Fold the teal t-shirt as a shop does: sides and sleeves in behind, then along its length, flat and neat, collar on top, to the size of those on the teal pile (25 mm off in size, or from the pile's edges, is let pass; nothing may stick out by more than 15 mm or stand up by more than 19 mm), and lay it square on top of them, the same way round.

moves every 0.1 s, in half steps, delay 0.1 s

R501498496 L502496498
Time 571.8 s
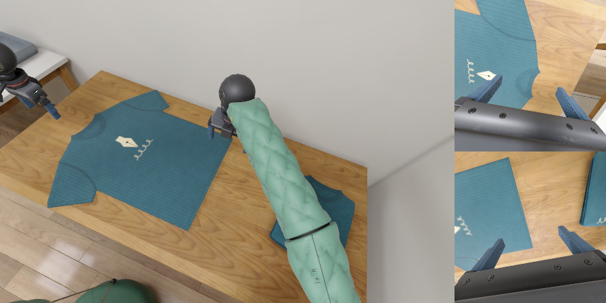C557 R517643348500600500593500462110e557605229 L349659384500600500407500537110e240623323

R499500496500502500500 L501498496500502500500
R497502494500506500496 L499500496500506500496
R495508493500510500500 L499504496500510500500
R494512489500514500493 L501506496500514500497
R490518485500518500500 L501508494500518500500
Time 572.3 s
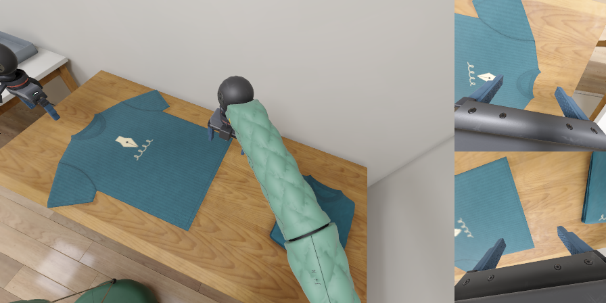C557 R517644347500600500591500458103e557606228 L349660384500600500409500542103e240623323

R487522482500522500495 L499510494502522500495
R485526480500528500500 L499514494502528500500
R483530478502532500495e502502498 L499518494500532500495
R483532478502534500500e502502498 L499520494500534500500
R480532477500534502495e502504500 L499520492500534500495
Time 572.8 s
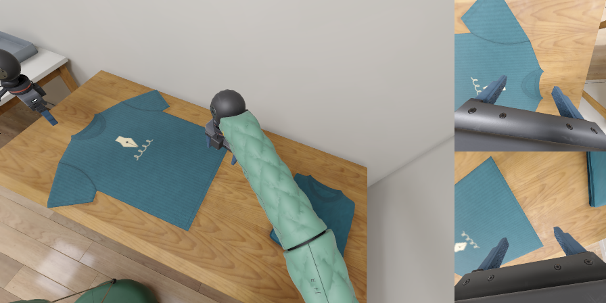C557 R512652343501600500577500437093e558606225 L349665383500600500423500563093e239627323

R478534475500536502500 L499522492500536500500
R480532477500536500494 L499522494500536500494e505506507
R480534477500534500500 L499520494500536500500
R480534475500534500495 L501518492500534500495
R480534477500536500500 L501520492500534500500
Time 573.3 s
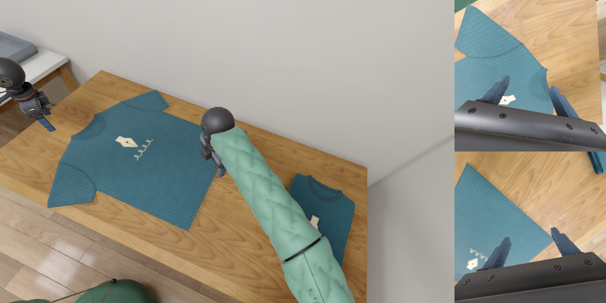C557 R507661337500600500553500415077e559607222 L348671382500600500448500585077e237630323

R480534477500536502495e500502502 L499520492500536500495
R480534477500534502500e498500502 L499520494500536500500
R480532477500534500495 L499518494502534500495
R480534477500536500500 L499520492502534500500
R480532477500536500495 L499520492500534500495e503506506
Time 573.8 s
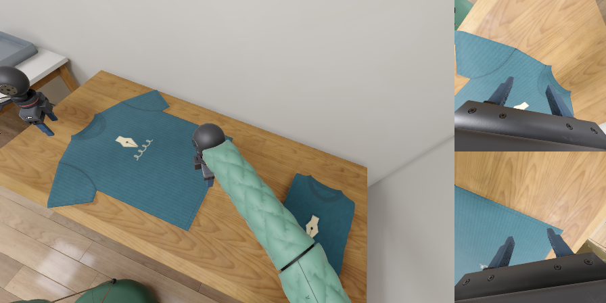C557 R501671332500600500522500402067e560607220 L348677381500600500478500598067e236634323

R480532477500534500500 L499520494500534500500e507502507
R480534475500534500495 L499520494500536500495
R480534477500534500500 L499522492500536500500
R480534477500536500496e497500508 L499520492500534500496
R481532479500534500500e497498508 L499518494500532500500
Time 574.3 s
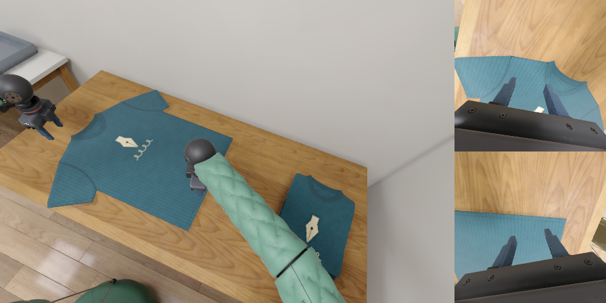C557 R496681326500600500489500401053e561607219 L348684379501600500511500599053e235636322

R483526480502528500500e497498508 L499514494500528500500
R487522484500522500500 L501512494502524500500
R490516485500520502497 L501510494502520500497
R492514489500514502500 L499506496500514500500
R497510490500510500500 L499502496500510500500
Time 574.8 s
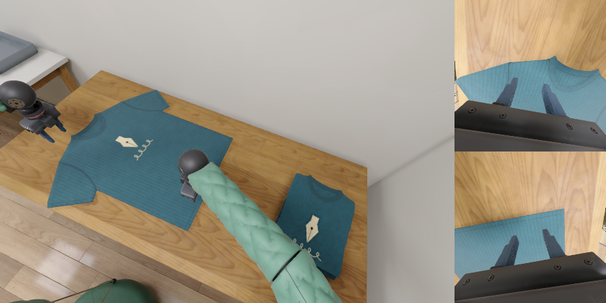C557 R492688322500600500466500406050e560606218 L347688379501600500534500594050e234639322

R497504494500506500500 L502500498500506500500
L502498498
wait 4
R501496496 L501494496
R503496495
L501494496
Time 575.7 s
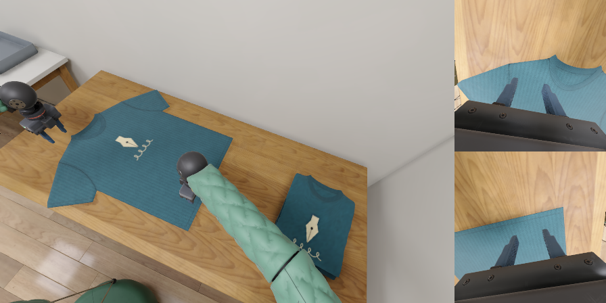C557 R491689321500600500463500407050e560607218 L347689378501600500537500593050e234639322

hold
hold
hold
R500502498 L500500498
R502506498 L500506498
R502514498 L498514500
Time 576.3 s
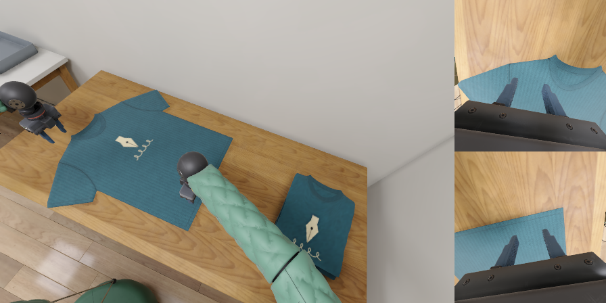C557 R491689321500600500463500407050e561607218 L347689378501600500537500593050e234639322

R504520497 L498518502
R504524497e498508516 L496522503e507500507
R504528497e501512518 L496528503
R502528498e509530519 L496528501
R502530500e515546520 L496530501
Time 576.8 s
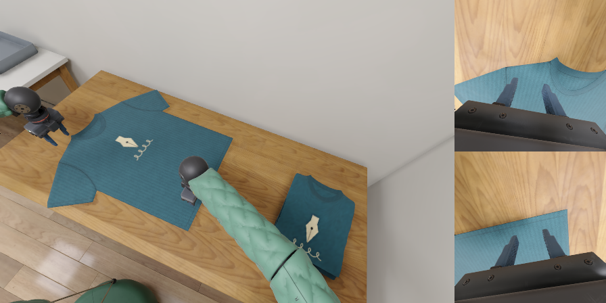C557 R492696321500600500463500407050e561609220 L346696379501600500537500593050e233641322

R504532499e513540518 L498530500
R504532497 L500528500
R502530498 L500528500
R500530498 L498530498
R500530498 L500530498
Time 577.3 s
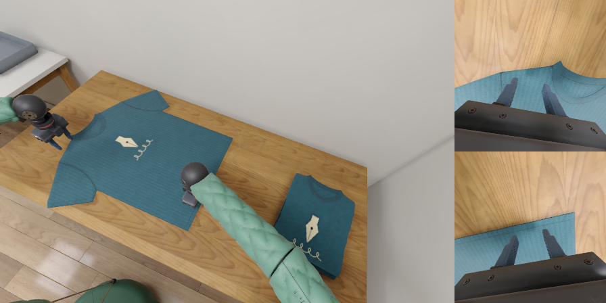C557 R492705321500600500463500407050e564617222 L346705380501600500537500593050e233643322

R502530498 L500528498
R502526498 L502524498
R502522498 L502522498
R502516498 L502514498
R502510498 L500508498
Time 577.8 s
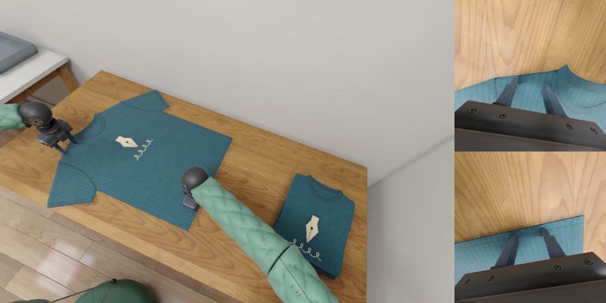C557 R492713321500600500463500407050e565620224 L346713380501600500537500593050e233646323

hold
hold
hold
R500500498 L502498498
R500502498 L502500498
R502502498 L502502498
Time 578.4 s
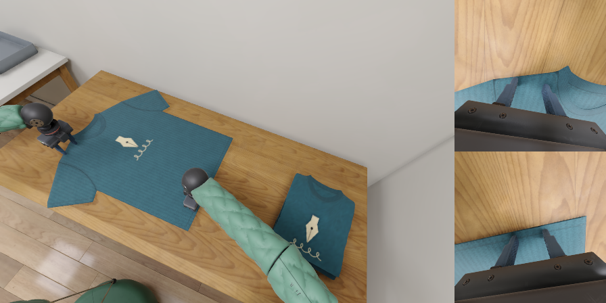C557 R492714321500600500463500407050e565621225 L345714380501600500537500593050e233646323

R502502498 L500502498
R502504498 L499502496
R502504498 L501502496
R502504498 L502504498
hold
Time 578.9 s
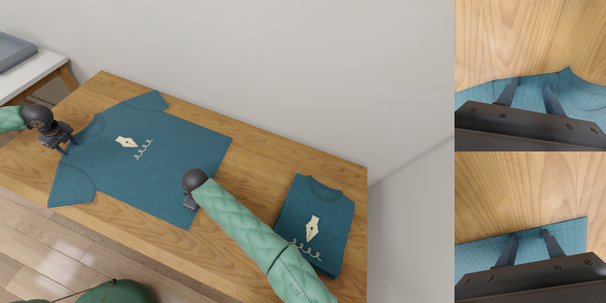C557 R492715321500600500463500407050e565621225 L345715380501600500537500593050e233647323

hold
hold
R502504498500500500493 L500502498500500502493
hold
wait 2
R499502496500500500495 L502500498500500500495
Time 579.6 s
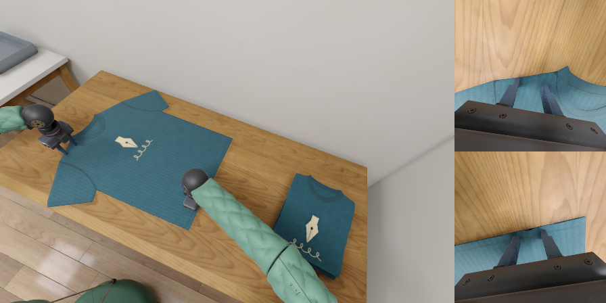C557 R492715321500600500463500407043e565622225 L345715380500600500537500593043e233647323

hold
L499502496
hold
R502504498500500500495 L502502498500500500495
hold
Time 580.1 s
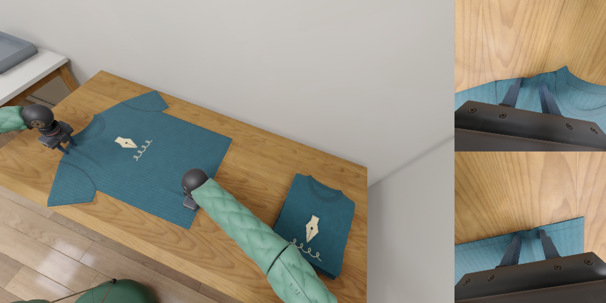C557 R492715321500600500463500407034e565621225 L346715380500600500537499593034e233647323

R502502498
hold
R502504498500500500495 L499500496498500500495
L499502496
hold
hold
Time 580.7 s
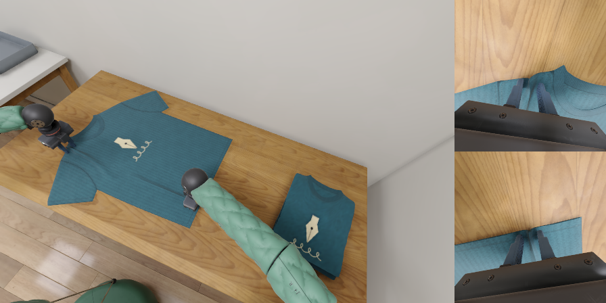C557 R492715321500600500463500407029e565621225 L346715380501600500537500593028e233647323

R501502496500500500494 L500502498500500502495
hold
R502504498
L499502496500500500500
R502504498500500500496 L499502496500500500495
hold
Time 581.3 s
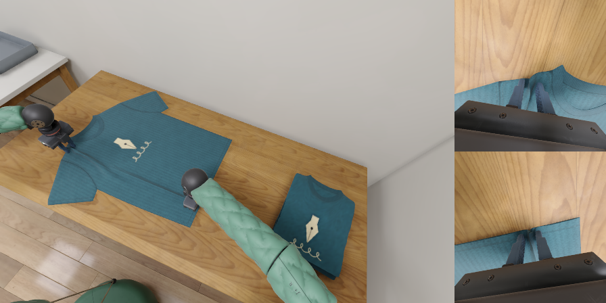C557 R492715321500600500463500407023e565621225 L345715380500600500537500593024e233647323

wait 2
R501502496500500500494 L502502498500500500494
hold
R500504498
hold
R502504498500500500496 L500502498500500502496
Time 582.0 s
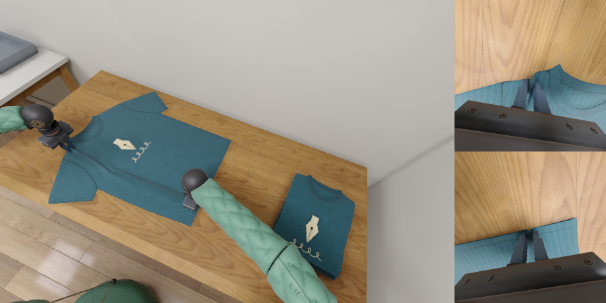C557 R492715321501600500463500407014e565621225 L346715380501600500537499593013e233647323

hold
hold
hold
R502504498500502502496 L499502496498500500497
hold
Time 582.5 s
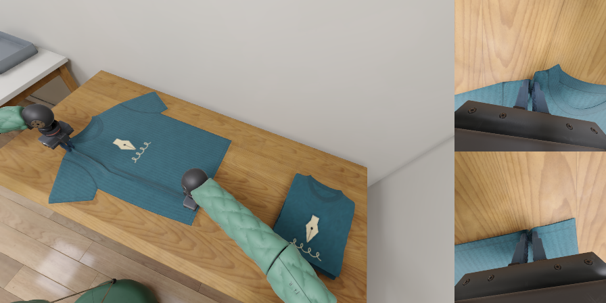C557 R492715321501600500463500407005e565621225 L346715380500600500537500593004e233647323

R502502498500500500500 L500502498500500500503
hold
R501504496 L499502496500500500495
hold
hold
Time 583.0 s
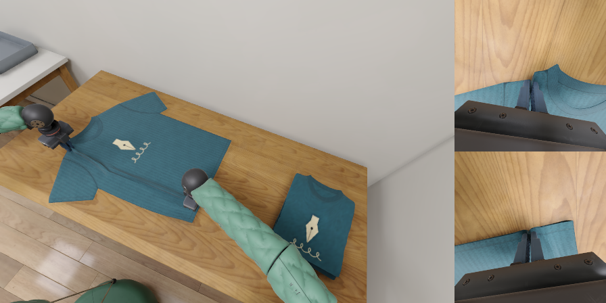C557 R492715321500600500462500407005e565622225 L345715380501600500537500593004e233647323

R502504498
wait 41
R502502498
hold
R502504498
hold
hold
hold
hold
hold
hold
hold
hold
R502498498 L500498498
R502492498 L500490498
R501480496 L500478498
R501468496 L499468496
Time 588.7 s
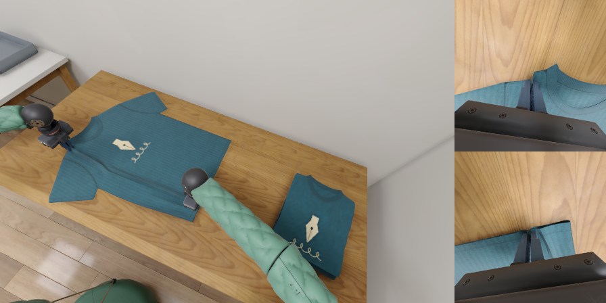C557 R492714321500600500462500407005e565622225 L345714380501600500537500593004e233647323

R499458496 L499458496
R500454498 L500454498
R502452498 L502450498
R502454498e494482499 L502452498
R502452498e492480499 L500450498
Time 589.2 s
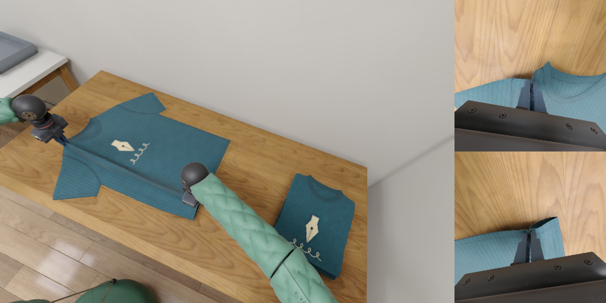C557 R492703321500600500462500407005e565619222 L345703380501600500537500593004e232645322

R502452498e492484501 L500450498
R502452498e494488501 L500450498
R501452496e494488501 L500452498e511478506
R501452496e494486501 L500452498
R502452498e494486501 L500450498
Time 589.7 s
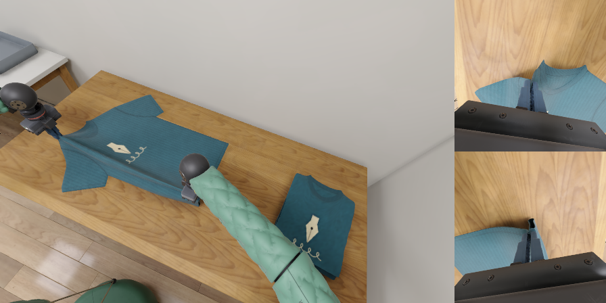C557 R493690321500600500462500407005e564614219 L345690380501600500537500593004e233641322

R502454498e494488503 L502450498
R502454498e494488503 L502452498500500502500
R502458498e494488503 L500458498
R502466498e495490505 L500464498
R502474498 L500472498
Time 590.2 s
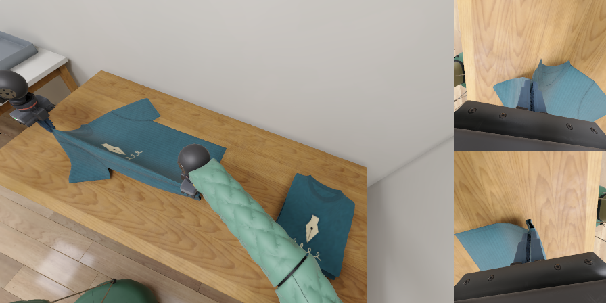C557 R493679321500600500462500407005e563610216 L345679380500600500538500593004e234637322

R501482496 L500482498
L500490498
hold
hold
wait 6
R502492498 L502490498
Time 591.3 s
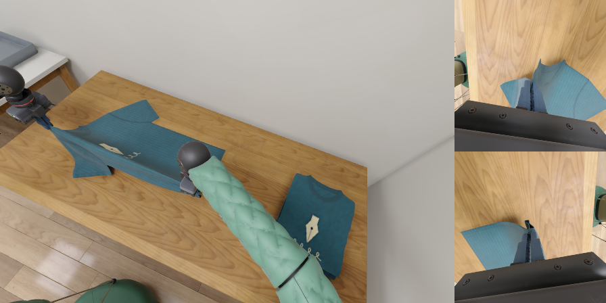C557 R493676321500600500462500407005e562608216 L345676380500600500538500593004e234636322

R502484498 L502484498
R502478498 L501478496
R500472498 L499472496
R499464496 L499462496
R501460496 L502456498
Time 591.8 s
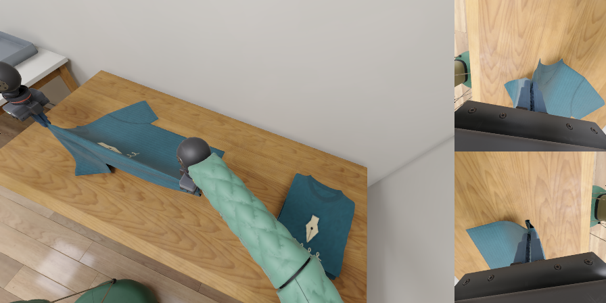C557 R493671321500600500462500407005e562607215 L345672380500600500538500593004e234635322

R501454494e490484501 L501450496
R499446494e488480502 L499446496
R499438492e488480502 L499438494
R499436492e490480501 L499434494
R501438492e492482499 L499436492
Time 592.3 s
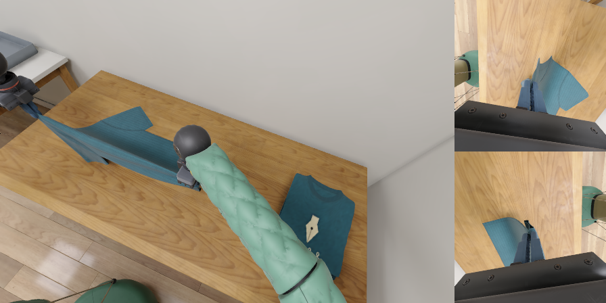C557 R492658320500600500462500407005e560603213 L345658380500600500538500593004e236631322

R499438490502500500500e490482499 L499438490502500500500
R496438484506500497500e491482493 L496438486506500499500
R493440479508500497500e494484487 L493438479508500497500
R492442471508500497500e495486482 L490438471508500497500
R489444465506500497500e495486481 L487442466508500497500
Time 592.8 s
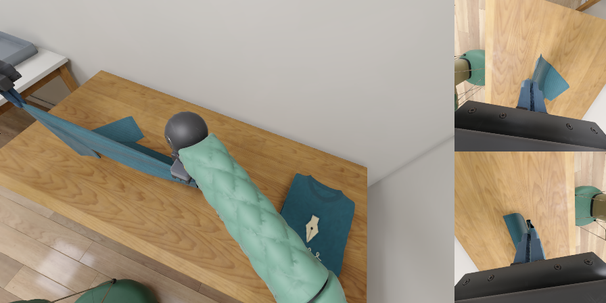C557 R491642317502600504462504407005e558598209 L343642376502600504537496593004e236627320

R486446460508500497500e495486477 L486444460508500497500
R483448456508500497500e496488474 L483446456508500497500
R483448452508498497500e496488474 L483448454508500499500
R483446452506500497500e496488474 L482448450508500499500
R482448450506500497500e496488474 L482448450506500497500
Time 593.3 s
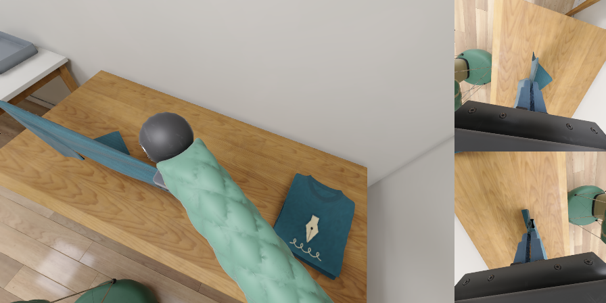C557 R486628306504599511463512408005e557594199 L339628366504599511537488592004e232625315

R482450450508500497500e496490472 L481448450506500497500
R483452454508500497500e494490475 L481448452508500497500
R483452454508500497500e495490477 L483452454508500497500
R483454454508500497500e495490477 L483454456508500497500
R483454452508500497500e494490475 L483452452508500497500
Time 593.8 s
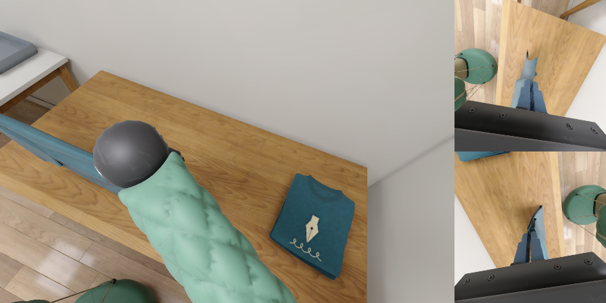C557 R481615294507598518463520409005e556591190 L334615353507598518537481591004e227625309

R482456450508500497500e494492475 L482454450508500497500
R482456448506500497500e494492475 L480454448508500499500
R482456450506500497500e492490475 L481456450508500499500
R483456452508500497500 L483456452508500497500
R483456454508500497500 L483454456508500497500
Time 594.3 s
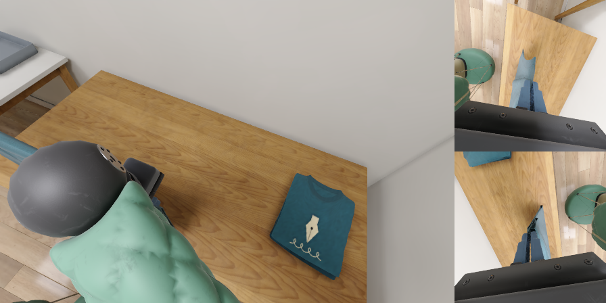C557 R476603281510596525464527411005e554588181 L329604340510596525536473589004e224624304

R486454458508500497500e505506503 L486452460508500497500e495482481
R489454465506500497500e505506509 L488452463506500497500e494472473
R494456471504500497500e496496503 L491454469506500499500e494470473
R492458473e491488495 L492458475504500499500e496472476
R493464477502500500500e491488495 L493462479e499474480
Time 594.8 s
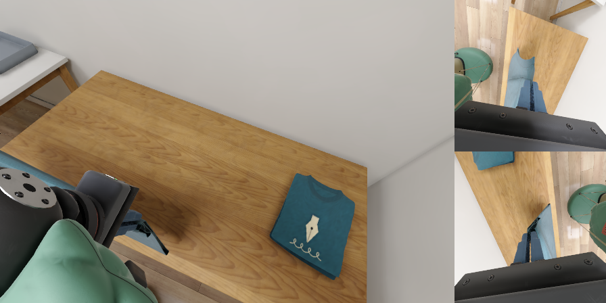C557 R473592272512595530465532412005e554588179 L325592331512595530536468588004e222619298

R496470484502500500500 L493468483504500499500e500478484
R498474486502500498500 L496474486e500482488
R498480488502500498500 L499480490e501486492
R499486492502500500500 L501484492e501490496
L501490494502500500500
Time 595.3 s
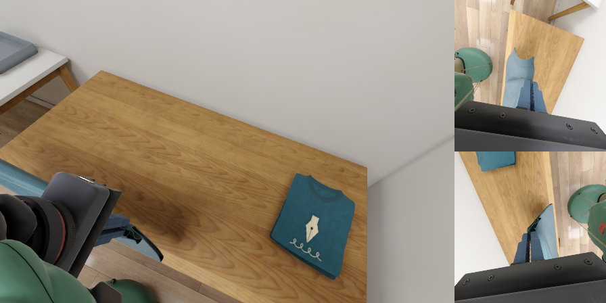C557 R471585268513594531465534413005e552585177 L324585328512594531536466587004e222614293

R501496496
hold
hold
hold
hold
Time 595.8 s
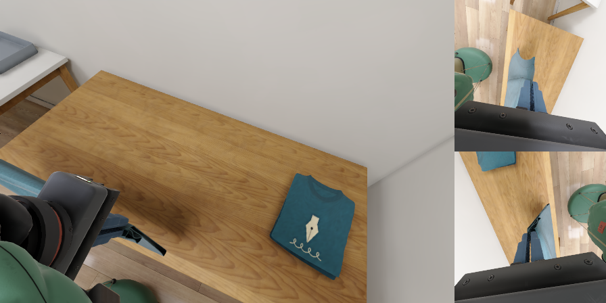C557 R471585268513594532465534413005e551585177 L324585328513594532536466587004e222613293

hold
hold
hold
hold
hold
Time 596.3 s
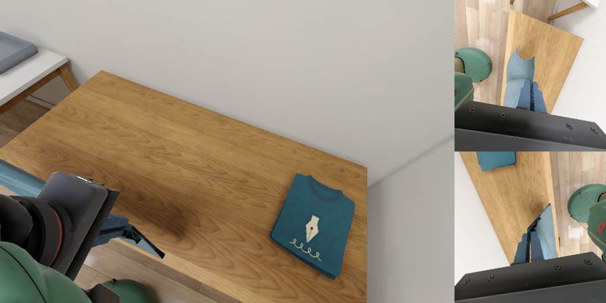C557 R471585268513594532465534413005e551585177 L324585328513594532536466587004e222613293

hold
hold
hold
hold
hold
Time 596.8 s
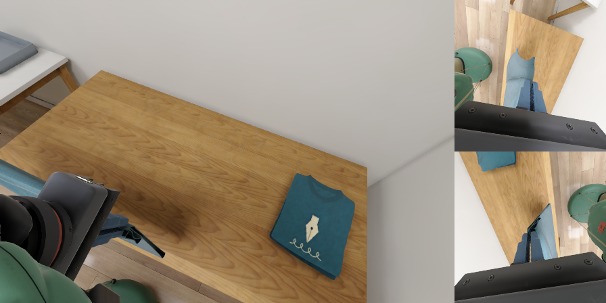C557 R471585268513594532465534413005e551585177 L324585328513594532536466587004e222613293

hold
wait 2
R504502499 L502498500
R505504503 L505502505500500500500
R507508509498500500500 L507506509498500500500
R508510513 L508510513e509506517
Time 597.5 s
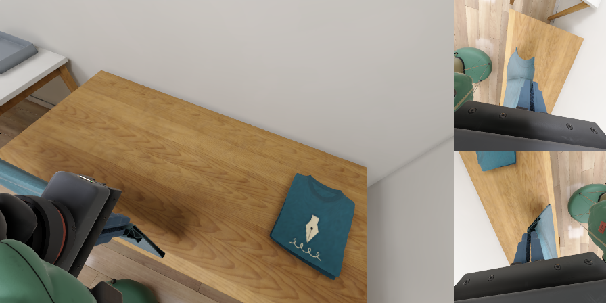C557 R472585269513594532465534413005e552585177 L324585328513594532536466587004e222613293

R511514519498500500500 L509512519498500500500e509510523
R511516523498500500500 L511516523e509508521
R514520526496500503500 L514518524498500502500
R516524528496500503500 L514522528496500503500
R517528532496500503500 L517526534496500503500
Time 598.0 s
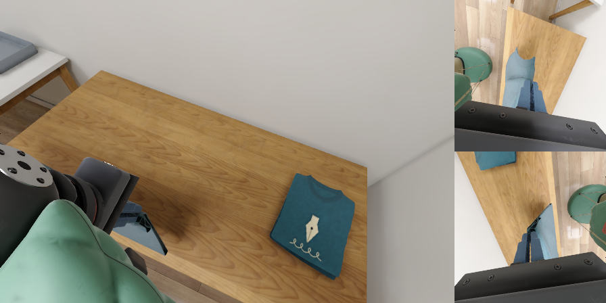C557 R474590275512595529465531412005e553586181 L326590335512595529536469588004e224615297

R518532538494500503500 L518530538494500503500
R520534541494500501500e504508530 L518534542494498503500
R523538543494500501500e504508528 L521538545494498503500
R521540543494500503500e507510531 L521538545494500503500
R521540545494500503500e509512535 L521538543494500503500
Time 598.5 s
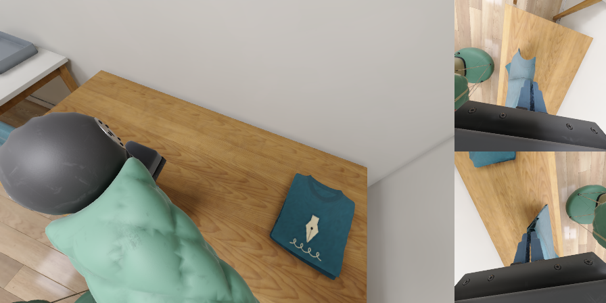C557 R479600287510597523464525410005e554589187 L331600346509597523536475590004e226616302

R523542545492500503500e508512539 L521540543494500503500
R523542543492500503500e506514540 L521542545492500503500
R521542543492500503500e506512540 L521542545492500503500e519490517
R521544545492500503500e504512540 L521542543492500503500e520484515
R521542543492500503500e504512540 L520538541492500503500e521488519
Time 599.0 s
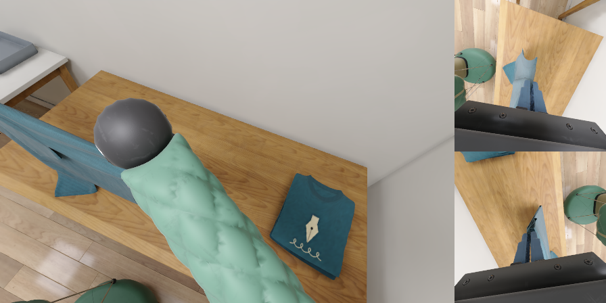C557 R484612300507598516464518409005e556592196 L336612359506598516537483591004e230616307

R520542541492500503500e504514542 L520540541492500503500e524494527
R521544543492500503500e504514544 L521542543492500503500e527496530
R520544541492500503500e502514542 L521542543492500503500e527496530
R521544543492500503500e501514544 L521544543492500503500e531496532
R520542541490500503500e501514546 L520542541493500505500e533494532
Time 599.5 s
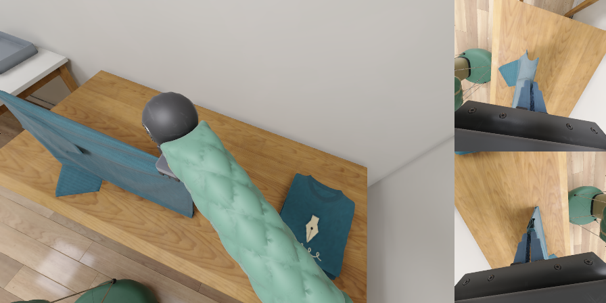C557 R489624312504600508463509408005e557595206 L342624372504600508537491592004e235614312

R520544541490500503500e499516549 L520542541493500505500e535494533
R522546541490500503500e499518549 L519544544490500503500e536496535
R520544541492500503500e497516549 L518544542490500503500e538498535
R518544542492500503500e497516549 L518542542492500503500e540498537
R518544542493500505500e495518551 L520542539493500505500e542498538
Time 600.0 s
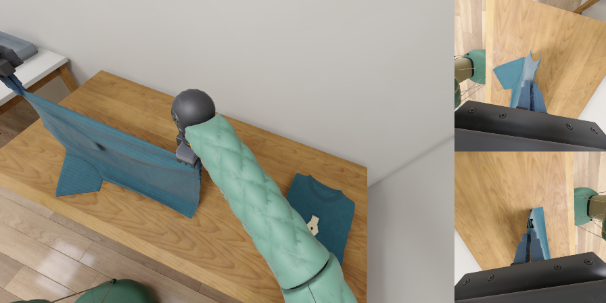C557 R494637325500600499463500407005e557599216 L347637385500600500537500593004e242613320

R520544541491500505500 L520544541491500505500e544498538
R522546541490500503500 L520544541490500503500e546498538
R520546541490500503500 L520544541490500503500
R518544540492500503500 L518544540491500505500
R518544540492500503500 L518544540493500505500
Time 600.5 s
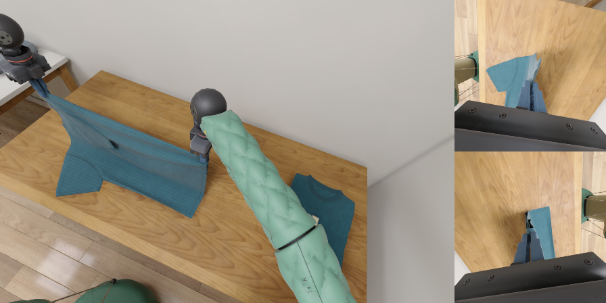C557 R499650337496599490463490408005e556603228 L352650397496599491537510592004e252613328

R520546539490500503500 L518544540492500503500
R520546539490500503500 L518544540490500503500e555506540
R518548540490500503500 L518546540490500503500e559506542
R518546540490500503500 L520544539491500505500e561510542
R520546539490500503500 L518544540491500505500e563516543
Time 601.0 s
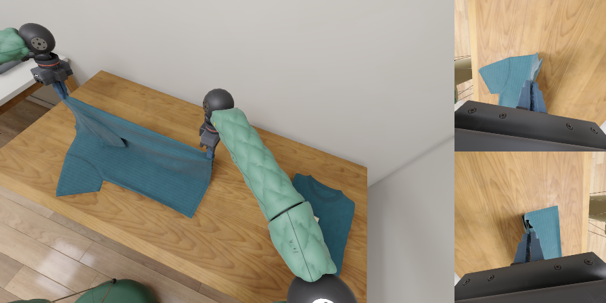C557 R504663349493598481464480409005e553609240 L356663408493598482537520591004e263615337

R520546539490500503500 L518544540490500503500e565516543
R518546540492500503500 L518546540490500503500
R518546538492500503500 L518544540493500505500
R520548539490500503500e473534565 L520544539493500505500
R520546539490500503500e473534561 L518544538492500503500
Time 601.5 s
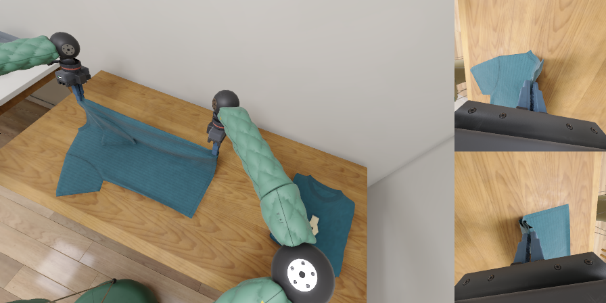C557 R509676361490596473464471411005e550616253 L361676420489596473536529589004e276619346

R518546540492500503500e473540563 L518548538490500503500
R518548538492500503500e471544565 L518548540491500505500
R518550538492500503500e469546563 L518546540493500505500
R518548538492500503500e466550568 L518546538492500503500
R518544538492500503500e463552566 L517546536492500503500
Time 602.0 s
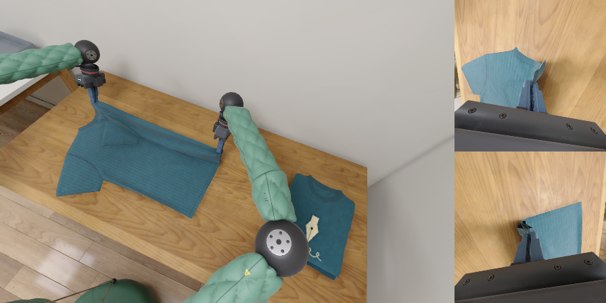C557 R513690372486593465466462414005e544624266 L366690432486592465534538586004e291626354

R518546538492500503500e460556569 L517546536493500505500
R517544534492500503500e457552567 L517540536493500505500
R517540532492500503500 L515536534494500503500
R515534530494500503500 L513534530494500503500
R512530527496500501500 L512530525
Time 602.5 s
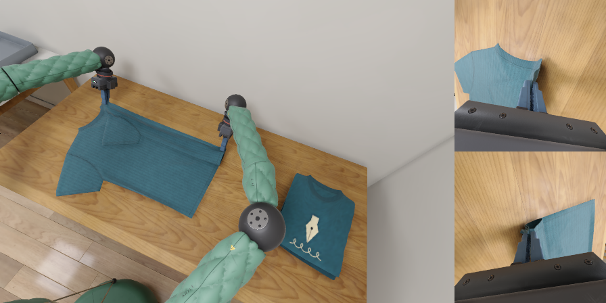C557 R518702383483589458467454417005e536634279 L370702442483589458533545583004e307634361

R509524523496500501500 L513524520496502503500
R511522519 L509518519
R508518515498500500500 L508518515496500503500
R508514511 L506512513
R505510509 L505508507
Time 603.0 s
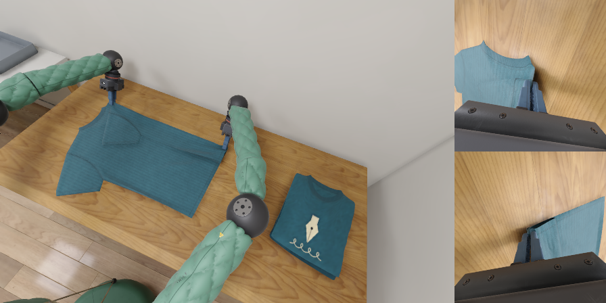C557 R521710389482587455467451419005e529642287 L373710449482587455533549581004e319642364

R505504505500500500500 L503504504
R502500500 L502500500
L502496498498500500500e551524505
hold
hold
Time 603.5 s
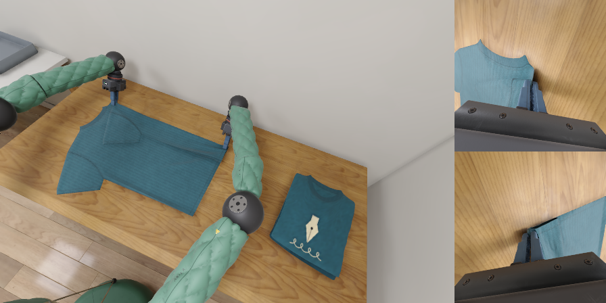C557 R521712391482587454467451420005e527644289 L374712451482587454532550580004e323644365

hold
R500496498500500500507 L498496498500500500510
R502496500500500500517 L500494498500500500518
R502494500 L502492500
R502492500500500500504 L502490500500500500514
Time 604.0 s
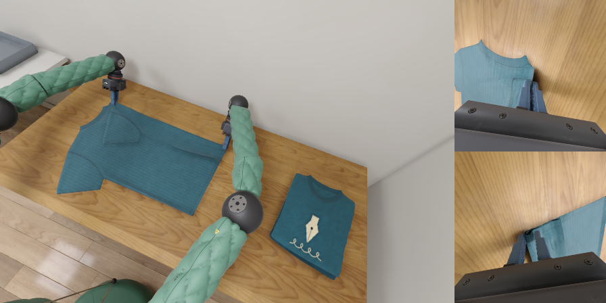C557 R521711392481587454467450420022e527644290 L374712451482587453532550580012e324644365

R502488502 L502486502
R503484504 L503482504
R505478507 L505478505502500500500
R505472509504500499504 L505472507506500499504
R505468509510500497500 L505466507510500499500
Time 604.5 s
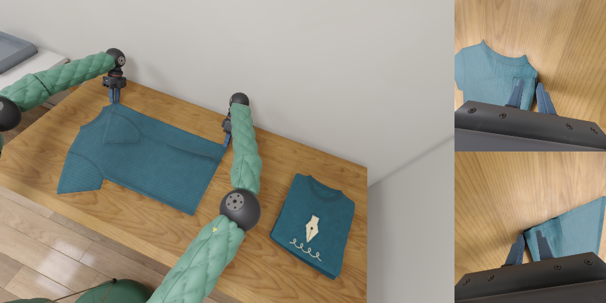C557 R522709394481587454467450420026e525644291 L374709453482587454533550580026e326644365

R505462505511500494500 L503462506512500496500
R504456499515500494500 L502456500515500494500
R499458494515500494500e501478494 L499456494515500494500e493482495
R499470494510500497500 L499468494510500497500
R501486496504500499503 L501486496
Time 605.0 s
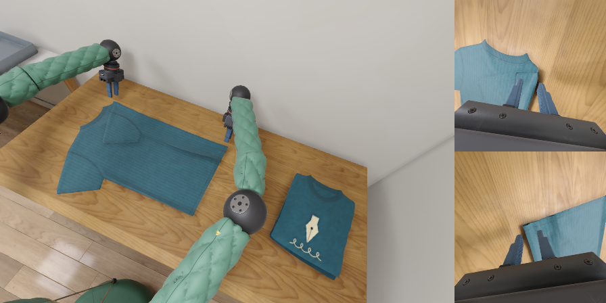C557 R523699395486592464465461415030e528636287 L375699455485592464534539585030e320636363

L502500498500500500500
L500500498
hold
hold
hold
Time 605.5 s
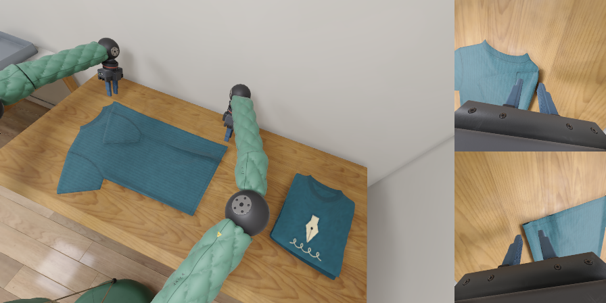C557 R523698395486593465465462414033e528634286 L375698455486593465535538586030e319635363

R499498496
hold
hold
hold
R499492494502500500500 L499490490502500500503
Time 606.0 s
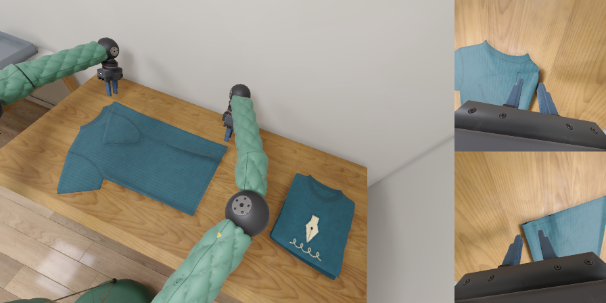C557 R523698395486593465465462414033e528634286 L375698455486593465535538586030e319635363

R499484490 L498482484504500499504
R496476484504500497500 L495472477506500497500
R493472479506500497503 L496464470508500497500
R492464473508500497500 L492456461508500497500e470478488
R491458469510500497503 L493452451510500497506e459474486
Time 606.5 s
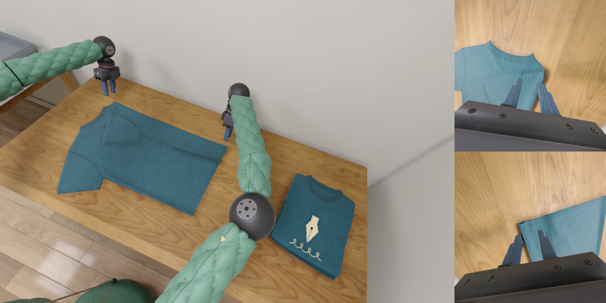C557 R521694393487594468465465413036e531631282 L374694451487594469535534587034e311631360

R488456463512500496500 L489454441511500494500e445474482
R484458458512500496500 L488462433513500494500e436478477
R481468452512500496500 L487470423511500494500e436482477
R480478448510500497500 L486478417508500497500e440488477
R480484444508500497500 L487484415506500497500e442494476
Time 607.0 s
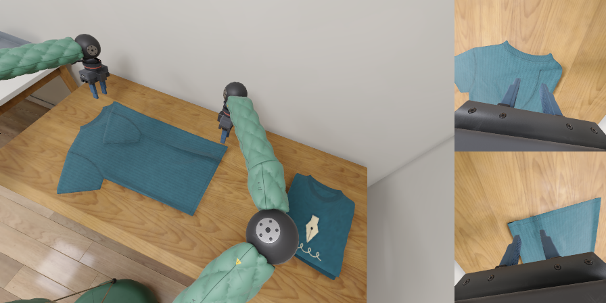C557 R518684383491597477464476410039e540621269 L371684435491597479537523590040e290621352

R477488441508500497500 L489486411506500497500e444498476
R477486439508500497500 L488486409506500497500e446500476
R474486435506500497500 L488488405506500497500e446500474
R472488435506500499500 L488488407506500497500e450502475
R472490433508500499500 L488490403506500497500e450504473
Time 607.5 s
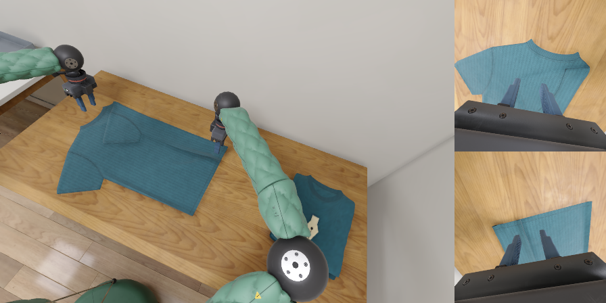C557 R511681368495599485463484408039e549616253 L368681411494599486537515592040e270618342

R472492431508500499500 L490492402506500497500e451506473
R472492431508500497500 L490492402506500497500e456508474
R472494433506500497500 L488494405506500497500e458506474
R472494435506500497500 L488494407506500497500e460508476
R472496435506500499500 L488496407506500497500e460512476
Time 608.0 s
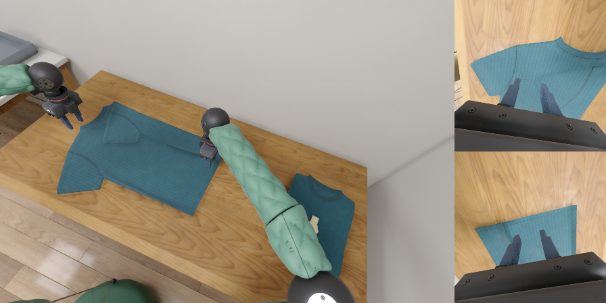C557 R504679350497600492463491408039e556613238 L365679386496600493538508592040e254619332

R474498435506500499500 L488500409504500497500e467512479
R475504437504500499500 L488504409502500498500e471512480
R475508437504500499500 L488508409502500500500e471514482
R475512441 L487512411502500500500e475516483
R477514443502500498500 L487514415502500498500e477514483
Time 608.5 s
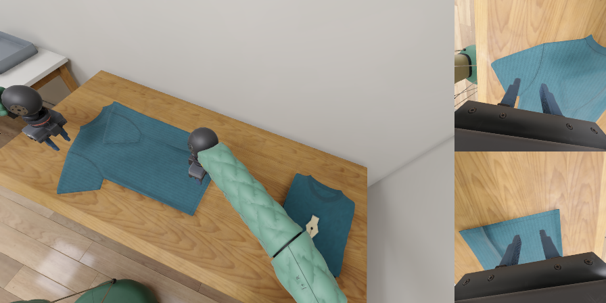C557 R496680333499600497463497407039e561612226 L362680361499600497538503593040e242622324

R478518447502500498500 L491516423502500498500
R481516452504500499500 L492514432502500500500
R484514462 L492514445502500500500
R487512470e503502493 L495510454
R491508477 L497506466
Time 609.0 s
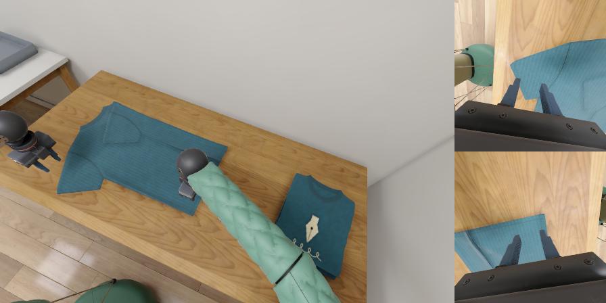C557 R491685320500600500463500407039e564615218 L359685342500600500538500593040e235626319

R495504482 L496502476500500500500
L498502486
R499498496502500500500
hold
hold
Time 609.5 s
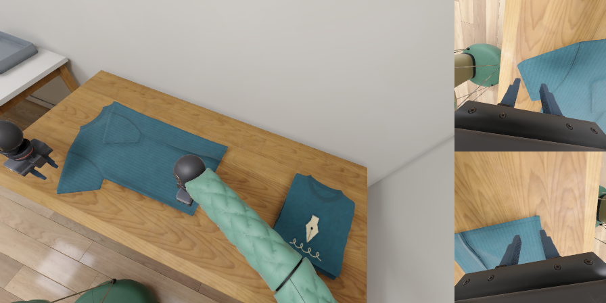C557 R489686317500600500463500407039e565615216 L359687337500600500538500593040e234628318

R499502496 L500500498
R499508496 L499506496
R499516494 L499514496
R497522494 L499522496e503500506
R497528494 L499528494
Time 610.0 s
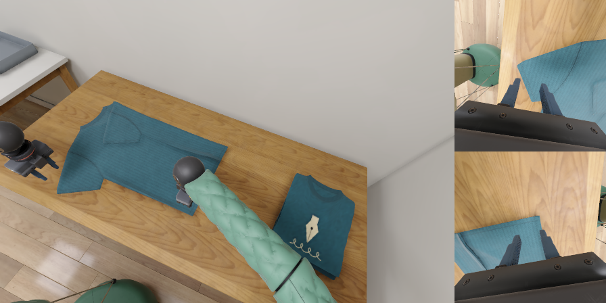C557 R489689316500600500463500407039e565615216 L358689337500600500538500593040e234629318

R497532494500500500497 L499530492
R497534492 L499532494
R497532494 L499532496
R497532494e498510516 L499532496
R497534494e498508516 L497532496
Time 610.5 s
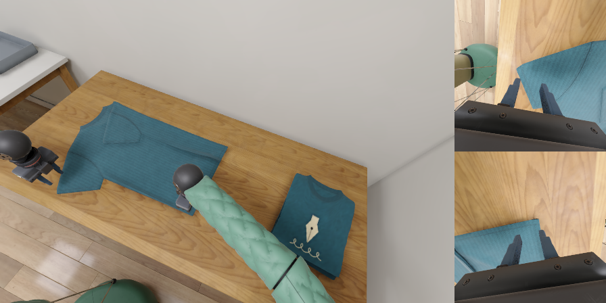C557 R488698315500600500463500407036e566619218 L358698336500600500538500593040e234631319

R497532496 L497532496
R499532496 L499532496
R500534498500500500497 L501534496
R502534498 L502532498e504528516
R502528498 L500528500
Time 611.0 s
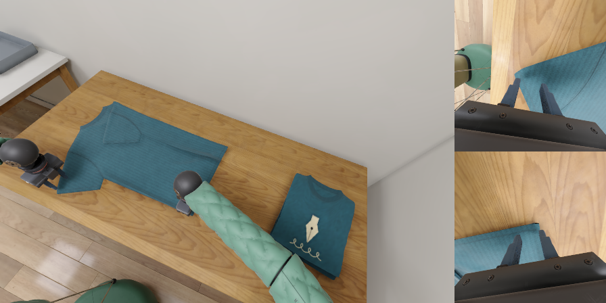C557 R488707315500600500463500407036e566622221 L358707335500600500538500593040e234635321

R500524498 L500524498
R500518498 L500516498
R499512496 L501510496
L502504498
R502498498
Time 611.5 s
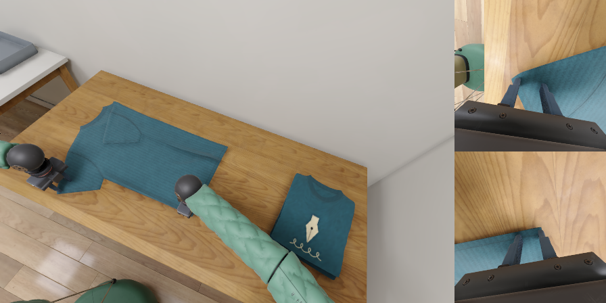C557 R488714315500600500463500407033e567625222 L358714335500600500538500593040e234639322

hold
L500496498
R500498498
R500500498 L500498498
R500502498 L500502498
R500504498 L500504498
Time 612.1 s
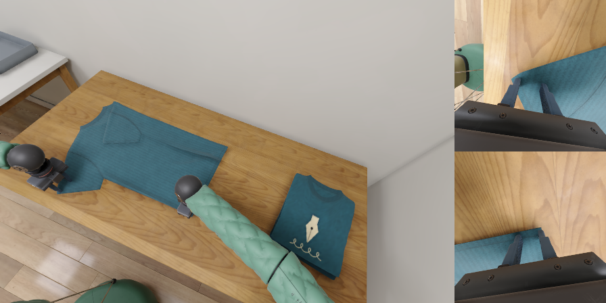C557 R488714315500600500463500407033e567625222 L358714336500600500538500593040e234639322

R500504498
R502504498 L502502498
hold
L500502498
hold
hold
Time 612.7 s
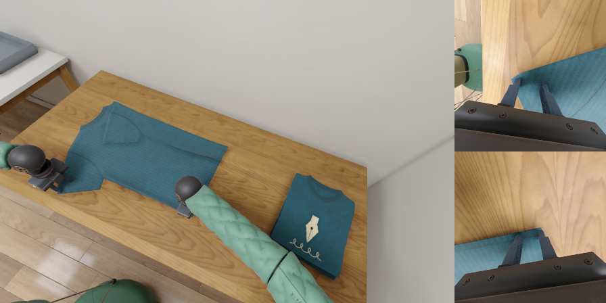C557 R488715315500600500463500407033e567625222 L358715335500600500538500593040e234640323

R500502498500500500495 L500502498500500500492
R502502500 L502502500
R502504502500500500490 L502502502500500500496
R502504502 L503502504
R502502502500500500497 L503502504500500500494
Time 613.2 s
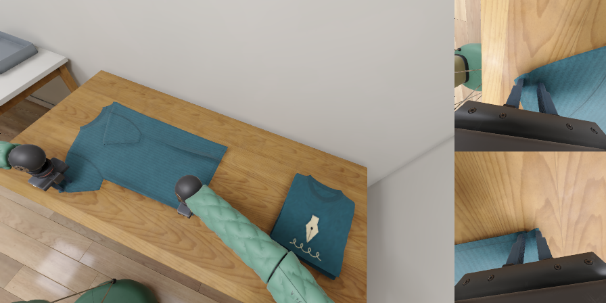C557 R488715315500600500463500407023e567625223 L358715336500600500538500593029e234640323

R502502502 L503502504
R502504502500500500495 L502502502500500500495
R502502502 L503502504
R502502502500500500496 L503502504502500500495
R505504503
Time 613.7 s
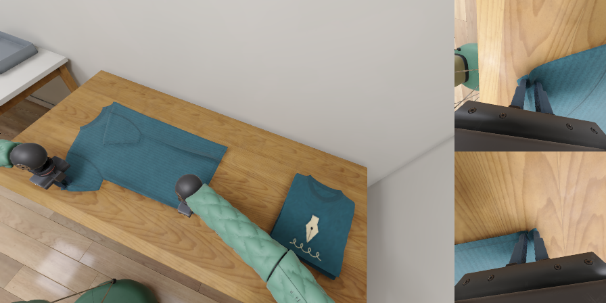C557 R488715316501600500463500407012e567625223 L359715337500600500538500593014e235639323

R504502501500500500497 L500502502500500502496
R502502502 L503502504
R502504502500500502497 L503502504500500500497
R502504502 L502502502
R502504502500500500500 L502502502500500500495
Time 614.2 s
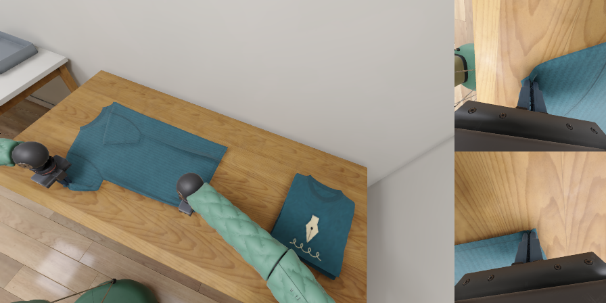C557 R489715317500600500463500407003e567626224 L359715339500600500538500593004e236639324

R502504502 L503502504
R504504501 L503502504
hold
hold
L500502500
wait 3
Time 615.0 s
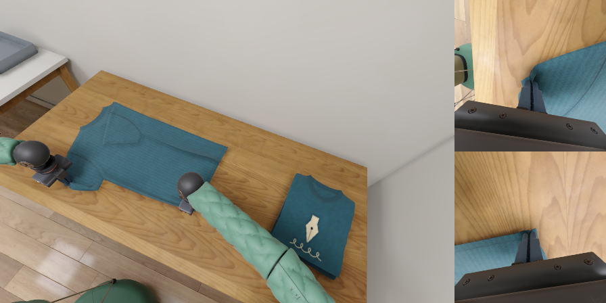C557 R489715318500600500463500407003e567626224 L359715340500600500538500593002e236639325

R502502498 L500498498
R502500498 L500492500
R502498498 L502486500
R502494498 L502478498
R502490498 L502472498
R500488500 L502468502
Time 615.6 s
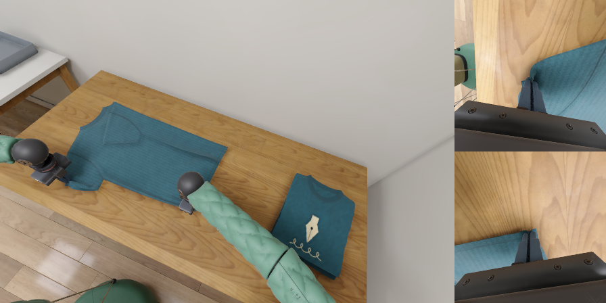C557 R489714318500600500463500407003e567626224 L360712340500600500538500593002e236638324

R500486500 L503464506
R502484502 L503460508
R503482504 L505456509e511478504
R503482506 L508452513e515474506
R505480505498500500500 L511448521498500502500e522474513
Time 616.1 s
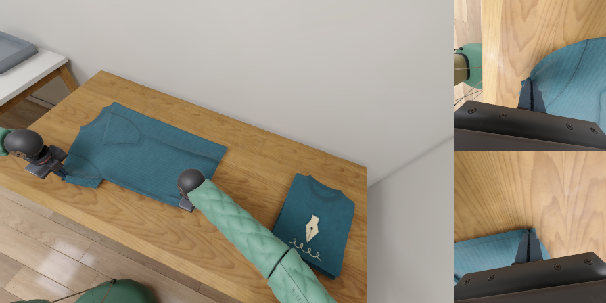C557 R489710319500600500463500407003e566625223 L361702342500600500538500593002e236635323

R505480507494500503500 L512446527494500503500e527474516
R506480511490500503500 L515446532492500503500e531470520
R506484511490500503500 L515450534490500503500e535472521
R506482513490500503500 L518454538491500505500
R506482513491500505500 L518456542491500505500
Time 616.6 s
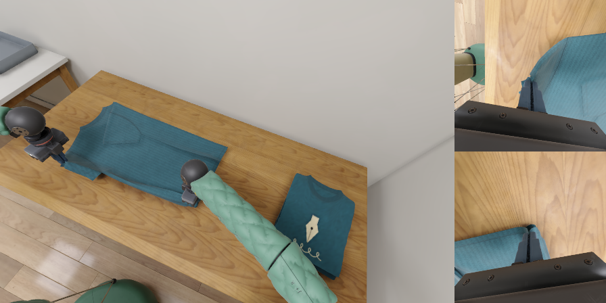C557 R491706322498600493463493407003e565623226 L364688351497600493538507592002e242628326

R508482515489500506500 L521458547491500505500
R508486515489500506500 L521464549490500503500
R509488517490500503500 L524468551488500504500e551476531
R509490517490500503500 L524472551488500504500e555474530
R509490517490500503500 L524474555491500505500
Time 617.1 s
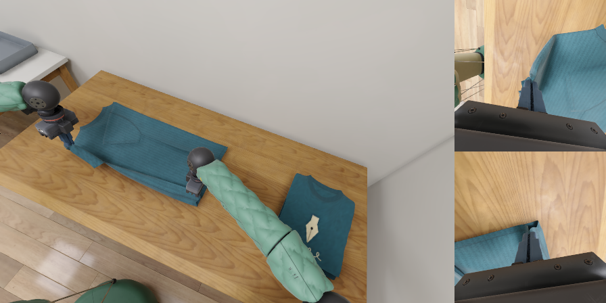C557 R493702327493598484463482409003e563623231 L370679365493598483537519591002e252622333

R509492519490500503500 L524480555491500505500
R509492519489500506500e485502537 L525486557491500505500
R509494519489500506500 L525492557490500503500
R509496519490500503500 L525494559490500503500e568494536
R507498519490500503500 L525500559491500505500e572494536
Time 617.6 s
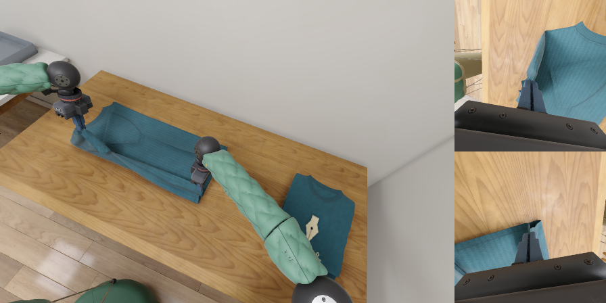C557 R495701333489596474464471411003e560622237 L376676381490596473536529589002e266618340

R509498517490500503500 L524504555491500505500e570502536
R511500517488500504500 L524508555490500503500e570512536
R509500517488500504500 L524512555490500503500e572514536
R507504517491500505500 L524518553491500505500e574518536
R507504517491500505500 L522522551491500505500e576520535
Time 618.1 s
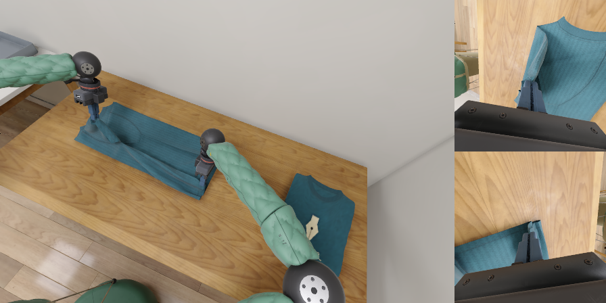C557 R497702338486592464466461414003e558624244 L383678397486592464535539585002e281618348

R506506515488500504500 L521524549491500505500e574526534
R506506513490500503500 L519528546490500503500e571530532
R506508511490500503500 L518534542490500503500e573532532
R505510509490500503500 L515536536491500505500
R503510510489500506500 L515538534491500505500
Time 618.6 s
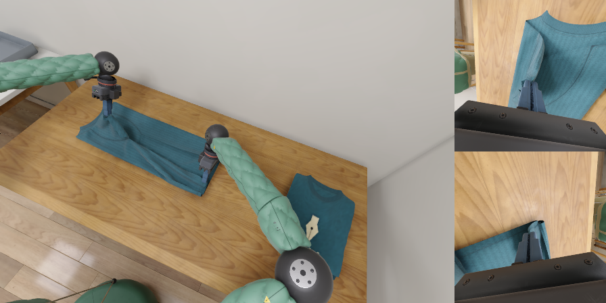C557 R499704343482588456467452419003e555626251 L388687410482588455533548581002e297623355

R503510510489500506500 L513542530490500503500
R505510507490500503500 L510542525490500503500
R503510504492500503500 L509542519492500503500e562538521
R503508504494500503500 L506540515494500503500
R500508502 L506534511496500503500
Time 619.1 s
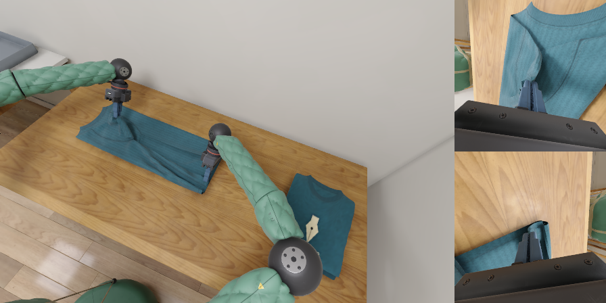C557 R500708345479583448469444423003e553630256 L391699418479583448531556577002e309631360

R500508500498500500500 L503532508
R500506500 L503528504
R500504500 L500524500
R500504498 L500520498e527520508
L500516500
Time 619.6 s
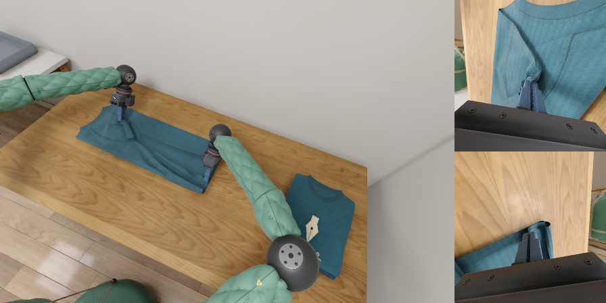C557 R500710346478582447470443424003e552632258 L392707420478582447530558576002e313637362

R500500498 L500510500
R500500498 L498506498
L498502498
L500498498
hold
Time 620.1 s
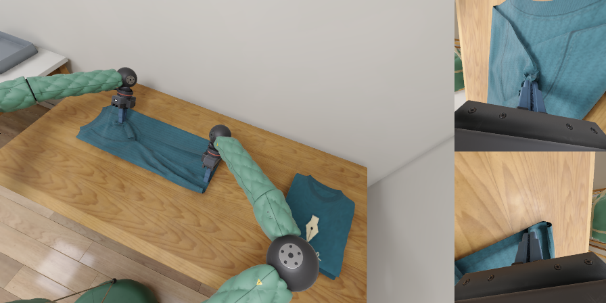C557 R500711346478582447470443424003e552632258 L392710420478582447530558576002e313638363

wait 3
L498498498
R498496498
hold
hold
L497496496
hold
hold
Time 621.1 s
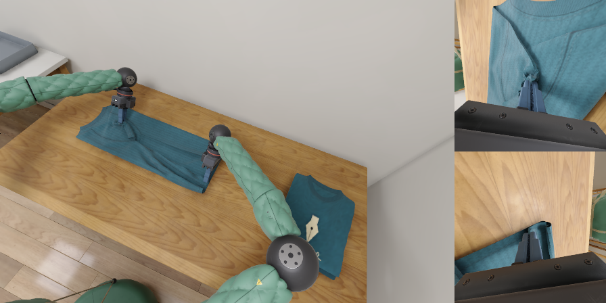C557 R500711346478582447470443424003e552632258 L392710420478582447530557576002e313638363

L500498498
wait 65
R500498500
R500498502
R503498506 L500498500
R503498508
R503500508 L500498500
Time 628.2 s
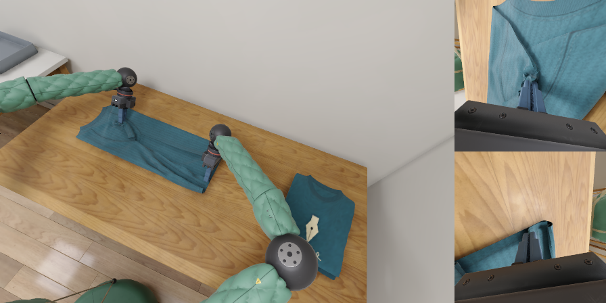C557 R501711347478582447469443424003e552632259 L392710420478582447530558576002e313638363

R503498508 L500498500
R503498508 L500498500
R503498508 L500498500
R503500508 L500498500
R503500508 L500500500
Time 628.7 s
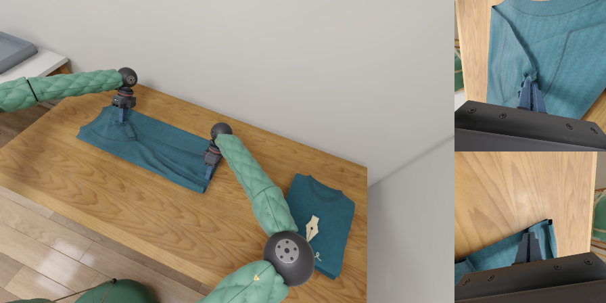C557 R502711350478582447469443424003e551633261 L392711421478582447530558576002e314638363

R503498506
R502498502 L500498500
R500498500
hold
hold
hold
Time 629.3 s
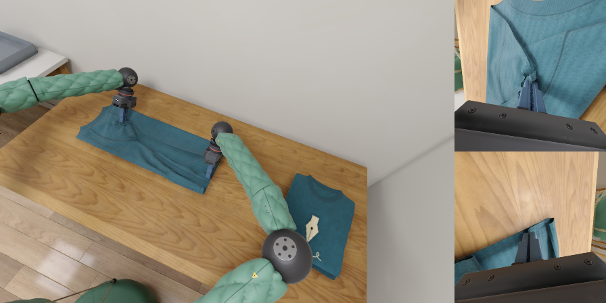C557 R502712351478582447470443424003e550634262 L392711421478582447530558576002e314639363

hold
R500496498500500500508 L498496498500500500510
R500494500500500500516 L500494500500500500516
R502492502502500500500 L500492500502500500500
R502494502504500497520e490500514 L502492502506500497509
R503494504508500497500 L503492504510500497500
R501494508512500496500 L503494508512500496500
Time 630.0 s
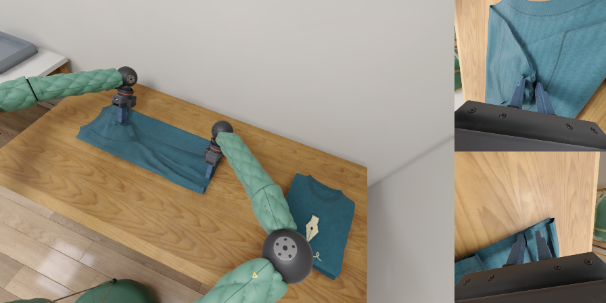C557 R503711352479583448469444423023e550633262 L393710422479583449531555577022e314638363

R506496511515500494500 L504496512513500494500
R506500515517500491500 L506498513515500492500
R507500517517500493500 L509498517517500491500e512498500
R507498519517500493500 L507500519517500493500e514498500
R509498519517500493500 L509498521517500493500e515508504
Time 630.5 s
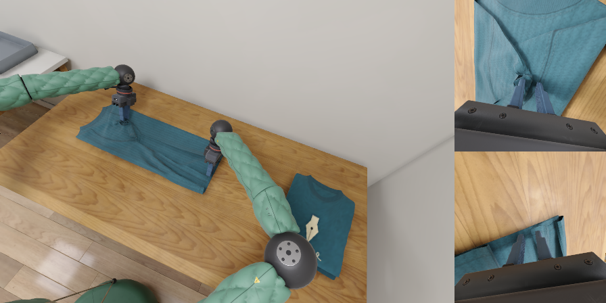C557 R504711356484591461466458416023e551631260 L394710426485591461534542584022e311636362

R509498521515500494500 L509498521515500494500
R509494521513500494500 L509494519513500494500
R509488521513500494503 L507488519514500496503
R506480515513500494500 L507480517514500496500
R506476511512500496500 L506474511511500494500
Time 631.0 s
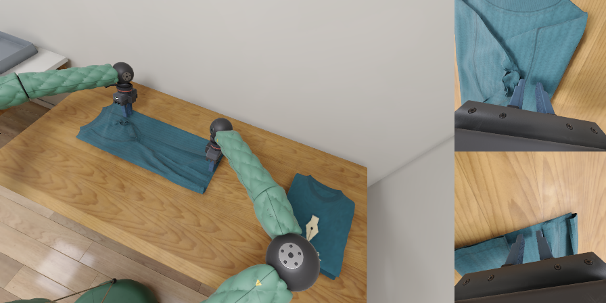C557 R507710362489596473464471411026e551629258 L397709432489596473536529589022e310634361

R503474506510500497500 L503476506509500495500
R500478500508500497500e493494507 L498480500508500497500
R497472496508500497500e494488503 L498476498508500497500e508494499
R497462494510500497504 L497468496510500497504
R495456491511500494500 L495462493512500496500
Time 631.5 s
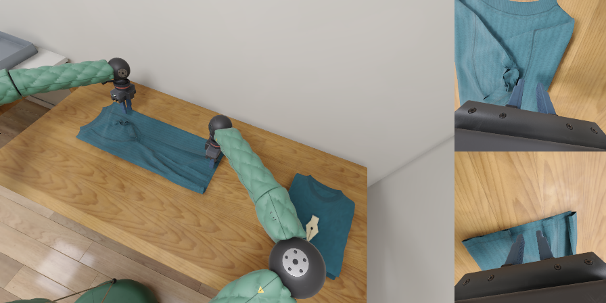C557 R507704363493598481464480409026e552625255 L397703434493598481537520591029e307631360

R492458487511500494505 L495462491512500496500
R490458487513500494500 L495462491511500494500
R490464485512500496500 L495464491511500494503
R489466481510500497500 L492466489510500497500e491488493
R486466476510500497500 L492464485510500497500e491486493
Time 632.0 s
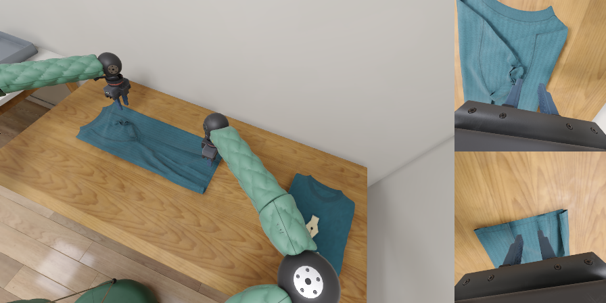C557 R505694360497600492463492407031e554619248 L396694432497600492537509592032e299626357

R486468472510500497500 L491466483510500497500e487492494
R486472472508500497503 L489470483510500497500e485496494
R487480478506500497500 L494478485506500497500e496498499
R490486485 L497486490504500497500
R497492492502500500500 L497492496
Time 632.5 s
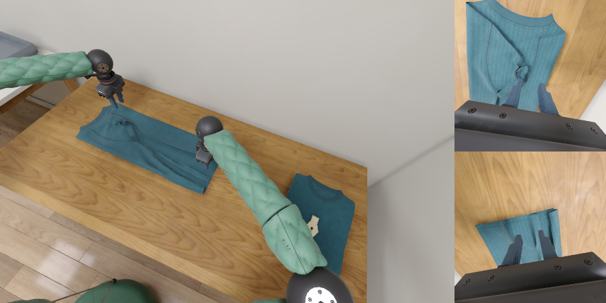C557 R501687354500600500463500407034e556615241 L394687428500600499537501593032e292621353

hold
L499496496
hold
hold
hold
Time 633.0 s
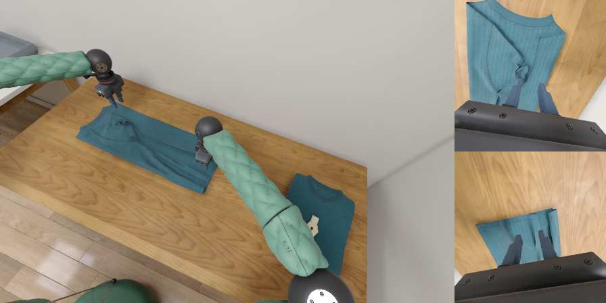C557 R501687354500600500463500407034e556615240 L394687428500600500537500593032e291621353

hold
R497502494 L499500494
R497508492 L499504490
R494514489 L498510484
R492518485500500500497 L497514478500500500497
R489524481e499510508 L496520476
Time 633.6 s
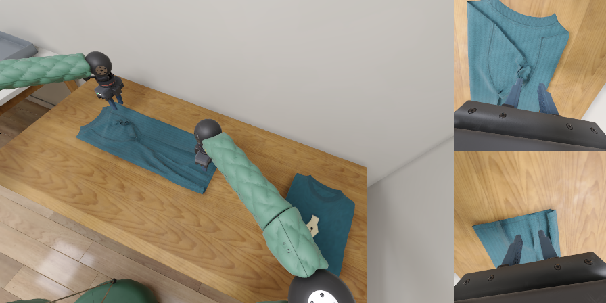C557 R500689352500600500463500407034e557615240 L393689426500600500538500593032e290621352

R489528481 L498522476
R491530483 L496524476e505512505
R493532483 L497526478500500500497e505510505
R494530487 L497526482
R494532489 L498528486
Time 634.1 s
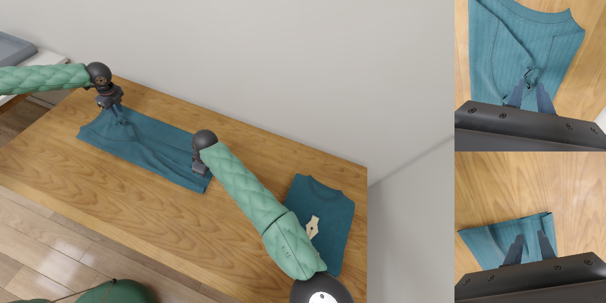C557 R498698348500600500463500407031e558617239 L393696420500600500538500593026e287623352

R495532491500500500497 L499526492
R497532494 L499528494
R499532496 L499528494
R500532498e497516519 L499530496500500500497e516516512
R500530498 L500526498500500500497e518516512
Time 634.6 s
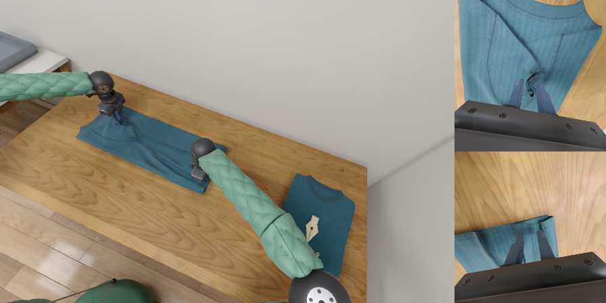C557 R497707347500600500463500407028e559622240 L392705418500600500538500593026e285627353

R499526496 L500522498e518516512
R500518498 L500516498e516514510
R500510498 L500510498
hold
hold
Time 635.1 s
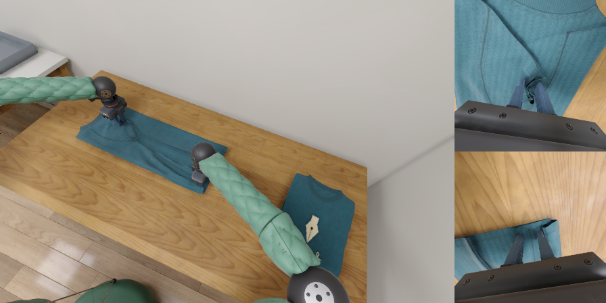C557 R497713347500600500463500407028e559623241 L392710419500600500538501593023e286628353

L500496498
R500498498
L500498498502500500496
hold
hold
hold
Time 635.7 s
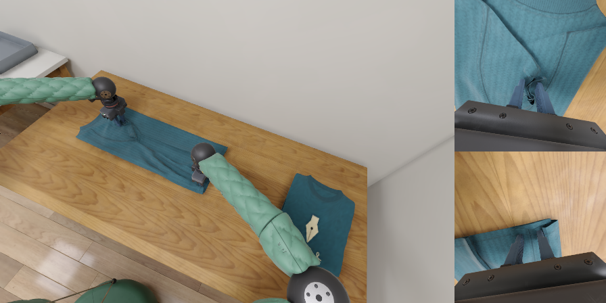C557 R497713347500600500463500407028e559623241 L392710419500600500538500593019e286628353

L500498498500500500493
hold
hold
hold
L500498498500500500497
hold
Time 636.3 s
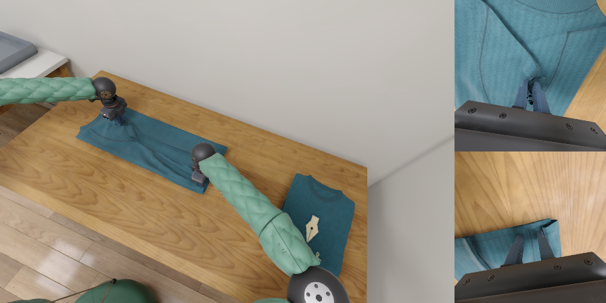C557 R497713347500600500463500407028e559623241 L392710419500600500538500593012e286628353

hold
hold
L500496498500500500497
hold
L500498498500500500504
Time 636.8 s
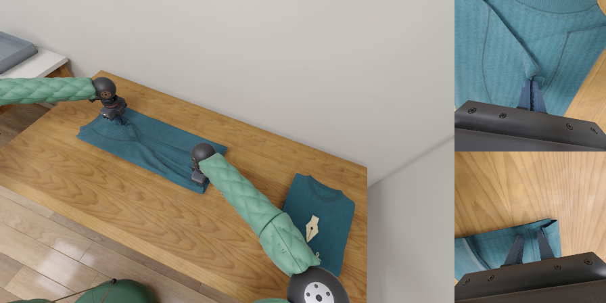C557 R497713347500600500463500407028e559623241 L392711419500600500538500593003e286629354

hold
L500498498500500500495
hold
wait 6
R500498498
R500500498
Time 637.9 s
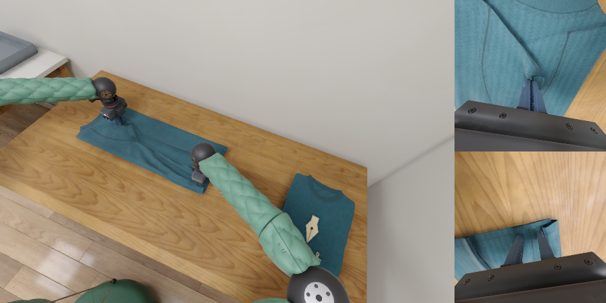C557 R497713347500600500463500407028e559623241 L392711419500600500538500593003e286629354

R500502498
R500502498
R500502498
hold
hold
hold
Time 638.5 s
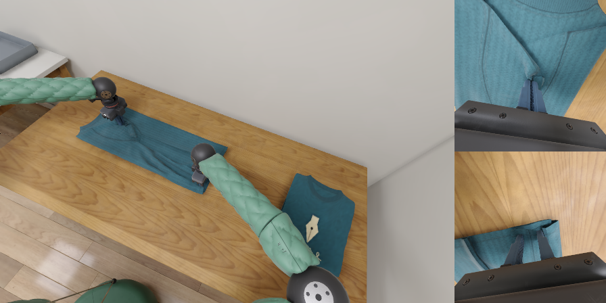C557 R497714347500600500463500407028e559624241 L392711419500600500538500593003e286629354

R500500498500500500494
R500502498
hold
R500500498
R500500498500500500496
hold
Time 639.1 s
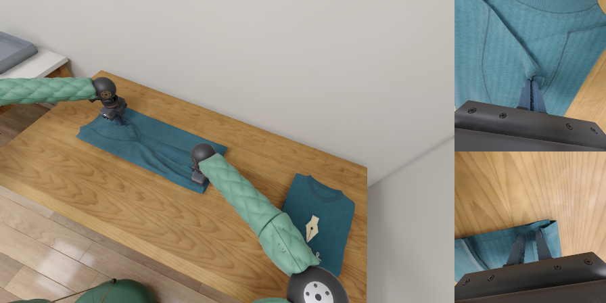C557 R497714347500600500463500407018e559624241 L392711419500600500538500593003e286629354

R500502498
hold
R500500498500500500494
hold
R500502498
hold
R500500498500500500497
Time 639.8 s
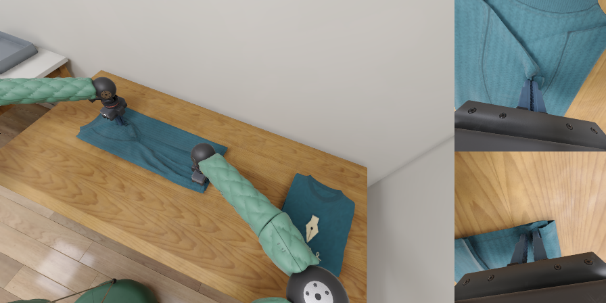C557 R497714347500600500463500407012e559624242 L392711419500600500538500593003e286629354

R500502498500500500497
hold
R500500498
R500500498500500500497
hold
R500502498500500500504
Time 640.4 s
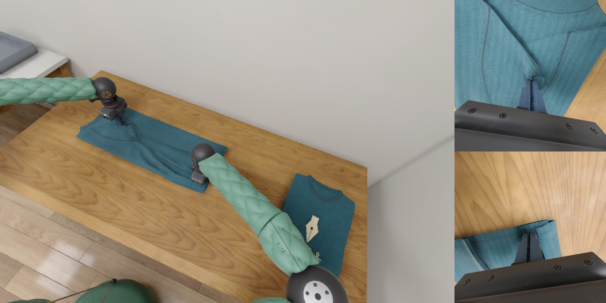C557 R497714347500600500463500407003e559624242 L392711419500600500538500593003e286629354

hold
R500500498502500500495
hold
hold
hold
R500502498
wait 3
R500500498498500502500 L500494498498500500500
R500496498496500503500 L502490500
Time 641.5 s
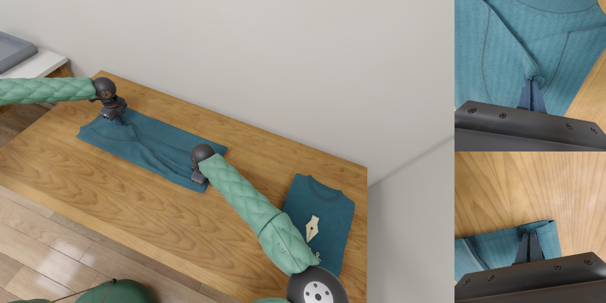C557 R497714347501600500463501407002e559624241 L392711419500600500538500593003e286629354

R502494498494500503500 L502488502494500503500
R502490500492500503500 L503486504492500503500
R502488502490500503500 L501482506489500506500
R500486502488500504500 L501482508487500506500
R501486504487500506500 L503484508485500506500
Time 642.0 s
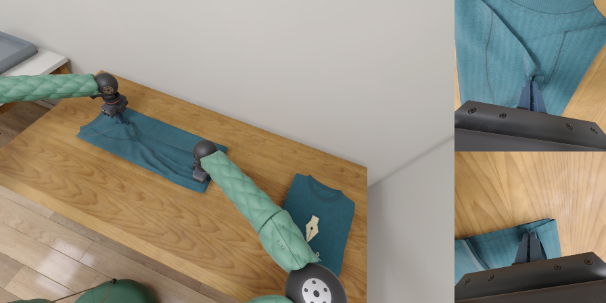C557 R498713347498600494463494407002e559624243 L393708420497600493538507592003e289629355

R503486504487500506500 L505488509485500506500
R503490504487500506500 L504492512487500506500e558512520
R503492506485500506500 L506496513485500506500e559512518
R503494508485500506500 L506496515485500506500
R503494508485500506500 L506498515487500508500
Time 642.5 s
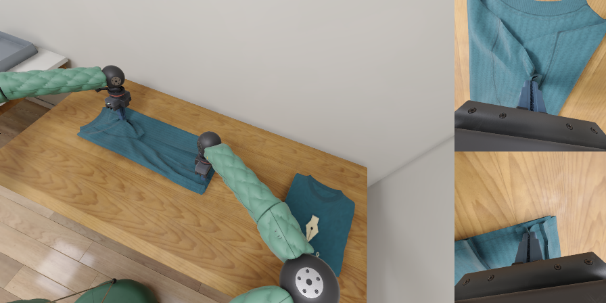C557 R498710349492598481464480409002e556625248 L394706423492597479537522590003e299629358

R505496507485500506500 L506496515487500508500
R505496507485500506500 L506496515487500506500
R505494507485500506500 L504498516487500506500
R503496508487500506500 L504500514487500506500
R503498508488500504500 L504502512488500504500
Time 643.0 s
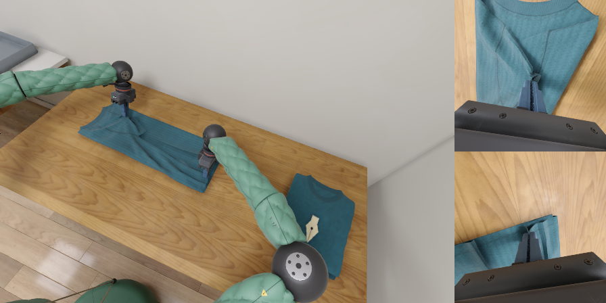C557 R500710352487594467465465413002e553628254 L396706428486593467535536586003e311633361

R503500508488500504500e478512540 L506504511490500503500
R505502507488500504500 L504508512491500505500
R503502506489500506500 L503510510491500505500
R503504504490500503500 L503508508492500503500
R503504504492500503500 L501506506492500503500
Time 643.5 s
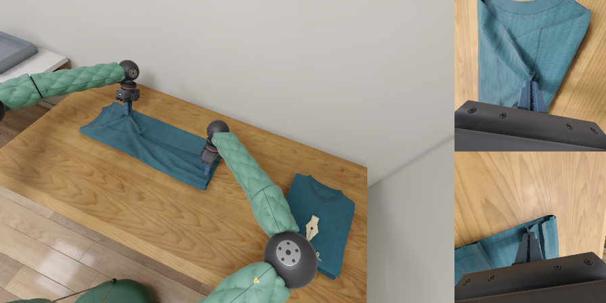C557 R501711354483589457467454418002e550630260 L397709432483589457533546582003e320638363

L500506502e548522507
R500500500496500501500 L500502500
R500498498498500500500 L500496500498500500500
R500498498
hold
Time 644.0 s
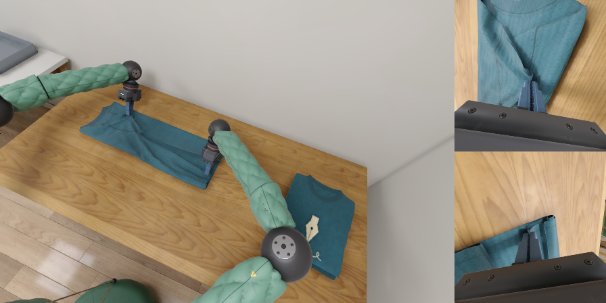C557 R501712355481587453468450420002e549631263 L398710433481587454533550580003e324639364

hold
hold
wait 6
R500494498 L498494498502500500500
R500492498502500500500 L498488498
R500490498504500499500 L497480496502500500500
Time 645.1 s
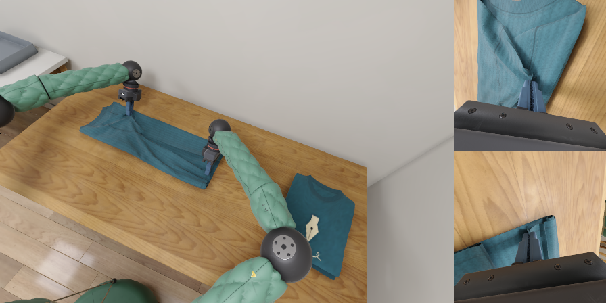C557 R501711355481587454468450420002e549631262 L398710433481587454533550581003e324639364

R497488496504500497500 L499474494502500500500
R497486496506500497500 L497468494504500497500
R497484496506500497500 L497464492504500497500
R499480492508500497500 L494458489506500497500
R499478492510500497500 L494452485506500497500e499482496
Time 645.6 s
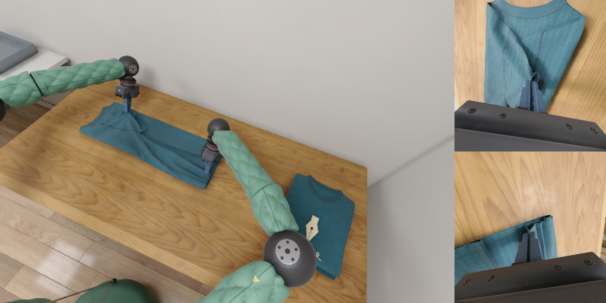C557 R501709355483589458467455417002e550629260 L397703432483589457533547582003e321636363

R496476488510500497500 L491448479506500497500e493476493
R494474487510500497500 L488442473508500497500
R493474483512500496500 L485444466508500497500
R491474481511500494500 L484444458508500497500
R491476477511500494500 L481444450508500497500e461474485
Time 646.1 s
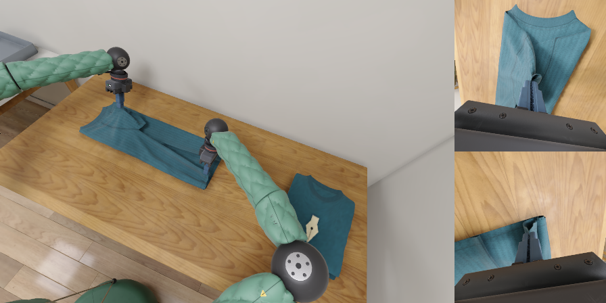C557 R500703351487594467465465413002e553625254 L394689426485592463535540585003e311626359

R490478475513500494500 L476448449508500497500e459474484
R490478471514500496500 L476452445508500497500e455480482
R487480470514500496500 L475456437508500497500e451484481
R487482470511500494500 L472464433508500497500e450484479
R487484468511500494500 L472468431508500497500e446488478
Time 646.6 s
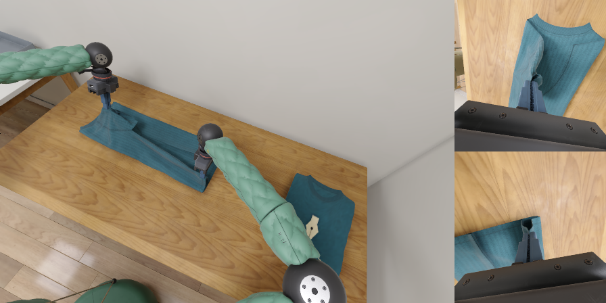C557 R497697344491597479464477410002e556621244 L388677411488595471536531588003e294618352

R487488466511500494500 L471472429508500497500e446492478
R487490466514500496500 L471478427507500495500e446496476
R487494466514500496500e507494477 L468484424507500495500e446500476
R487494464514500496500 L468490424508500497500e446504476
R485494464511500494500 L468494424508500497500e446506476
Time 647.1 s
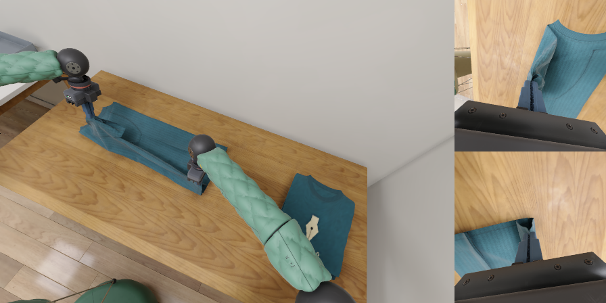C557 R494695335496599490463489408002e560618235 L380672391491597479537523590003e275614343

R487498464511500494500 L468500424508500497500e448510475
R487502466511500494500 L468506424508500497500e448514475
R487506466514500496500 L469512426508500497500e452516477
R487508466514500496500 L471518427508500497500e452518477
R487508466513500494500 L471524429508500497500e454522478
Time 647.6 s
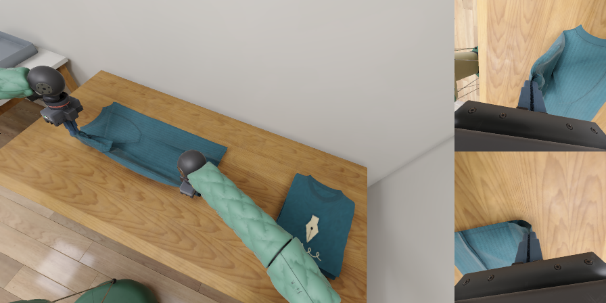C557 R490696326500600502463502407002e563616226 L372674371494599487537514592003e258616334

R487510468511500494500 L472528431508500497500e459524480
R489512469512500496500 L475532437508500497500e459526482
R490516471512500496500 L477540441508500497500e461528484
R490518473513500494500 L480542446510500497500e465528485
R493520477513500494500 L481544450510500497500e470528486
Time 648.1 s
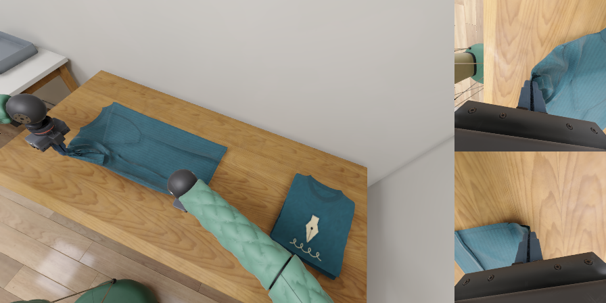C557 R486700318505599513463514408002e565617219 L365684354498600494538506592003e245623327

R493520479513500494500 L481548454508500497500e474530490
R493520483511500494500 L485550464508500497500e481528493
R496520484512500496500 L490550471508500497500
R496518488512500496500 L493546477508500497500
R497516490510500497500 L495542481508500497500
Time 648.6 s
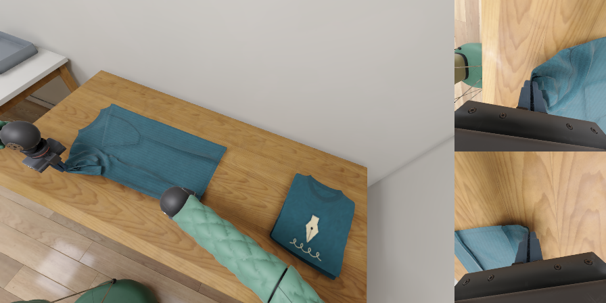C557 R485706314510597524464526410002e567620216 L361697345501600502538498593003e238631323

R499516492508500497500 L496536486506500497500
R499514494508500497500 L497532490504500497500
R499510496506500497500 L497526494504500497500
R500506498506500499500 L499520496504500499500e503500506
R500504498504500499500 L500514498504500499500
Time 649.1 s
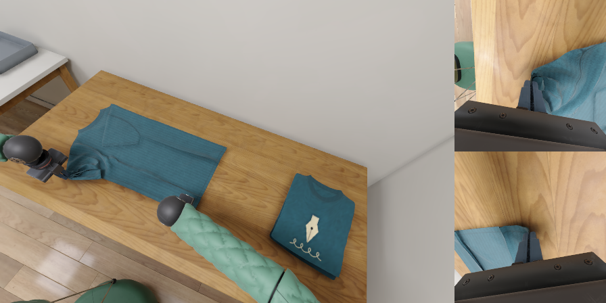C557 R484710313512595530465533412002e568622216 L360707342503600507537493592003e235636322

R501504496 L502508498
R500502498502500500500 L500504498
hold
R500496498
hold
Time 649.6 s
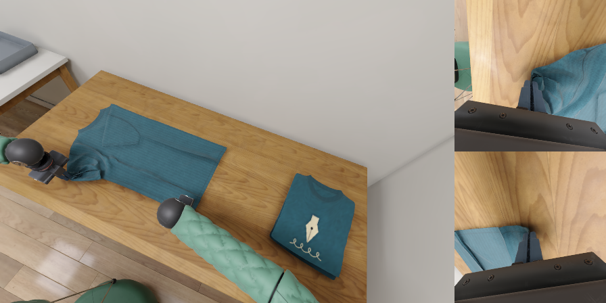C557 R484711313513594532465534413002e568623216 L360709342503600508537492592003e235636322

L501496496502500500510
L501498496500500500506
L499498496500500500500
hold
L500496498500500500508
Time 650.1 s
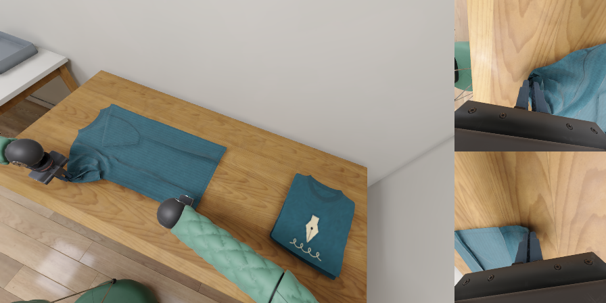C557 R484711313512594532465534413002e568623215 L360709342503600508537491592007e235636322

L499496496
L499494492500500500513
L497492490
L497488490498500500500
L499484492496500503500
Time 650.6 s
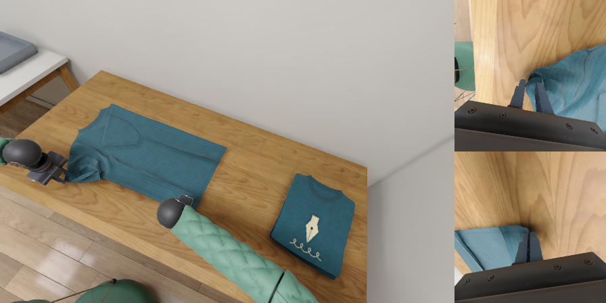C557 R484711313512594532465534413002e568623215 L360708341503600508537492592020e234637322

L501478494494500503503
L503472493494500503500
L505468493
L507468493496500503500
L509468495496500503505
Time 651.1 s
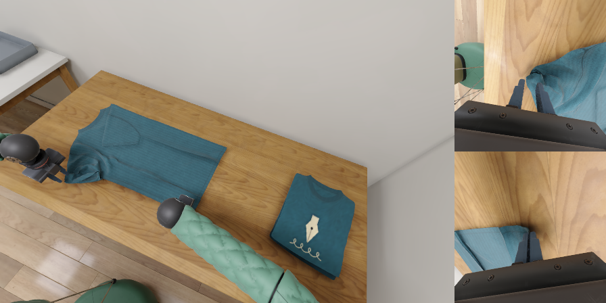C557 R484711313512594532465534413002e568623215 L360702339501600504538496593023e235634322

L510470497496500501500e520478509
L510474497496500501500
L508480497
L506484497
hold
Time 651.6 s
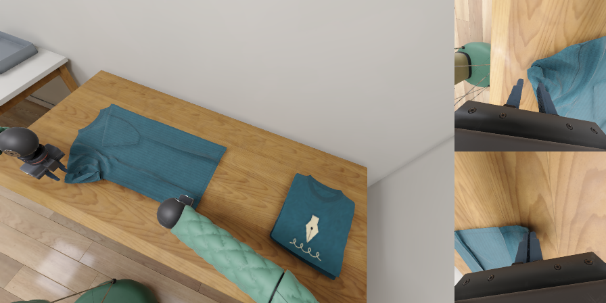C557 R484711313512594532465534413002e568623215 L363696339500600500538500593028e238630323

hold
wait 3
L502498498
hold
hold
hold
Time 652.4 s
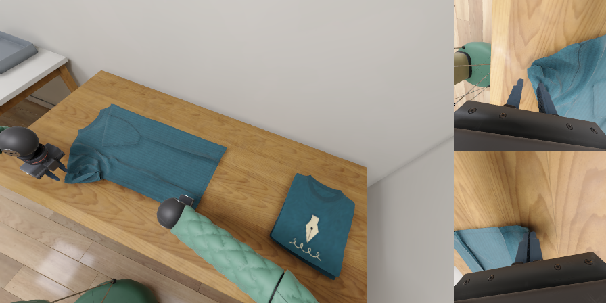C557 R484711313512594532465534413002e568623215 L363696339500600500538500593028e238630323

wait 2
R500500498e498494512 Le509492509
Re496490515
Re498492514 Le509486509
Re500494514 L500500498e509486509
Re500490514 Le510484511
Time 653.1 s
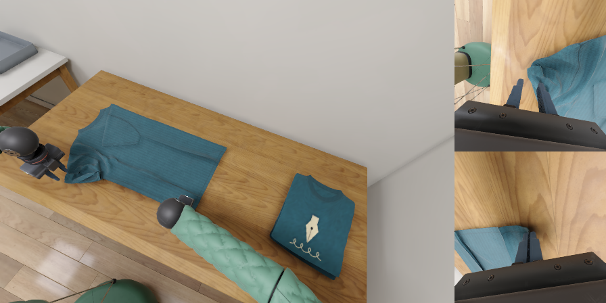C557 R484712313513594532465534413002e568621216 L363696339500600500538500593028e238628324

Re500490516 Le510484511
Re501488518 Le510480511
Re499486518 Le510478513
Re499484520 Le510478513
Re499484520 Le512476512
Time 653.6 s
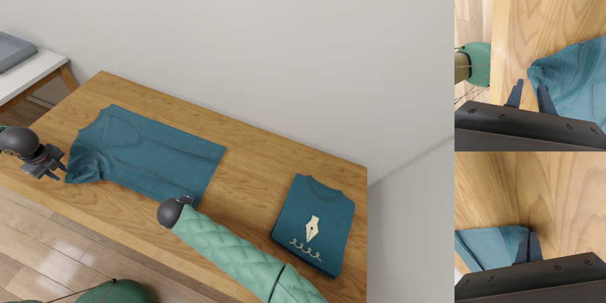C557 R484712313513594532465534413002e568617219 L363696339500600500538500593028e239623325

R502498498e499482520 L502498498500500500500e512472514
Re499482522 Le512472514
Re499482522 L500498498e512470514
Re500482524 Le512470514
Re500480524 Le513468516
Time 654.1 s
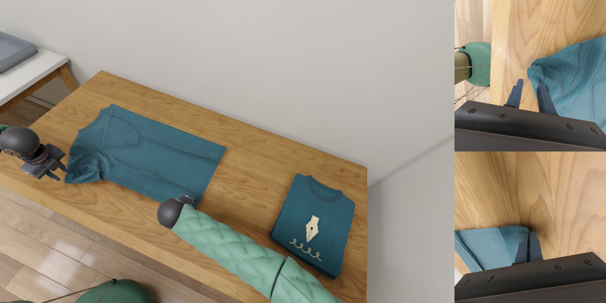C557 R484712313513594532465534413002e569612223 L363696339500600500538500593028e240616327

Re498482525 Le515468516
Re498482525 Le515470516
Re498482525 Le515470518
Re498482525 Le517468518
Re498484525 Le517468518
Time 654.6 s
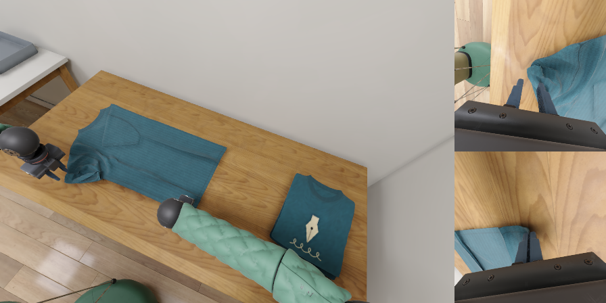C557 R484712313513594532465534413002e569605227 L363696339500600500538500593028e242607330

Re498482525 Le517468518
Re498482525 Le517468518
Re495484523 Le519470517
Re495486523 Le519472517
Re495486523 Le517472518
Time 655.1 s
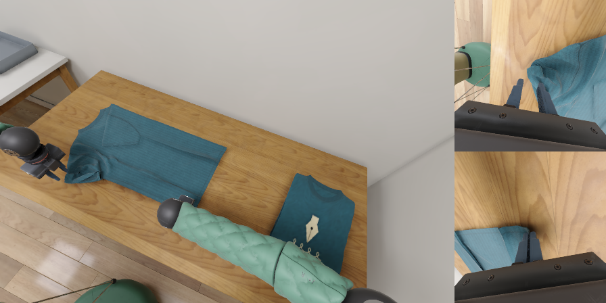C557 R484712313513594532465534413002e569600232 L363696339500600500538500593028e244599333

Re495486521 Le517474518
Re497488519 Le518478515
Re496490517 L500496498e518480513
Re496492517 Le516480512
R500496498e496492517 Le516482512
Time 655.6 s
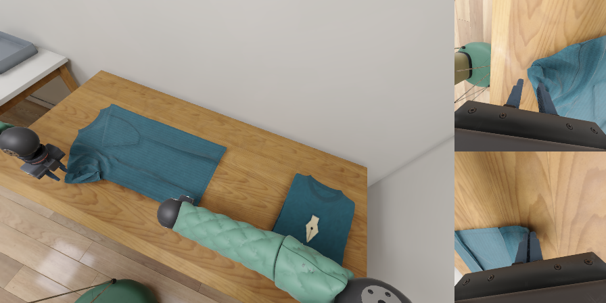C557 R484712313513594532465534413002e568596235 L363696339500600500538500593028e247592336

Re496492515 Le516484514
R500496498
Re496496513 Le514490510
Re496496513 Le514490510
R500494498 L502494498
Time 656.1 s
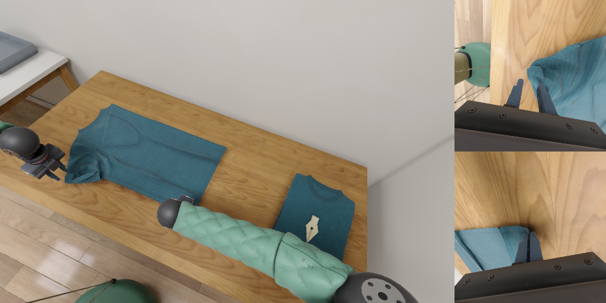C557 R484712313513594532465534413002e568594237 L363696339500600500538500593028e248589337

hold
Re497500508 Le509498507
hold
hold
hold
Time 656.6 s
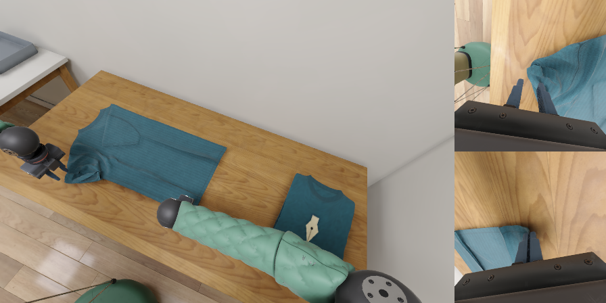C557 R484711313513594532465534413002e568593238 L363696339500600500538500593028e249587338

hold
L499498496502500500500e503510504
L497500494504500499500e496518501
L497502494506502497500e492522497
L497504494509504495500e489528494
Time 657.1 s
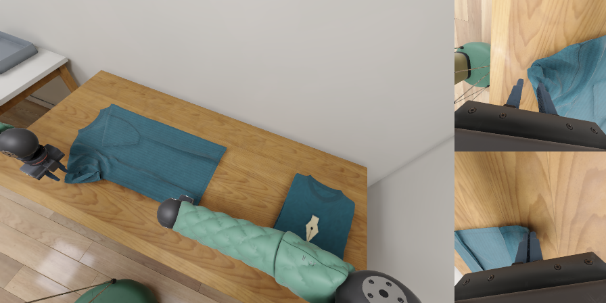C557 R484711313512594532465534413002e568593238 L363696339501600502538498593028e248589337

L493508493511504494500
L493510491513506494497e478532487
L494510489515506492500e473542482
L493512491519506491500e475544479
L493512493519506491500e479532483
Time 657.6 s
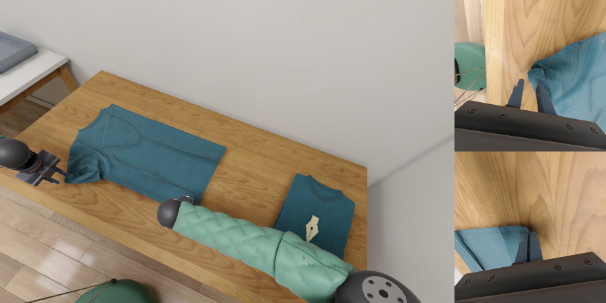C557 R484711313512594532465534413002e568593238 L361699337507599513542485590025e241598332

L495514493519506491500
L497512494519508491500
L497512494517508491500e485526484
L497510496517506491497e481528483
L497512496519504489500e485524484
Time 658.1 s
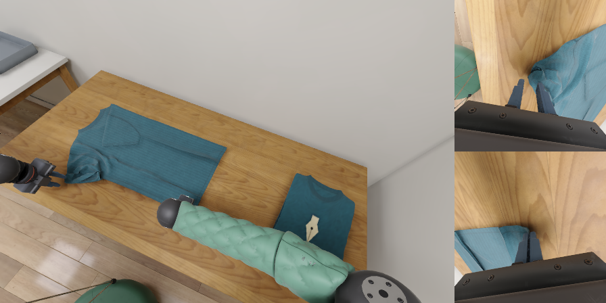C557 R484712313512594532465534413002e568593238 L360704336516594529545467583025e234605327

L498512498519504489500
L500512498517504489500
L502512498517504489500
L502510500517504491500e490524489
L502508502517504491500e490524489
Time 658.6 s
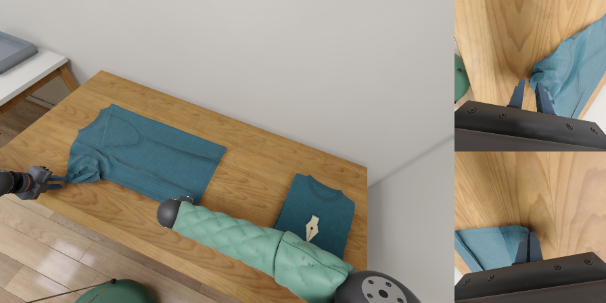C557 R484711313512594532465534413002e568593238 L359707336526586543544450574022e230610321

L502506502515502492500e493522491
L505504505513500492500
L507504505511500492500
L507504507511500492500
L507502507509500495500
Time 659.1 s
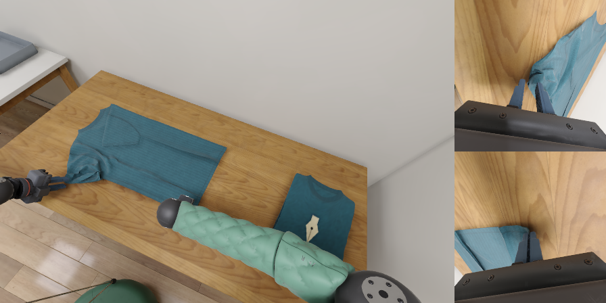C557 R484711313513594532465534413002e568593238 L360710338533578553541438567022e228616318

L507500507509500495500
L505500505507500495500
L505500503506500497500
hold
hold
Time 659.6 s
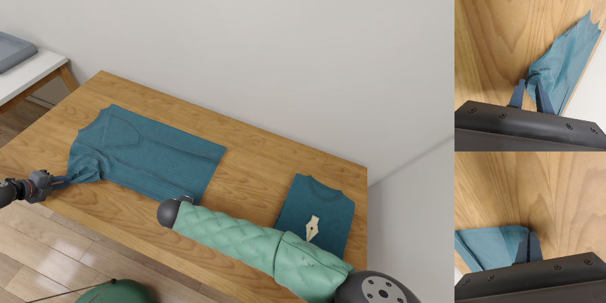C557 R484711313513594532465534413002e568593238 L362711340536574558539432563022e228618318

hold
L502496498500500500495
L500498498
hold
hold
L502496498502500500494
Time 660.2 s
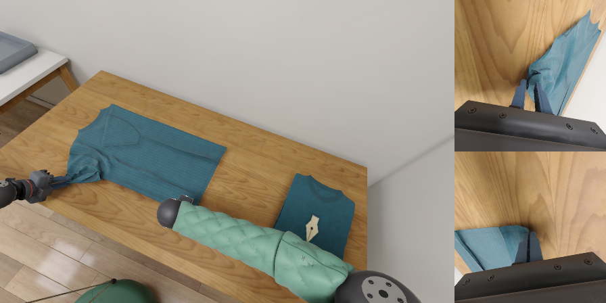C557 R484711313513594532465534413002e568593238 L362711340536574558539432563017e228618319

hold
L501498496
hold
L499498496500500500497
hold
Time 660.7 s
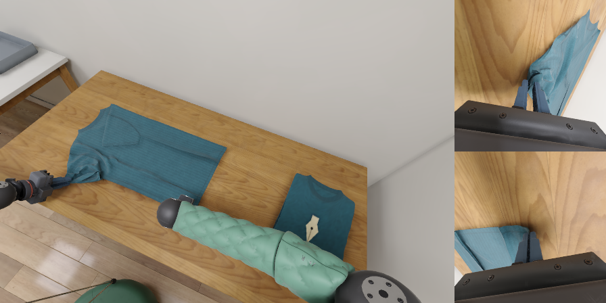C557 R484711313513594532465534413002e568593238 L362711340536573558538432562007e228618319

L499498496500500500495
hold
hold
L502498498
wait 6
L500496498498500500500
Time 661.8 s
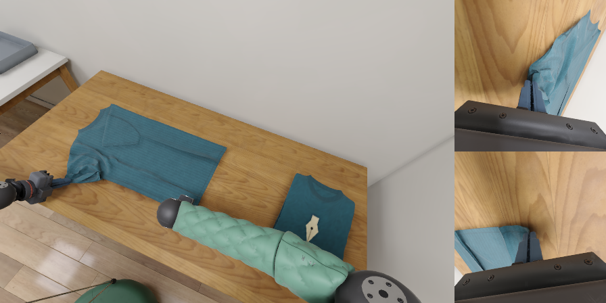C557 R484711313513594532465534413002e568593238 L362711340536573558538432562002e228618318

L499494496496500503500
L501492496495500505500
L501490494491498505500
L499488494489496506500
L497488494487496508500
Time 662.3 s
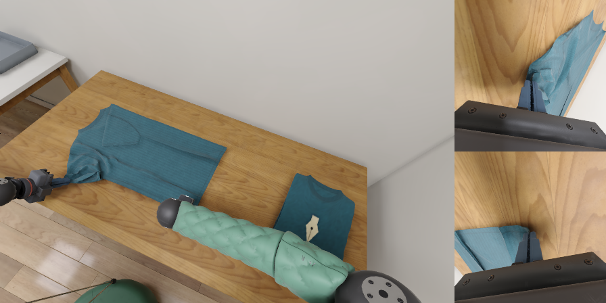C557 R484711313513594532465534413002e568593238 L361710339533577554540437566002e228617319

L497486492483498511500
L498486488481496511500
L496486488481496511500
L496488488482496513500
L496490488481496511500
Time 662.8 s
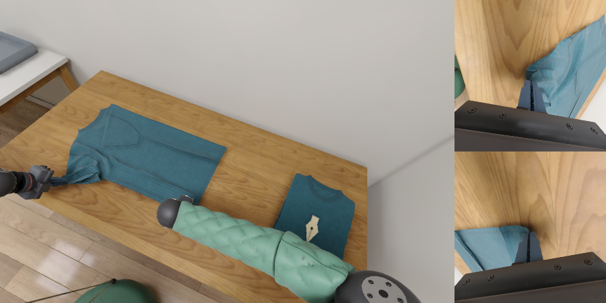C557 R484711313513594532465534413002e568593238 L360707337524588542542452577002e230614321

L494494487481496511500
L494494485483496511500e521488521
L493494483483494511500e517486522
L493496483485494508500e517490518
L493496481485494508500
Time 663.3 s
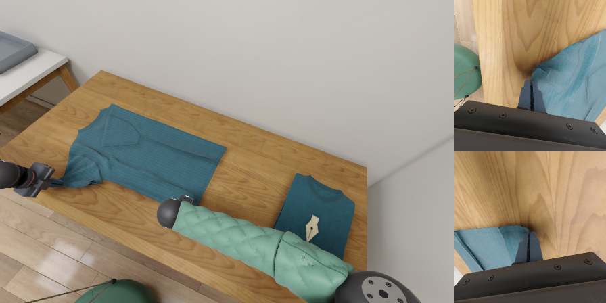C557 R484711313513594532465534413002e568593238 L359706334514595528542469585002e233610325

L491496481485494508500
L491494481483494509500
L493498481485496506500
L493500483489496506500
L494502485491496505500
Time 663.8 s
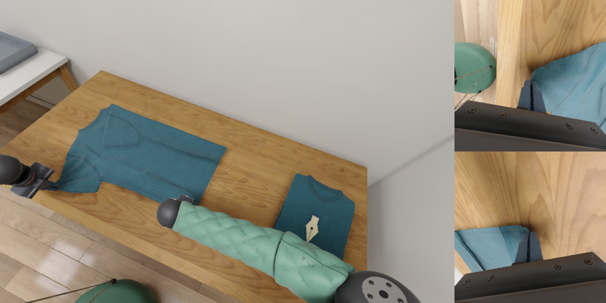C557 R484711313512594532465534413002e568593238 L356706329507599515540483590002e234609326

L494504487490496503500
L494506487490498503500
L494506489492498503500
L497506490494498503500
L499504490494498503500
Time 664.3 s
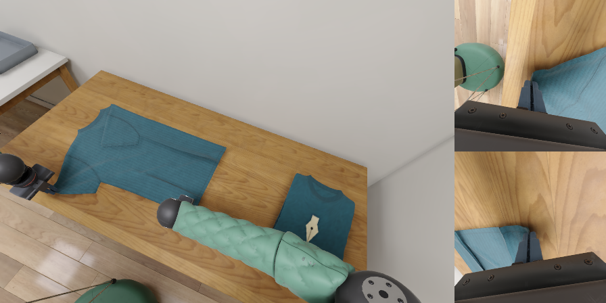C557 R484711313513594532465534413002e568593238 L355708327503600508538492592002e235609327

L499502492
L499500494496500503500
hold
hold
hold
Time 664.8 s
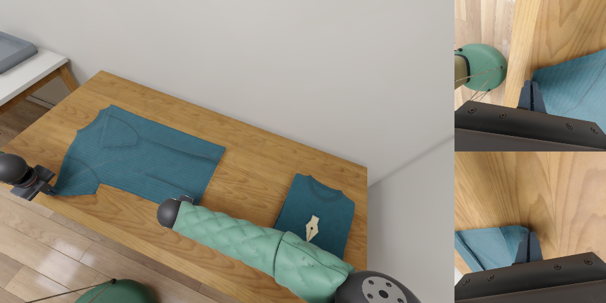C557 R484711313512594532465534413002e568593238 L355709326502600504537495593002e236609328

hold
R499498496e500510502
R499498494e501524496
R499498492e503530492
R498500488e503528492
R498498488e503524492
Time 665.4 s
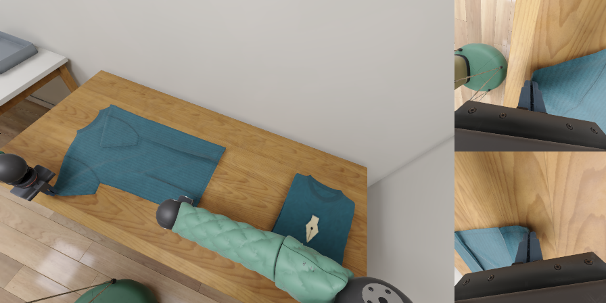C557 R484711312513594532465534413002e569596236 L355709325502600504537495593002e236609328

R498498488e504524489
R498498488e502528490
R496500488500502500500e503528493 L500498498
Re502518498
R499498494
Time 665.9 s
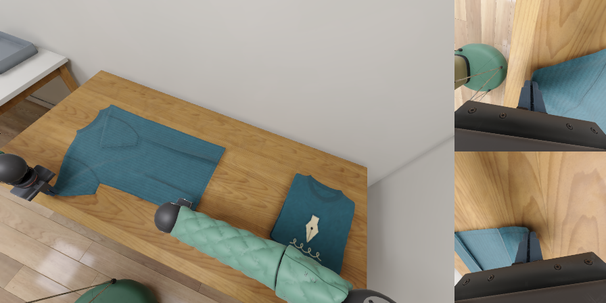C557 R483712309513594531464534413002e570602232 L354709325502600504537495593002e236609328

hold
hold
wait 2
R502496498 L500492498
R500494498 L500488498
R500492498498500500500 L502484498498500500500
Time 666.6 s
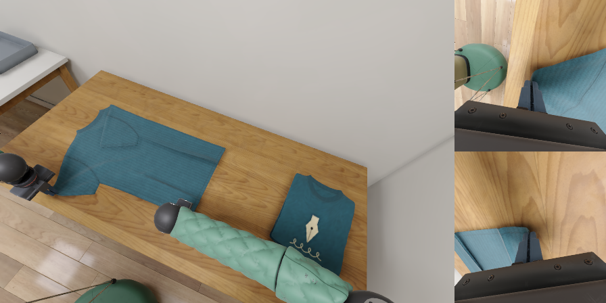C557 R483712309513594531464534413002e571603231 L354708326502600504537495593002e236609328

R500490498496500501500 L502480498
R502488498496500501500 L500474500496500503500
R502486498494500503500 L502470500
R502484500494500503500 L505464503496498503500
R502482502494500503500 L505460505494500503500
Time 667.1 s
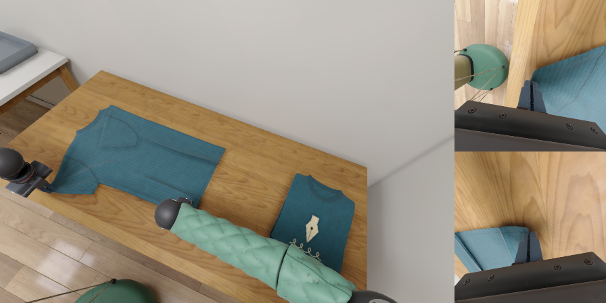C557 R483709309511596527464530412002e571601231 L355702326501600502537498593002e235607327

R502480502492500503500 L505456509494500503500
R503480504490500503500e497494507 L506452513494500503500e510476511
R503478508490500503500e496480513 L509450519492500503500e514474512
R505476509491500505500e492472515 L512446525492500503500e516476516
R506474511489500506500e494478513 L515444532492500503500e521474519
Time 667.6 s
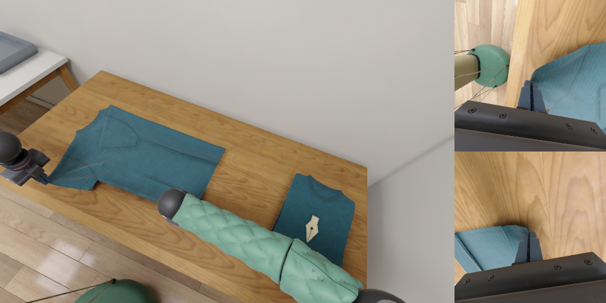C557 R484704311509598520463522410002e570597232 L357690330498600496537504593002e236602328

R508476513488500504500e496484513 L515444536492500503500
R508478515488500504500 L518448540492500503500
R508478515489500506500 L521450543493500505500
R509480517489500506500 L521454549493500505500
R509480521489500506500 L524456555492500503500
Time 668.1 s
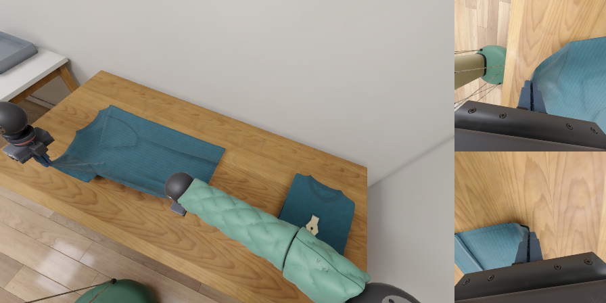C557 R486698315504600509462510408002e569592233 L361676342495599489537512592002e241595332

R509482523488500504500 L524462555492500503500
R511484523488500504500 L525464559492500503500
R511486523489500506500 L527468563492500503500
R511488523489500506500 L529474562492500503500e554484536
R512488525488500504500e486496530 L530478566492500503500e558482538
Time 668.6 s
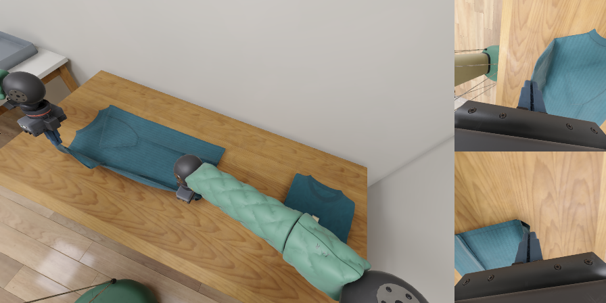C557 R488695322499600498462498407002e568589237 L368667359493598481537520591002e249592339

R512490527488500504500e485496535 L530482568492500503500
R512492529489500506500e487502532 L531486570492500503500
R512496527489500506500 L528492569495500505500
R512498527488500504500 L531496570495500505500
R514498524490500503500 L530500568492500503500
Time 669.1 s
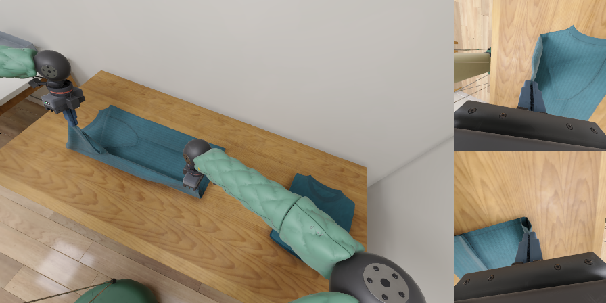C557 R491693330495599487463486408002e565589243 L376665378489596474536528589002e263588348

R512500525491500505500 L528506567492500503500
R512502525489500506500 L528512567494500503500e576508535
R512504527488500504500 L530516566494500503500
R512506525488500504500 L528518567492500503500
R509508523489500506500 L525526563492500503500
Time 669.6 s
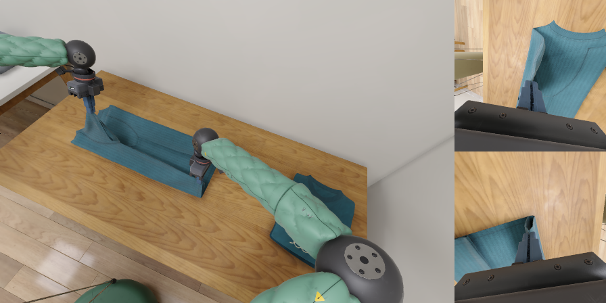C557 R495695338491597477464475410002e562591250 L383668397487593467535536587002e279590356

R511510523489500506500 L525530559494500503500e585522530
R511512523488500504500 L525532557495500505500
R509512519488500504500 L524534553495500505500
R509514519488500504500 L521540549492500503500
R509514517490500503500e476524540 L519544546492500503500
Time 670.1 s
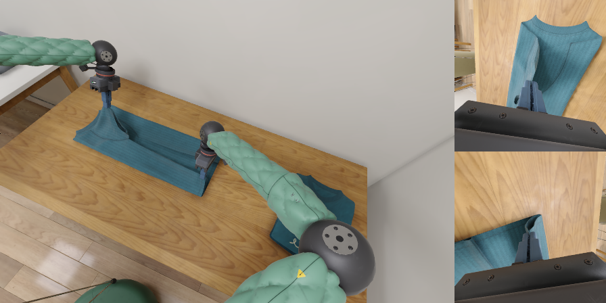C557 R498698344487593466465464414002e558596257 L390678414483590460533543584002e297595362

R506516515491500505500e472524545 L518548542492500503500
R506516513489500506500e474528540 L517548536494500503500
R506518511488500504500 L513548530494500503500
R505518509490500503500 L510550527494500503500
R503518506490500503500 L509548519494500503500
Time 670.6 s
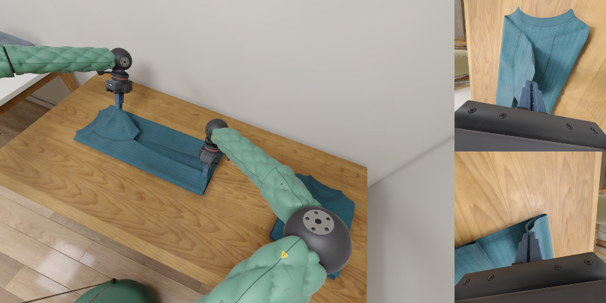C557 R499704349483589457467454418002e553600265 L394691425481586453532550580002e314605366

R501516504490500503500 L506544515494500503500e581546502
R501514504492500503500 L503540510494500503500
R500514502492500503500 L503534508496500503500
R502510500494500503500 L502532502496500503500
R500508500494500503500 L500528500
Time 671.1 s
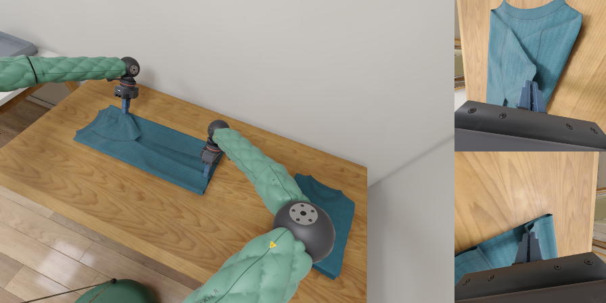C557 R500709350480584450468446422002e550605269 L396703429479583449531555577002e326614366

R500506498 L500522500498500500500
R500506498496500501500 L500518500498500500500
R500502498496500501500 L500512498498500502500
R500502498 L498506498
L497502496
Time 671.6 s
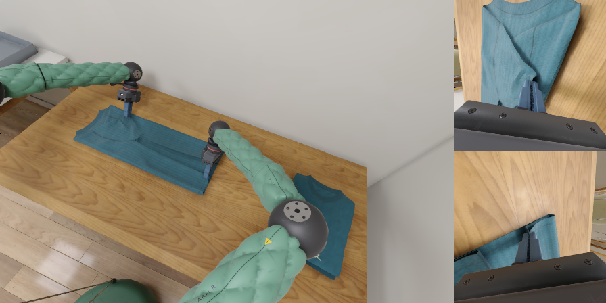C557 R500711351479582447469443424002e548608271 L396709429478582447530557576002e330619366

hold
hold
R498496498
R498498498500500500510 L500498498498500500510
R500498500500500500507 L500500500498500500507
R502500502500500500513 L500500500500500500512
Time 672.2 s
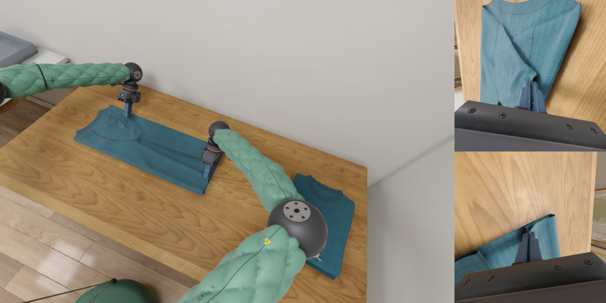C557 R500711351479582447469443424002e548608271 L396710429478582447530557576002e331620366

R501498504 L500496502
R501494504500500500510 L501494504500500500505
R503492506502500500500 L503492506502500500500
R505492509504500499500 L503492508504500497500
R506490513506500497500 L504490512508500497500
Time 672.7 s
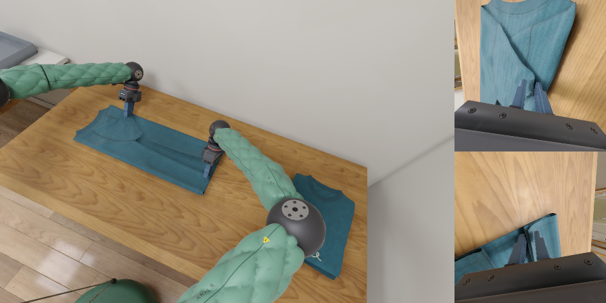C557 R501711352479582447469443424019e547608272 L397710431478582447530557576018e333620365

R506488515508500497504 L504490514510500497504
R506486515513500494500 L506486515512500496500
R506482513517500493500 L506482513515500494500e520494501
R506476511519500491500 L505472509519500491500
R503468508521500491503 L503466508521500491503
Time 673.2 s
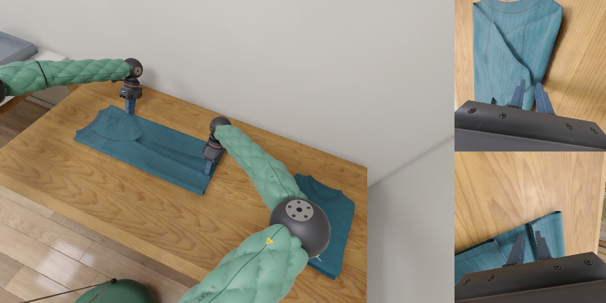C557 R502708357482588456467452419023e549605270 L399707435482587455532549581022e331617366

R503460506523500491500 L501460506525500490500
R500458502523500491500e510470484 L500460502525500490500
R500470500515500494500 L498470500515500494500
hold
hold
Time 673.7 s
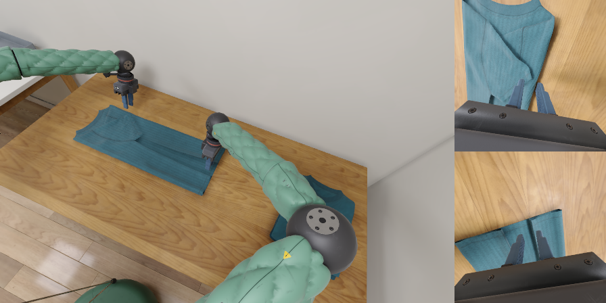C557 R503699358489596473464471411026e553596264 L399698437489596473535529589025e318607366

hold
hold
hold
R497494494 L497492494
L497492494
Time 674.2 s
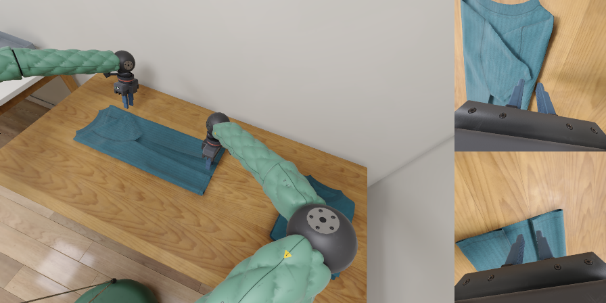C557 R503700358489596472464470411026e553596264 L399699437489595473535530589025e318607366

R499496496 L497494496
hold
hold
hold
R500492498502502500500 L501490496502502498500
R499484496502504498500 L503482493502504498500
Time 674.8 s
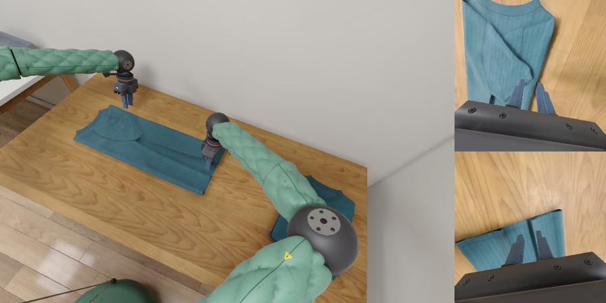C557 R503700358489596472464470411026e553596264 L399698437489595473535530589025e317607366

R499476494504506497500 L507472491504508497500
R499470492504510497500 L511468490504510497500
R501462492506514497500 L514460488506512497500
R501456492505514495500 L520456485506514497500e521486503
R499450490507516495500 L526446484507516495500e523480503
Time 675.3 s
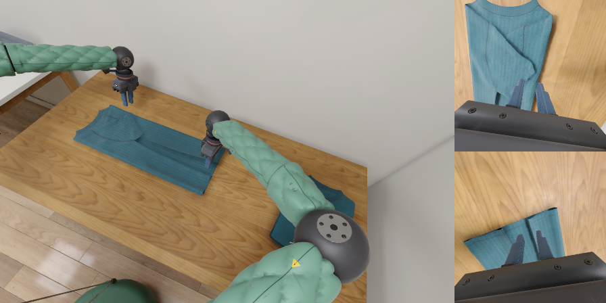C557 R503694357489597477457474414026e555592260 L402692435489597477543526587025e315603366

R499446490507520495500e502476490 L534442481507520495500e523478503
R500442488509524495500e504472487 L539440478509524493500e522480501
R498440488509524493500 L547438475509524493500
R500448484507526495500 L550444472507526495500
R498450484506526497500 L556448469506528497500
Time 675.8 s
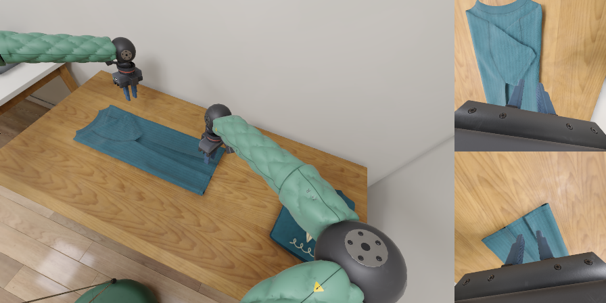C557 R503680354491599486440483422026e559583253 L411677430491599486560517578025e314594365

R497454482504526497500 L562454469504526497500e557486504
R495458482504528499500 L566454468504526499500
R495458482504528499500 L573456463504528499500
R495460479502526500500 L575458461504528499503
R495458481502528500500 L581458460504528497500e579494500
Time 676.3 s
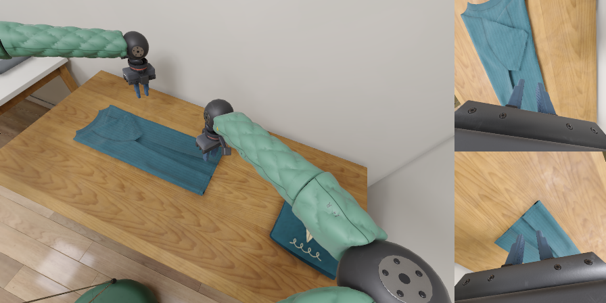C557 R502668350490599493422488439026e562577245 L429665422489599493578513561025e324588366

R493462481502528500500 L583462459502526498500e580490496
R493464481502528500500 L585464459502526500500e588496495
R493466481504528497503 L585466459504528499500e592498494
R493468483504526497500 L585468459504528499500e588502491
R493470483502526500500 L583470459502526498500e587502489
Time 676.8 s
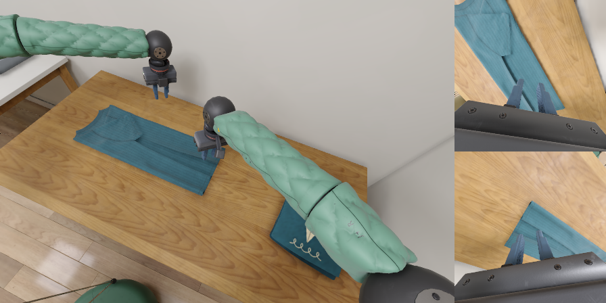C557 R502659345490599498408490462026e564572237 L453656411489599499591511539028e341582365

R494474485502528500500 L581476462502526498500e589506487
R494476485504528499500e499488494 L582478464504528499500e590506483
R494476485502526500500 L576482465502528500500e588512483
R494476485500526502500 L572482465500526500500e588514481
R492478487498526502500 L572484465500526502500e592514476
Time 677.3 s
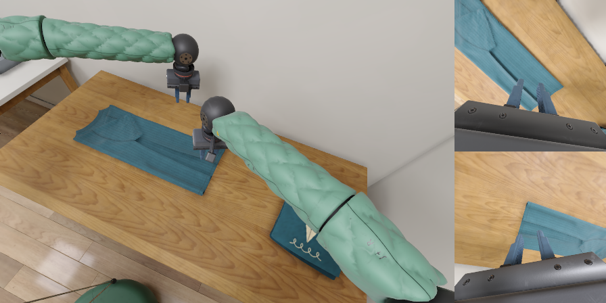C557 R501653341490599503402491485029e565567231 L475650402489599503598510515028e360580361

R494480489498526502500 L572484467500526502500e595516474
R494482487499524504500 L568486468498524502500e591514470
R494482487499524504500 L568488468498524502500
R494482489496524503500 L566486468498524502500
R493484491496524503500 L564488468499524504500
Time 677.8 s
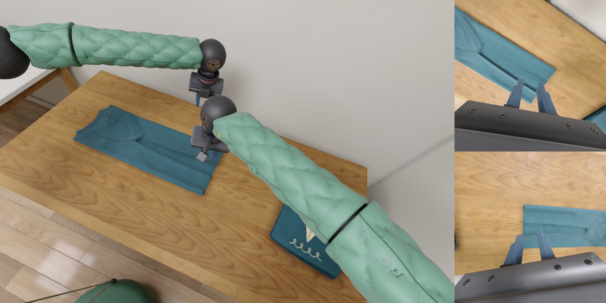C557 R500648338488599505401487509029e566565227 L496647394488599505599512491028e379580355

R493488491498522502500 L557490473498522502500e587516459
R495488491498520502500 L553492474498520502500
R495490493498516502500 L543492477500516502500
R495492495498514502500 L537494478500514502500
R495494495500512502500 L528496486500512500500
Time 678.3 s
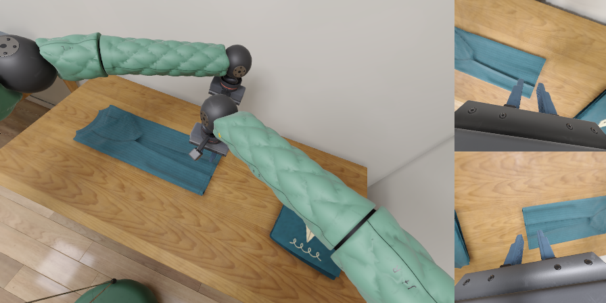C557 R500646336486599505405486529029e567564225 L512645387486599505595515472028e397581347

R495494495500510502500 L523496489498510500500
R495494497498508500500 L517496489500508500500
R496496499498506500500 L511498492500506500500
R496496499 L503498495
hold
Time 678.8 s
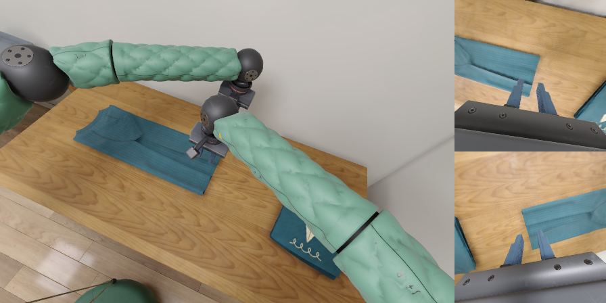C557 R499645335485599505408485537029e567564224 L518645384485599506592516464028e404583343

hold
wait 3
R496498501
hold
hold
hold
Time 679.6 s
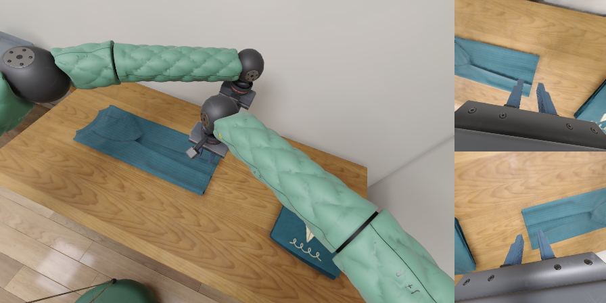C557 R499645336485599505409484537029e567564224 L519645384485599506592516463028e404583343

R496500499 L496500499
R496508499e498514510 L496506499e528524484
R498518498e498526510 L496518499e528536484
R498528498e499540510 L496528499e528550484
R498538500e499548510 L498538498e526560486
R498548498e500554512 L497548496e526566486
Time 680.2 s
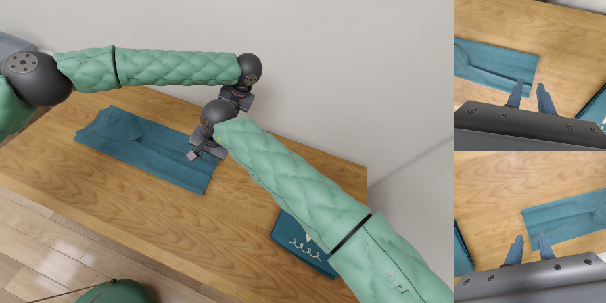C557 R499649335485599505408484537029e567568224 L519649384485599506592516463028e404587343

R496550499e500556512 L495548497e526568486
R496544499e499554510 L496542499e524564486
R496540499e499554510 L496540499e526566486
R498536498e499550510 L496538499e526562486
R498538498e499550510 L495540497e526562486
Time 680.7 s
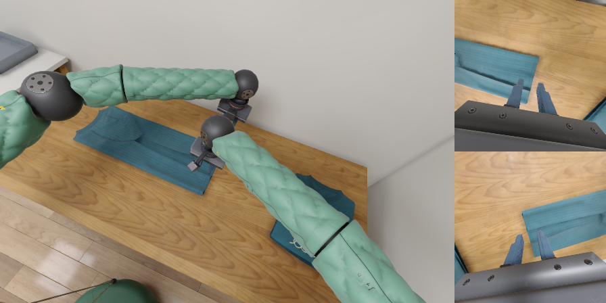C557 R499663336485599505408484537029e567580225 L519662384486599506592516463028e404599343

R498540498e499552510 L496540499e526562486
R496542499e499552510 L498540498e526564486
R496536499e499548510 L498536498e526560486
R498532498e499546510 L496534499e526556486
R498534498e499548510 L496534499e524556486
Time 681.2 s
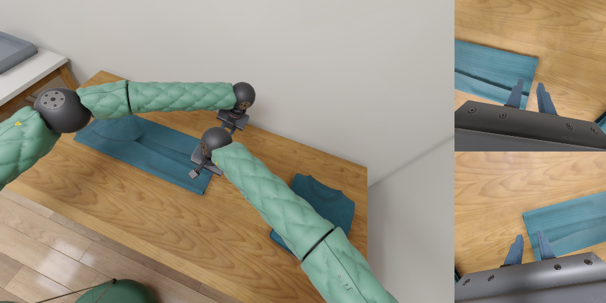C557 R499674335485599505409484537029e567591225 L519674384485599506592516463028e404611343

R498536498e499546510 L496536499e524556486
R498536498e499546510 L498536498e524558486
R496532501e499544510 L498530498e524554486
R496532501e499544510 L495532497e524554486
R498536498e499548508 L496534499e524556486
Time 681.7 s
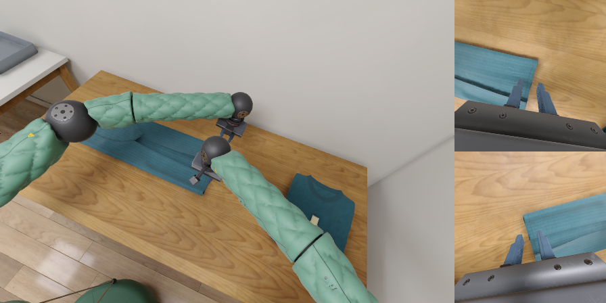C557 R499685336485599505409484537029e567602225 L519684384486599506592516463028e404621343

R498538498e499550508 L496538499e524562486
R498534498e499548508 L498534498e524560486
R498526498e499544508 L498526498e524554486
R498514498e499530508 L496514499e524538486
hold
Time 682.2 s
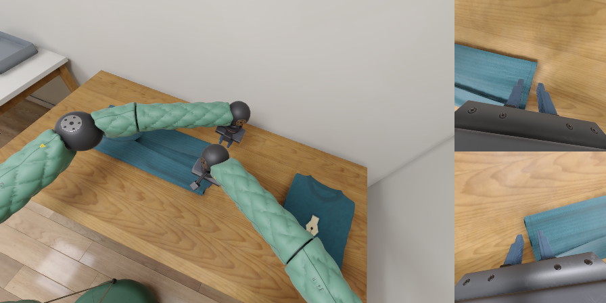C557 R499694335485599505409484537029e567612224 L519694384485599506592516463028e405632343

hold
hold
hold
hold
R496502501 L498502500
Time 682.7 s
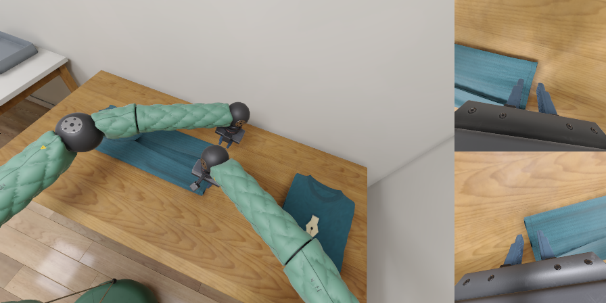C557 R499695335485599505408484537029e567613224 L518694384485599506592516463028e404632343

R494506501 L496506501
R494510499 L496512503
R494516499502500498500 L495518507500500498500
R494520499 L497522507
R492522501500500498500 L495522507
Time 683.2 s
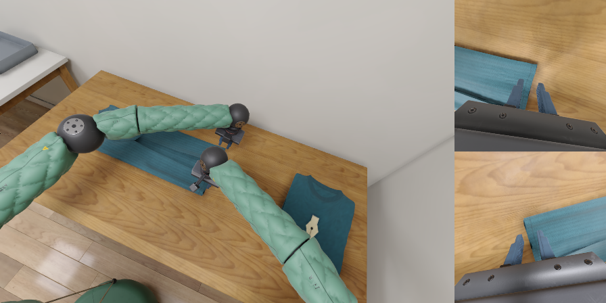C557 R498698336486599505408485537029e567614225 L519698385486599506592515463028e405634343

R494524501 L497522505500500498500
R494524499500500498500 L495524505
R494524499 L496526503500502498500
R496524499500500498500 L496526501500502498500
R498524498 L496524499
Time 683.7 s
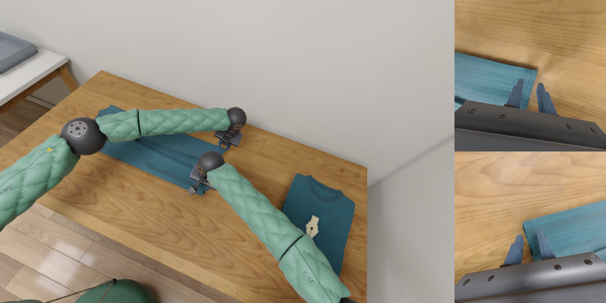C557 R497705336487599505408486537029e566617228 L518705387487599505592514463028e404639344

R498524498 L496524499
R498522498e496512517 L496524499e525526488
R498520500 L496520499
R496512501 L498512498
R498508498 L498508498
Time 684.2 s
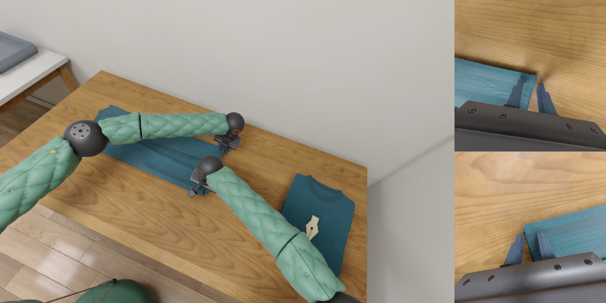C557 R497712336488599505408487537029e566618230 L518712387488599505592513463028e404642345

L498502498
R498498498
hold
L496496499
hold
R498500500 L496500499
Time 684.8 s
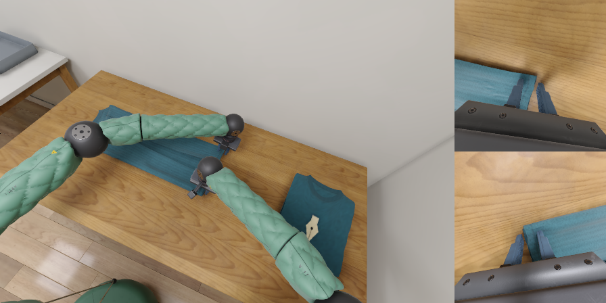C557 R497713336488599505408487537029e566619230 L518714387488599505592513463028e404643345

R498502500 L496502499
R496502499 L496504499
R496502499 L498502498
R498502498 L498502498
R498504498 L496504499
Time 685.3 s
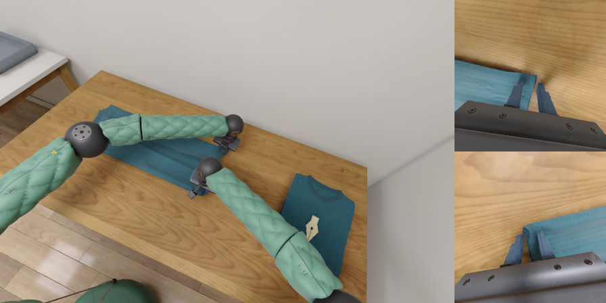C557 R497714336488599505408487537029e566619231 L518715387488599505592513463028e404644345

hold
hold
R498504498
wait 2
R498504498500500500496 L496502499500500500497
R496502499
R494502501500500500496 L494504499500500500496
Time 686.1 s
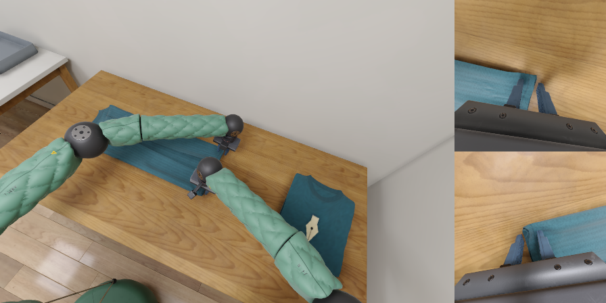C557 R497715336488599505408487537026e566620231 L518715387488599505592513463025e404644345

R492502501500500500495 L492502501
R494502501500500500494 L492502501500500500494
R494502499 L492502501
R494502499500500500497 L492502499500500500497
R494502501 L492502501
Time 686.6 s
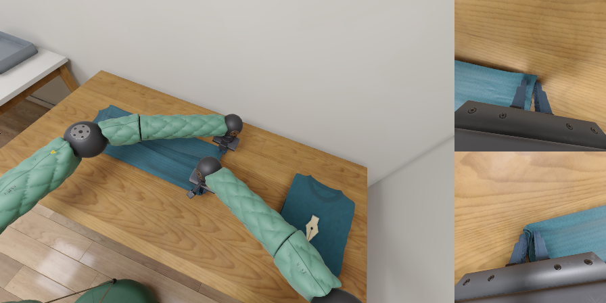C557 R496715336488599505408487537016e566620232 L517715387488599505592513462016e403644345

R494502501500500498497 L492504501500500500495
R492502499 L490502501
R492502499500500500497 L490504501500498500497
R494502501500500500500 L492502501
R494504501500500500497 L492504501500500500497
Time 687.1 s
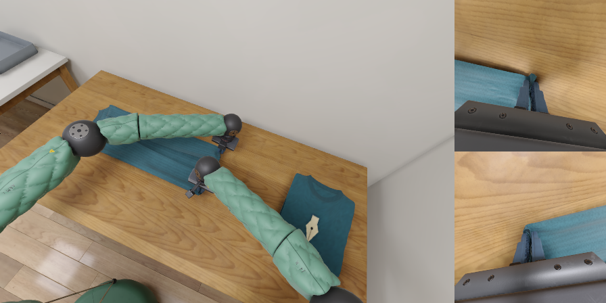C557 R495714337488599505408487537007e566619232 L516714388488599505592513463007e402644346

hold
R496502499 L496504501
hold
hold
R496502499500500498490
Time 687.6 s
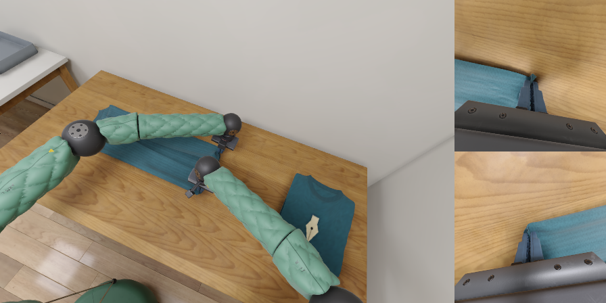C557 R495714337487599506408486537004e566620233 L516714388488599505592513463004e402644346

hold
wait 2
L496502499
R496500499 L494500499
R496494499 L494496501
R494486499 L494488501
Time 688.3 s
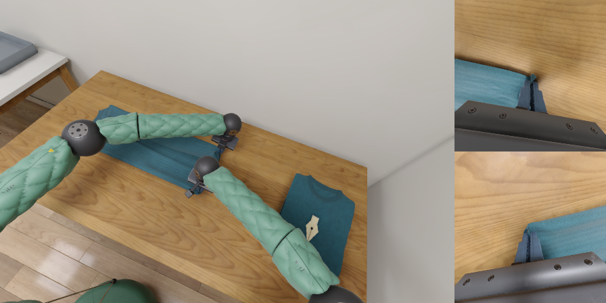C557 R495714337488599506408487537004e565619233 L516714388488599505592513463004e401644346

R492476501500500502500 L492478499500500502500
R490466501 L490468499
R490462501 L490460499
R488460502 L490460501
R488460502 L488462502
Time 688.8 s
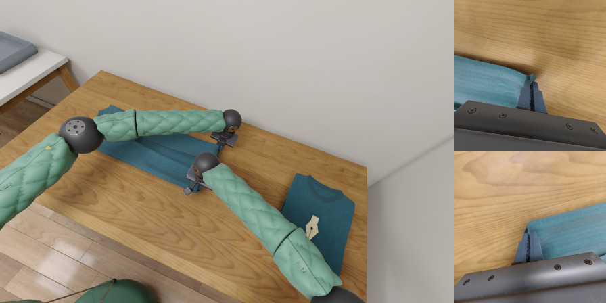C557 R493708338487599506408486537003e565617232 L514708388487599505592514463004e400640347

R488462504e492488511 L486462504e515490492
R486462504 L486460504
R486460504 L486460504
R486460504 L486462502
R488464504 L486464502
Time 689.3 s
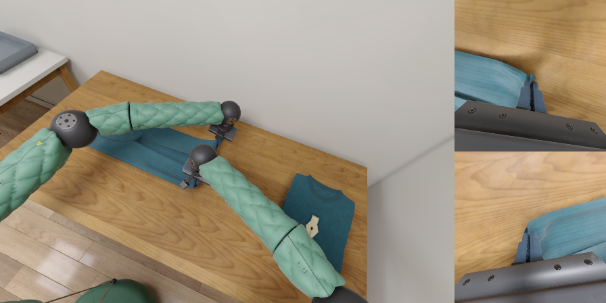C557 R490698339487599506408486537003e564613232 L512698390487599505592514463004e397634348

R488466502 L486468502
R488472502 L488472502
R490478501 L490480501
R494488501 L494486501
R496494499
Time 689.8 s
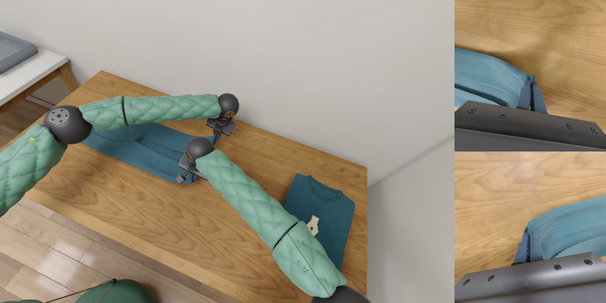C557 R488691340487599506408486537003e562610233 L509691390487599505592514463004e394631348

hold
hold
hold
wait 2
L496500501
L496500503
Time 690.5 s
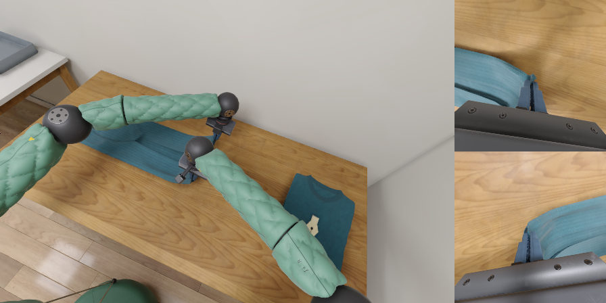C557 R488690340487599506408486537003e562610233 L509691391487599505592514463004e394631348

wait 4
L496496499
hold
hold
R496492501 L496492499
R494486501 L494486499
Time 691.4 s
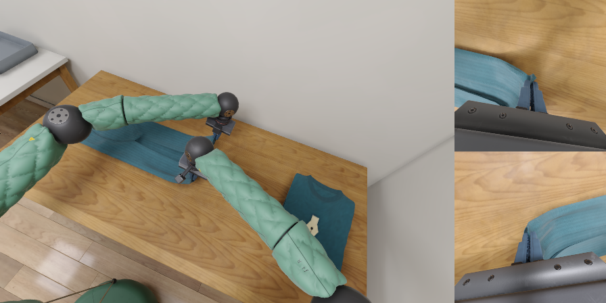C557 R488691340487599506408486537003e562610233 L509691391487599505592514463004e394631349

R490476501500500498500 L490476501500500498500
R488468502e488486518 L486468502e509496493
R482460505497500496500 L482460505500500498500
R481454505 L482454505499500496500
R479452507499500496500 L479454505497500496500
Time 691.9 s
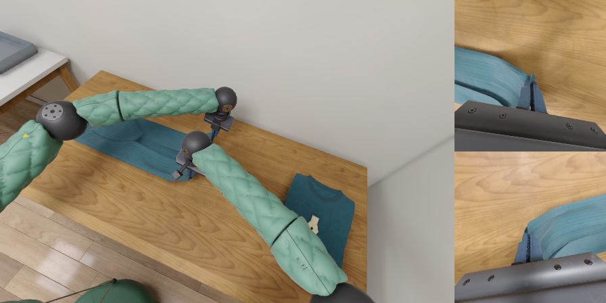C557 R486684341488599505408487537003e560605234 L507685392488599505592513463004e391627349

R479452507499500496500 L477452507497500496500
R477454507497500496500 L477454507
R475454508497500496500 L475454508499500496500e498488500
R473456508497500494500 L473456508497500496500
R473456510499500494500 L471454508497500494500
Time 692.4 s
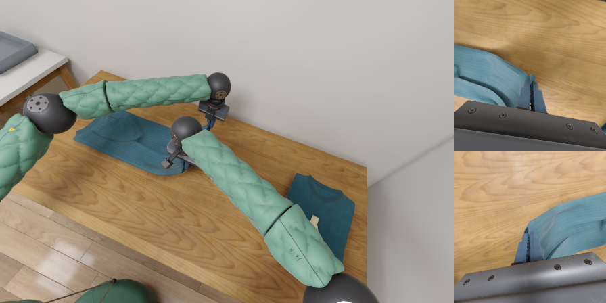C557 R480673343491600503408491537003e556599238 L501673394491600504592509462004e385622351

R471456510499500494500e472476530 L471458508497500494500
R471458510497500494500e470474531 L469458511499500494500
R469460511497500494500 L469460509499500494500
R469462511497500494500 L469462511497500494500
R469464511499500494500 L471464510
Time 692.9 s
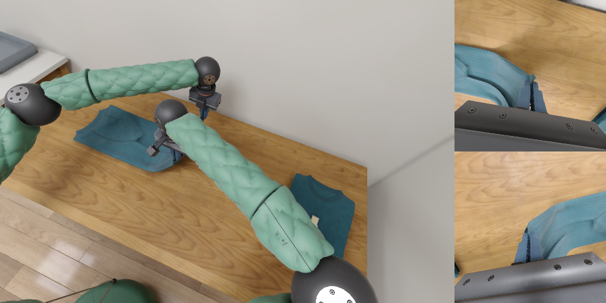C557 R473662346496600502407496537003e549591243 L494663397497600502593504462004e376618354

R473470508499500494500 L473468508497500496500e494500503
R481478505 L479478505e496500501
R484484504 L484484504500500498500
R490490501 L490490501
hold
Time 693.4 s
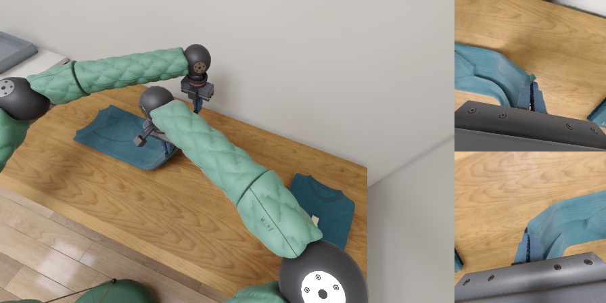C557 R467656348500600501407500537003e543586247 L488656399499600500593501462004e370615355

hold
hold
hold
B500501500
B500506500
B500516500
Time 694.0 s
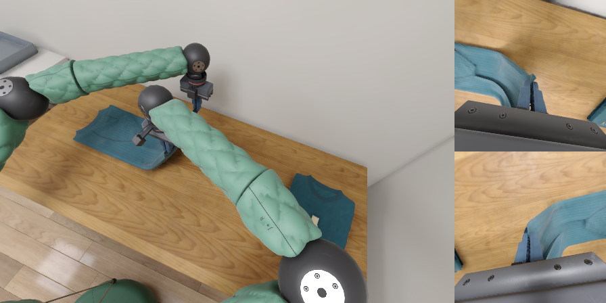C557 R467655348500600501407499537003e543586248 L488656400499600500593501462004e369615355

L494498501500500498500 B500526499
L490496501 B500536499
B500543500
R498496498498500498500 B500552500
B500558499
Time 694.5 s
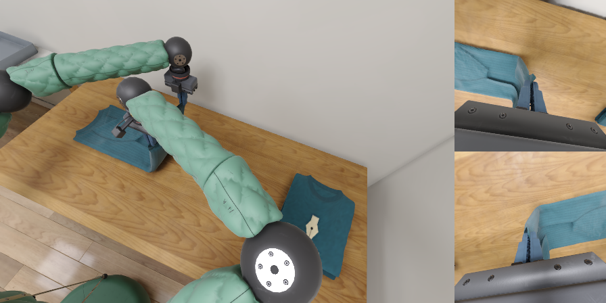C557 R450655355500600501407500537003e528586254 L471656406500600500593500462004e354615361

B500562499
B500567500
B500568500
B500571500
B500568500
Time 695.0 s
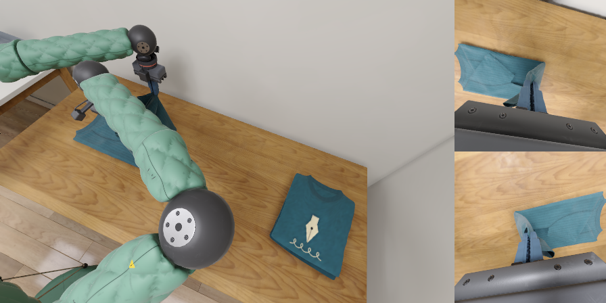C557 R419655368500600500407500538003e497586266 L440656419500600500592500462004e324615374

B500567501
B500562500
B500556500
B500551500
B500541500
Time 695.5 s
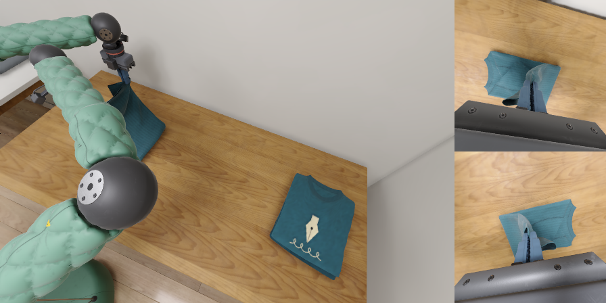C557 R387655381500600500407500538003e466586279 L409656432500600500592500462004e293615387

B500534500
B500523500
B500514500
hold
hold
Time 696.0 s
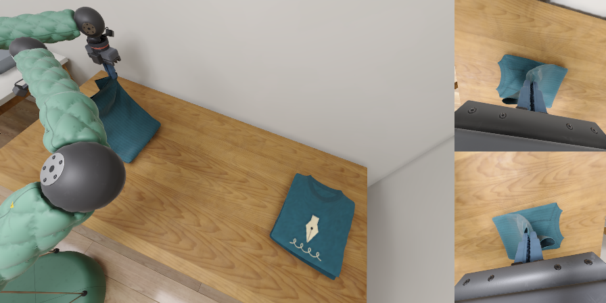C557 R375655386500600500407500538003e451586285 L396656437500600500592500462004e278615393

hold
hold
hold
hold
hold
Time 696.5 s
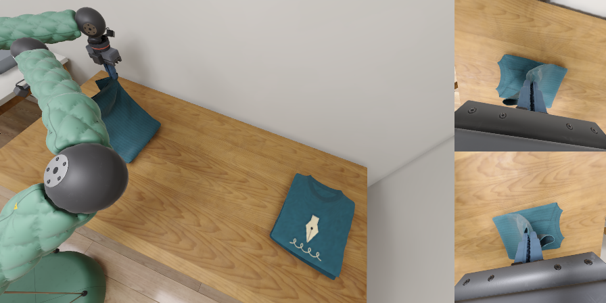C557 R375655386500600500407500538003e451586285 L396656437500600500592500462004e277615393

hold
hold
L496496499
hold
hold
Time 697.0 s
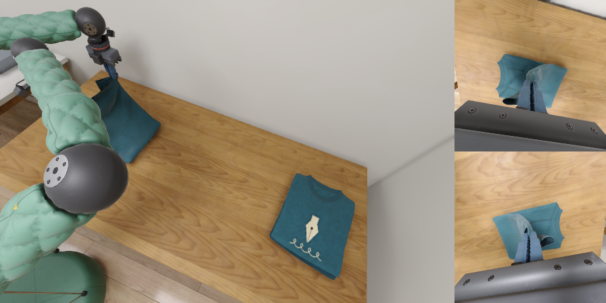C557 R376655385500600500407500538003e451586285 L396656437500600500592500462004e278615393

hold
hold
hold
R501494496 L501494496
R507490493500500498500 L507490493500500498500
R515486490 L514484488
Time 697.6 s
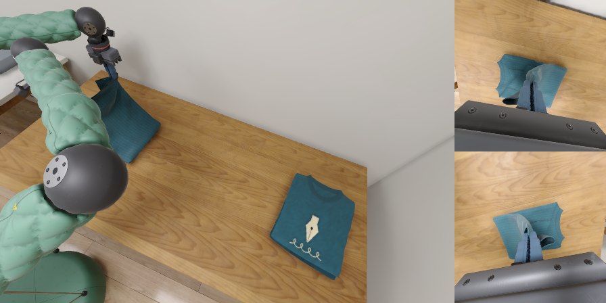C557 R376655385500600500407500538003e451586284 L397655436500600500592500462004e278615393

R522482487499500496500 L520480487499500496500
R530478483497500496500 L530478481
R536474481497500494500 L535476479497500496500
R541474478497500494500 L541472478497500494500e557502477
R543474477499500494500 L543472477499500494500
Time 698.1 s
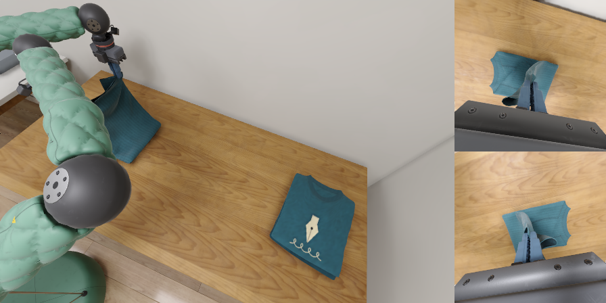C557 R384650381503600499407504538003e454585279 L405651432503600498592497462004e284614390

R545476477497500494500e513502478 L545474475499500494500
R545478477497500494500e511502480 L543478475499500494500
R545480477497500494500e513506480 L543480477497500494500
R545482477497500494500e515510480 L545482477497500494500
R549484477497500492500e515510480 L547484477499500494500
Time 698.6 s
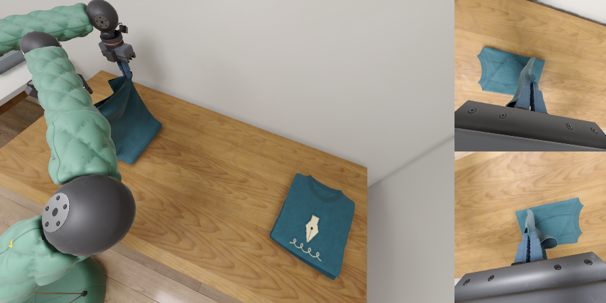C557 R397645376508600497408508537003e458585270 L418645426508600496592492462004e295612385

R549486479497500492500e513510482 L547484477499500492500
R547484477497500492500e513510482 L547484477499500492500
R547484477499500492500e515510480 L547486479497498494500
R547488477497500494500e513512482 L549490477497500494500
R549492479497500494500e513514482 L549492475499500494500
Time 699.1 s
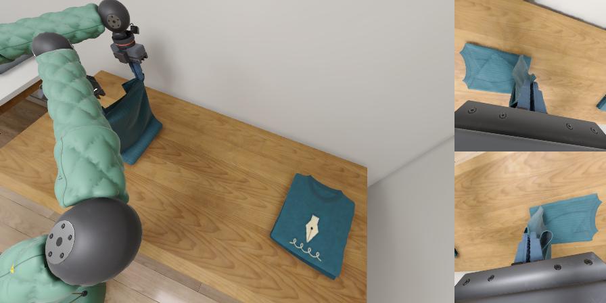C557 R411642370513599495408514537003e462586261 L432642421513599495592486463004e307612378

R545496479497500494500e514516484 L545494477499500494500
R541496480e514516484 L539496478
R534500483 L532502481
R528504486500500498500 L526506484
R519506489 L515506490
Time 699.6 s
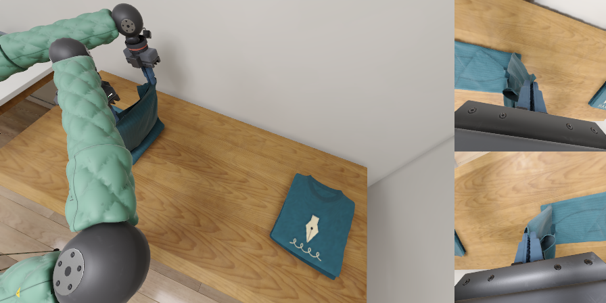C557 R423642365515599493409517537003e466588254 L444642416516599494591483463004e320614370

R509502495 L507504491
R498498498 L493500497
R486498502 L486498500
R477498505 L477498505
R473500508 L471500508
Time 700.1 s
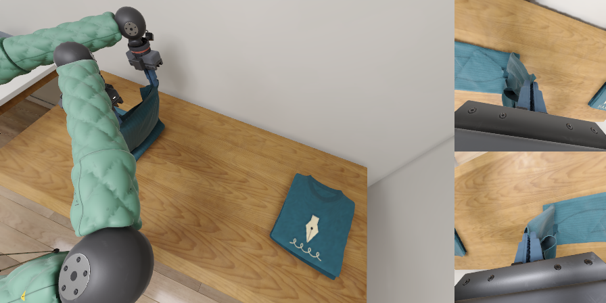C557 R424644364516598493409517537003e467590252 L445643415516599494591483463004e322615368

R465502511502500502500 L463504512
R460506514 L459506512500500502500
R456510517e487496538 L456510515e482510517
R452514517e484494545 L452514515
R452518515e484498545 L450518518
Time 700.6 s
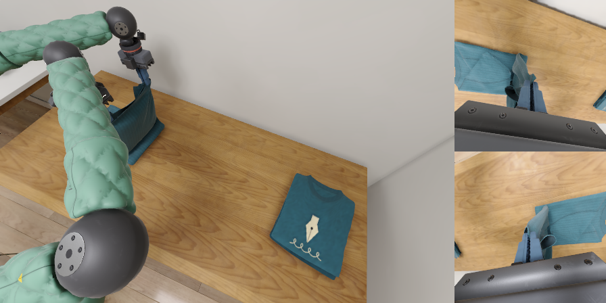C557 R415646368515599494409516537003e464588258 L436646419515599494591484463004e312615376

R454524515 L454524515498500498500
R458528516498500498500 L456528515
R460528516 L458528514500500498500
R458530514 L458530514500500498500
R458530514 L458530514
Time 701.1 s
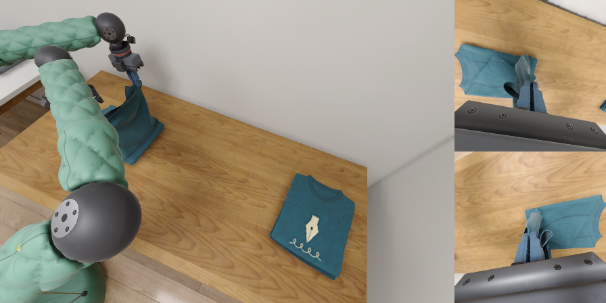C557 R403654373516599493409517537003e460587268 L424654424516599494591483463004e297618386

R458530514 L458530514e476524518
R458532514 L458530514
R458532514e481508547 L458532514
R460532514e481508547 L460532514
R462534514500500498500e479510550 L460532514
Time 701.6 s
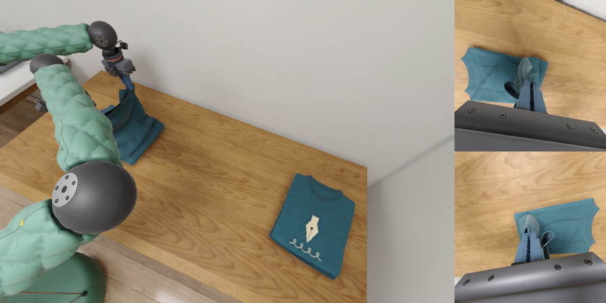C557 R393663377516599493409517537003e456587278 L413663428516598494591483463004e285622392

R462534514499500496500 L462532514500500498500
R462532514499500496500 L462534514497500496500
R462532514499500496500 L462532514497500494500
R465530511499500496500 L465530511
R469528511499500496500 L469526511499500496500e483526511
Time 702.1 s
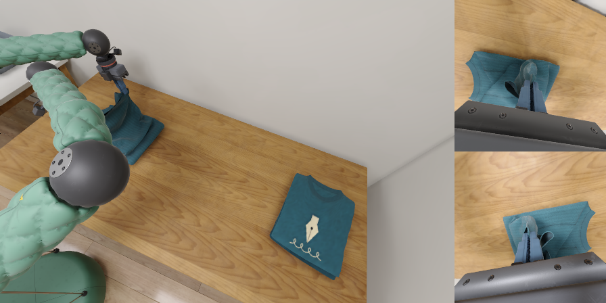C557 R383673381519598493409520537003e450588288 L403673432519598492591480463004e273629397

R475522508 L475520508
R479516505500500498500 L479516505
R484512502 L484512502500500498500
R488506504498500498500 L488506502
L494502501
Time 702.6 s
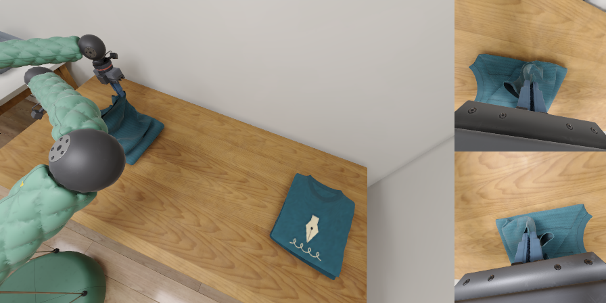C557 R378679383520598492410522537003e446589295 L398679434521598492590478463004e266632400

R496498499
L498496498
R498496498
hold
hold
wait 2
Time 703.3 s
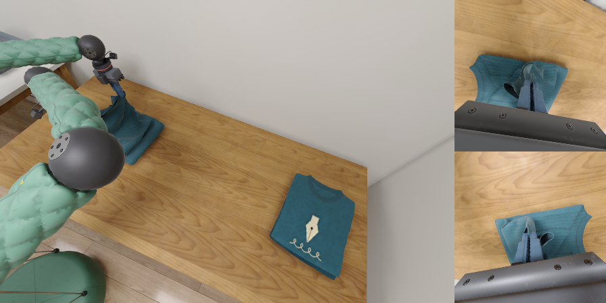C557 R377679383520597491410522537003e445590296 L398679434521598492590478463004e265633400

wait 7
R494498501500500498500 L494498501498498498500
R490498501499502496500 L488498502
R482500505499504494500 L482500505497496496500
R477502507499504494500 L479500507497496494500
R473506510499506494500 L473504510495494495500
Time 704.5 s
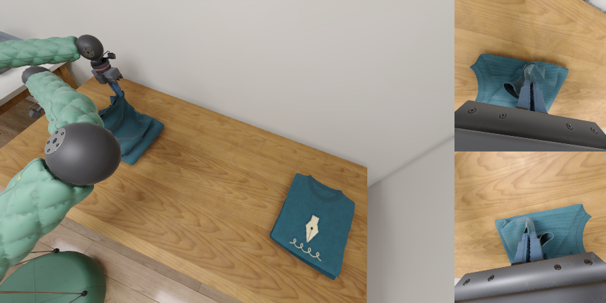C557 R375680384523597491411525538003e443589298 L396680435523597491591476466004e263634401

R471508510501508492500 L469508509495492495500e481520507
R469510509501508492500 L469512509495492493500e477522507
R471512508499508492500 L469512511495492493500
R471514508499508490500e458504547 L473514508495492493500
R473516510499508490500e456504545 L475516510495492493490
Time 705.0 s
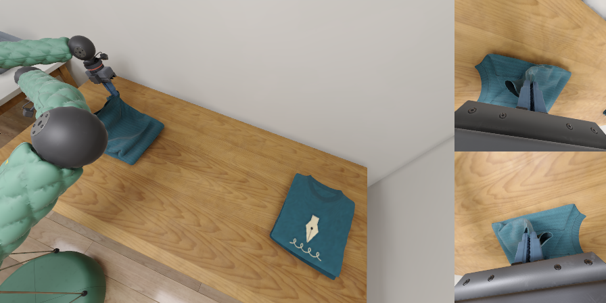C557 R368683387529595488416531544003e435588306 L388683438529595488591469473004e254637403

R475518508501508490500 L475518508493492493500
R477522507501508490500 L475520508493492493500
R479522507499508490500 L479520507495492493500
R481522505499508490500 L481522507495494491500
R482524505499506490500 L482524505495494491500
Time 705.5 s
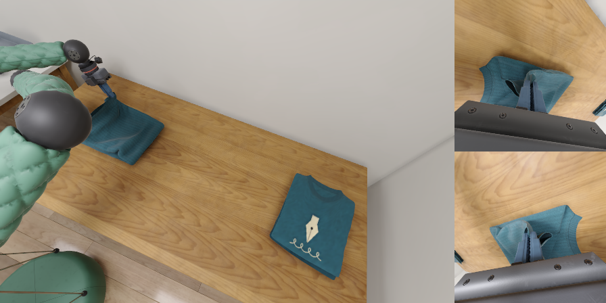C557 R361689390536592485422539550003e425587315 L382689441536592486590462481003e244643404

R484524504499504490500 L482524503495496493500
R486522504499502492500 L486520504495496493500e496528503
R490516501499502494500 L490518501495498495500
R494512499499502494500 L494512501497498496500
R498508498 L498508498499498496500
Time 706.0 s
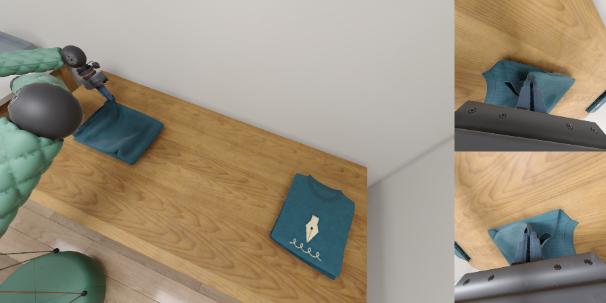C557 R357696391543589483427545552003e417589322 L378696443542589482588455486003e238650404

hold
hold
hold
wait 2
R502498498 L504498497
hold
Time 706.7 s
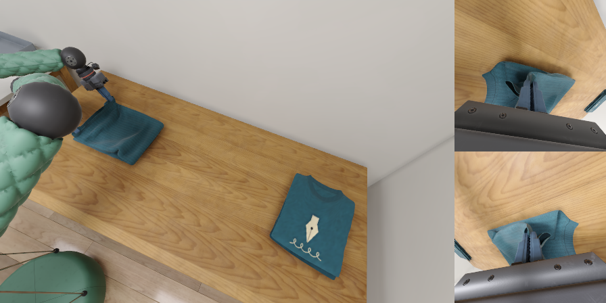C557 R357697392543588483428546552003e416590323 L378697443544588483588454487003e236651404

hold
hold
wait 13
R500494498 L500492498
R500490498500500498500 L498488498
R498484498 L498484498498500498500
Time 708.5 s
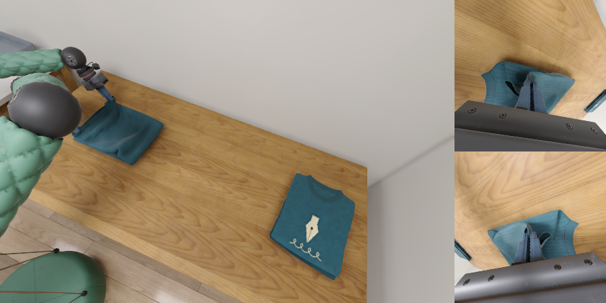C557 R357696392544588483428546552003e416590323 L378696443544588483588454487003e237651404

R496480499497502496500 L495480497497498496500
R495476497497502496500 L495474497497498496500
R495472497497500496500 L495470497497498496500
R497468496499500496500 L497470496497498496500
R497468496499500494500e493504509 L497468496497498496500e506496501
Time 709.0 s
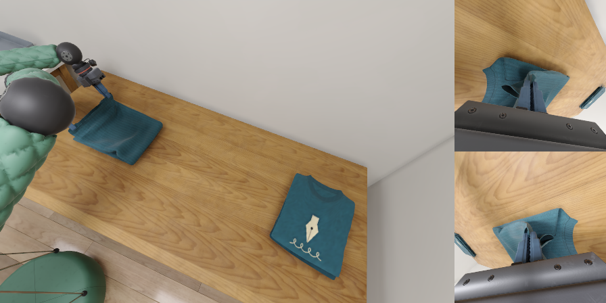C557 R356691392546587481429549551003e413587323 L377691443546587481587451489003e235650404

R499468494499500494500e483492507 L497466494497498496500
R499470494497500494500e482488505 L499466494497498496500
R499468492e488494502 L499470492497496496500
R501470492e494498501 L501470492497496496500
R504470489500500498500 L504472489496498499500
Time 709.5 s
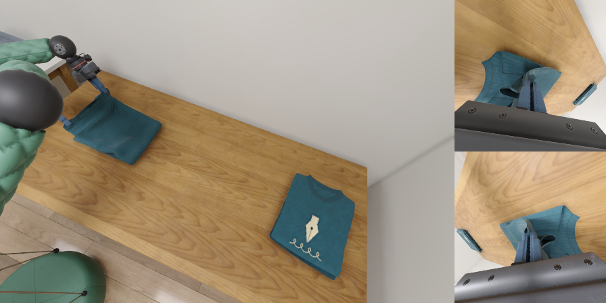C557 R356683391550585480431552550003e411582322 L376683442550585480585448492003e232647404

R506470487499500496500 L506470487496498499500
R508470485 L508472485
R508472485498500498500 L508472483498496498500
R510472482497500496500 L511470480498496498500
R512474482 L512472482498498498500
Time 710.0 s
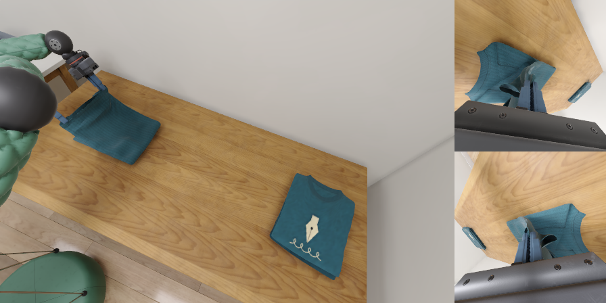C557 R357676388551583479432554550003e411578318 L378676438551583479585447496003e232645404

R512474482500502498500 L512474482498498498500
R512476482500502498500 L511476480498498498500e514496500
R512478482 L512478482498498498500
R510482484498500498500 L510482484498498498500
R508488489 L508488487
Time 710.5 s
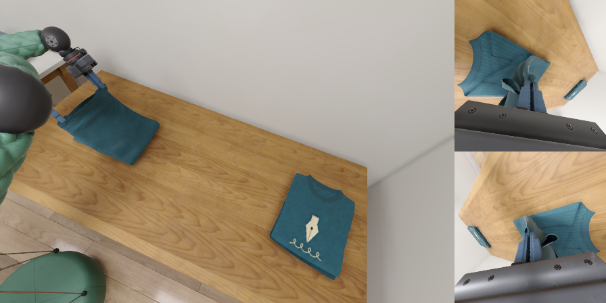C557 R360670384553582479433556550003e413574314 L381670434553582478584446498003e234642404

R507492493500500498500 L505490491500498500500
R503494495 L503494495
hold
hold
hold
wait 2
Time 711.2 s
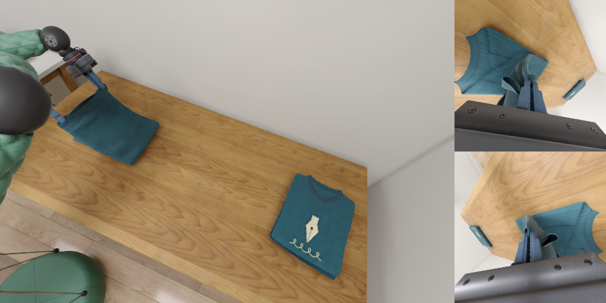C557 R361669383553582478434556549003e414573312 L382669433553582479584446499003e234642404

hold
L499500496
R499498496 L498502498
R498500498 L494506501
R498502498 L492510501
R498504500 L490514501500502498500
R496504501 L488518502
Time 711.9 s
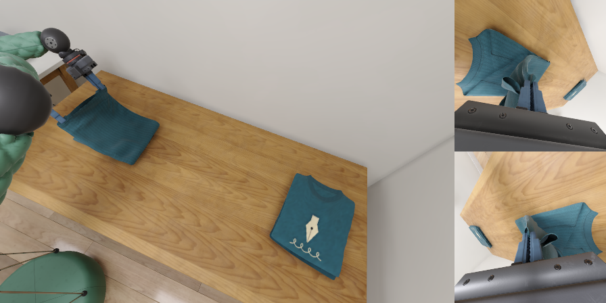C557 R361670383553582478434556549003e414573313 L380672434553582478584445499003e233643404

R496506501 L486522504502502500500
R494508501 L486524504e498518500
R494510503 L486528504502502500500e498516500
R494512503 L487530506e498524500
R495514505 L487530506502502500500
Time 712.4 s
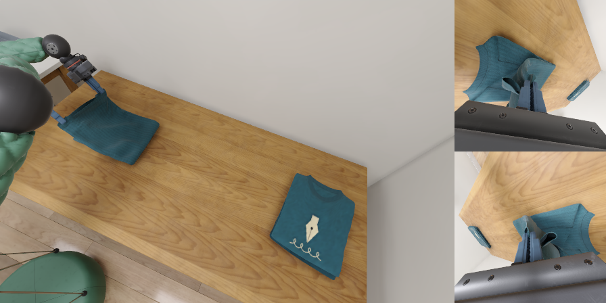C557 R359673384553582478434556549003e412575315 L376679435553582478583445497003e229646404

R493516507500498500500 L489532506502502500500
R493516509 L491532505502504498500
R496516511500498500500 L493532509504504497500
R498518512498498500500 L494532511504504499500
R498520514 L496532511e512524500
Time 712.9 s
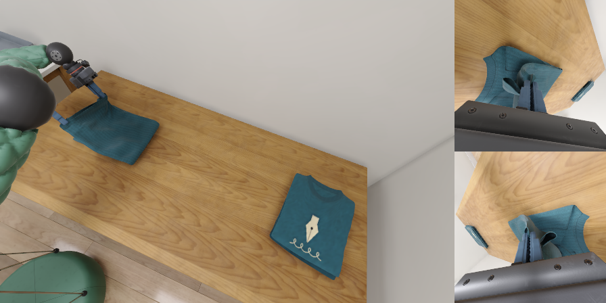C557 R357678387554582479433557548003e411578318 L373689438553582478583444493003e226653404

R498520516500498500500 L498530510502504500500e512522500
R496520517500498502500e488530526 L498530512504504497500e514524500
R498522512498498502500 L499530510504504497500
R498518512498496500500 L501526510504504497500
R498524510498496500500 L503532508504506499500
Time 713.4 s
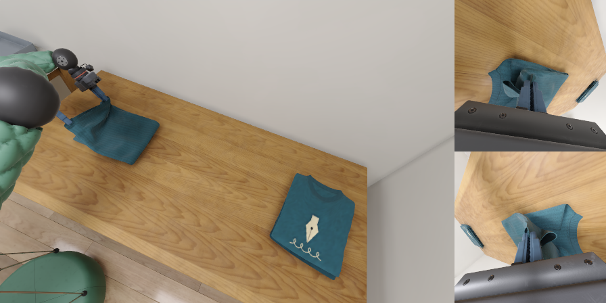C557 R356684392553582478431556546003e408582323 L372697442553582478582443488003e227657404

R498520514498496500500 L503528510506506499500
R500522512498496500500 L503526508506506497500
R499524510496494501500 L503522508506508497500
R497524507496494503500 L503516504504508497500
R494528503498494502500 L502512500504506499500e520512501
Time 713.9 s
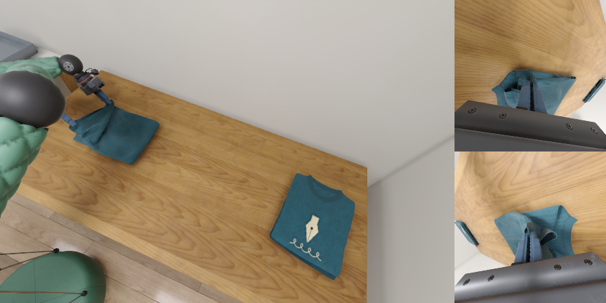C557 R356691396553582478429557541003e407587327 L373705445553582478580443481003e228662404

R496532499496494501500 L500508500506506499500
R495532495496494501500 L500504498506506497500
R493532495496494503500 L500504498504506497500
R493534493496494503500 L499504496504506497500
R495532491496494501500 L501502496504506499500
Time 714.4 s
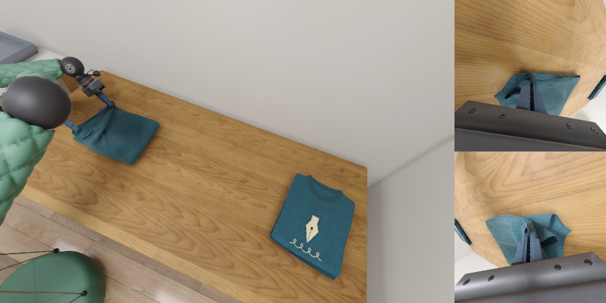C557 R354701396553582478426557535003e406593331 L373708445553582478578442474003e228663404

R495528491 L501500496504504499500
R495524491498496502500 L501496496504504499500
R497518490498496502500 L499498496502504500500
R499512492
R499508494
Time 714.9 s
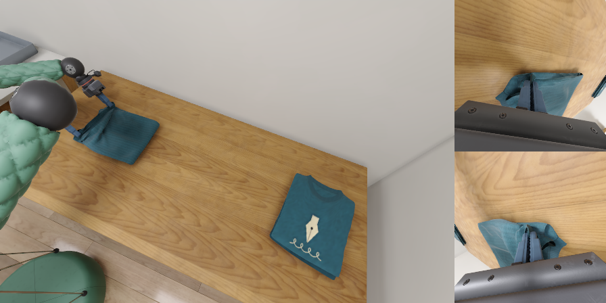C557 R352708394553582479424557531003e406597334 L373709445553582478576443470003e228664404

hold
hold
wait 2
L502496498502502500500
R500498498
R500498498500500500510 L501496496500500500510
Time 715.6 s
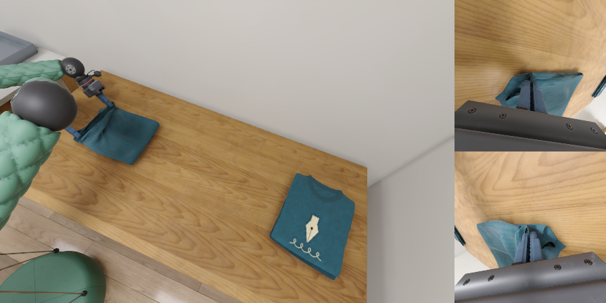C557 R352709394553582479424557531003e406598334 L373709445553582478576443469003e229664404

R500498498500498500506 L500498498500500500506
R500496498500498500512 L498498498500500500512
R498496498 L498494498
R496494499500500500508 L498492498500500500507
R496490499500500502500 L496490499502500502500
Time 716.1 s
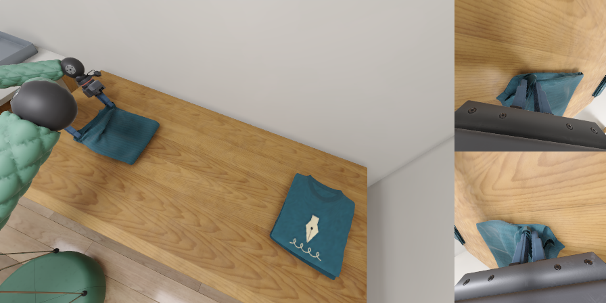C557 R352709394553582479424557531010e405598334 L372709445553582478576443469015e228664404

R496488501501500504500 L494488501
R494486501503500506500 L494484501503500506500
R492482501503500508500e504504499 L494482501503500508500
R492478501506500511500 L494478499506500511500
R492474501506502515503 L492476499506500515503e525466502
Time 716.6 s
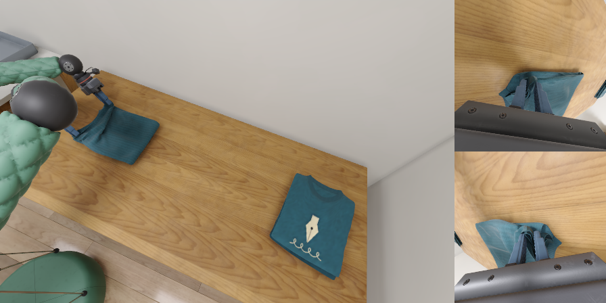C557 R350706395550584480422554531017e406597333 L371706446550584480578446468017e228661404

R494470499507502519500 L492468501509500519500e533458503
R494466501509500523500 L492464501509500523505
R492462501512500525500 L492462501510500525500
R492460501512500525504 L492458501510500527500
R492458501510500525500 L492456501510500527500
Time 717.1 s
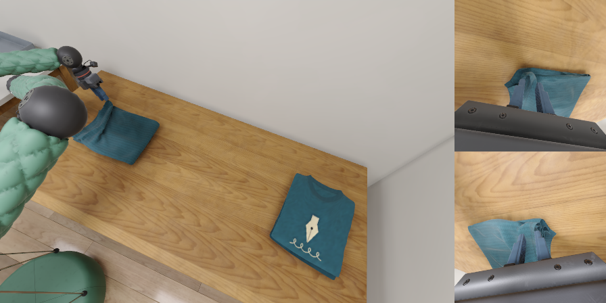C557 R348698395534593487414536535020e417595326 L369698446534593486586463465022e233649404

R494456501510500527500 L494454501512500527504
R496460499510500525500 L496458499511500523500e548454495
R496460499509500523504 L496460499509500523500e547460493
R496464501509500521500 L496464501509500521500e552468494
R498472500509500517500 L498472498509500519500
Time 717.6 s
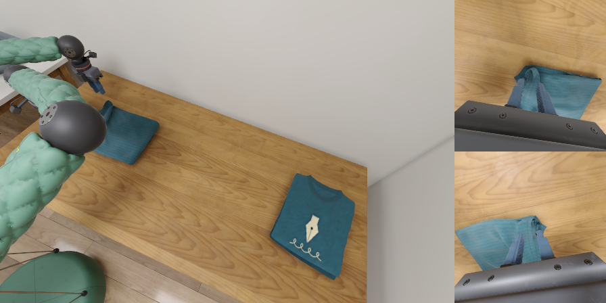C557 R346688396512599495408513537028e429596317 L367688447512599495592487463026e242635403

R498480498506500513500 L500478498506500513500
R500486498504500512500 L500486498503500510500
R500492498 L498492500503500506500
hold
hold
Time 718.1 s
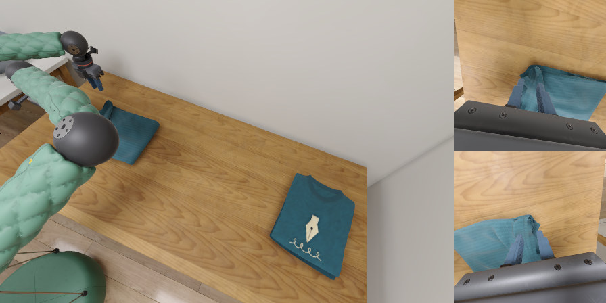C557 R346683396500600500407500538028e436598313 L367683447500600500593500462026e247629402

hold
L499496496
hold
L497496496
hold
hold
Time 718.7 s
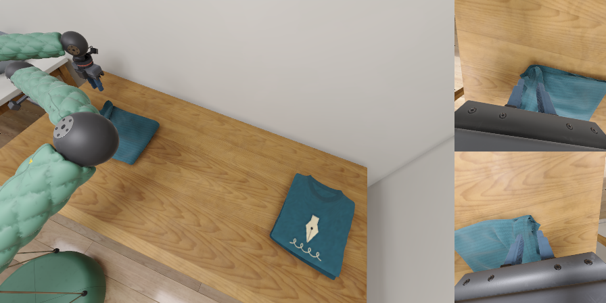C557 R346683396500600500407500538028e436598313 L367683447500600500593500462026e247629402

hold
L497498496498500498500
L495500497497500496500
L489504496497500492500
L485506494496500488500
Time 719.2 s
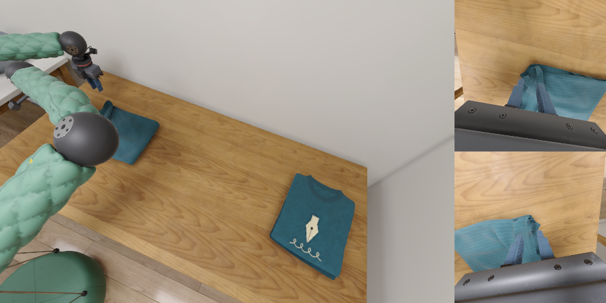C557 R346683396500600500407500538028e436598313 L366684447502600499593498462026e246630402

L483508494493500483500
L483510492491500479500
L481514493491500479500
L480514491491500477497
L482516490490500475497e456546502
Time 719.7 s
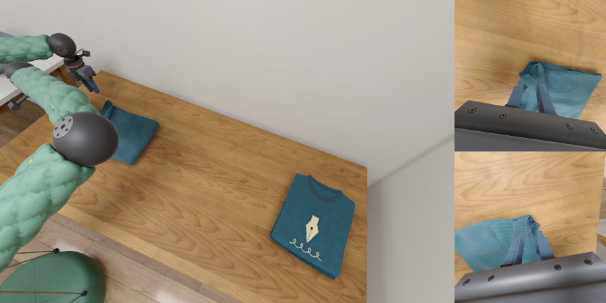C557 R346683396500600500407500538028e436598313 L361687445519598492591479463026e234637403

L482518490490500475500
L486520490488500475500
L489520492488500475500
L493520491490500475500
L494518489490500475500
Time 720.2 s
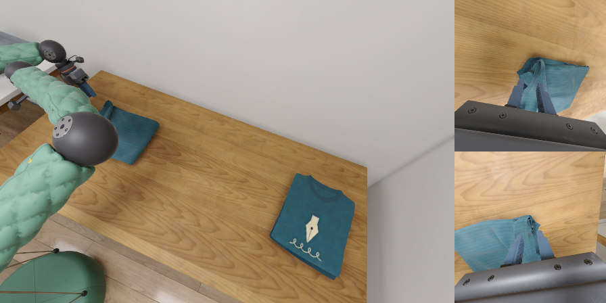C557 R346683396500600500407500538028e436598313 L357693444541590483583456466026e219649403

L496520488491500477500
L496524488491500479497e481550495
L497528490491500481500
L499528490493500483500
L501526490493500483500
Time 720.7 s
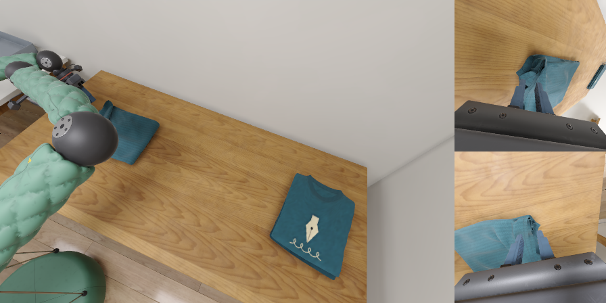C557 R346683396500600500407500538028e436598313 L356700441558578476572437471020e210661401

L501522494493500483500
L503522493494500489500
L509518493
L515514492
L517512491e525510504
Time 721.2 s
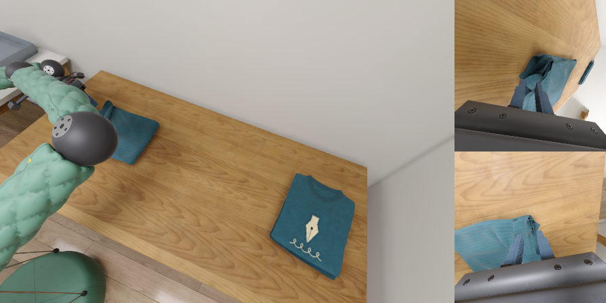C557 R346683396500600500407500538028e436598313 L357707440565571473566429474020e207671399

L515508492e523504505
L513504492
L511502492
L509502495
hold
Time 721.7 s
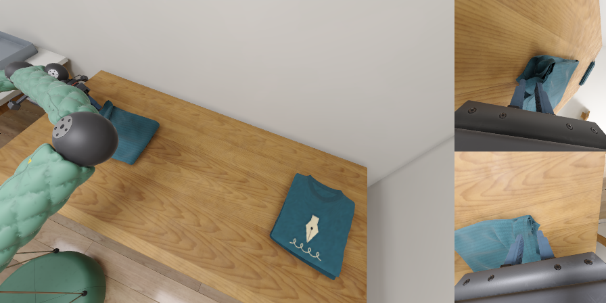C557 R346683396500600500407500538028e436598313 L360709439565571473566429474020e209671400

hold
hold
L498494498
L496492499
L492490501
L488488502
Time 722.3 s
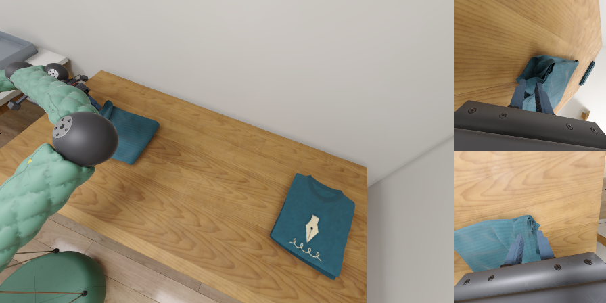C557 R346683396500600500407500538028e436598313 L360709439565571473566429474020e209671400

L486488502
L486488504
L488486504
L488486504
L492488501
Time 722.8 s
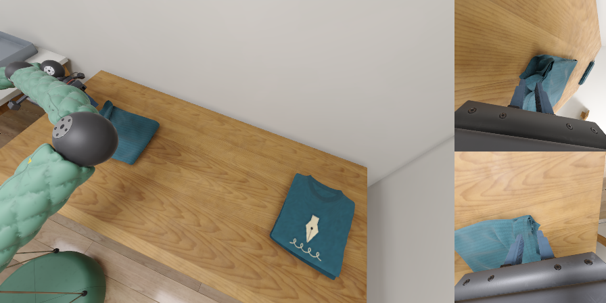C557 R346683396500600500407500538028e436598312 L357707440565571473566429474020e207671399

L494492501
hold
L500496498
hold
hold
L502494498500498502500
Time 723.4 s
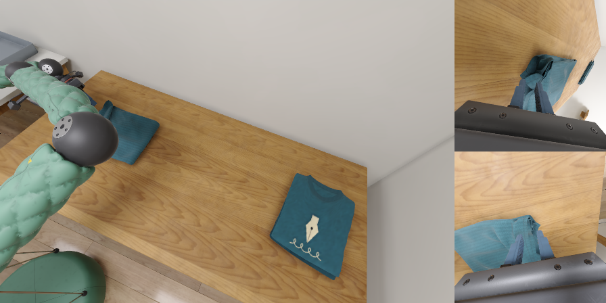C557 R346683396500600500407500538028e436598312 L355706441565571473566429474020e206670399

L500492498499494504500
L500490498497490507500
L500488498497486508504
L502484498496482513500e517472508
L502482498494480517505
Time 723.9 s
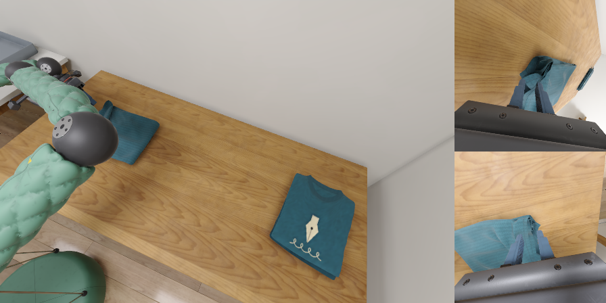C557 R346683396500600500407500538028e436598312 L355704441564574477572433481024e205668399

L502480498493476519500
L502484498491474522500
L502484498491472522500
L502484498493472521505
L500486498493472521500e529466508
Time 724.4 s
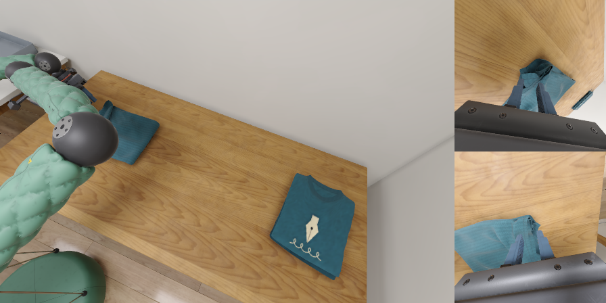C557 R346683396500600500407500538028e436598312 L355700441554583485584447505032e208657401

Re498512510 L502488498491472522500e535466507
L501488496491472522500e537470507
L501492494491472522504e539476506
L501492496493472521500e543472506
L501496496491472522503
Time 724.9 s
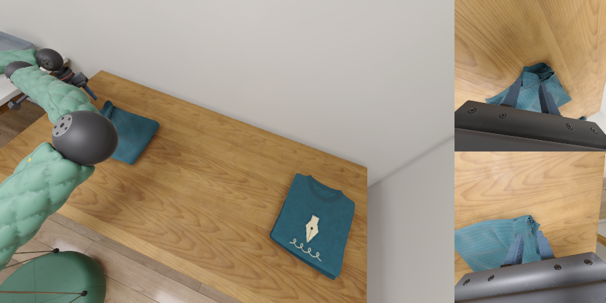C557 R346683396500600500407500538028e436597313 L355698441540591490588465532036e214646402

L503492495491474522500
L503494493493472521500
L503496493495472519500
L503498495497472519503
L505500495498470516500e541484502
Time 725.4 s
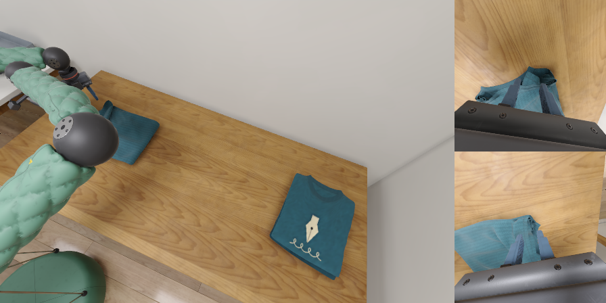C557 R346683396500600500407500538028e436598312 L356698440525597492581484556042e222639403

L507502493500470514500
L507504493502468514500
L509508493502468514500
L509508493502470514500
L507508495502470514503e542492500
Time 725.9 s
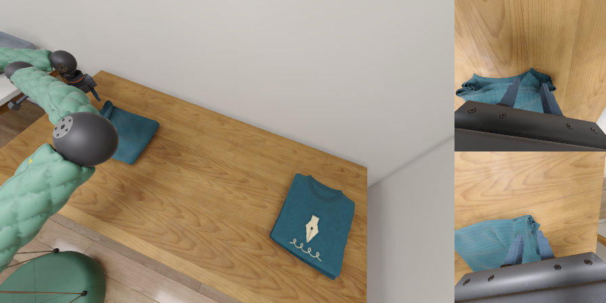C557 R346683396500600500407500538028e436598313 L358700439513599497563494577042e229634403

L505510493500468514500e544492499
L505510493500470514504e544498499
L503514495502472512500e538504500
L501516496501478510500
L500518498501488506500
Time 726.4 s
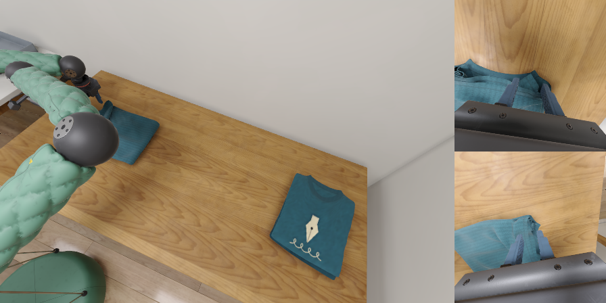C557 R346683396500600500407500538028e436598313 L359704438501600500540499592046e237630402

L502522498
L500524498
L499524496
L500520498
L502516498
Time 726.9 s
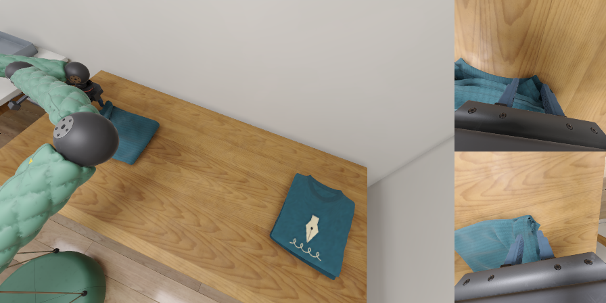C557 R346683396500600500407500538028e436598313 L359711438500600500538500593046e239633403

L500510498
L500506498
L500502498e514506500
Le514506500
hold
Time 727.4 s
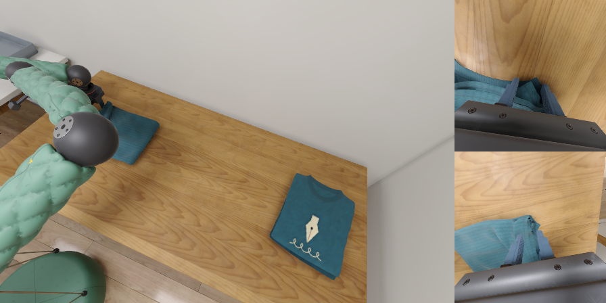C557 R346683396500600500407500538028e436598313 L359714438500600500538500593046e240634403

hold
hold
hold
L500498500
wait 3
L500496498500500500492
L499496496
hold
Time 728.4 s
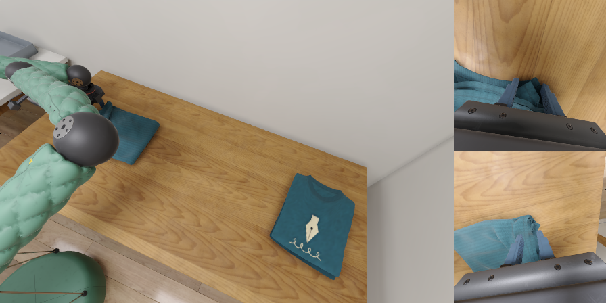C557 R346683396500600500407500538028e436598313 L359714438500600500538500593046e240634403

hold
L500498498
hold
L500498498500500500495
hold
L499496496
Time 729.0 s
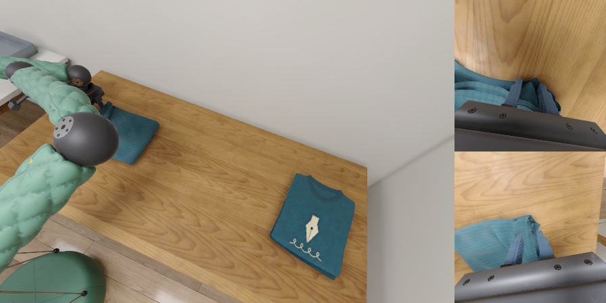C557 R346683396500600500407500538028e436598313 L359714438500600500538500593033e240634403

hold
L500496498500500500494
hold
L499498496
hold
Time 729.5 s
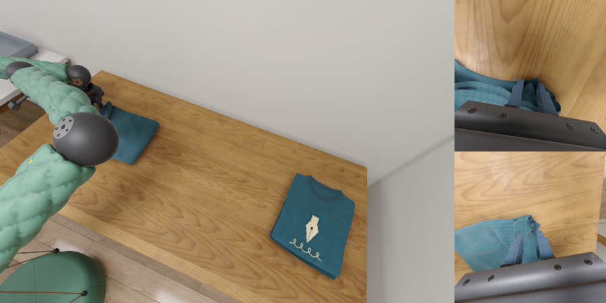C557 R346683396500600500407500538028e436598313 L359714438500600500538500593027e240634403

L497496496502500500494
hold
L499496496500500500500
hold
L500498498500500500495
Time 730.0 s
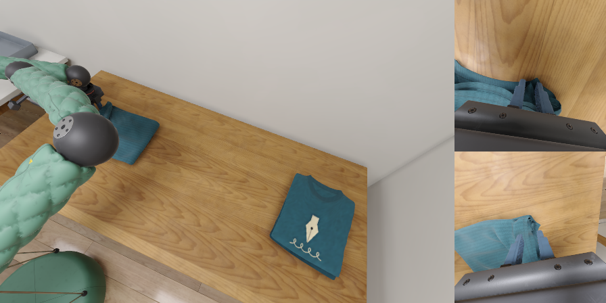C557 R346683396500600500407500538028e436598313 L359714437500600500538500593021e239634403

hold
L499496496
L499496496
L499496496500500500494
hold
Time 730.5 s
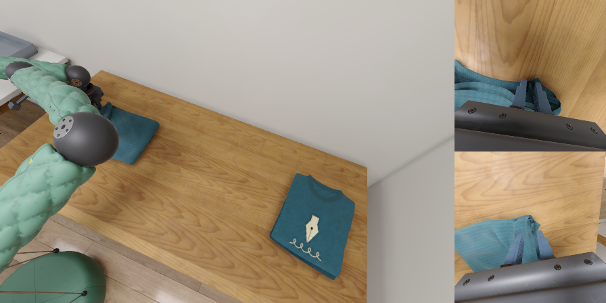C557 R346683396500600500407500538028e436598313 L359714437500600500538500593016e239634403

hold
hold
L500498498500500500497
hold
L499496496500500500503
hold
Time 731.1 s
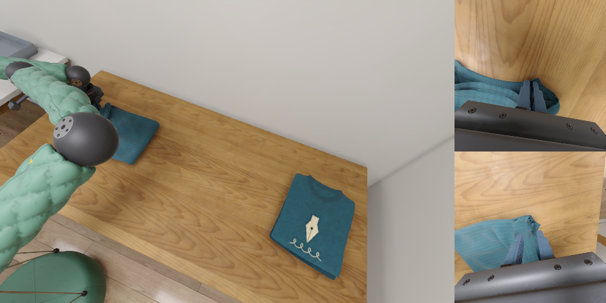C557 R346683396500600500407500538028e436598313 L359714437500600500538500593004e239634403

L500496498500500500495
L500498498
L499498496
hold
hold
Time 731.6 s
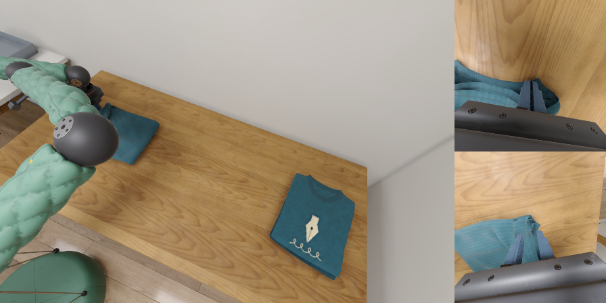C557 R346683396500600500407500538028e436598313 L359714437500600500538500593003e239634403

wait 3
L499496496
L499494494
L497492492
L497490490
L497490490
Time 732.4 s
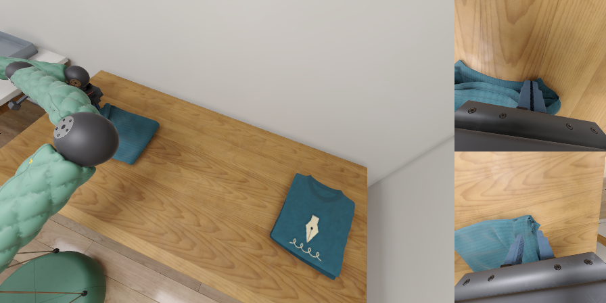C557 R346683396500600500407500538028e436598313 L358713436500600500538500593003e238634403

L498492488
L498494488
L498494488
L498496486
L498496486
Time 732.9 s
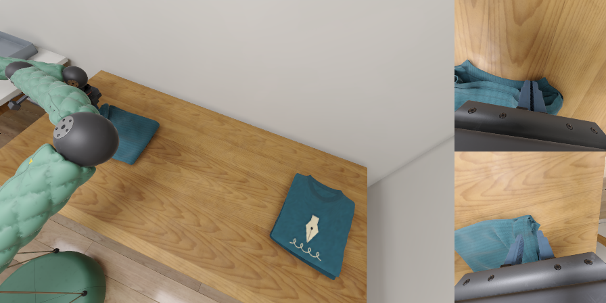C557 R346683396500600500407500538028e436598313 L358712433500600500538500593003e237633403

L498496486
L498496486
L500498486
L500498488e512502500
L501498490e512502500
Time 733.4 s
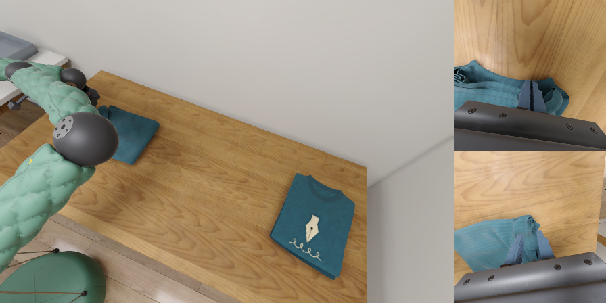C557 R346683396500600500407500538028e436598313 L358712430500600500538500593003e236633403

Le514510502
hold
hold
hold
L500498500
L501496506
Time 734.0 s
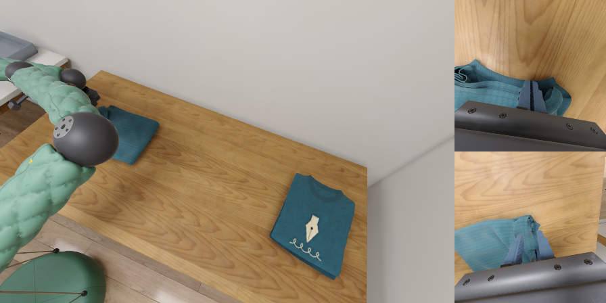C557 R346683396500600500407500538028e436598313 L358712429500600500538500593003e236632403

L504496512
L505496518
L505498519
L505498519
L505496518502500500500
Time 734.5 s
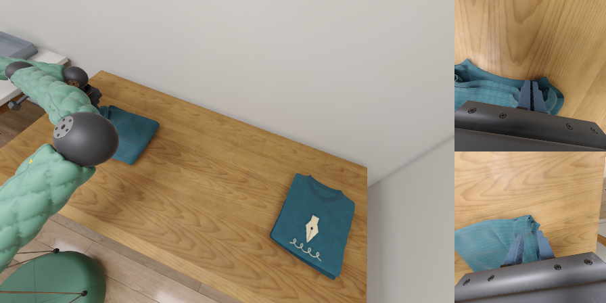C557 R346683396500600500407500538028e436598313 L359712434500600499538501593003e238633403

L505496518
L504496514
L503496510500500500510
L501496504500500500509
L498498500500500500519
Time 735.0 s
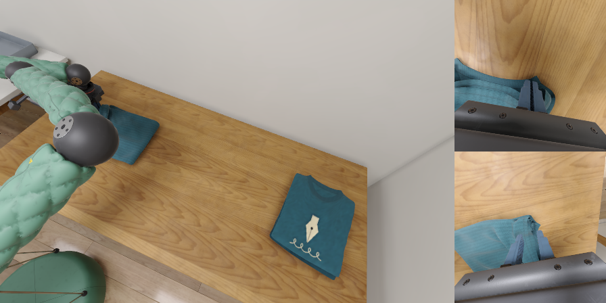C557 R346683396500600500407500538028e436598313 L360712438500600500538500593012e240634403

L496496499
L496494499500500500512
L492492501
L488490504
L484486504e500500500
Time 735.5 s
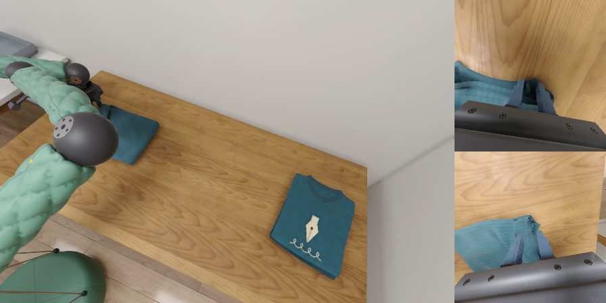C557 R346683396500600500407500538028e436598313 L358712439500600500538500593026e239634403

L482484505
L488484504502502498500
L494490503502506498500
L498490502499510496500
L501488504499512494500
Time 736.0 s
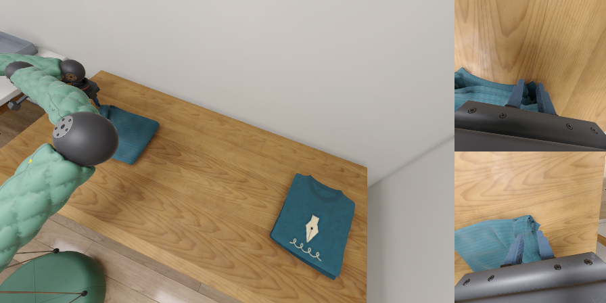C557 R346683396500600500407500538028e436598313 L355709440501600500540499592026e235632403

L499484506499516492500
L497482507499520492500
L497482508501524490500
L497480508500524488500
L497482507498524488500e496518503
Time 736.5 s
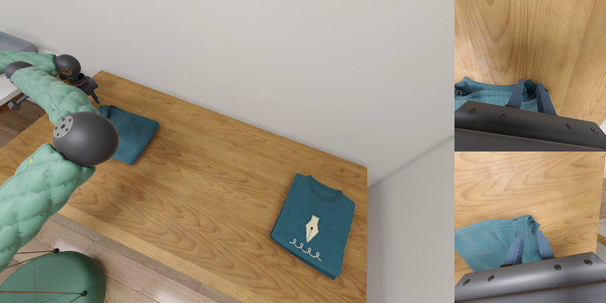C557 R346683396500600500407500538028e436598313 L355705443509600499556496583026e231634403

L499484506498524488500e498518502
L499482506500526488500e496522503
L499484506500526488500e501524504
L501486506498524488500
L501486506498524488500
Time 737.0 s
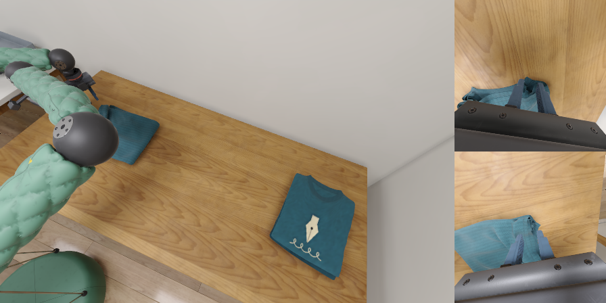C557 R346683396500600500407500538028e436598313 L354702445519598494573490567026e226637403

L499492506500524488500
L501492506502526486500
L503494506504526485500
L505492505508524483500
L503494506509524480500e492524501
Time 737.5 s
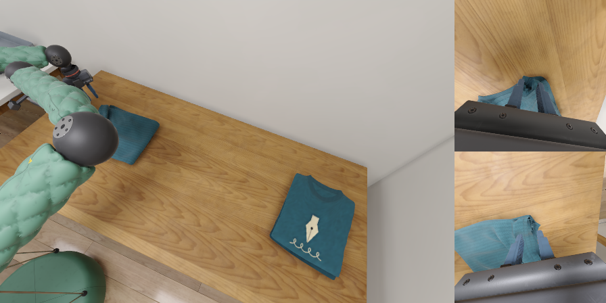C557 R346683396500600500407500538028e436598313 L355700447530595490585479548026e222642403

L503492506509526480500
L503492506508526483500
L505494503507524481500
L505494503509524480500
L503494504509526480500
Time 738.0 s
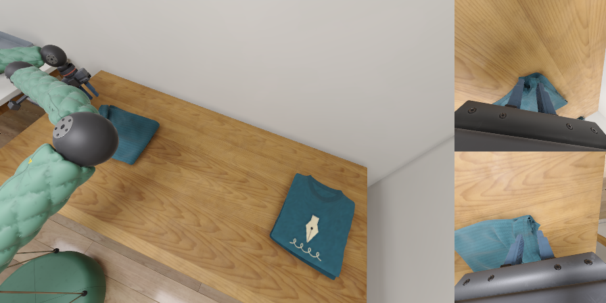C557 R346683396500600500407500538028e436598313 L355699449544589489588460526026e216648402

L503494504508526483500
L505494503507524481500
L505494503509524480500
L505494503509526480500e508534501
L504494501507526481500
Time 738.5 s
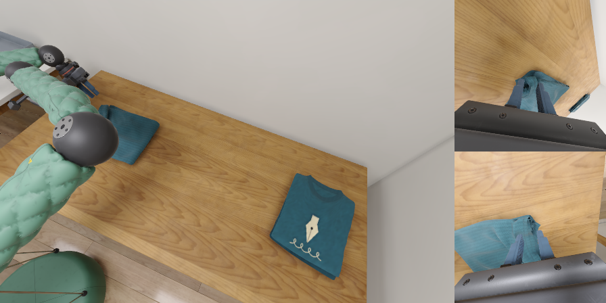C557 R346683396500600500407500538028e436598312 L356698451555582484583444501026e213656402

L504492501509524480500
L502496502508522483500
L504494499508520485500
L504494497506518487500
L504494499504514489500
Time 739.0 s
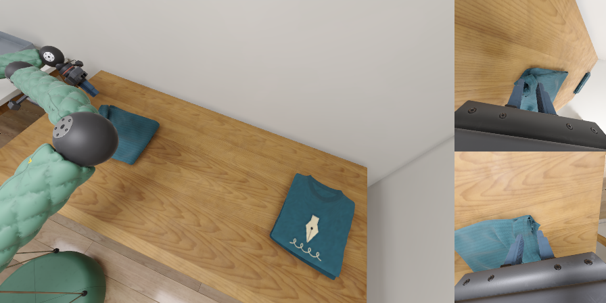C557 R346683396500600500407500538028e436598312 L357698452564574477571432480026e212664401

L502496500503510492500
L502498498503508495500
L502494498502504498500
hold
hold
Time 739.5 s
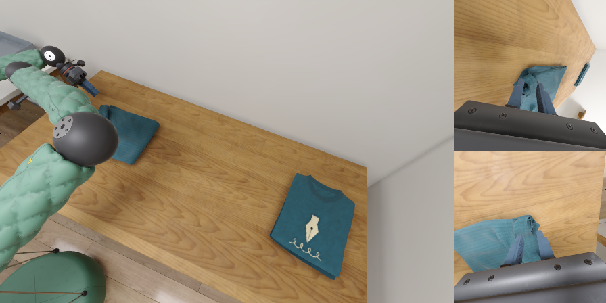C557 R346683396500600500407500538028e436598312 L357697452566571474565429473026e213667401

hold
hold
hold
L501498496
hold
L501496496
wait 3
R500492498e495502509 L500492498e514496502
R502482498e495492509 L500482498e514486502
R502468498e498482510 L500468498e516478502
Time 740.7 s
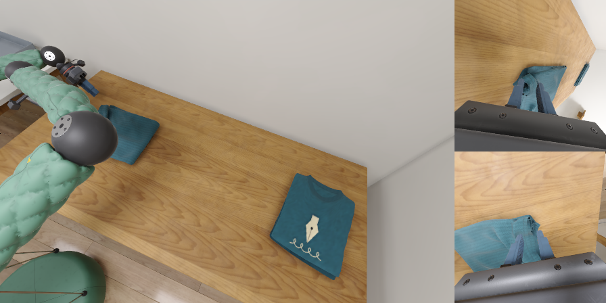C557 R346683397500600500407500538028e436597312 L357697452566571473566429474026e212666401

R501460496e498474510 L501458496e516470502
R499452496e498468510 L501450496e519464503
R499444496e497466508 L502444498e519462503
R500446498e497468508 L502446498e519462503
R502452498e498470510 L502450498e516464502
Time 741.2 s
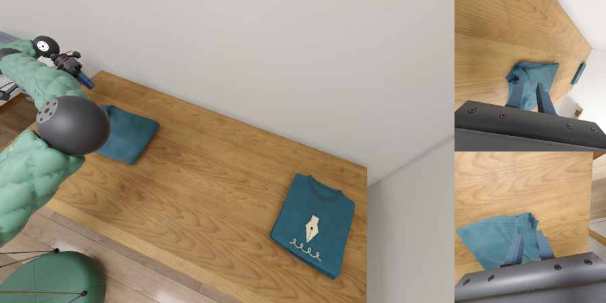C557 R346670396500600500407500538028e436587312 L357685452566571474566429474026e212656401

R502452498e498468510 L500452498e516466502
R502450498e498466510 L500452498e516464502
R500454498e498468510 L499454496e516464502
R502456498e498470510 L501454496e518464501
R502454498e498470510 L502452498e519464503
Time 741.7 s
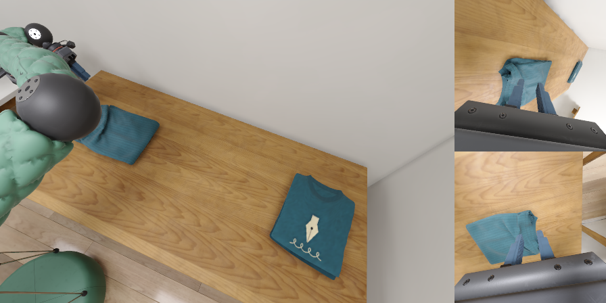C557 R346658396500600500407500538028e436574312 L357673452566571474566429474026e212643401

R501454496e498470510 L502452498e519466503
R499456496e498470510 L502456498e518466501
R500454498e496470511 L501454496e519466503
R502456498e496474511 L499456496e518468501
R501460496e498476510 L499460496e518472501
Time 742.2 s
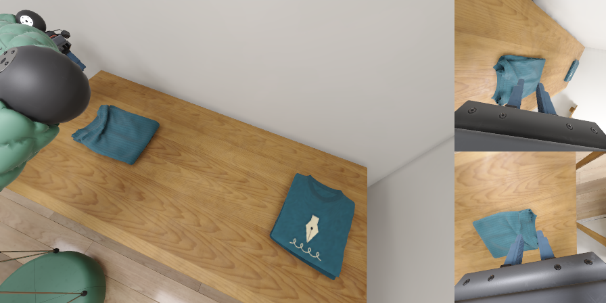C557 R346647397500600500407500538028e436563312 L357661452566571474565429474026e212632401

R501460496e498476512 L502460498e519470503
R502460498e498474512 L502458498e519468503
R502458498e496472513 L502458498e519468503
R499460496e496472513 L499460496e518468501
R499468496e496476515 L499468496e518472501
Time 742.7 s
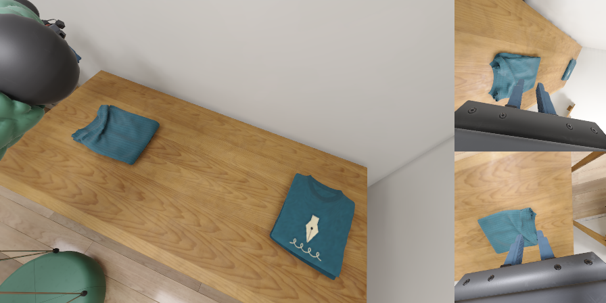C557 R346636397500600500407500538028e436552312 L357651452566571474566429474026e212621401

R501480496e498492514 L500480498e519486503
R502490498 L502490498
hold
hold
hold
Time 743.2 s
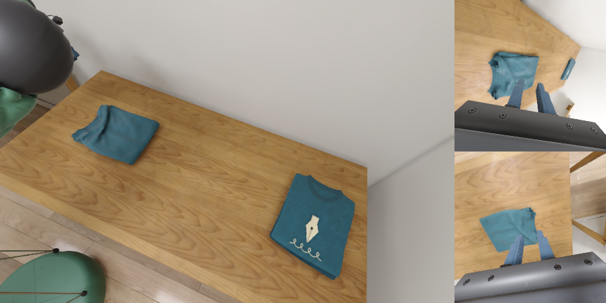C557 R346634397500600500407500538028e436547312 L357648452566571473566429474026e212616401

hold
B500499500
B500493500
B500483500
B500471501
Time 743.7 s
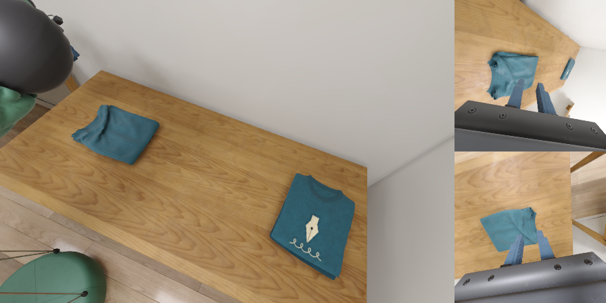C557 R347633396501600500407501538028e437547312 L358647452566570473565429474026e213616401

B500461500
B500452500
B501446501
B500441500
B500439499
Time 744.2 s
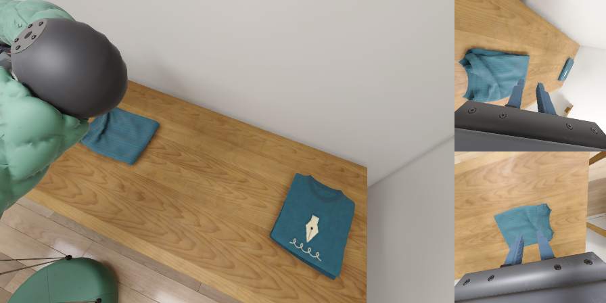C557 R371633386500600500407500538028e458547303 L382647442565571474566430473026e234616392

B500437499
B500440499
B499444499
B500449499
B500457499
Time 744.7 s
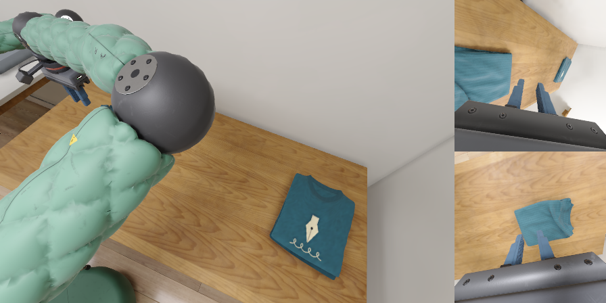C557 R400633374500600500407500538028e487547291 L411647430565571474566429474026e263616380

B500466499
B500476500
B500487500
hold
hold
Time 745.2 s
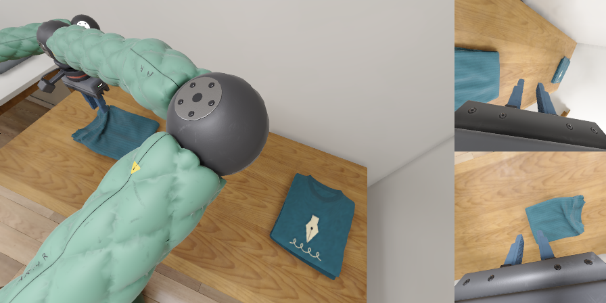C557 R413633369500600500407500538028e502547285 L425647425565571473566429473026e278616374

hold
hold
hold
R505498495
R503502495 L503500495501500504500
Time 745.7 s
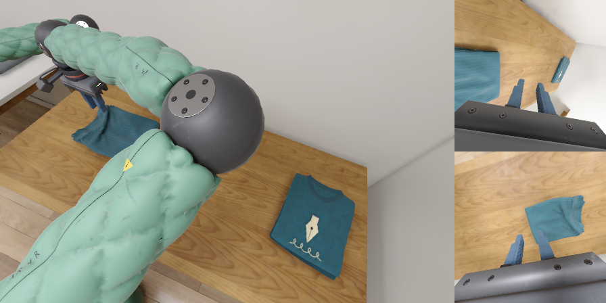C557 R412633369500600500407500538028e503547285 L424647425566571473565429473026e279616374

R502506498502500502500 L501506494503500506500
R502514498503500506500 L503512492503500510500
R504520497503500508500 L505518491504500514500
R510526499505500507500 L511520490507500517500
R512532498507500509503 L512528486507500521503
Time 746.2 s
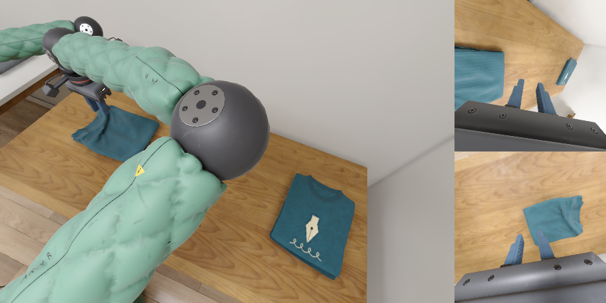C557 R413637369496600502408496538028e505550284 L424651424559577475571436472026e281615375

R512538496508502513500 L514532484508500525500e552480509
R512542498508502513500 L514536484510500529500
R512546500508500515500 L514538484513500530500
R510550501508500515500 L513540482511500533500
R512550498508502515500e527554494 L513540482511500533500
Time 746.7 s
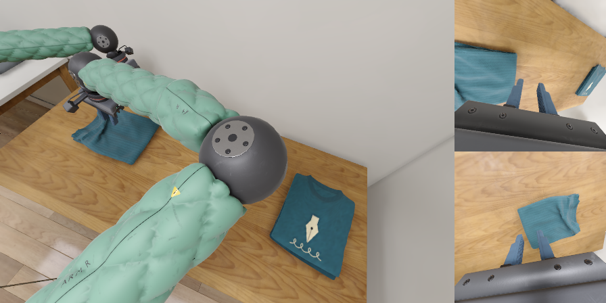C557 R416649370484598509409482538029e513560281 L428662420538591482585458467029e290608376

R512548498508500515500 L514540484511500533500
R512548498508500515500 L513540482511500533500
R512548500510500515500 L513538482511500531503e583488500
R512548500510502515500 L512536484511500531500
R512548498508502515503 L510536484511500533500
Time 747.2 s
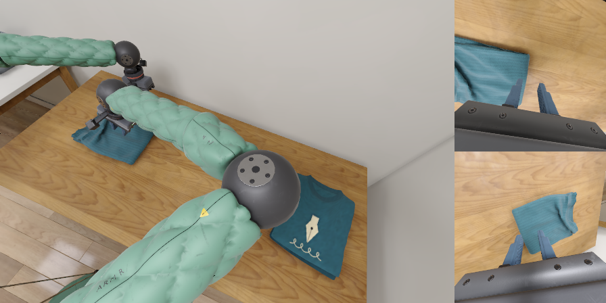C557 R419663371471594516413467536031e521573277 L432673416510599491593488465032e306602377

R512548500508500515500 L512536484513500532500
R510548501508500513500 L512536484511500531500
R510546501508502513500e517556489 L512536482511500531500
R508548501510502515500e516558487 L510538484511500533500
R510548501510502515500 L510534484511500531500
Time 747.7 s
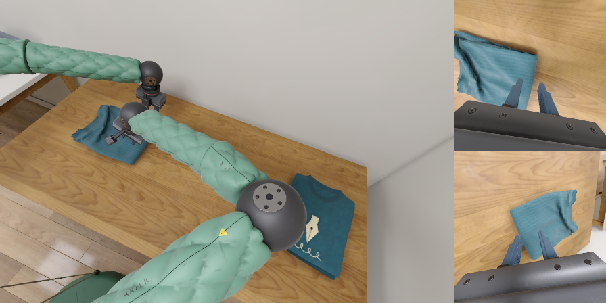C557 R423677371459588523419453534034e528586272 L436684412480598501592519465032e326600376

R510548501508500515500 L510534484511500531503
R508546501508500515500 L510534484511500531500e599520471
R510548501508502515500e505544495 L512534484511500533500e604526466
R510546501508502513500 L512530484511500531500
R508542501510500513500e511580480 L510532482510502529500
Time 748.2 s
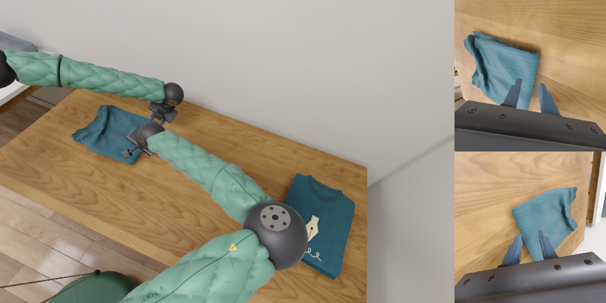C557 R427691372447579530427439531034e532599266 L439694409452587509581549469035e348602370

R506538499508500511500e511592476 L508524487510500527500
R506534499506502511503e506572483 L508522487509500523500
R504524499505500509500e501554490 L506516489507500519500
R504524499505500505500 L501518492504500516500
R502514500505500503500 L501508494504500512500
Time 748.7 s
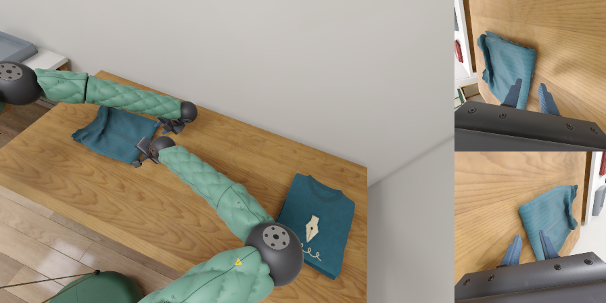C557 R429701372440572535433431527037e535614261 L442701406434573515569567473035e365608363

R498508498503500504500 L499506496503500508500
R498502498 L499500496
hold
hold
hold
hold
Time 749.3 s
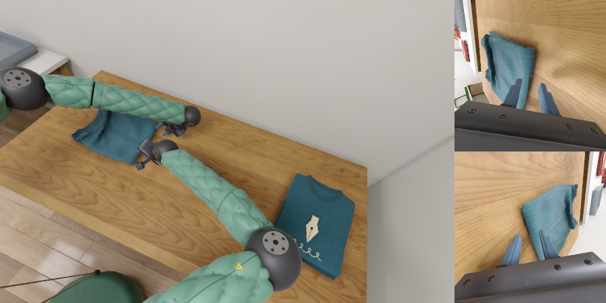C557 R430703372438570536435429526037e536618259 L443703405430570516565571474035e370611360

hold
R494496499 L496498499
hold
L496498499
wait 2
R496500499500500498500 L494500501
R492502501 L490502501500500498500
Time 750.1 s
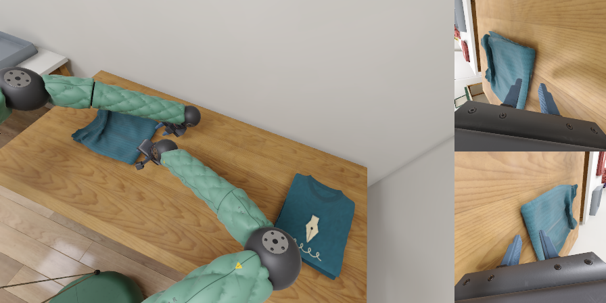C557 R429703372438570536435429526037e535617259 L443703405430570516565571474035e369611361

R488506504499500496500 L484504502499500494500
R484508504497502492500 L481506505497500492503
R482510505497502490500 L479510507497500492500
R479512505497500490500 L477514507497500492500
R481514505497500490500 L475512508497500490500
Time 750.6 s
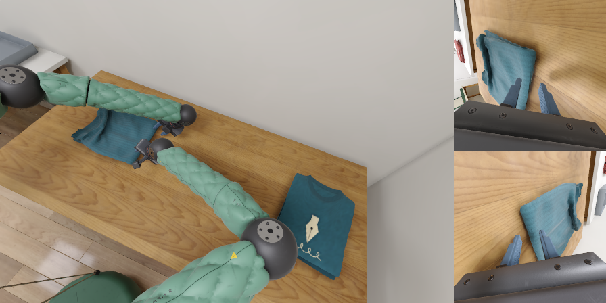C557 R426705373442573535432432528037e533615264 L439705407434573515569567473038e364611363

R483510507497500490500 L477510505497502490500
R484510504496500488500 L479508507497500490500
R484510502496500488500 L482508505497500490500
R484506502497500490500 L482506505497500490500
R488504502497502492497e480496529 L484504502497500492500
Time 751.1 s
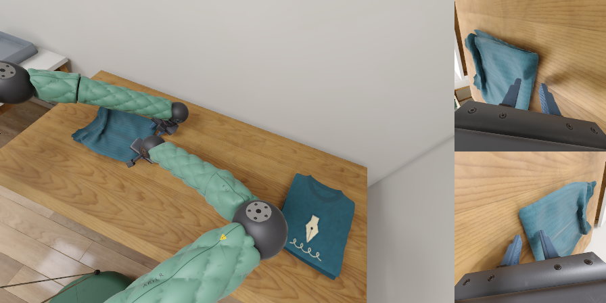C557 R422709375449579532426440530037e528611273 L434709409440579513574561470038e355612367

R488502502 L486502504e504514497
R486502502 L486502504500500498500e507512495
R488502502 L488500502e509512495
R488500502 L486502502500500500497
R490502499 L488500502500500500497
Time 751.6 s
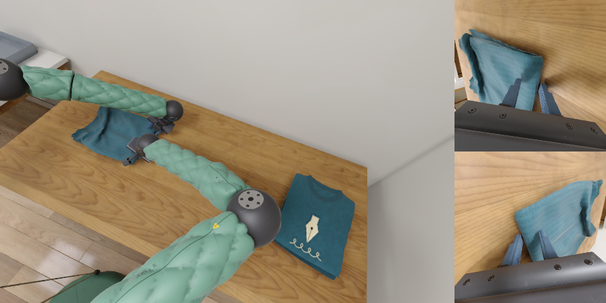C557 R420711376451581532424443531034e525609277 L431710410443581512576557469038e351611369

R490498501 L490498503
R492498501500500500497 L492498501
hold
R496498499 L496496499
hold
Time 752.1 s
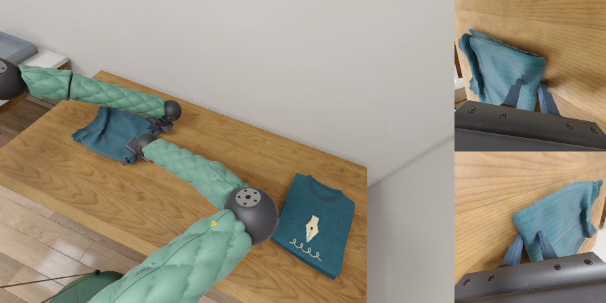C557 R418711377451581531424443531031e524609278 L429711411443581512576557469035e350611369

hold
hold
L496498501
hold
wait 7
R498498498499500496496 L498498498497500494495
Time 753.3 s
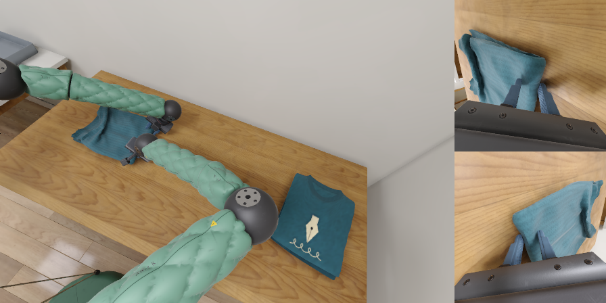C557 R418711377451581532424443531031e524610278 L429711411443581512576557469035e349611369

R498500498497500490500 L498498498497500490500
R496500499496500488500 L496500499496500488500
R496498499497500490497 L498500498496500488490
R497498496497500490500 L498500498496500488500
R499500496495500491500 L498500498494500489503
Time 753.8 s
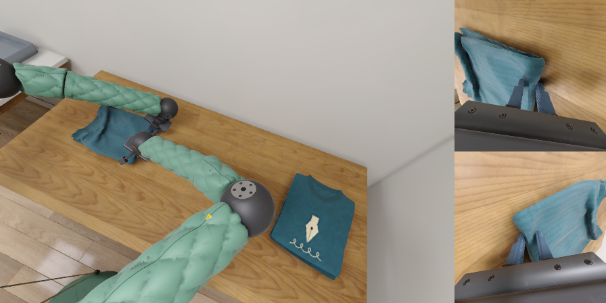C557 R418712377457586529420449532024e522607281 L429712411450586509581550468025e345611371

R498500498495500491500 L498500498494500489500
R498500500497500490496 L498500498497500490496
R498500498497500490500 L496500499497500490500
R498500498497500490500 L498500498496500488495
R498500498497500490500 L498500498496500488500
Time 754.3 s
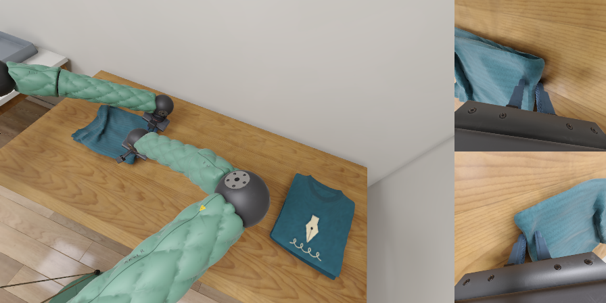C557 R418713376465590526416457534020e519603285 L429712411459591506585540466023e339612373

R498500498497500490497 L498500498494500489496
L498498498497500494500
R496498499500500498497 L498498498500500500495
L498498498501500504500
R498496498500500500496 L496498499501500504495
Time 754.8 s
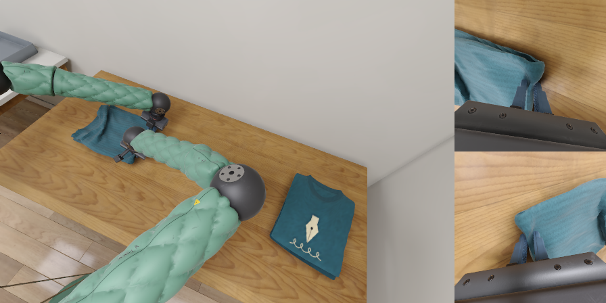C557 R418713376469592524414462535015e517601287 L429712411464593504587535465016e335613373

hold
R496498499500500500497 L496498499502500502497
R496498499 L496498499503500504500
R498498498500500502500 L496500499
L496500499500500502500
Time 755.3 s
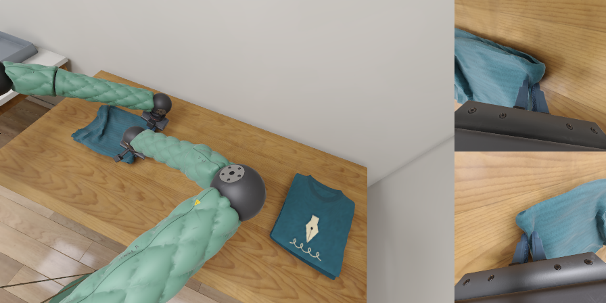C557 R418712377469592524415462535009e517601287 L428712411461592505586538466009e337613373

hold
R496500499500500498496
R496500499500500498495 L496500501500500500495
L496500501500500500495e517512493
L496500499500500500495e521510495
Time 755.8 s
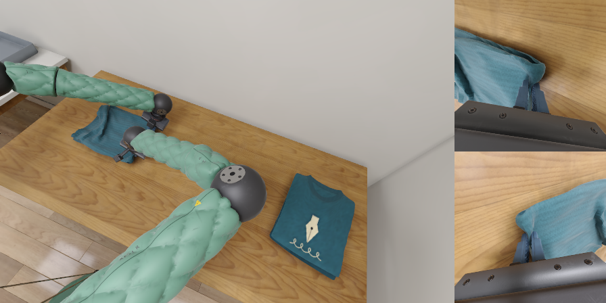C557 R418712377468592525415461535007e517601287 L428712411460592505585539466009e337613373

Re495510509
hold
hold
hold
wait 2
R498498498 L498498498
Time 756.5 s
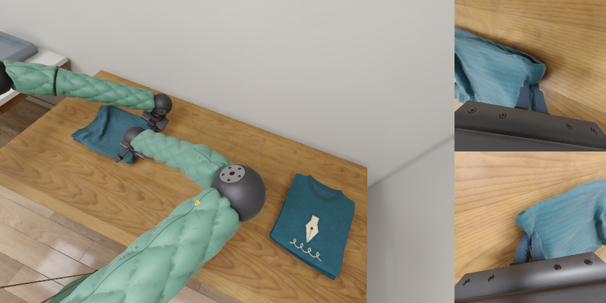C557 R418712377468592525415461535007e517601287 L428712411460591505585539466007e338612373

R498494498 L498494498
R498488498 L500488498500500498500
R497482496500500498500 L500482498
R497476496 L500474498499500496500
R497472496499500496500 L500470498
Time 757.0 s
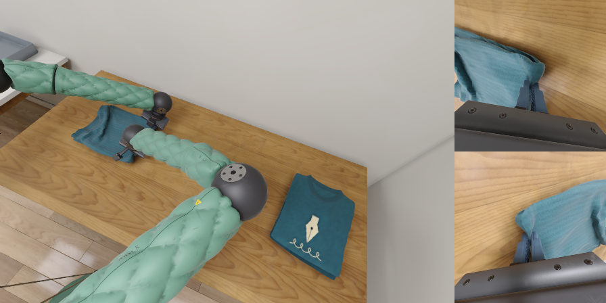C557 R418709377469592525414462535007e517600287 L429710411461592505586539465006e337611373

R497470496497500494500 L500470498499500496500
R496468499497500494500e486482514 L500472498497500494500
R496470501497500492500 L498472498497500492500
R494470501497500492500 L496470499497500492500
R492470501497500492500 L494470501497500492500
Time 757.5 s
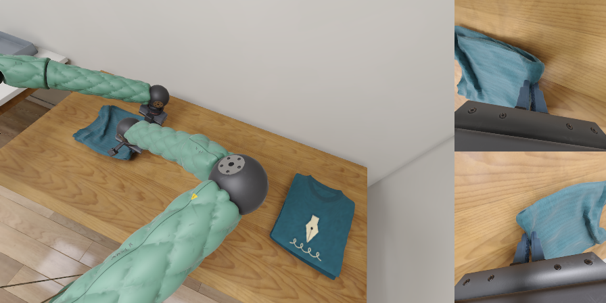C557 R418702377474594522412467535007e516593288 L429703411466594503587533465006e333608374

R492472499497500492500 L494472501497500492500
R490472501497500492500 L494472501497500492500e496498501
R488470502497500492500 L492472501497500492500
R488472502497500492500 L490472501497500492500
R486474502497500492500 L490474501497500492500
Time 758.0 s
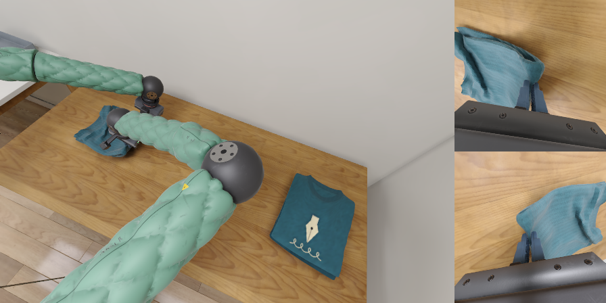C557 R416695377480596520411474536007e512586291 L428696411472596500590526464006e327604375

R486474504497500492500 L490474503497500494500
R488478504497500494500 L490480501497500496500
R492486501 L494484501499500496500
R496490499500500498500 L496488501499500496500
R498492498 L498492498
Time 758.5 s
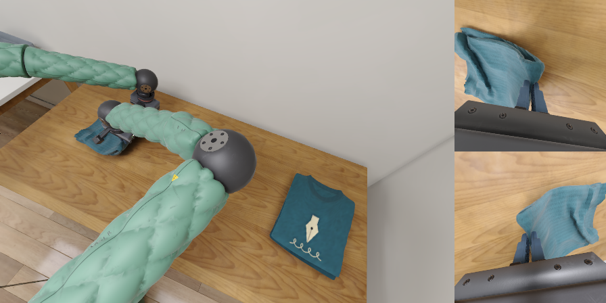C557 R413690378484597518409479537007e508582294 L426691412477597499591521463006e322602376

hold
hold
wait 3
R499498496 L502496498
R501498496
hold
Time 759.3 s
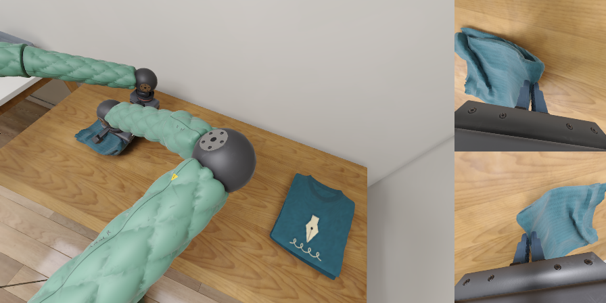C557 R413690378485597518409479537007e508582294 L426691412477597498591521463006e321602376

hold
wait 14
R496494499500500498500 L498494498
R494488501 L496488499
R492484501500500498500 L492482501500500498500
R490480501 L490480501499500496500
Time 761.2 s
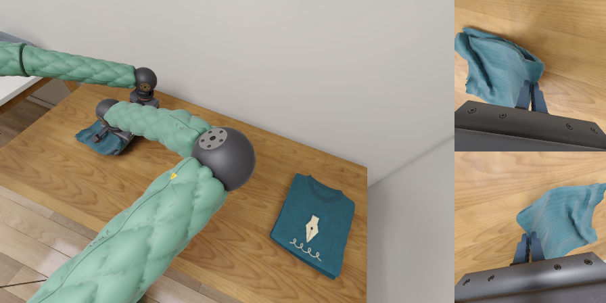C557 R413689379486597518409480537007e507581294 L425689412477597498591521463006e321602376

R486474502497500496500e480494517 L488476502499500496500
R484470504497500494500e477490520 L486470502499500496500
R481466505e475490520 L482464505497500496500
R479462505499500494500 L481460507497500494500
R479456505497500494500 L481456505497500494500e486490500
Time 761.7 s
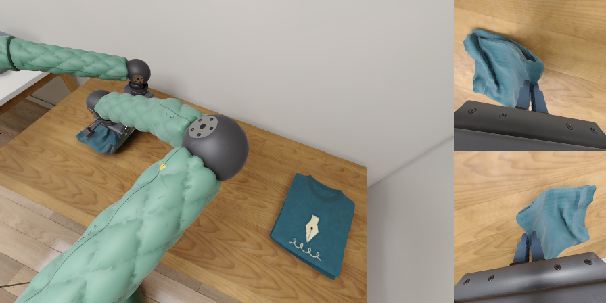C557 R409682380488598516409483537007e504576296 L422683414481598497591517463006e315599377

R477454505497500494500 L477452507497500494500
R479452507497500494500 L477452507497500494500
R477452507497500494500 L479452505497500494500
R477452507497500494500 L479452507499500494500
R479454507499500492500 L479452507499500494500
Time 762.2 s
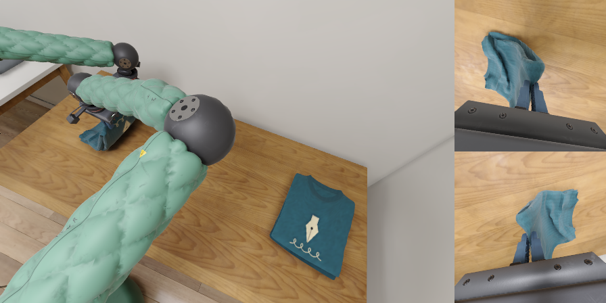C557 R403670383494599514408489537007e497569299 L416671416486599495592511463006e306594377

R477452507499500494500 L479454507497500494500e490488499
R477452505497500496500 L479454505e492490499
R477452507497500496500 L477452507499500496500e490492499
R477454507499500496500 L477454507497500496500
R477454507499500496500 L477452507497500496500
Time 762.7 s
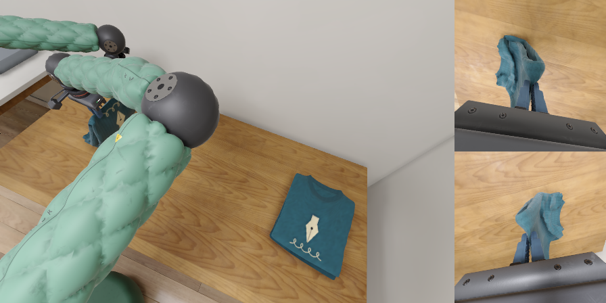C557 R396658385498599512407494537007e490561302 L409659419490599493593506463006e297589376

R475454508497500496500 L477452507499500496500
R475452508497500496500 L475452508499500496500
R477452505499500496500 L477452507497500496500
R481452505499500496500 L479452505497500496500e496490499
R482452505499500496500 L482452505499500496500
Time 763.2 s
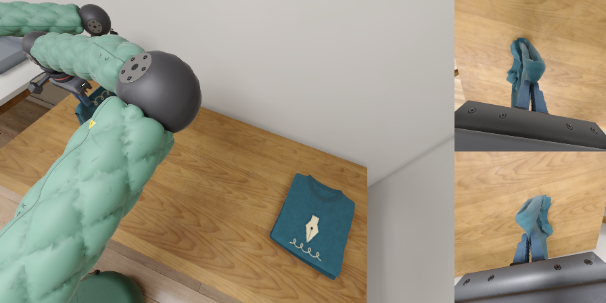C557 R389647388502599511407497537007e483555304 L403647422494599491593502462006e290585375

R484450504497500496500 L484450504499500496500
R486452502497500496500e469488511 L486450502
R486450502 L488450502
R488448502 L488448502
R492448501 L490448501e510486499
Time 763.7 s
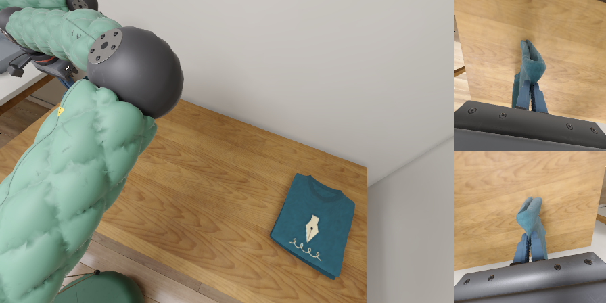C557 R385634390504599510407500537007e477549304 L398635423496599491593500462006e286580374

R494454501 L494454501e512486498
R494460501 L496458501e514492500
R494464499 L496462499e512496500
R496468499 L496468499e514500502
R498474498 L498474498e516500502
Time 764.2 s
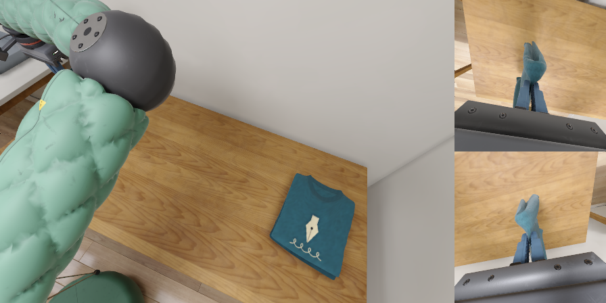C557 R383623391504599510407500537007e475544303 L396624424496600491593500462006e284575373

R500480498 L500480498
R499486496 L501486496
R501490496 L501492496
L501494496500500498500
hold
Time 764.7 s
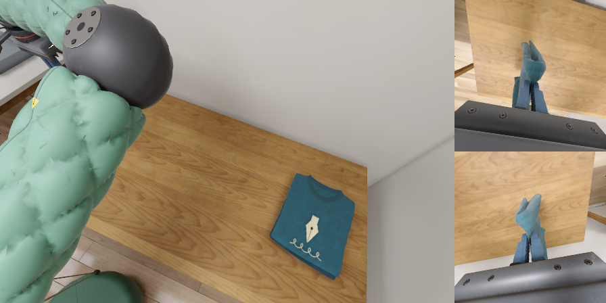C557 R382620391504599510407500537007e474542302 L396621424496599491593500462006e284573372

hold
hold
hold
L503496495
R503496495
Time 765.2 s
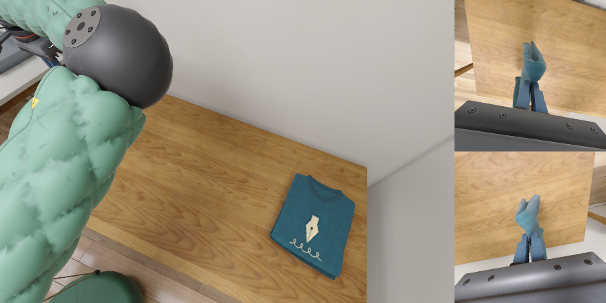C557 R382620391504599510407500537007e474542302 L396621424497599491593500463006e284573372

L503494495
hold
R501496496
hold
hold
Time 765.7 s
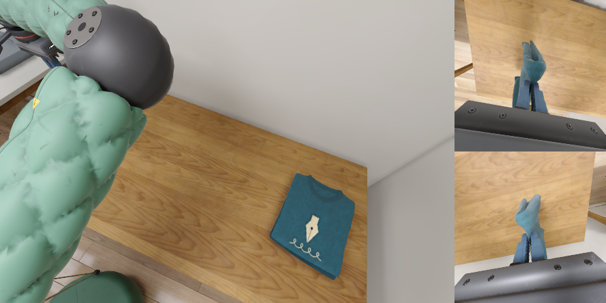C557 R383620391504599510407500537007e474542302 L396621424497599491593500462006e284573372

hold
hold
hold
hold
hold
hold
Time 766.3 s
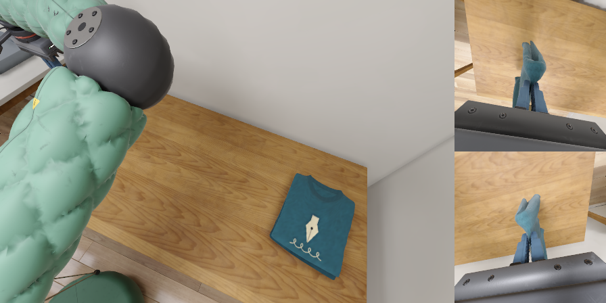C557 R383620391504599510407500537007e474542302 L396621424497599491593500462006e284573372

hold
R503496495 L502496498500498500500
R506496497500498498500 L504496499500496500500
R510496497500494498500 L504496499500496500500
R512496496500492500500 L504496499500494500500
R516496496500492500500 L504496499500492498500
R518496497500492500500 L506496501500490498500
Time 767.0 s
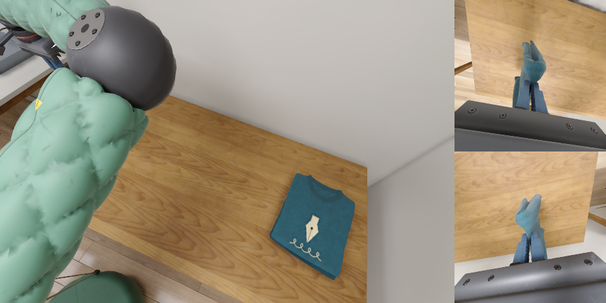C557 R384620391504599510406501534007e476543302 L397621425497599490594500466006e285573373

R520496497500490498500 L506496501500488500500
R520496497500488498500 L508496501500488500500
R524496496500486498500 L507496503500486498500
R526496498500484500500 L507494503500484498500
R530496500500482500500 L508494503502482498500
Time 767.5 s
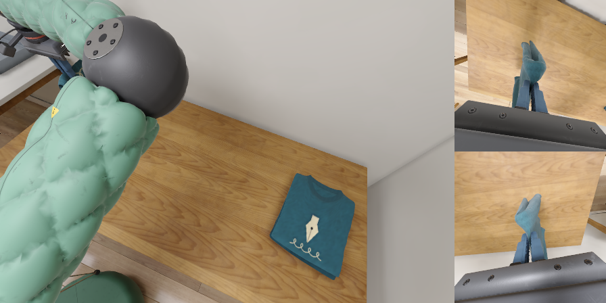C557 R389620391504599510403502525006e480544300 L398621426499599490597499476006e286574373

R532496499500480498500 L510496502502482498500e525502504
R534494499500480498500 L510496502500480498500
R536494501500478498500 L510494502500478498500
R538494500502478498500 L509494505500478498500
R541496502502476498500 L511494504500476498500
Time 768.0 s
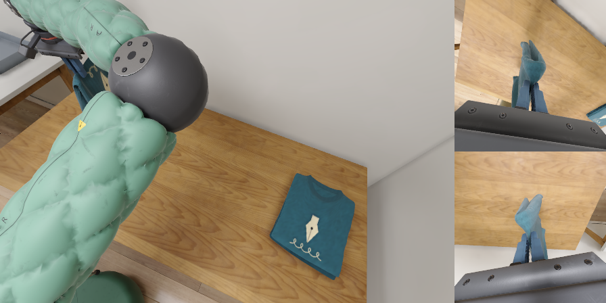C557 R398620392503599510400503507006e486547298 L400620428502599490600497494006e287573373

R541496502500476498500 L512496502502474498500
R541496504500474498500 L512496500502474500500
R543494504500474498500 L512494500500476498500
R543494506500476498500 L512494500500476498500e527504504
R541496506502476498500 L512496498502476498500e525502504
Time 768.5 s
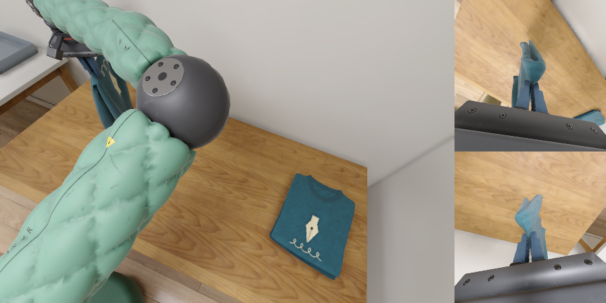C557 R409619394503599511401504484006e494550294 L403620429506599491599496516006e288573373

R541496506502474498500 L512494498502474498500e521504503
R541494506500474498500 L512494498502474498500
R542496508500476498500 L512494498500476498500
R542496510502476498500 L512494496500474498500
R542496510502474500500 L514496496502474500500
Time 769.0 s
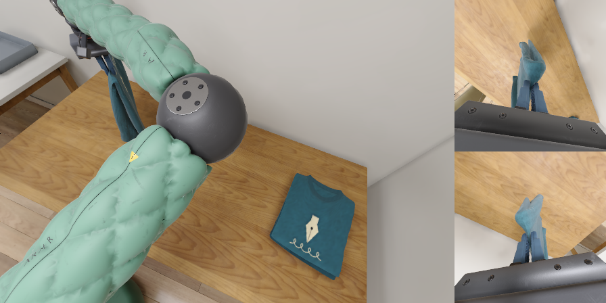C557 R420619397502599512408506462006e499554291 L406620430510599493592494538006e289572373

R540494510502474500500e508522503 L514494496502474500500
R542494508502476498500 L515494494502476498500
R540494510502474498500 L513494494502476498500e525500502
R538494511502474498500 L513494494502474498500
R538496513502476498500 L515494494502474498500
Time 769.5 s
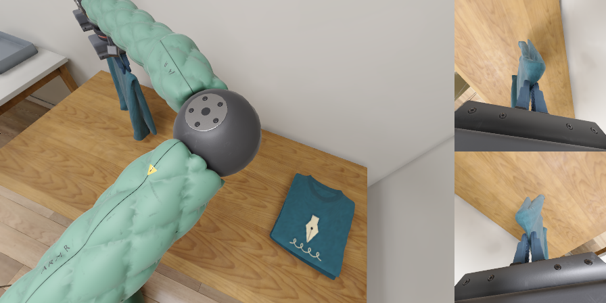C557 R431619400500599513419508441006e504557288 L410619429512599496581492558006e290570373

R538498513502476498500 L515498494502474500500
R538498513502476500500 L515496494502476500500
R539494515502476500500 L515494492502476500500
R537494515502474498500 L517494489502474498500
R534494513502474498500 L517494489502474498500e531500504
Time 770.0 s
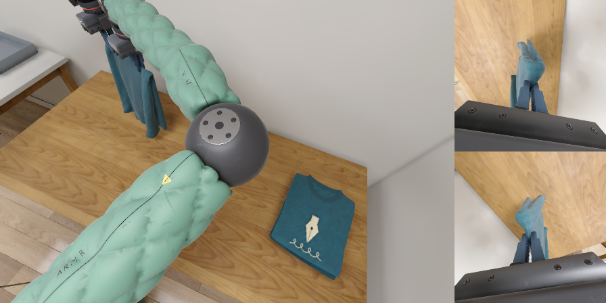C557 R441618405498599515435509425006e508561287 L414619429513599501565491575006e291569372

R534496513502476498500 L517494489502476500500e533496501
R535496515502474500500 L519494489502476500500e537498503
R535496517502474500500 L519496489502476500500e533504503
R535494517502476498500 L519496491502474498500e533504503
R531494516502476498500 L517496491502476498500
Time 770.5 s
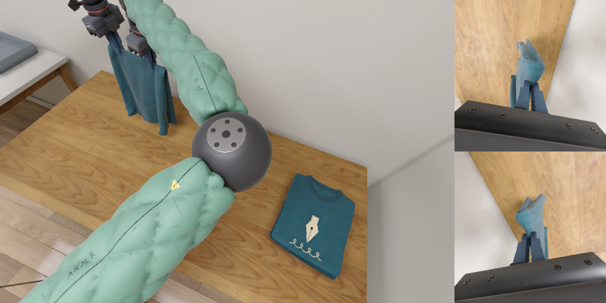C557 R450618410495599515454511412006e509565287 L418619426514599505546489588006e294566372

R527496516502478500500 L517496489500478500500
R524496515502480500500 L517494489500480500500
R524496513502480500500 L517494489502480500500
R522494511502482500500 L515494490502482500500
R520494509502484500500 L513494490502484500500
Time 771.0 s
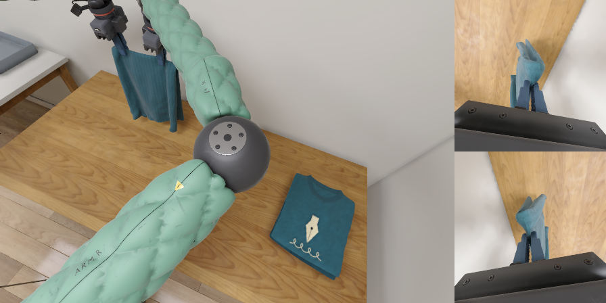C557 R458618415493599515473512405006e510568288 L423619425513599509527488595006e298564371

R515496508502486500500 L511496492502484500500
R513496508502486500500 L511496492502486500500e533502501
R511496508502488498500 L509496493500488500500
R511496506502490498500 L509496493500490500500
R509496505500492500500 L507496495500492500500
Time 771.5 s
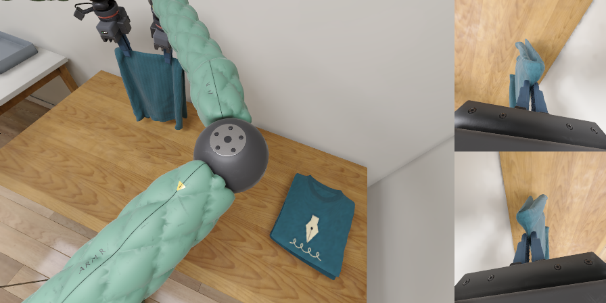C557 R462618418491598515486514402006e509570289 L427618423512599512514487598006e301561371

R507496503500492500500 L505496495502492500500
R502496502500494500500 L503496495
R502494500502496500500 L501496496500496500500
hold
R500496498
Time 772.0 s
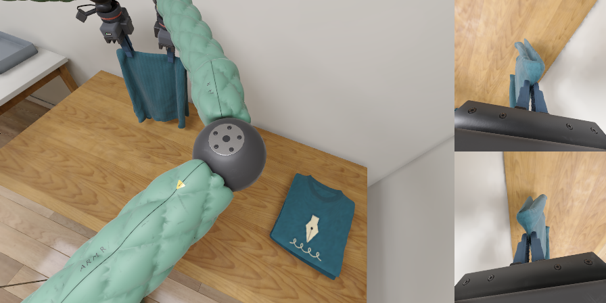C557 R464618420490598515491514401006e509571289 L429618423511599513509486599006e303561371

hold
hold
hold
hold
R498496498 L496496499
hold
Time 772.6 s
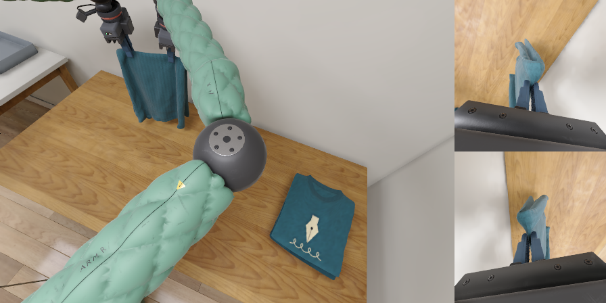C557 R464618420490598515491514401006e509571289 L429618423511599513508486599006e303561371

hold
R498496498
hold
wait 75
B500499499
B502494497
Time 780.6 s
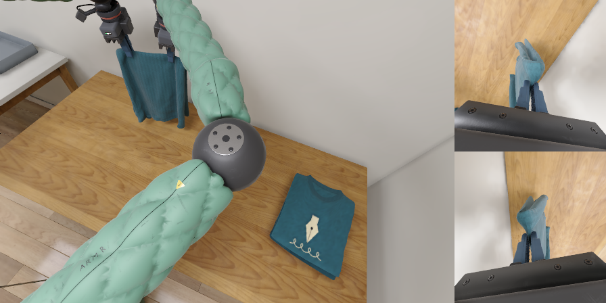C557 R464618420490598515491514401006e509571290 L428618423511599513508486599006e302561371

B504486495
B506477492
B508469488
B510461485
B511454483
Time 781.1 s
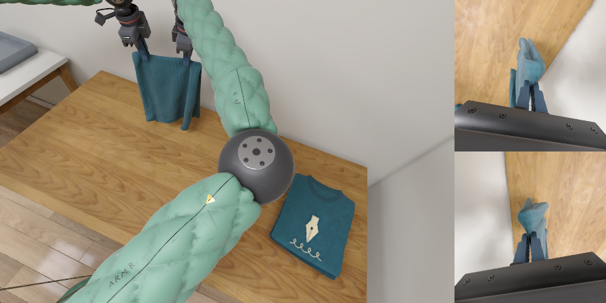C557 R482618415491598515488514402006e521571284 L446618419512599512511486598006e317561371

R501496496500498500500 B512449481
B513445478
B514441477
R499496496 B514440477
B515438476
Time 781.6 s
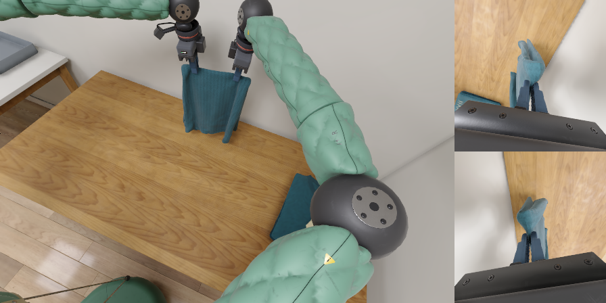C557 R527618399492598516481514403006e554571267 L492618406512599512519486597006e356561368

B515440476
B514444478
B513447479
B511453482
B510459484
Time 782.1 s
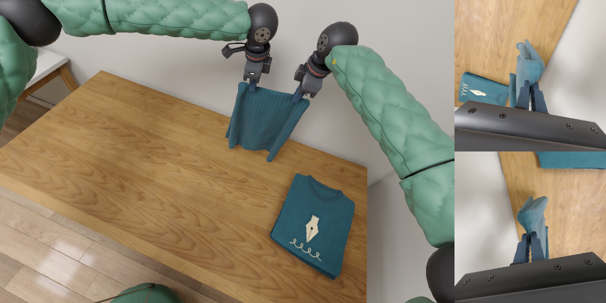C557 R575618379493598517473514405006e590571245 L540618388513599511527486595006e402561362

B508467487
B506475490
B504483493
B502491496
hold
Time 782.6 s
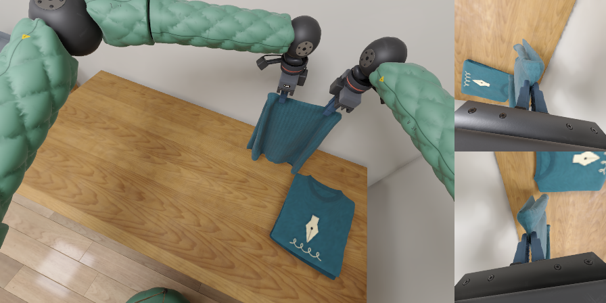C557 R596618368494598517470514406006e608570232 L561618379513599510530486594006e425561357

hold
hold
hold
R503498495
hold
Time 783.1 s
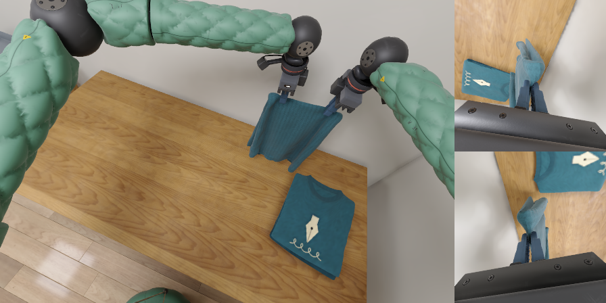C557 R595617368494598517470514406006e609571231 L561618379514599510530486594006e427561356

hold
hold
hold
hold
R497498496
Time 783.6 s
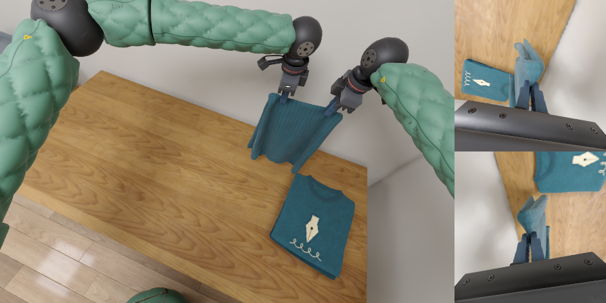C557 R595618367494598517470514406006e609571231 L561618379514599510530486594006e427561356

hold
hold
R500496498
hold
hold
hold
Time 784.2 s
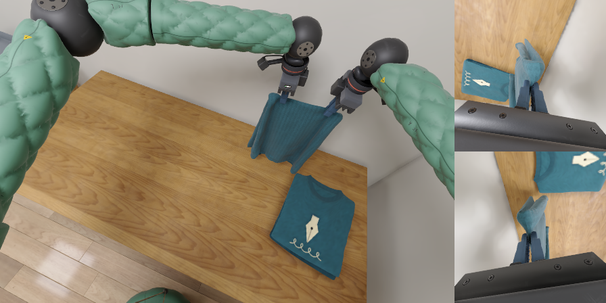C557 R595618367494598517470514406006e609571231 L561618379514599510530486594006e427561356

hold
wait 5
R500494498 L500498498
R504494499 L504498499502500498500
R506494501502502498500 L508496501
R508496501 L510496502502502498500
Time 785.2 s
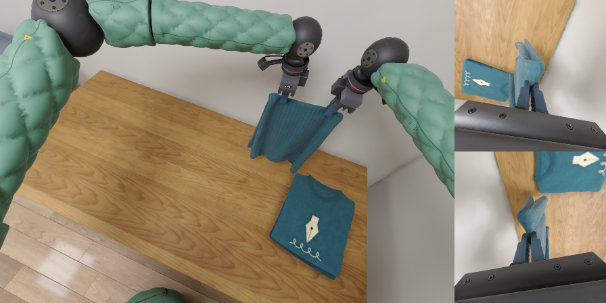C557 R596617368494598517470514406006e609571231 L562618379514598510530486594006e427561356

R512496502 L513496504504502499500
R517496504504502499500 L515494506
R519494503506502499500 L519494505504502499500
R523494503506502497500 L523496505504502497500
R523494505504502497500 L525494506506502497500
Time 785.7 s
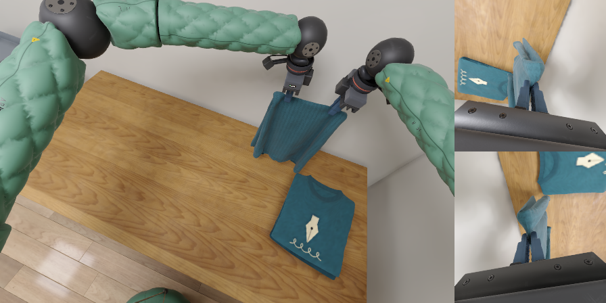C557 R600617369495598519468517407006e610571230 L566618381515598513532483593006e431562356

R525494504506504497500 L527494508506502497500
R529496506506504497500 L530494510506504497500
R533496505506504497500 L532494511508504497500e553514488
R533496507508504497500 L536494511508504497500e558512485
R537494505510504497500 L538494509508502497500e558518485
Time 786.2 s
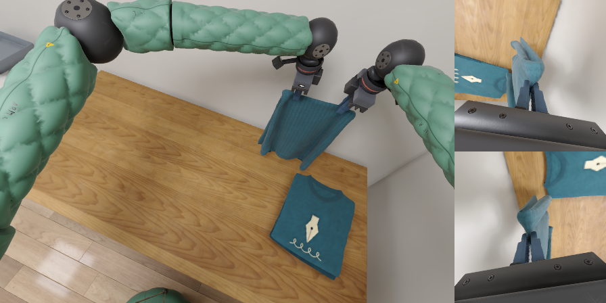C557 R608617371498597524466522408006e610572230 L574618384518597517534478592006e438562354

R539494504510504497500 L540494510508502497500e560520483
R539494504508504497500 L542496508510504497500e562520483
R541494504508504497500 L542496510510504497500e560522481
R539496504509504495500 L540496508510504497500e562524481
R539496504509504495500 L540496508510504497500e562522479
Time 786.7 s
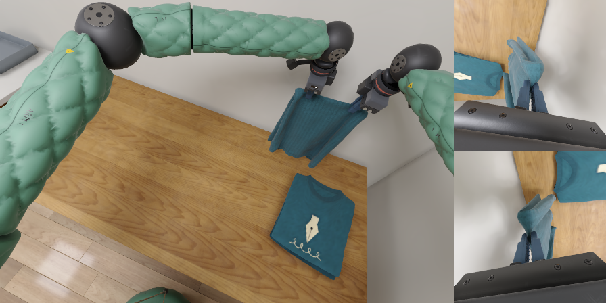C557 R619616373501595531464529411006e612573228 L586617387520595523536471589006e448562350

R539494502510504497500 L539496506509504495500
R538494500510504497500 L541496506509504495500
R538496498507504495500 L539496502508504497500
R538494498509504495500 L541496502510504497500
R538494498509502495500 L541496502509502495500
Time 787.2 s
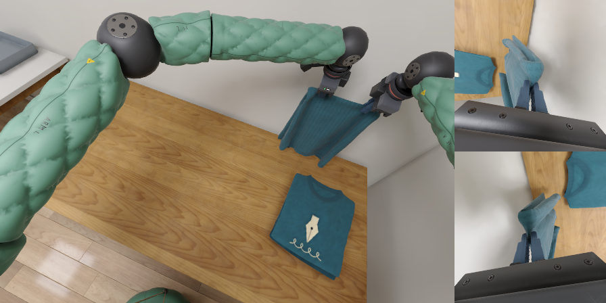C557 R631617374506592538462537415006e614575226 L598617389524593529538463585006e459564346

R538496496509502495500 L538496500509502495500
R538498496509504495500 L536496501509504495500
R540500496510504497500 L540500498509504495500
R538502494508504497500 L540502498509504495500e564530468
R540504494509504495500 L540506498509504495500e566530466
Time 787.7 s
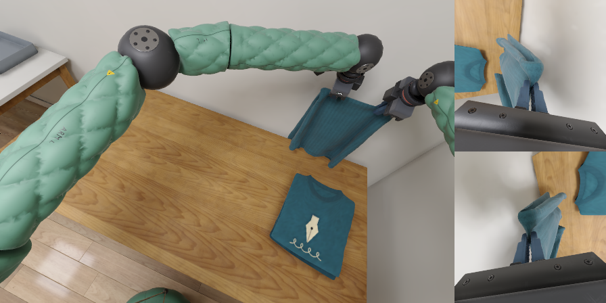C557 R642617373510589545461545420006e616577222 L610618389529589536539455580006e468567342

R538504494509504495500 L540506496509502495500
R535506493509502495500 L538506494509502495500
R535506493509502495500 L536506497509502495500
R533508493507504495500 L534508495507504495500
R529506494507504495500 L532508495508502497500
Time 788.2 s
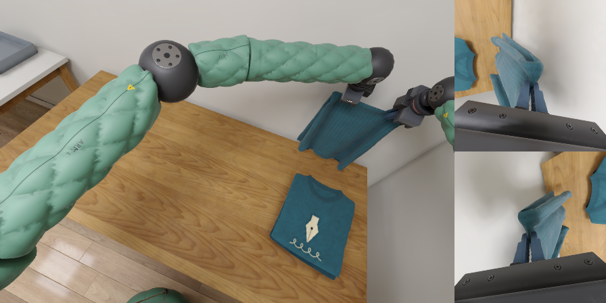C557 R654620372515584551461553425006e619581218 L622621389533585541539448576006e478569336

R527508492507502495500 L527508494508502497500
R525506492508502497500 L525506494507502495500
R523504493506502497500e493518521 L521504495507502495500
R519502493506502497500 L519504493506502497500
R517500493 L515502494504502497500
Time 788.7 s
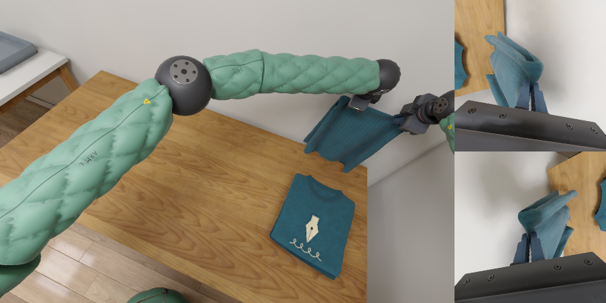C557 R662623371518581556461558429006e620583215 L630624388537581546539442572006e485573331

R513504494504500497500 L513500494504502497500e548534467
R509502495504502497500 L512502496504500497500e549532464
R507500495504502497500 L507500495504500497500
R505498495 L503500495
R504498497502500498500 L502498498
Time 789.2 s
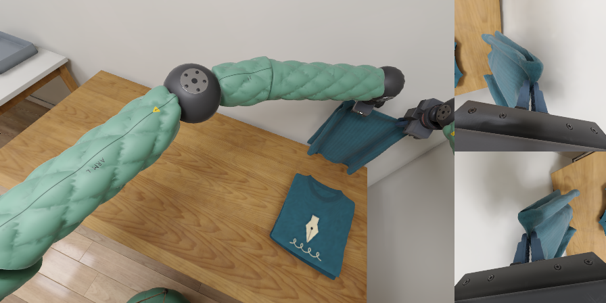C557 R667625369520579558461561431006e621584213 L635625387539579548538439570006e489574328

L500498498502500500500
hold
hold
hold
hold
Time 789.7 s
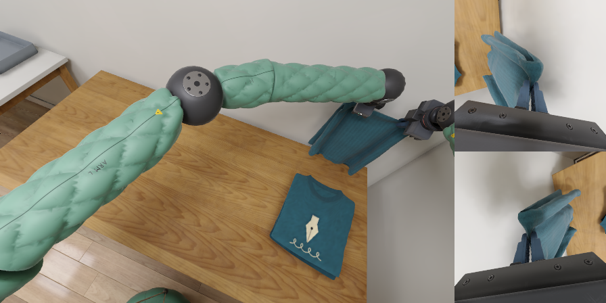C557 R668625369521578559462562431006e622584213 L636626387539579548538439569006e490575327

hold
hold
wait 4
Re488508530 L494494499
Re484486531
Re479464533
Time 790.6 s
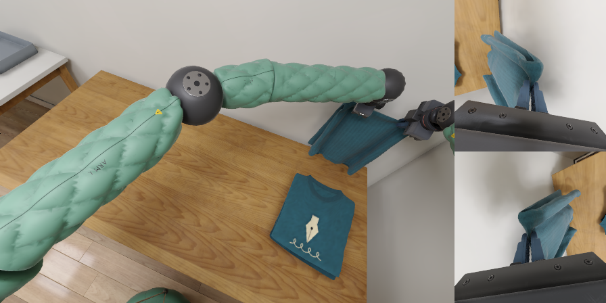C557 R668625369521578559462562431006e622583213 L636626387539579548538439569006e490575328

Re477462536
Re477472538
Re476472540
Re472470543
Re472474545
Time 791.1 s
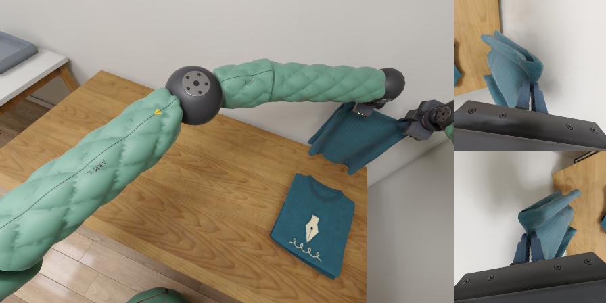C557 R668625369521578559462562431006e618569214 L636626387539579548538439569006e490575328

Re472482545
Re472486545
Re473490547
Re473492549
Re471494549
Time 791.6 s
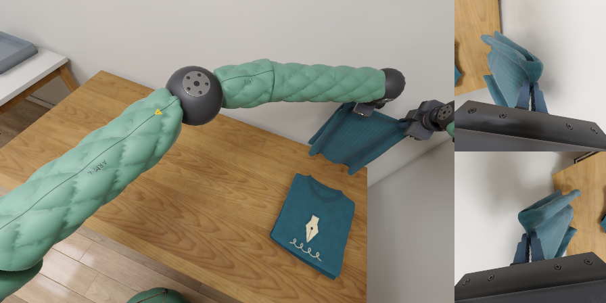C557 R668625369521578559462562431006e611555218 L636626387539579548538439569006e490575328

Re474502546
hold
hold
hold
hold
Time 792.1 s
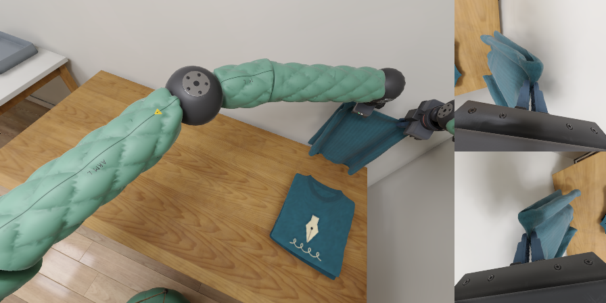C557 R668625369521578559462562431006e606548222 L636626387539579548538439569006e490575327

hold
hold
hold
R493496495 L493498495
R493500491 L491502491
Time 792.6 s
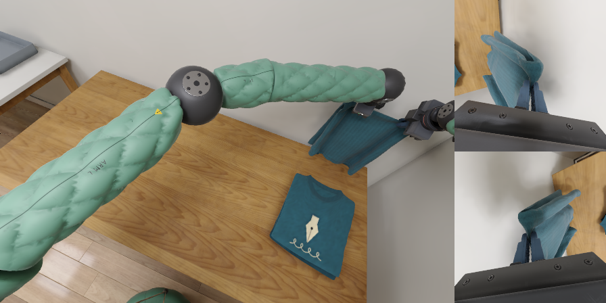C557 R668625369521578559462562431006e606548222 L636626387539579548538439569006e490575328

R490504487e514540510 L490504485
R485508484e519542503 L487508482
R484512476e520538497 L482512476
R481512470e523538491 L480512473
R477512467e526538484 L477512469
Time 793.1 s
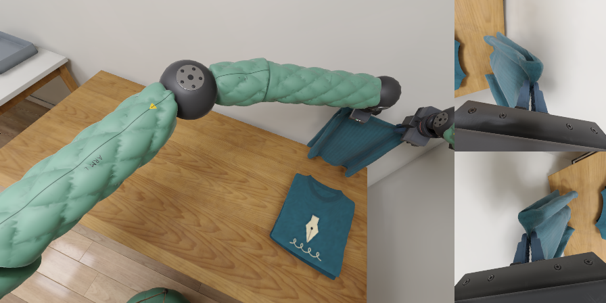C557 R666629364521578559462562431006e608548217 L634629382539578548538439569006e487574330

R474510463e527536478 L474512463
R474508463e525534480 L474510463
R476512463e525538480 L476512461
R474512463e525538480 L476512461
R474514463e525540478 L474514463
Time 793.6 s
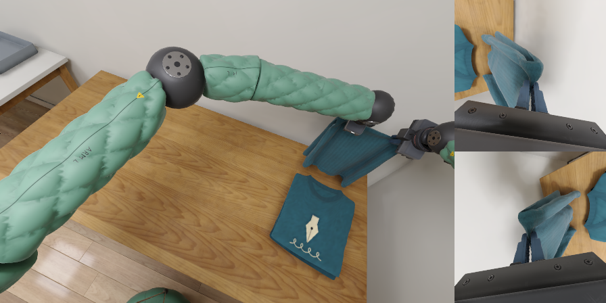C557 R660633355521578559462562431006e614549206 L628634373539578549538438569006e481570334

R476512463e525542478 L475512465
R474512463e527544476 L474514463
R476512463e527546476 L474512463
R476512463e525548476 L476512463
R474514463e525552476 L476514463
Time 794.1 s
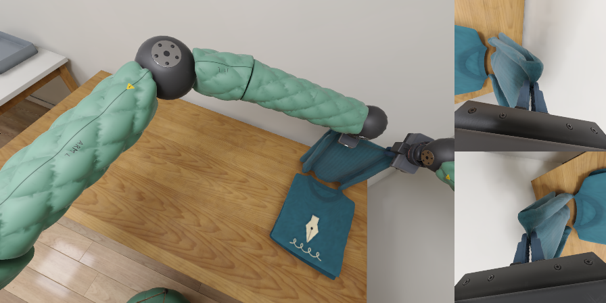C557 R654637345521578559462562431006e620553194 L623638363539578549538438569006e476567336

R474514463e523548476 L477514465
R477514465e521548479 L477514465
R476516463e523556476 L477516465
R477514465e521556479 L477514467
R479514469e517550481 L479512469
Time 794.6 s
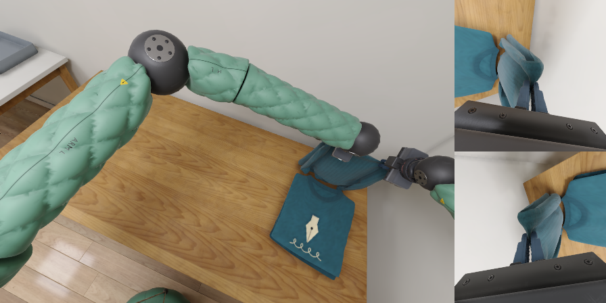C557 R649642336521578558462562431006e626563182 L618643354539578548538438569006e473565338

R482510474e511536492 L482510474
R483508478 L485508480
R488502486 L488504486
R491500491 L490500489
L493498495
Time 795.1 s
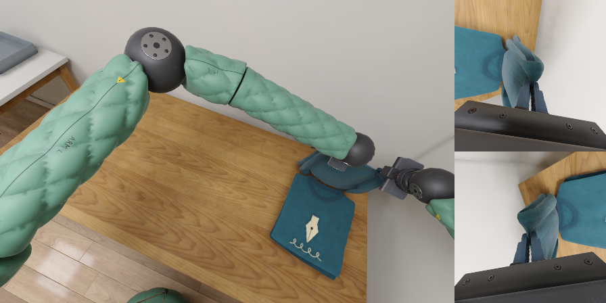C557 R646645330521578559462562431006e628568175 L614646348539578548538439569006e472565339

hold
R498496498
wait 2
R496496499
R494496499
L494496501
hold
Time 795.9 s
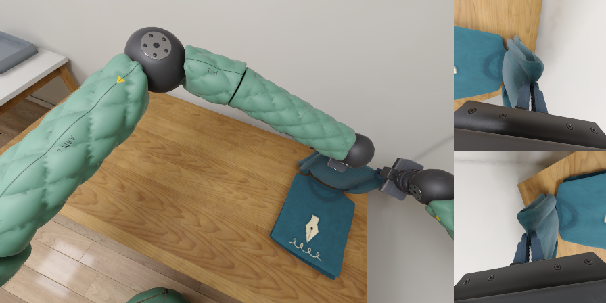C557 R645646330521578559462562431006e629568174 L614646348539579548538439569006e472565339

hold
hold
R496496499
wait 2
R498492500 L498492500502502500500
R499490504 L498490502
R499486508502498498500 L501486506502502500500
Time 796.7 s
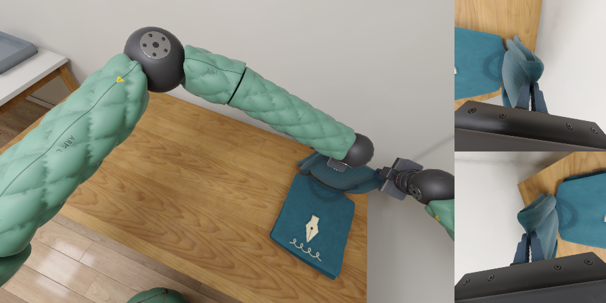C557 R645645330521578559462562431006e628568174 L614646348539578548539438569006e471565339

R501484510501496496500 L501484510504504501500
R504480512499494494500 L504480514505506503500
R506476515499494494500 L506476515505506503500
R507472519501492494500 L507474517507506503500e521508489
R507472521501492492500 L507474519507508503500e521508489
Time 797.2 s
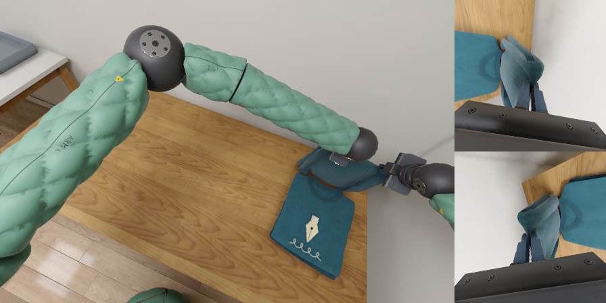C557 R647642333521578559467563430006e628567176 L616642351539578549543437565006e472564338

R507472521501492492500 L509472521507508503500e521512489
R509472521501492492500 L509472521507508503500e521516491
R511474521501492492500 L509472521507508503500e523516491
R507474523499494492500 L509472523507508503500e523518491
R507474523499494492500 L509474523507508503500e525520490
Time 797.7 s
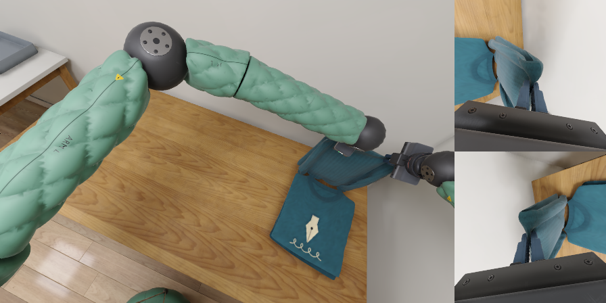C557 R650636339522576561476565428006e627566181 L619636356540577550549436558006e473561337

R507472523501492492500 L509474523507508503500e523520491
R511474521501492492500 L509474521507508503500e527518488
R509476523499492492500 L511474521507508503500
R509476523499492492500 L511474521507508503500
R509478523499492492500 L512476525507508505500
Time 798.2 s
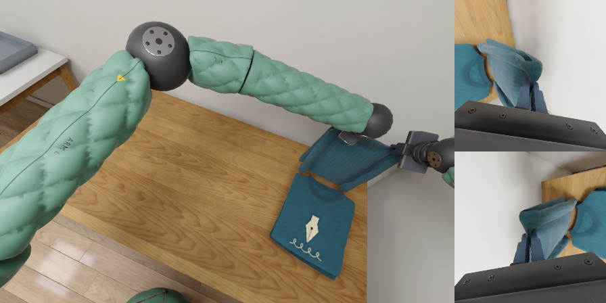C557 R654630346523575562485565426006e626565186 L623630363541575552556435551006e474561335

R510478525501492492500 L510478525507508505500
R510478525501492492500 L510476525507508503500
R509480521499494492500 L509476523507506503500
R509480521499494492500 L509478521505506503500
R507482517499494494500 L507482517505506503500
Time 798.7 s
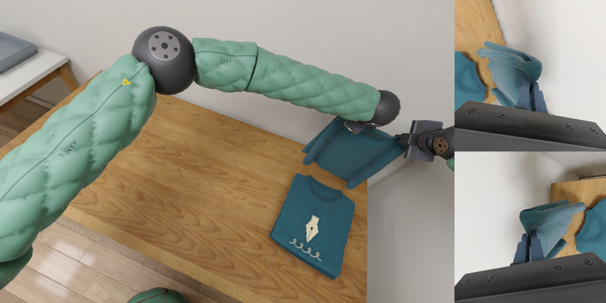C557 R657625352523574563495565425006e624565192 L627625370542574553562435544006e477562334

R504484516499496494500e492512542 L504484514
R501488510499496496500e493512537 L503488508502502502500
R499488506 L501490506502502502500
hold
L496494501502502500500
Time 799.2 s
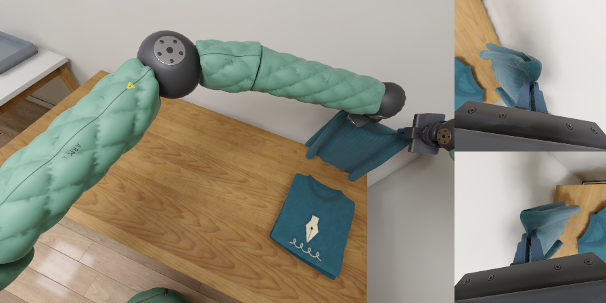C557 R659623356523574563500565424006e623565196 L629622373541574553565435540006e479563333

hold
L496496499
hold
R498496498
hold
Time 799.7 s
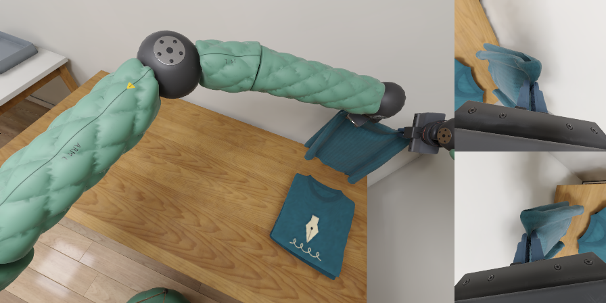C557 R659623356523574563500565424006e623565196 L629622373542574553565435539006e479563333

hold
hold
hold
L496496499500500500500
hold
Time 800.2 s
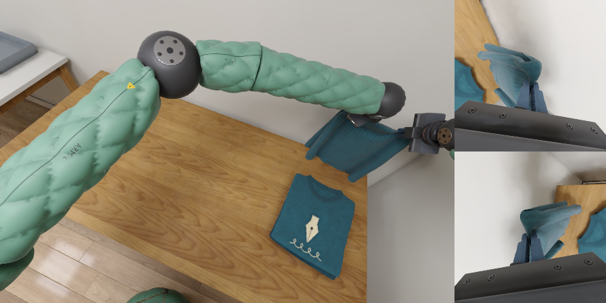C557 R660623356523574563500565424006e623565196 L629622373542574553565435539006e479563333

hold
hold
hold
hold
hold
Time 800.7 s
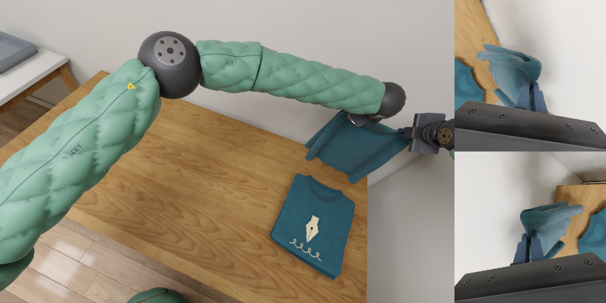C557 R660623356523574563500565424006e623565196 L629622373542574553565435540006e479563333

hold
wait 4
R494494501 L494494501
R492494503500498498500 L492494503 B500501498
R489496510 L489496508500498500500 B500502496
R486496516502496498500 L484496513e517518493 B500504493
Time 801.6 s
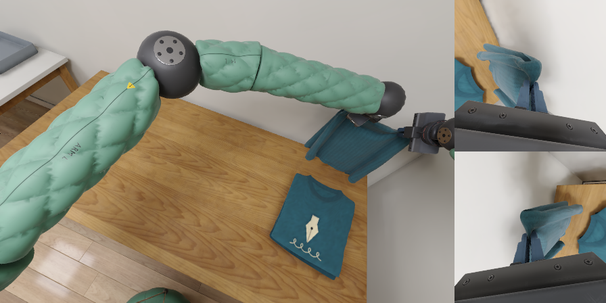C557 R659623356523574563500565424006e623565196 L629622374542574553565435539006e479563333

R481496525 L479496519500496500500 B500506490
R478494530500494500500 L473494524502494500500 B500508487
R473494534500494500500 L470496529502494500500 B499509485
R471496539500492500500 L467496535500494500500 B499511483
R468496543500492498500 L463494536500492500500 B500512481
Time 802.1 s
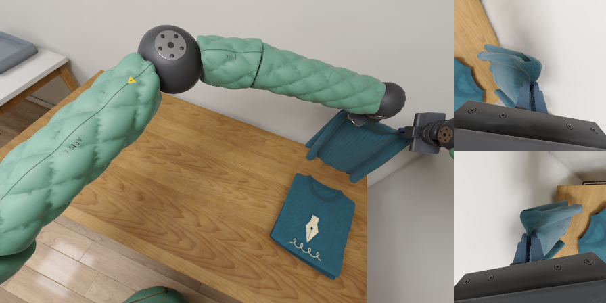C557 R660623356523574563500565424006e619566197 L629622373542574553565435539006e479561335

R467496549500492498500 L461496540500492500500 B500513479
R465496552500492500500 L462496542500492500500e501516506 B500514478
R465496552502490500500 L458496543500492500500 B500514477
R464494554502490498500 L457494541500490500500 B500514477
R465496552500490498500e481524574 L458498545500490502500 B499514477
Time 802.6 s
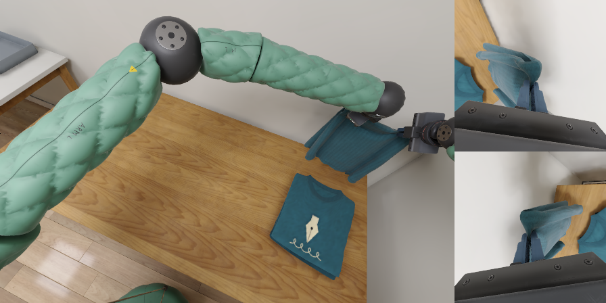C557 R659623357523574563500565424006e612569198 L629622374542574553565435539006e479560341

R463494552500490498500e481524574 L460496542502492502500 B499514478
R465492550502492500500 L459496540502492500500 B500514478
R468496545500492500500 L463496538500492500500 B500513480
R472496543500492498500 L469496535500492500500e503518506 B499512482
R475496536500494498500 L470496531500494500500e503516506 B499510484
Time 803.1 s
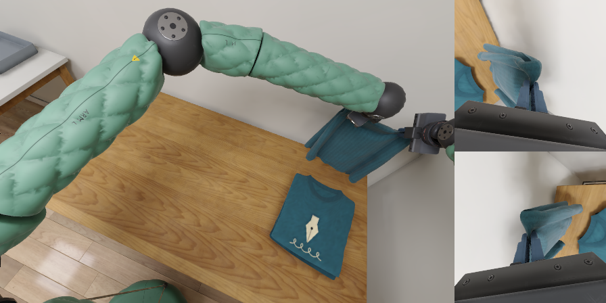C557 R660622356523574563500565424006e604570201 L629622373542574553565435539006e479559347

R476494528502494500500 L473494524500496500500e503520506 B500508486
R481494523 L478494517500496500500e508524503 B500507489
R487496518500496498500 L484496515e512524500 B500505492
R488496512 L488496512500498500500 B500503495
hold
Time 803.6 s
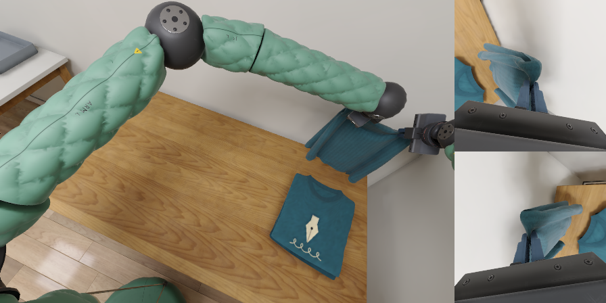C557 R660623356523574563500565424006e600572201 L629622373542574553565435539006e479558350

R494494501500500500500
hold
hold
hold
R494496499
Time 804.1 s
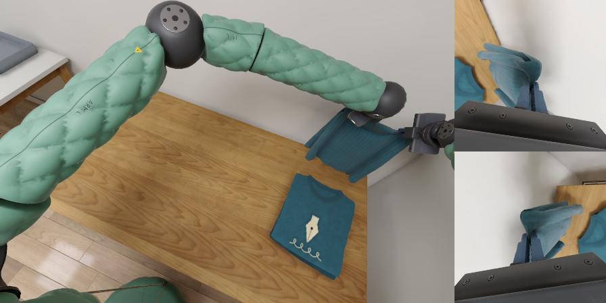C557 R660623356523574563500565424006e599572202 L629622373542574553565435540006e479558350

hold
hold
hold
hold
hold
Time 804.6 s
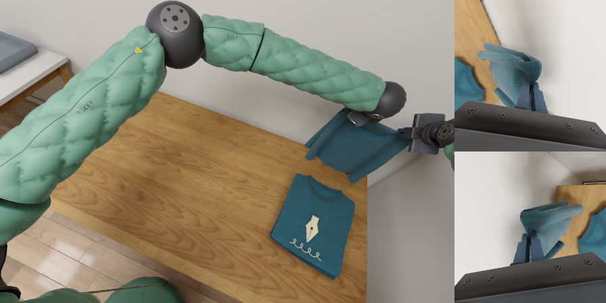C557 R659623356523574563500565424006e599572202 L629622373542574553565435540006e479558350

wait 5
R498496502 L498496502
R503496504 L503496504
R507496505 L507498505
R513496504 L511498504
R515496506 L513498506
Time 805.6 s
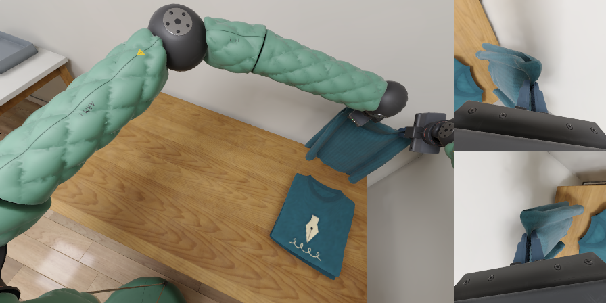C557 R661623357523574563500565424006e599573203 L631622374542574552565435540006e481559350

R517496506 L515496506
R517496506 L517498506
R519498505 L519500505
R519498503 L521502503
R520500499 L520502499
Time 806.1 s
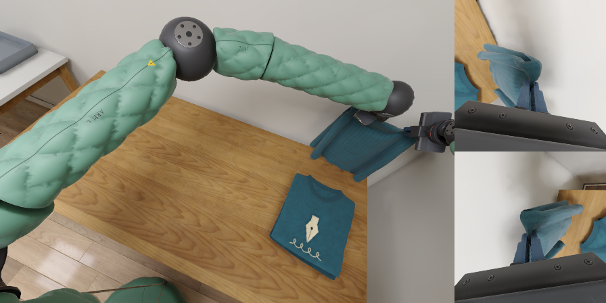C557 R667623359523574563500565424006e598576207 L637623376542574552565435540006e485562347

R517502493 L518502495
R513504490 L513506492
R510508484 L508512485
R505516481 L505518479e535534475
R499520478 L499520478e531530477
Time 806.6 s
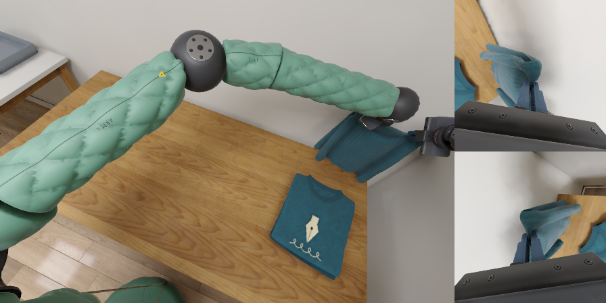C557 R672626356523574563500565424006e599579208 L642626373542574553565435540006e490566343

R493520477 L493520477
R487516478 L487518480
R483510478 L483516480
R479508479 L481512479
R478508477 L478510477
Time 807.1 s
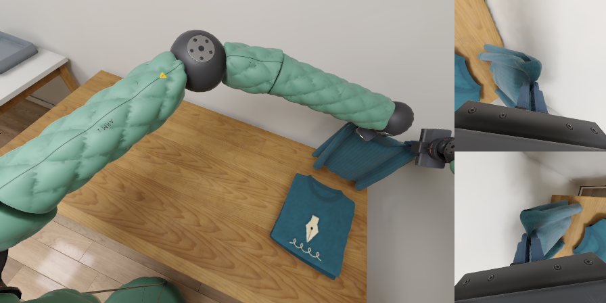C557 R670632350523574563500565424006e601580200 L640632368542574553565435540006e490566343

R478510475 L478510475
R476510475 L478512473
R478508475e502512500 L476510475e513512494
R476508477 L476510477e509512495
R474508478 L475508479
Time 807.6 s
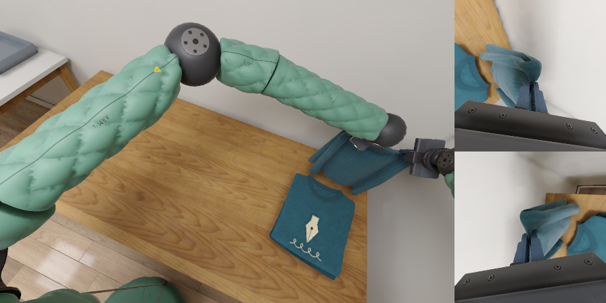C557 R666636344524574563500565424006e603578192 L635636361542574553565435540006e488564345

R473506480 L473510482
R471506482 L471508484
R471508482 L471508484
R469508482 L469508484
R469506484 L469508484
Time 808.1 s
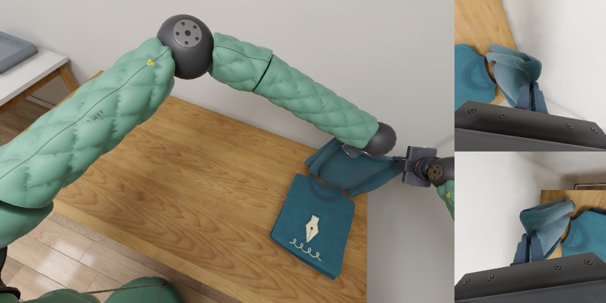C557 R659639338524574563500565424006e604576185 L629639356542574553565435540006e484562348

R469506484 L469508484e504512501
R469508484 L469508484e506510499
R469508484 L471508484
R471508484 L471508484
R472508486 L472508486
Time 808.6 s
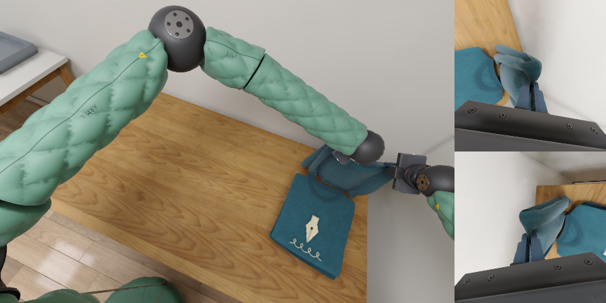C557 R652642334524574563500565424006e605574179 L621643351542574553565435540006e480559350

R472508486e501508508 L472508488
R474506488 L474508488
R478504489 L478506489
R478506489 L480504491
R482504490 L483504492
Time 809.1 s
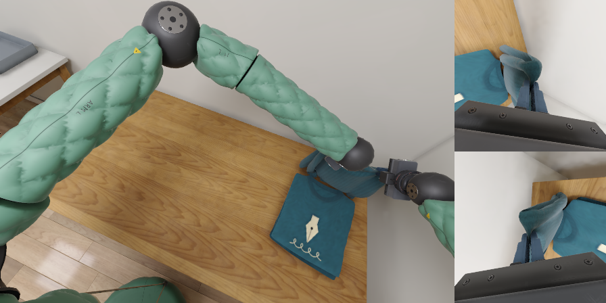C557 R646645331524574563500565424006e605571175 L616645348542574553565435540006e477559352

R485502494 L485504494
R485500496 L485502496
R487498496 L487500496e513510494
R491498495 L492498497
hold
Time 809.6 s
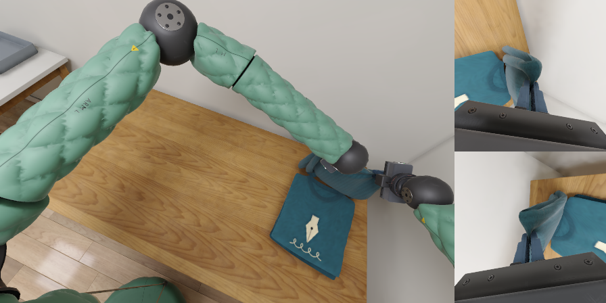C557 R643646329523574563500565424006e605571174 L613647347542574553565435540006e476558353

R496498499 L496498499
hold
hold
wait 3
R494494501
hold
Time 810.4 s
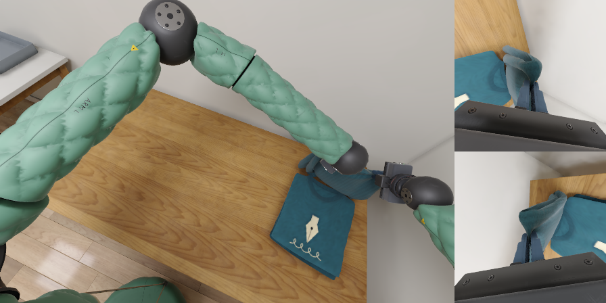C557 R643646329523574563500565424006e605571173 L613647346542574553565435540006e476558353

R496496501
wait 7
R498496498 L498498498
R499498496 L499498496
R503498492 L503500492
R506498487 L506500487
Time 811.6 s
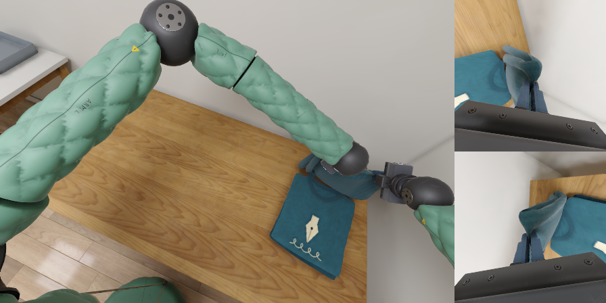C557 R644647329523574563500565424006e605571173 L613647346542574553565435540006e477558353

R508500485 L508502485
R508500485 L510502482
R508500485 L510502482
R508500485 L508502485
R510500484 L508502485
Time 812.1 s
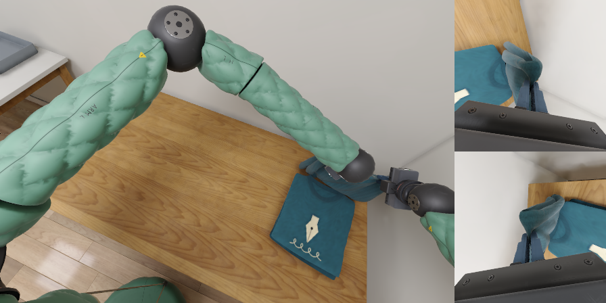C557 R647648325523574563500565424006e606573170 L617649342542574553565435540006e480560350

R510500484 L508502485
R510500484 L510504484
R508498485e503516510 L510504484
R508498487 L508502485
R506498487 L506500487e526518482
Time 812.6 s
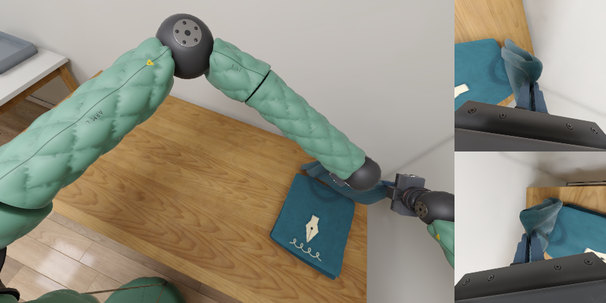C557 R650649321523574563500565424006e606574166 L620650337542574553565435540006e484561348

R502500490 L503500492
R501498494 L501498494
R499496496
hold
hold
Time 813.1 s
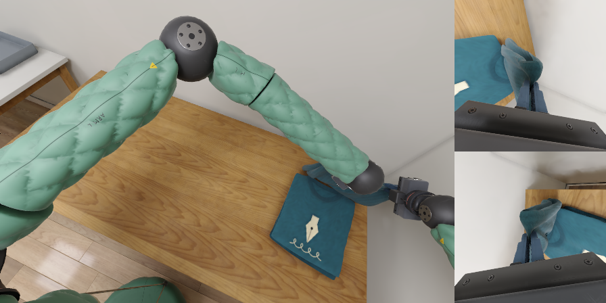C557 R652649319523574563500565424006e606575165 L621651336542574553565435540006e486561346

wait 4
R493498497 L495498497
R491500493 L493502493
R488504490500502500500 L488504490500498498500
R485508484500502502500 L484506486
R481512481500502502500 L481510481500498498500
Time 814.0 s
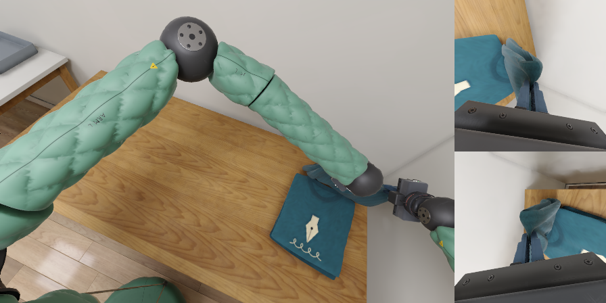C557 R651650317524574563499565424006e606574163 L621652334542574553564435540006e486562346

R478514477500502502500 L480514477498498498500
R476514477500504502500 L481514479498498498500
R478516477502504502500 L477514479498496498500e513518494
R477516479502502502500e502512500 L477514479e513516494
R477516479501502504500 L479514479500498498500e512518496
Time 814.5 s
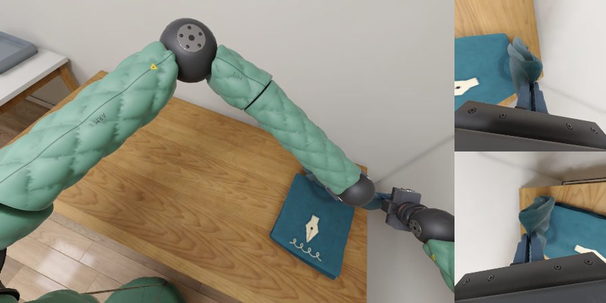C557 R647655312524574563496566425006e606575158 L616656329542574553562434543006e486562346

R474514478501504504500 L477516479499496496500e512522498
R474516478 L475516481497496496500e512522498
R477516479502502502500 L477514481498496498500
R475516481502504502500 L477512481500496498500
R475516481502504502500 L475514479499496496500
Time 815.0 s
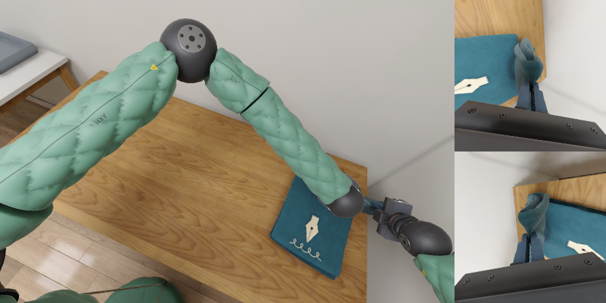C557 R641660306523574564492567426006e606576153 L611661323542574553559433546006e486563347

R475516481502504502500 L475514483
R477514483 L478514487500498498500
R478510487502502502500 L482510488500498498500
R485506492 L484506490500498498500
R489502494500502502500 L489504494500498498500
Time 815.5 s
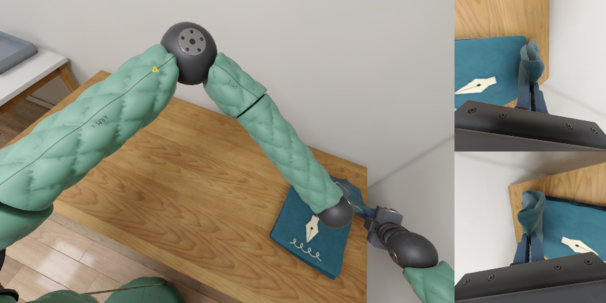C557 R636665301524573564488568428006e607579148 L606665319542573554556432548006e486565347

hold
R494498499500500500500
hold
hold
hold
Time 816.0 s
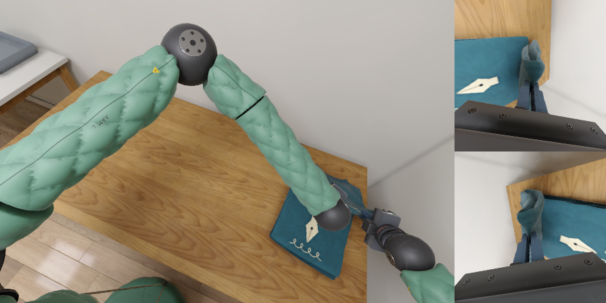C557 R635665300524573564487568428006e607580147 L605666318542573554555432548006e486566348

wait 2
R494498499 L494498499
R491500495 L491500495500500498500
R487504492500502502500 L487504492498498498500
R484508488502502502500 L484508490498498498500e511514494
R482512487502502502500 L482512487500498498500
R479516483502504502500 L479514483499496496500
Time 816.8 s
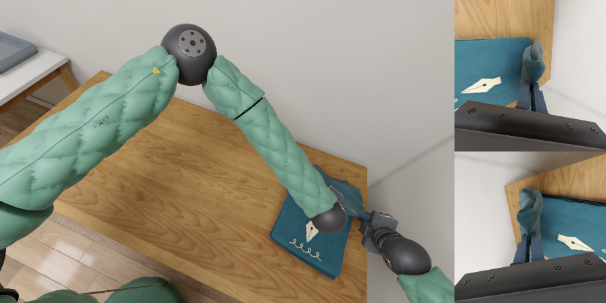C557 R633667298524573564485568428006e607581145 L603668316543573554554432549006e486566348

R475518479503504504500e502516500 L475518481497496496500
R474520478503504504500 L473520480497496496500
R472520478503504504500 L472520478497496496500
R474520478503504504500 L474520478499494496500
R474524478503504504500 L474522478499494496500
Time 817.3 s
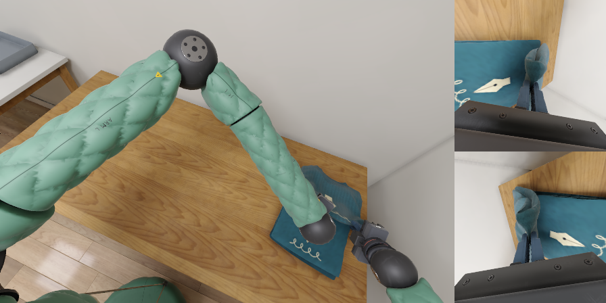C557 R627673293524572565480569431006e607585140 L597674311543572554549431553006e486569348

R476522477503504504500 L476522477499496496500e517524491
R476522477503506504500 L477520479499496496500e517526491
R476520477505506503500 L476520477499494494500e515528494
R475522479505504503500 L476522477497494494500e515530494
R476524477505506503500 L476524477499494494500e515528494
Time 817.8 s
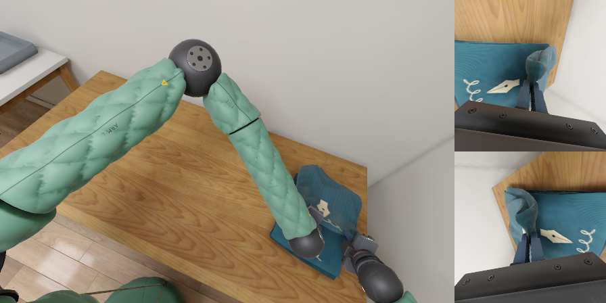C557 R622680287525571566475570434006e606592133 L591681305543571556544429556006e489573347

R479524479507506503500 L479522479499494494500
R478524477507504503500 L478522477499494494500
R480524477506504501500 L480522477501496494500
R480524477506504501500 L480524477501496494500
R482526474506504501500 L480526477501496494500
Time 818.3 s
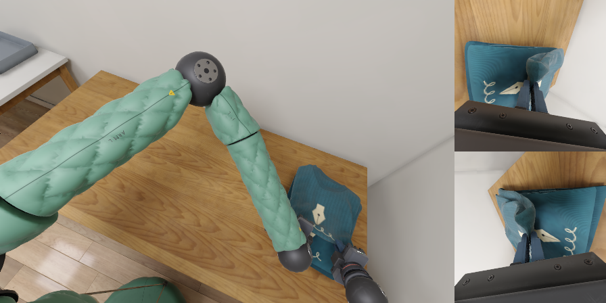C557 R617687280526568568471573438006e605601126 L586688299544568558538427557006e492578346

R484524476506504501500e496524486 L482524476503496493500
R483526478e497524490 L484524476e523528480
R485524480504502499500e499526490 L487522480501498496500e522528483
R489518481504502499500e497526490 L487518484501498496500e518524485
R490514485504502499500 L488514486501498496500
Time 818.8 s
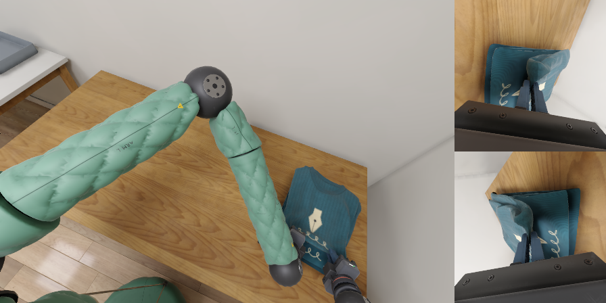C557 R614695274528565571469576443006e603609120 L583695293546565560533425557006e496584343

R493510491 L492508489502500498500
R493506493502500500500 L493506493
R495500497 L495502497
hold
hold
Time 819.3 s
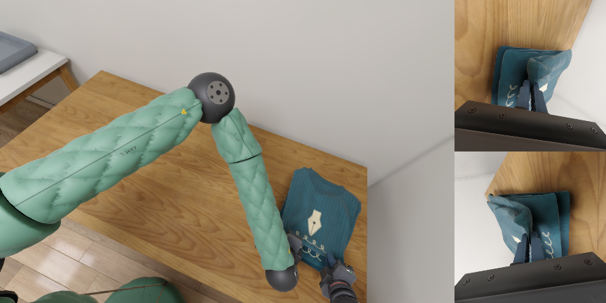C557 R613697272528564572468577444006e602612116 L582697291547564561532424556006e498587341

hold
hold
hold
R498498500
hold
hold
R498496500
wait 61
R496500499 L496500499502498498500
R495502497 L495502495
R495506493502500498500 L495506491
R492508489 L493508491502500498500
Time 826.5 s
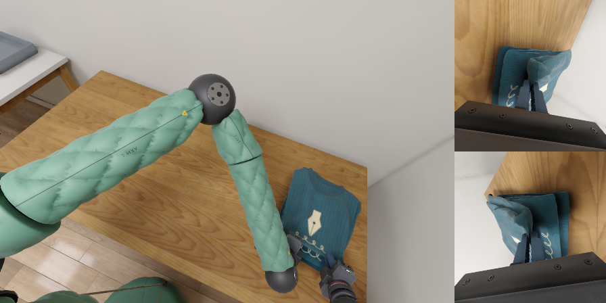C557 R613698272528564572468577444006e602613116 L582698290547563562531423556006e499588340

R492510487504500499500 L492510489
R500498500500500500500 L498494500500500500500
hold
R498496500
hold
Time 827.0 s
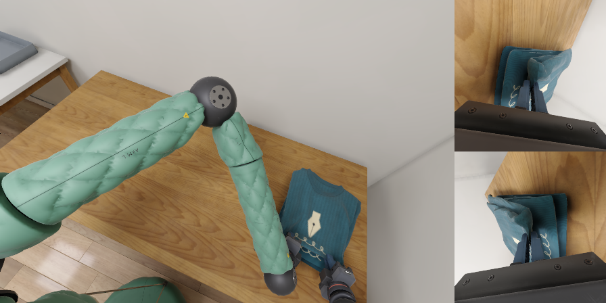C557 R613699271528563572469577444006e601614115 L581699289547563562531423555006e499589340

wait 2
L498496500
R500496498 L500496500 B500501500
R504496497 L504496497 B499503500
R507498495 L507498493 B498506500
R509496491 L511496490 B497508500
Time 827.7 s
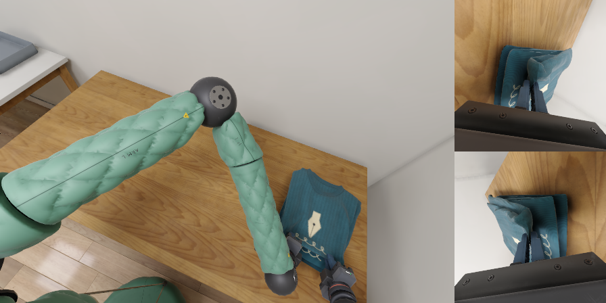C557 R613698271528563572469577444006e601614115 L582699289547563562531423555006e499589340

R512496488 L513496490 B497509500
R518496487 L516496487 B496511500
R520496487 L518496485e517510479 B495512500
R522496485 L522496485e519510477 B495514500
R524496484 L524496484e519514477 B495514501
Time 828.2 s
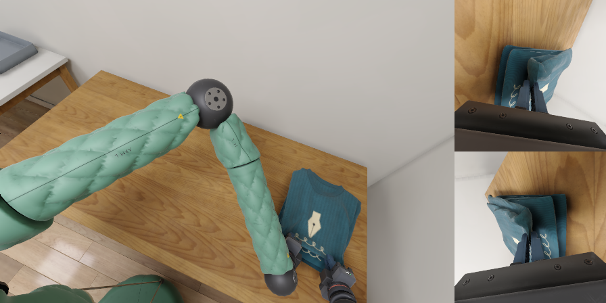C557 R613699271528563572469577444006e595613116 L582699289547563562531423555006e497590339

R524498484 L524498484e519518477 B495515501
R524498484 L524498484e517518479 B495515500
R524496484 L524496484e519514475 B495515500
R522496485 L522496485 B495514500
R520496485 L520498485 B495513500
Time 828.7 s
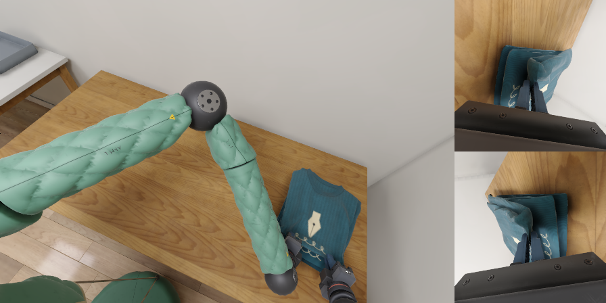C557 R613699271528563572469577444006e587610117 L582699289547563562531423555006e494591339

R520494487 L520496487 B496512500
R518498487e503492508 L516496487 B496511500
R513498490e506488513 L513496490 B497510500
R509496493e506490513 L509496493 B497508500
R505498495e503502510 L505498495 B498505500
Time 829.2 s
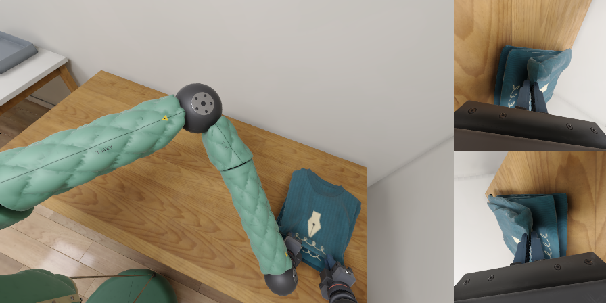C557 R613699271528563572469577445006e581607119 L581699289547563562531423555006e491593338

R504494497e503502510 B499503500
Re506502515 L499500496
hold
hold
hold
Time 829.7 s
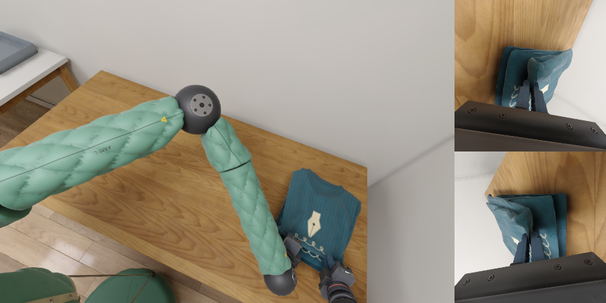C557 R613699271528563572469577444006e579608119 L581699289547563562531423555006e490593338

hold
L496496501
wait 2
R496498499 L498498498
R495500497 L495500497
R495504493502502500500 L495504495
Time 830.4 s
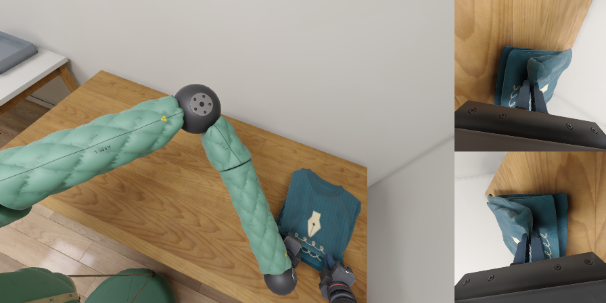C557 R612699271528563572469577444006e579607119 L581699289547563562531423555006e490593338

R495508491 L495506493502500500500
R493508491502500500500 L493506491502500498500
R492508489504500497500 L493506491502500498500
R490514485e495530495 L493508491502500498500
R500494500 L498492500500500500500
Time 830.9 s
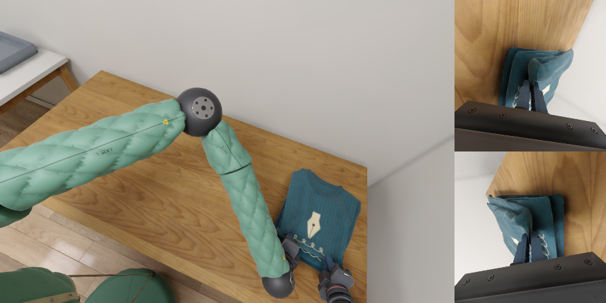C557 R612700270529562573470578446006e578609117 L581701288547562563530422554006e491595336

hold
L498492502
R495504495
hold
R498496498500500500500
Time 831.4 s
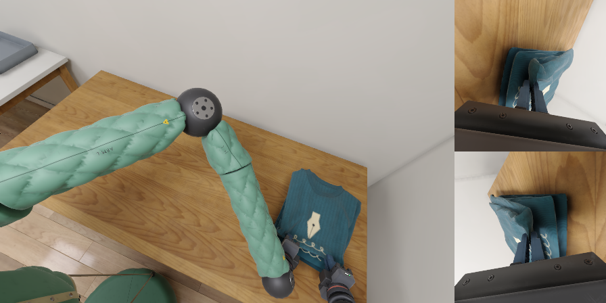C557 R613698271530561574470579447006e578610117 L581701288547562563531422554006e491595336

Re509490521
Re512482527
Re512480525
R496498503
hold
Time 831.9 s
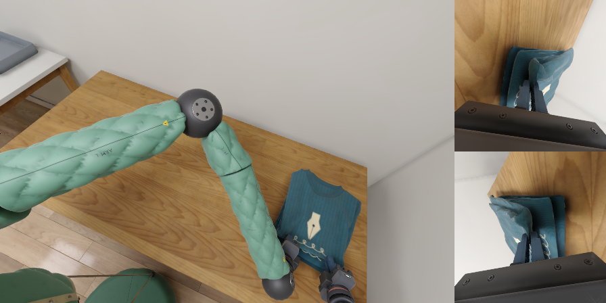C557 R613698270530561574470579447006e578607118 L581701287547562563531422554006e491595336

hold
hold
hold
hold
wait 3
Re506500515 Le505510493
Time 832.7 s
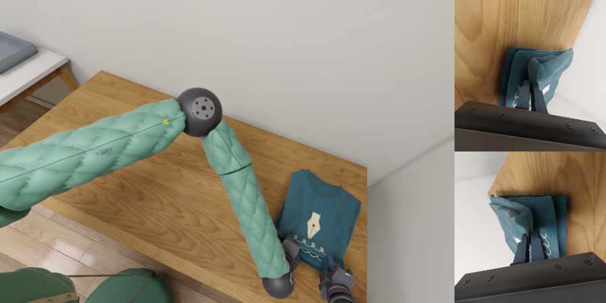C557 R613698271530561574470579447006e579606119 L581701288547562563531422554006e491594337

Re506498515 Le507508493
hold
Re507496517 Le508506489
Re507496519 L496502499e510504488
R498496500e505492518 Le510498486
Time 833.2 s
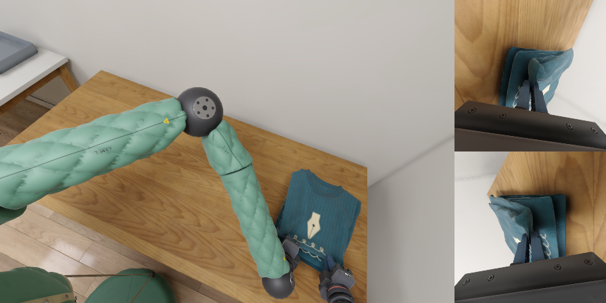C557 R613698271530561574470579447006e579605119 L581701288547562563530422554006e492594336

Re505496519 Le508504487
Re505496519 Le508502487
Re505494519 Le506502487
Re505494519 Le506502485
Re503494520 Le506500487
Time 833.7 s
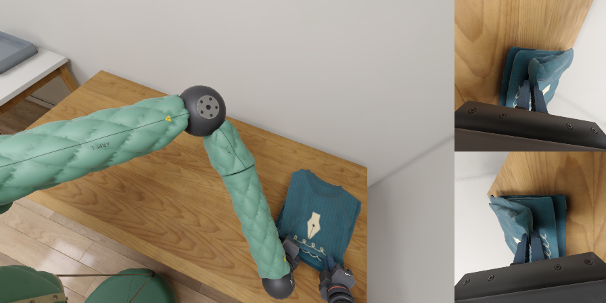C557 R613699271530561574470579446006e579602121 L581701287547562563531422554006e493591334

R496498501e503496520 Le506502485
Re500502516 Le506500485
Re498508512 Le506502485
Re496512511 Le504504487
Re496510511 Le504504485
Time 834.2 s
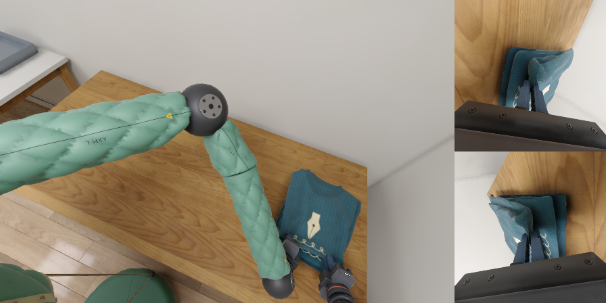C557 R613699271530561574470579446006e578601122 L581701288547562563531422554006e494588332

Re496508511 Le504502485
Re496506513 Le504502485
Re494504513 Le504502485
Re494502515 L496496501e504500483
R496496501e496502515 Le504500483
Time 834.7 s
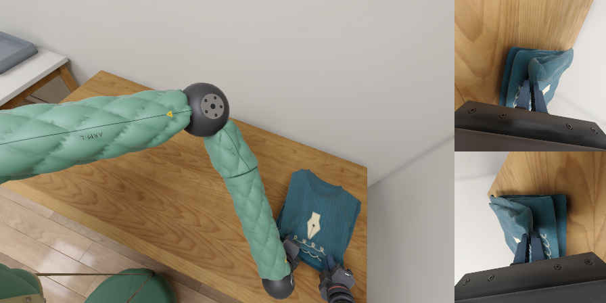C557 R613698271530561574470579446006e576601122 L581701287547562563531422554006e494585330

Re496504515 Le502504486
L498496500
R498494500e502502512 L498494500e502508490
Re502502514 Le503510492
hold
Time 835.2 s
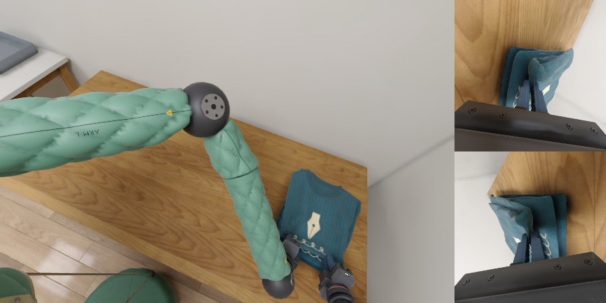C557 R613698271530561574470579447006e575601123 L581701287547562563531422554006e494584328

hold
hold
hold
R498496498498500502500 L498496500496500501500e496516503
R496498499494500503500e513488522 L498494500494500503500e490526512
R496498499489500506500e519476530 L496494501491500505500e483528521
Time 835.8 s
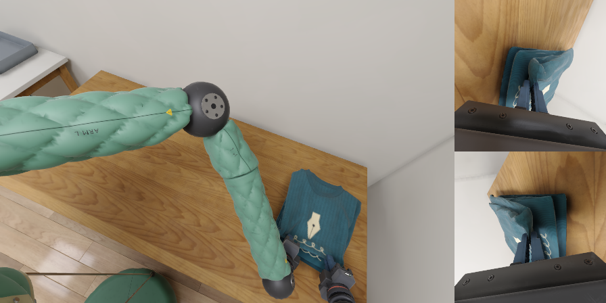C557 R613698271529561573470579446006e575600123 L581701287547563562531422555006e494584329

R496496499487500508500 L496492503487498506500e483526521
R496496499485500508500 L498492502487498506500e485518518
R495496497485500508500 L498492500487500508500e490508514
R493496497485500508500 L498494498485500508500
R495498495485502508500 L498492498485500506500
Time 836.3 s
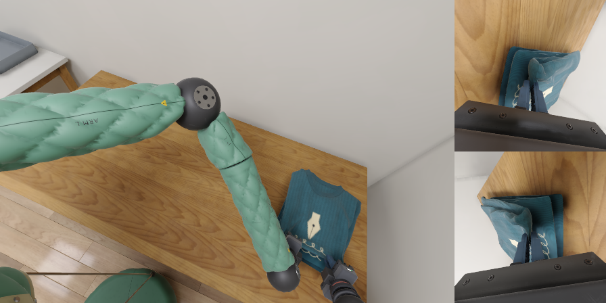C557 R612698270525571566465570438006e580591129 L581700288543572555535431563006e489587336

R495496497487502508500 L496492501489500506500
R495496497491500505500 L496492501493500505500
R496496499494500503500
L498496498498500500500
hold
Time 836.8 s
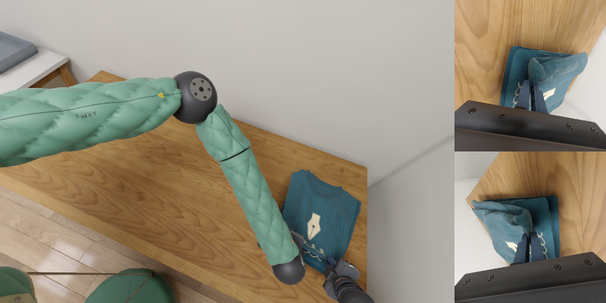C557 R612698269521578559461562432006e583583134 L581699288539578548538438569006e487586339

hold
hold
R494498501
L496498503
hold
hold
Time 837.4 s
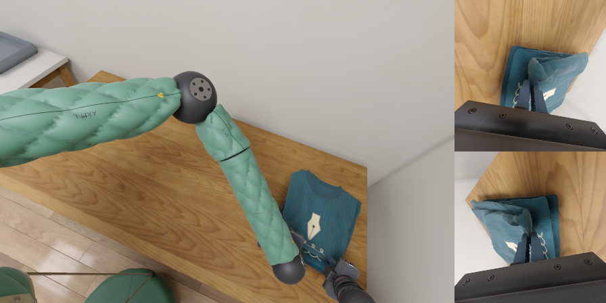C557 R612698270521578558461562431006e583583134 L581699288539578548538438569006e487586339

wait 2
Re507494523
Re513478534
Re516468542
Re517466544
Re514470542 L496496501
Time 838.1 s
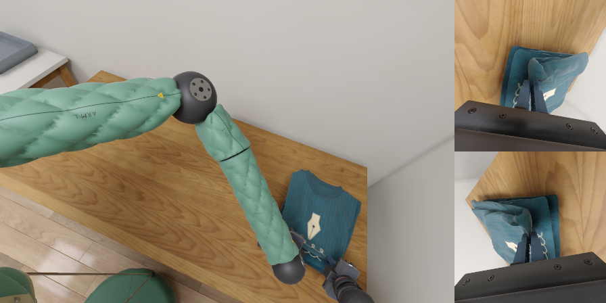C557 R612698270521578559461562432006e584579137 L581699288539578548538438569006e487586339

Re512476539
hold
hold
hold
hold
R494500499 L496500499
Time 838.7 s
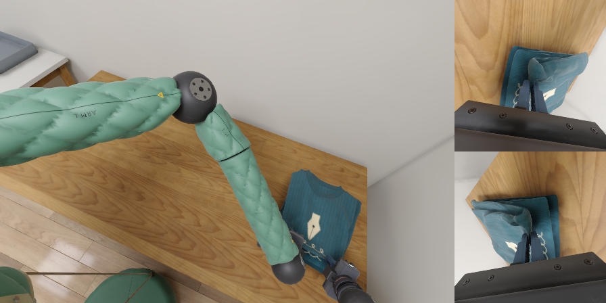C557 R612698270521578559461562431006e585575140 L581699288539578548538438569006e487586339

R493504497500500500500 L495502497
R493508493e498524502 L493506495502500500500
R493508491502500500500e495532495 L493508493
R490510489504500497500e495532497 L493508491502500498500
R493508491e496528499 L495508491502500498500
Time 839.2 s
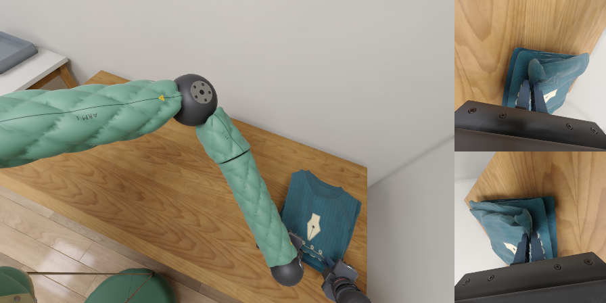C557 R612700268521578559461562432006e584579137 L580701287539578549538438568006e488587338

R493510491502500498500 L493510491502500498500
R490512489504500499500 L493510491502498498500
R491512491502500500500 L493508493502500500500
R493512491500500500500 L493508493502500500500
hold
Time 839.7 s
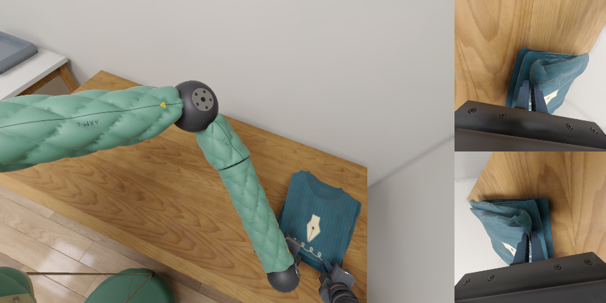C557 R611703267523575562463566434007e582586132 L579703285541575552537434566006e489589336

hold
hold
hold
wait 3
R496500499496502501505 L496500499494500503505
R496496501496500501510 L496496501494500503510
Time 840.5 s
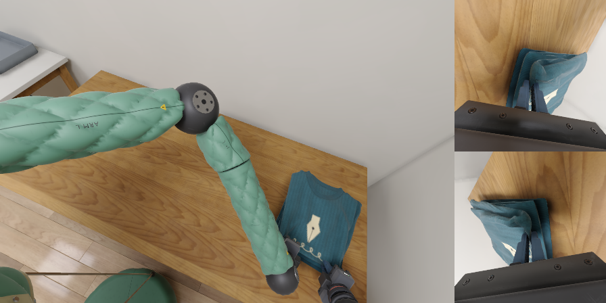C557 R611703266523574563463567435007e581587131 L579703285542574553536433565007e489590335

R498494500 L498494502
R498490502498500500513 L501488506498500500507
R497486507 L499486506
R497488505498500500504 L497486505500500500505
R496488501498500502500 L496486501498500500500
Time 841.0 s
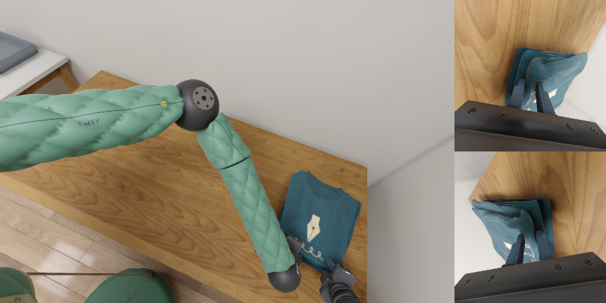C557 R611701267523575562463566434028e581585131 L580702285541575552537434566028e489589336

R493488495496500503500 L495488495496500501500
R490486489 L492486489496500503500e503500493
R488480488496500503500 L490480487494500503500e505496493
R488476486492500503500 L490474485494500503500e504490497
R490472487490500503500 L490472487492500503500
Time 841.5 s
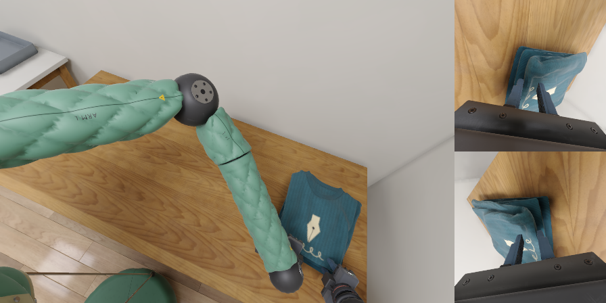C557 R610698265521577560462563432028e582580131 L579698284540578549538437568028e488586338

R488468490489500506500e509468519 L490468489489500506500
R489468492487500508500e509468519 L491466491487500508500
R491478495491500507500e509478523 L493476495491500505500
Re507494519
hold
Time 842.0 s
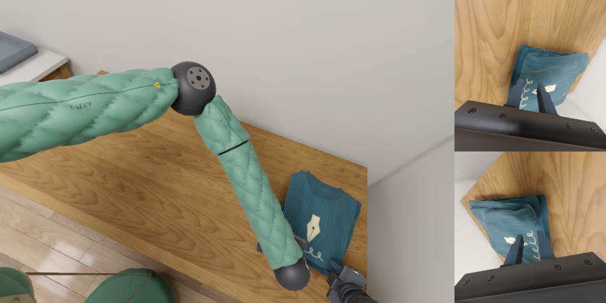C557 R608691263517583553459555427028e583572131 L577692281536583542541445573028e486582342

hold
L498498498
hold
hold
R494498501
hold
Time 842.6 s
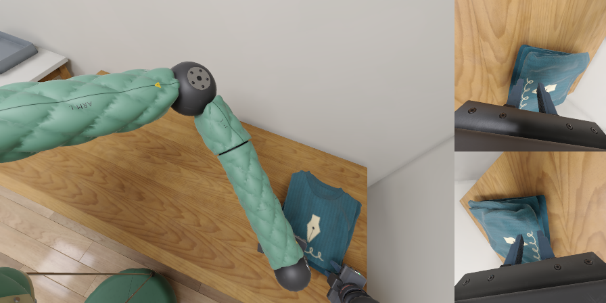C557 R609691262517583553459555427028e583572131 L577692281536583542541445573028e486582342

hold
hold
R496490501498500500504 L496490501498500502503
R496482503494500501508 L496482503496500503507
R495470507492500503500e507490519 L495470507492500503500
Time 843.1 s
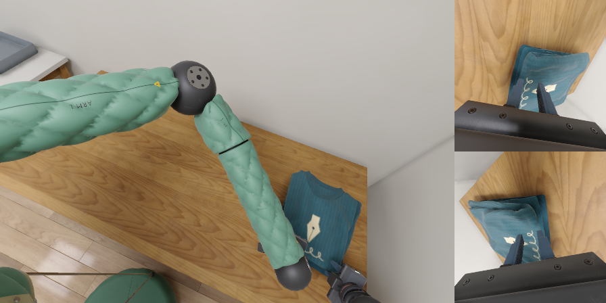C557 R609691263517584552459554426029e583571131 L577691281535584541541446574032e486581342

R496462511491500505504e507492519 L494462511491500505505
R498452512487500508500e507486523 L496452517487500508500
R498442516485500508504e511474533 L496444517485500508503
R499436520485500508500e514464542 L497436521483500509500
R500436524483500509504 L497438523483500509504
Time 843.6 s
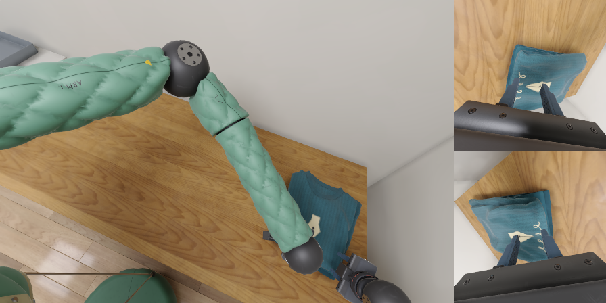C557 R609679266512590542456543421044e584566134 L577679284530590532544457579043e482575349

R502432528483500509500 L500434528485500508500
R504438526485500508504 L498438529487500508505e483480521
R504440530485500508500 L501440532485500508500e483478521
R507440533487500508504 L503442534485500508503e481488521
R505446534487500508500 L501446536487500508500e483496519
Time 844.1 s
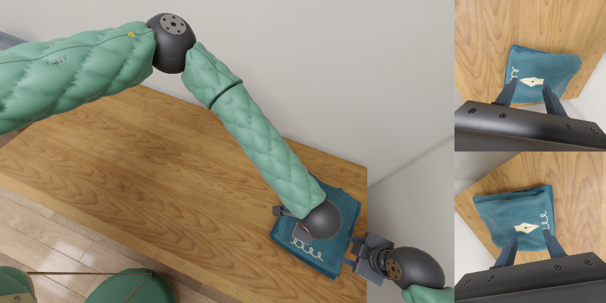C557 R610663273504596529453528416056e587556143 L577663292523596518547473584055e474567358

R510442537487500506504 L504442542487500508504e484492516
R508446541487500506500 L504446544487500508500
R509446545487500506504 L507446546489500506505
R511448547489500508500 L507450547489500506500
R513448549489500506504 L510450551489500506503
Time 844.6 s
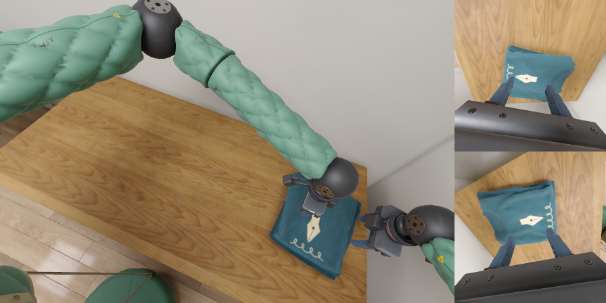C557 R613649284498598517452514414064e588549157 L580649304516598507549486586064e467563366

R516450550489500506500 L510452555489500506500
R514452553491500505504 L510452555491500505505e497498505
R514456553492500503500 L510456555493500505500e498498502
R514460551492500503504 L510460551493500505504
R510468543494500503500 L509468545494498503500
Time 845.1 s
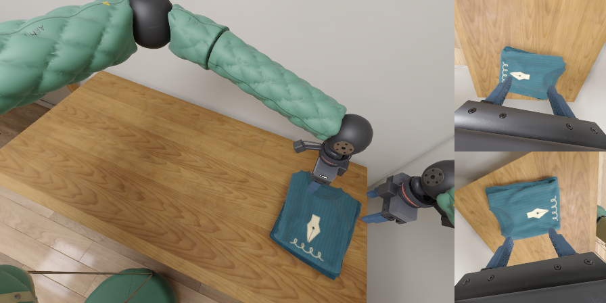C557 R618637299493599509451504413076e589545174 L583638319511599498549496587076e462560370

R509476535496500503504 L508474537496498501503
R506480525496500501500 L504480526498500500500
R503486518 L503486518
L499492508
R496494503500500500500 L496494503500500500500
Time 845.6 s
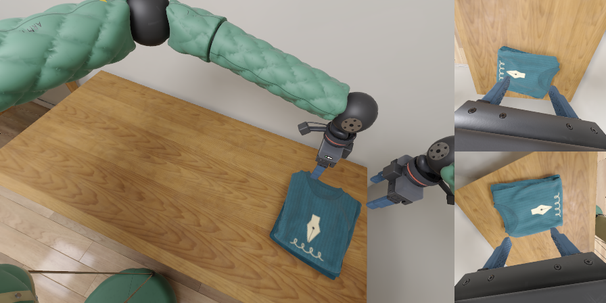C557 R621633306491599505451500413080e588544185 L585633327510599495549500587079e460559371

L496496499
R496496501
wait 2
R498496500
hold
R498496498
hold
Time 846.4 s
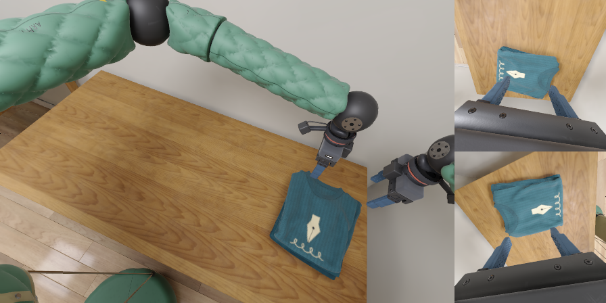C557 R621633306491599505451500413080e588544185 L585633327509599495549500587079e460559371

hold
hold
L494502503498500498500
L491508505497500496500
L487516508497500494500e496522503
L485520508495500491500e491528507
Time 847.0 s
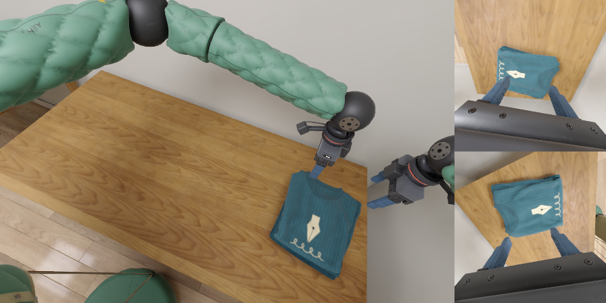C557 R621633306491599505451500413080e588544185 L584634327510599494549500587079e459560372

Re498510527 L481528511492500487500e480538515
L478536513492500485500
L478542515491500483500
L476548516489500483500
L478548515489500483500
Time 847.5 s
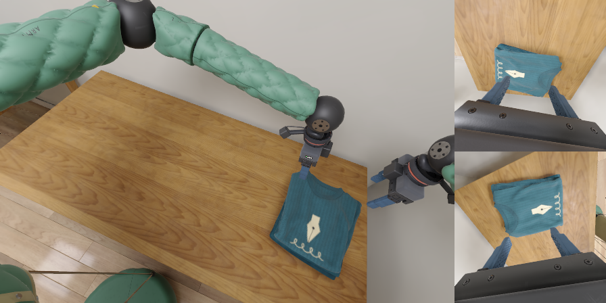C557 R621633306491599505451500413080e588543185 L580643330522597488549500587079e449567379

L482546513489500483500
L484546513491500481500e471554510
L482548513489500481500e465554511
L486546512489500481500
L486552512489500483496
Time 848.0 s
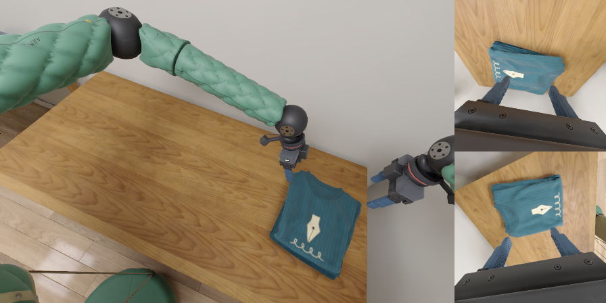C557 R621633306491599505451500413080e588543185 L576656334537590479549500587079e437580385

L487548510491500483500
L489550510491500481495
L491550507489500481500
L491550509489500483496e480560491
L491550507489500483500e482558488
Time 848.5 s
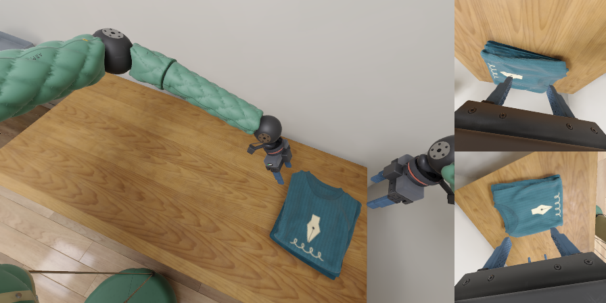C557 R621633306491599505451500413080e588543185 L574671337551581471549500587071e427595387

L493550507489500481497e482564487
L493550507491498483500
L495544507492498485497
L497536505494500487500
L498528502494500489500
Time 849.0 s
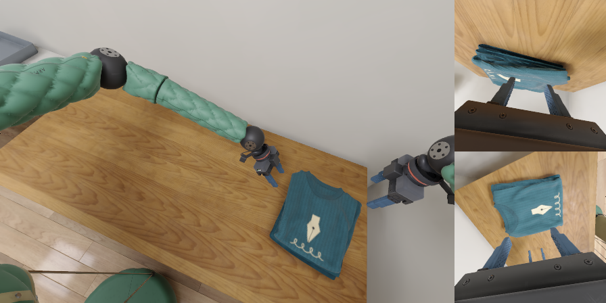C557 R621633306491599505451500413080e588543185 L573685339562570465549501587061e419608385

L498520500495500493500
L498512500497500494500
L498502498
hold
hold
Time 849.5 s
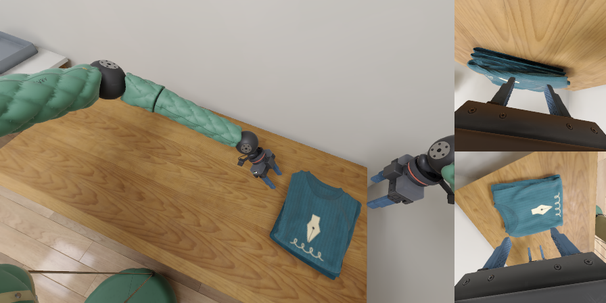C557 R621633306491599505451500413080e588543185 L573690339567564462549500587061e417616383

hold
hold
hold
L497496496
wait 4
R496502501 L498494498
R496510501e500530524 Le514514496
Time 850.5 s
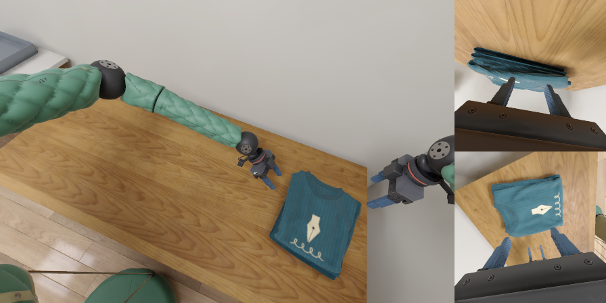C557 R621633306491599505451500413080e588543185 L573690339567564462549500587061e417615383

R498518498e500540524 Le512520498
R498524498e500546524 Le510524499
R498526500e500546524 Le510524499
R496532501e500550524 Le508528501
R496536499e500554524 Le508532501
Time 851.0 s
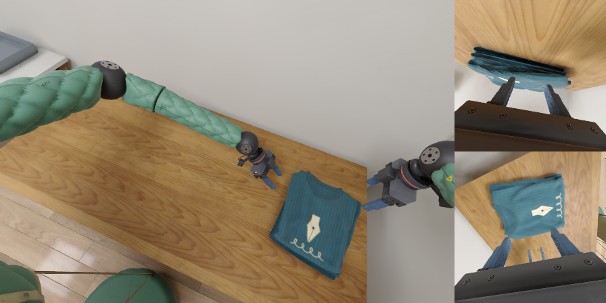C557 R621639306491599505451500413080e588550185 L573690339567564463549500587061e417617384

R496536499e500554524 Le508530501
R498538498e500554524 Le508530501
R498536500e500554526 Le508530501
R496534501e500554524 Le510532501
R496530501e500550524 Le510530501
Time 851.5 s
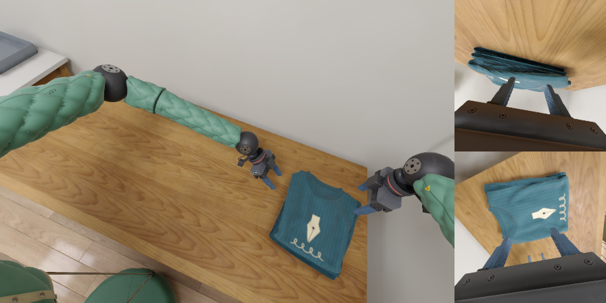C557 R621650306491599505451500413080e588560185 L573690339567564463549500587061e416622387

R498524498e500544524 L498496498e510526499
R498520498e500538524 Le510524497
R498514498e500532524
R496506501e500526524 L496498499
hold
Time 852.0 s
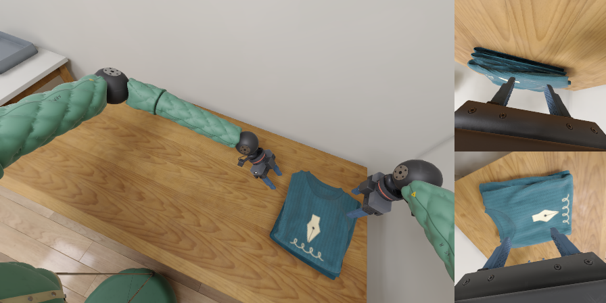C557 R621657306491599505451500413080e588568185 L573690339567564463549500587061e415626389

R498498498
R498498498
hold
hold
R500498502 L498498500502502498500
R503500504502500498495 L500498502506504497500
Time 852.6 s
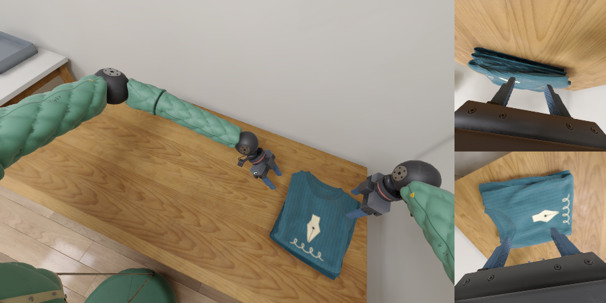C557 R621658306491599505451500413080e588569185 L573690339567564462549500587061e415627389

R505502505 L501498504507508495500
R509504505503500495490 L501496506511510494497
R513508508505500495500 L501498508515514492500
R516510510505500493492 L503496510517516489497
R518512513505500493500 L505498509521520489500
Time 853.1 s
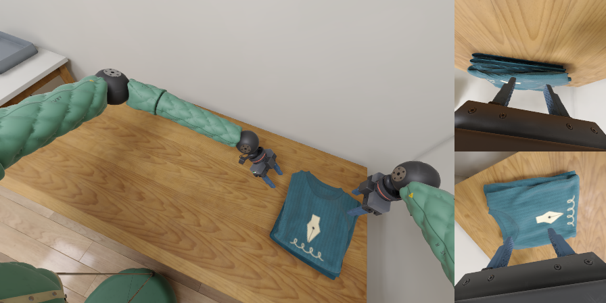C557 R624659308493599508451503413070e588570186 L573690340567564462556491583058e415627388

R520512515507502493493 L506496511522522487500
R524514515509502491500 L508498511524524486500
R522516515509500491493 L508500511526524486500e521512489
R520518515507500491500 L510500511526524484500e521512489
R520518515507500491492 L510500511524524484496
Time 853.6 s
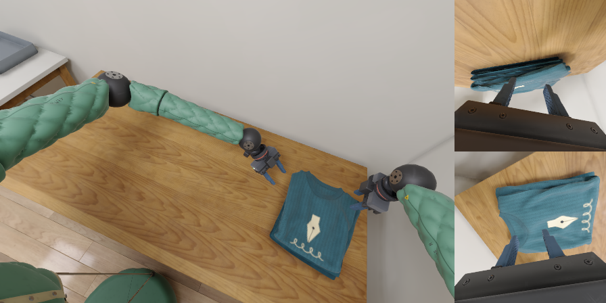C557 R630664312500599514451512414048e588573188 L576691344566565462569467565056e417628387

R520516515509500491500 L510500511526524486500
R520516515509502491493 L510500513526522486495
R520518513509502491500 L510498511526524484500
R516520514507500491492e497526535 L510500511524524484500
R516520514507500491500e497528535 L510502511524524486500
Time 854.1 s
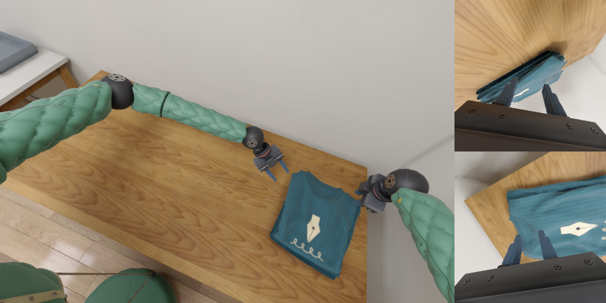C557 R636670316508597521452522415033e588577190 L579692347567564463574445538051e419630386

R516518516509500491494e497528535 L512500510526524486497
R516520512507500493500e497530535 L514502510526524484500
R516518512503500495496e496534539 L513504508526524484500
R514520512 L513506508524524486500
R512526510502500498495 L513512508524524486500
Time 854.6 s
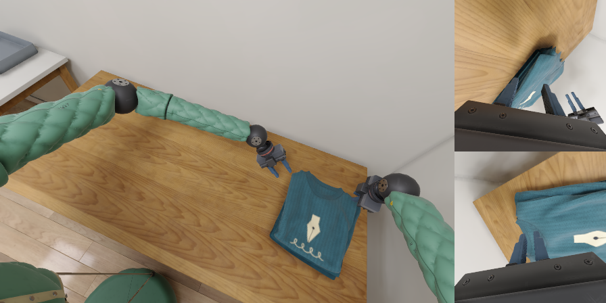C557 R641676320514595527454530417015e588580193 L583693350567564462571430506048e422633384

R510524513 L517512506526524484500
R512524510 L517512506526524484497
R509524509 L517512506522520487500
R509522509500500500496 L517512506517516489500
R505520509 L517512504509508495500e537516476
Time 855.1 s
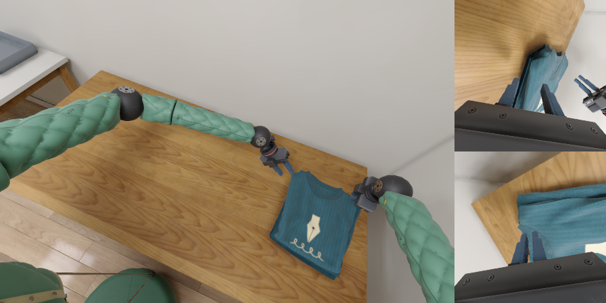C557 R645684323515595527454531417010e587586198 L588697352567564462559423474045e426638380

R503518508500500500495 L515510504
R505512505 L513508504
R503508506 L508506501
R501506504 L504502501
R498504502 L502500502
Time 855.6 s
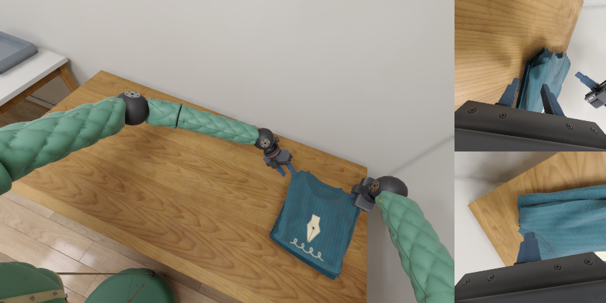C557 R647689325514595527454531417000e586590202 L593701353567564462556423469045e430640377

hold
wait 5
R496494499
hold
hold
hold
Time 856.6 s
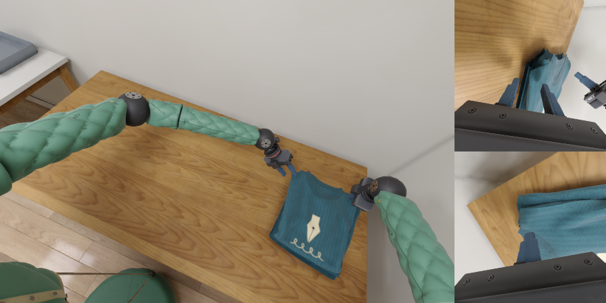C557 R647690326515595527454531417000e586591203 L593701353567564462556423469045e431640377

L502500498
R498498500 L507502495
R498500500 L511502490
R498502498 L513502490
R498502498 L513500490
R498502500 L515498490
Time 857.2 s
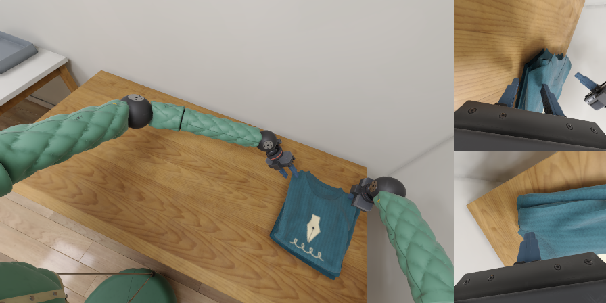C557 R648691326514595527454531417000e586592203 L596703352567564462556423469045e434641375

R496502501 L515496490
R496504501 L513496490
R498504498 L509496493
R498504500 L507494495500500500493
R498504500 L504494497
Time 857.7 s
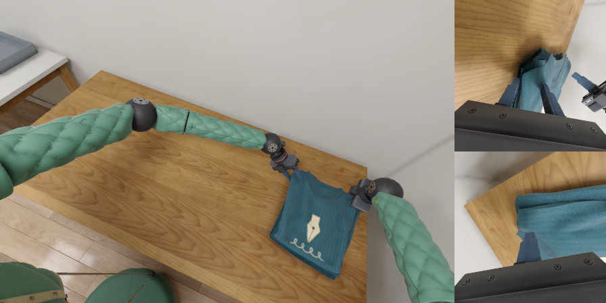C557 R648693326514595527454531417000e586593204 L600703349567564462556423469045e438642373

R498506500 L500496498500500500486
R498506498 L496496501
R498506498 L494494501500500500490
R498504498 L492494501502500500490
R496504501 L492494501502500500494
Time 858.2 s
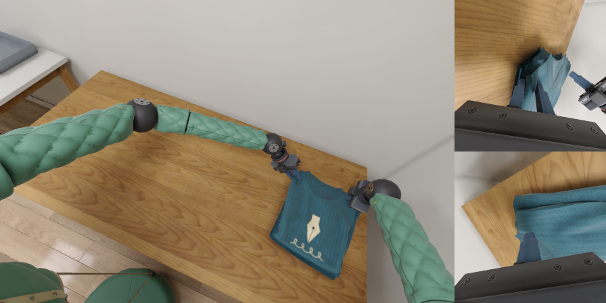C557 R648696326514595527454531417000e586595204 L601703349567564462556423469021e439642372

R496504501 L492496503
R498504500 L492496503500500500490
R498504500 L492496503
R498504500 L494494503500500500494
R498502498 L494496501500500500494e514506488
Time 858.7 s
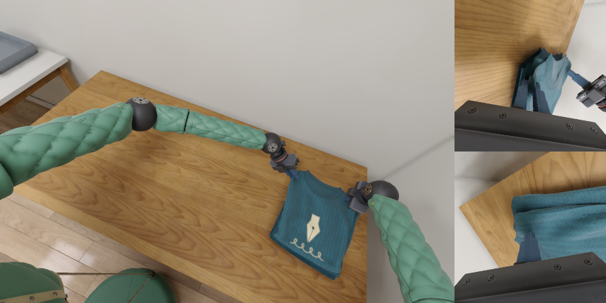C557 R648698326514595527454531417000e585596205 L600703350567565463556424468012e437641373

R498500498 L494496501e514506488
R496500499 Le516510485
L496498501
L496498501500500500490
hold
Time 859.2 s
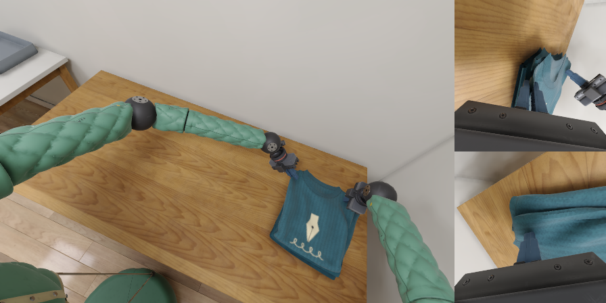C557 R648700326514595527454531417000e585597205 L599703350567564463556424468006e437641373

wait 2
R498496500
hold
R496498501
R496500499
hold
R498498498
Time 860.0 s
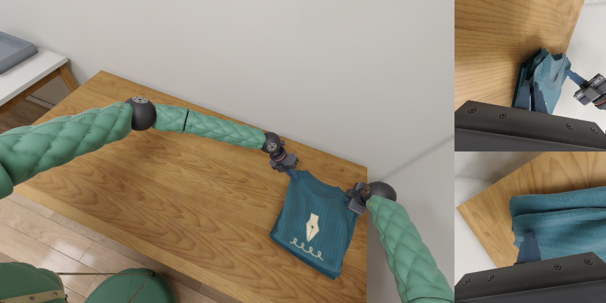C557 R648701326514595527454531417000e585598206 L599703350567564462556423468005e437641373

R496498501
R496500501
hold
R496498501
R496498501
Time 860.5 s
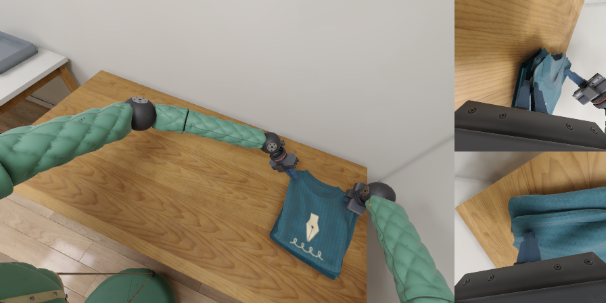C557 R648701326515595527454531417000e585598206 L599703350567564462556423468005e437641373

R496500499
R498500498
hold
R496498501
R496500501
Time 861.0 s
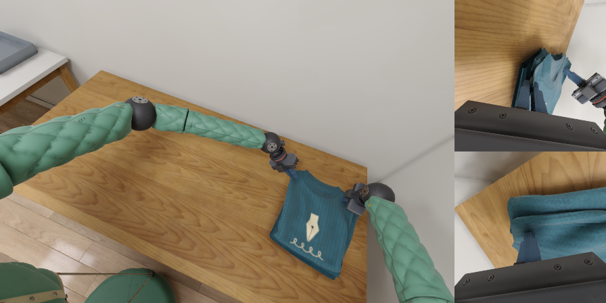C557 R648702326514595527454531417000e585599206 L599703350567564462556423468005e437641373

hold
R496500501
hold
R496500499
R496496499 L496496499500500500500
hold
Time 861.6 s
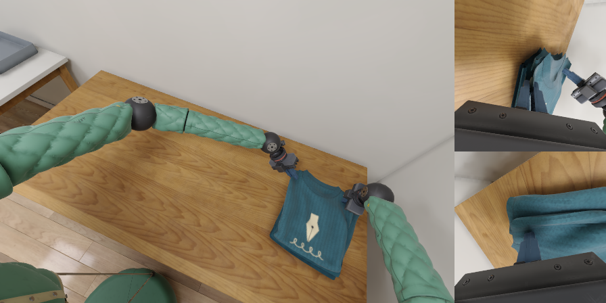C557 R648703326515595527454531417000e585599206 L599703350567564462556423468005e437641373

hold
hold
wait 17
R498498498500502498500 L496494501
R498500498 L498488500
R500500498 L498484500
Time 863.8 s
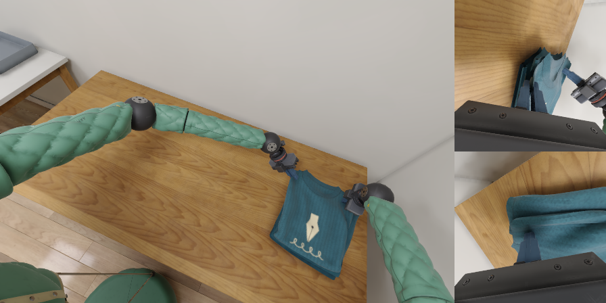C557 R648703326515595527453531417000e585599206 L599703350567564462556423469005e437641374

R501500496 L500482500
R503498493 L502484500
R507498493 L504486499
R507500491 L506490499
R507500491498500498500 L508492499
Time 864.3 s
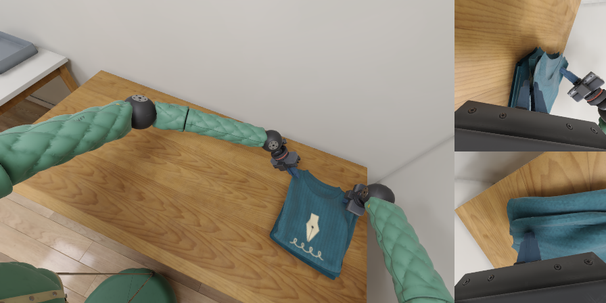C557 R649703325515595527453531417000e585599206 L600699350567564462556423468005e438640374

R507498491 L508494499
R507498493 L508494499
R507498493 L506496497
R503498493 L506496497
hold
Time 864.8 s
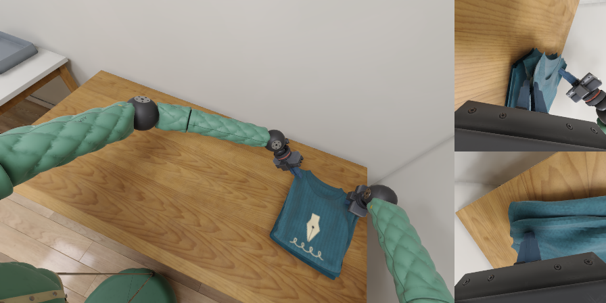C557 R651703324515595527453531417000e585600205 L602699350567564462556423468005e440640372

R501498496
hold
hold
hold
hold
L498496500
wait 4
R498500498 L496496501
hold
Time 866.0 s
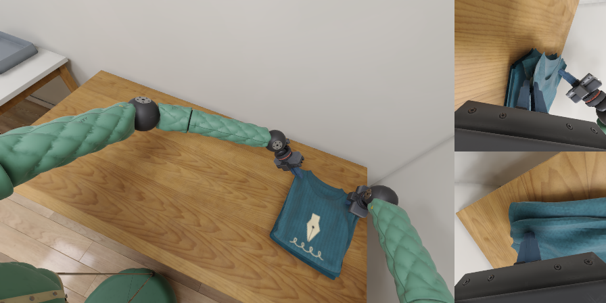C557 R651703323516595527453531417000e585600205 L603699350567564462556423468005e441640372

R496498499 L496496501
R494498501 L494498501
R492500501
R490498503500500500500 L494498501
R491498505 L494498501
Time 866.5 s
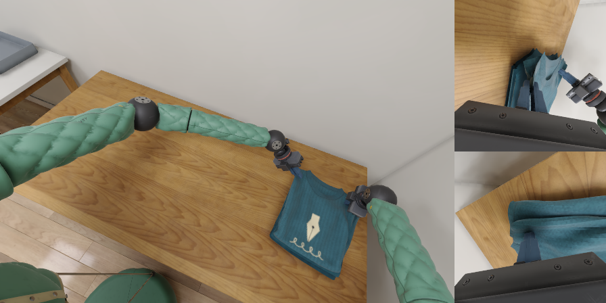C557 R651703324516595527453531417000e585599205 L603699350567564462556423468005e440640372

R489500506 L492498501
R489500506 L492498501
R489498506 L492498501
R489498506 L494500501
R489500506 L494498501
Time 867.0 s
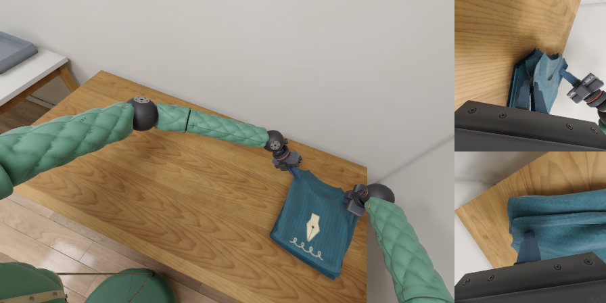C557 R649703325516595526453531417000e585599206 L601700350567564462556423468005e439640373

R489500506 L494498499
R489498506 L492498501
R489498506
R489498506 L494498501
R489498506 L494498501
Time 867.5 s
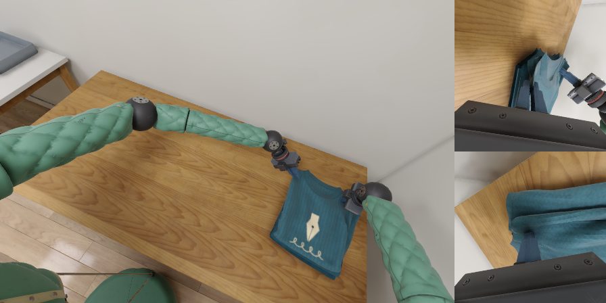C557 R647703326516595526453531417000e585599206 L600700350567564462556423468005e438641373

R489498506 L492498501
R489498506 L492498501
hold
R492498503
L496496501
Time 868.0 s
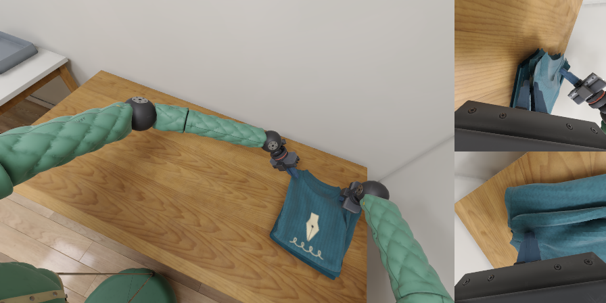C557 R646703327516595526453531417000e585599207 L600701351567564462556423468005e437641373

R494498503
hold
L496496499
hold
hold
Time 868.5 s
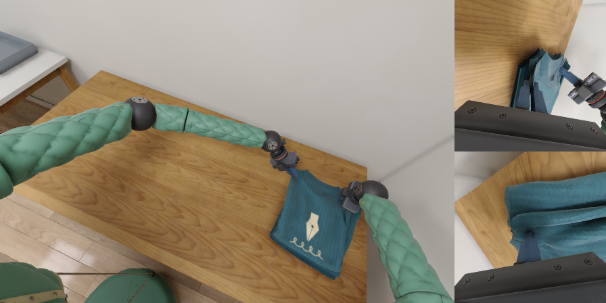C557 R645703328516595526453531417000e585599207 L599701351567564462556423468005e437641373

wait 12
R496494499
R496488499
R498482498
R500478498
R501476496
R503476493
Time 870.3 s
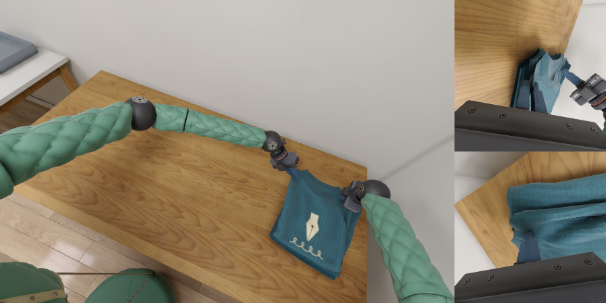C557 R646701327516595527453531417000e585597206 L599701351567564462556423468005e437641373

R506478489
R512482484
R515484482
R515486480
R513490480
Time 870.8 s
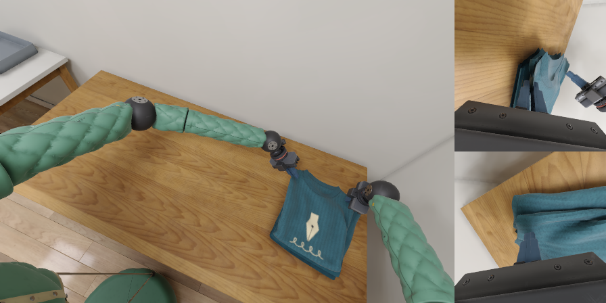C557 R649697324516595527453531417000e586595203 L599701351567564462556423468005e437641373

R513494482
R513496482
R513498482
R512500484
R510500484
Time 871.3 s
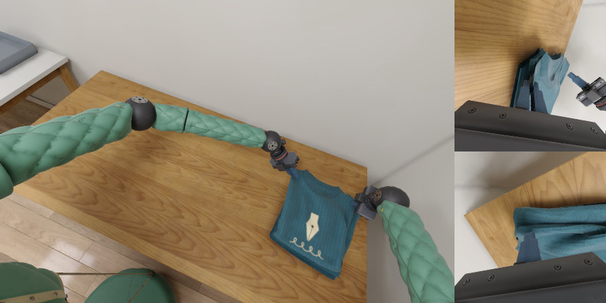C557 R653696319516595527453531417000e587596200 L599701351567564462556423468005e437641373

R506498489
R503498493
hold
hold
hold
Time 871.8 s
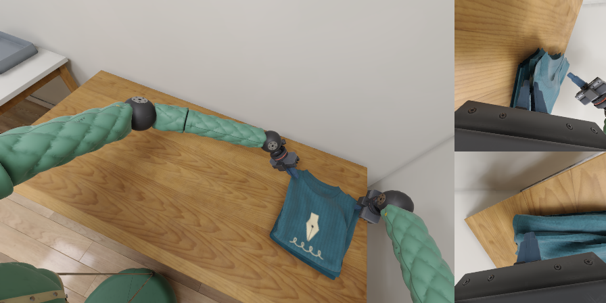C557 R656697317516595527453531417000e587597199 L599701351567564462556423468005e437641373

R496496499
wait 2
L496496501
R496494501498500500500 L494496501
R496494501496500501500 L492496501
R496494503496500503500 L492496501e515504490
R498496502496500503500 L492498501
R498496500494500503500 L492496501
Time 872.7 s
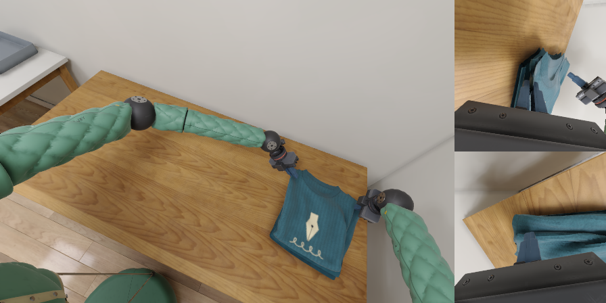C557 R656697317515596525453529417000e587597200 L598701351567564462556423469005e436641374

R498496498494500503500 L490498501
R496494501494500503500 L490498501
R496496503494500501500 L490496501
R496496503494500501500 L490496501
R498496500494500503500 L490496501
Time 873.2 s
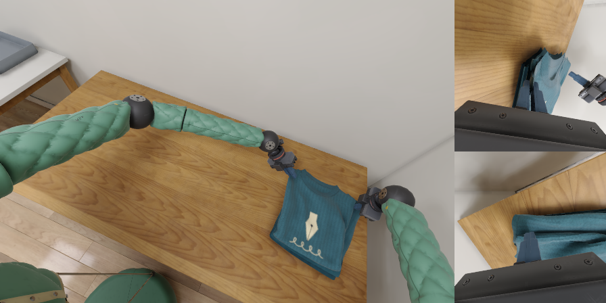C557 R656697318512597520452523415000e586597204 L597702351567564462556423468005e435641375

R498494500494500503500 L490498501
R498494500496500503500 L490498501
R496494501496500503500 L492496501
R496496501 L492496501
R496496501498500500500
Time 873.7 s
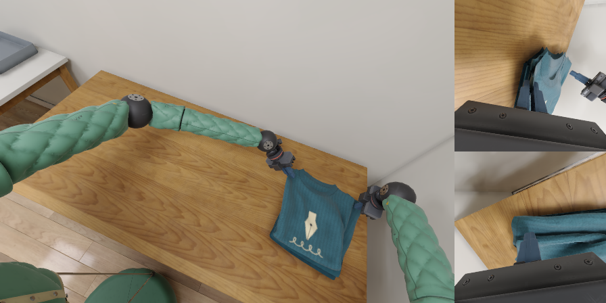C557 R656697318509598516452518414000e585598208 L595702351567564462556423468005e433641376

R498496498
hold
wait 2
R498496500
R498500500
R496504501502500498500
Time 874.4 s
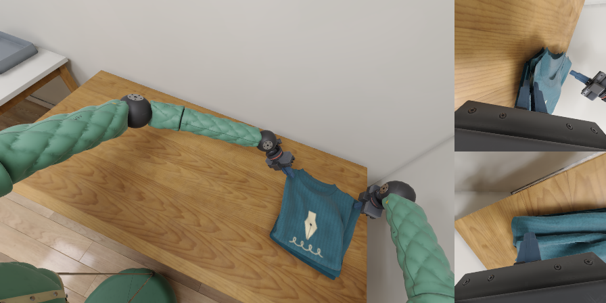C557 R656697318509598515452517414000e584599209 L595702352567564462556423468005e433641376

R496506501504500497500
R498506500504500497500
R498508500504500497500
R498508500504500497500
R498508502504500497500e487524536
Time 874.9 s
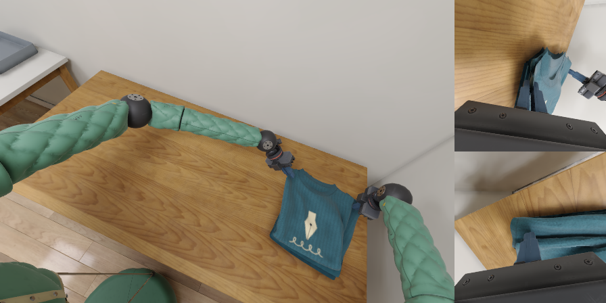C557 R656700318510598518452520415000e584600208 L595702351567564462556423468005e433641376

R498508502504500497500e487524536
R496504503e487530532
R496504499502502498500
R498502500
hold
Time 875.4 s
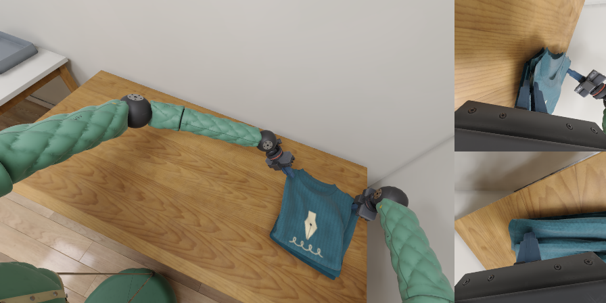C557 R656703319512597520452523416000e584601208 L595702352567564462556423469005e433641376

hold
R496496499
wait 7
R498498500
hold
R496498501
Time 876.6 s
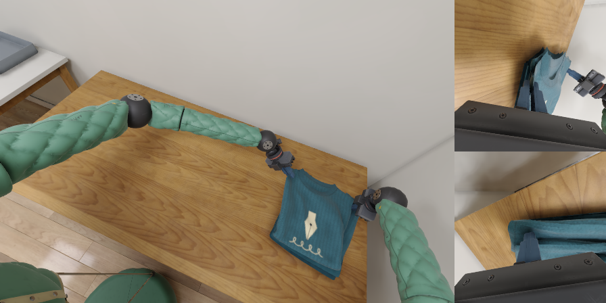C557 R657704319512597520452524416000e584601208 L595702351567564462556423468005e433641376

hold
R496498501
R494500501
R492500503
R491498505
R489498506
R489500506
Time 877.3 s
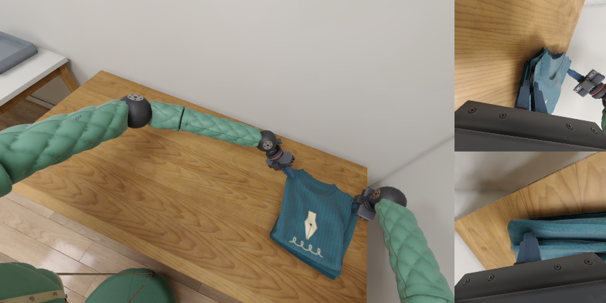C557 R656704319512597520452524416000e584601208 L595702351567564462556423468005e433641376

R489500506
R486498504
R486498504
R489500506
R489500506
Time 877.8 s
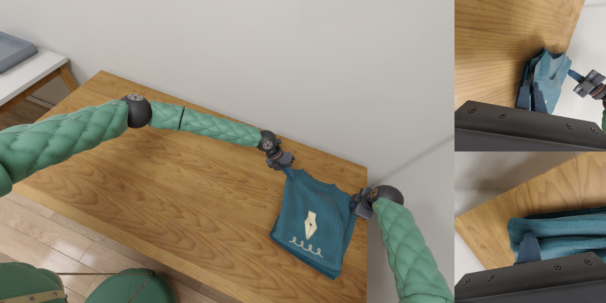C557 R654704320512597520452524416000e584601208 L595702352567564462556423468005e433641376

R487498506
R487500506
R489500506
R489498506
R489500506
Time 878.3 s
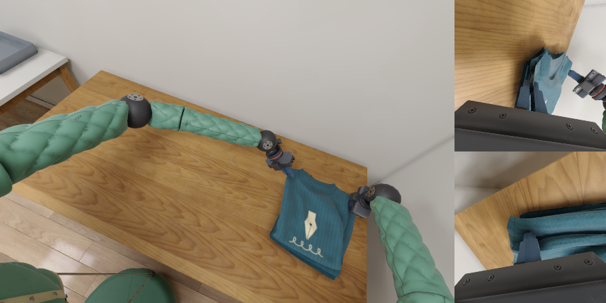C557 R653704321512597520452524416000e584601209 L595702352567564462556423468005e433641376

R490500503
R490498503
hold
hold
hold
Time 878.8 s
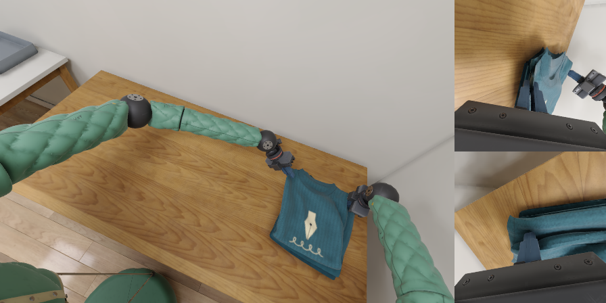C557 R651704322512597520452524416000e584600209 L595702352567564462556423468005e433641376

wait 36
R494500501
R492500501
R490500503
R488500504
R488498504
R488500504
R488500504
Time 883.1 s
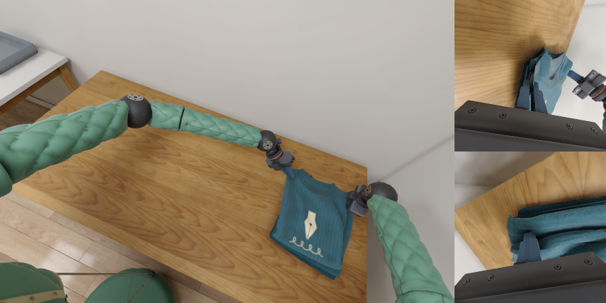C557 R650704323512597520452524416000e584600209 L595702352567564462556423468005e433641376

R486500502
R486500502
R488500504
R488500504
R488500504
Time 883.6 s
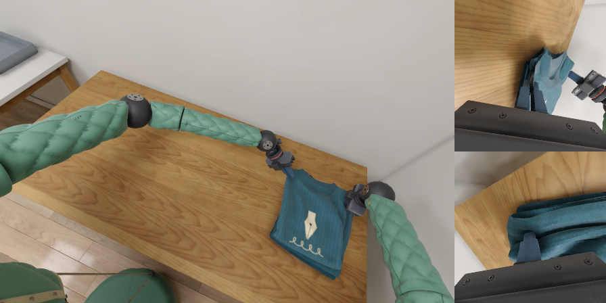C557 R649704323513597520452524416000e584600209 L595702351567564462556423468005e433641376

R488500502
hold
R492500501
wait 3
R494496501
R494494501
R496490501
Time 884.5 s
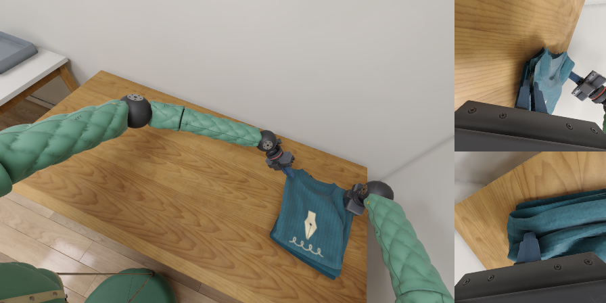C557 R648704324512597520452524416000e584599208 L595702352567564462556423468005e433641376

R498484498
R500482498
R501480496
R503482495
R507484495
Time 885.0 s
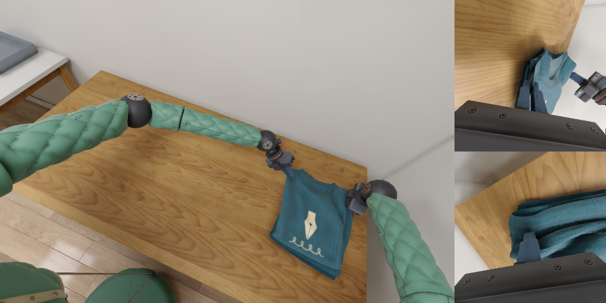C557 R648701323512597520452524416000e585598208 L595702352567564462556423468005e433641376

R509486493
R511484492
R511484492
R507482495
R505482495
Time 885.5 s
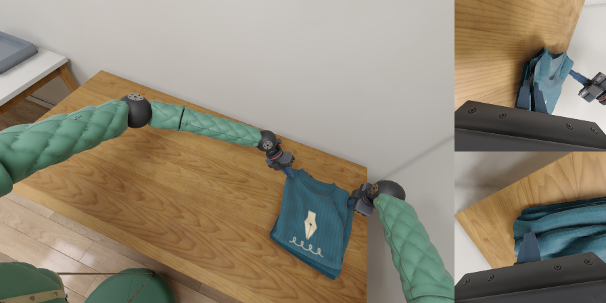C557 R652698322512597520452524416000e585597207 L595702352567564462556423468005e433641376

R505482495
R505482495
R504484497
R502486498
R500490498
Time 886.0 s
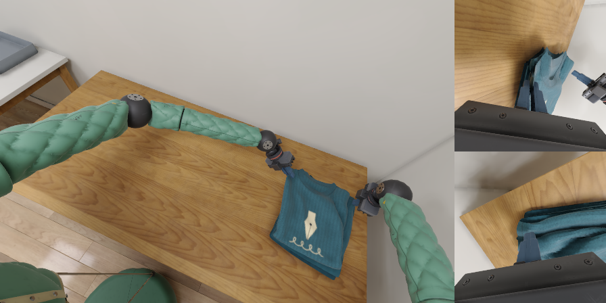C557 R654695321512597520452524416000e585596206 L595702352567564462556423468005e433641376

R500492498
hold
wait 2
R494496503
R491496505
R487494506
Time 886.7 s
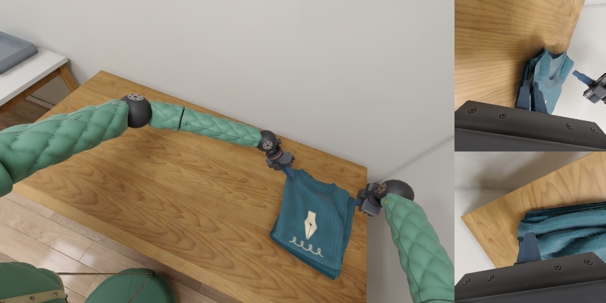C557 R654694321512597520452524416000e585595206 L595702352567564462556423468005e433641376

R483494509
R481496511
R480498513
R480498513
R480498513
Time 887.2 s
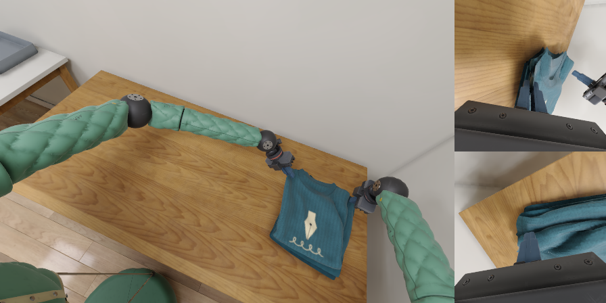C557 R650694323512597520452524416000e585595207 L595702352567564462556423468005e433641376

R481498511
R483500511
R483504511
R483510511
R487512508
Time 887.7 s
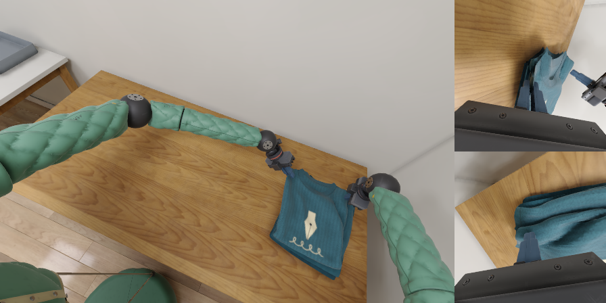C557 R646696327512597520452524416000e585595209 L595702352567564462556423468005e433641376

R489514506 L498494500
R492516503 L498492500
R496516499 L498492500
R498514498 L498492500
R498512498 L498492500
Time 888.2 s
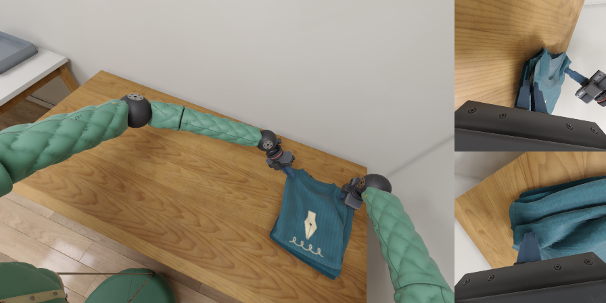C557 R644701328512597520452524416000e584598210 L595702352567564462556423468005e433641376

R498508498 L498492500
R500502498
R498500498 L498494498
hold
hold
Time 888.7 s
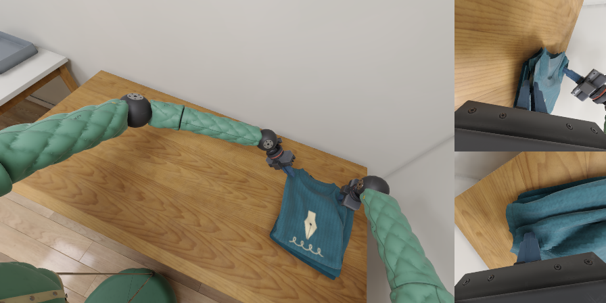C557 R645703328512597520452524416000e584600211 L595701352567564462556423468005e433640376

hold
L498496500
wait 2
R500500498
hold
R501498496
hold
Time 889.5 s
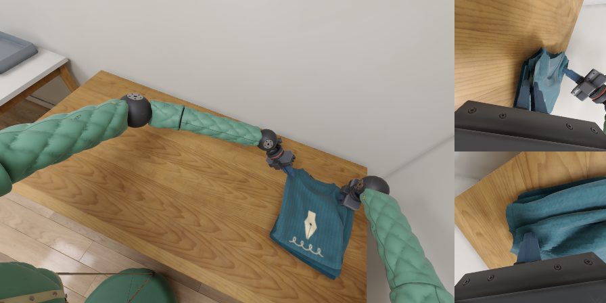C557 R645703328512597520452524416000e583600211 L595701352567564462556423468005e433640376

R503500493
R503498493
R505498493
R505498493
R505498493 L500494498
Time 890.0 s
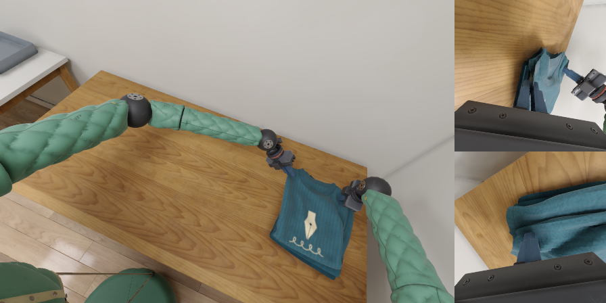C557 R646703327512597520452524416000e584600211 L595701352567564462556423468005e433640376

R505498493 L502494498
R505498493 L502494500
R505498493 L502492500502500502500
R505498493 L504492497
R505498493 L504492497500500502500
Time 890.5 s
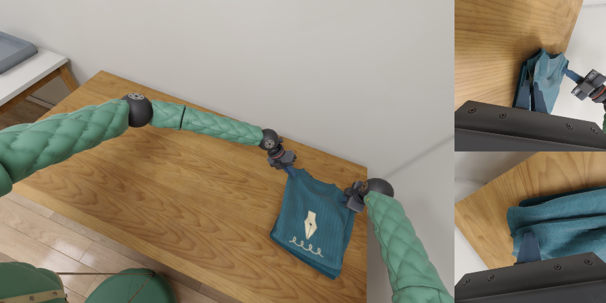C557 R648703326512597520452524416000e584600210 L596700352566565463557424468005e434640376

R505498493 L504496497500500502500
R503498493 L504494497
R503498493 L504496497502500502500
R505498493 L504496497
R505498493 L505496495
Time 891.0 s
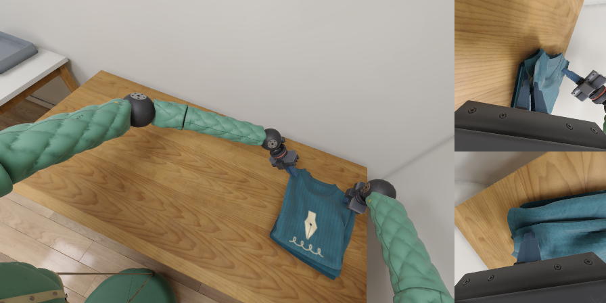C557 R649703325512597521452524416000e584601210 L598700351565566463558425467005e436639375

R505498493 L506496497500500502500
R505498491 L504496497
R503498492 L504496497502500502500
R503498493 L504496497502498502500
R505498493 L506496499
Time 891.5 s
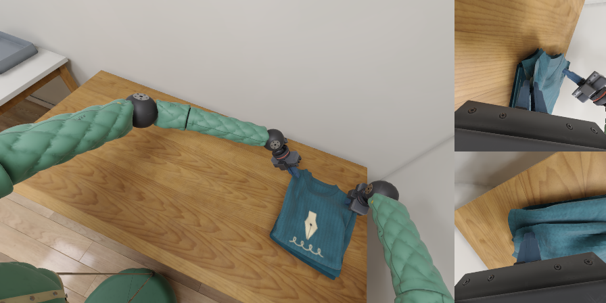C557 R651703324512597521452524416000e584601209 L600700351564568464559426467005e439638374

R505498493 L504498499502500502500
R503498493500500498500 L504498497
R503498493 L504496497
R503498493 L504498497
R501498494 L502498498500500502500
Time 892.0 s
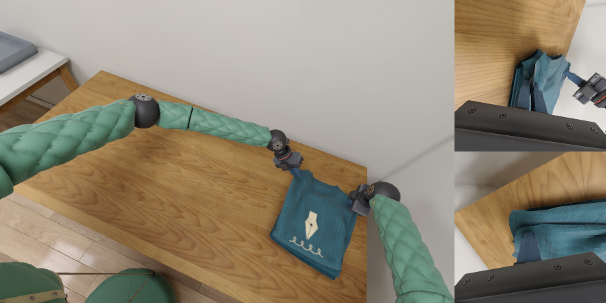C557 R652703323512597521452524416000e584601209 L602700350563569464560427466005e441637373

L500498498
hold
R499498496
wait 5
R499498496
hold
hold
hold
L500494498500500500510e520502485
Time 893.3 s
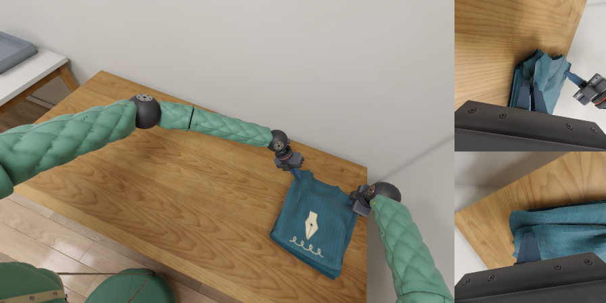C557 R652703323512597521452524416000e584601209 L602700350563569464561428466005e442637372

L502492498500500500513
L502490498
L501492496500500500508
L503488495
L503488495500500500506
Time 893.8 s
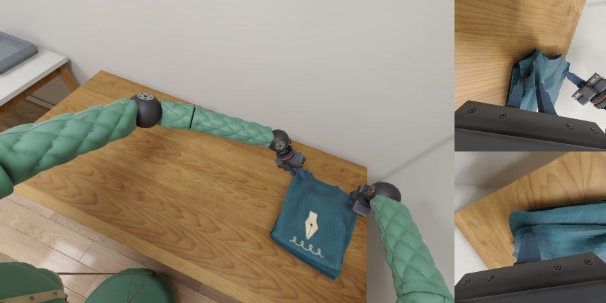C557 R652703323512597521452524416000e584601209 L603699350562569464561428466026e443636372

L502490498
L502492498
L500492498
hold
L494496501
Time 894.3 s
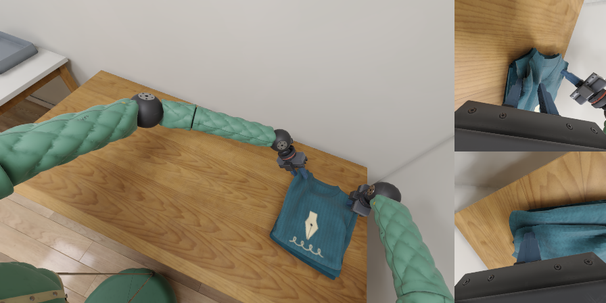C557 R652703323512597521452524416000e584601209 L604698349562569464561428466032e444635372

L492496503
L489496506
L485496506
L483496509
L481496509
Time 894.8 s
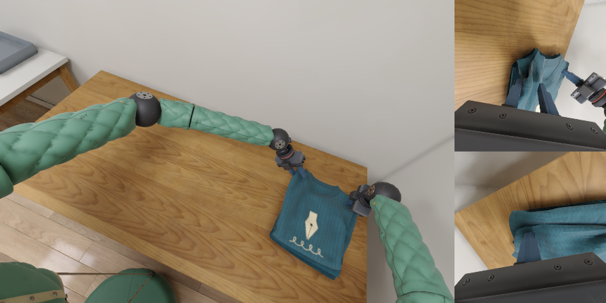C557 R652703323512597521452524416000e584601209 L602698350562569464561428466032e442635373

L481496509
L483496509
L483494509
L481492509
L483490507
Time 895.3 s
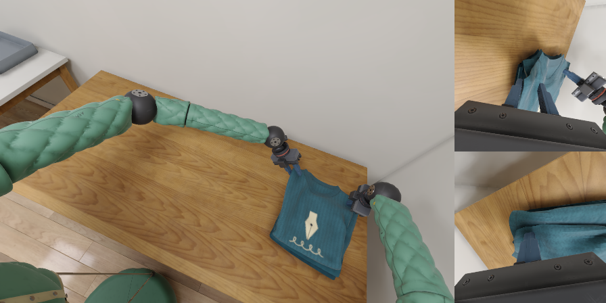C557 R652703323512597521452524416000e584601209 L598697353562569464561428466032e438635375

L483490507
L485490506e503504495
L485490508e506500497
Re489522536 L489490506
L492492501
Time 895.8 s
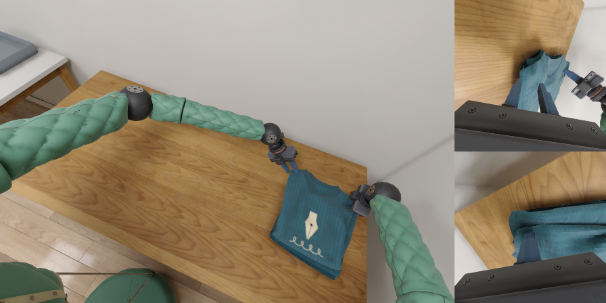C557 R652703323512597521452524416000e584601209 L594696355562569464561428466032e434634378

L496494499
hold
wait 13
R499496496
R499492496
R499488496
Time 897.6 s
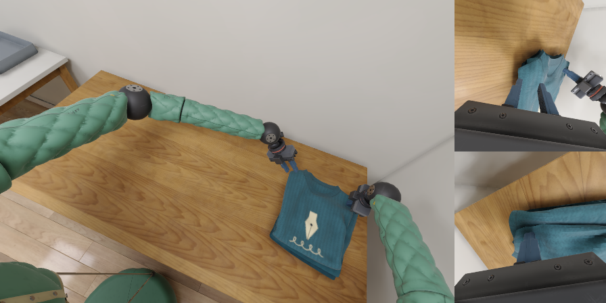C557 R652703323512597521452524416000e584601209 L594695355562569464561428466032e434633379

R499484496
R500480498
R502480498
R503482495
R505484493
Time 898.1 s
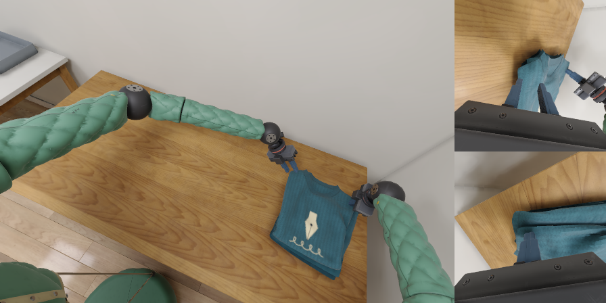C557 R653700322513597521452524416000e585599208 L594695355562569464561428466032e434633379

R509488491
R512490488
R512492488
R510492488
R510496488
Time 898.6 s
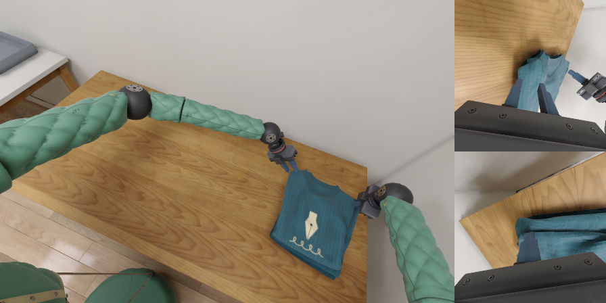C557 R657698319513597521452524416000e585598206 L594695355562569464561428466032e434633379

R512502488
R510506488
R509508491
R505508493
R498508498
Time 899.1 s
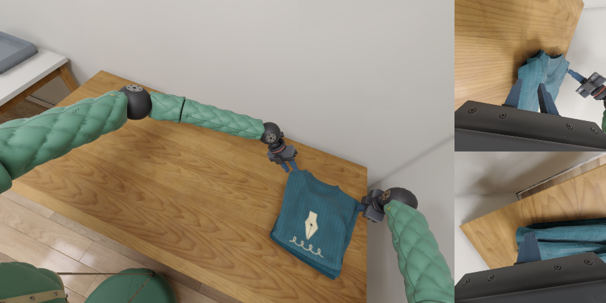C557 R661700317512597521452524416000e585601206 L594695355562570464561428466032e434633379

R496508499
R496506501
R496504501
R496502501
hold
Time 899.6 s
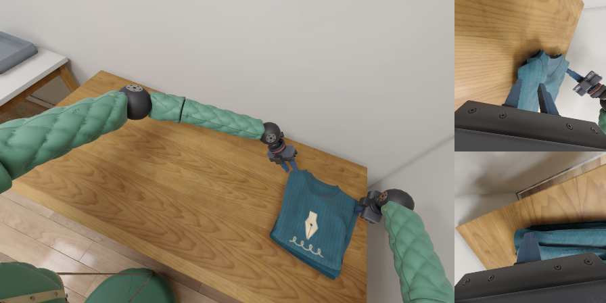C557 R660703317512597521452524416000e584603207 L594695355562569464561428466032e434633379

hold
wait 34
R494494499
R492494501
R492496503
R488496504
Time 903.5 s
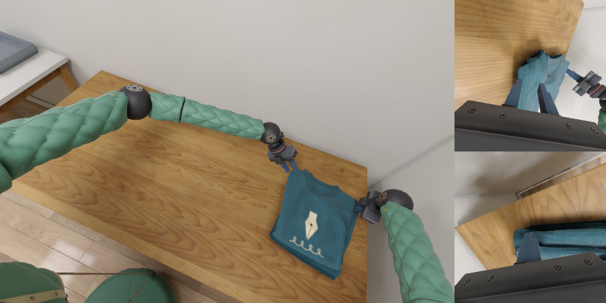C557 R660703317513597521452524416000e584603207 L594695355562569464561428466032e434633379

R488496504
R488496504
R486496504
R486496504
R488496504
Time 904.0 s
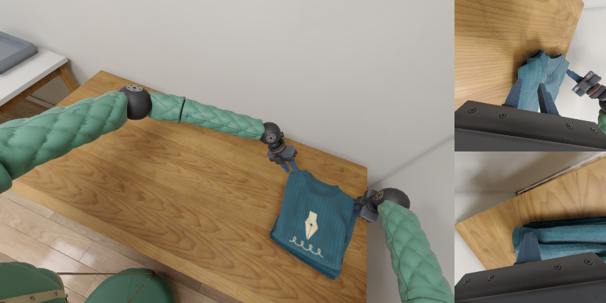C557 R658704318513597521452524416000e584602207 L594695355562569464561428466032e434633379

R488496504
R490496503
hold
R494496501
hold
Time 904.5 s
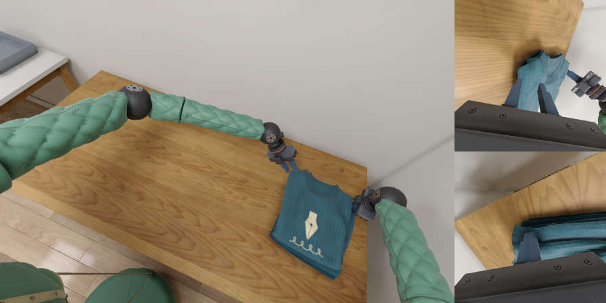C557 R656704319513597521452524416000e584602207 L594695355562569464561428466032e434633379

hold
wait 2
R496498501
R494498503
R492500503
R490498503
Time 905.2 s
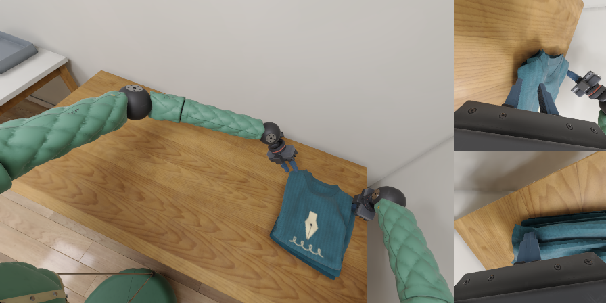C557 R656704320513597521452524416000e584602207 L594695355562569464561428466032e434633379

R490498503
R488500504
R488498504
R488498504
R488498504
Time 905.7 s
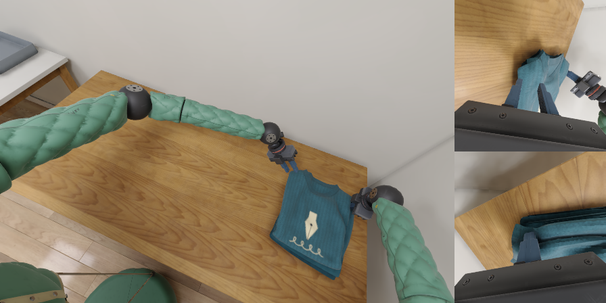C557 R654704320513597520452524416000e584602207 L594695355562569464561428466032e434633379

R488498504
R488498504
R489498506
R489498506
R489498506
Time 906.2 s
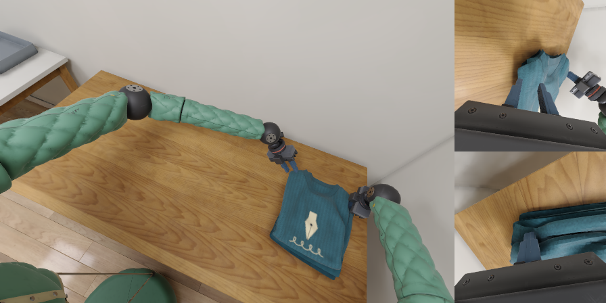C557 R652704322513597520452524416000e584601208 L594695355562569464561428466032e434633379

R488498504
R488498504
R488498504
R490498503
R492498503
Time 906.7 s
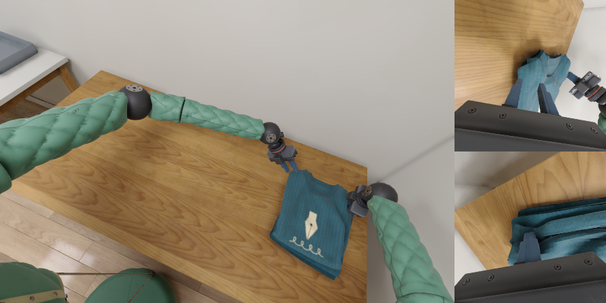C557 R650704322513597520452524416000e584601208 L594695355562569464561428466032e434633379

hold
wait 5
R496496501
R496492501
R498488498
R502484498
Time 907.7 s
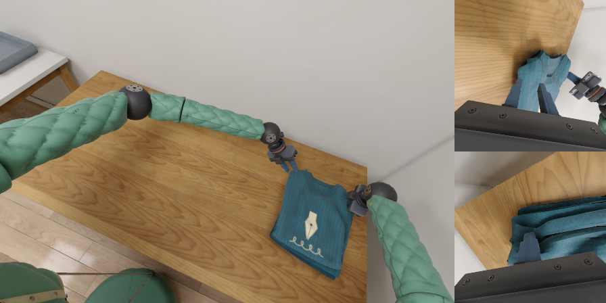C557 R650704323513597520452524415000e584601208 L594695355562569464561428466032e434633379

R503480495
R505480495
R507482493
R509484493
R511484492
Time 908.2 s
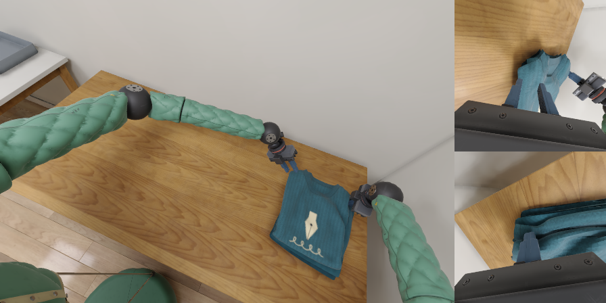C557 R652700322513597521452524416000e585599207 L594695355562569464561428466032e434633379

R511484492
R507484493
R507482493
R507482495
R507482495
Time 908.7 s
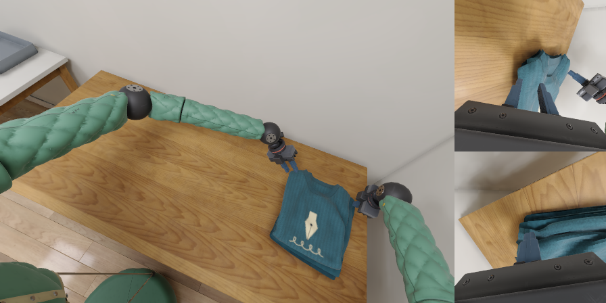C557 R656697320513597521452524416000e585598205 L594695355562569464561428466032e434633379

R505482495
R503484495
R501486496
R500490498
R500492498
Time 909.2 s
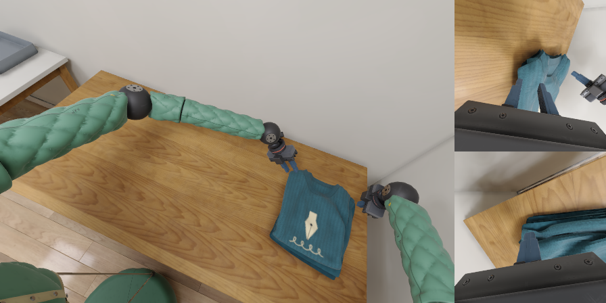C557 R657694319513597521452524416000e585597205 L594695355562569464561428466032e434633379

hold
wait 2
L494496501500500498500
L492498503499500496503
L489502506499500496500
L489502508497498496505
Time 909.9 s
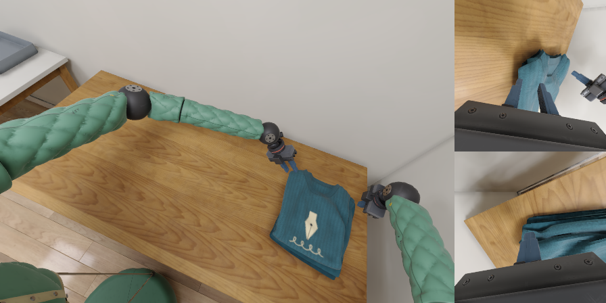C557 R658694319513597521452524416000e585597205 L593696355563569464560427466032e433634379

L487504508497498494500
L487508508497500492503
L489510508497500492500
L491508507497500492500
L491510505495500493500
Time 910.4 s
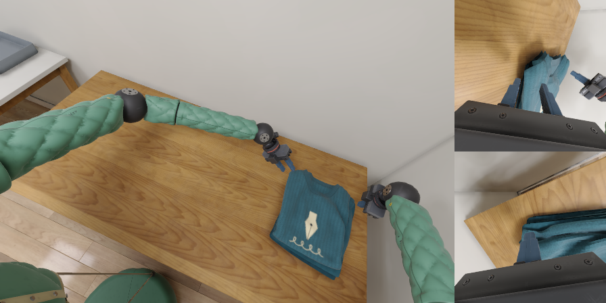C557 R658694319513597521452524416000e585597205 L591698357567564463556423468040e428639379

L493510505495500495500
L492512503497500494500
L494512503497500492503
L494514503497500494500
L496510503497500494500
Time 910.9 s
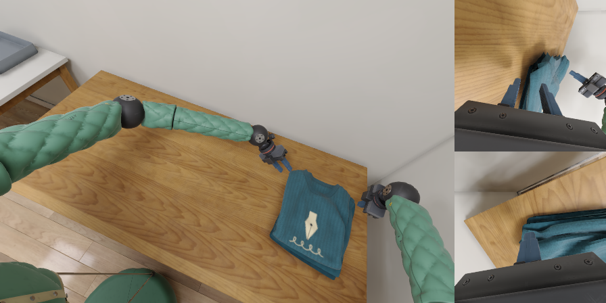C557 R658694319513597521452524416000e585597205 L589702359570559460551419471040e425645377

L498506500
L498506500497500496500
hold
hold
hold
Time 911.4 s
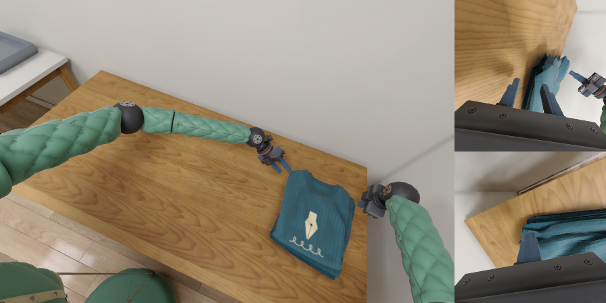C557 R658694319513597521452524416000e585597205 L589705359572556459549417473043e424650375

hold
R496494501 L500496498
R494494501 L501496496502500500497
R492494503 L505496493
R490494503 L507496493500500500500
R489492506 L509496493e534504481
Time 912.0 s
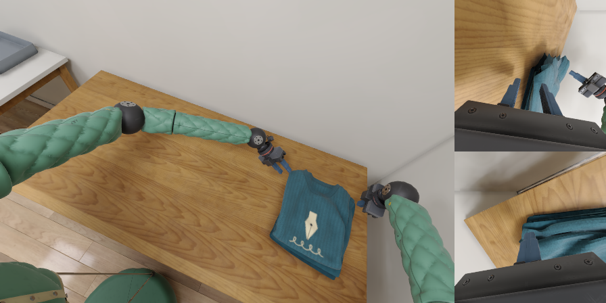C557 R657694319513597521452524416000e585597205 L591705358572556459548417472040e425649375

R489492506 L509496495500500500496
R487492506 L511496494
R485494506 L509498493500500500497
R485492508 L511496492
R485492508 L511496492
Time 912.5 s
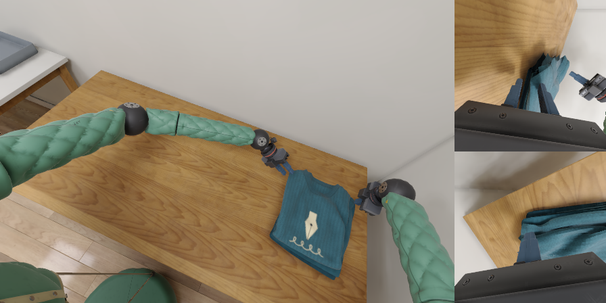C557 R654693321513597521452524416000e585596205 L594705357572556459549417473033e428649374

R483492509 L511496492
R483494509 L507496495500498500497
R483494509 L505496495
R485496508 L501496496500500500492
R485496508 L500496498
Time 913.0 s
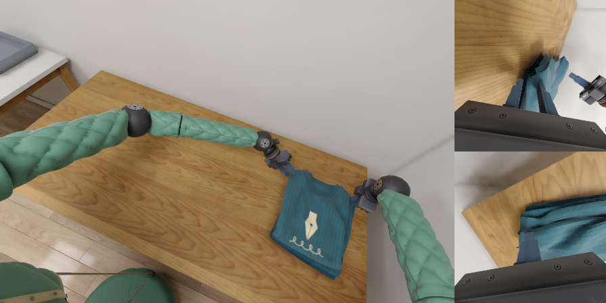C557 R651692324513597521452524416000e585595206 L597705355572556459549417473022e431649372

R485496506 L498496500500500500490
R485496506 L498496498500500500490
R485496506 L498496498502500500495
R483498509
R485498508 L496496501500500500495
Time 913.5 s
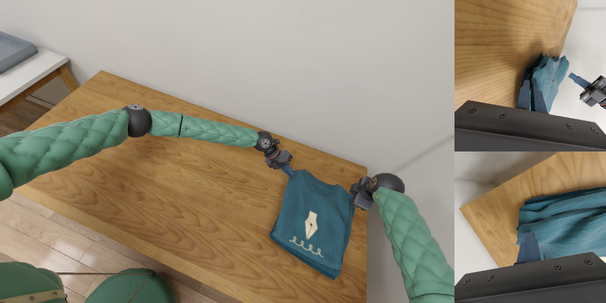C557 R648693326513597521452524416000e585595207 L597705355572556459549417472005e432649372

R485498506 L496496501
R487496506
R489496506
R490498503
R492498501
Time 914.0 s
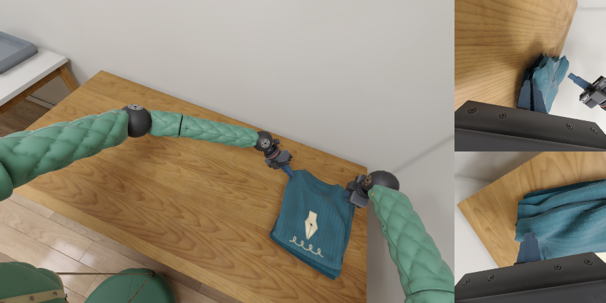C557 R645693328513597521452524416000e585594208 L597705355572556459549417473003e432649372

R492496501
hold
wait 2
R498498498
R498500498 L498494500
R496502501
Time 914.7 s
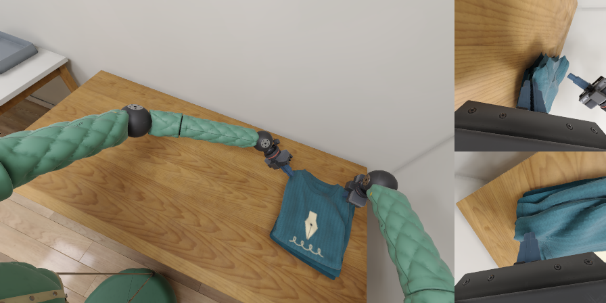C557 R644693328513597521452524416000e585594208 L597705355572556459549417473003e432649372

R496504501 L500492498
R496506501 L498492498
R498508498 L498490500
R498508498 L498490500
R498506498 L500490498
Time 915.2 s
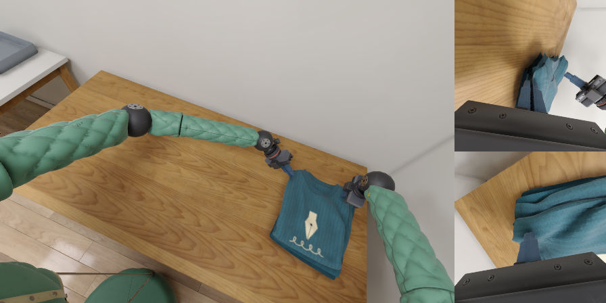C557 R644696328513597520452524416000e585596208 L597704355572556459549417473003e432649372

R500506498 L498490498
R503506495 L498490500
R505506493 L498490500
R505504493 L498490500
R507504493 L498490500
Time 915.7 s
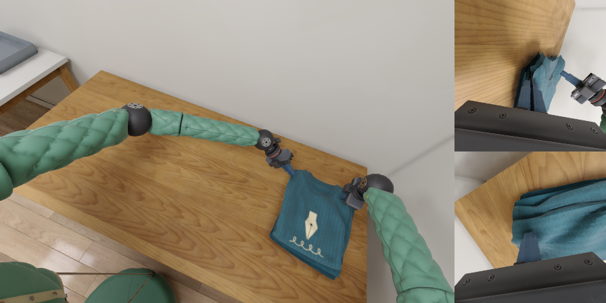C557 R645699327513597521452524416000e584598209 L597703355572556459549417473003e432648372

R507504493 L500490500
R505506493 L500490498
R505504495 L498490498e519502489
R503502495 Le519502489
R501502496 L498492500
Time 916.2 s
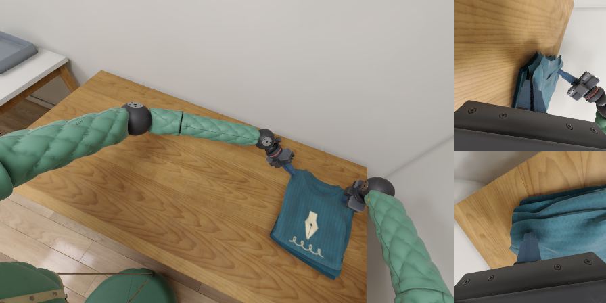C557 R647701326513597521452524416000e584600209 L598701355572556459549417473003e432647373

R501502496
L498494498
hold
hold
L498496500
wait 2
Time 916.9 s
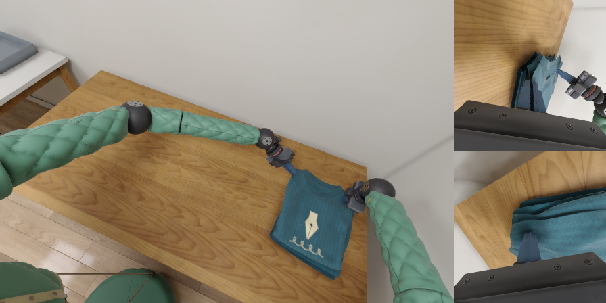C557 R648702326512597521452524416000e584601209 L598701355572556459549417473003e432646373

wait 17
R499498496
L500496498
R501498496
L500496498
R501498496 L502496498
R501498494
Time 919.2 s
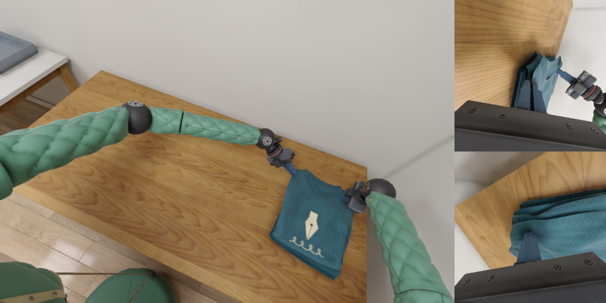C557 R648702325512597521452524416000e584601209 L598701355572556459549417473003e433646373

R503498493 L502494498
R503498493 L502494500
R503498495 L504496497
R503498495 L504496497
R503498493 L502496498
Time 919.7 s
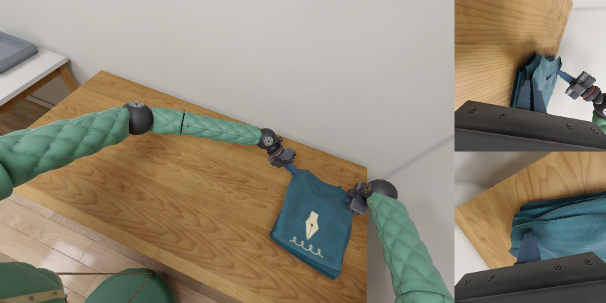C557 R650702324512597521452524416000e584601208 L599700355572556459549417473003e434646372

R503498493 L502496500
R501498494 L502496498
R501498496 L502494498
R503498495 L502494498
R501498496 L502496498
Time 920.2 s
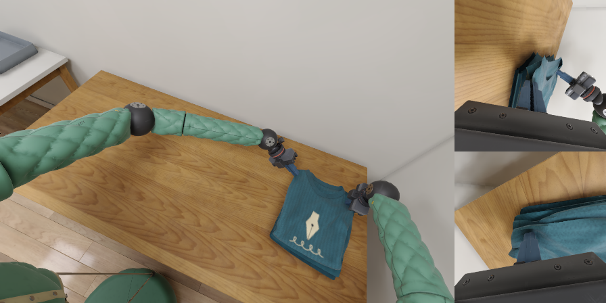C557 R651702323512597521452524416000e584601208 L601700354572556459549417473003e435646372

R501498496 L502496498
R501496496 L502496500
R501496496 L502496500
R501496496 L502496498
R501498496 L502496498
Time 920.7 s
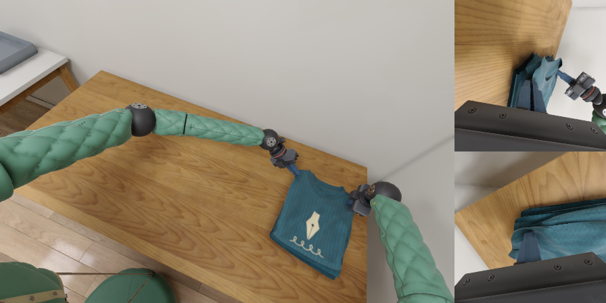C557 R652702323512597521452524416000e584601208 L602700354572556459549417473003e436646371

hold
R500496498 L500494500
hold
R498496498
hold
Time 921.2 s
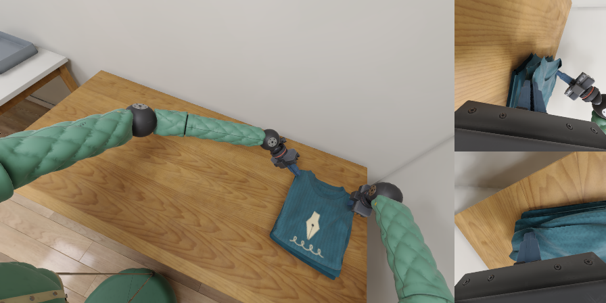C557 R653702322512597521452524416000e584602207 L603700354572556459549417473003e437646371

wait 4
L498498498
L498500498
L498500500
L498500500500500500510
L498496498500500500506
L500492498500500500513
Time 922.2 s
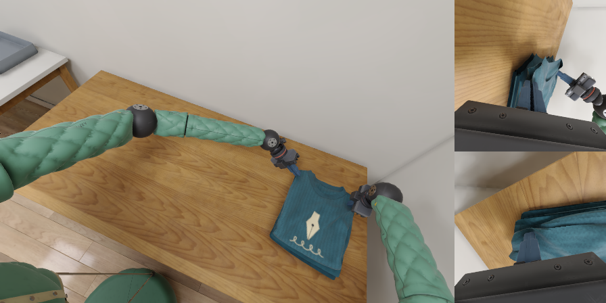C557 R653702322512597521452524416000e584601207 L603701354572556459549417473003e437647370

L502488498
L501488496500500498515
L499490496
L500490498500500500505
L502490500
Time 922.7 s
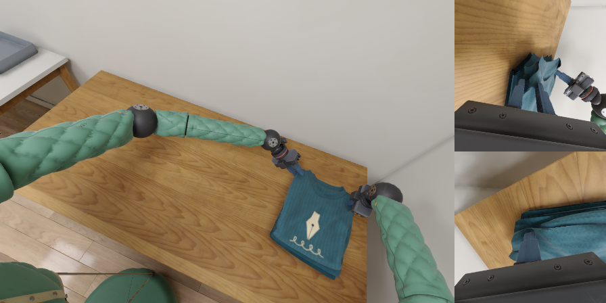C557 R653702322512597521452524416000e584601207 L603700353572555459548417473023e438647370

L500490498
L498494498
hold
L496496501
L492496503
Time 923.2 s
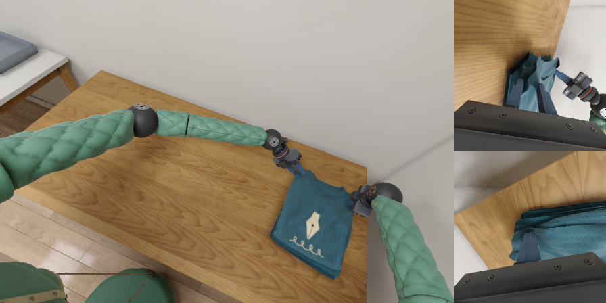C557 R653702322512597521452524416000e584601207 L604699353572556459549417473028e438646370

L490496503e515500492
Re489518534 L487496506e511502492
L485494508
L483498509
L483496509
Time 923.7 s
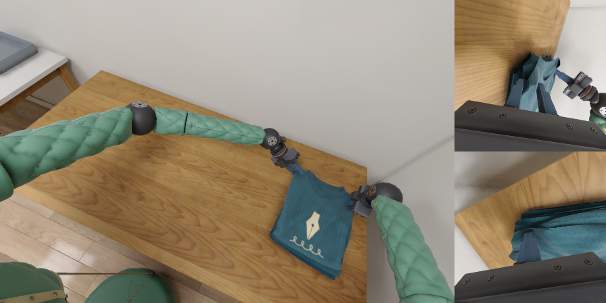C557 R653702322513597521452524416000e584601208 L602699354572556459549417473028e436645372

L483496507
L483496507
L485496506
R498494498 L483494509
R498492498 L483492509
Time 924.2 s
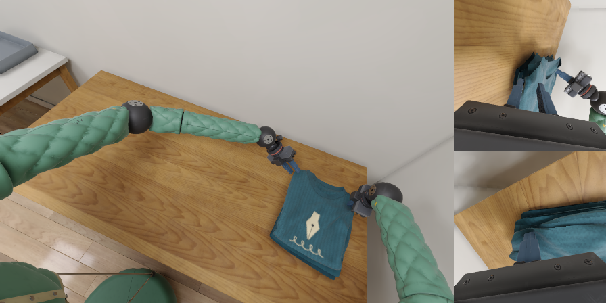C557 R653702322513597521452524416000e584601208 L598699356572556459549417473028e433646373

R498488498 L483492509
R498484498 L485492506
R496480501 L485492506
R496478501 L487492506
R496476501 L489494506
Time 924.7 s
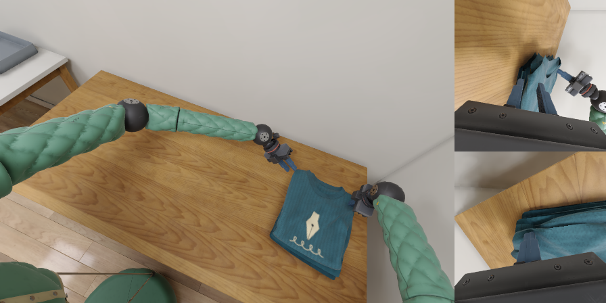C557 R653700322513597520452524416000e585599207 L594698358572556459549417473028e429646375

R496478499
R496478499
R496480499 L496496499
R494478499
R492478499
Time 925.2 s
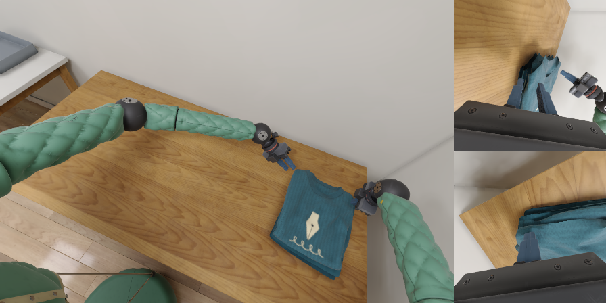C557 R652695322513597521452524416000e585596205 L593698359572556459549417473028e427646376

R492478499
R493480497
R493482497
R492484497
R492486499
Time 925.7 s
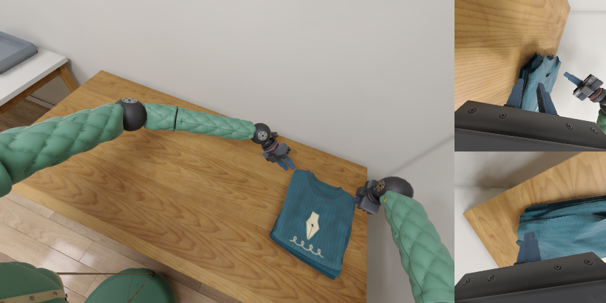C557 R651691322513597521452524416000e586594204 L593698359572556459549417473028e427646376

R496490499
R496492499
hold
hold
hold
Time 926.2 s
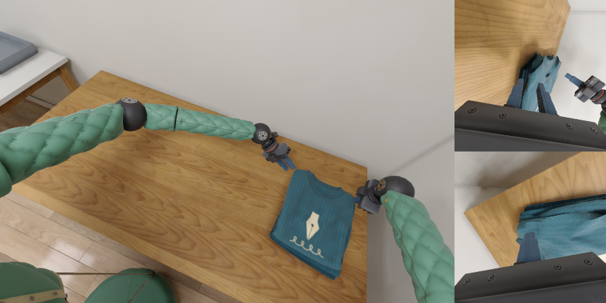C557 R650689321513597521452524416000e586593203 L593698359572556459549417473028e427646376

R494490501500500500510
R492482501498500500509
R488472502
R484462504498500502506
R480454503496500503500
R476448504494500503513
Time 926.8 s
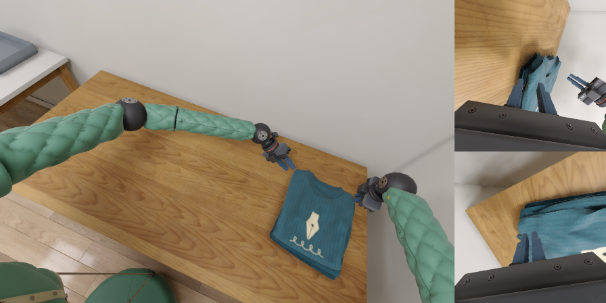C557 R649684322512597520452523415012e586590202 L593698359572556459549417473028e427646376

R475444506494500503500e491482536 Le518510485
R471442508494500503509
R467442509492500503500
R467446509494500503508
R465444509494500503500
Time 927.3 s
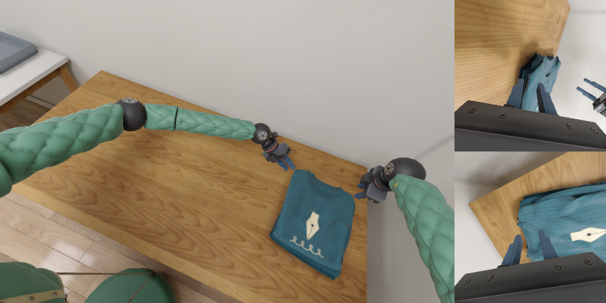C557 R642671324509599514451517414034e586580203 L593698359572556459549417473028e427646376

R465448507493500505508
R461450510493500505500
R461450512494500503508
R459450512494500503500
R457452510494500503508
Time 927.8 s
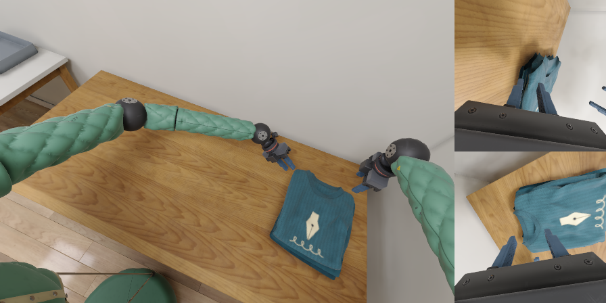C557 R633658326506599509451511414058e585573204 L593698359572556459549417473028e427646376

R455454511492500503500
R453456513493500505508
R452456515495500505500
R453460513494500503504
R459466510494500503500e487494538
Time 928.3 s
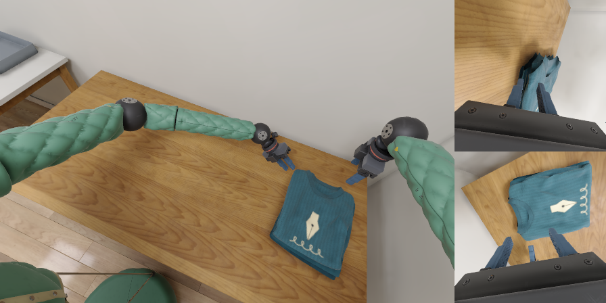C557 R621646330502600503451504413074e583566207 L593698359572556459549417473028e427646376

R467472507496500503500e489496538
R477480505
R482488503498500500500
R490494501
R496496501500500500503
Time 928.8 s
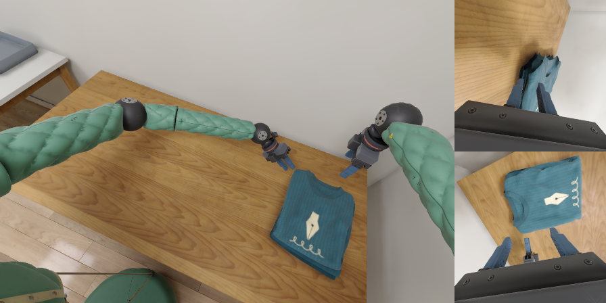C557 R614640332501600500451500413078e582562209 L593698359572556459549417473028e427646376

hold
hold
R497496496
hold
hold
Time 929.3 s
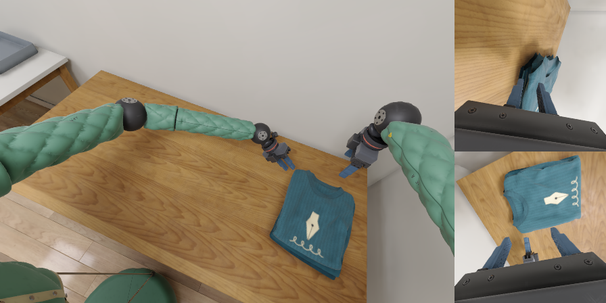C557 R613640332501600500451500413081e582561210 L593698359572556459549417473028e427646376

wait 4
R500498498
hold
hold
hold
R493496493
R488496486
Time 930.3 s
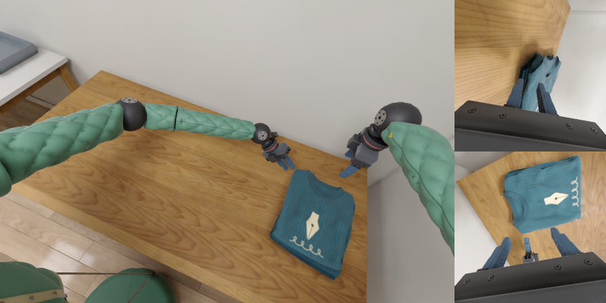C557 R614641332501600500451500413081e582562210 L593698359572556459549417473028e427646376

R484496472
R478496463
R475496457
R473496453
R473498451
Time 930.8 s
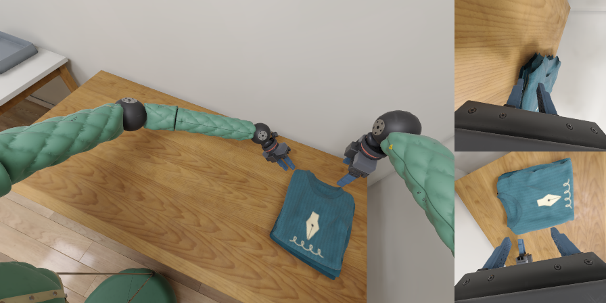C557 R609640324501600500451501413081e584560201 L593698359572556459549417473028e427646376

R471498454
R471496454e505504477
R471496454e503500477
R469496454e503500477
R471496454
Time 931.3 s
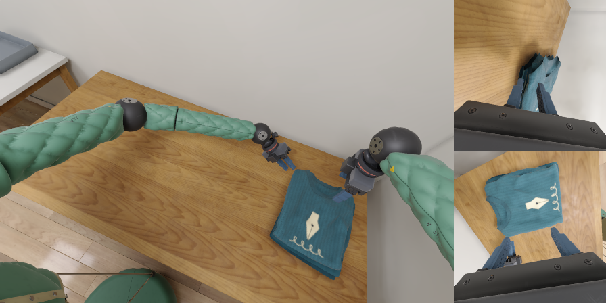C557 R602641311501600500451501413081e586558188 L593698359572556459549417473028e427646376

R473496457
R476498461
R481498470
R487496482 L498496500
R491496491
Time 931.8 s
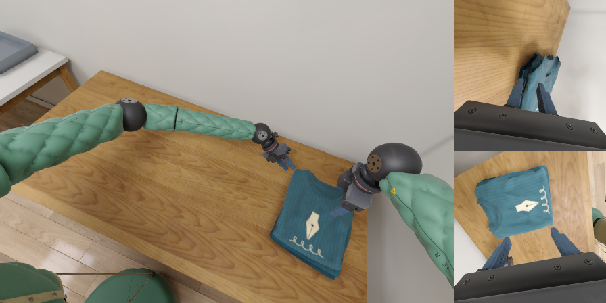C557 R596641301501600500451501413081e586557177 L593698359572556459549417473028e427646376

hold
hold
hold
R494502503500500500497 L492496499500500500503
R490506503500500500495 L486496498500500500507
R487514506 L477496495e494504499
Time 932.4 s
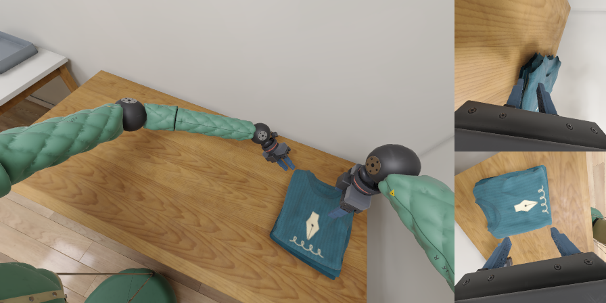C557 R595641301501600500451500413077e586557176 L592698359572556459549417473028e427646376

R481520511500500500496 L469496495500500498515e488504504
R478526513 L463496493
R474532516500500500496 L454498491500500498509
R474536516 L453498483499500496500
R474542516500500500495e501522548 L451500483497500496508
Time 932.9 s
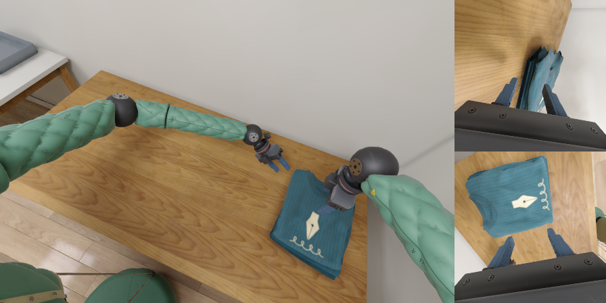C557 R591649304501600500451500413068e587560180 L583698357573555459547416473052e419645380

R476542516e501524546 L454500478498500498500
R478542515500500500496 L456498478500500498507
R480544513 L458500474500500498500
R483544511500500500495 L461500471498500498507e478508501
R487546510 L461500469497500496500e480510501
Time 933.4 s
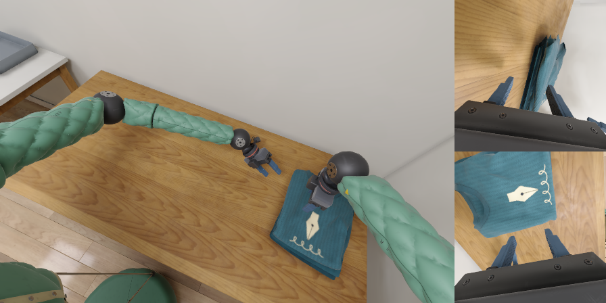C557 R585661308500600499451500413054e587564187 L572699351574552458546415474074e407647383

R489546510500500500496 L461498469497500496507e480512499
R489544508 L461502465
R489544508500500500495 L462500465500500498507
R491546505 L464500463499502496500
R493546505502500498495 L466500463497502496506
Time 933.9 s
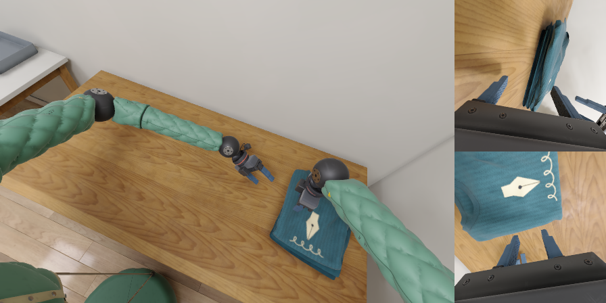C557 R583674311500600499451499413045e587571193 L562699342576550458543413475088e398646385

R495546505 L468502460e490510498
R495546505500500500497e497532533 L470502458500500498504e494504499
R499536504 L476500463500500498500e495508497
R498528502 L481500468498500498500e499512494
R496522501 L487500478
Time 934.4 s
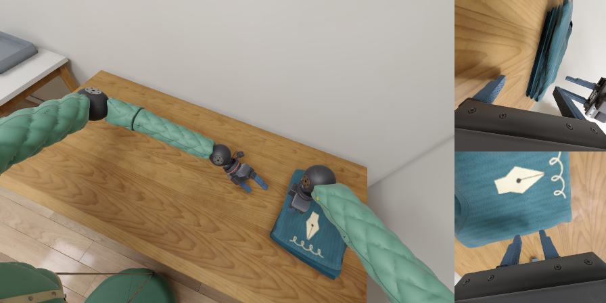C557 R582686313501600499450499413037e587577197 L555701333577548457541412477098e392647386

R498512500 L489496483
hold
hold
hold
hold
R500502498 L499498496
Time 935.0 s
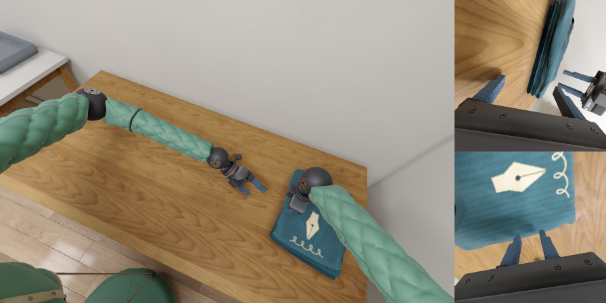C557 R582689313501600499451500413037e587579198 L553701330577547456541412477098e391647386

R500506498
R497512496
R497518496
R500520498
R500520498
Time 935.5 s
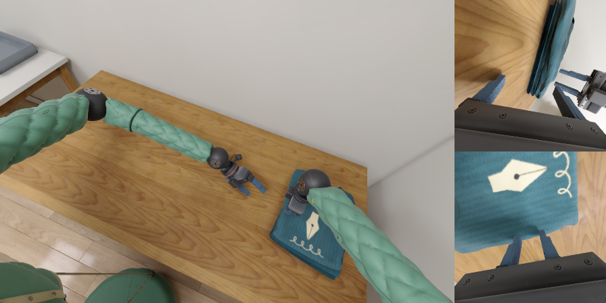C557 R582693313501600499451500413037e587581199 L553701330577547456541412477098e391647386

R498520498
R498520498
R500518498500500500497
R499518496
R499514496
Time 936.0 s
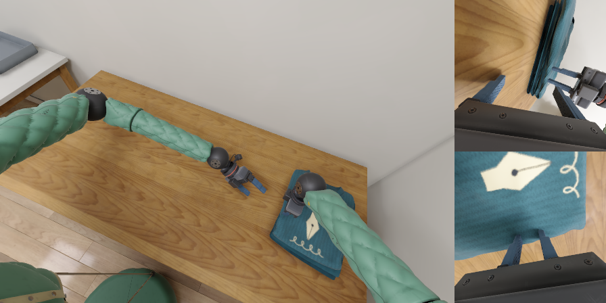C557 R582699313500600499451499413034e587584200 L553701330577547456541412477098e391647386

R500508498
R500502498
R498500498
R498498498502500500503
R500498498502500500503
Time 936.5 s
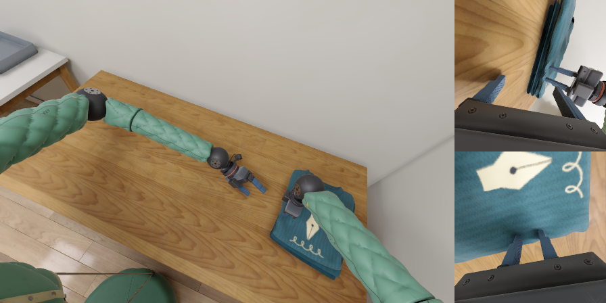C557 R582701313500600499451500413034e587586201 L553701330577547456541412477098e391647386

R499498496500500500503
hold
R500498498500500500497
hold
hold
hold
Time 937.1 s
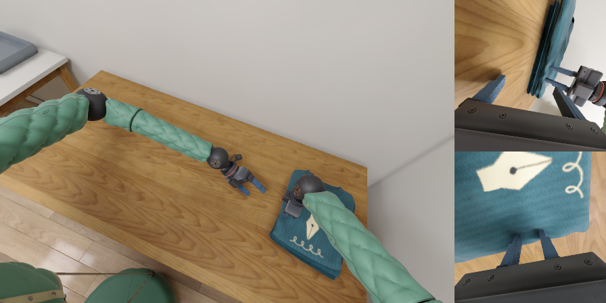C557 R582701313500600500451500413034e587586200 L553701330577547456541412477098e391647386

hold
hold
hold
R500498498500500500503
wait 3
R497498496500500500497
hold
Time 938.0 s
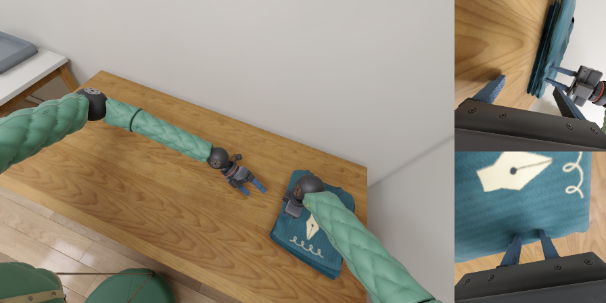C557 R582701313500600500451500413037e587586200 L553701330577547456541412477098e391647386

R500498498
hold
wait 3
R498500498500500500503
R498504498
R500506498
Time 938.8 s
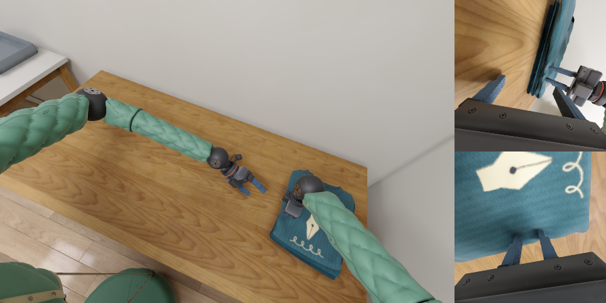C557 R582701313500600499451500413037e587586200 L553701330577547456541412477098e391647386

R500506498500500500497
R500506498
R497504496
R497504496
R497506496
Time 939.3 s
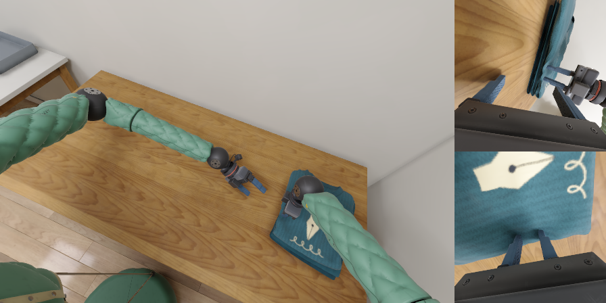C557 R582703313500600499451500413034e587587201 L553701330577547456541412477098e391647386

R498508498
R498508498e496512517
R497510496500500500503
R497512496
R500498498 L500496498
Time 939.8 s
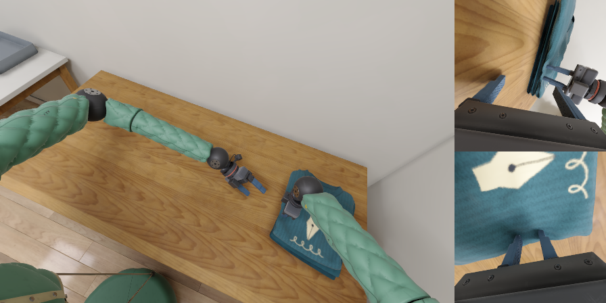C557 R582703313501600500451500413035e587587201 L553701330577547456541412477098e391648386

L499500496
hold
hold
hold
hold
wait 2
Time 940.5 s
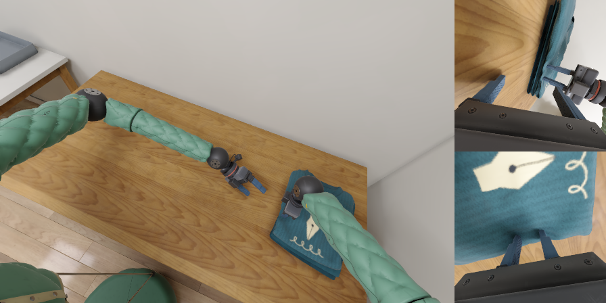C557 R582703313501600500451500413037e587587201 L553701330577547456541412477098e391648386

R497498496
R495494497
R498490498500500500497
R498484498
R498480498
R498478498
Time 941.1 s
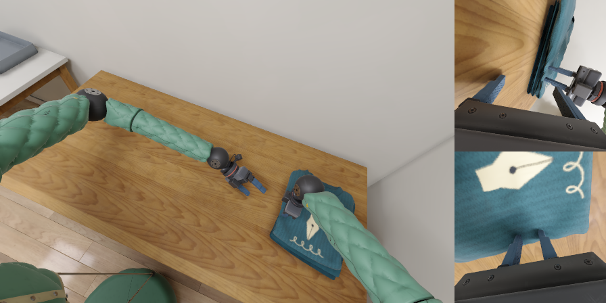C557 R582701313501600499451500413034e587586201 L553701330577547456541412477098e391648386

R498478498
R497480496
R497480496
R498478498500498500503
R500478498
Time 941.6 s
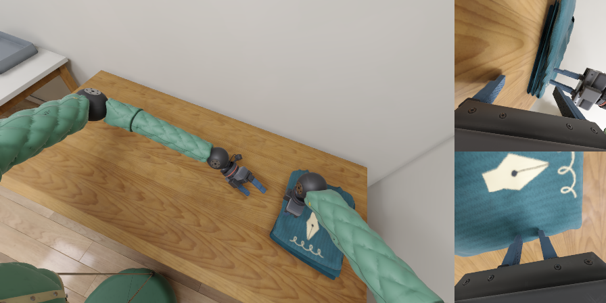C557 R581696313500600500451500413034e587583199 L553701330577547456541412477098e391648386

R500480498
R498486498
R498490498
hold
hold
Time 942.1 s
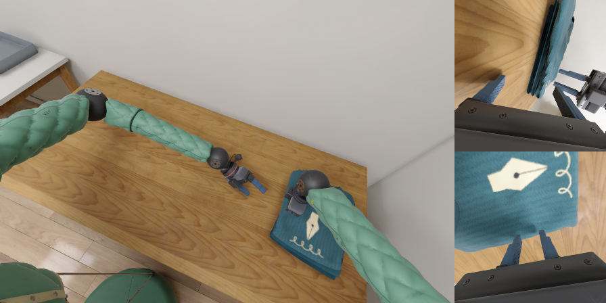C557 R581693313500600500451500413037e587581199 L553701330577547456541412477098e391648386

hold
R505496495
R511494490502500500505
R520490483
R527488478500500500511
R538486472e502504488
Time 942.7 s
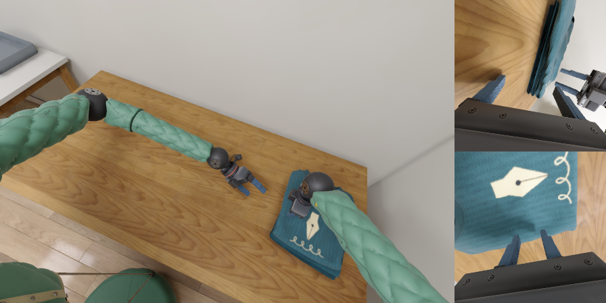C557 R585692311500600500451500413048e587581196 L553701330577547456541412477098e391648386

R544486467500500500506e502500486
R547486465
R547488463500500500506
R549490462
R547494463500500500506
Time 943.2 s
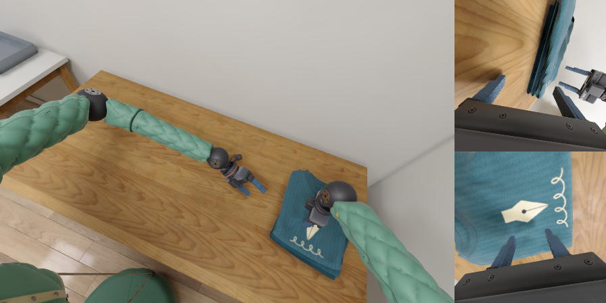C557 R597689302500600500451500413060e589580187 L553701330577547456541412477098e391648386

R547496463
R547498463500500500507
R547500463
R549500462500500500506e501508492
R547500463e502512498
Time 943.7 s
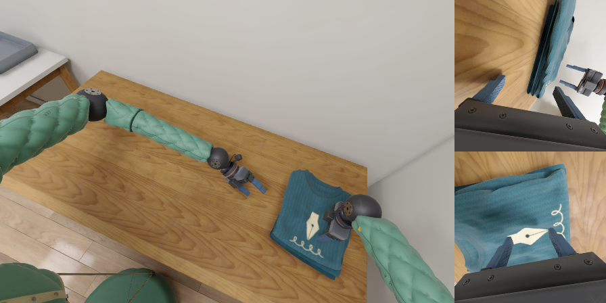C557 R611689292500600500451500413079e589581178 L553701330577547456541412477098e391648386

R545500463500500498506e501514494
R547504461
R543504465500500500504
R538506470
R531506475
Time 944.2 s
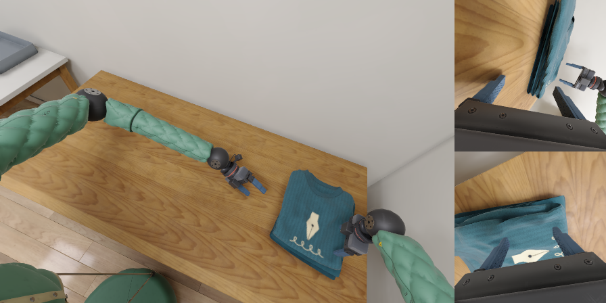C557 R624691283500600500451500413089e590582172 L553701330577547456541412477098e391648386

R519504481
R512500486
hold
R500496498
R498496500
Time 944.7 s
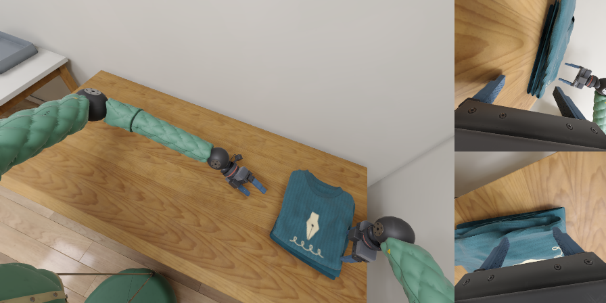C557 R628692279500600500451500413089e590584169 L553701330577547456541412477098e391648386

hold
hold
hold
R496494501
R494494503
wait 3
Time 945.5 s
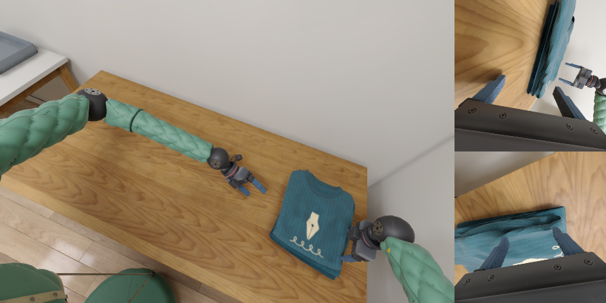C557 R628692280500600500451500413089e590584170 L553701330577547456541412477098e391648386

R498500498
R498506498
R498512498
R498516500
R498518500
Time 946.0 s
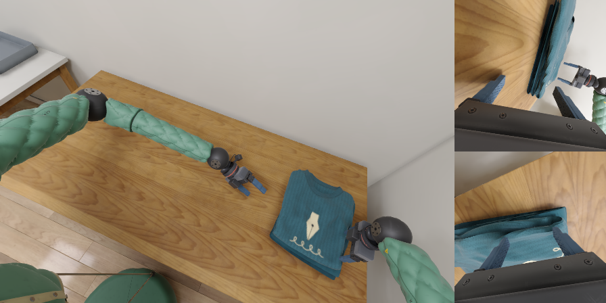C557 R628694280500600500451500413089e590585170 L553701330577547456541412477098e391648386

R498520498
R498520498
R498518500
R498512500e500512526
R496508499
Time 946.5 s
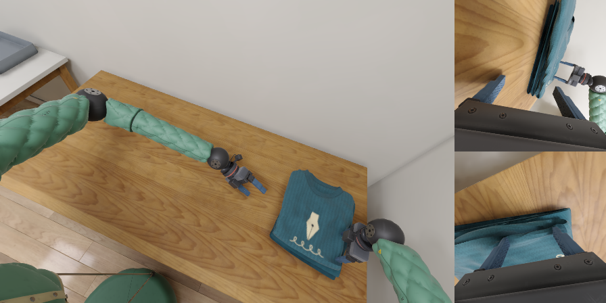C557 R628700280500600500451500413089e590588171 L553701330577547456541412477098e391648386

hold
R496498501
hold
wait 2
R498500500
R498502500
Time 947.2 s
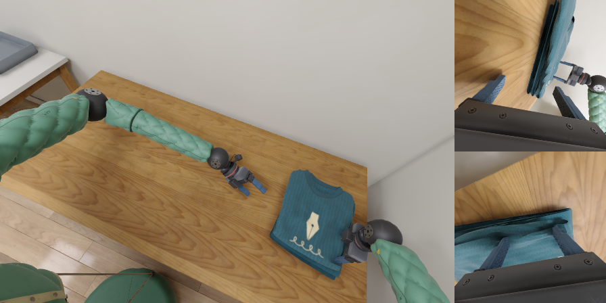C557 R628701280500600500451500413089e590588172 L553701330577547456541412477098e391648386

R498504500
R498504498
R498506498
R496506499
R496506499
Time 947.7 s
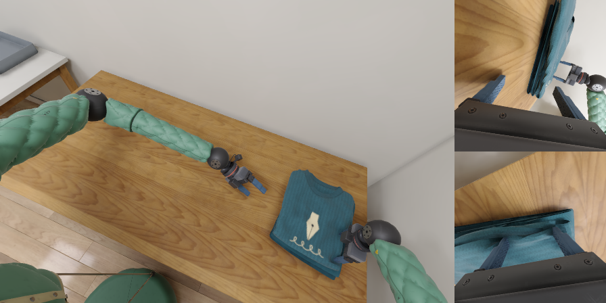C557 R628703280500600500451500413089e590589173 L553701330577547456541412477098e391648386

R498508498
R498512498
R498512498
R498498500
R498498498
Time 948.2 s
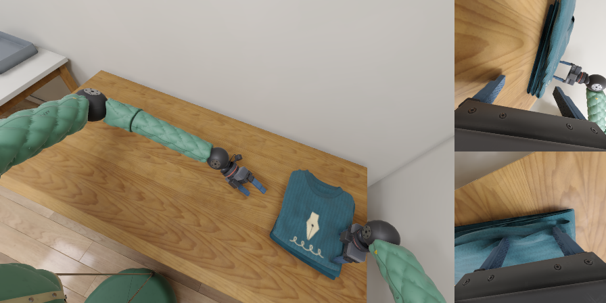C557 R628703280500600500452500413088e590589173 L553701330577547456541412477098e391648386

hold
hold
hold
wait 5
R496496499
R496490499
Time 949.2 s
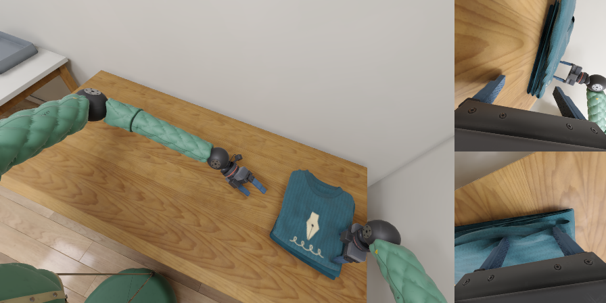C557 R628703280500600500452500413089e590589173 L553701330577547456541412477098e391648386

R498482498
R498476498500502500500
R498468498
R498464500498502498497
R502464512
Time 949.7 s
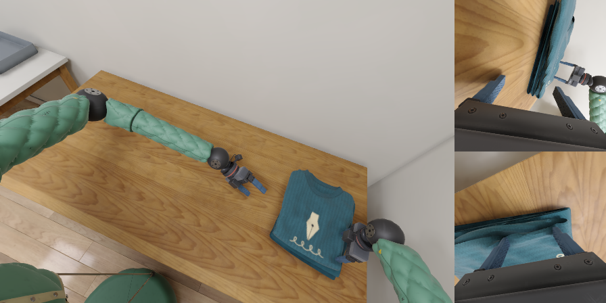C557 R628699280500600500451500413089e590587171 L553701330577547456541412477098e391648386

R505468523500500500500
R509472535
R510476541500500500496
R508484541
R508492539502500498495
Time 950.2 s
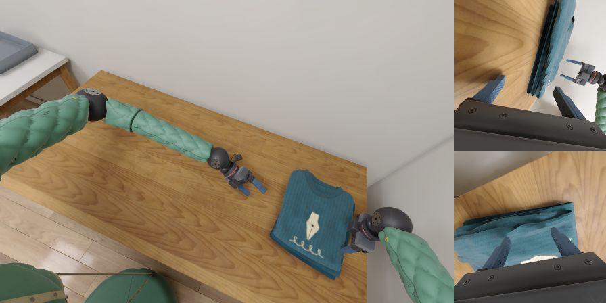C557 R630691287500600500450500413082e590585177 L553701330577547456541412477098e391648386

R510496537504500497500
R510496537504500497496e496518555
R508496539504500497500e494516555
R508496539506500497495e496520555
R508498539506500497500e494522555
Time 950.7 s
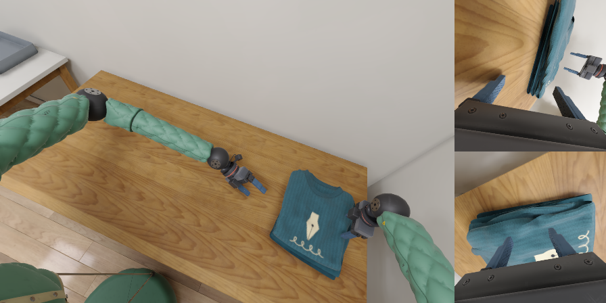C557 R633691297501600502450502413073e589586186 L553701330577547456541412477098e391647386

R510498541503500495495
R508498543503500495500
R508498541504500497496
R508498539504500497500
R507500535504500497500
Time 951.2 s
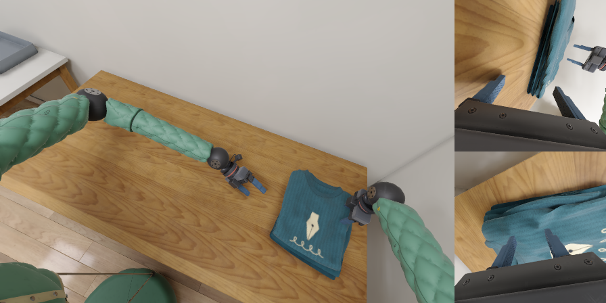C557 R636691309504600506450507413059e588588196 L553701330577547456541412477098e391647386

R507500531504500497500
R504498524504500497497
R503498518
R501498510
R501496504
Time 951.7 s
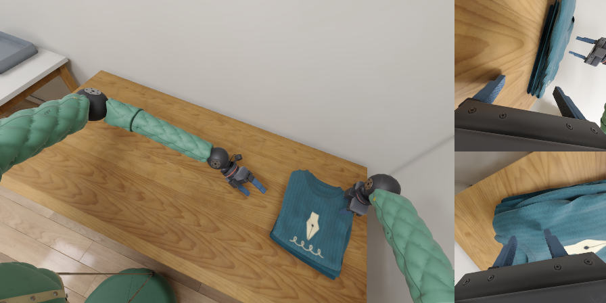C557 R638692317505600508451510414056e586591203 L553701330577547456541412477098e391647386

R498496500
hold
hold
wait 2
R499496496
hold
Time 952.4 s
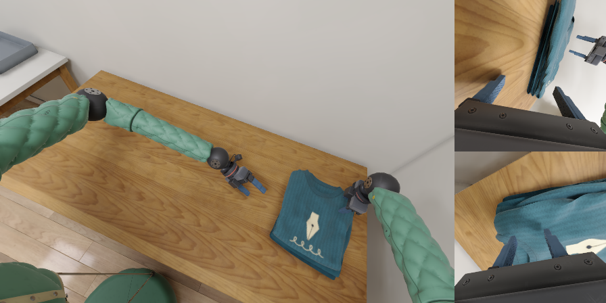C557 R638692318505599508451510414056e586591204 L553701330577547456541412477098e391647386

hold
hold
L498494498500498502500
L500490498499496504500
L500486498499494506500
L500486498499492506497
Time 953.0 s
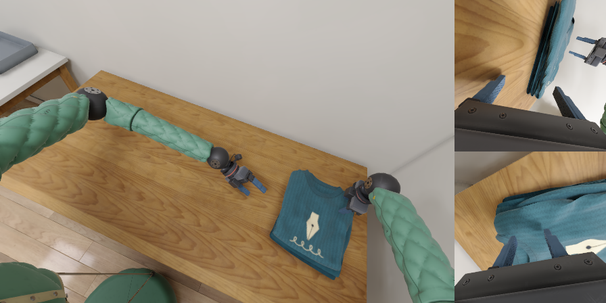C557 R638692318505599508451510414056e586591203 L553700330577548457543412478098e392646386

L500482500498490510500
L502480502496488513497
L504476501496484515500
L506474501496482517497
L508470501495480519500
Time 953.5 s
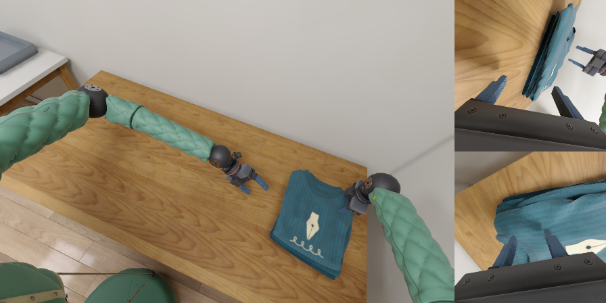C557 R638692318505599508451510414056e586591203 L554696331576555464553417486093e393644387

L511470504495478521496
L513472504495478521500
L515476504495478523497
L517478504495478523500
L517478506495478521496
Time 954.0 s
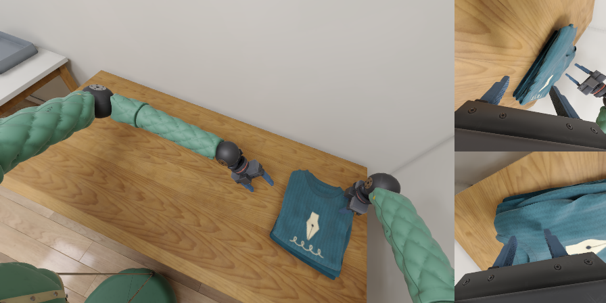C557 R638692318505599508451510414056e586591203 L558690333570567475570428502083e399643387

L515484506493478521500
R498496498 L517488506493478521497
L521490505495476523500
L523490505495476523497
L527490506495478523500
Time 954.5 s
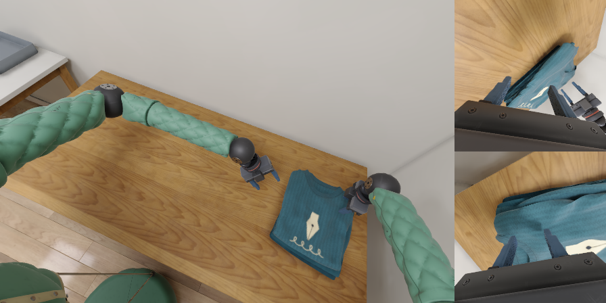C557 R638692317505599508451510414056e586591203 L563686334559579484580444522076e411640385

L531490505495478521497
L533492505495478521500e574484479
L535492507495478521496
L537492507495478523500
L537494507493476523497
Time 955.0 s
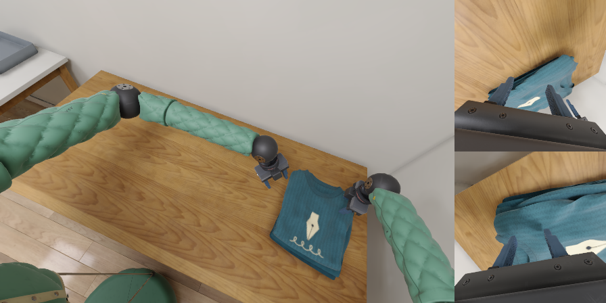C557 R638692317505599509451510414056e586591203 L572685336544589491583463542066e427636381

L539494506493476523500
L539494506495476521497
L537494507495478521500
L533498507495478521500
L533500505495478521500
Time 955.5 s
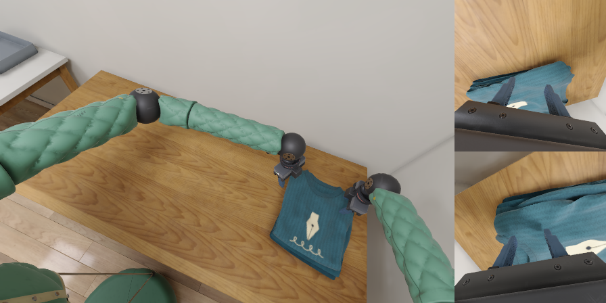C557 R638692317505599509451510414056e586591203 L583685338526596493578484561060e445631373

L533504505495478521496
L533508505495476521500
L533510505495478521500
L529512504495480519500
L527512504496482517500
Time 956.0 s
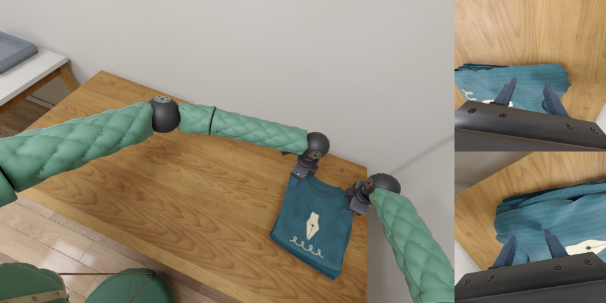C557 R638692317505599509451510414056e586591203 L593687340508599491564502576056e462629362

L523514505496484515500
L519512503498486512497
L514510502498488510500
L512506500497492508500
L508504501499494506500
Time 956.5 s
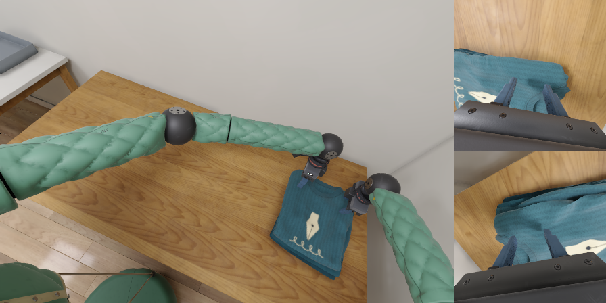C557 R638692317505599509451510414056e586591203 L600691341495599487552514585053e474627350

L504502501501496504500
hold
L496496501500498500500
hold
hold
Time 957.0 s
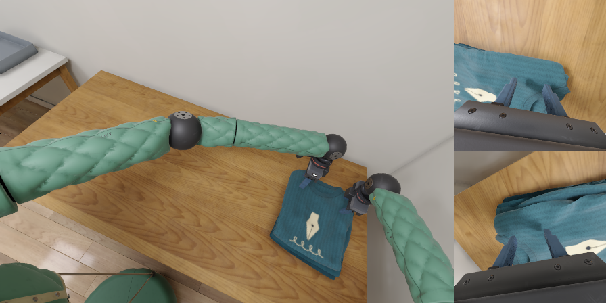C557 R638692317505599509451510414056e586591203 L602692341492599486548516586053e478626346

R498498498 L496498501
R498502498 L494502501
R498504500 L492506501
R496506501 L492508503
R496510501 L492510503
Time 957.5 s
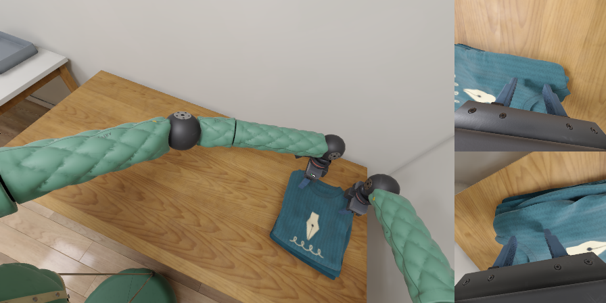C557 R639693317505599509451510414056e586591203 L601694341492599486548516586053e477627347

R496512499 L492510501
R496512499 L494510501e522498470
R498510498 L496510501
R498510500 L498510500
R500510498 L497512496
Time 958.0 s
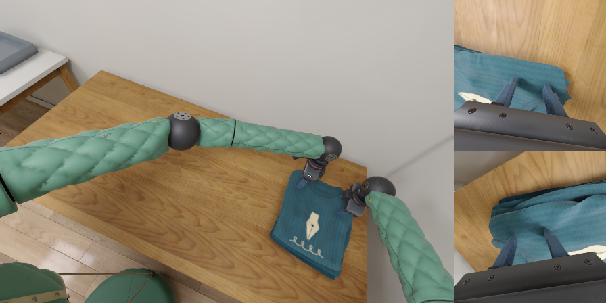C557 R638698317505599509451510414056e586593204 L601698342492599486548516586053e477628347

R502510498 L499510496
R503508495 L500510498
R501508496 L502510498
R501508496 L502508498
R502506498 L501504496
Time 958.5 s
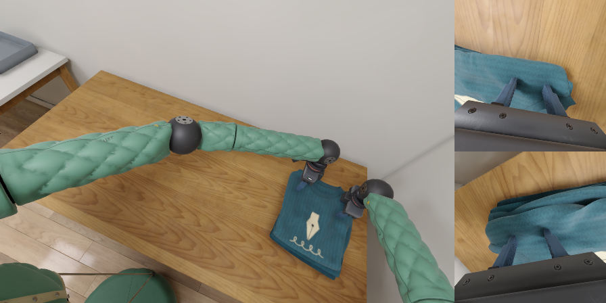C557 R640701317505599509451510414056e586596205 L602701342492599486548516586053e478629344

R500502498 L502502498
hold
L498500498
hold
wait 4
R498500500
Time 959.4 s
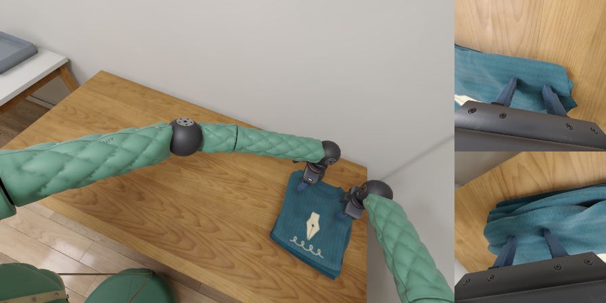C557 R640702316505599509451510414056e585597205 L602702341492599486548516586052e479629343

hold
R498500498 L496502499
R500500498
hold
L498500498
R500502498
L499502496
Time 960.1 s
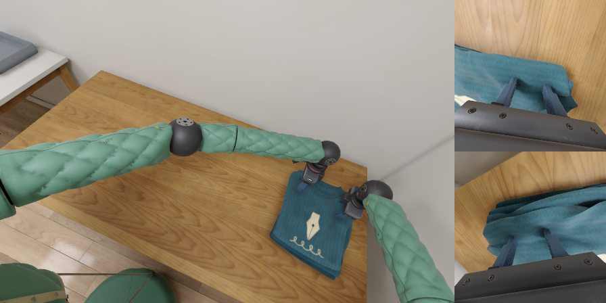C557 R640702316505600509451510414056e585597205 L602702341492599486548515586052e480629343

R502500498 L501502496
R503500495 L501500496
R503502495 L501500496
R503502493 L501502496
R503502493 L503502495
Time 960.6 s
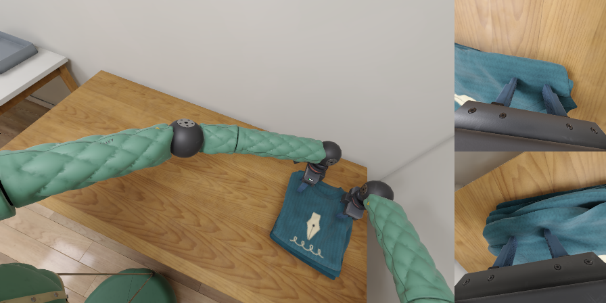C557 R641703316505600509450510414056e585598205 L603702341492599486548516586052e481629341

R505502493 L503500495
R505502493 L503500493
R505502493 L501502496
R505502493 L501500496
R505502493 L501500496
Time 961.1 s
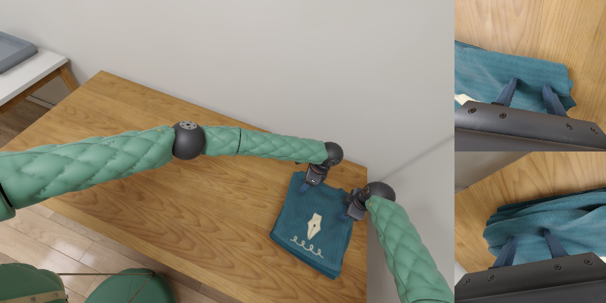C557 R642703315505600509450510414056e585598205 L605702340492599486548516586052e482629339

R505502493 L501502496
L501502496
R501502496
R501502496 L497500496
L497500496
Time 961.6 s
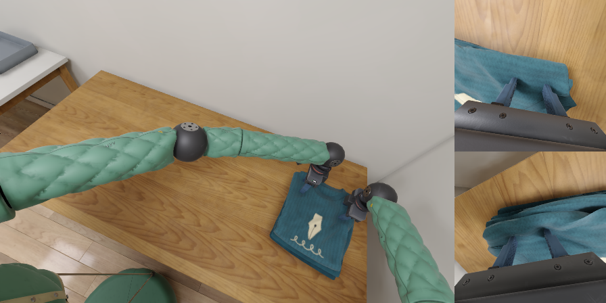C557 R643703315505600509450510414056e585598205 L606702340492599487548515586052e484628338

hold
hold
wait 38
R501502496 L497502496
R503502493 L499502496
R503502492
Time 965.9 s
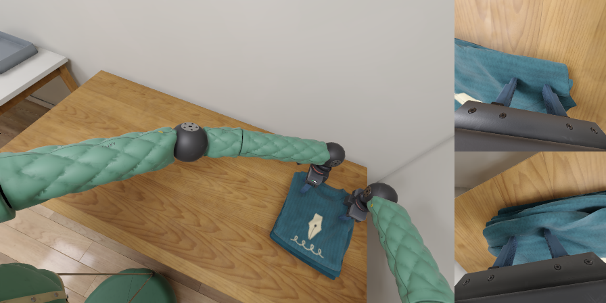C557 R643703314505600509450510414056e586598204 L606702340492599486548515586052e484628337

R503502492 L499502496
R503504492 L501502496
hold
R501502494 L497500496
hold
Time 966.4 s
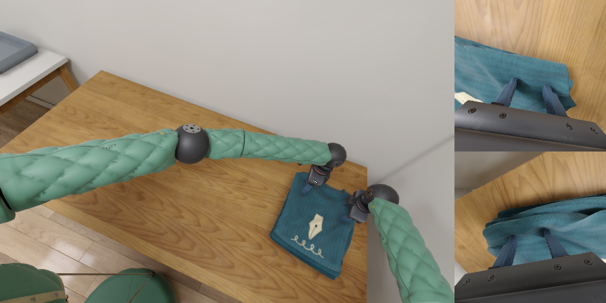C557 R644703313505600509450510414055e586598204 L607702340492599487548515587052e485628336

L497502496
hold
hold
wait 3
R499500496 L495498497
R499496496 L495494497
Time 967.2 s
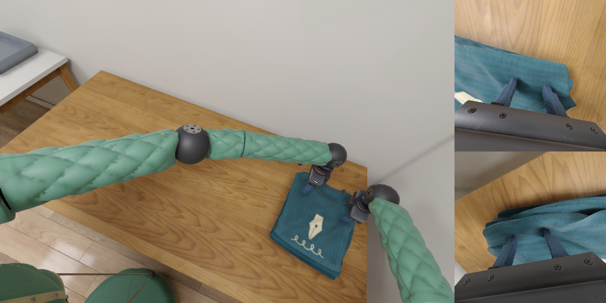C557 R644703313505600509450510414055e586598204 L607702339492599487548515587052e485628335

R499490496 L496488499
R499484496 L496482499
R498478498 L494478499
R496474501 L494476499
R494472501 L494474499
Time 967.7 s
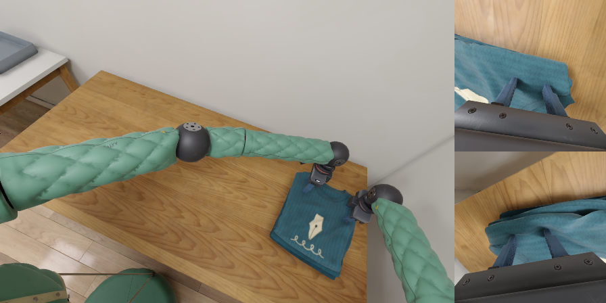C557 R645700312505600509451510414056e586597202 L608699339492599486548516586053e485627337

R496474499 L494476499
R498476498 L496476499
R498478500 L496476499
R496478501 L496476499
R496478501 L496480501
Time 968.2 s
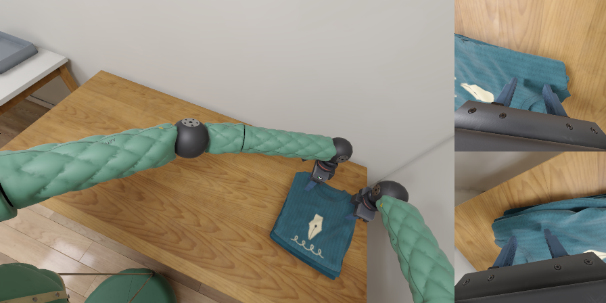C557 R644694313505599509451510414056e587593201 L607694339492599486548516586053e484625339

R498482498 L496484501
R498488498 L496488499
L496492499
R496494501
hold
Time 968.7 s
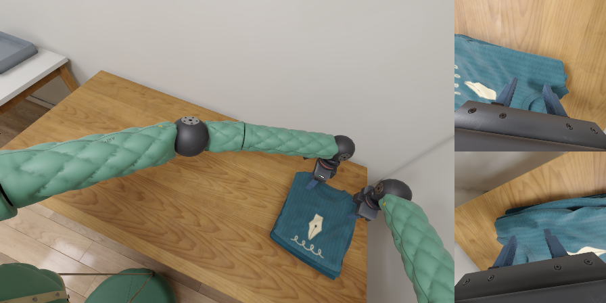C557 R644692313505599509451510414056e587592200 L608691339492599486548516586053e484624339

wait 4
R496496501
hold
hold
hold
R493492495 L494492499
R488490488 L492490497
R485486480500500502500 L488484498
R480484475498500502503 L484482498500500498503
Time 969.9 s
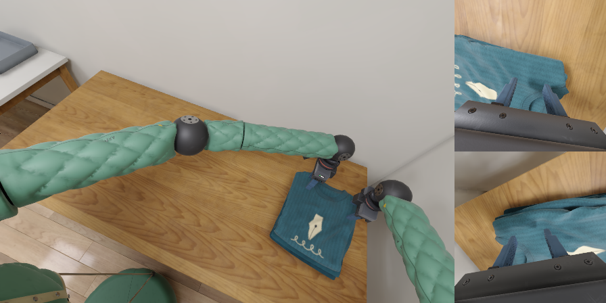C557 R643691311505599509451510414056e587591198 L607690339492599486548516586053e483624340

R475478467498500502500 L482478499498500498500
R468474464498500502505 L479474495
R466472459498500502500e503492477 L475468496498500498500e501492504
R463470457497500505500 L473466496498500498504
R462466459497498505500 L473464496
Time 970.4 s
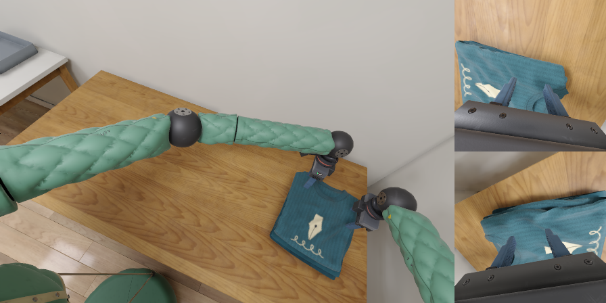C557 R636686301503600507451508413061e589586187 L602684338494599485548516586060e478624347

R460468463497498505504 L473464492498500498500
R463466467499500504500 L471462494
R464464473499500504500 L471464494496500499504
R467464479497500505500 L471464496
R467462485497500505505 L471464496
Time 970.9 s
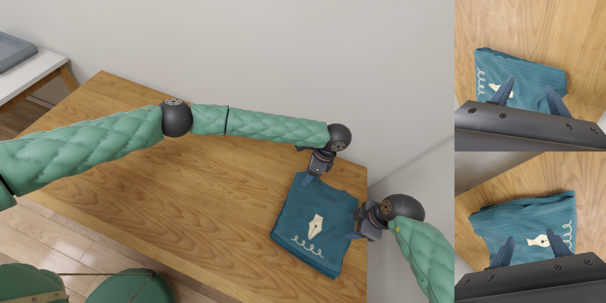C557 R627677292499600505451504413065e590580175 L595675337495598483548517586064e471623355

R468464491497500505500e499492510 L471464494498498498500
R471466494497500505500e498488516 L471464494498498498505
R472462502497500505500e499494522 L471464494498500498500e493490509
R475462506495500505503 L471462496
R475462512493500507500 L473462494496500499500
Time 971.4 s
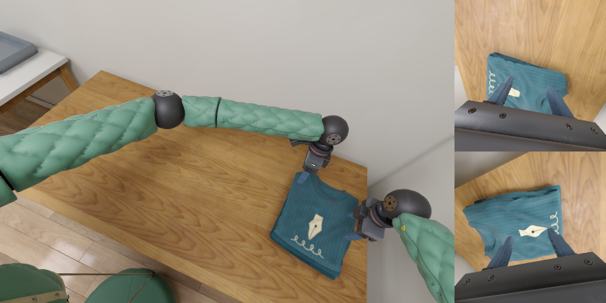C557 R620668291495600502451500413073e589575172 L588666335497598482548518586069e465622362

R476462516493500507500 L471464494496500499504
R477460520493500507500 L471464496
R477460522493500507504 L471462496498500498500
R476460528493500507500 L471462494
R476460532493500505500 L471464494498500498504
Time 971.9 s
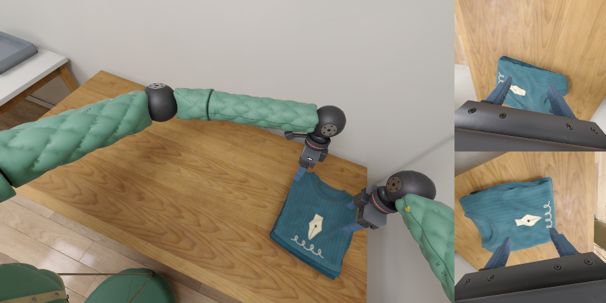C557 R614659296488599496451491413077e589571177 L581657334498598479548519586073e459620368

R479460535493500505500 L473464494
R482460539493500507500 L473466494498500500500
R484464539495500507500e492500570 L477468495
R485468537495500505503e490496568 L479472497498500498503
R489472532496500503500e491502564 L481476497498500498500
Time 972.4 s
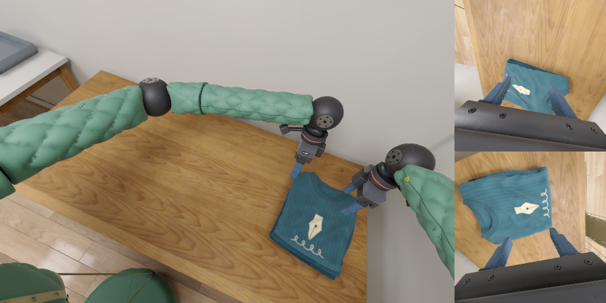C557 R610649306483598490452483414077e587568189 L575649333499598478548520585080e454619372

R490478528496500503500 L483482496
R493484521 L487484496
R496488513 L492488497
R497492505
hold
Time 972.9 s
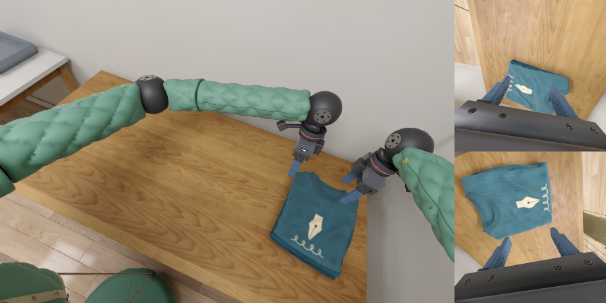C557 R608645312481597488452480414080e586566197 L573645332499597477548520585080e452618373

L496496501
R496496501498500500500
hold
R496498501500500500500
R496498501
hold
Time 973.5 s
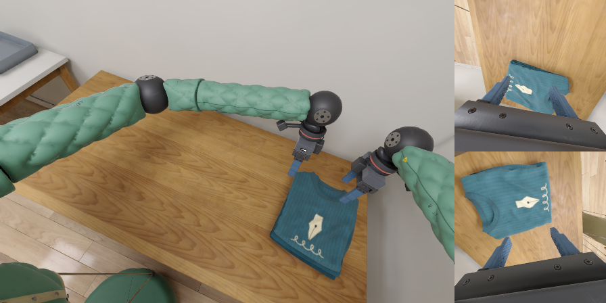C557 R608645312481597487452479415080e585566198 L572645332499597477548520585080e452618373

R493496497 L495496497
R491496491 L491496493
R485496484 L484498484
R478496477 L476498477
R473496470 L473496470e498508498
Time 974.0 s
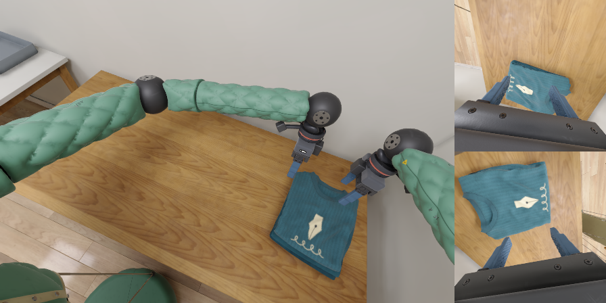C557 R607645310481597487452479415080e586565195 L571645330499597477548520585080e451619374

R471496466 L471496466e496504501
R468496464 L468496464e498510498
R468496464 L466498465498500500500e496516499
R469496466 L468498464
R466496465 L468498464
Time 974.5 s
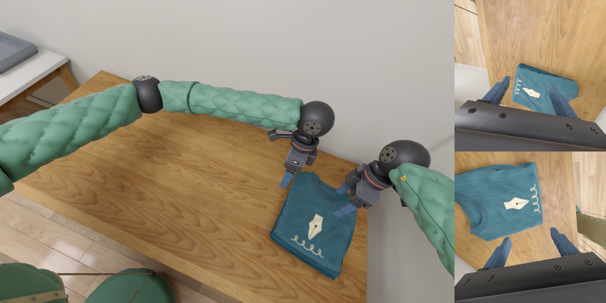C557 R600645301481597487452480414080e587564185 L564645321499597477548520585080e448620375

R466496465 L468496464
R468496464 L466496465
R468496464e502504484 L466496465
R471496468e500500488 L471498468
R474496476 L476498475
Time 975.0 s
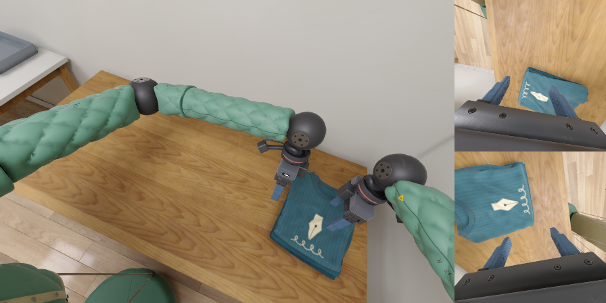C557 R592645291481597487452480415080e587563174 L556645311499597477548521585080e446623376

R481498483 L481498483
R489498492 L489496492
R495496497
hold
hold
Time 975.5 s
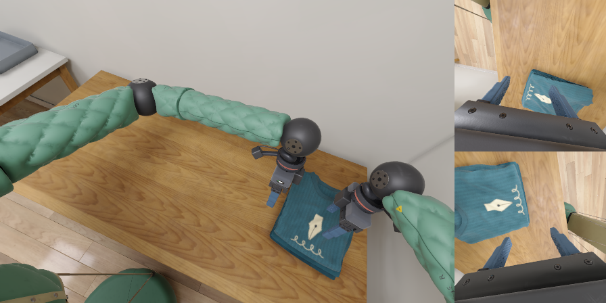C557 R589645287481597487452480415080e587562170 L553645307499597477548521585080e445624376

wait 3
R496498501
hold
L498498498
hold
hold
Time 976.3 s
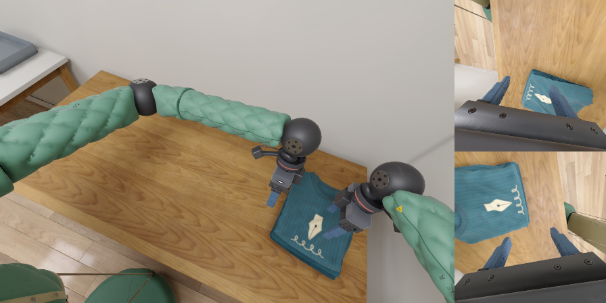C557 R589645287481597487452479415080e587563170 L553645307499597477548521585080e445624376

L496496501
hold
hold
hold
hold
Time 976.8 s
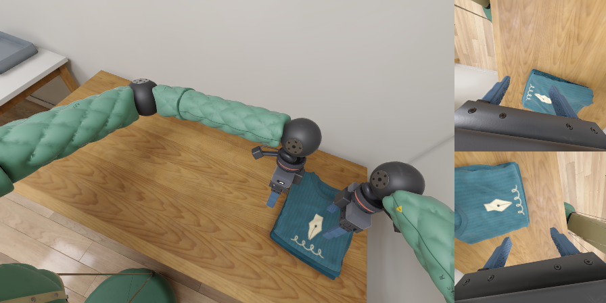C557 R589645287481597487452479415080e587562170 L553645307499597477548521585080e445624376

done
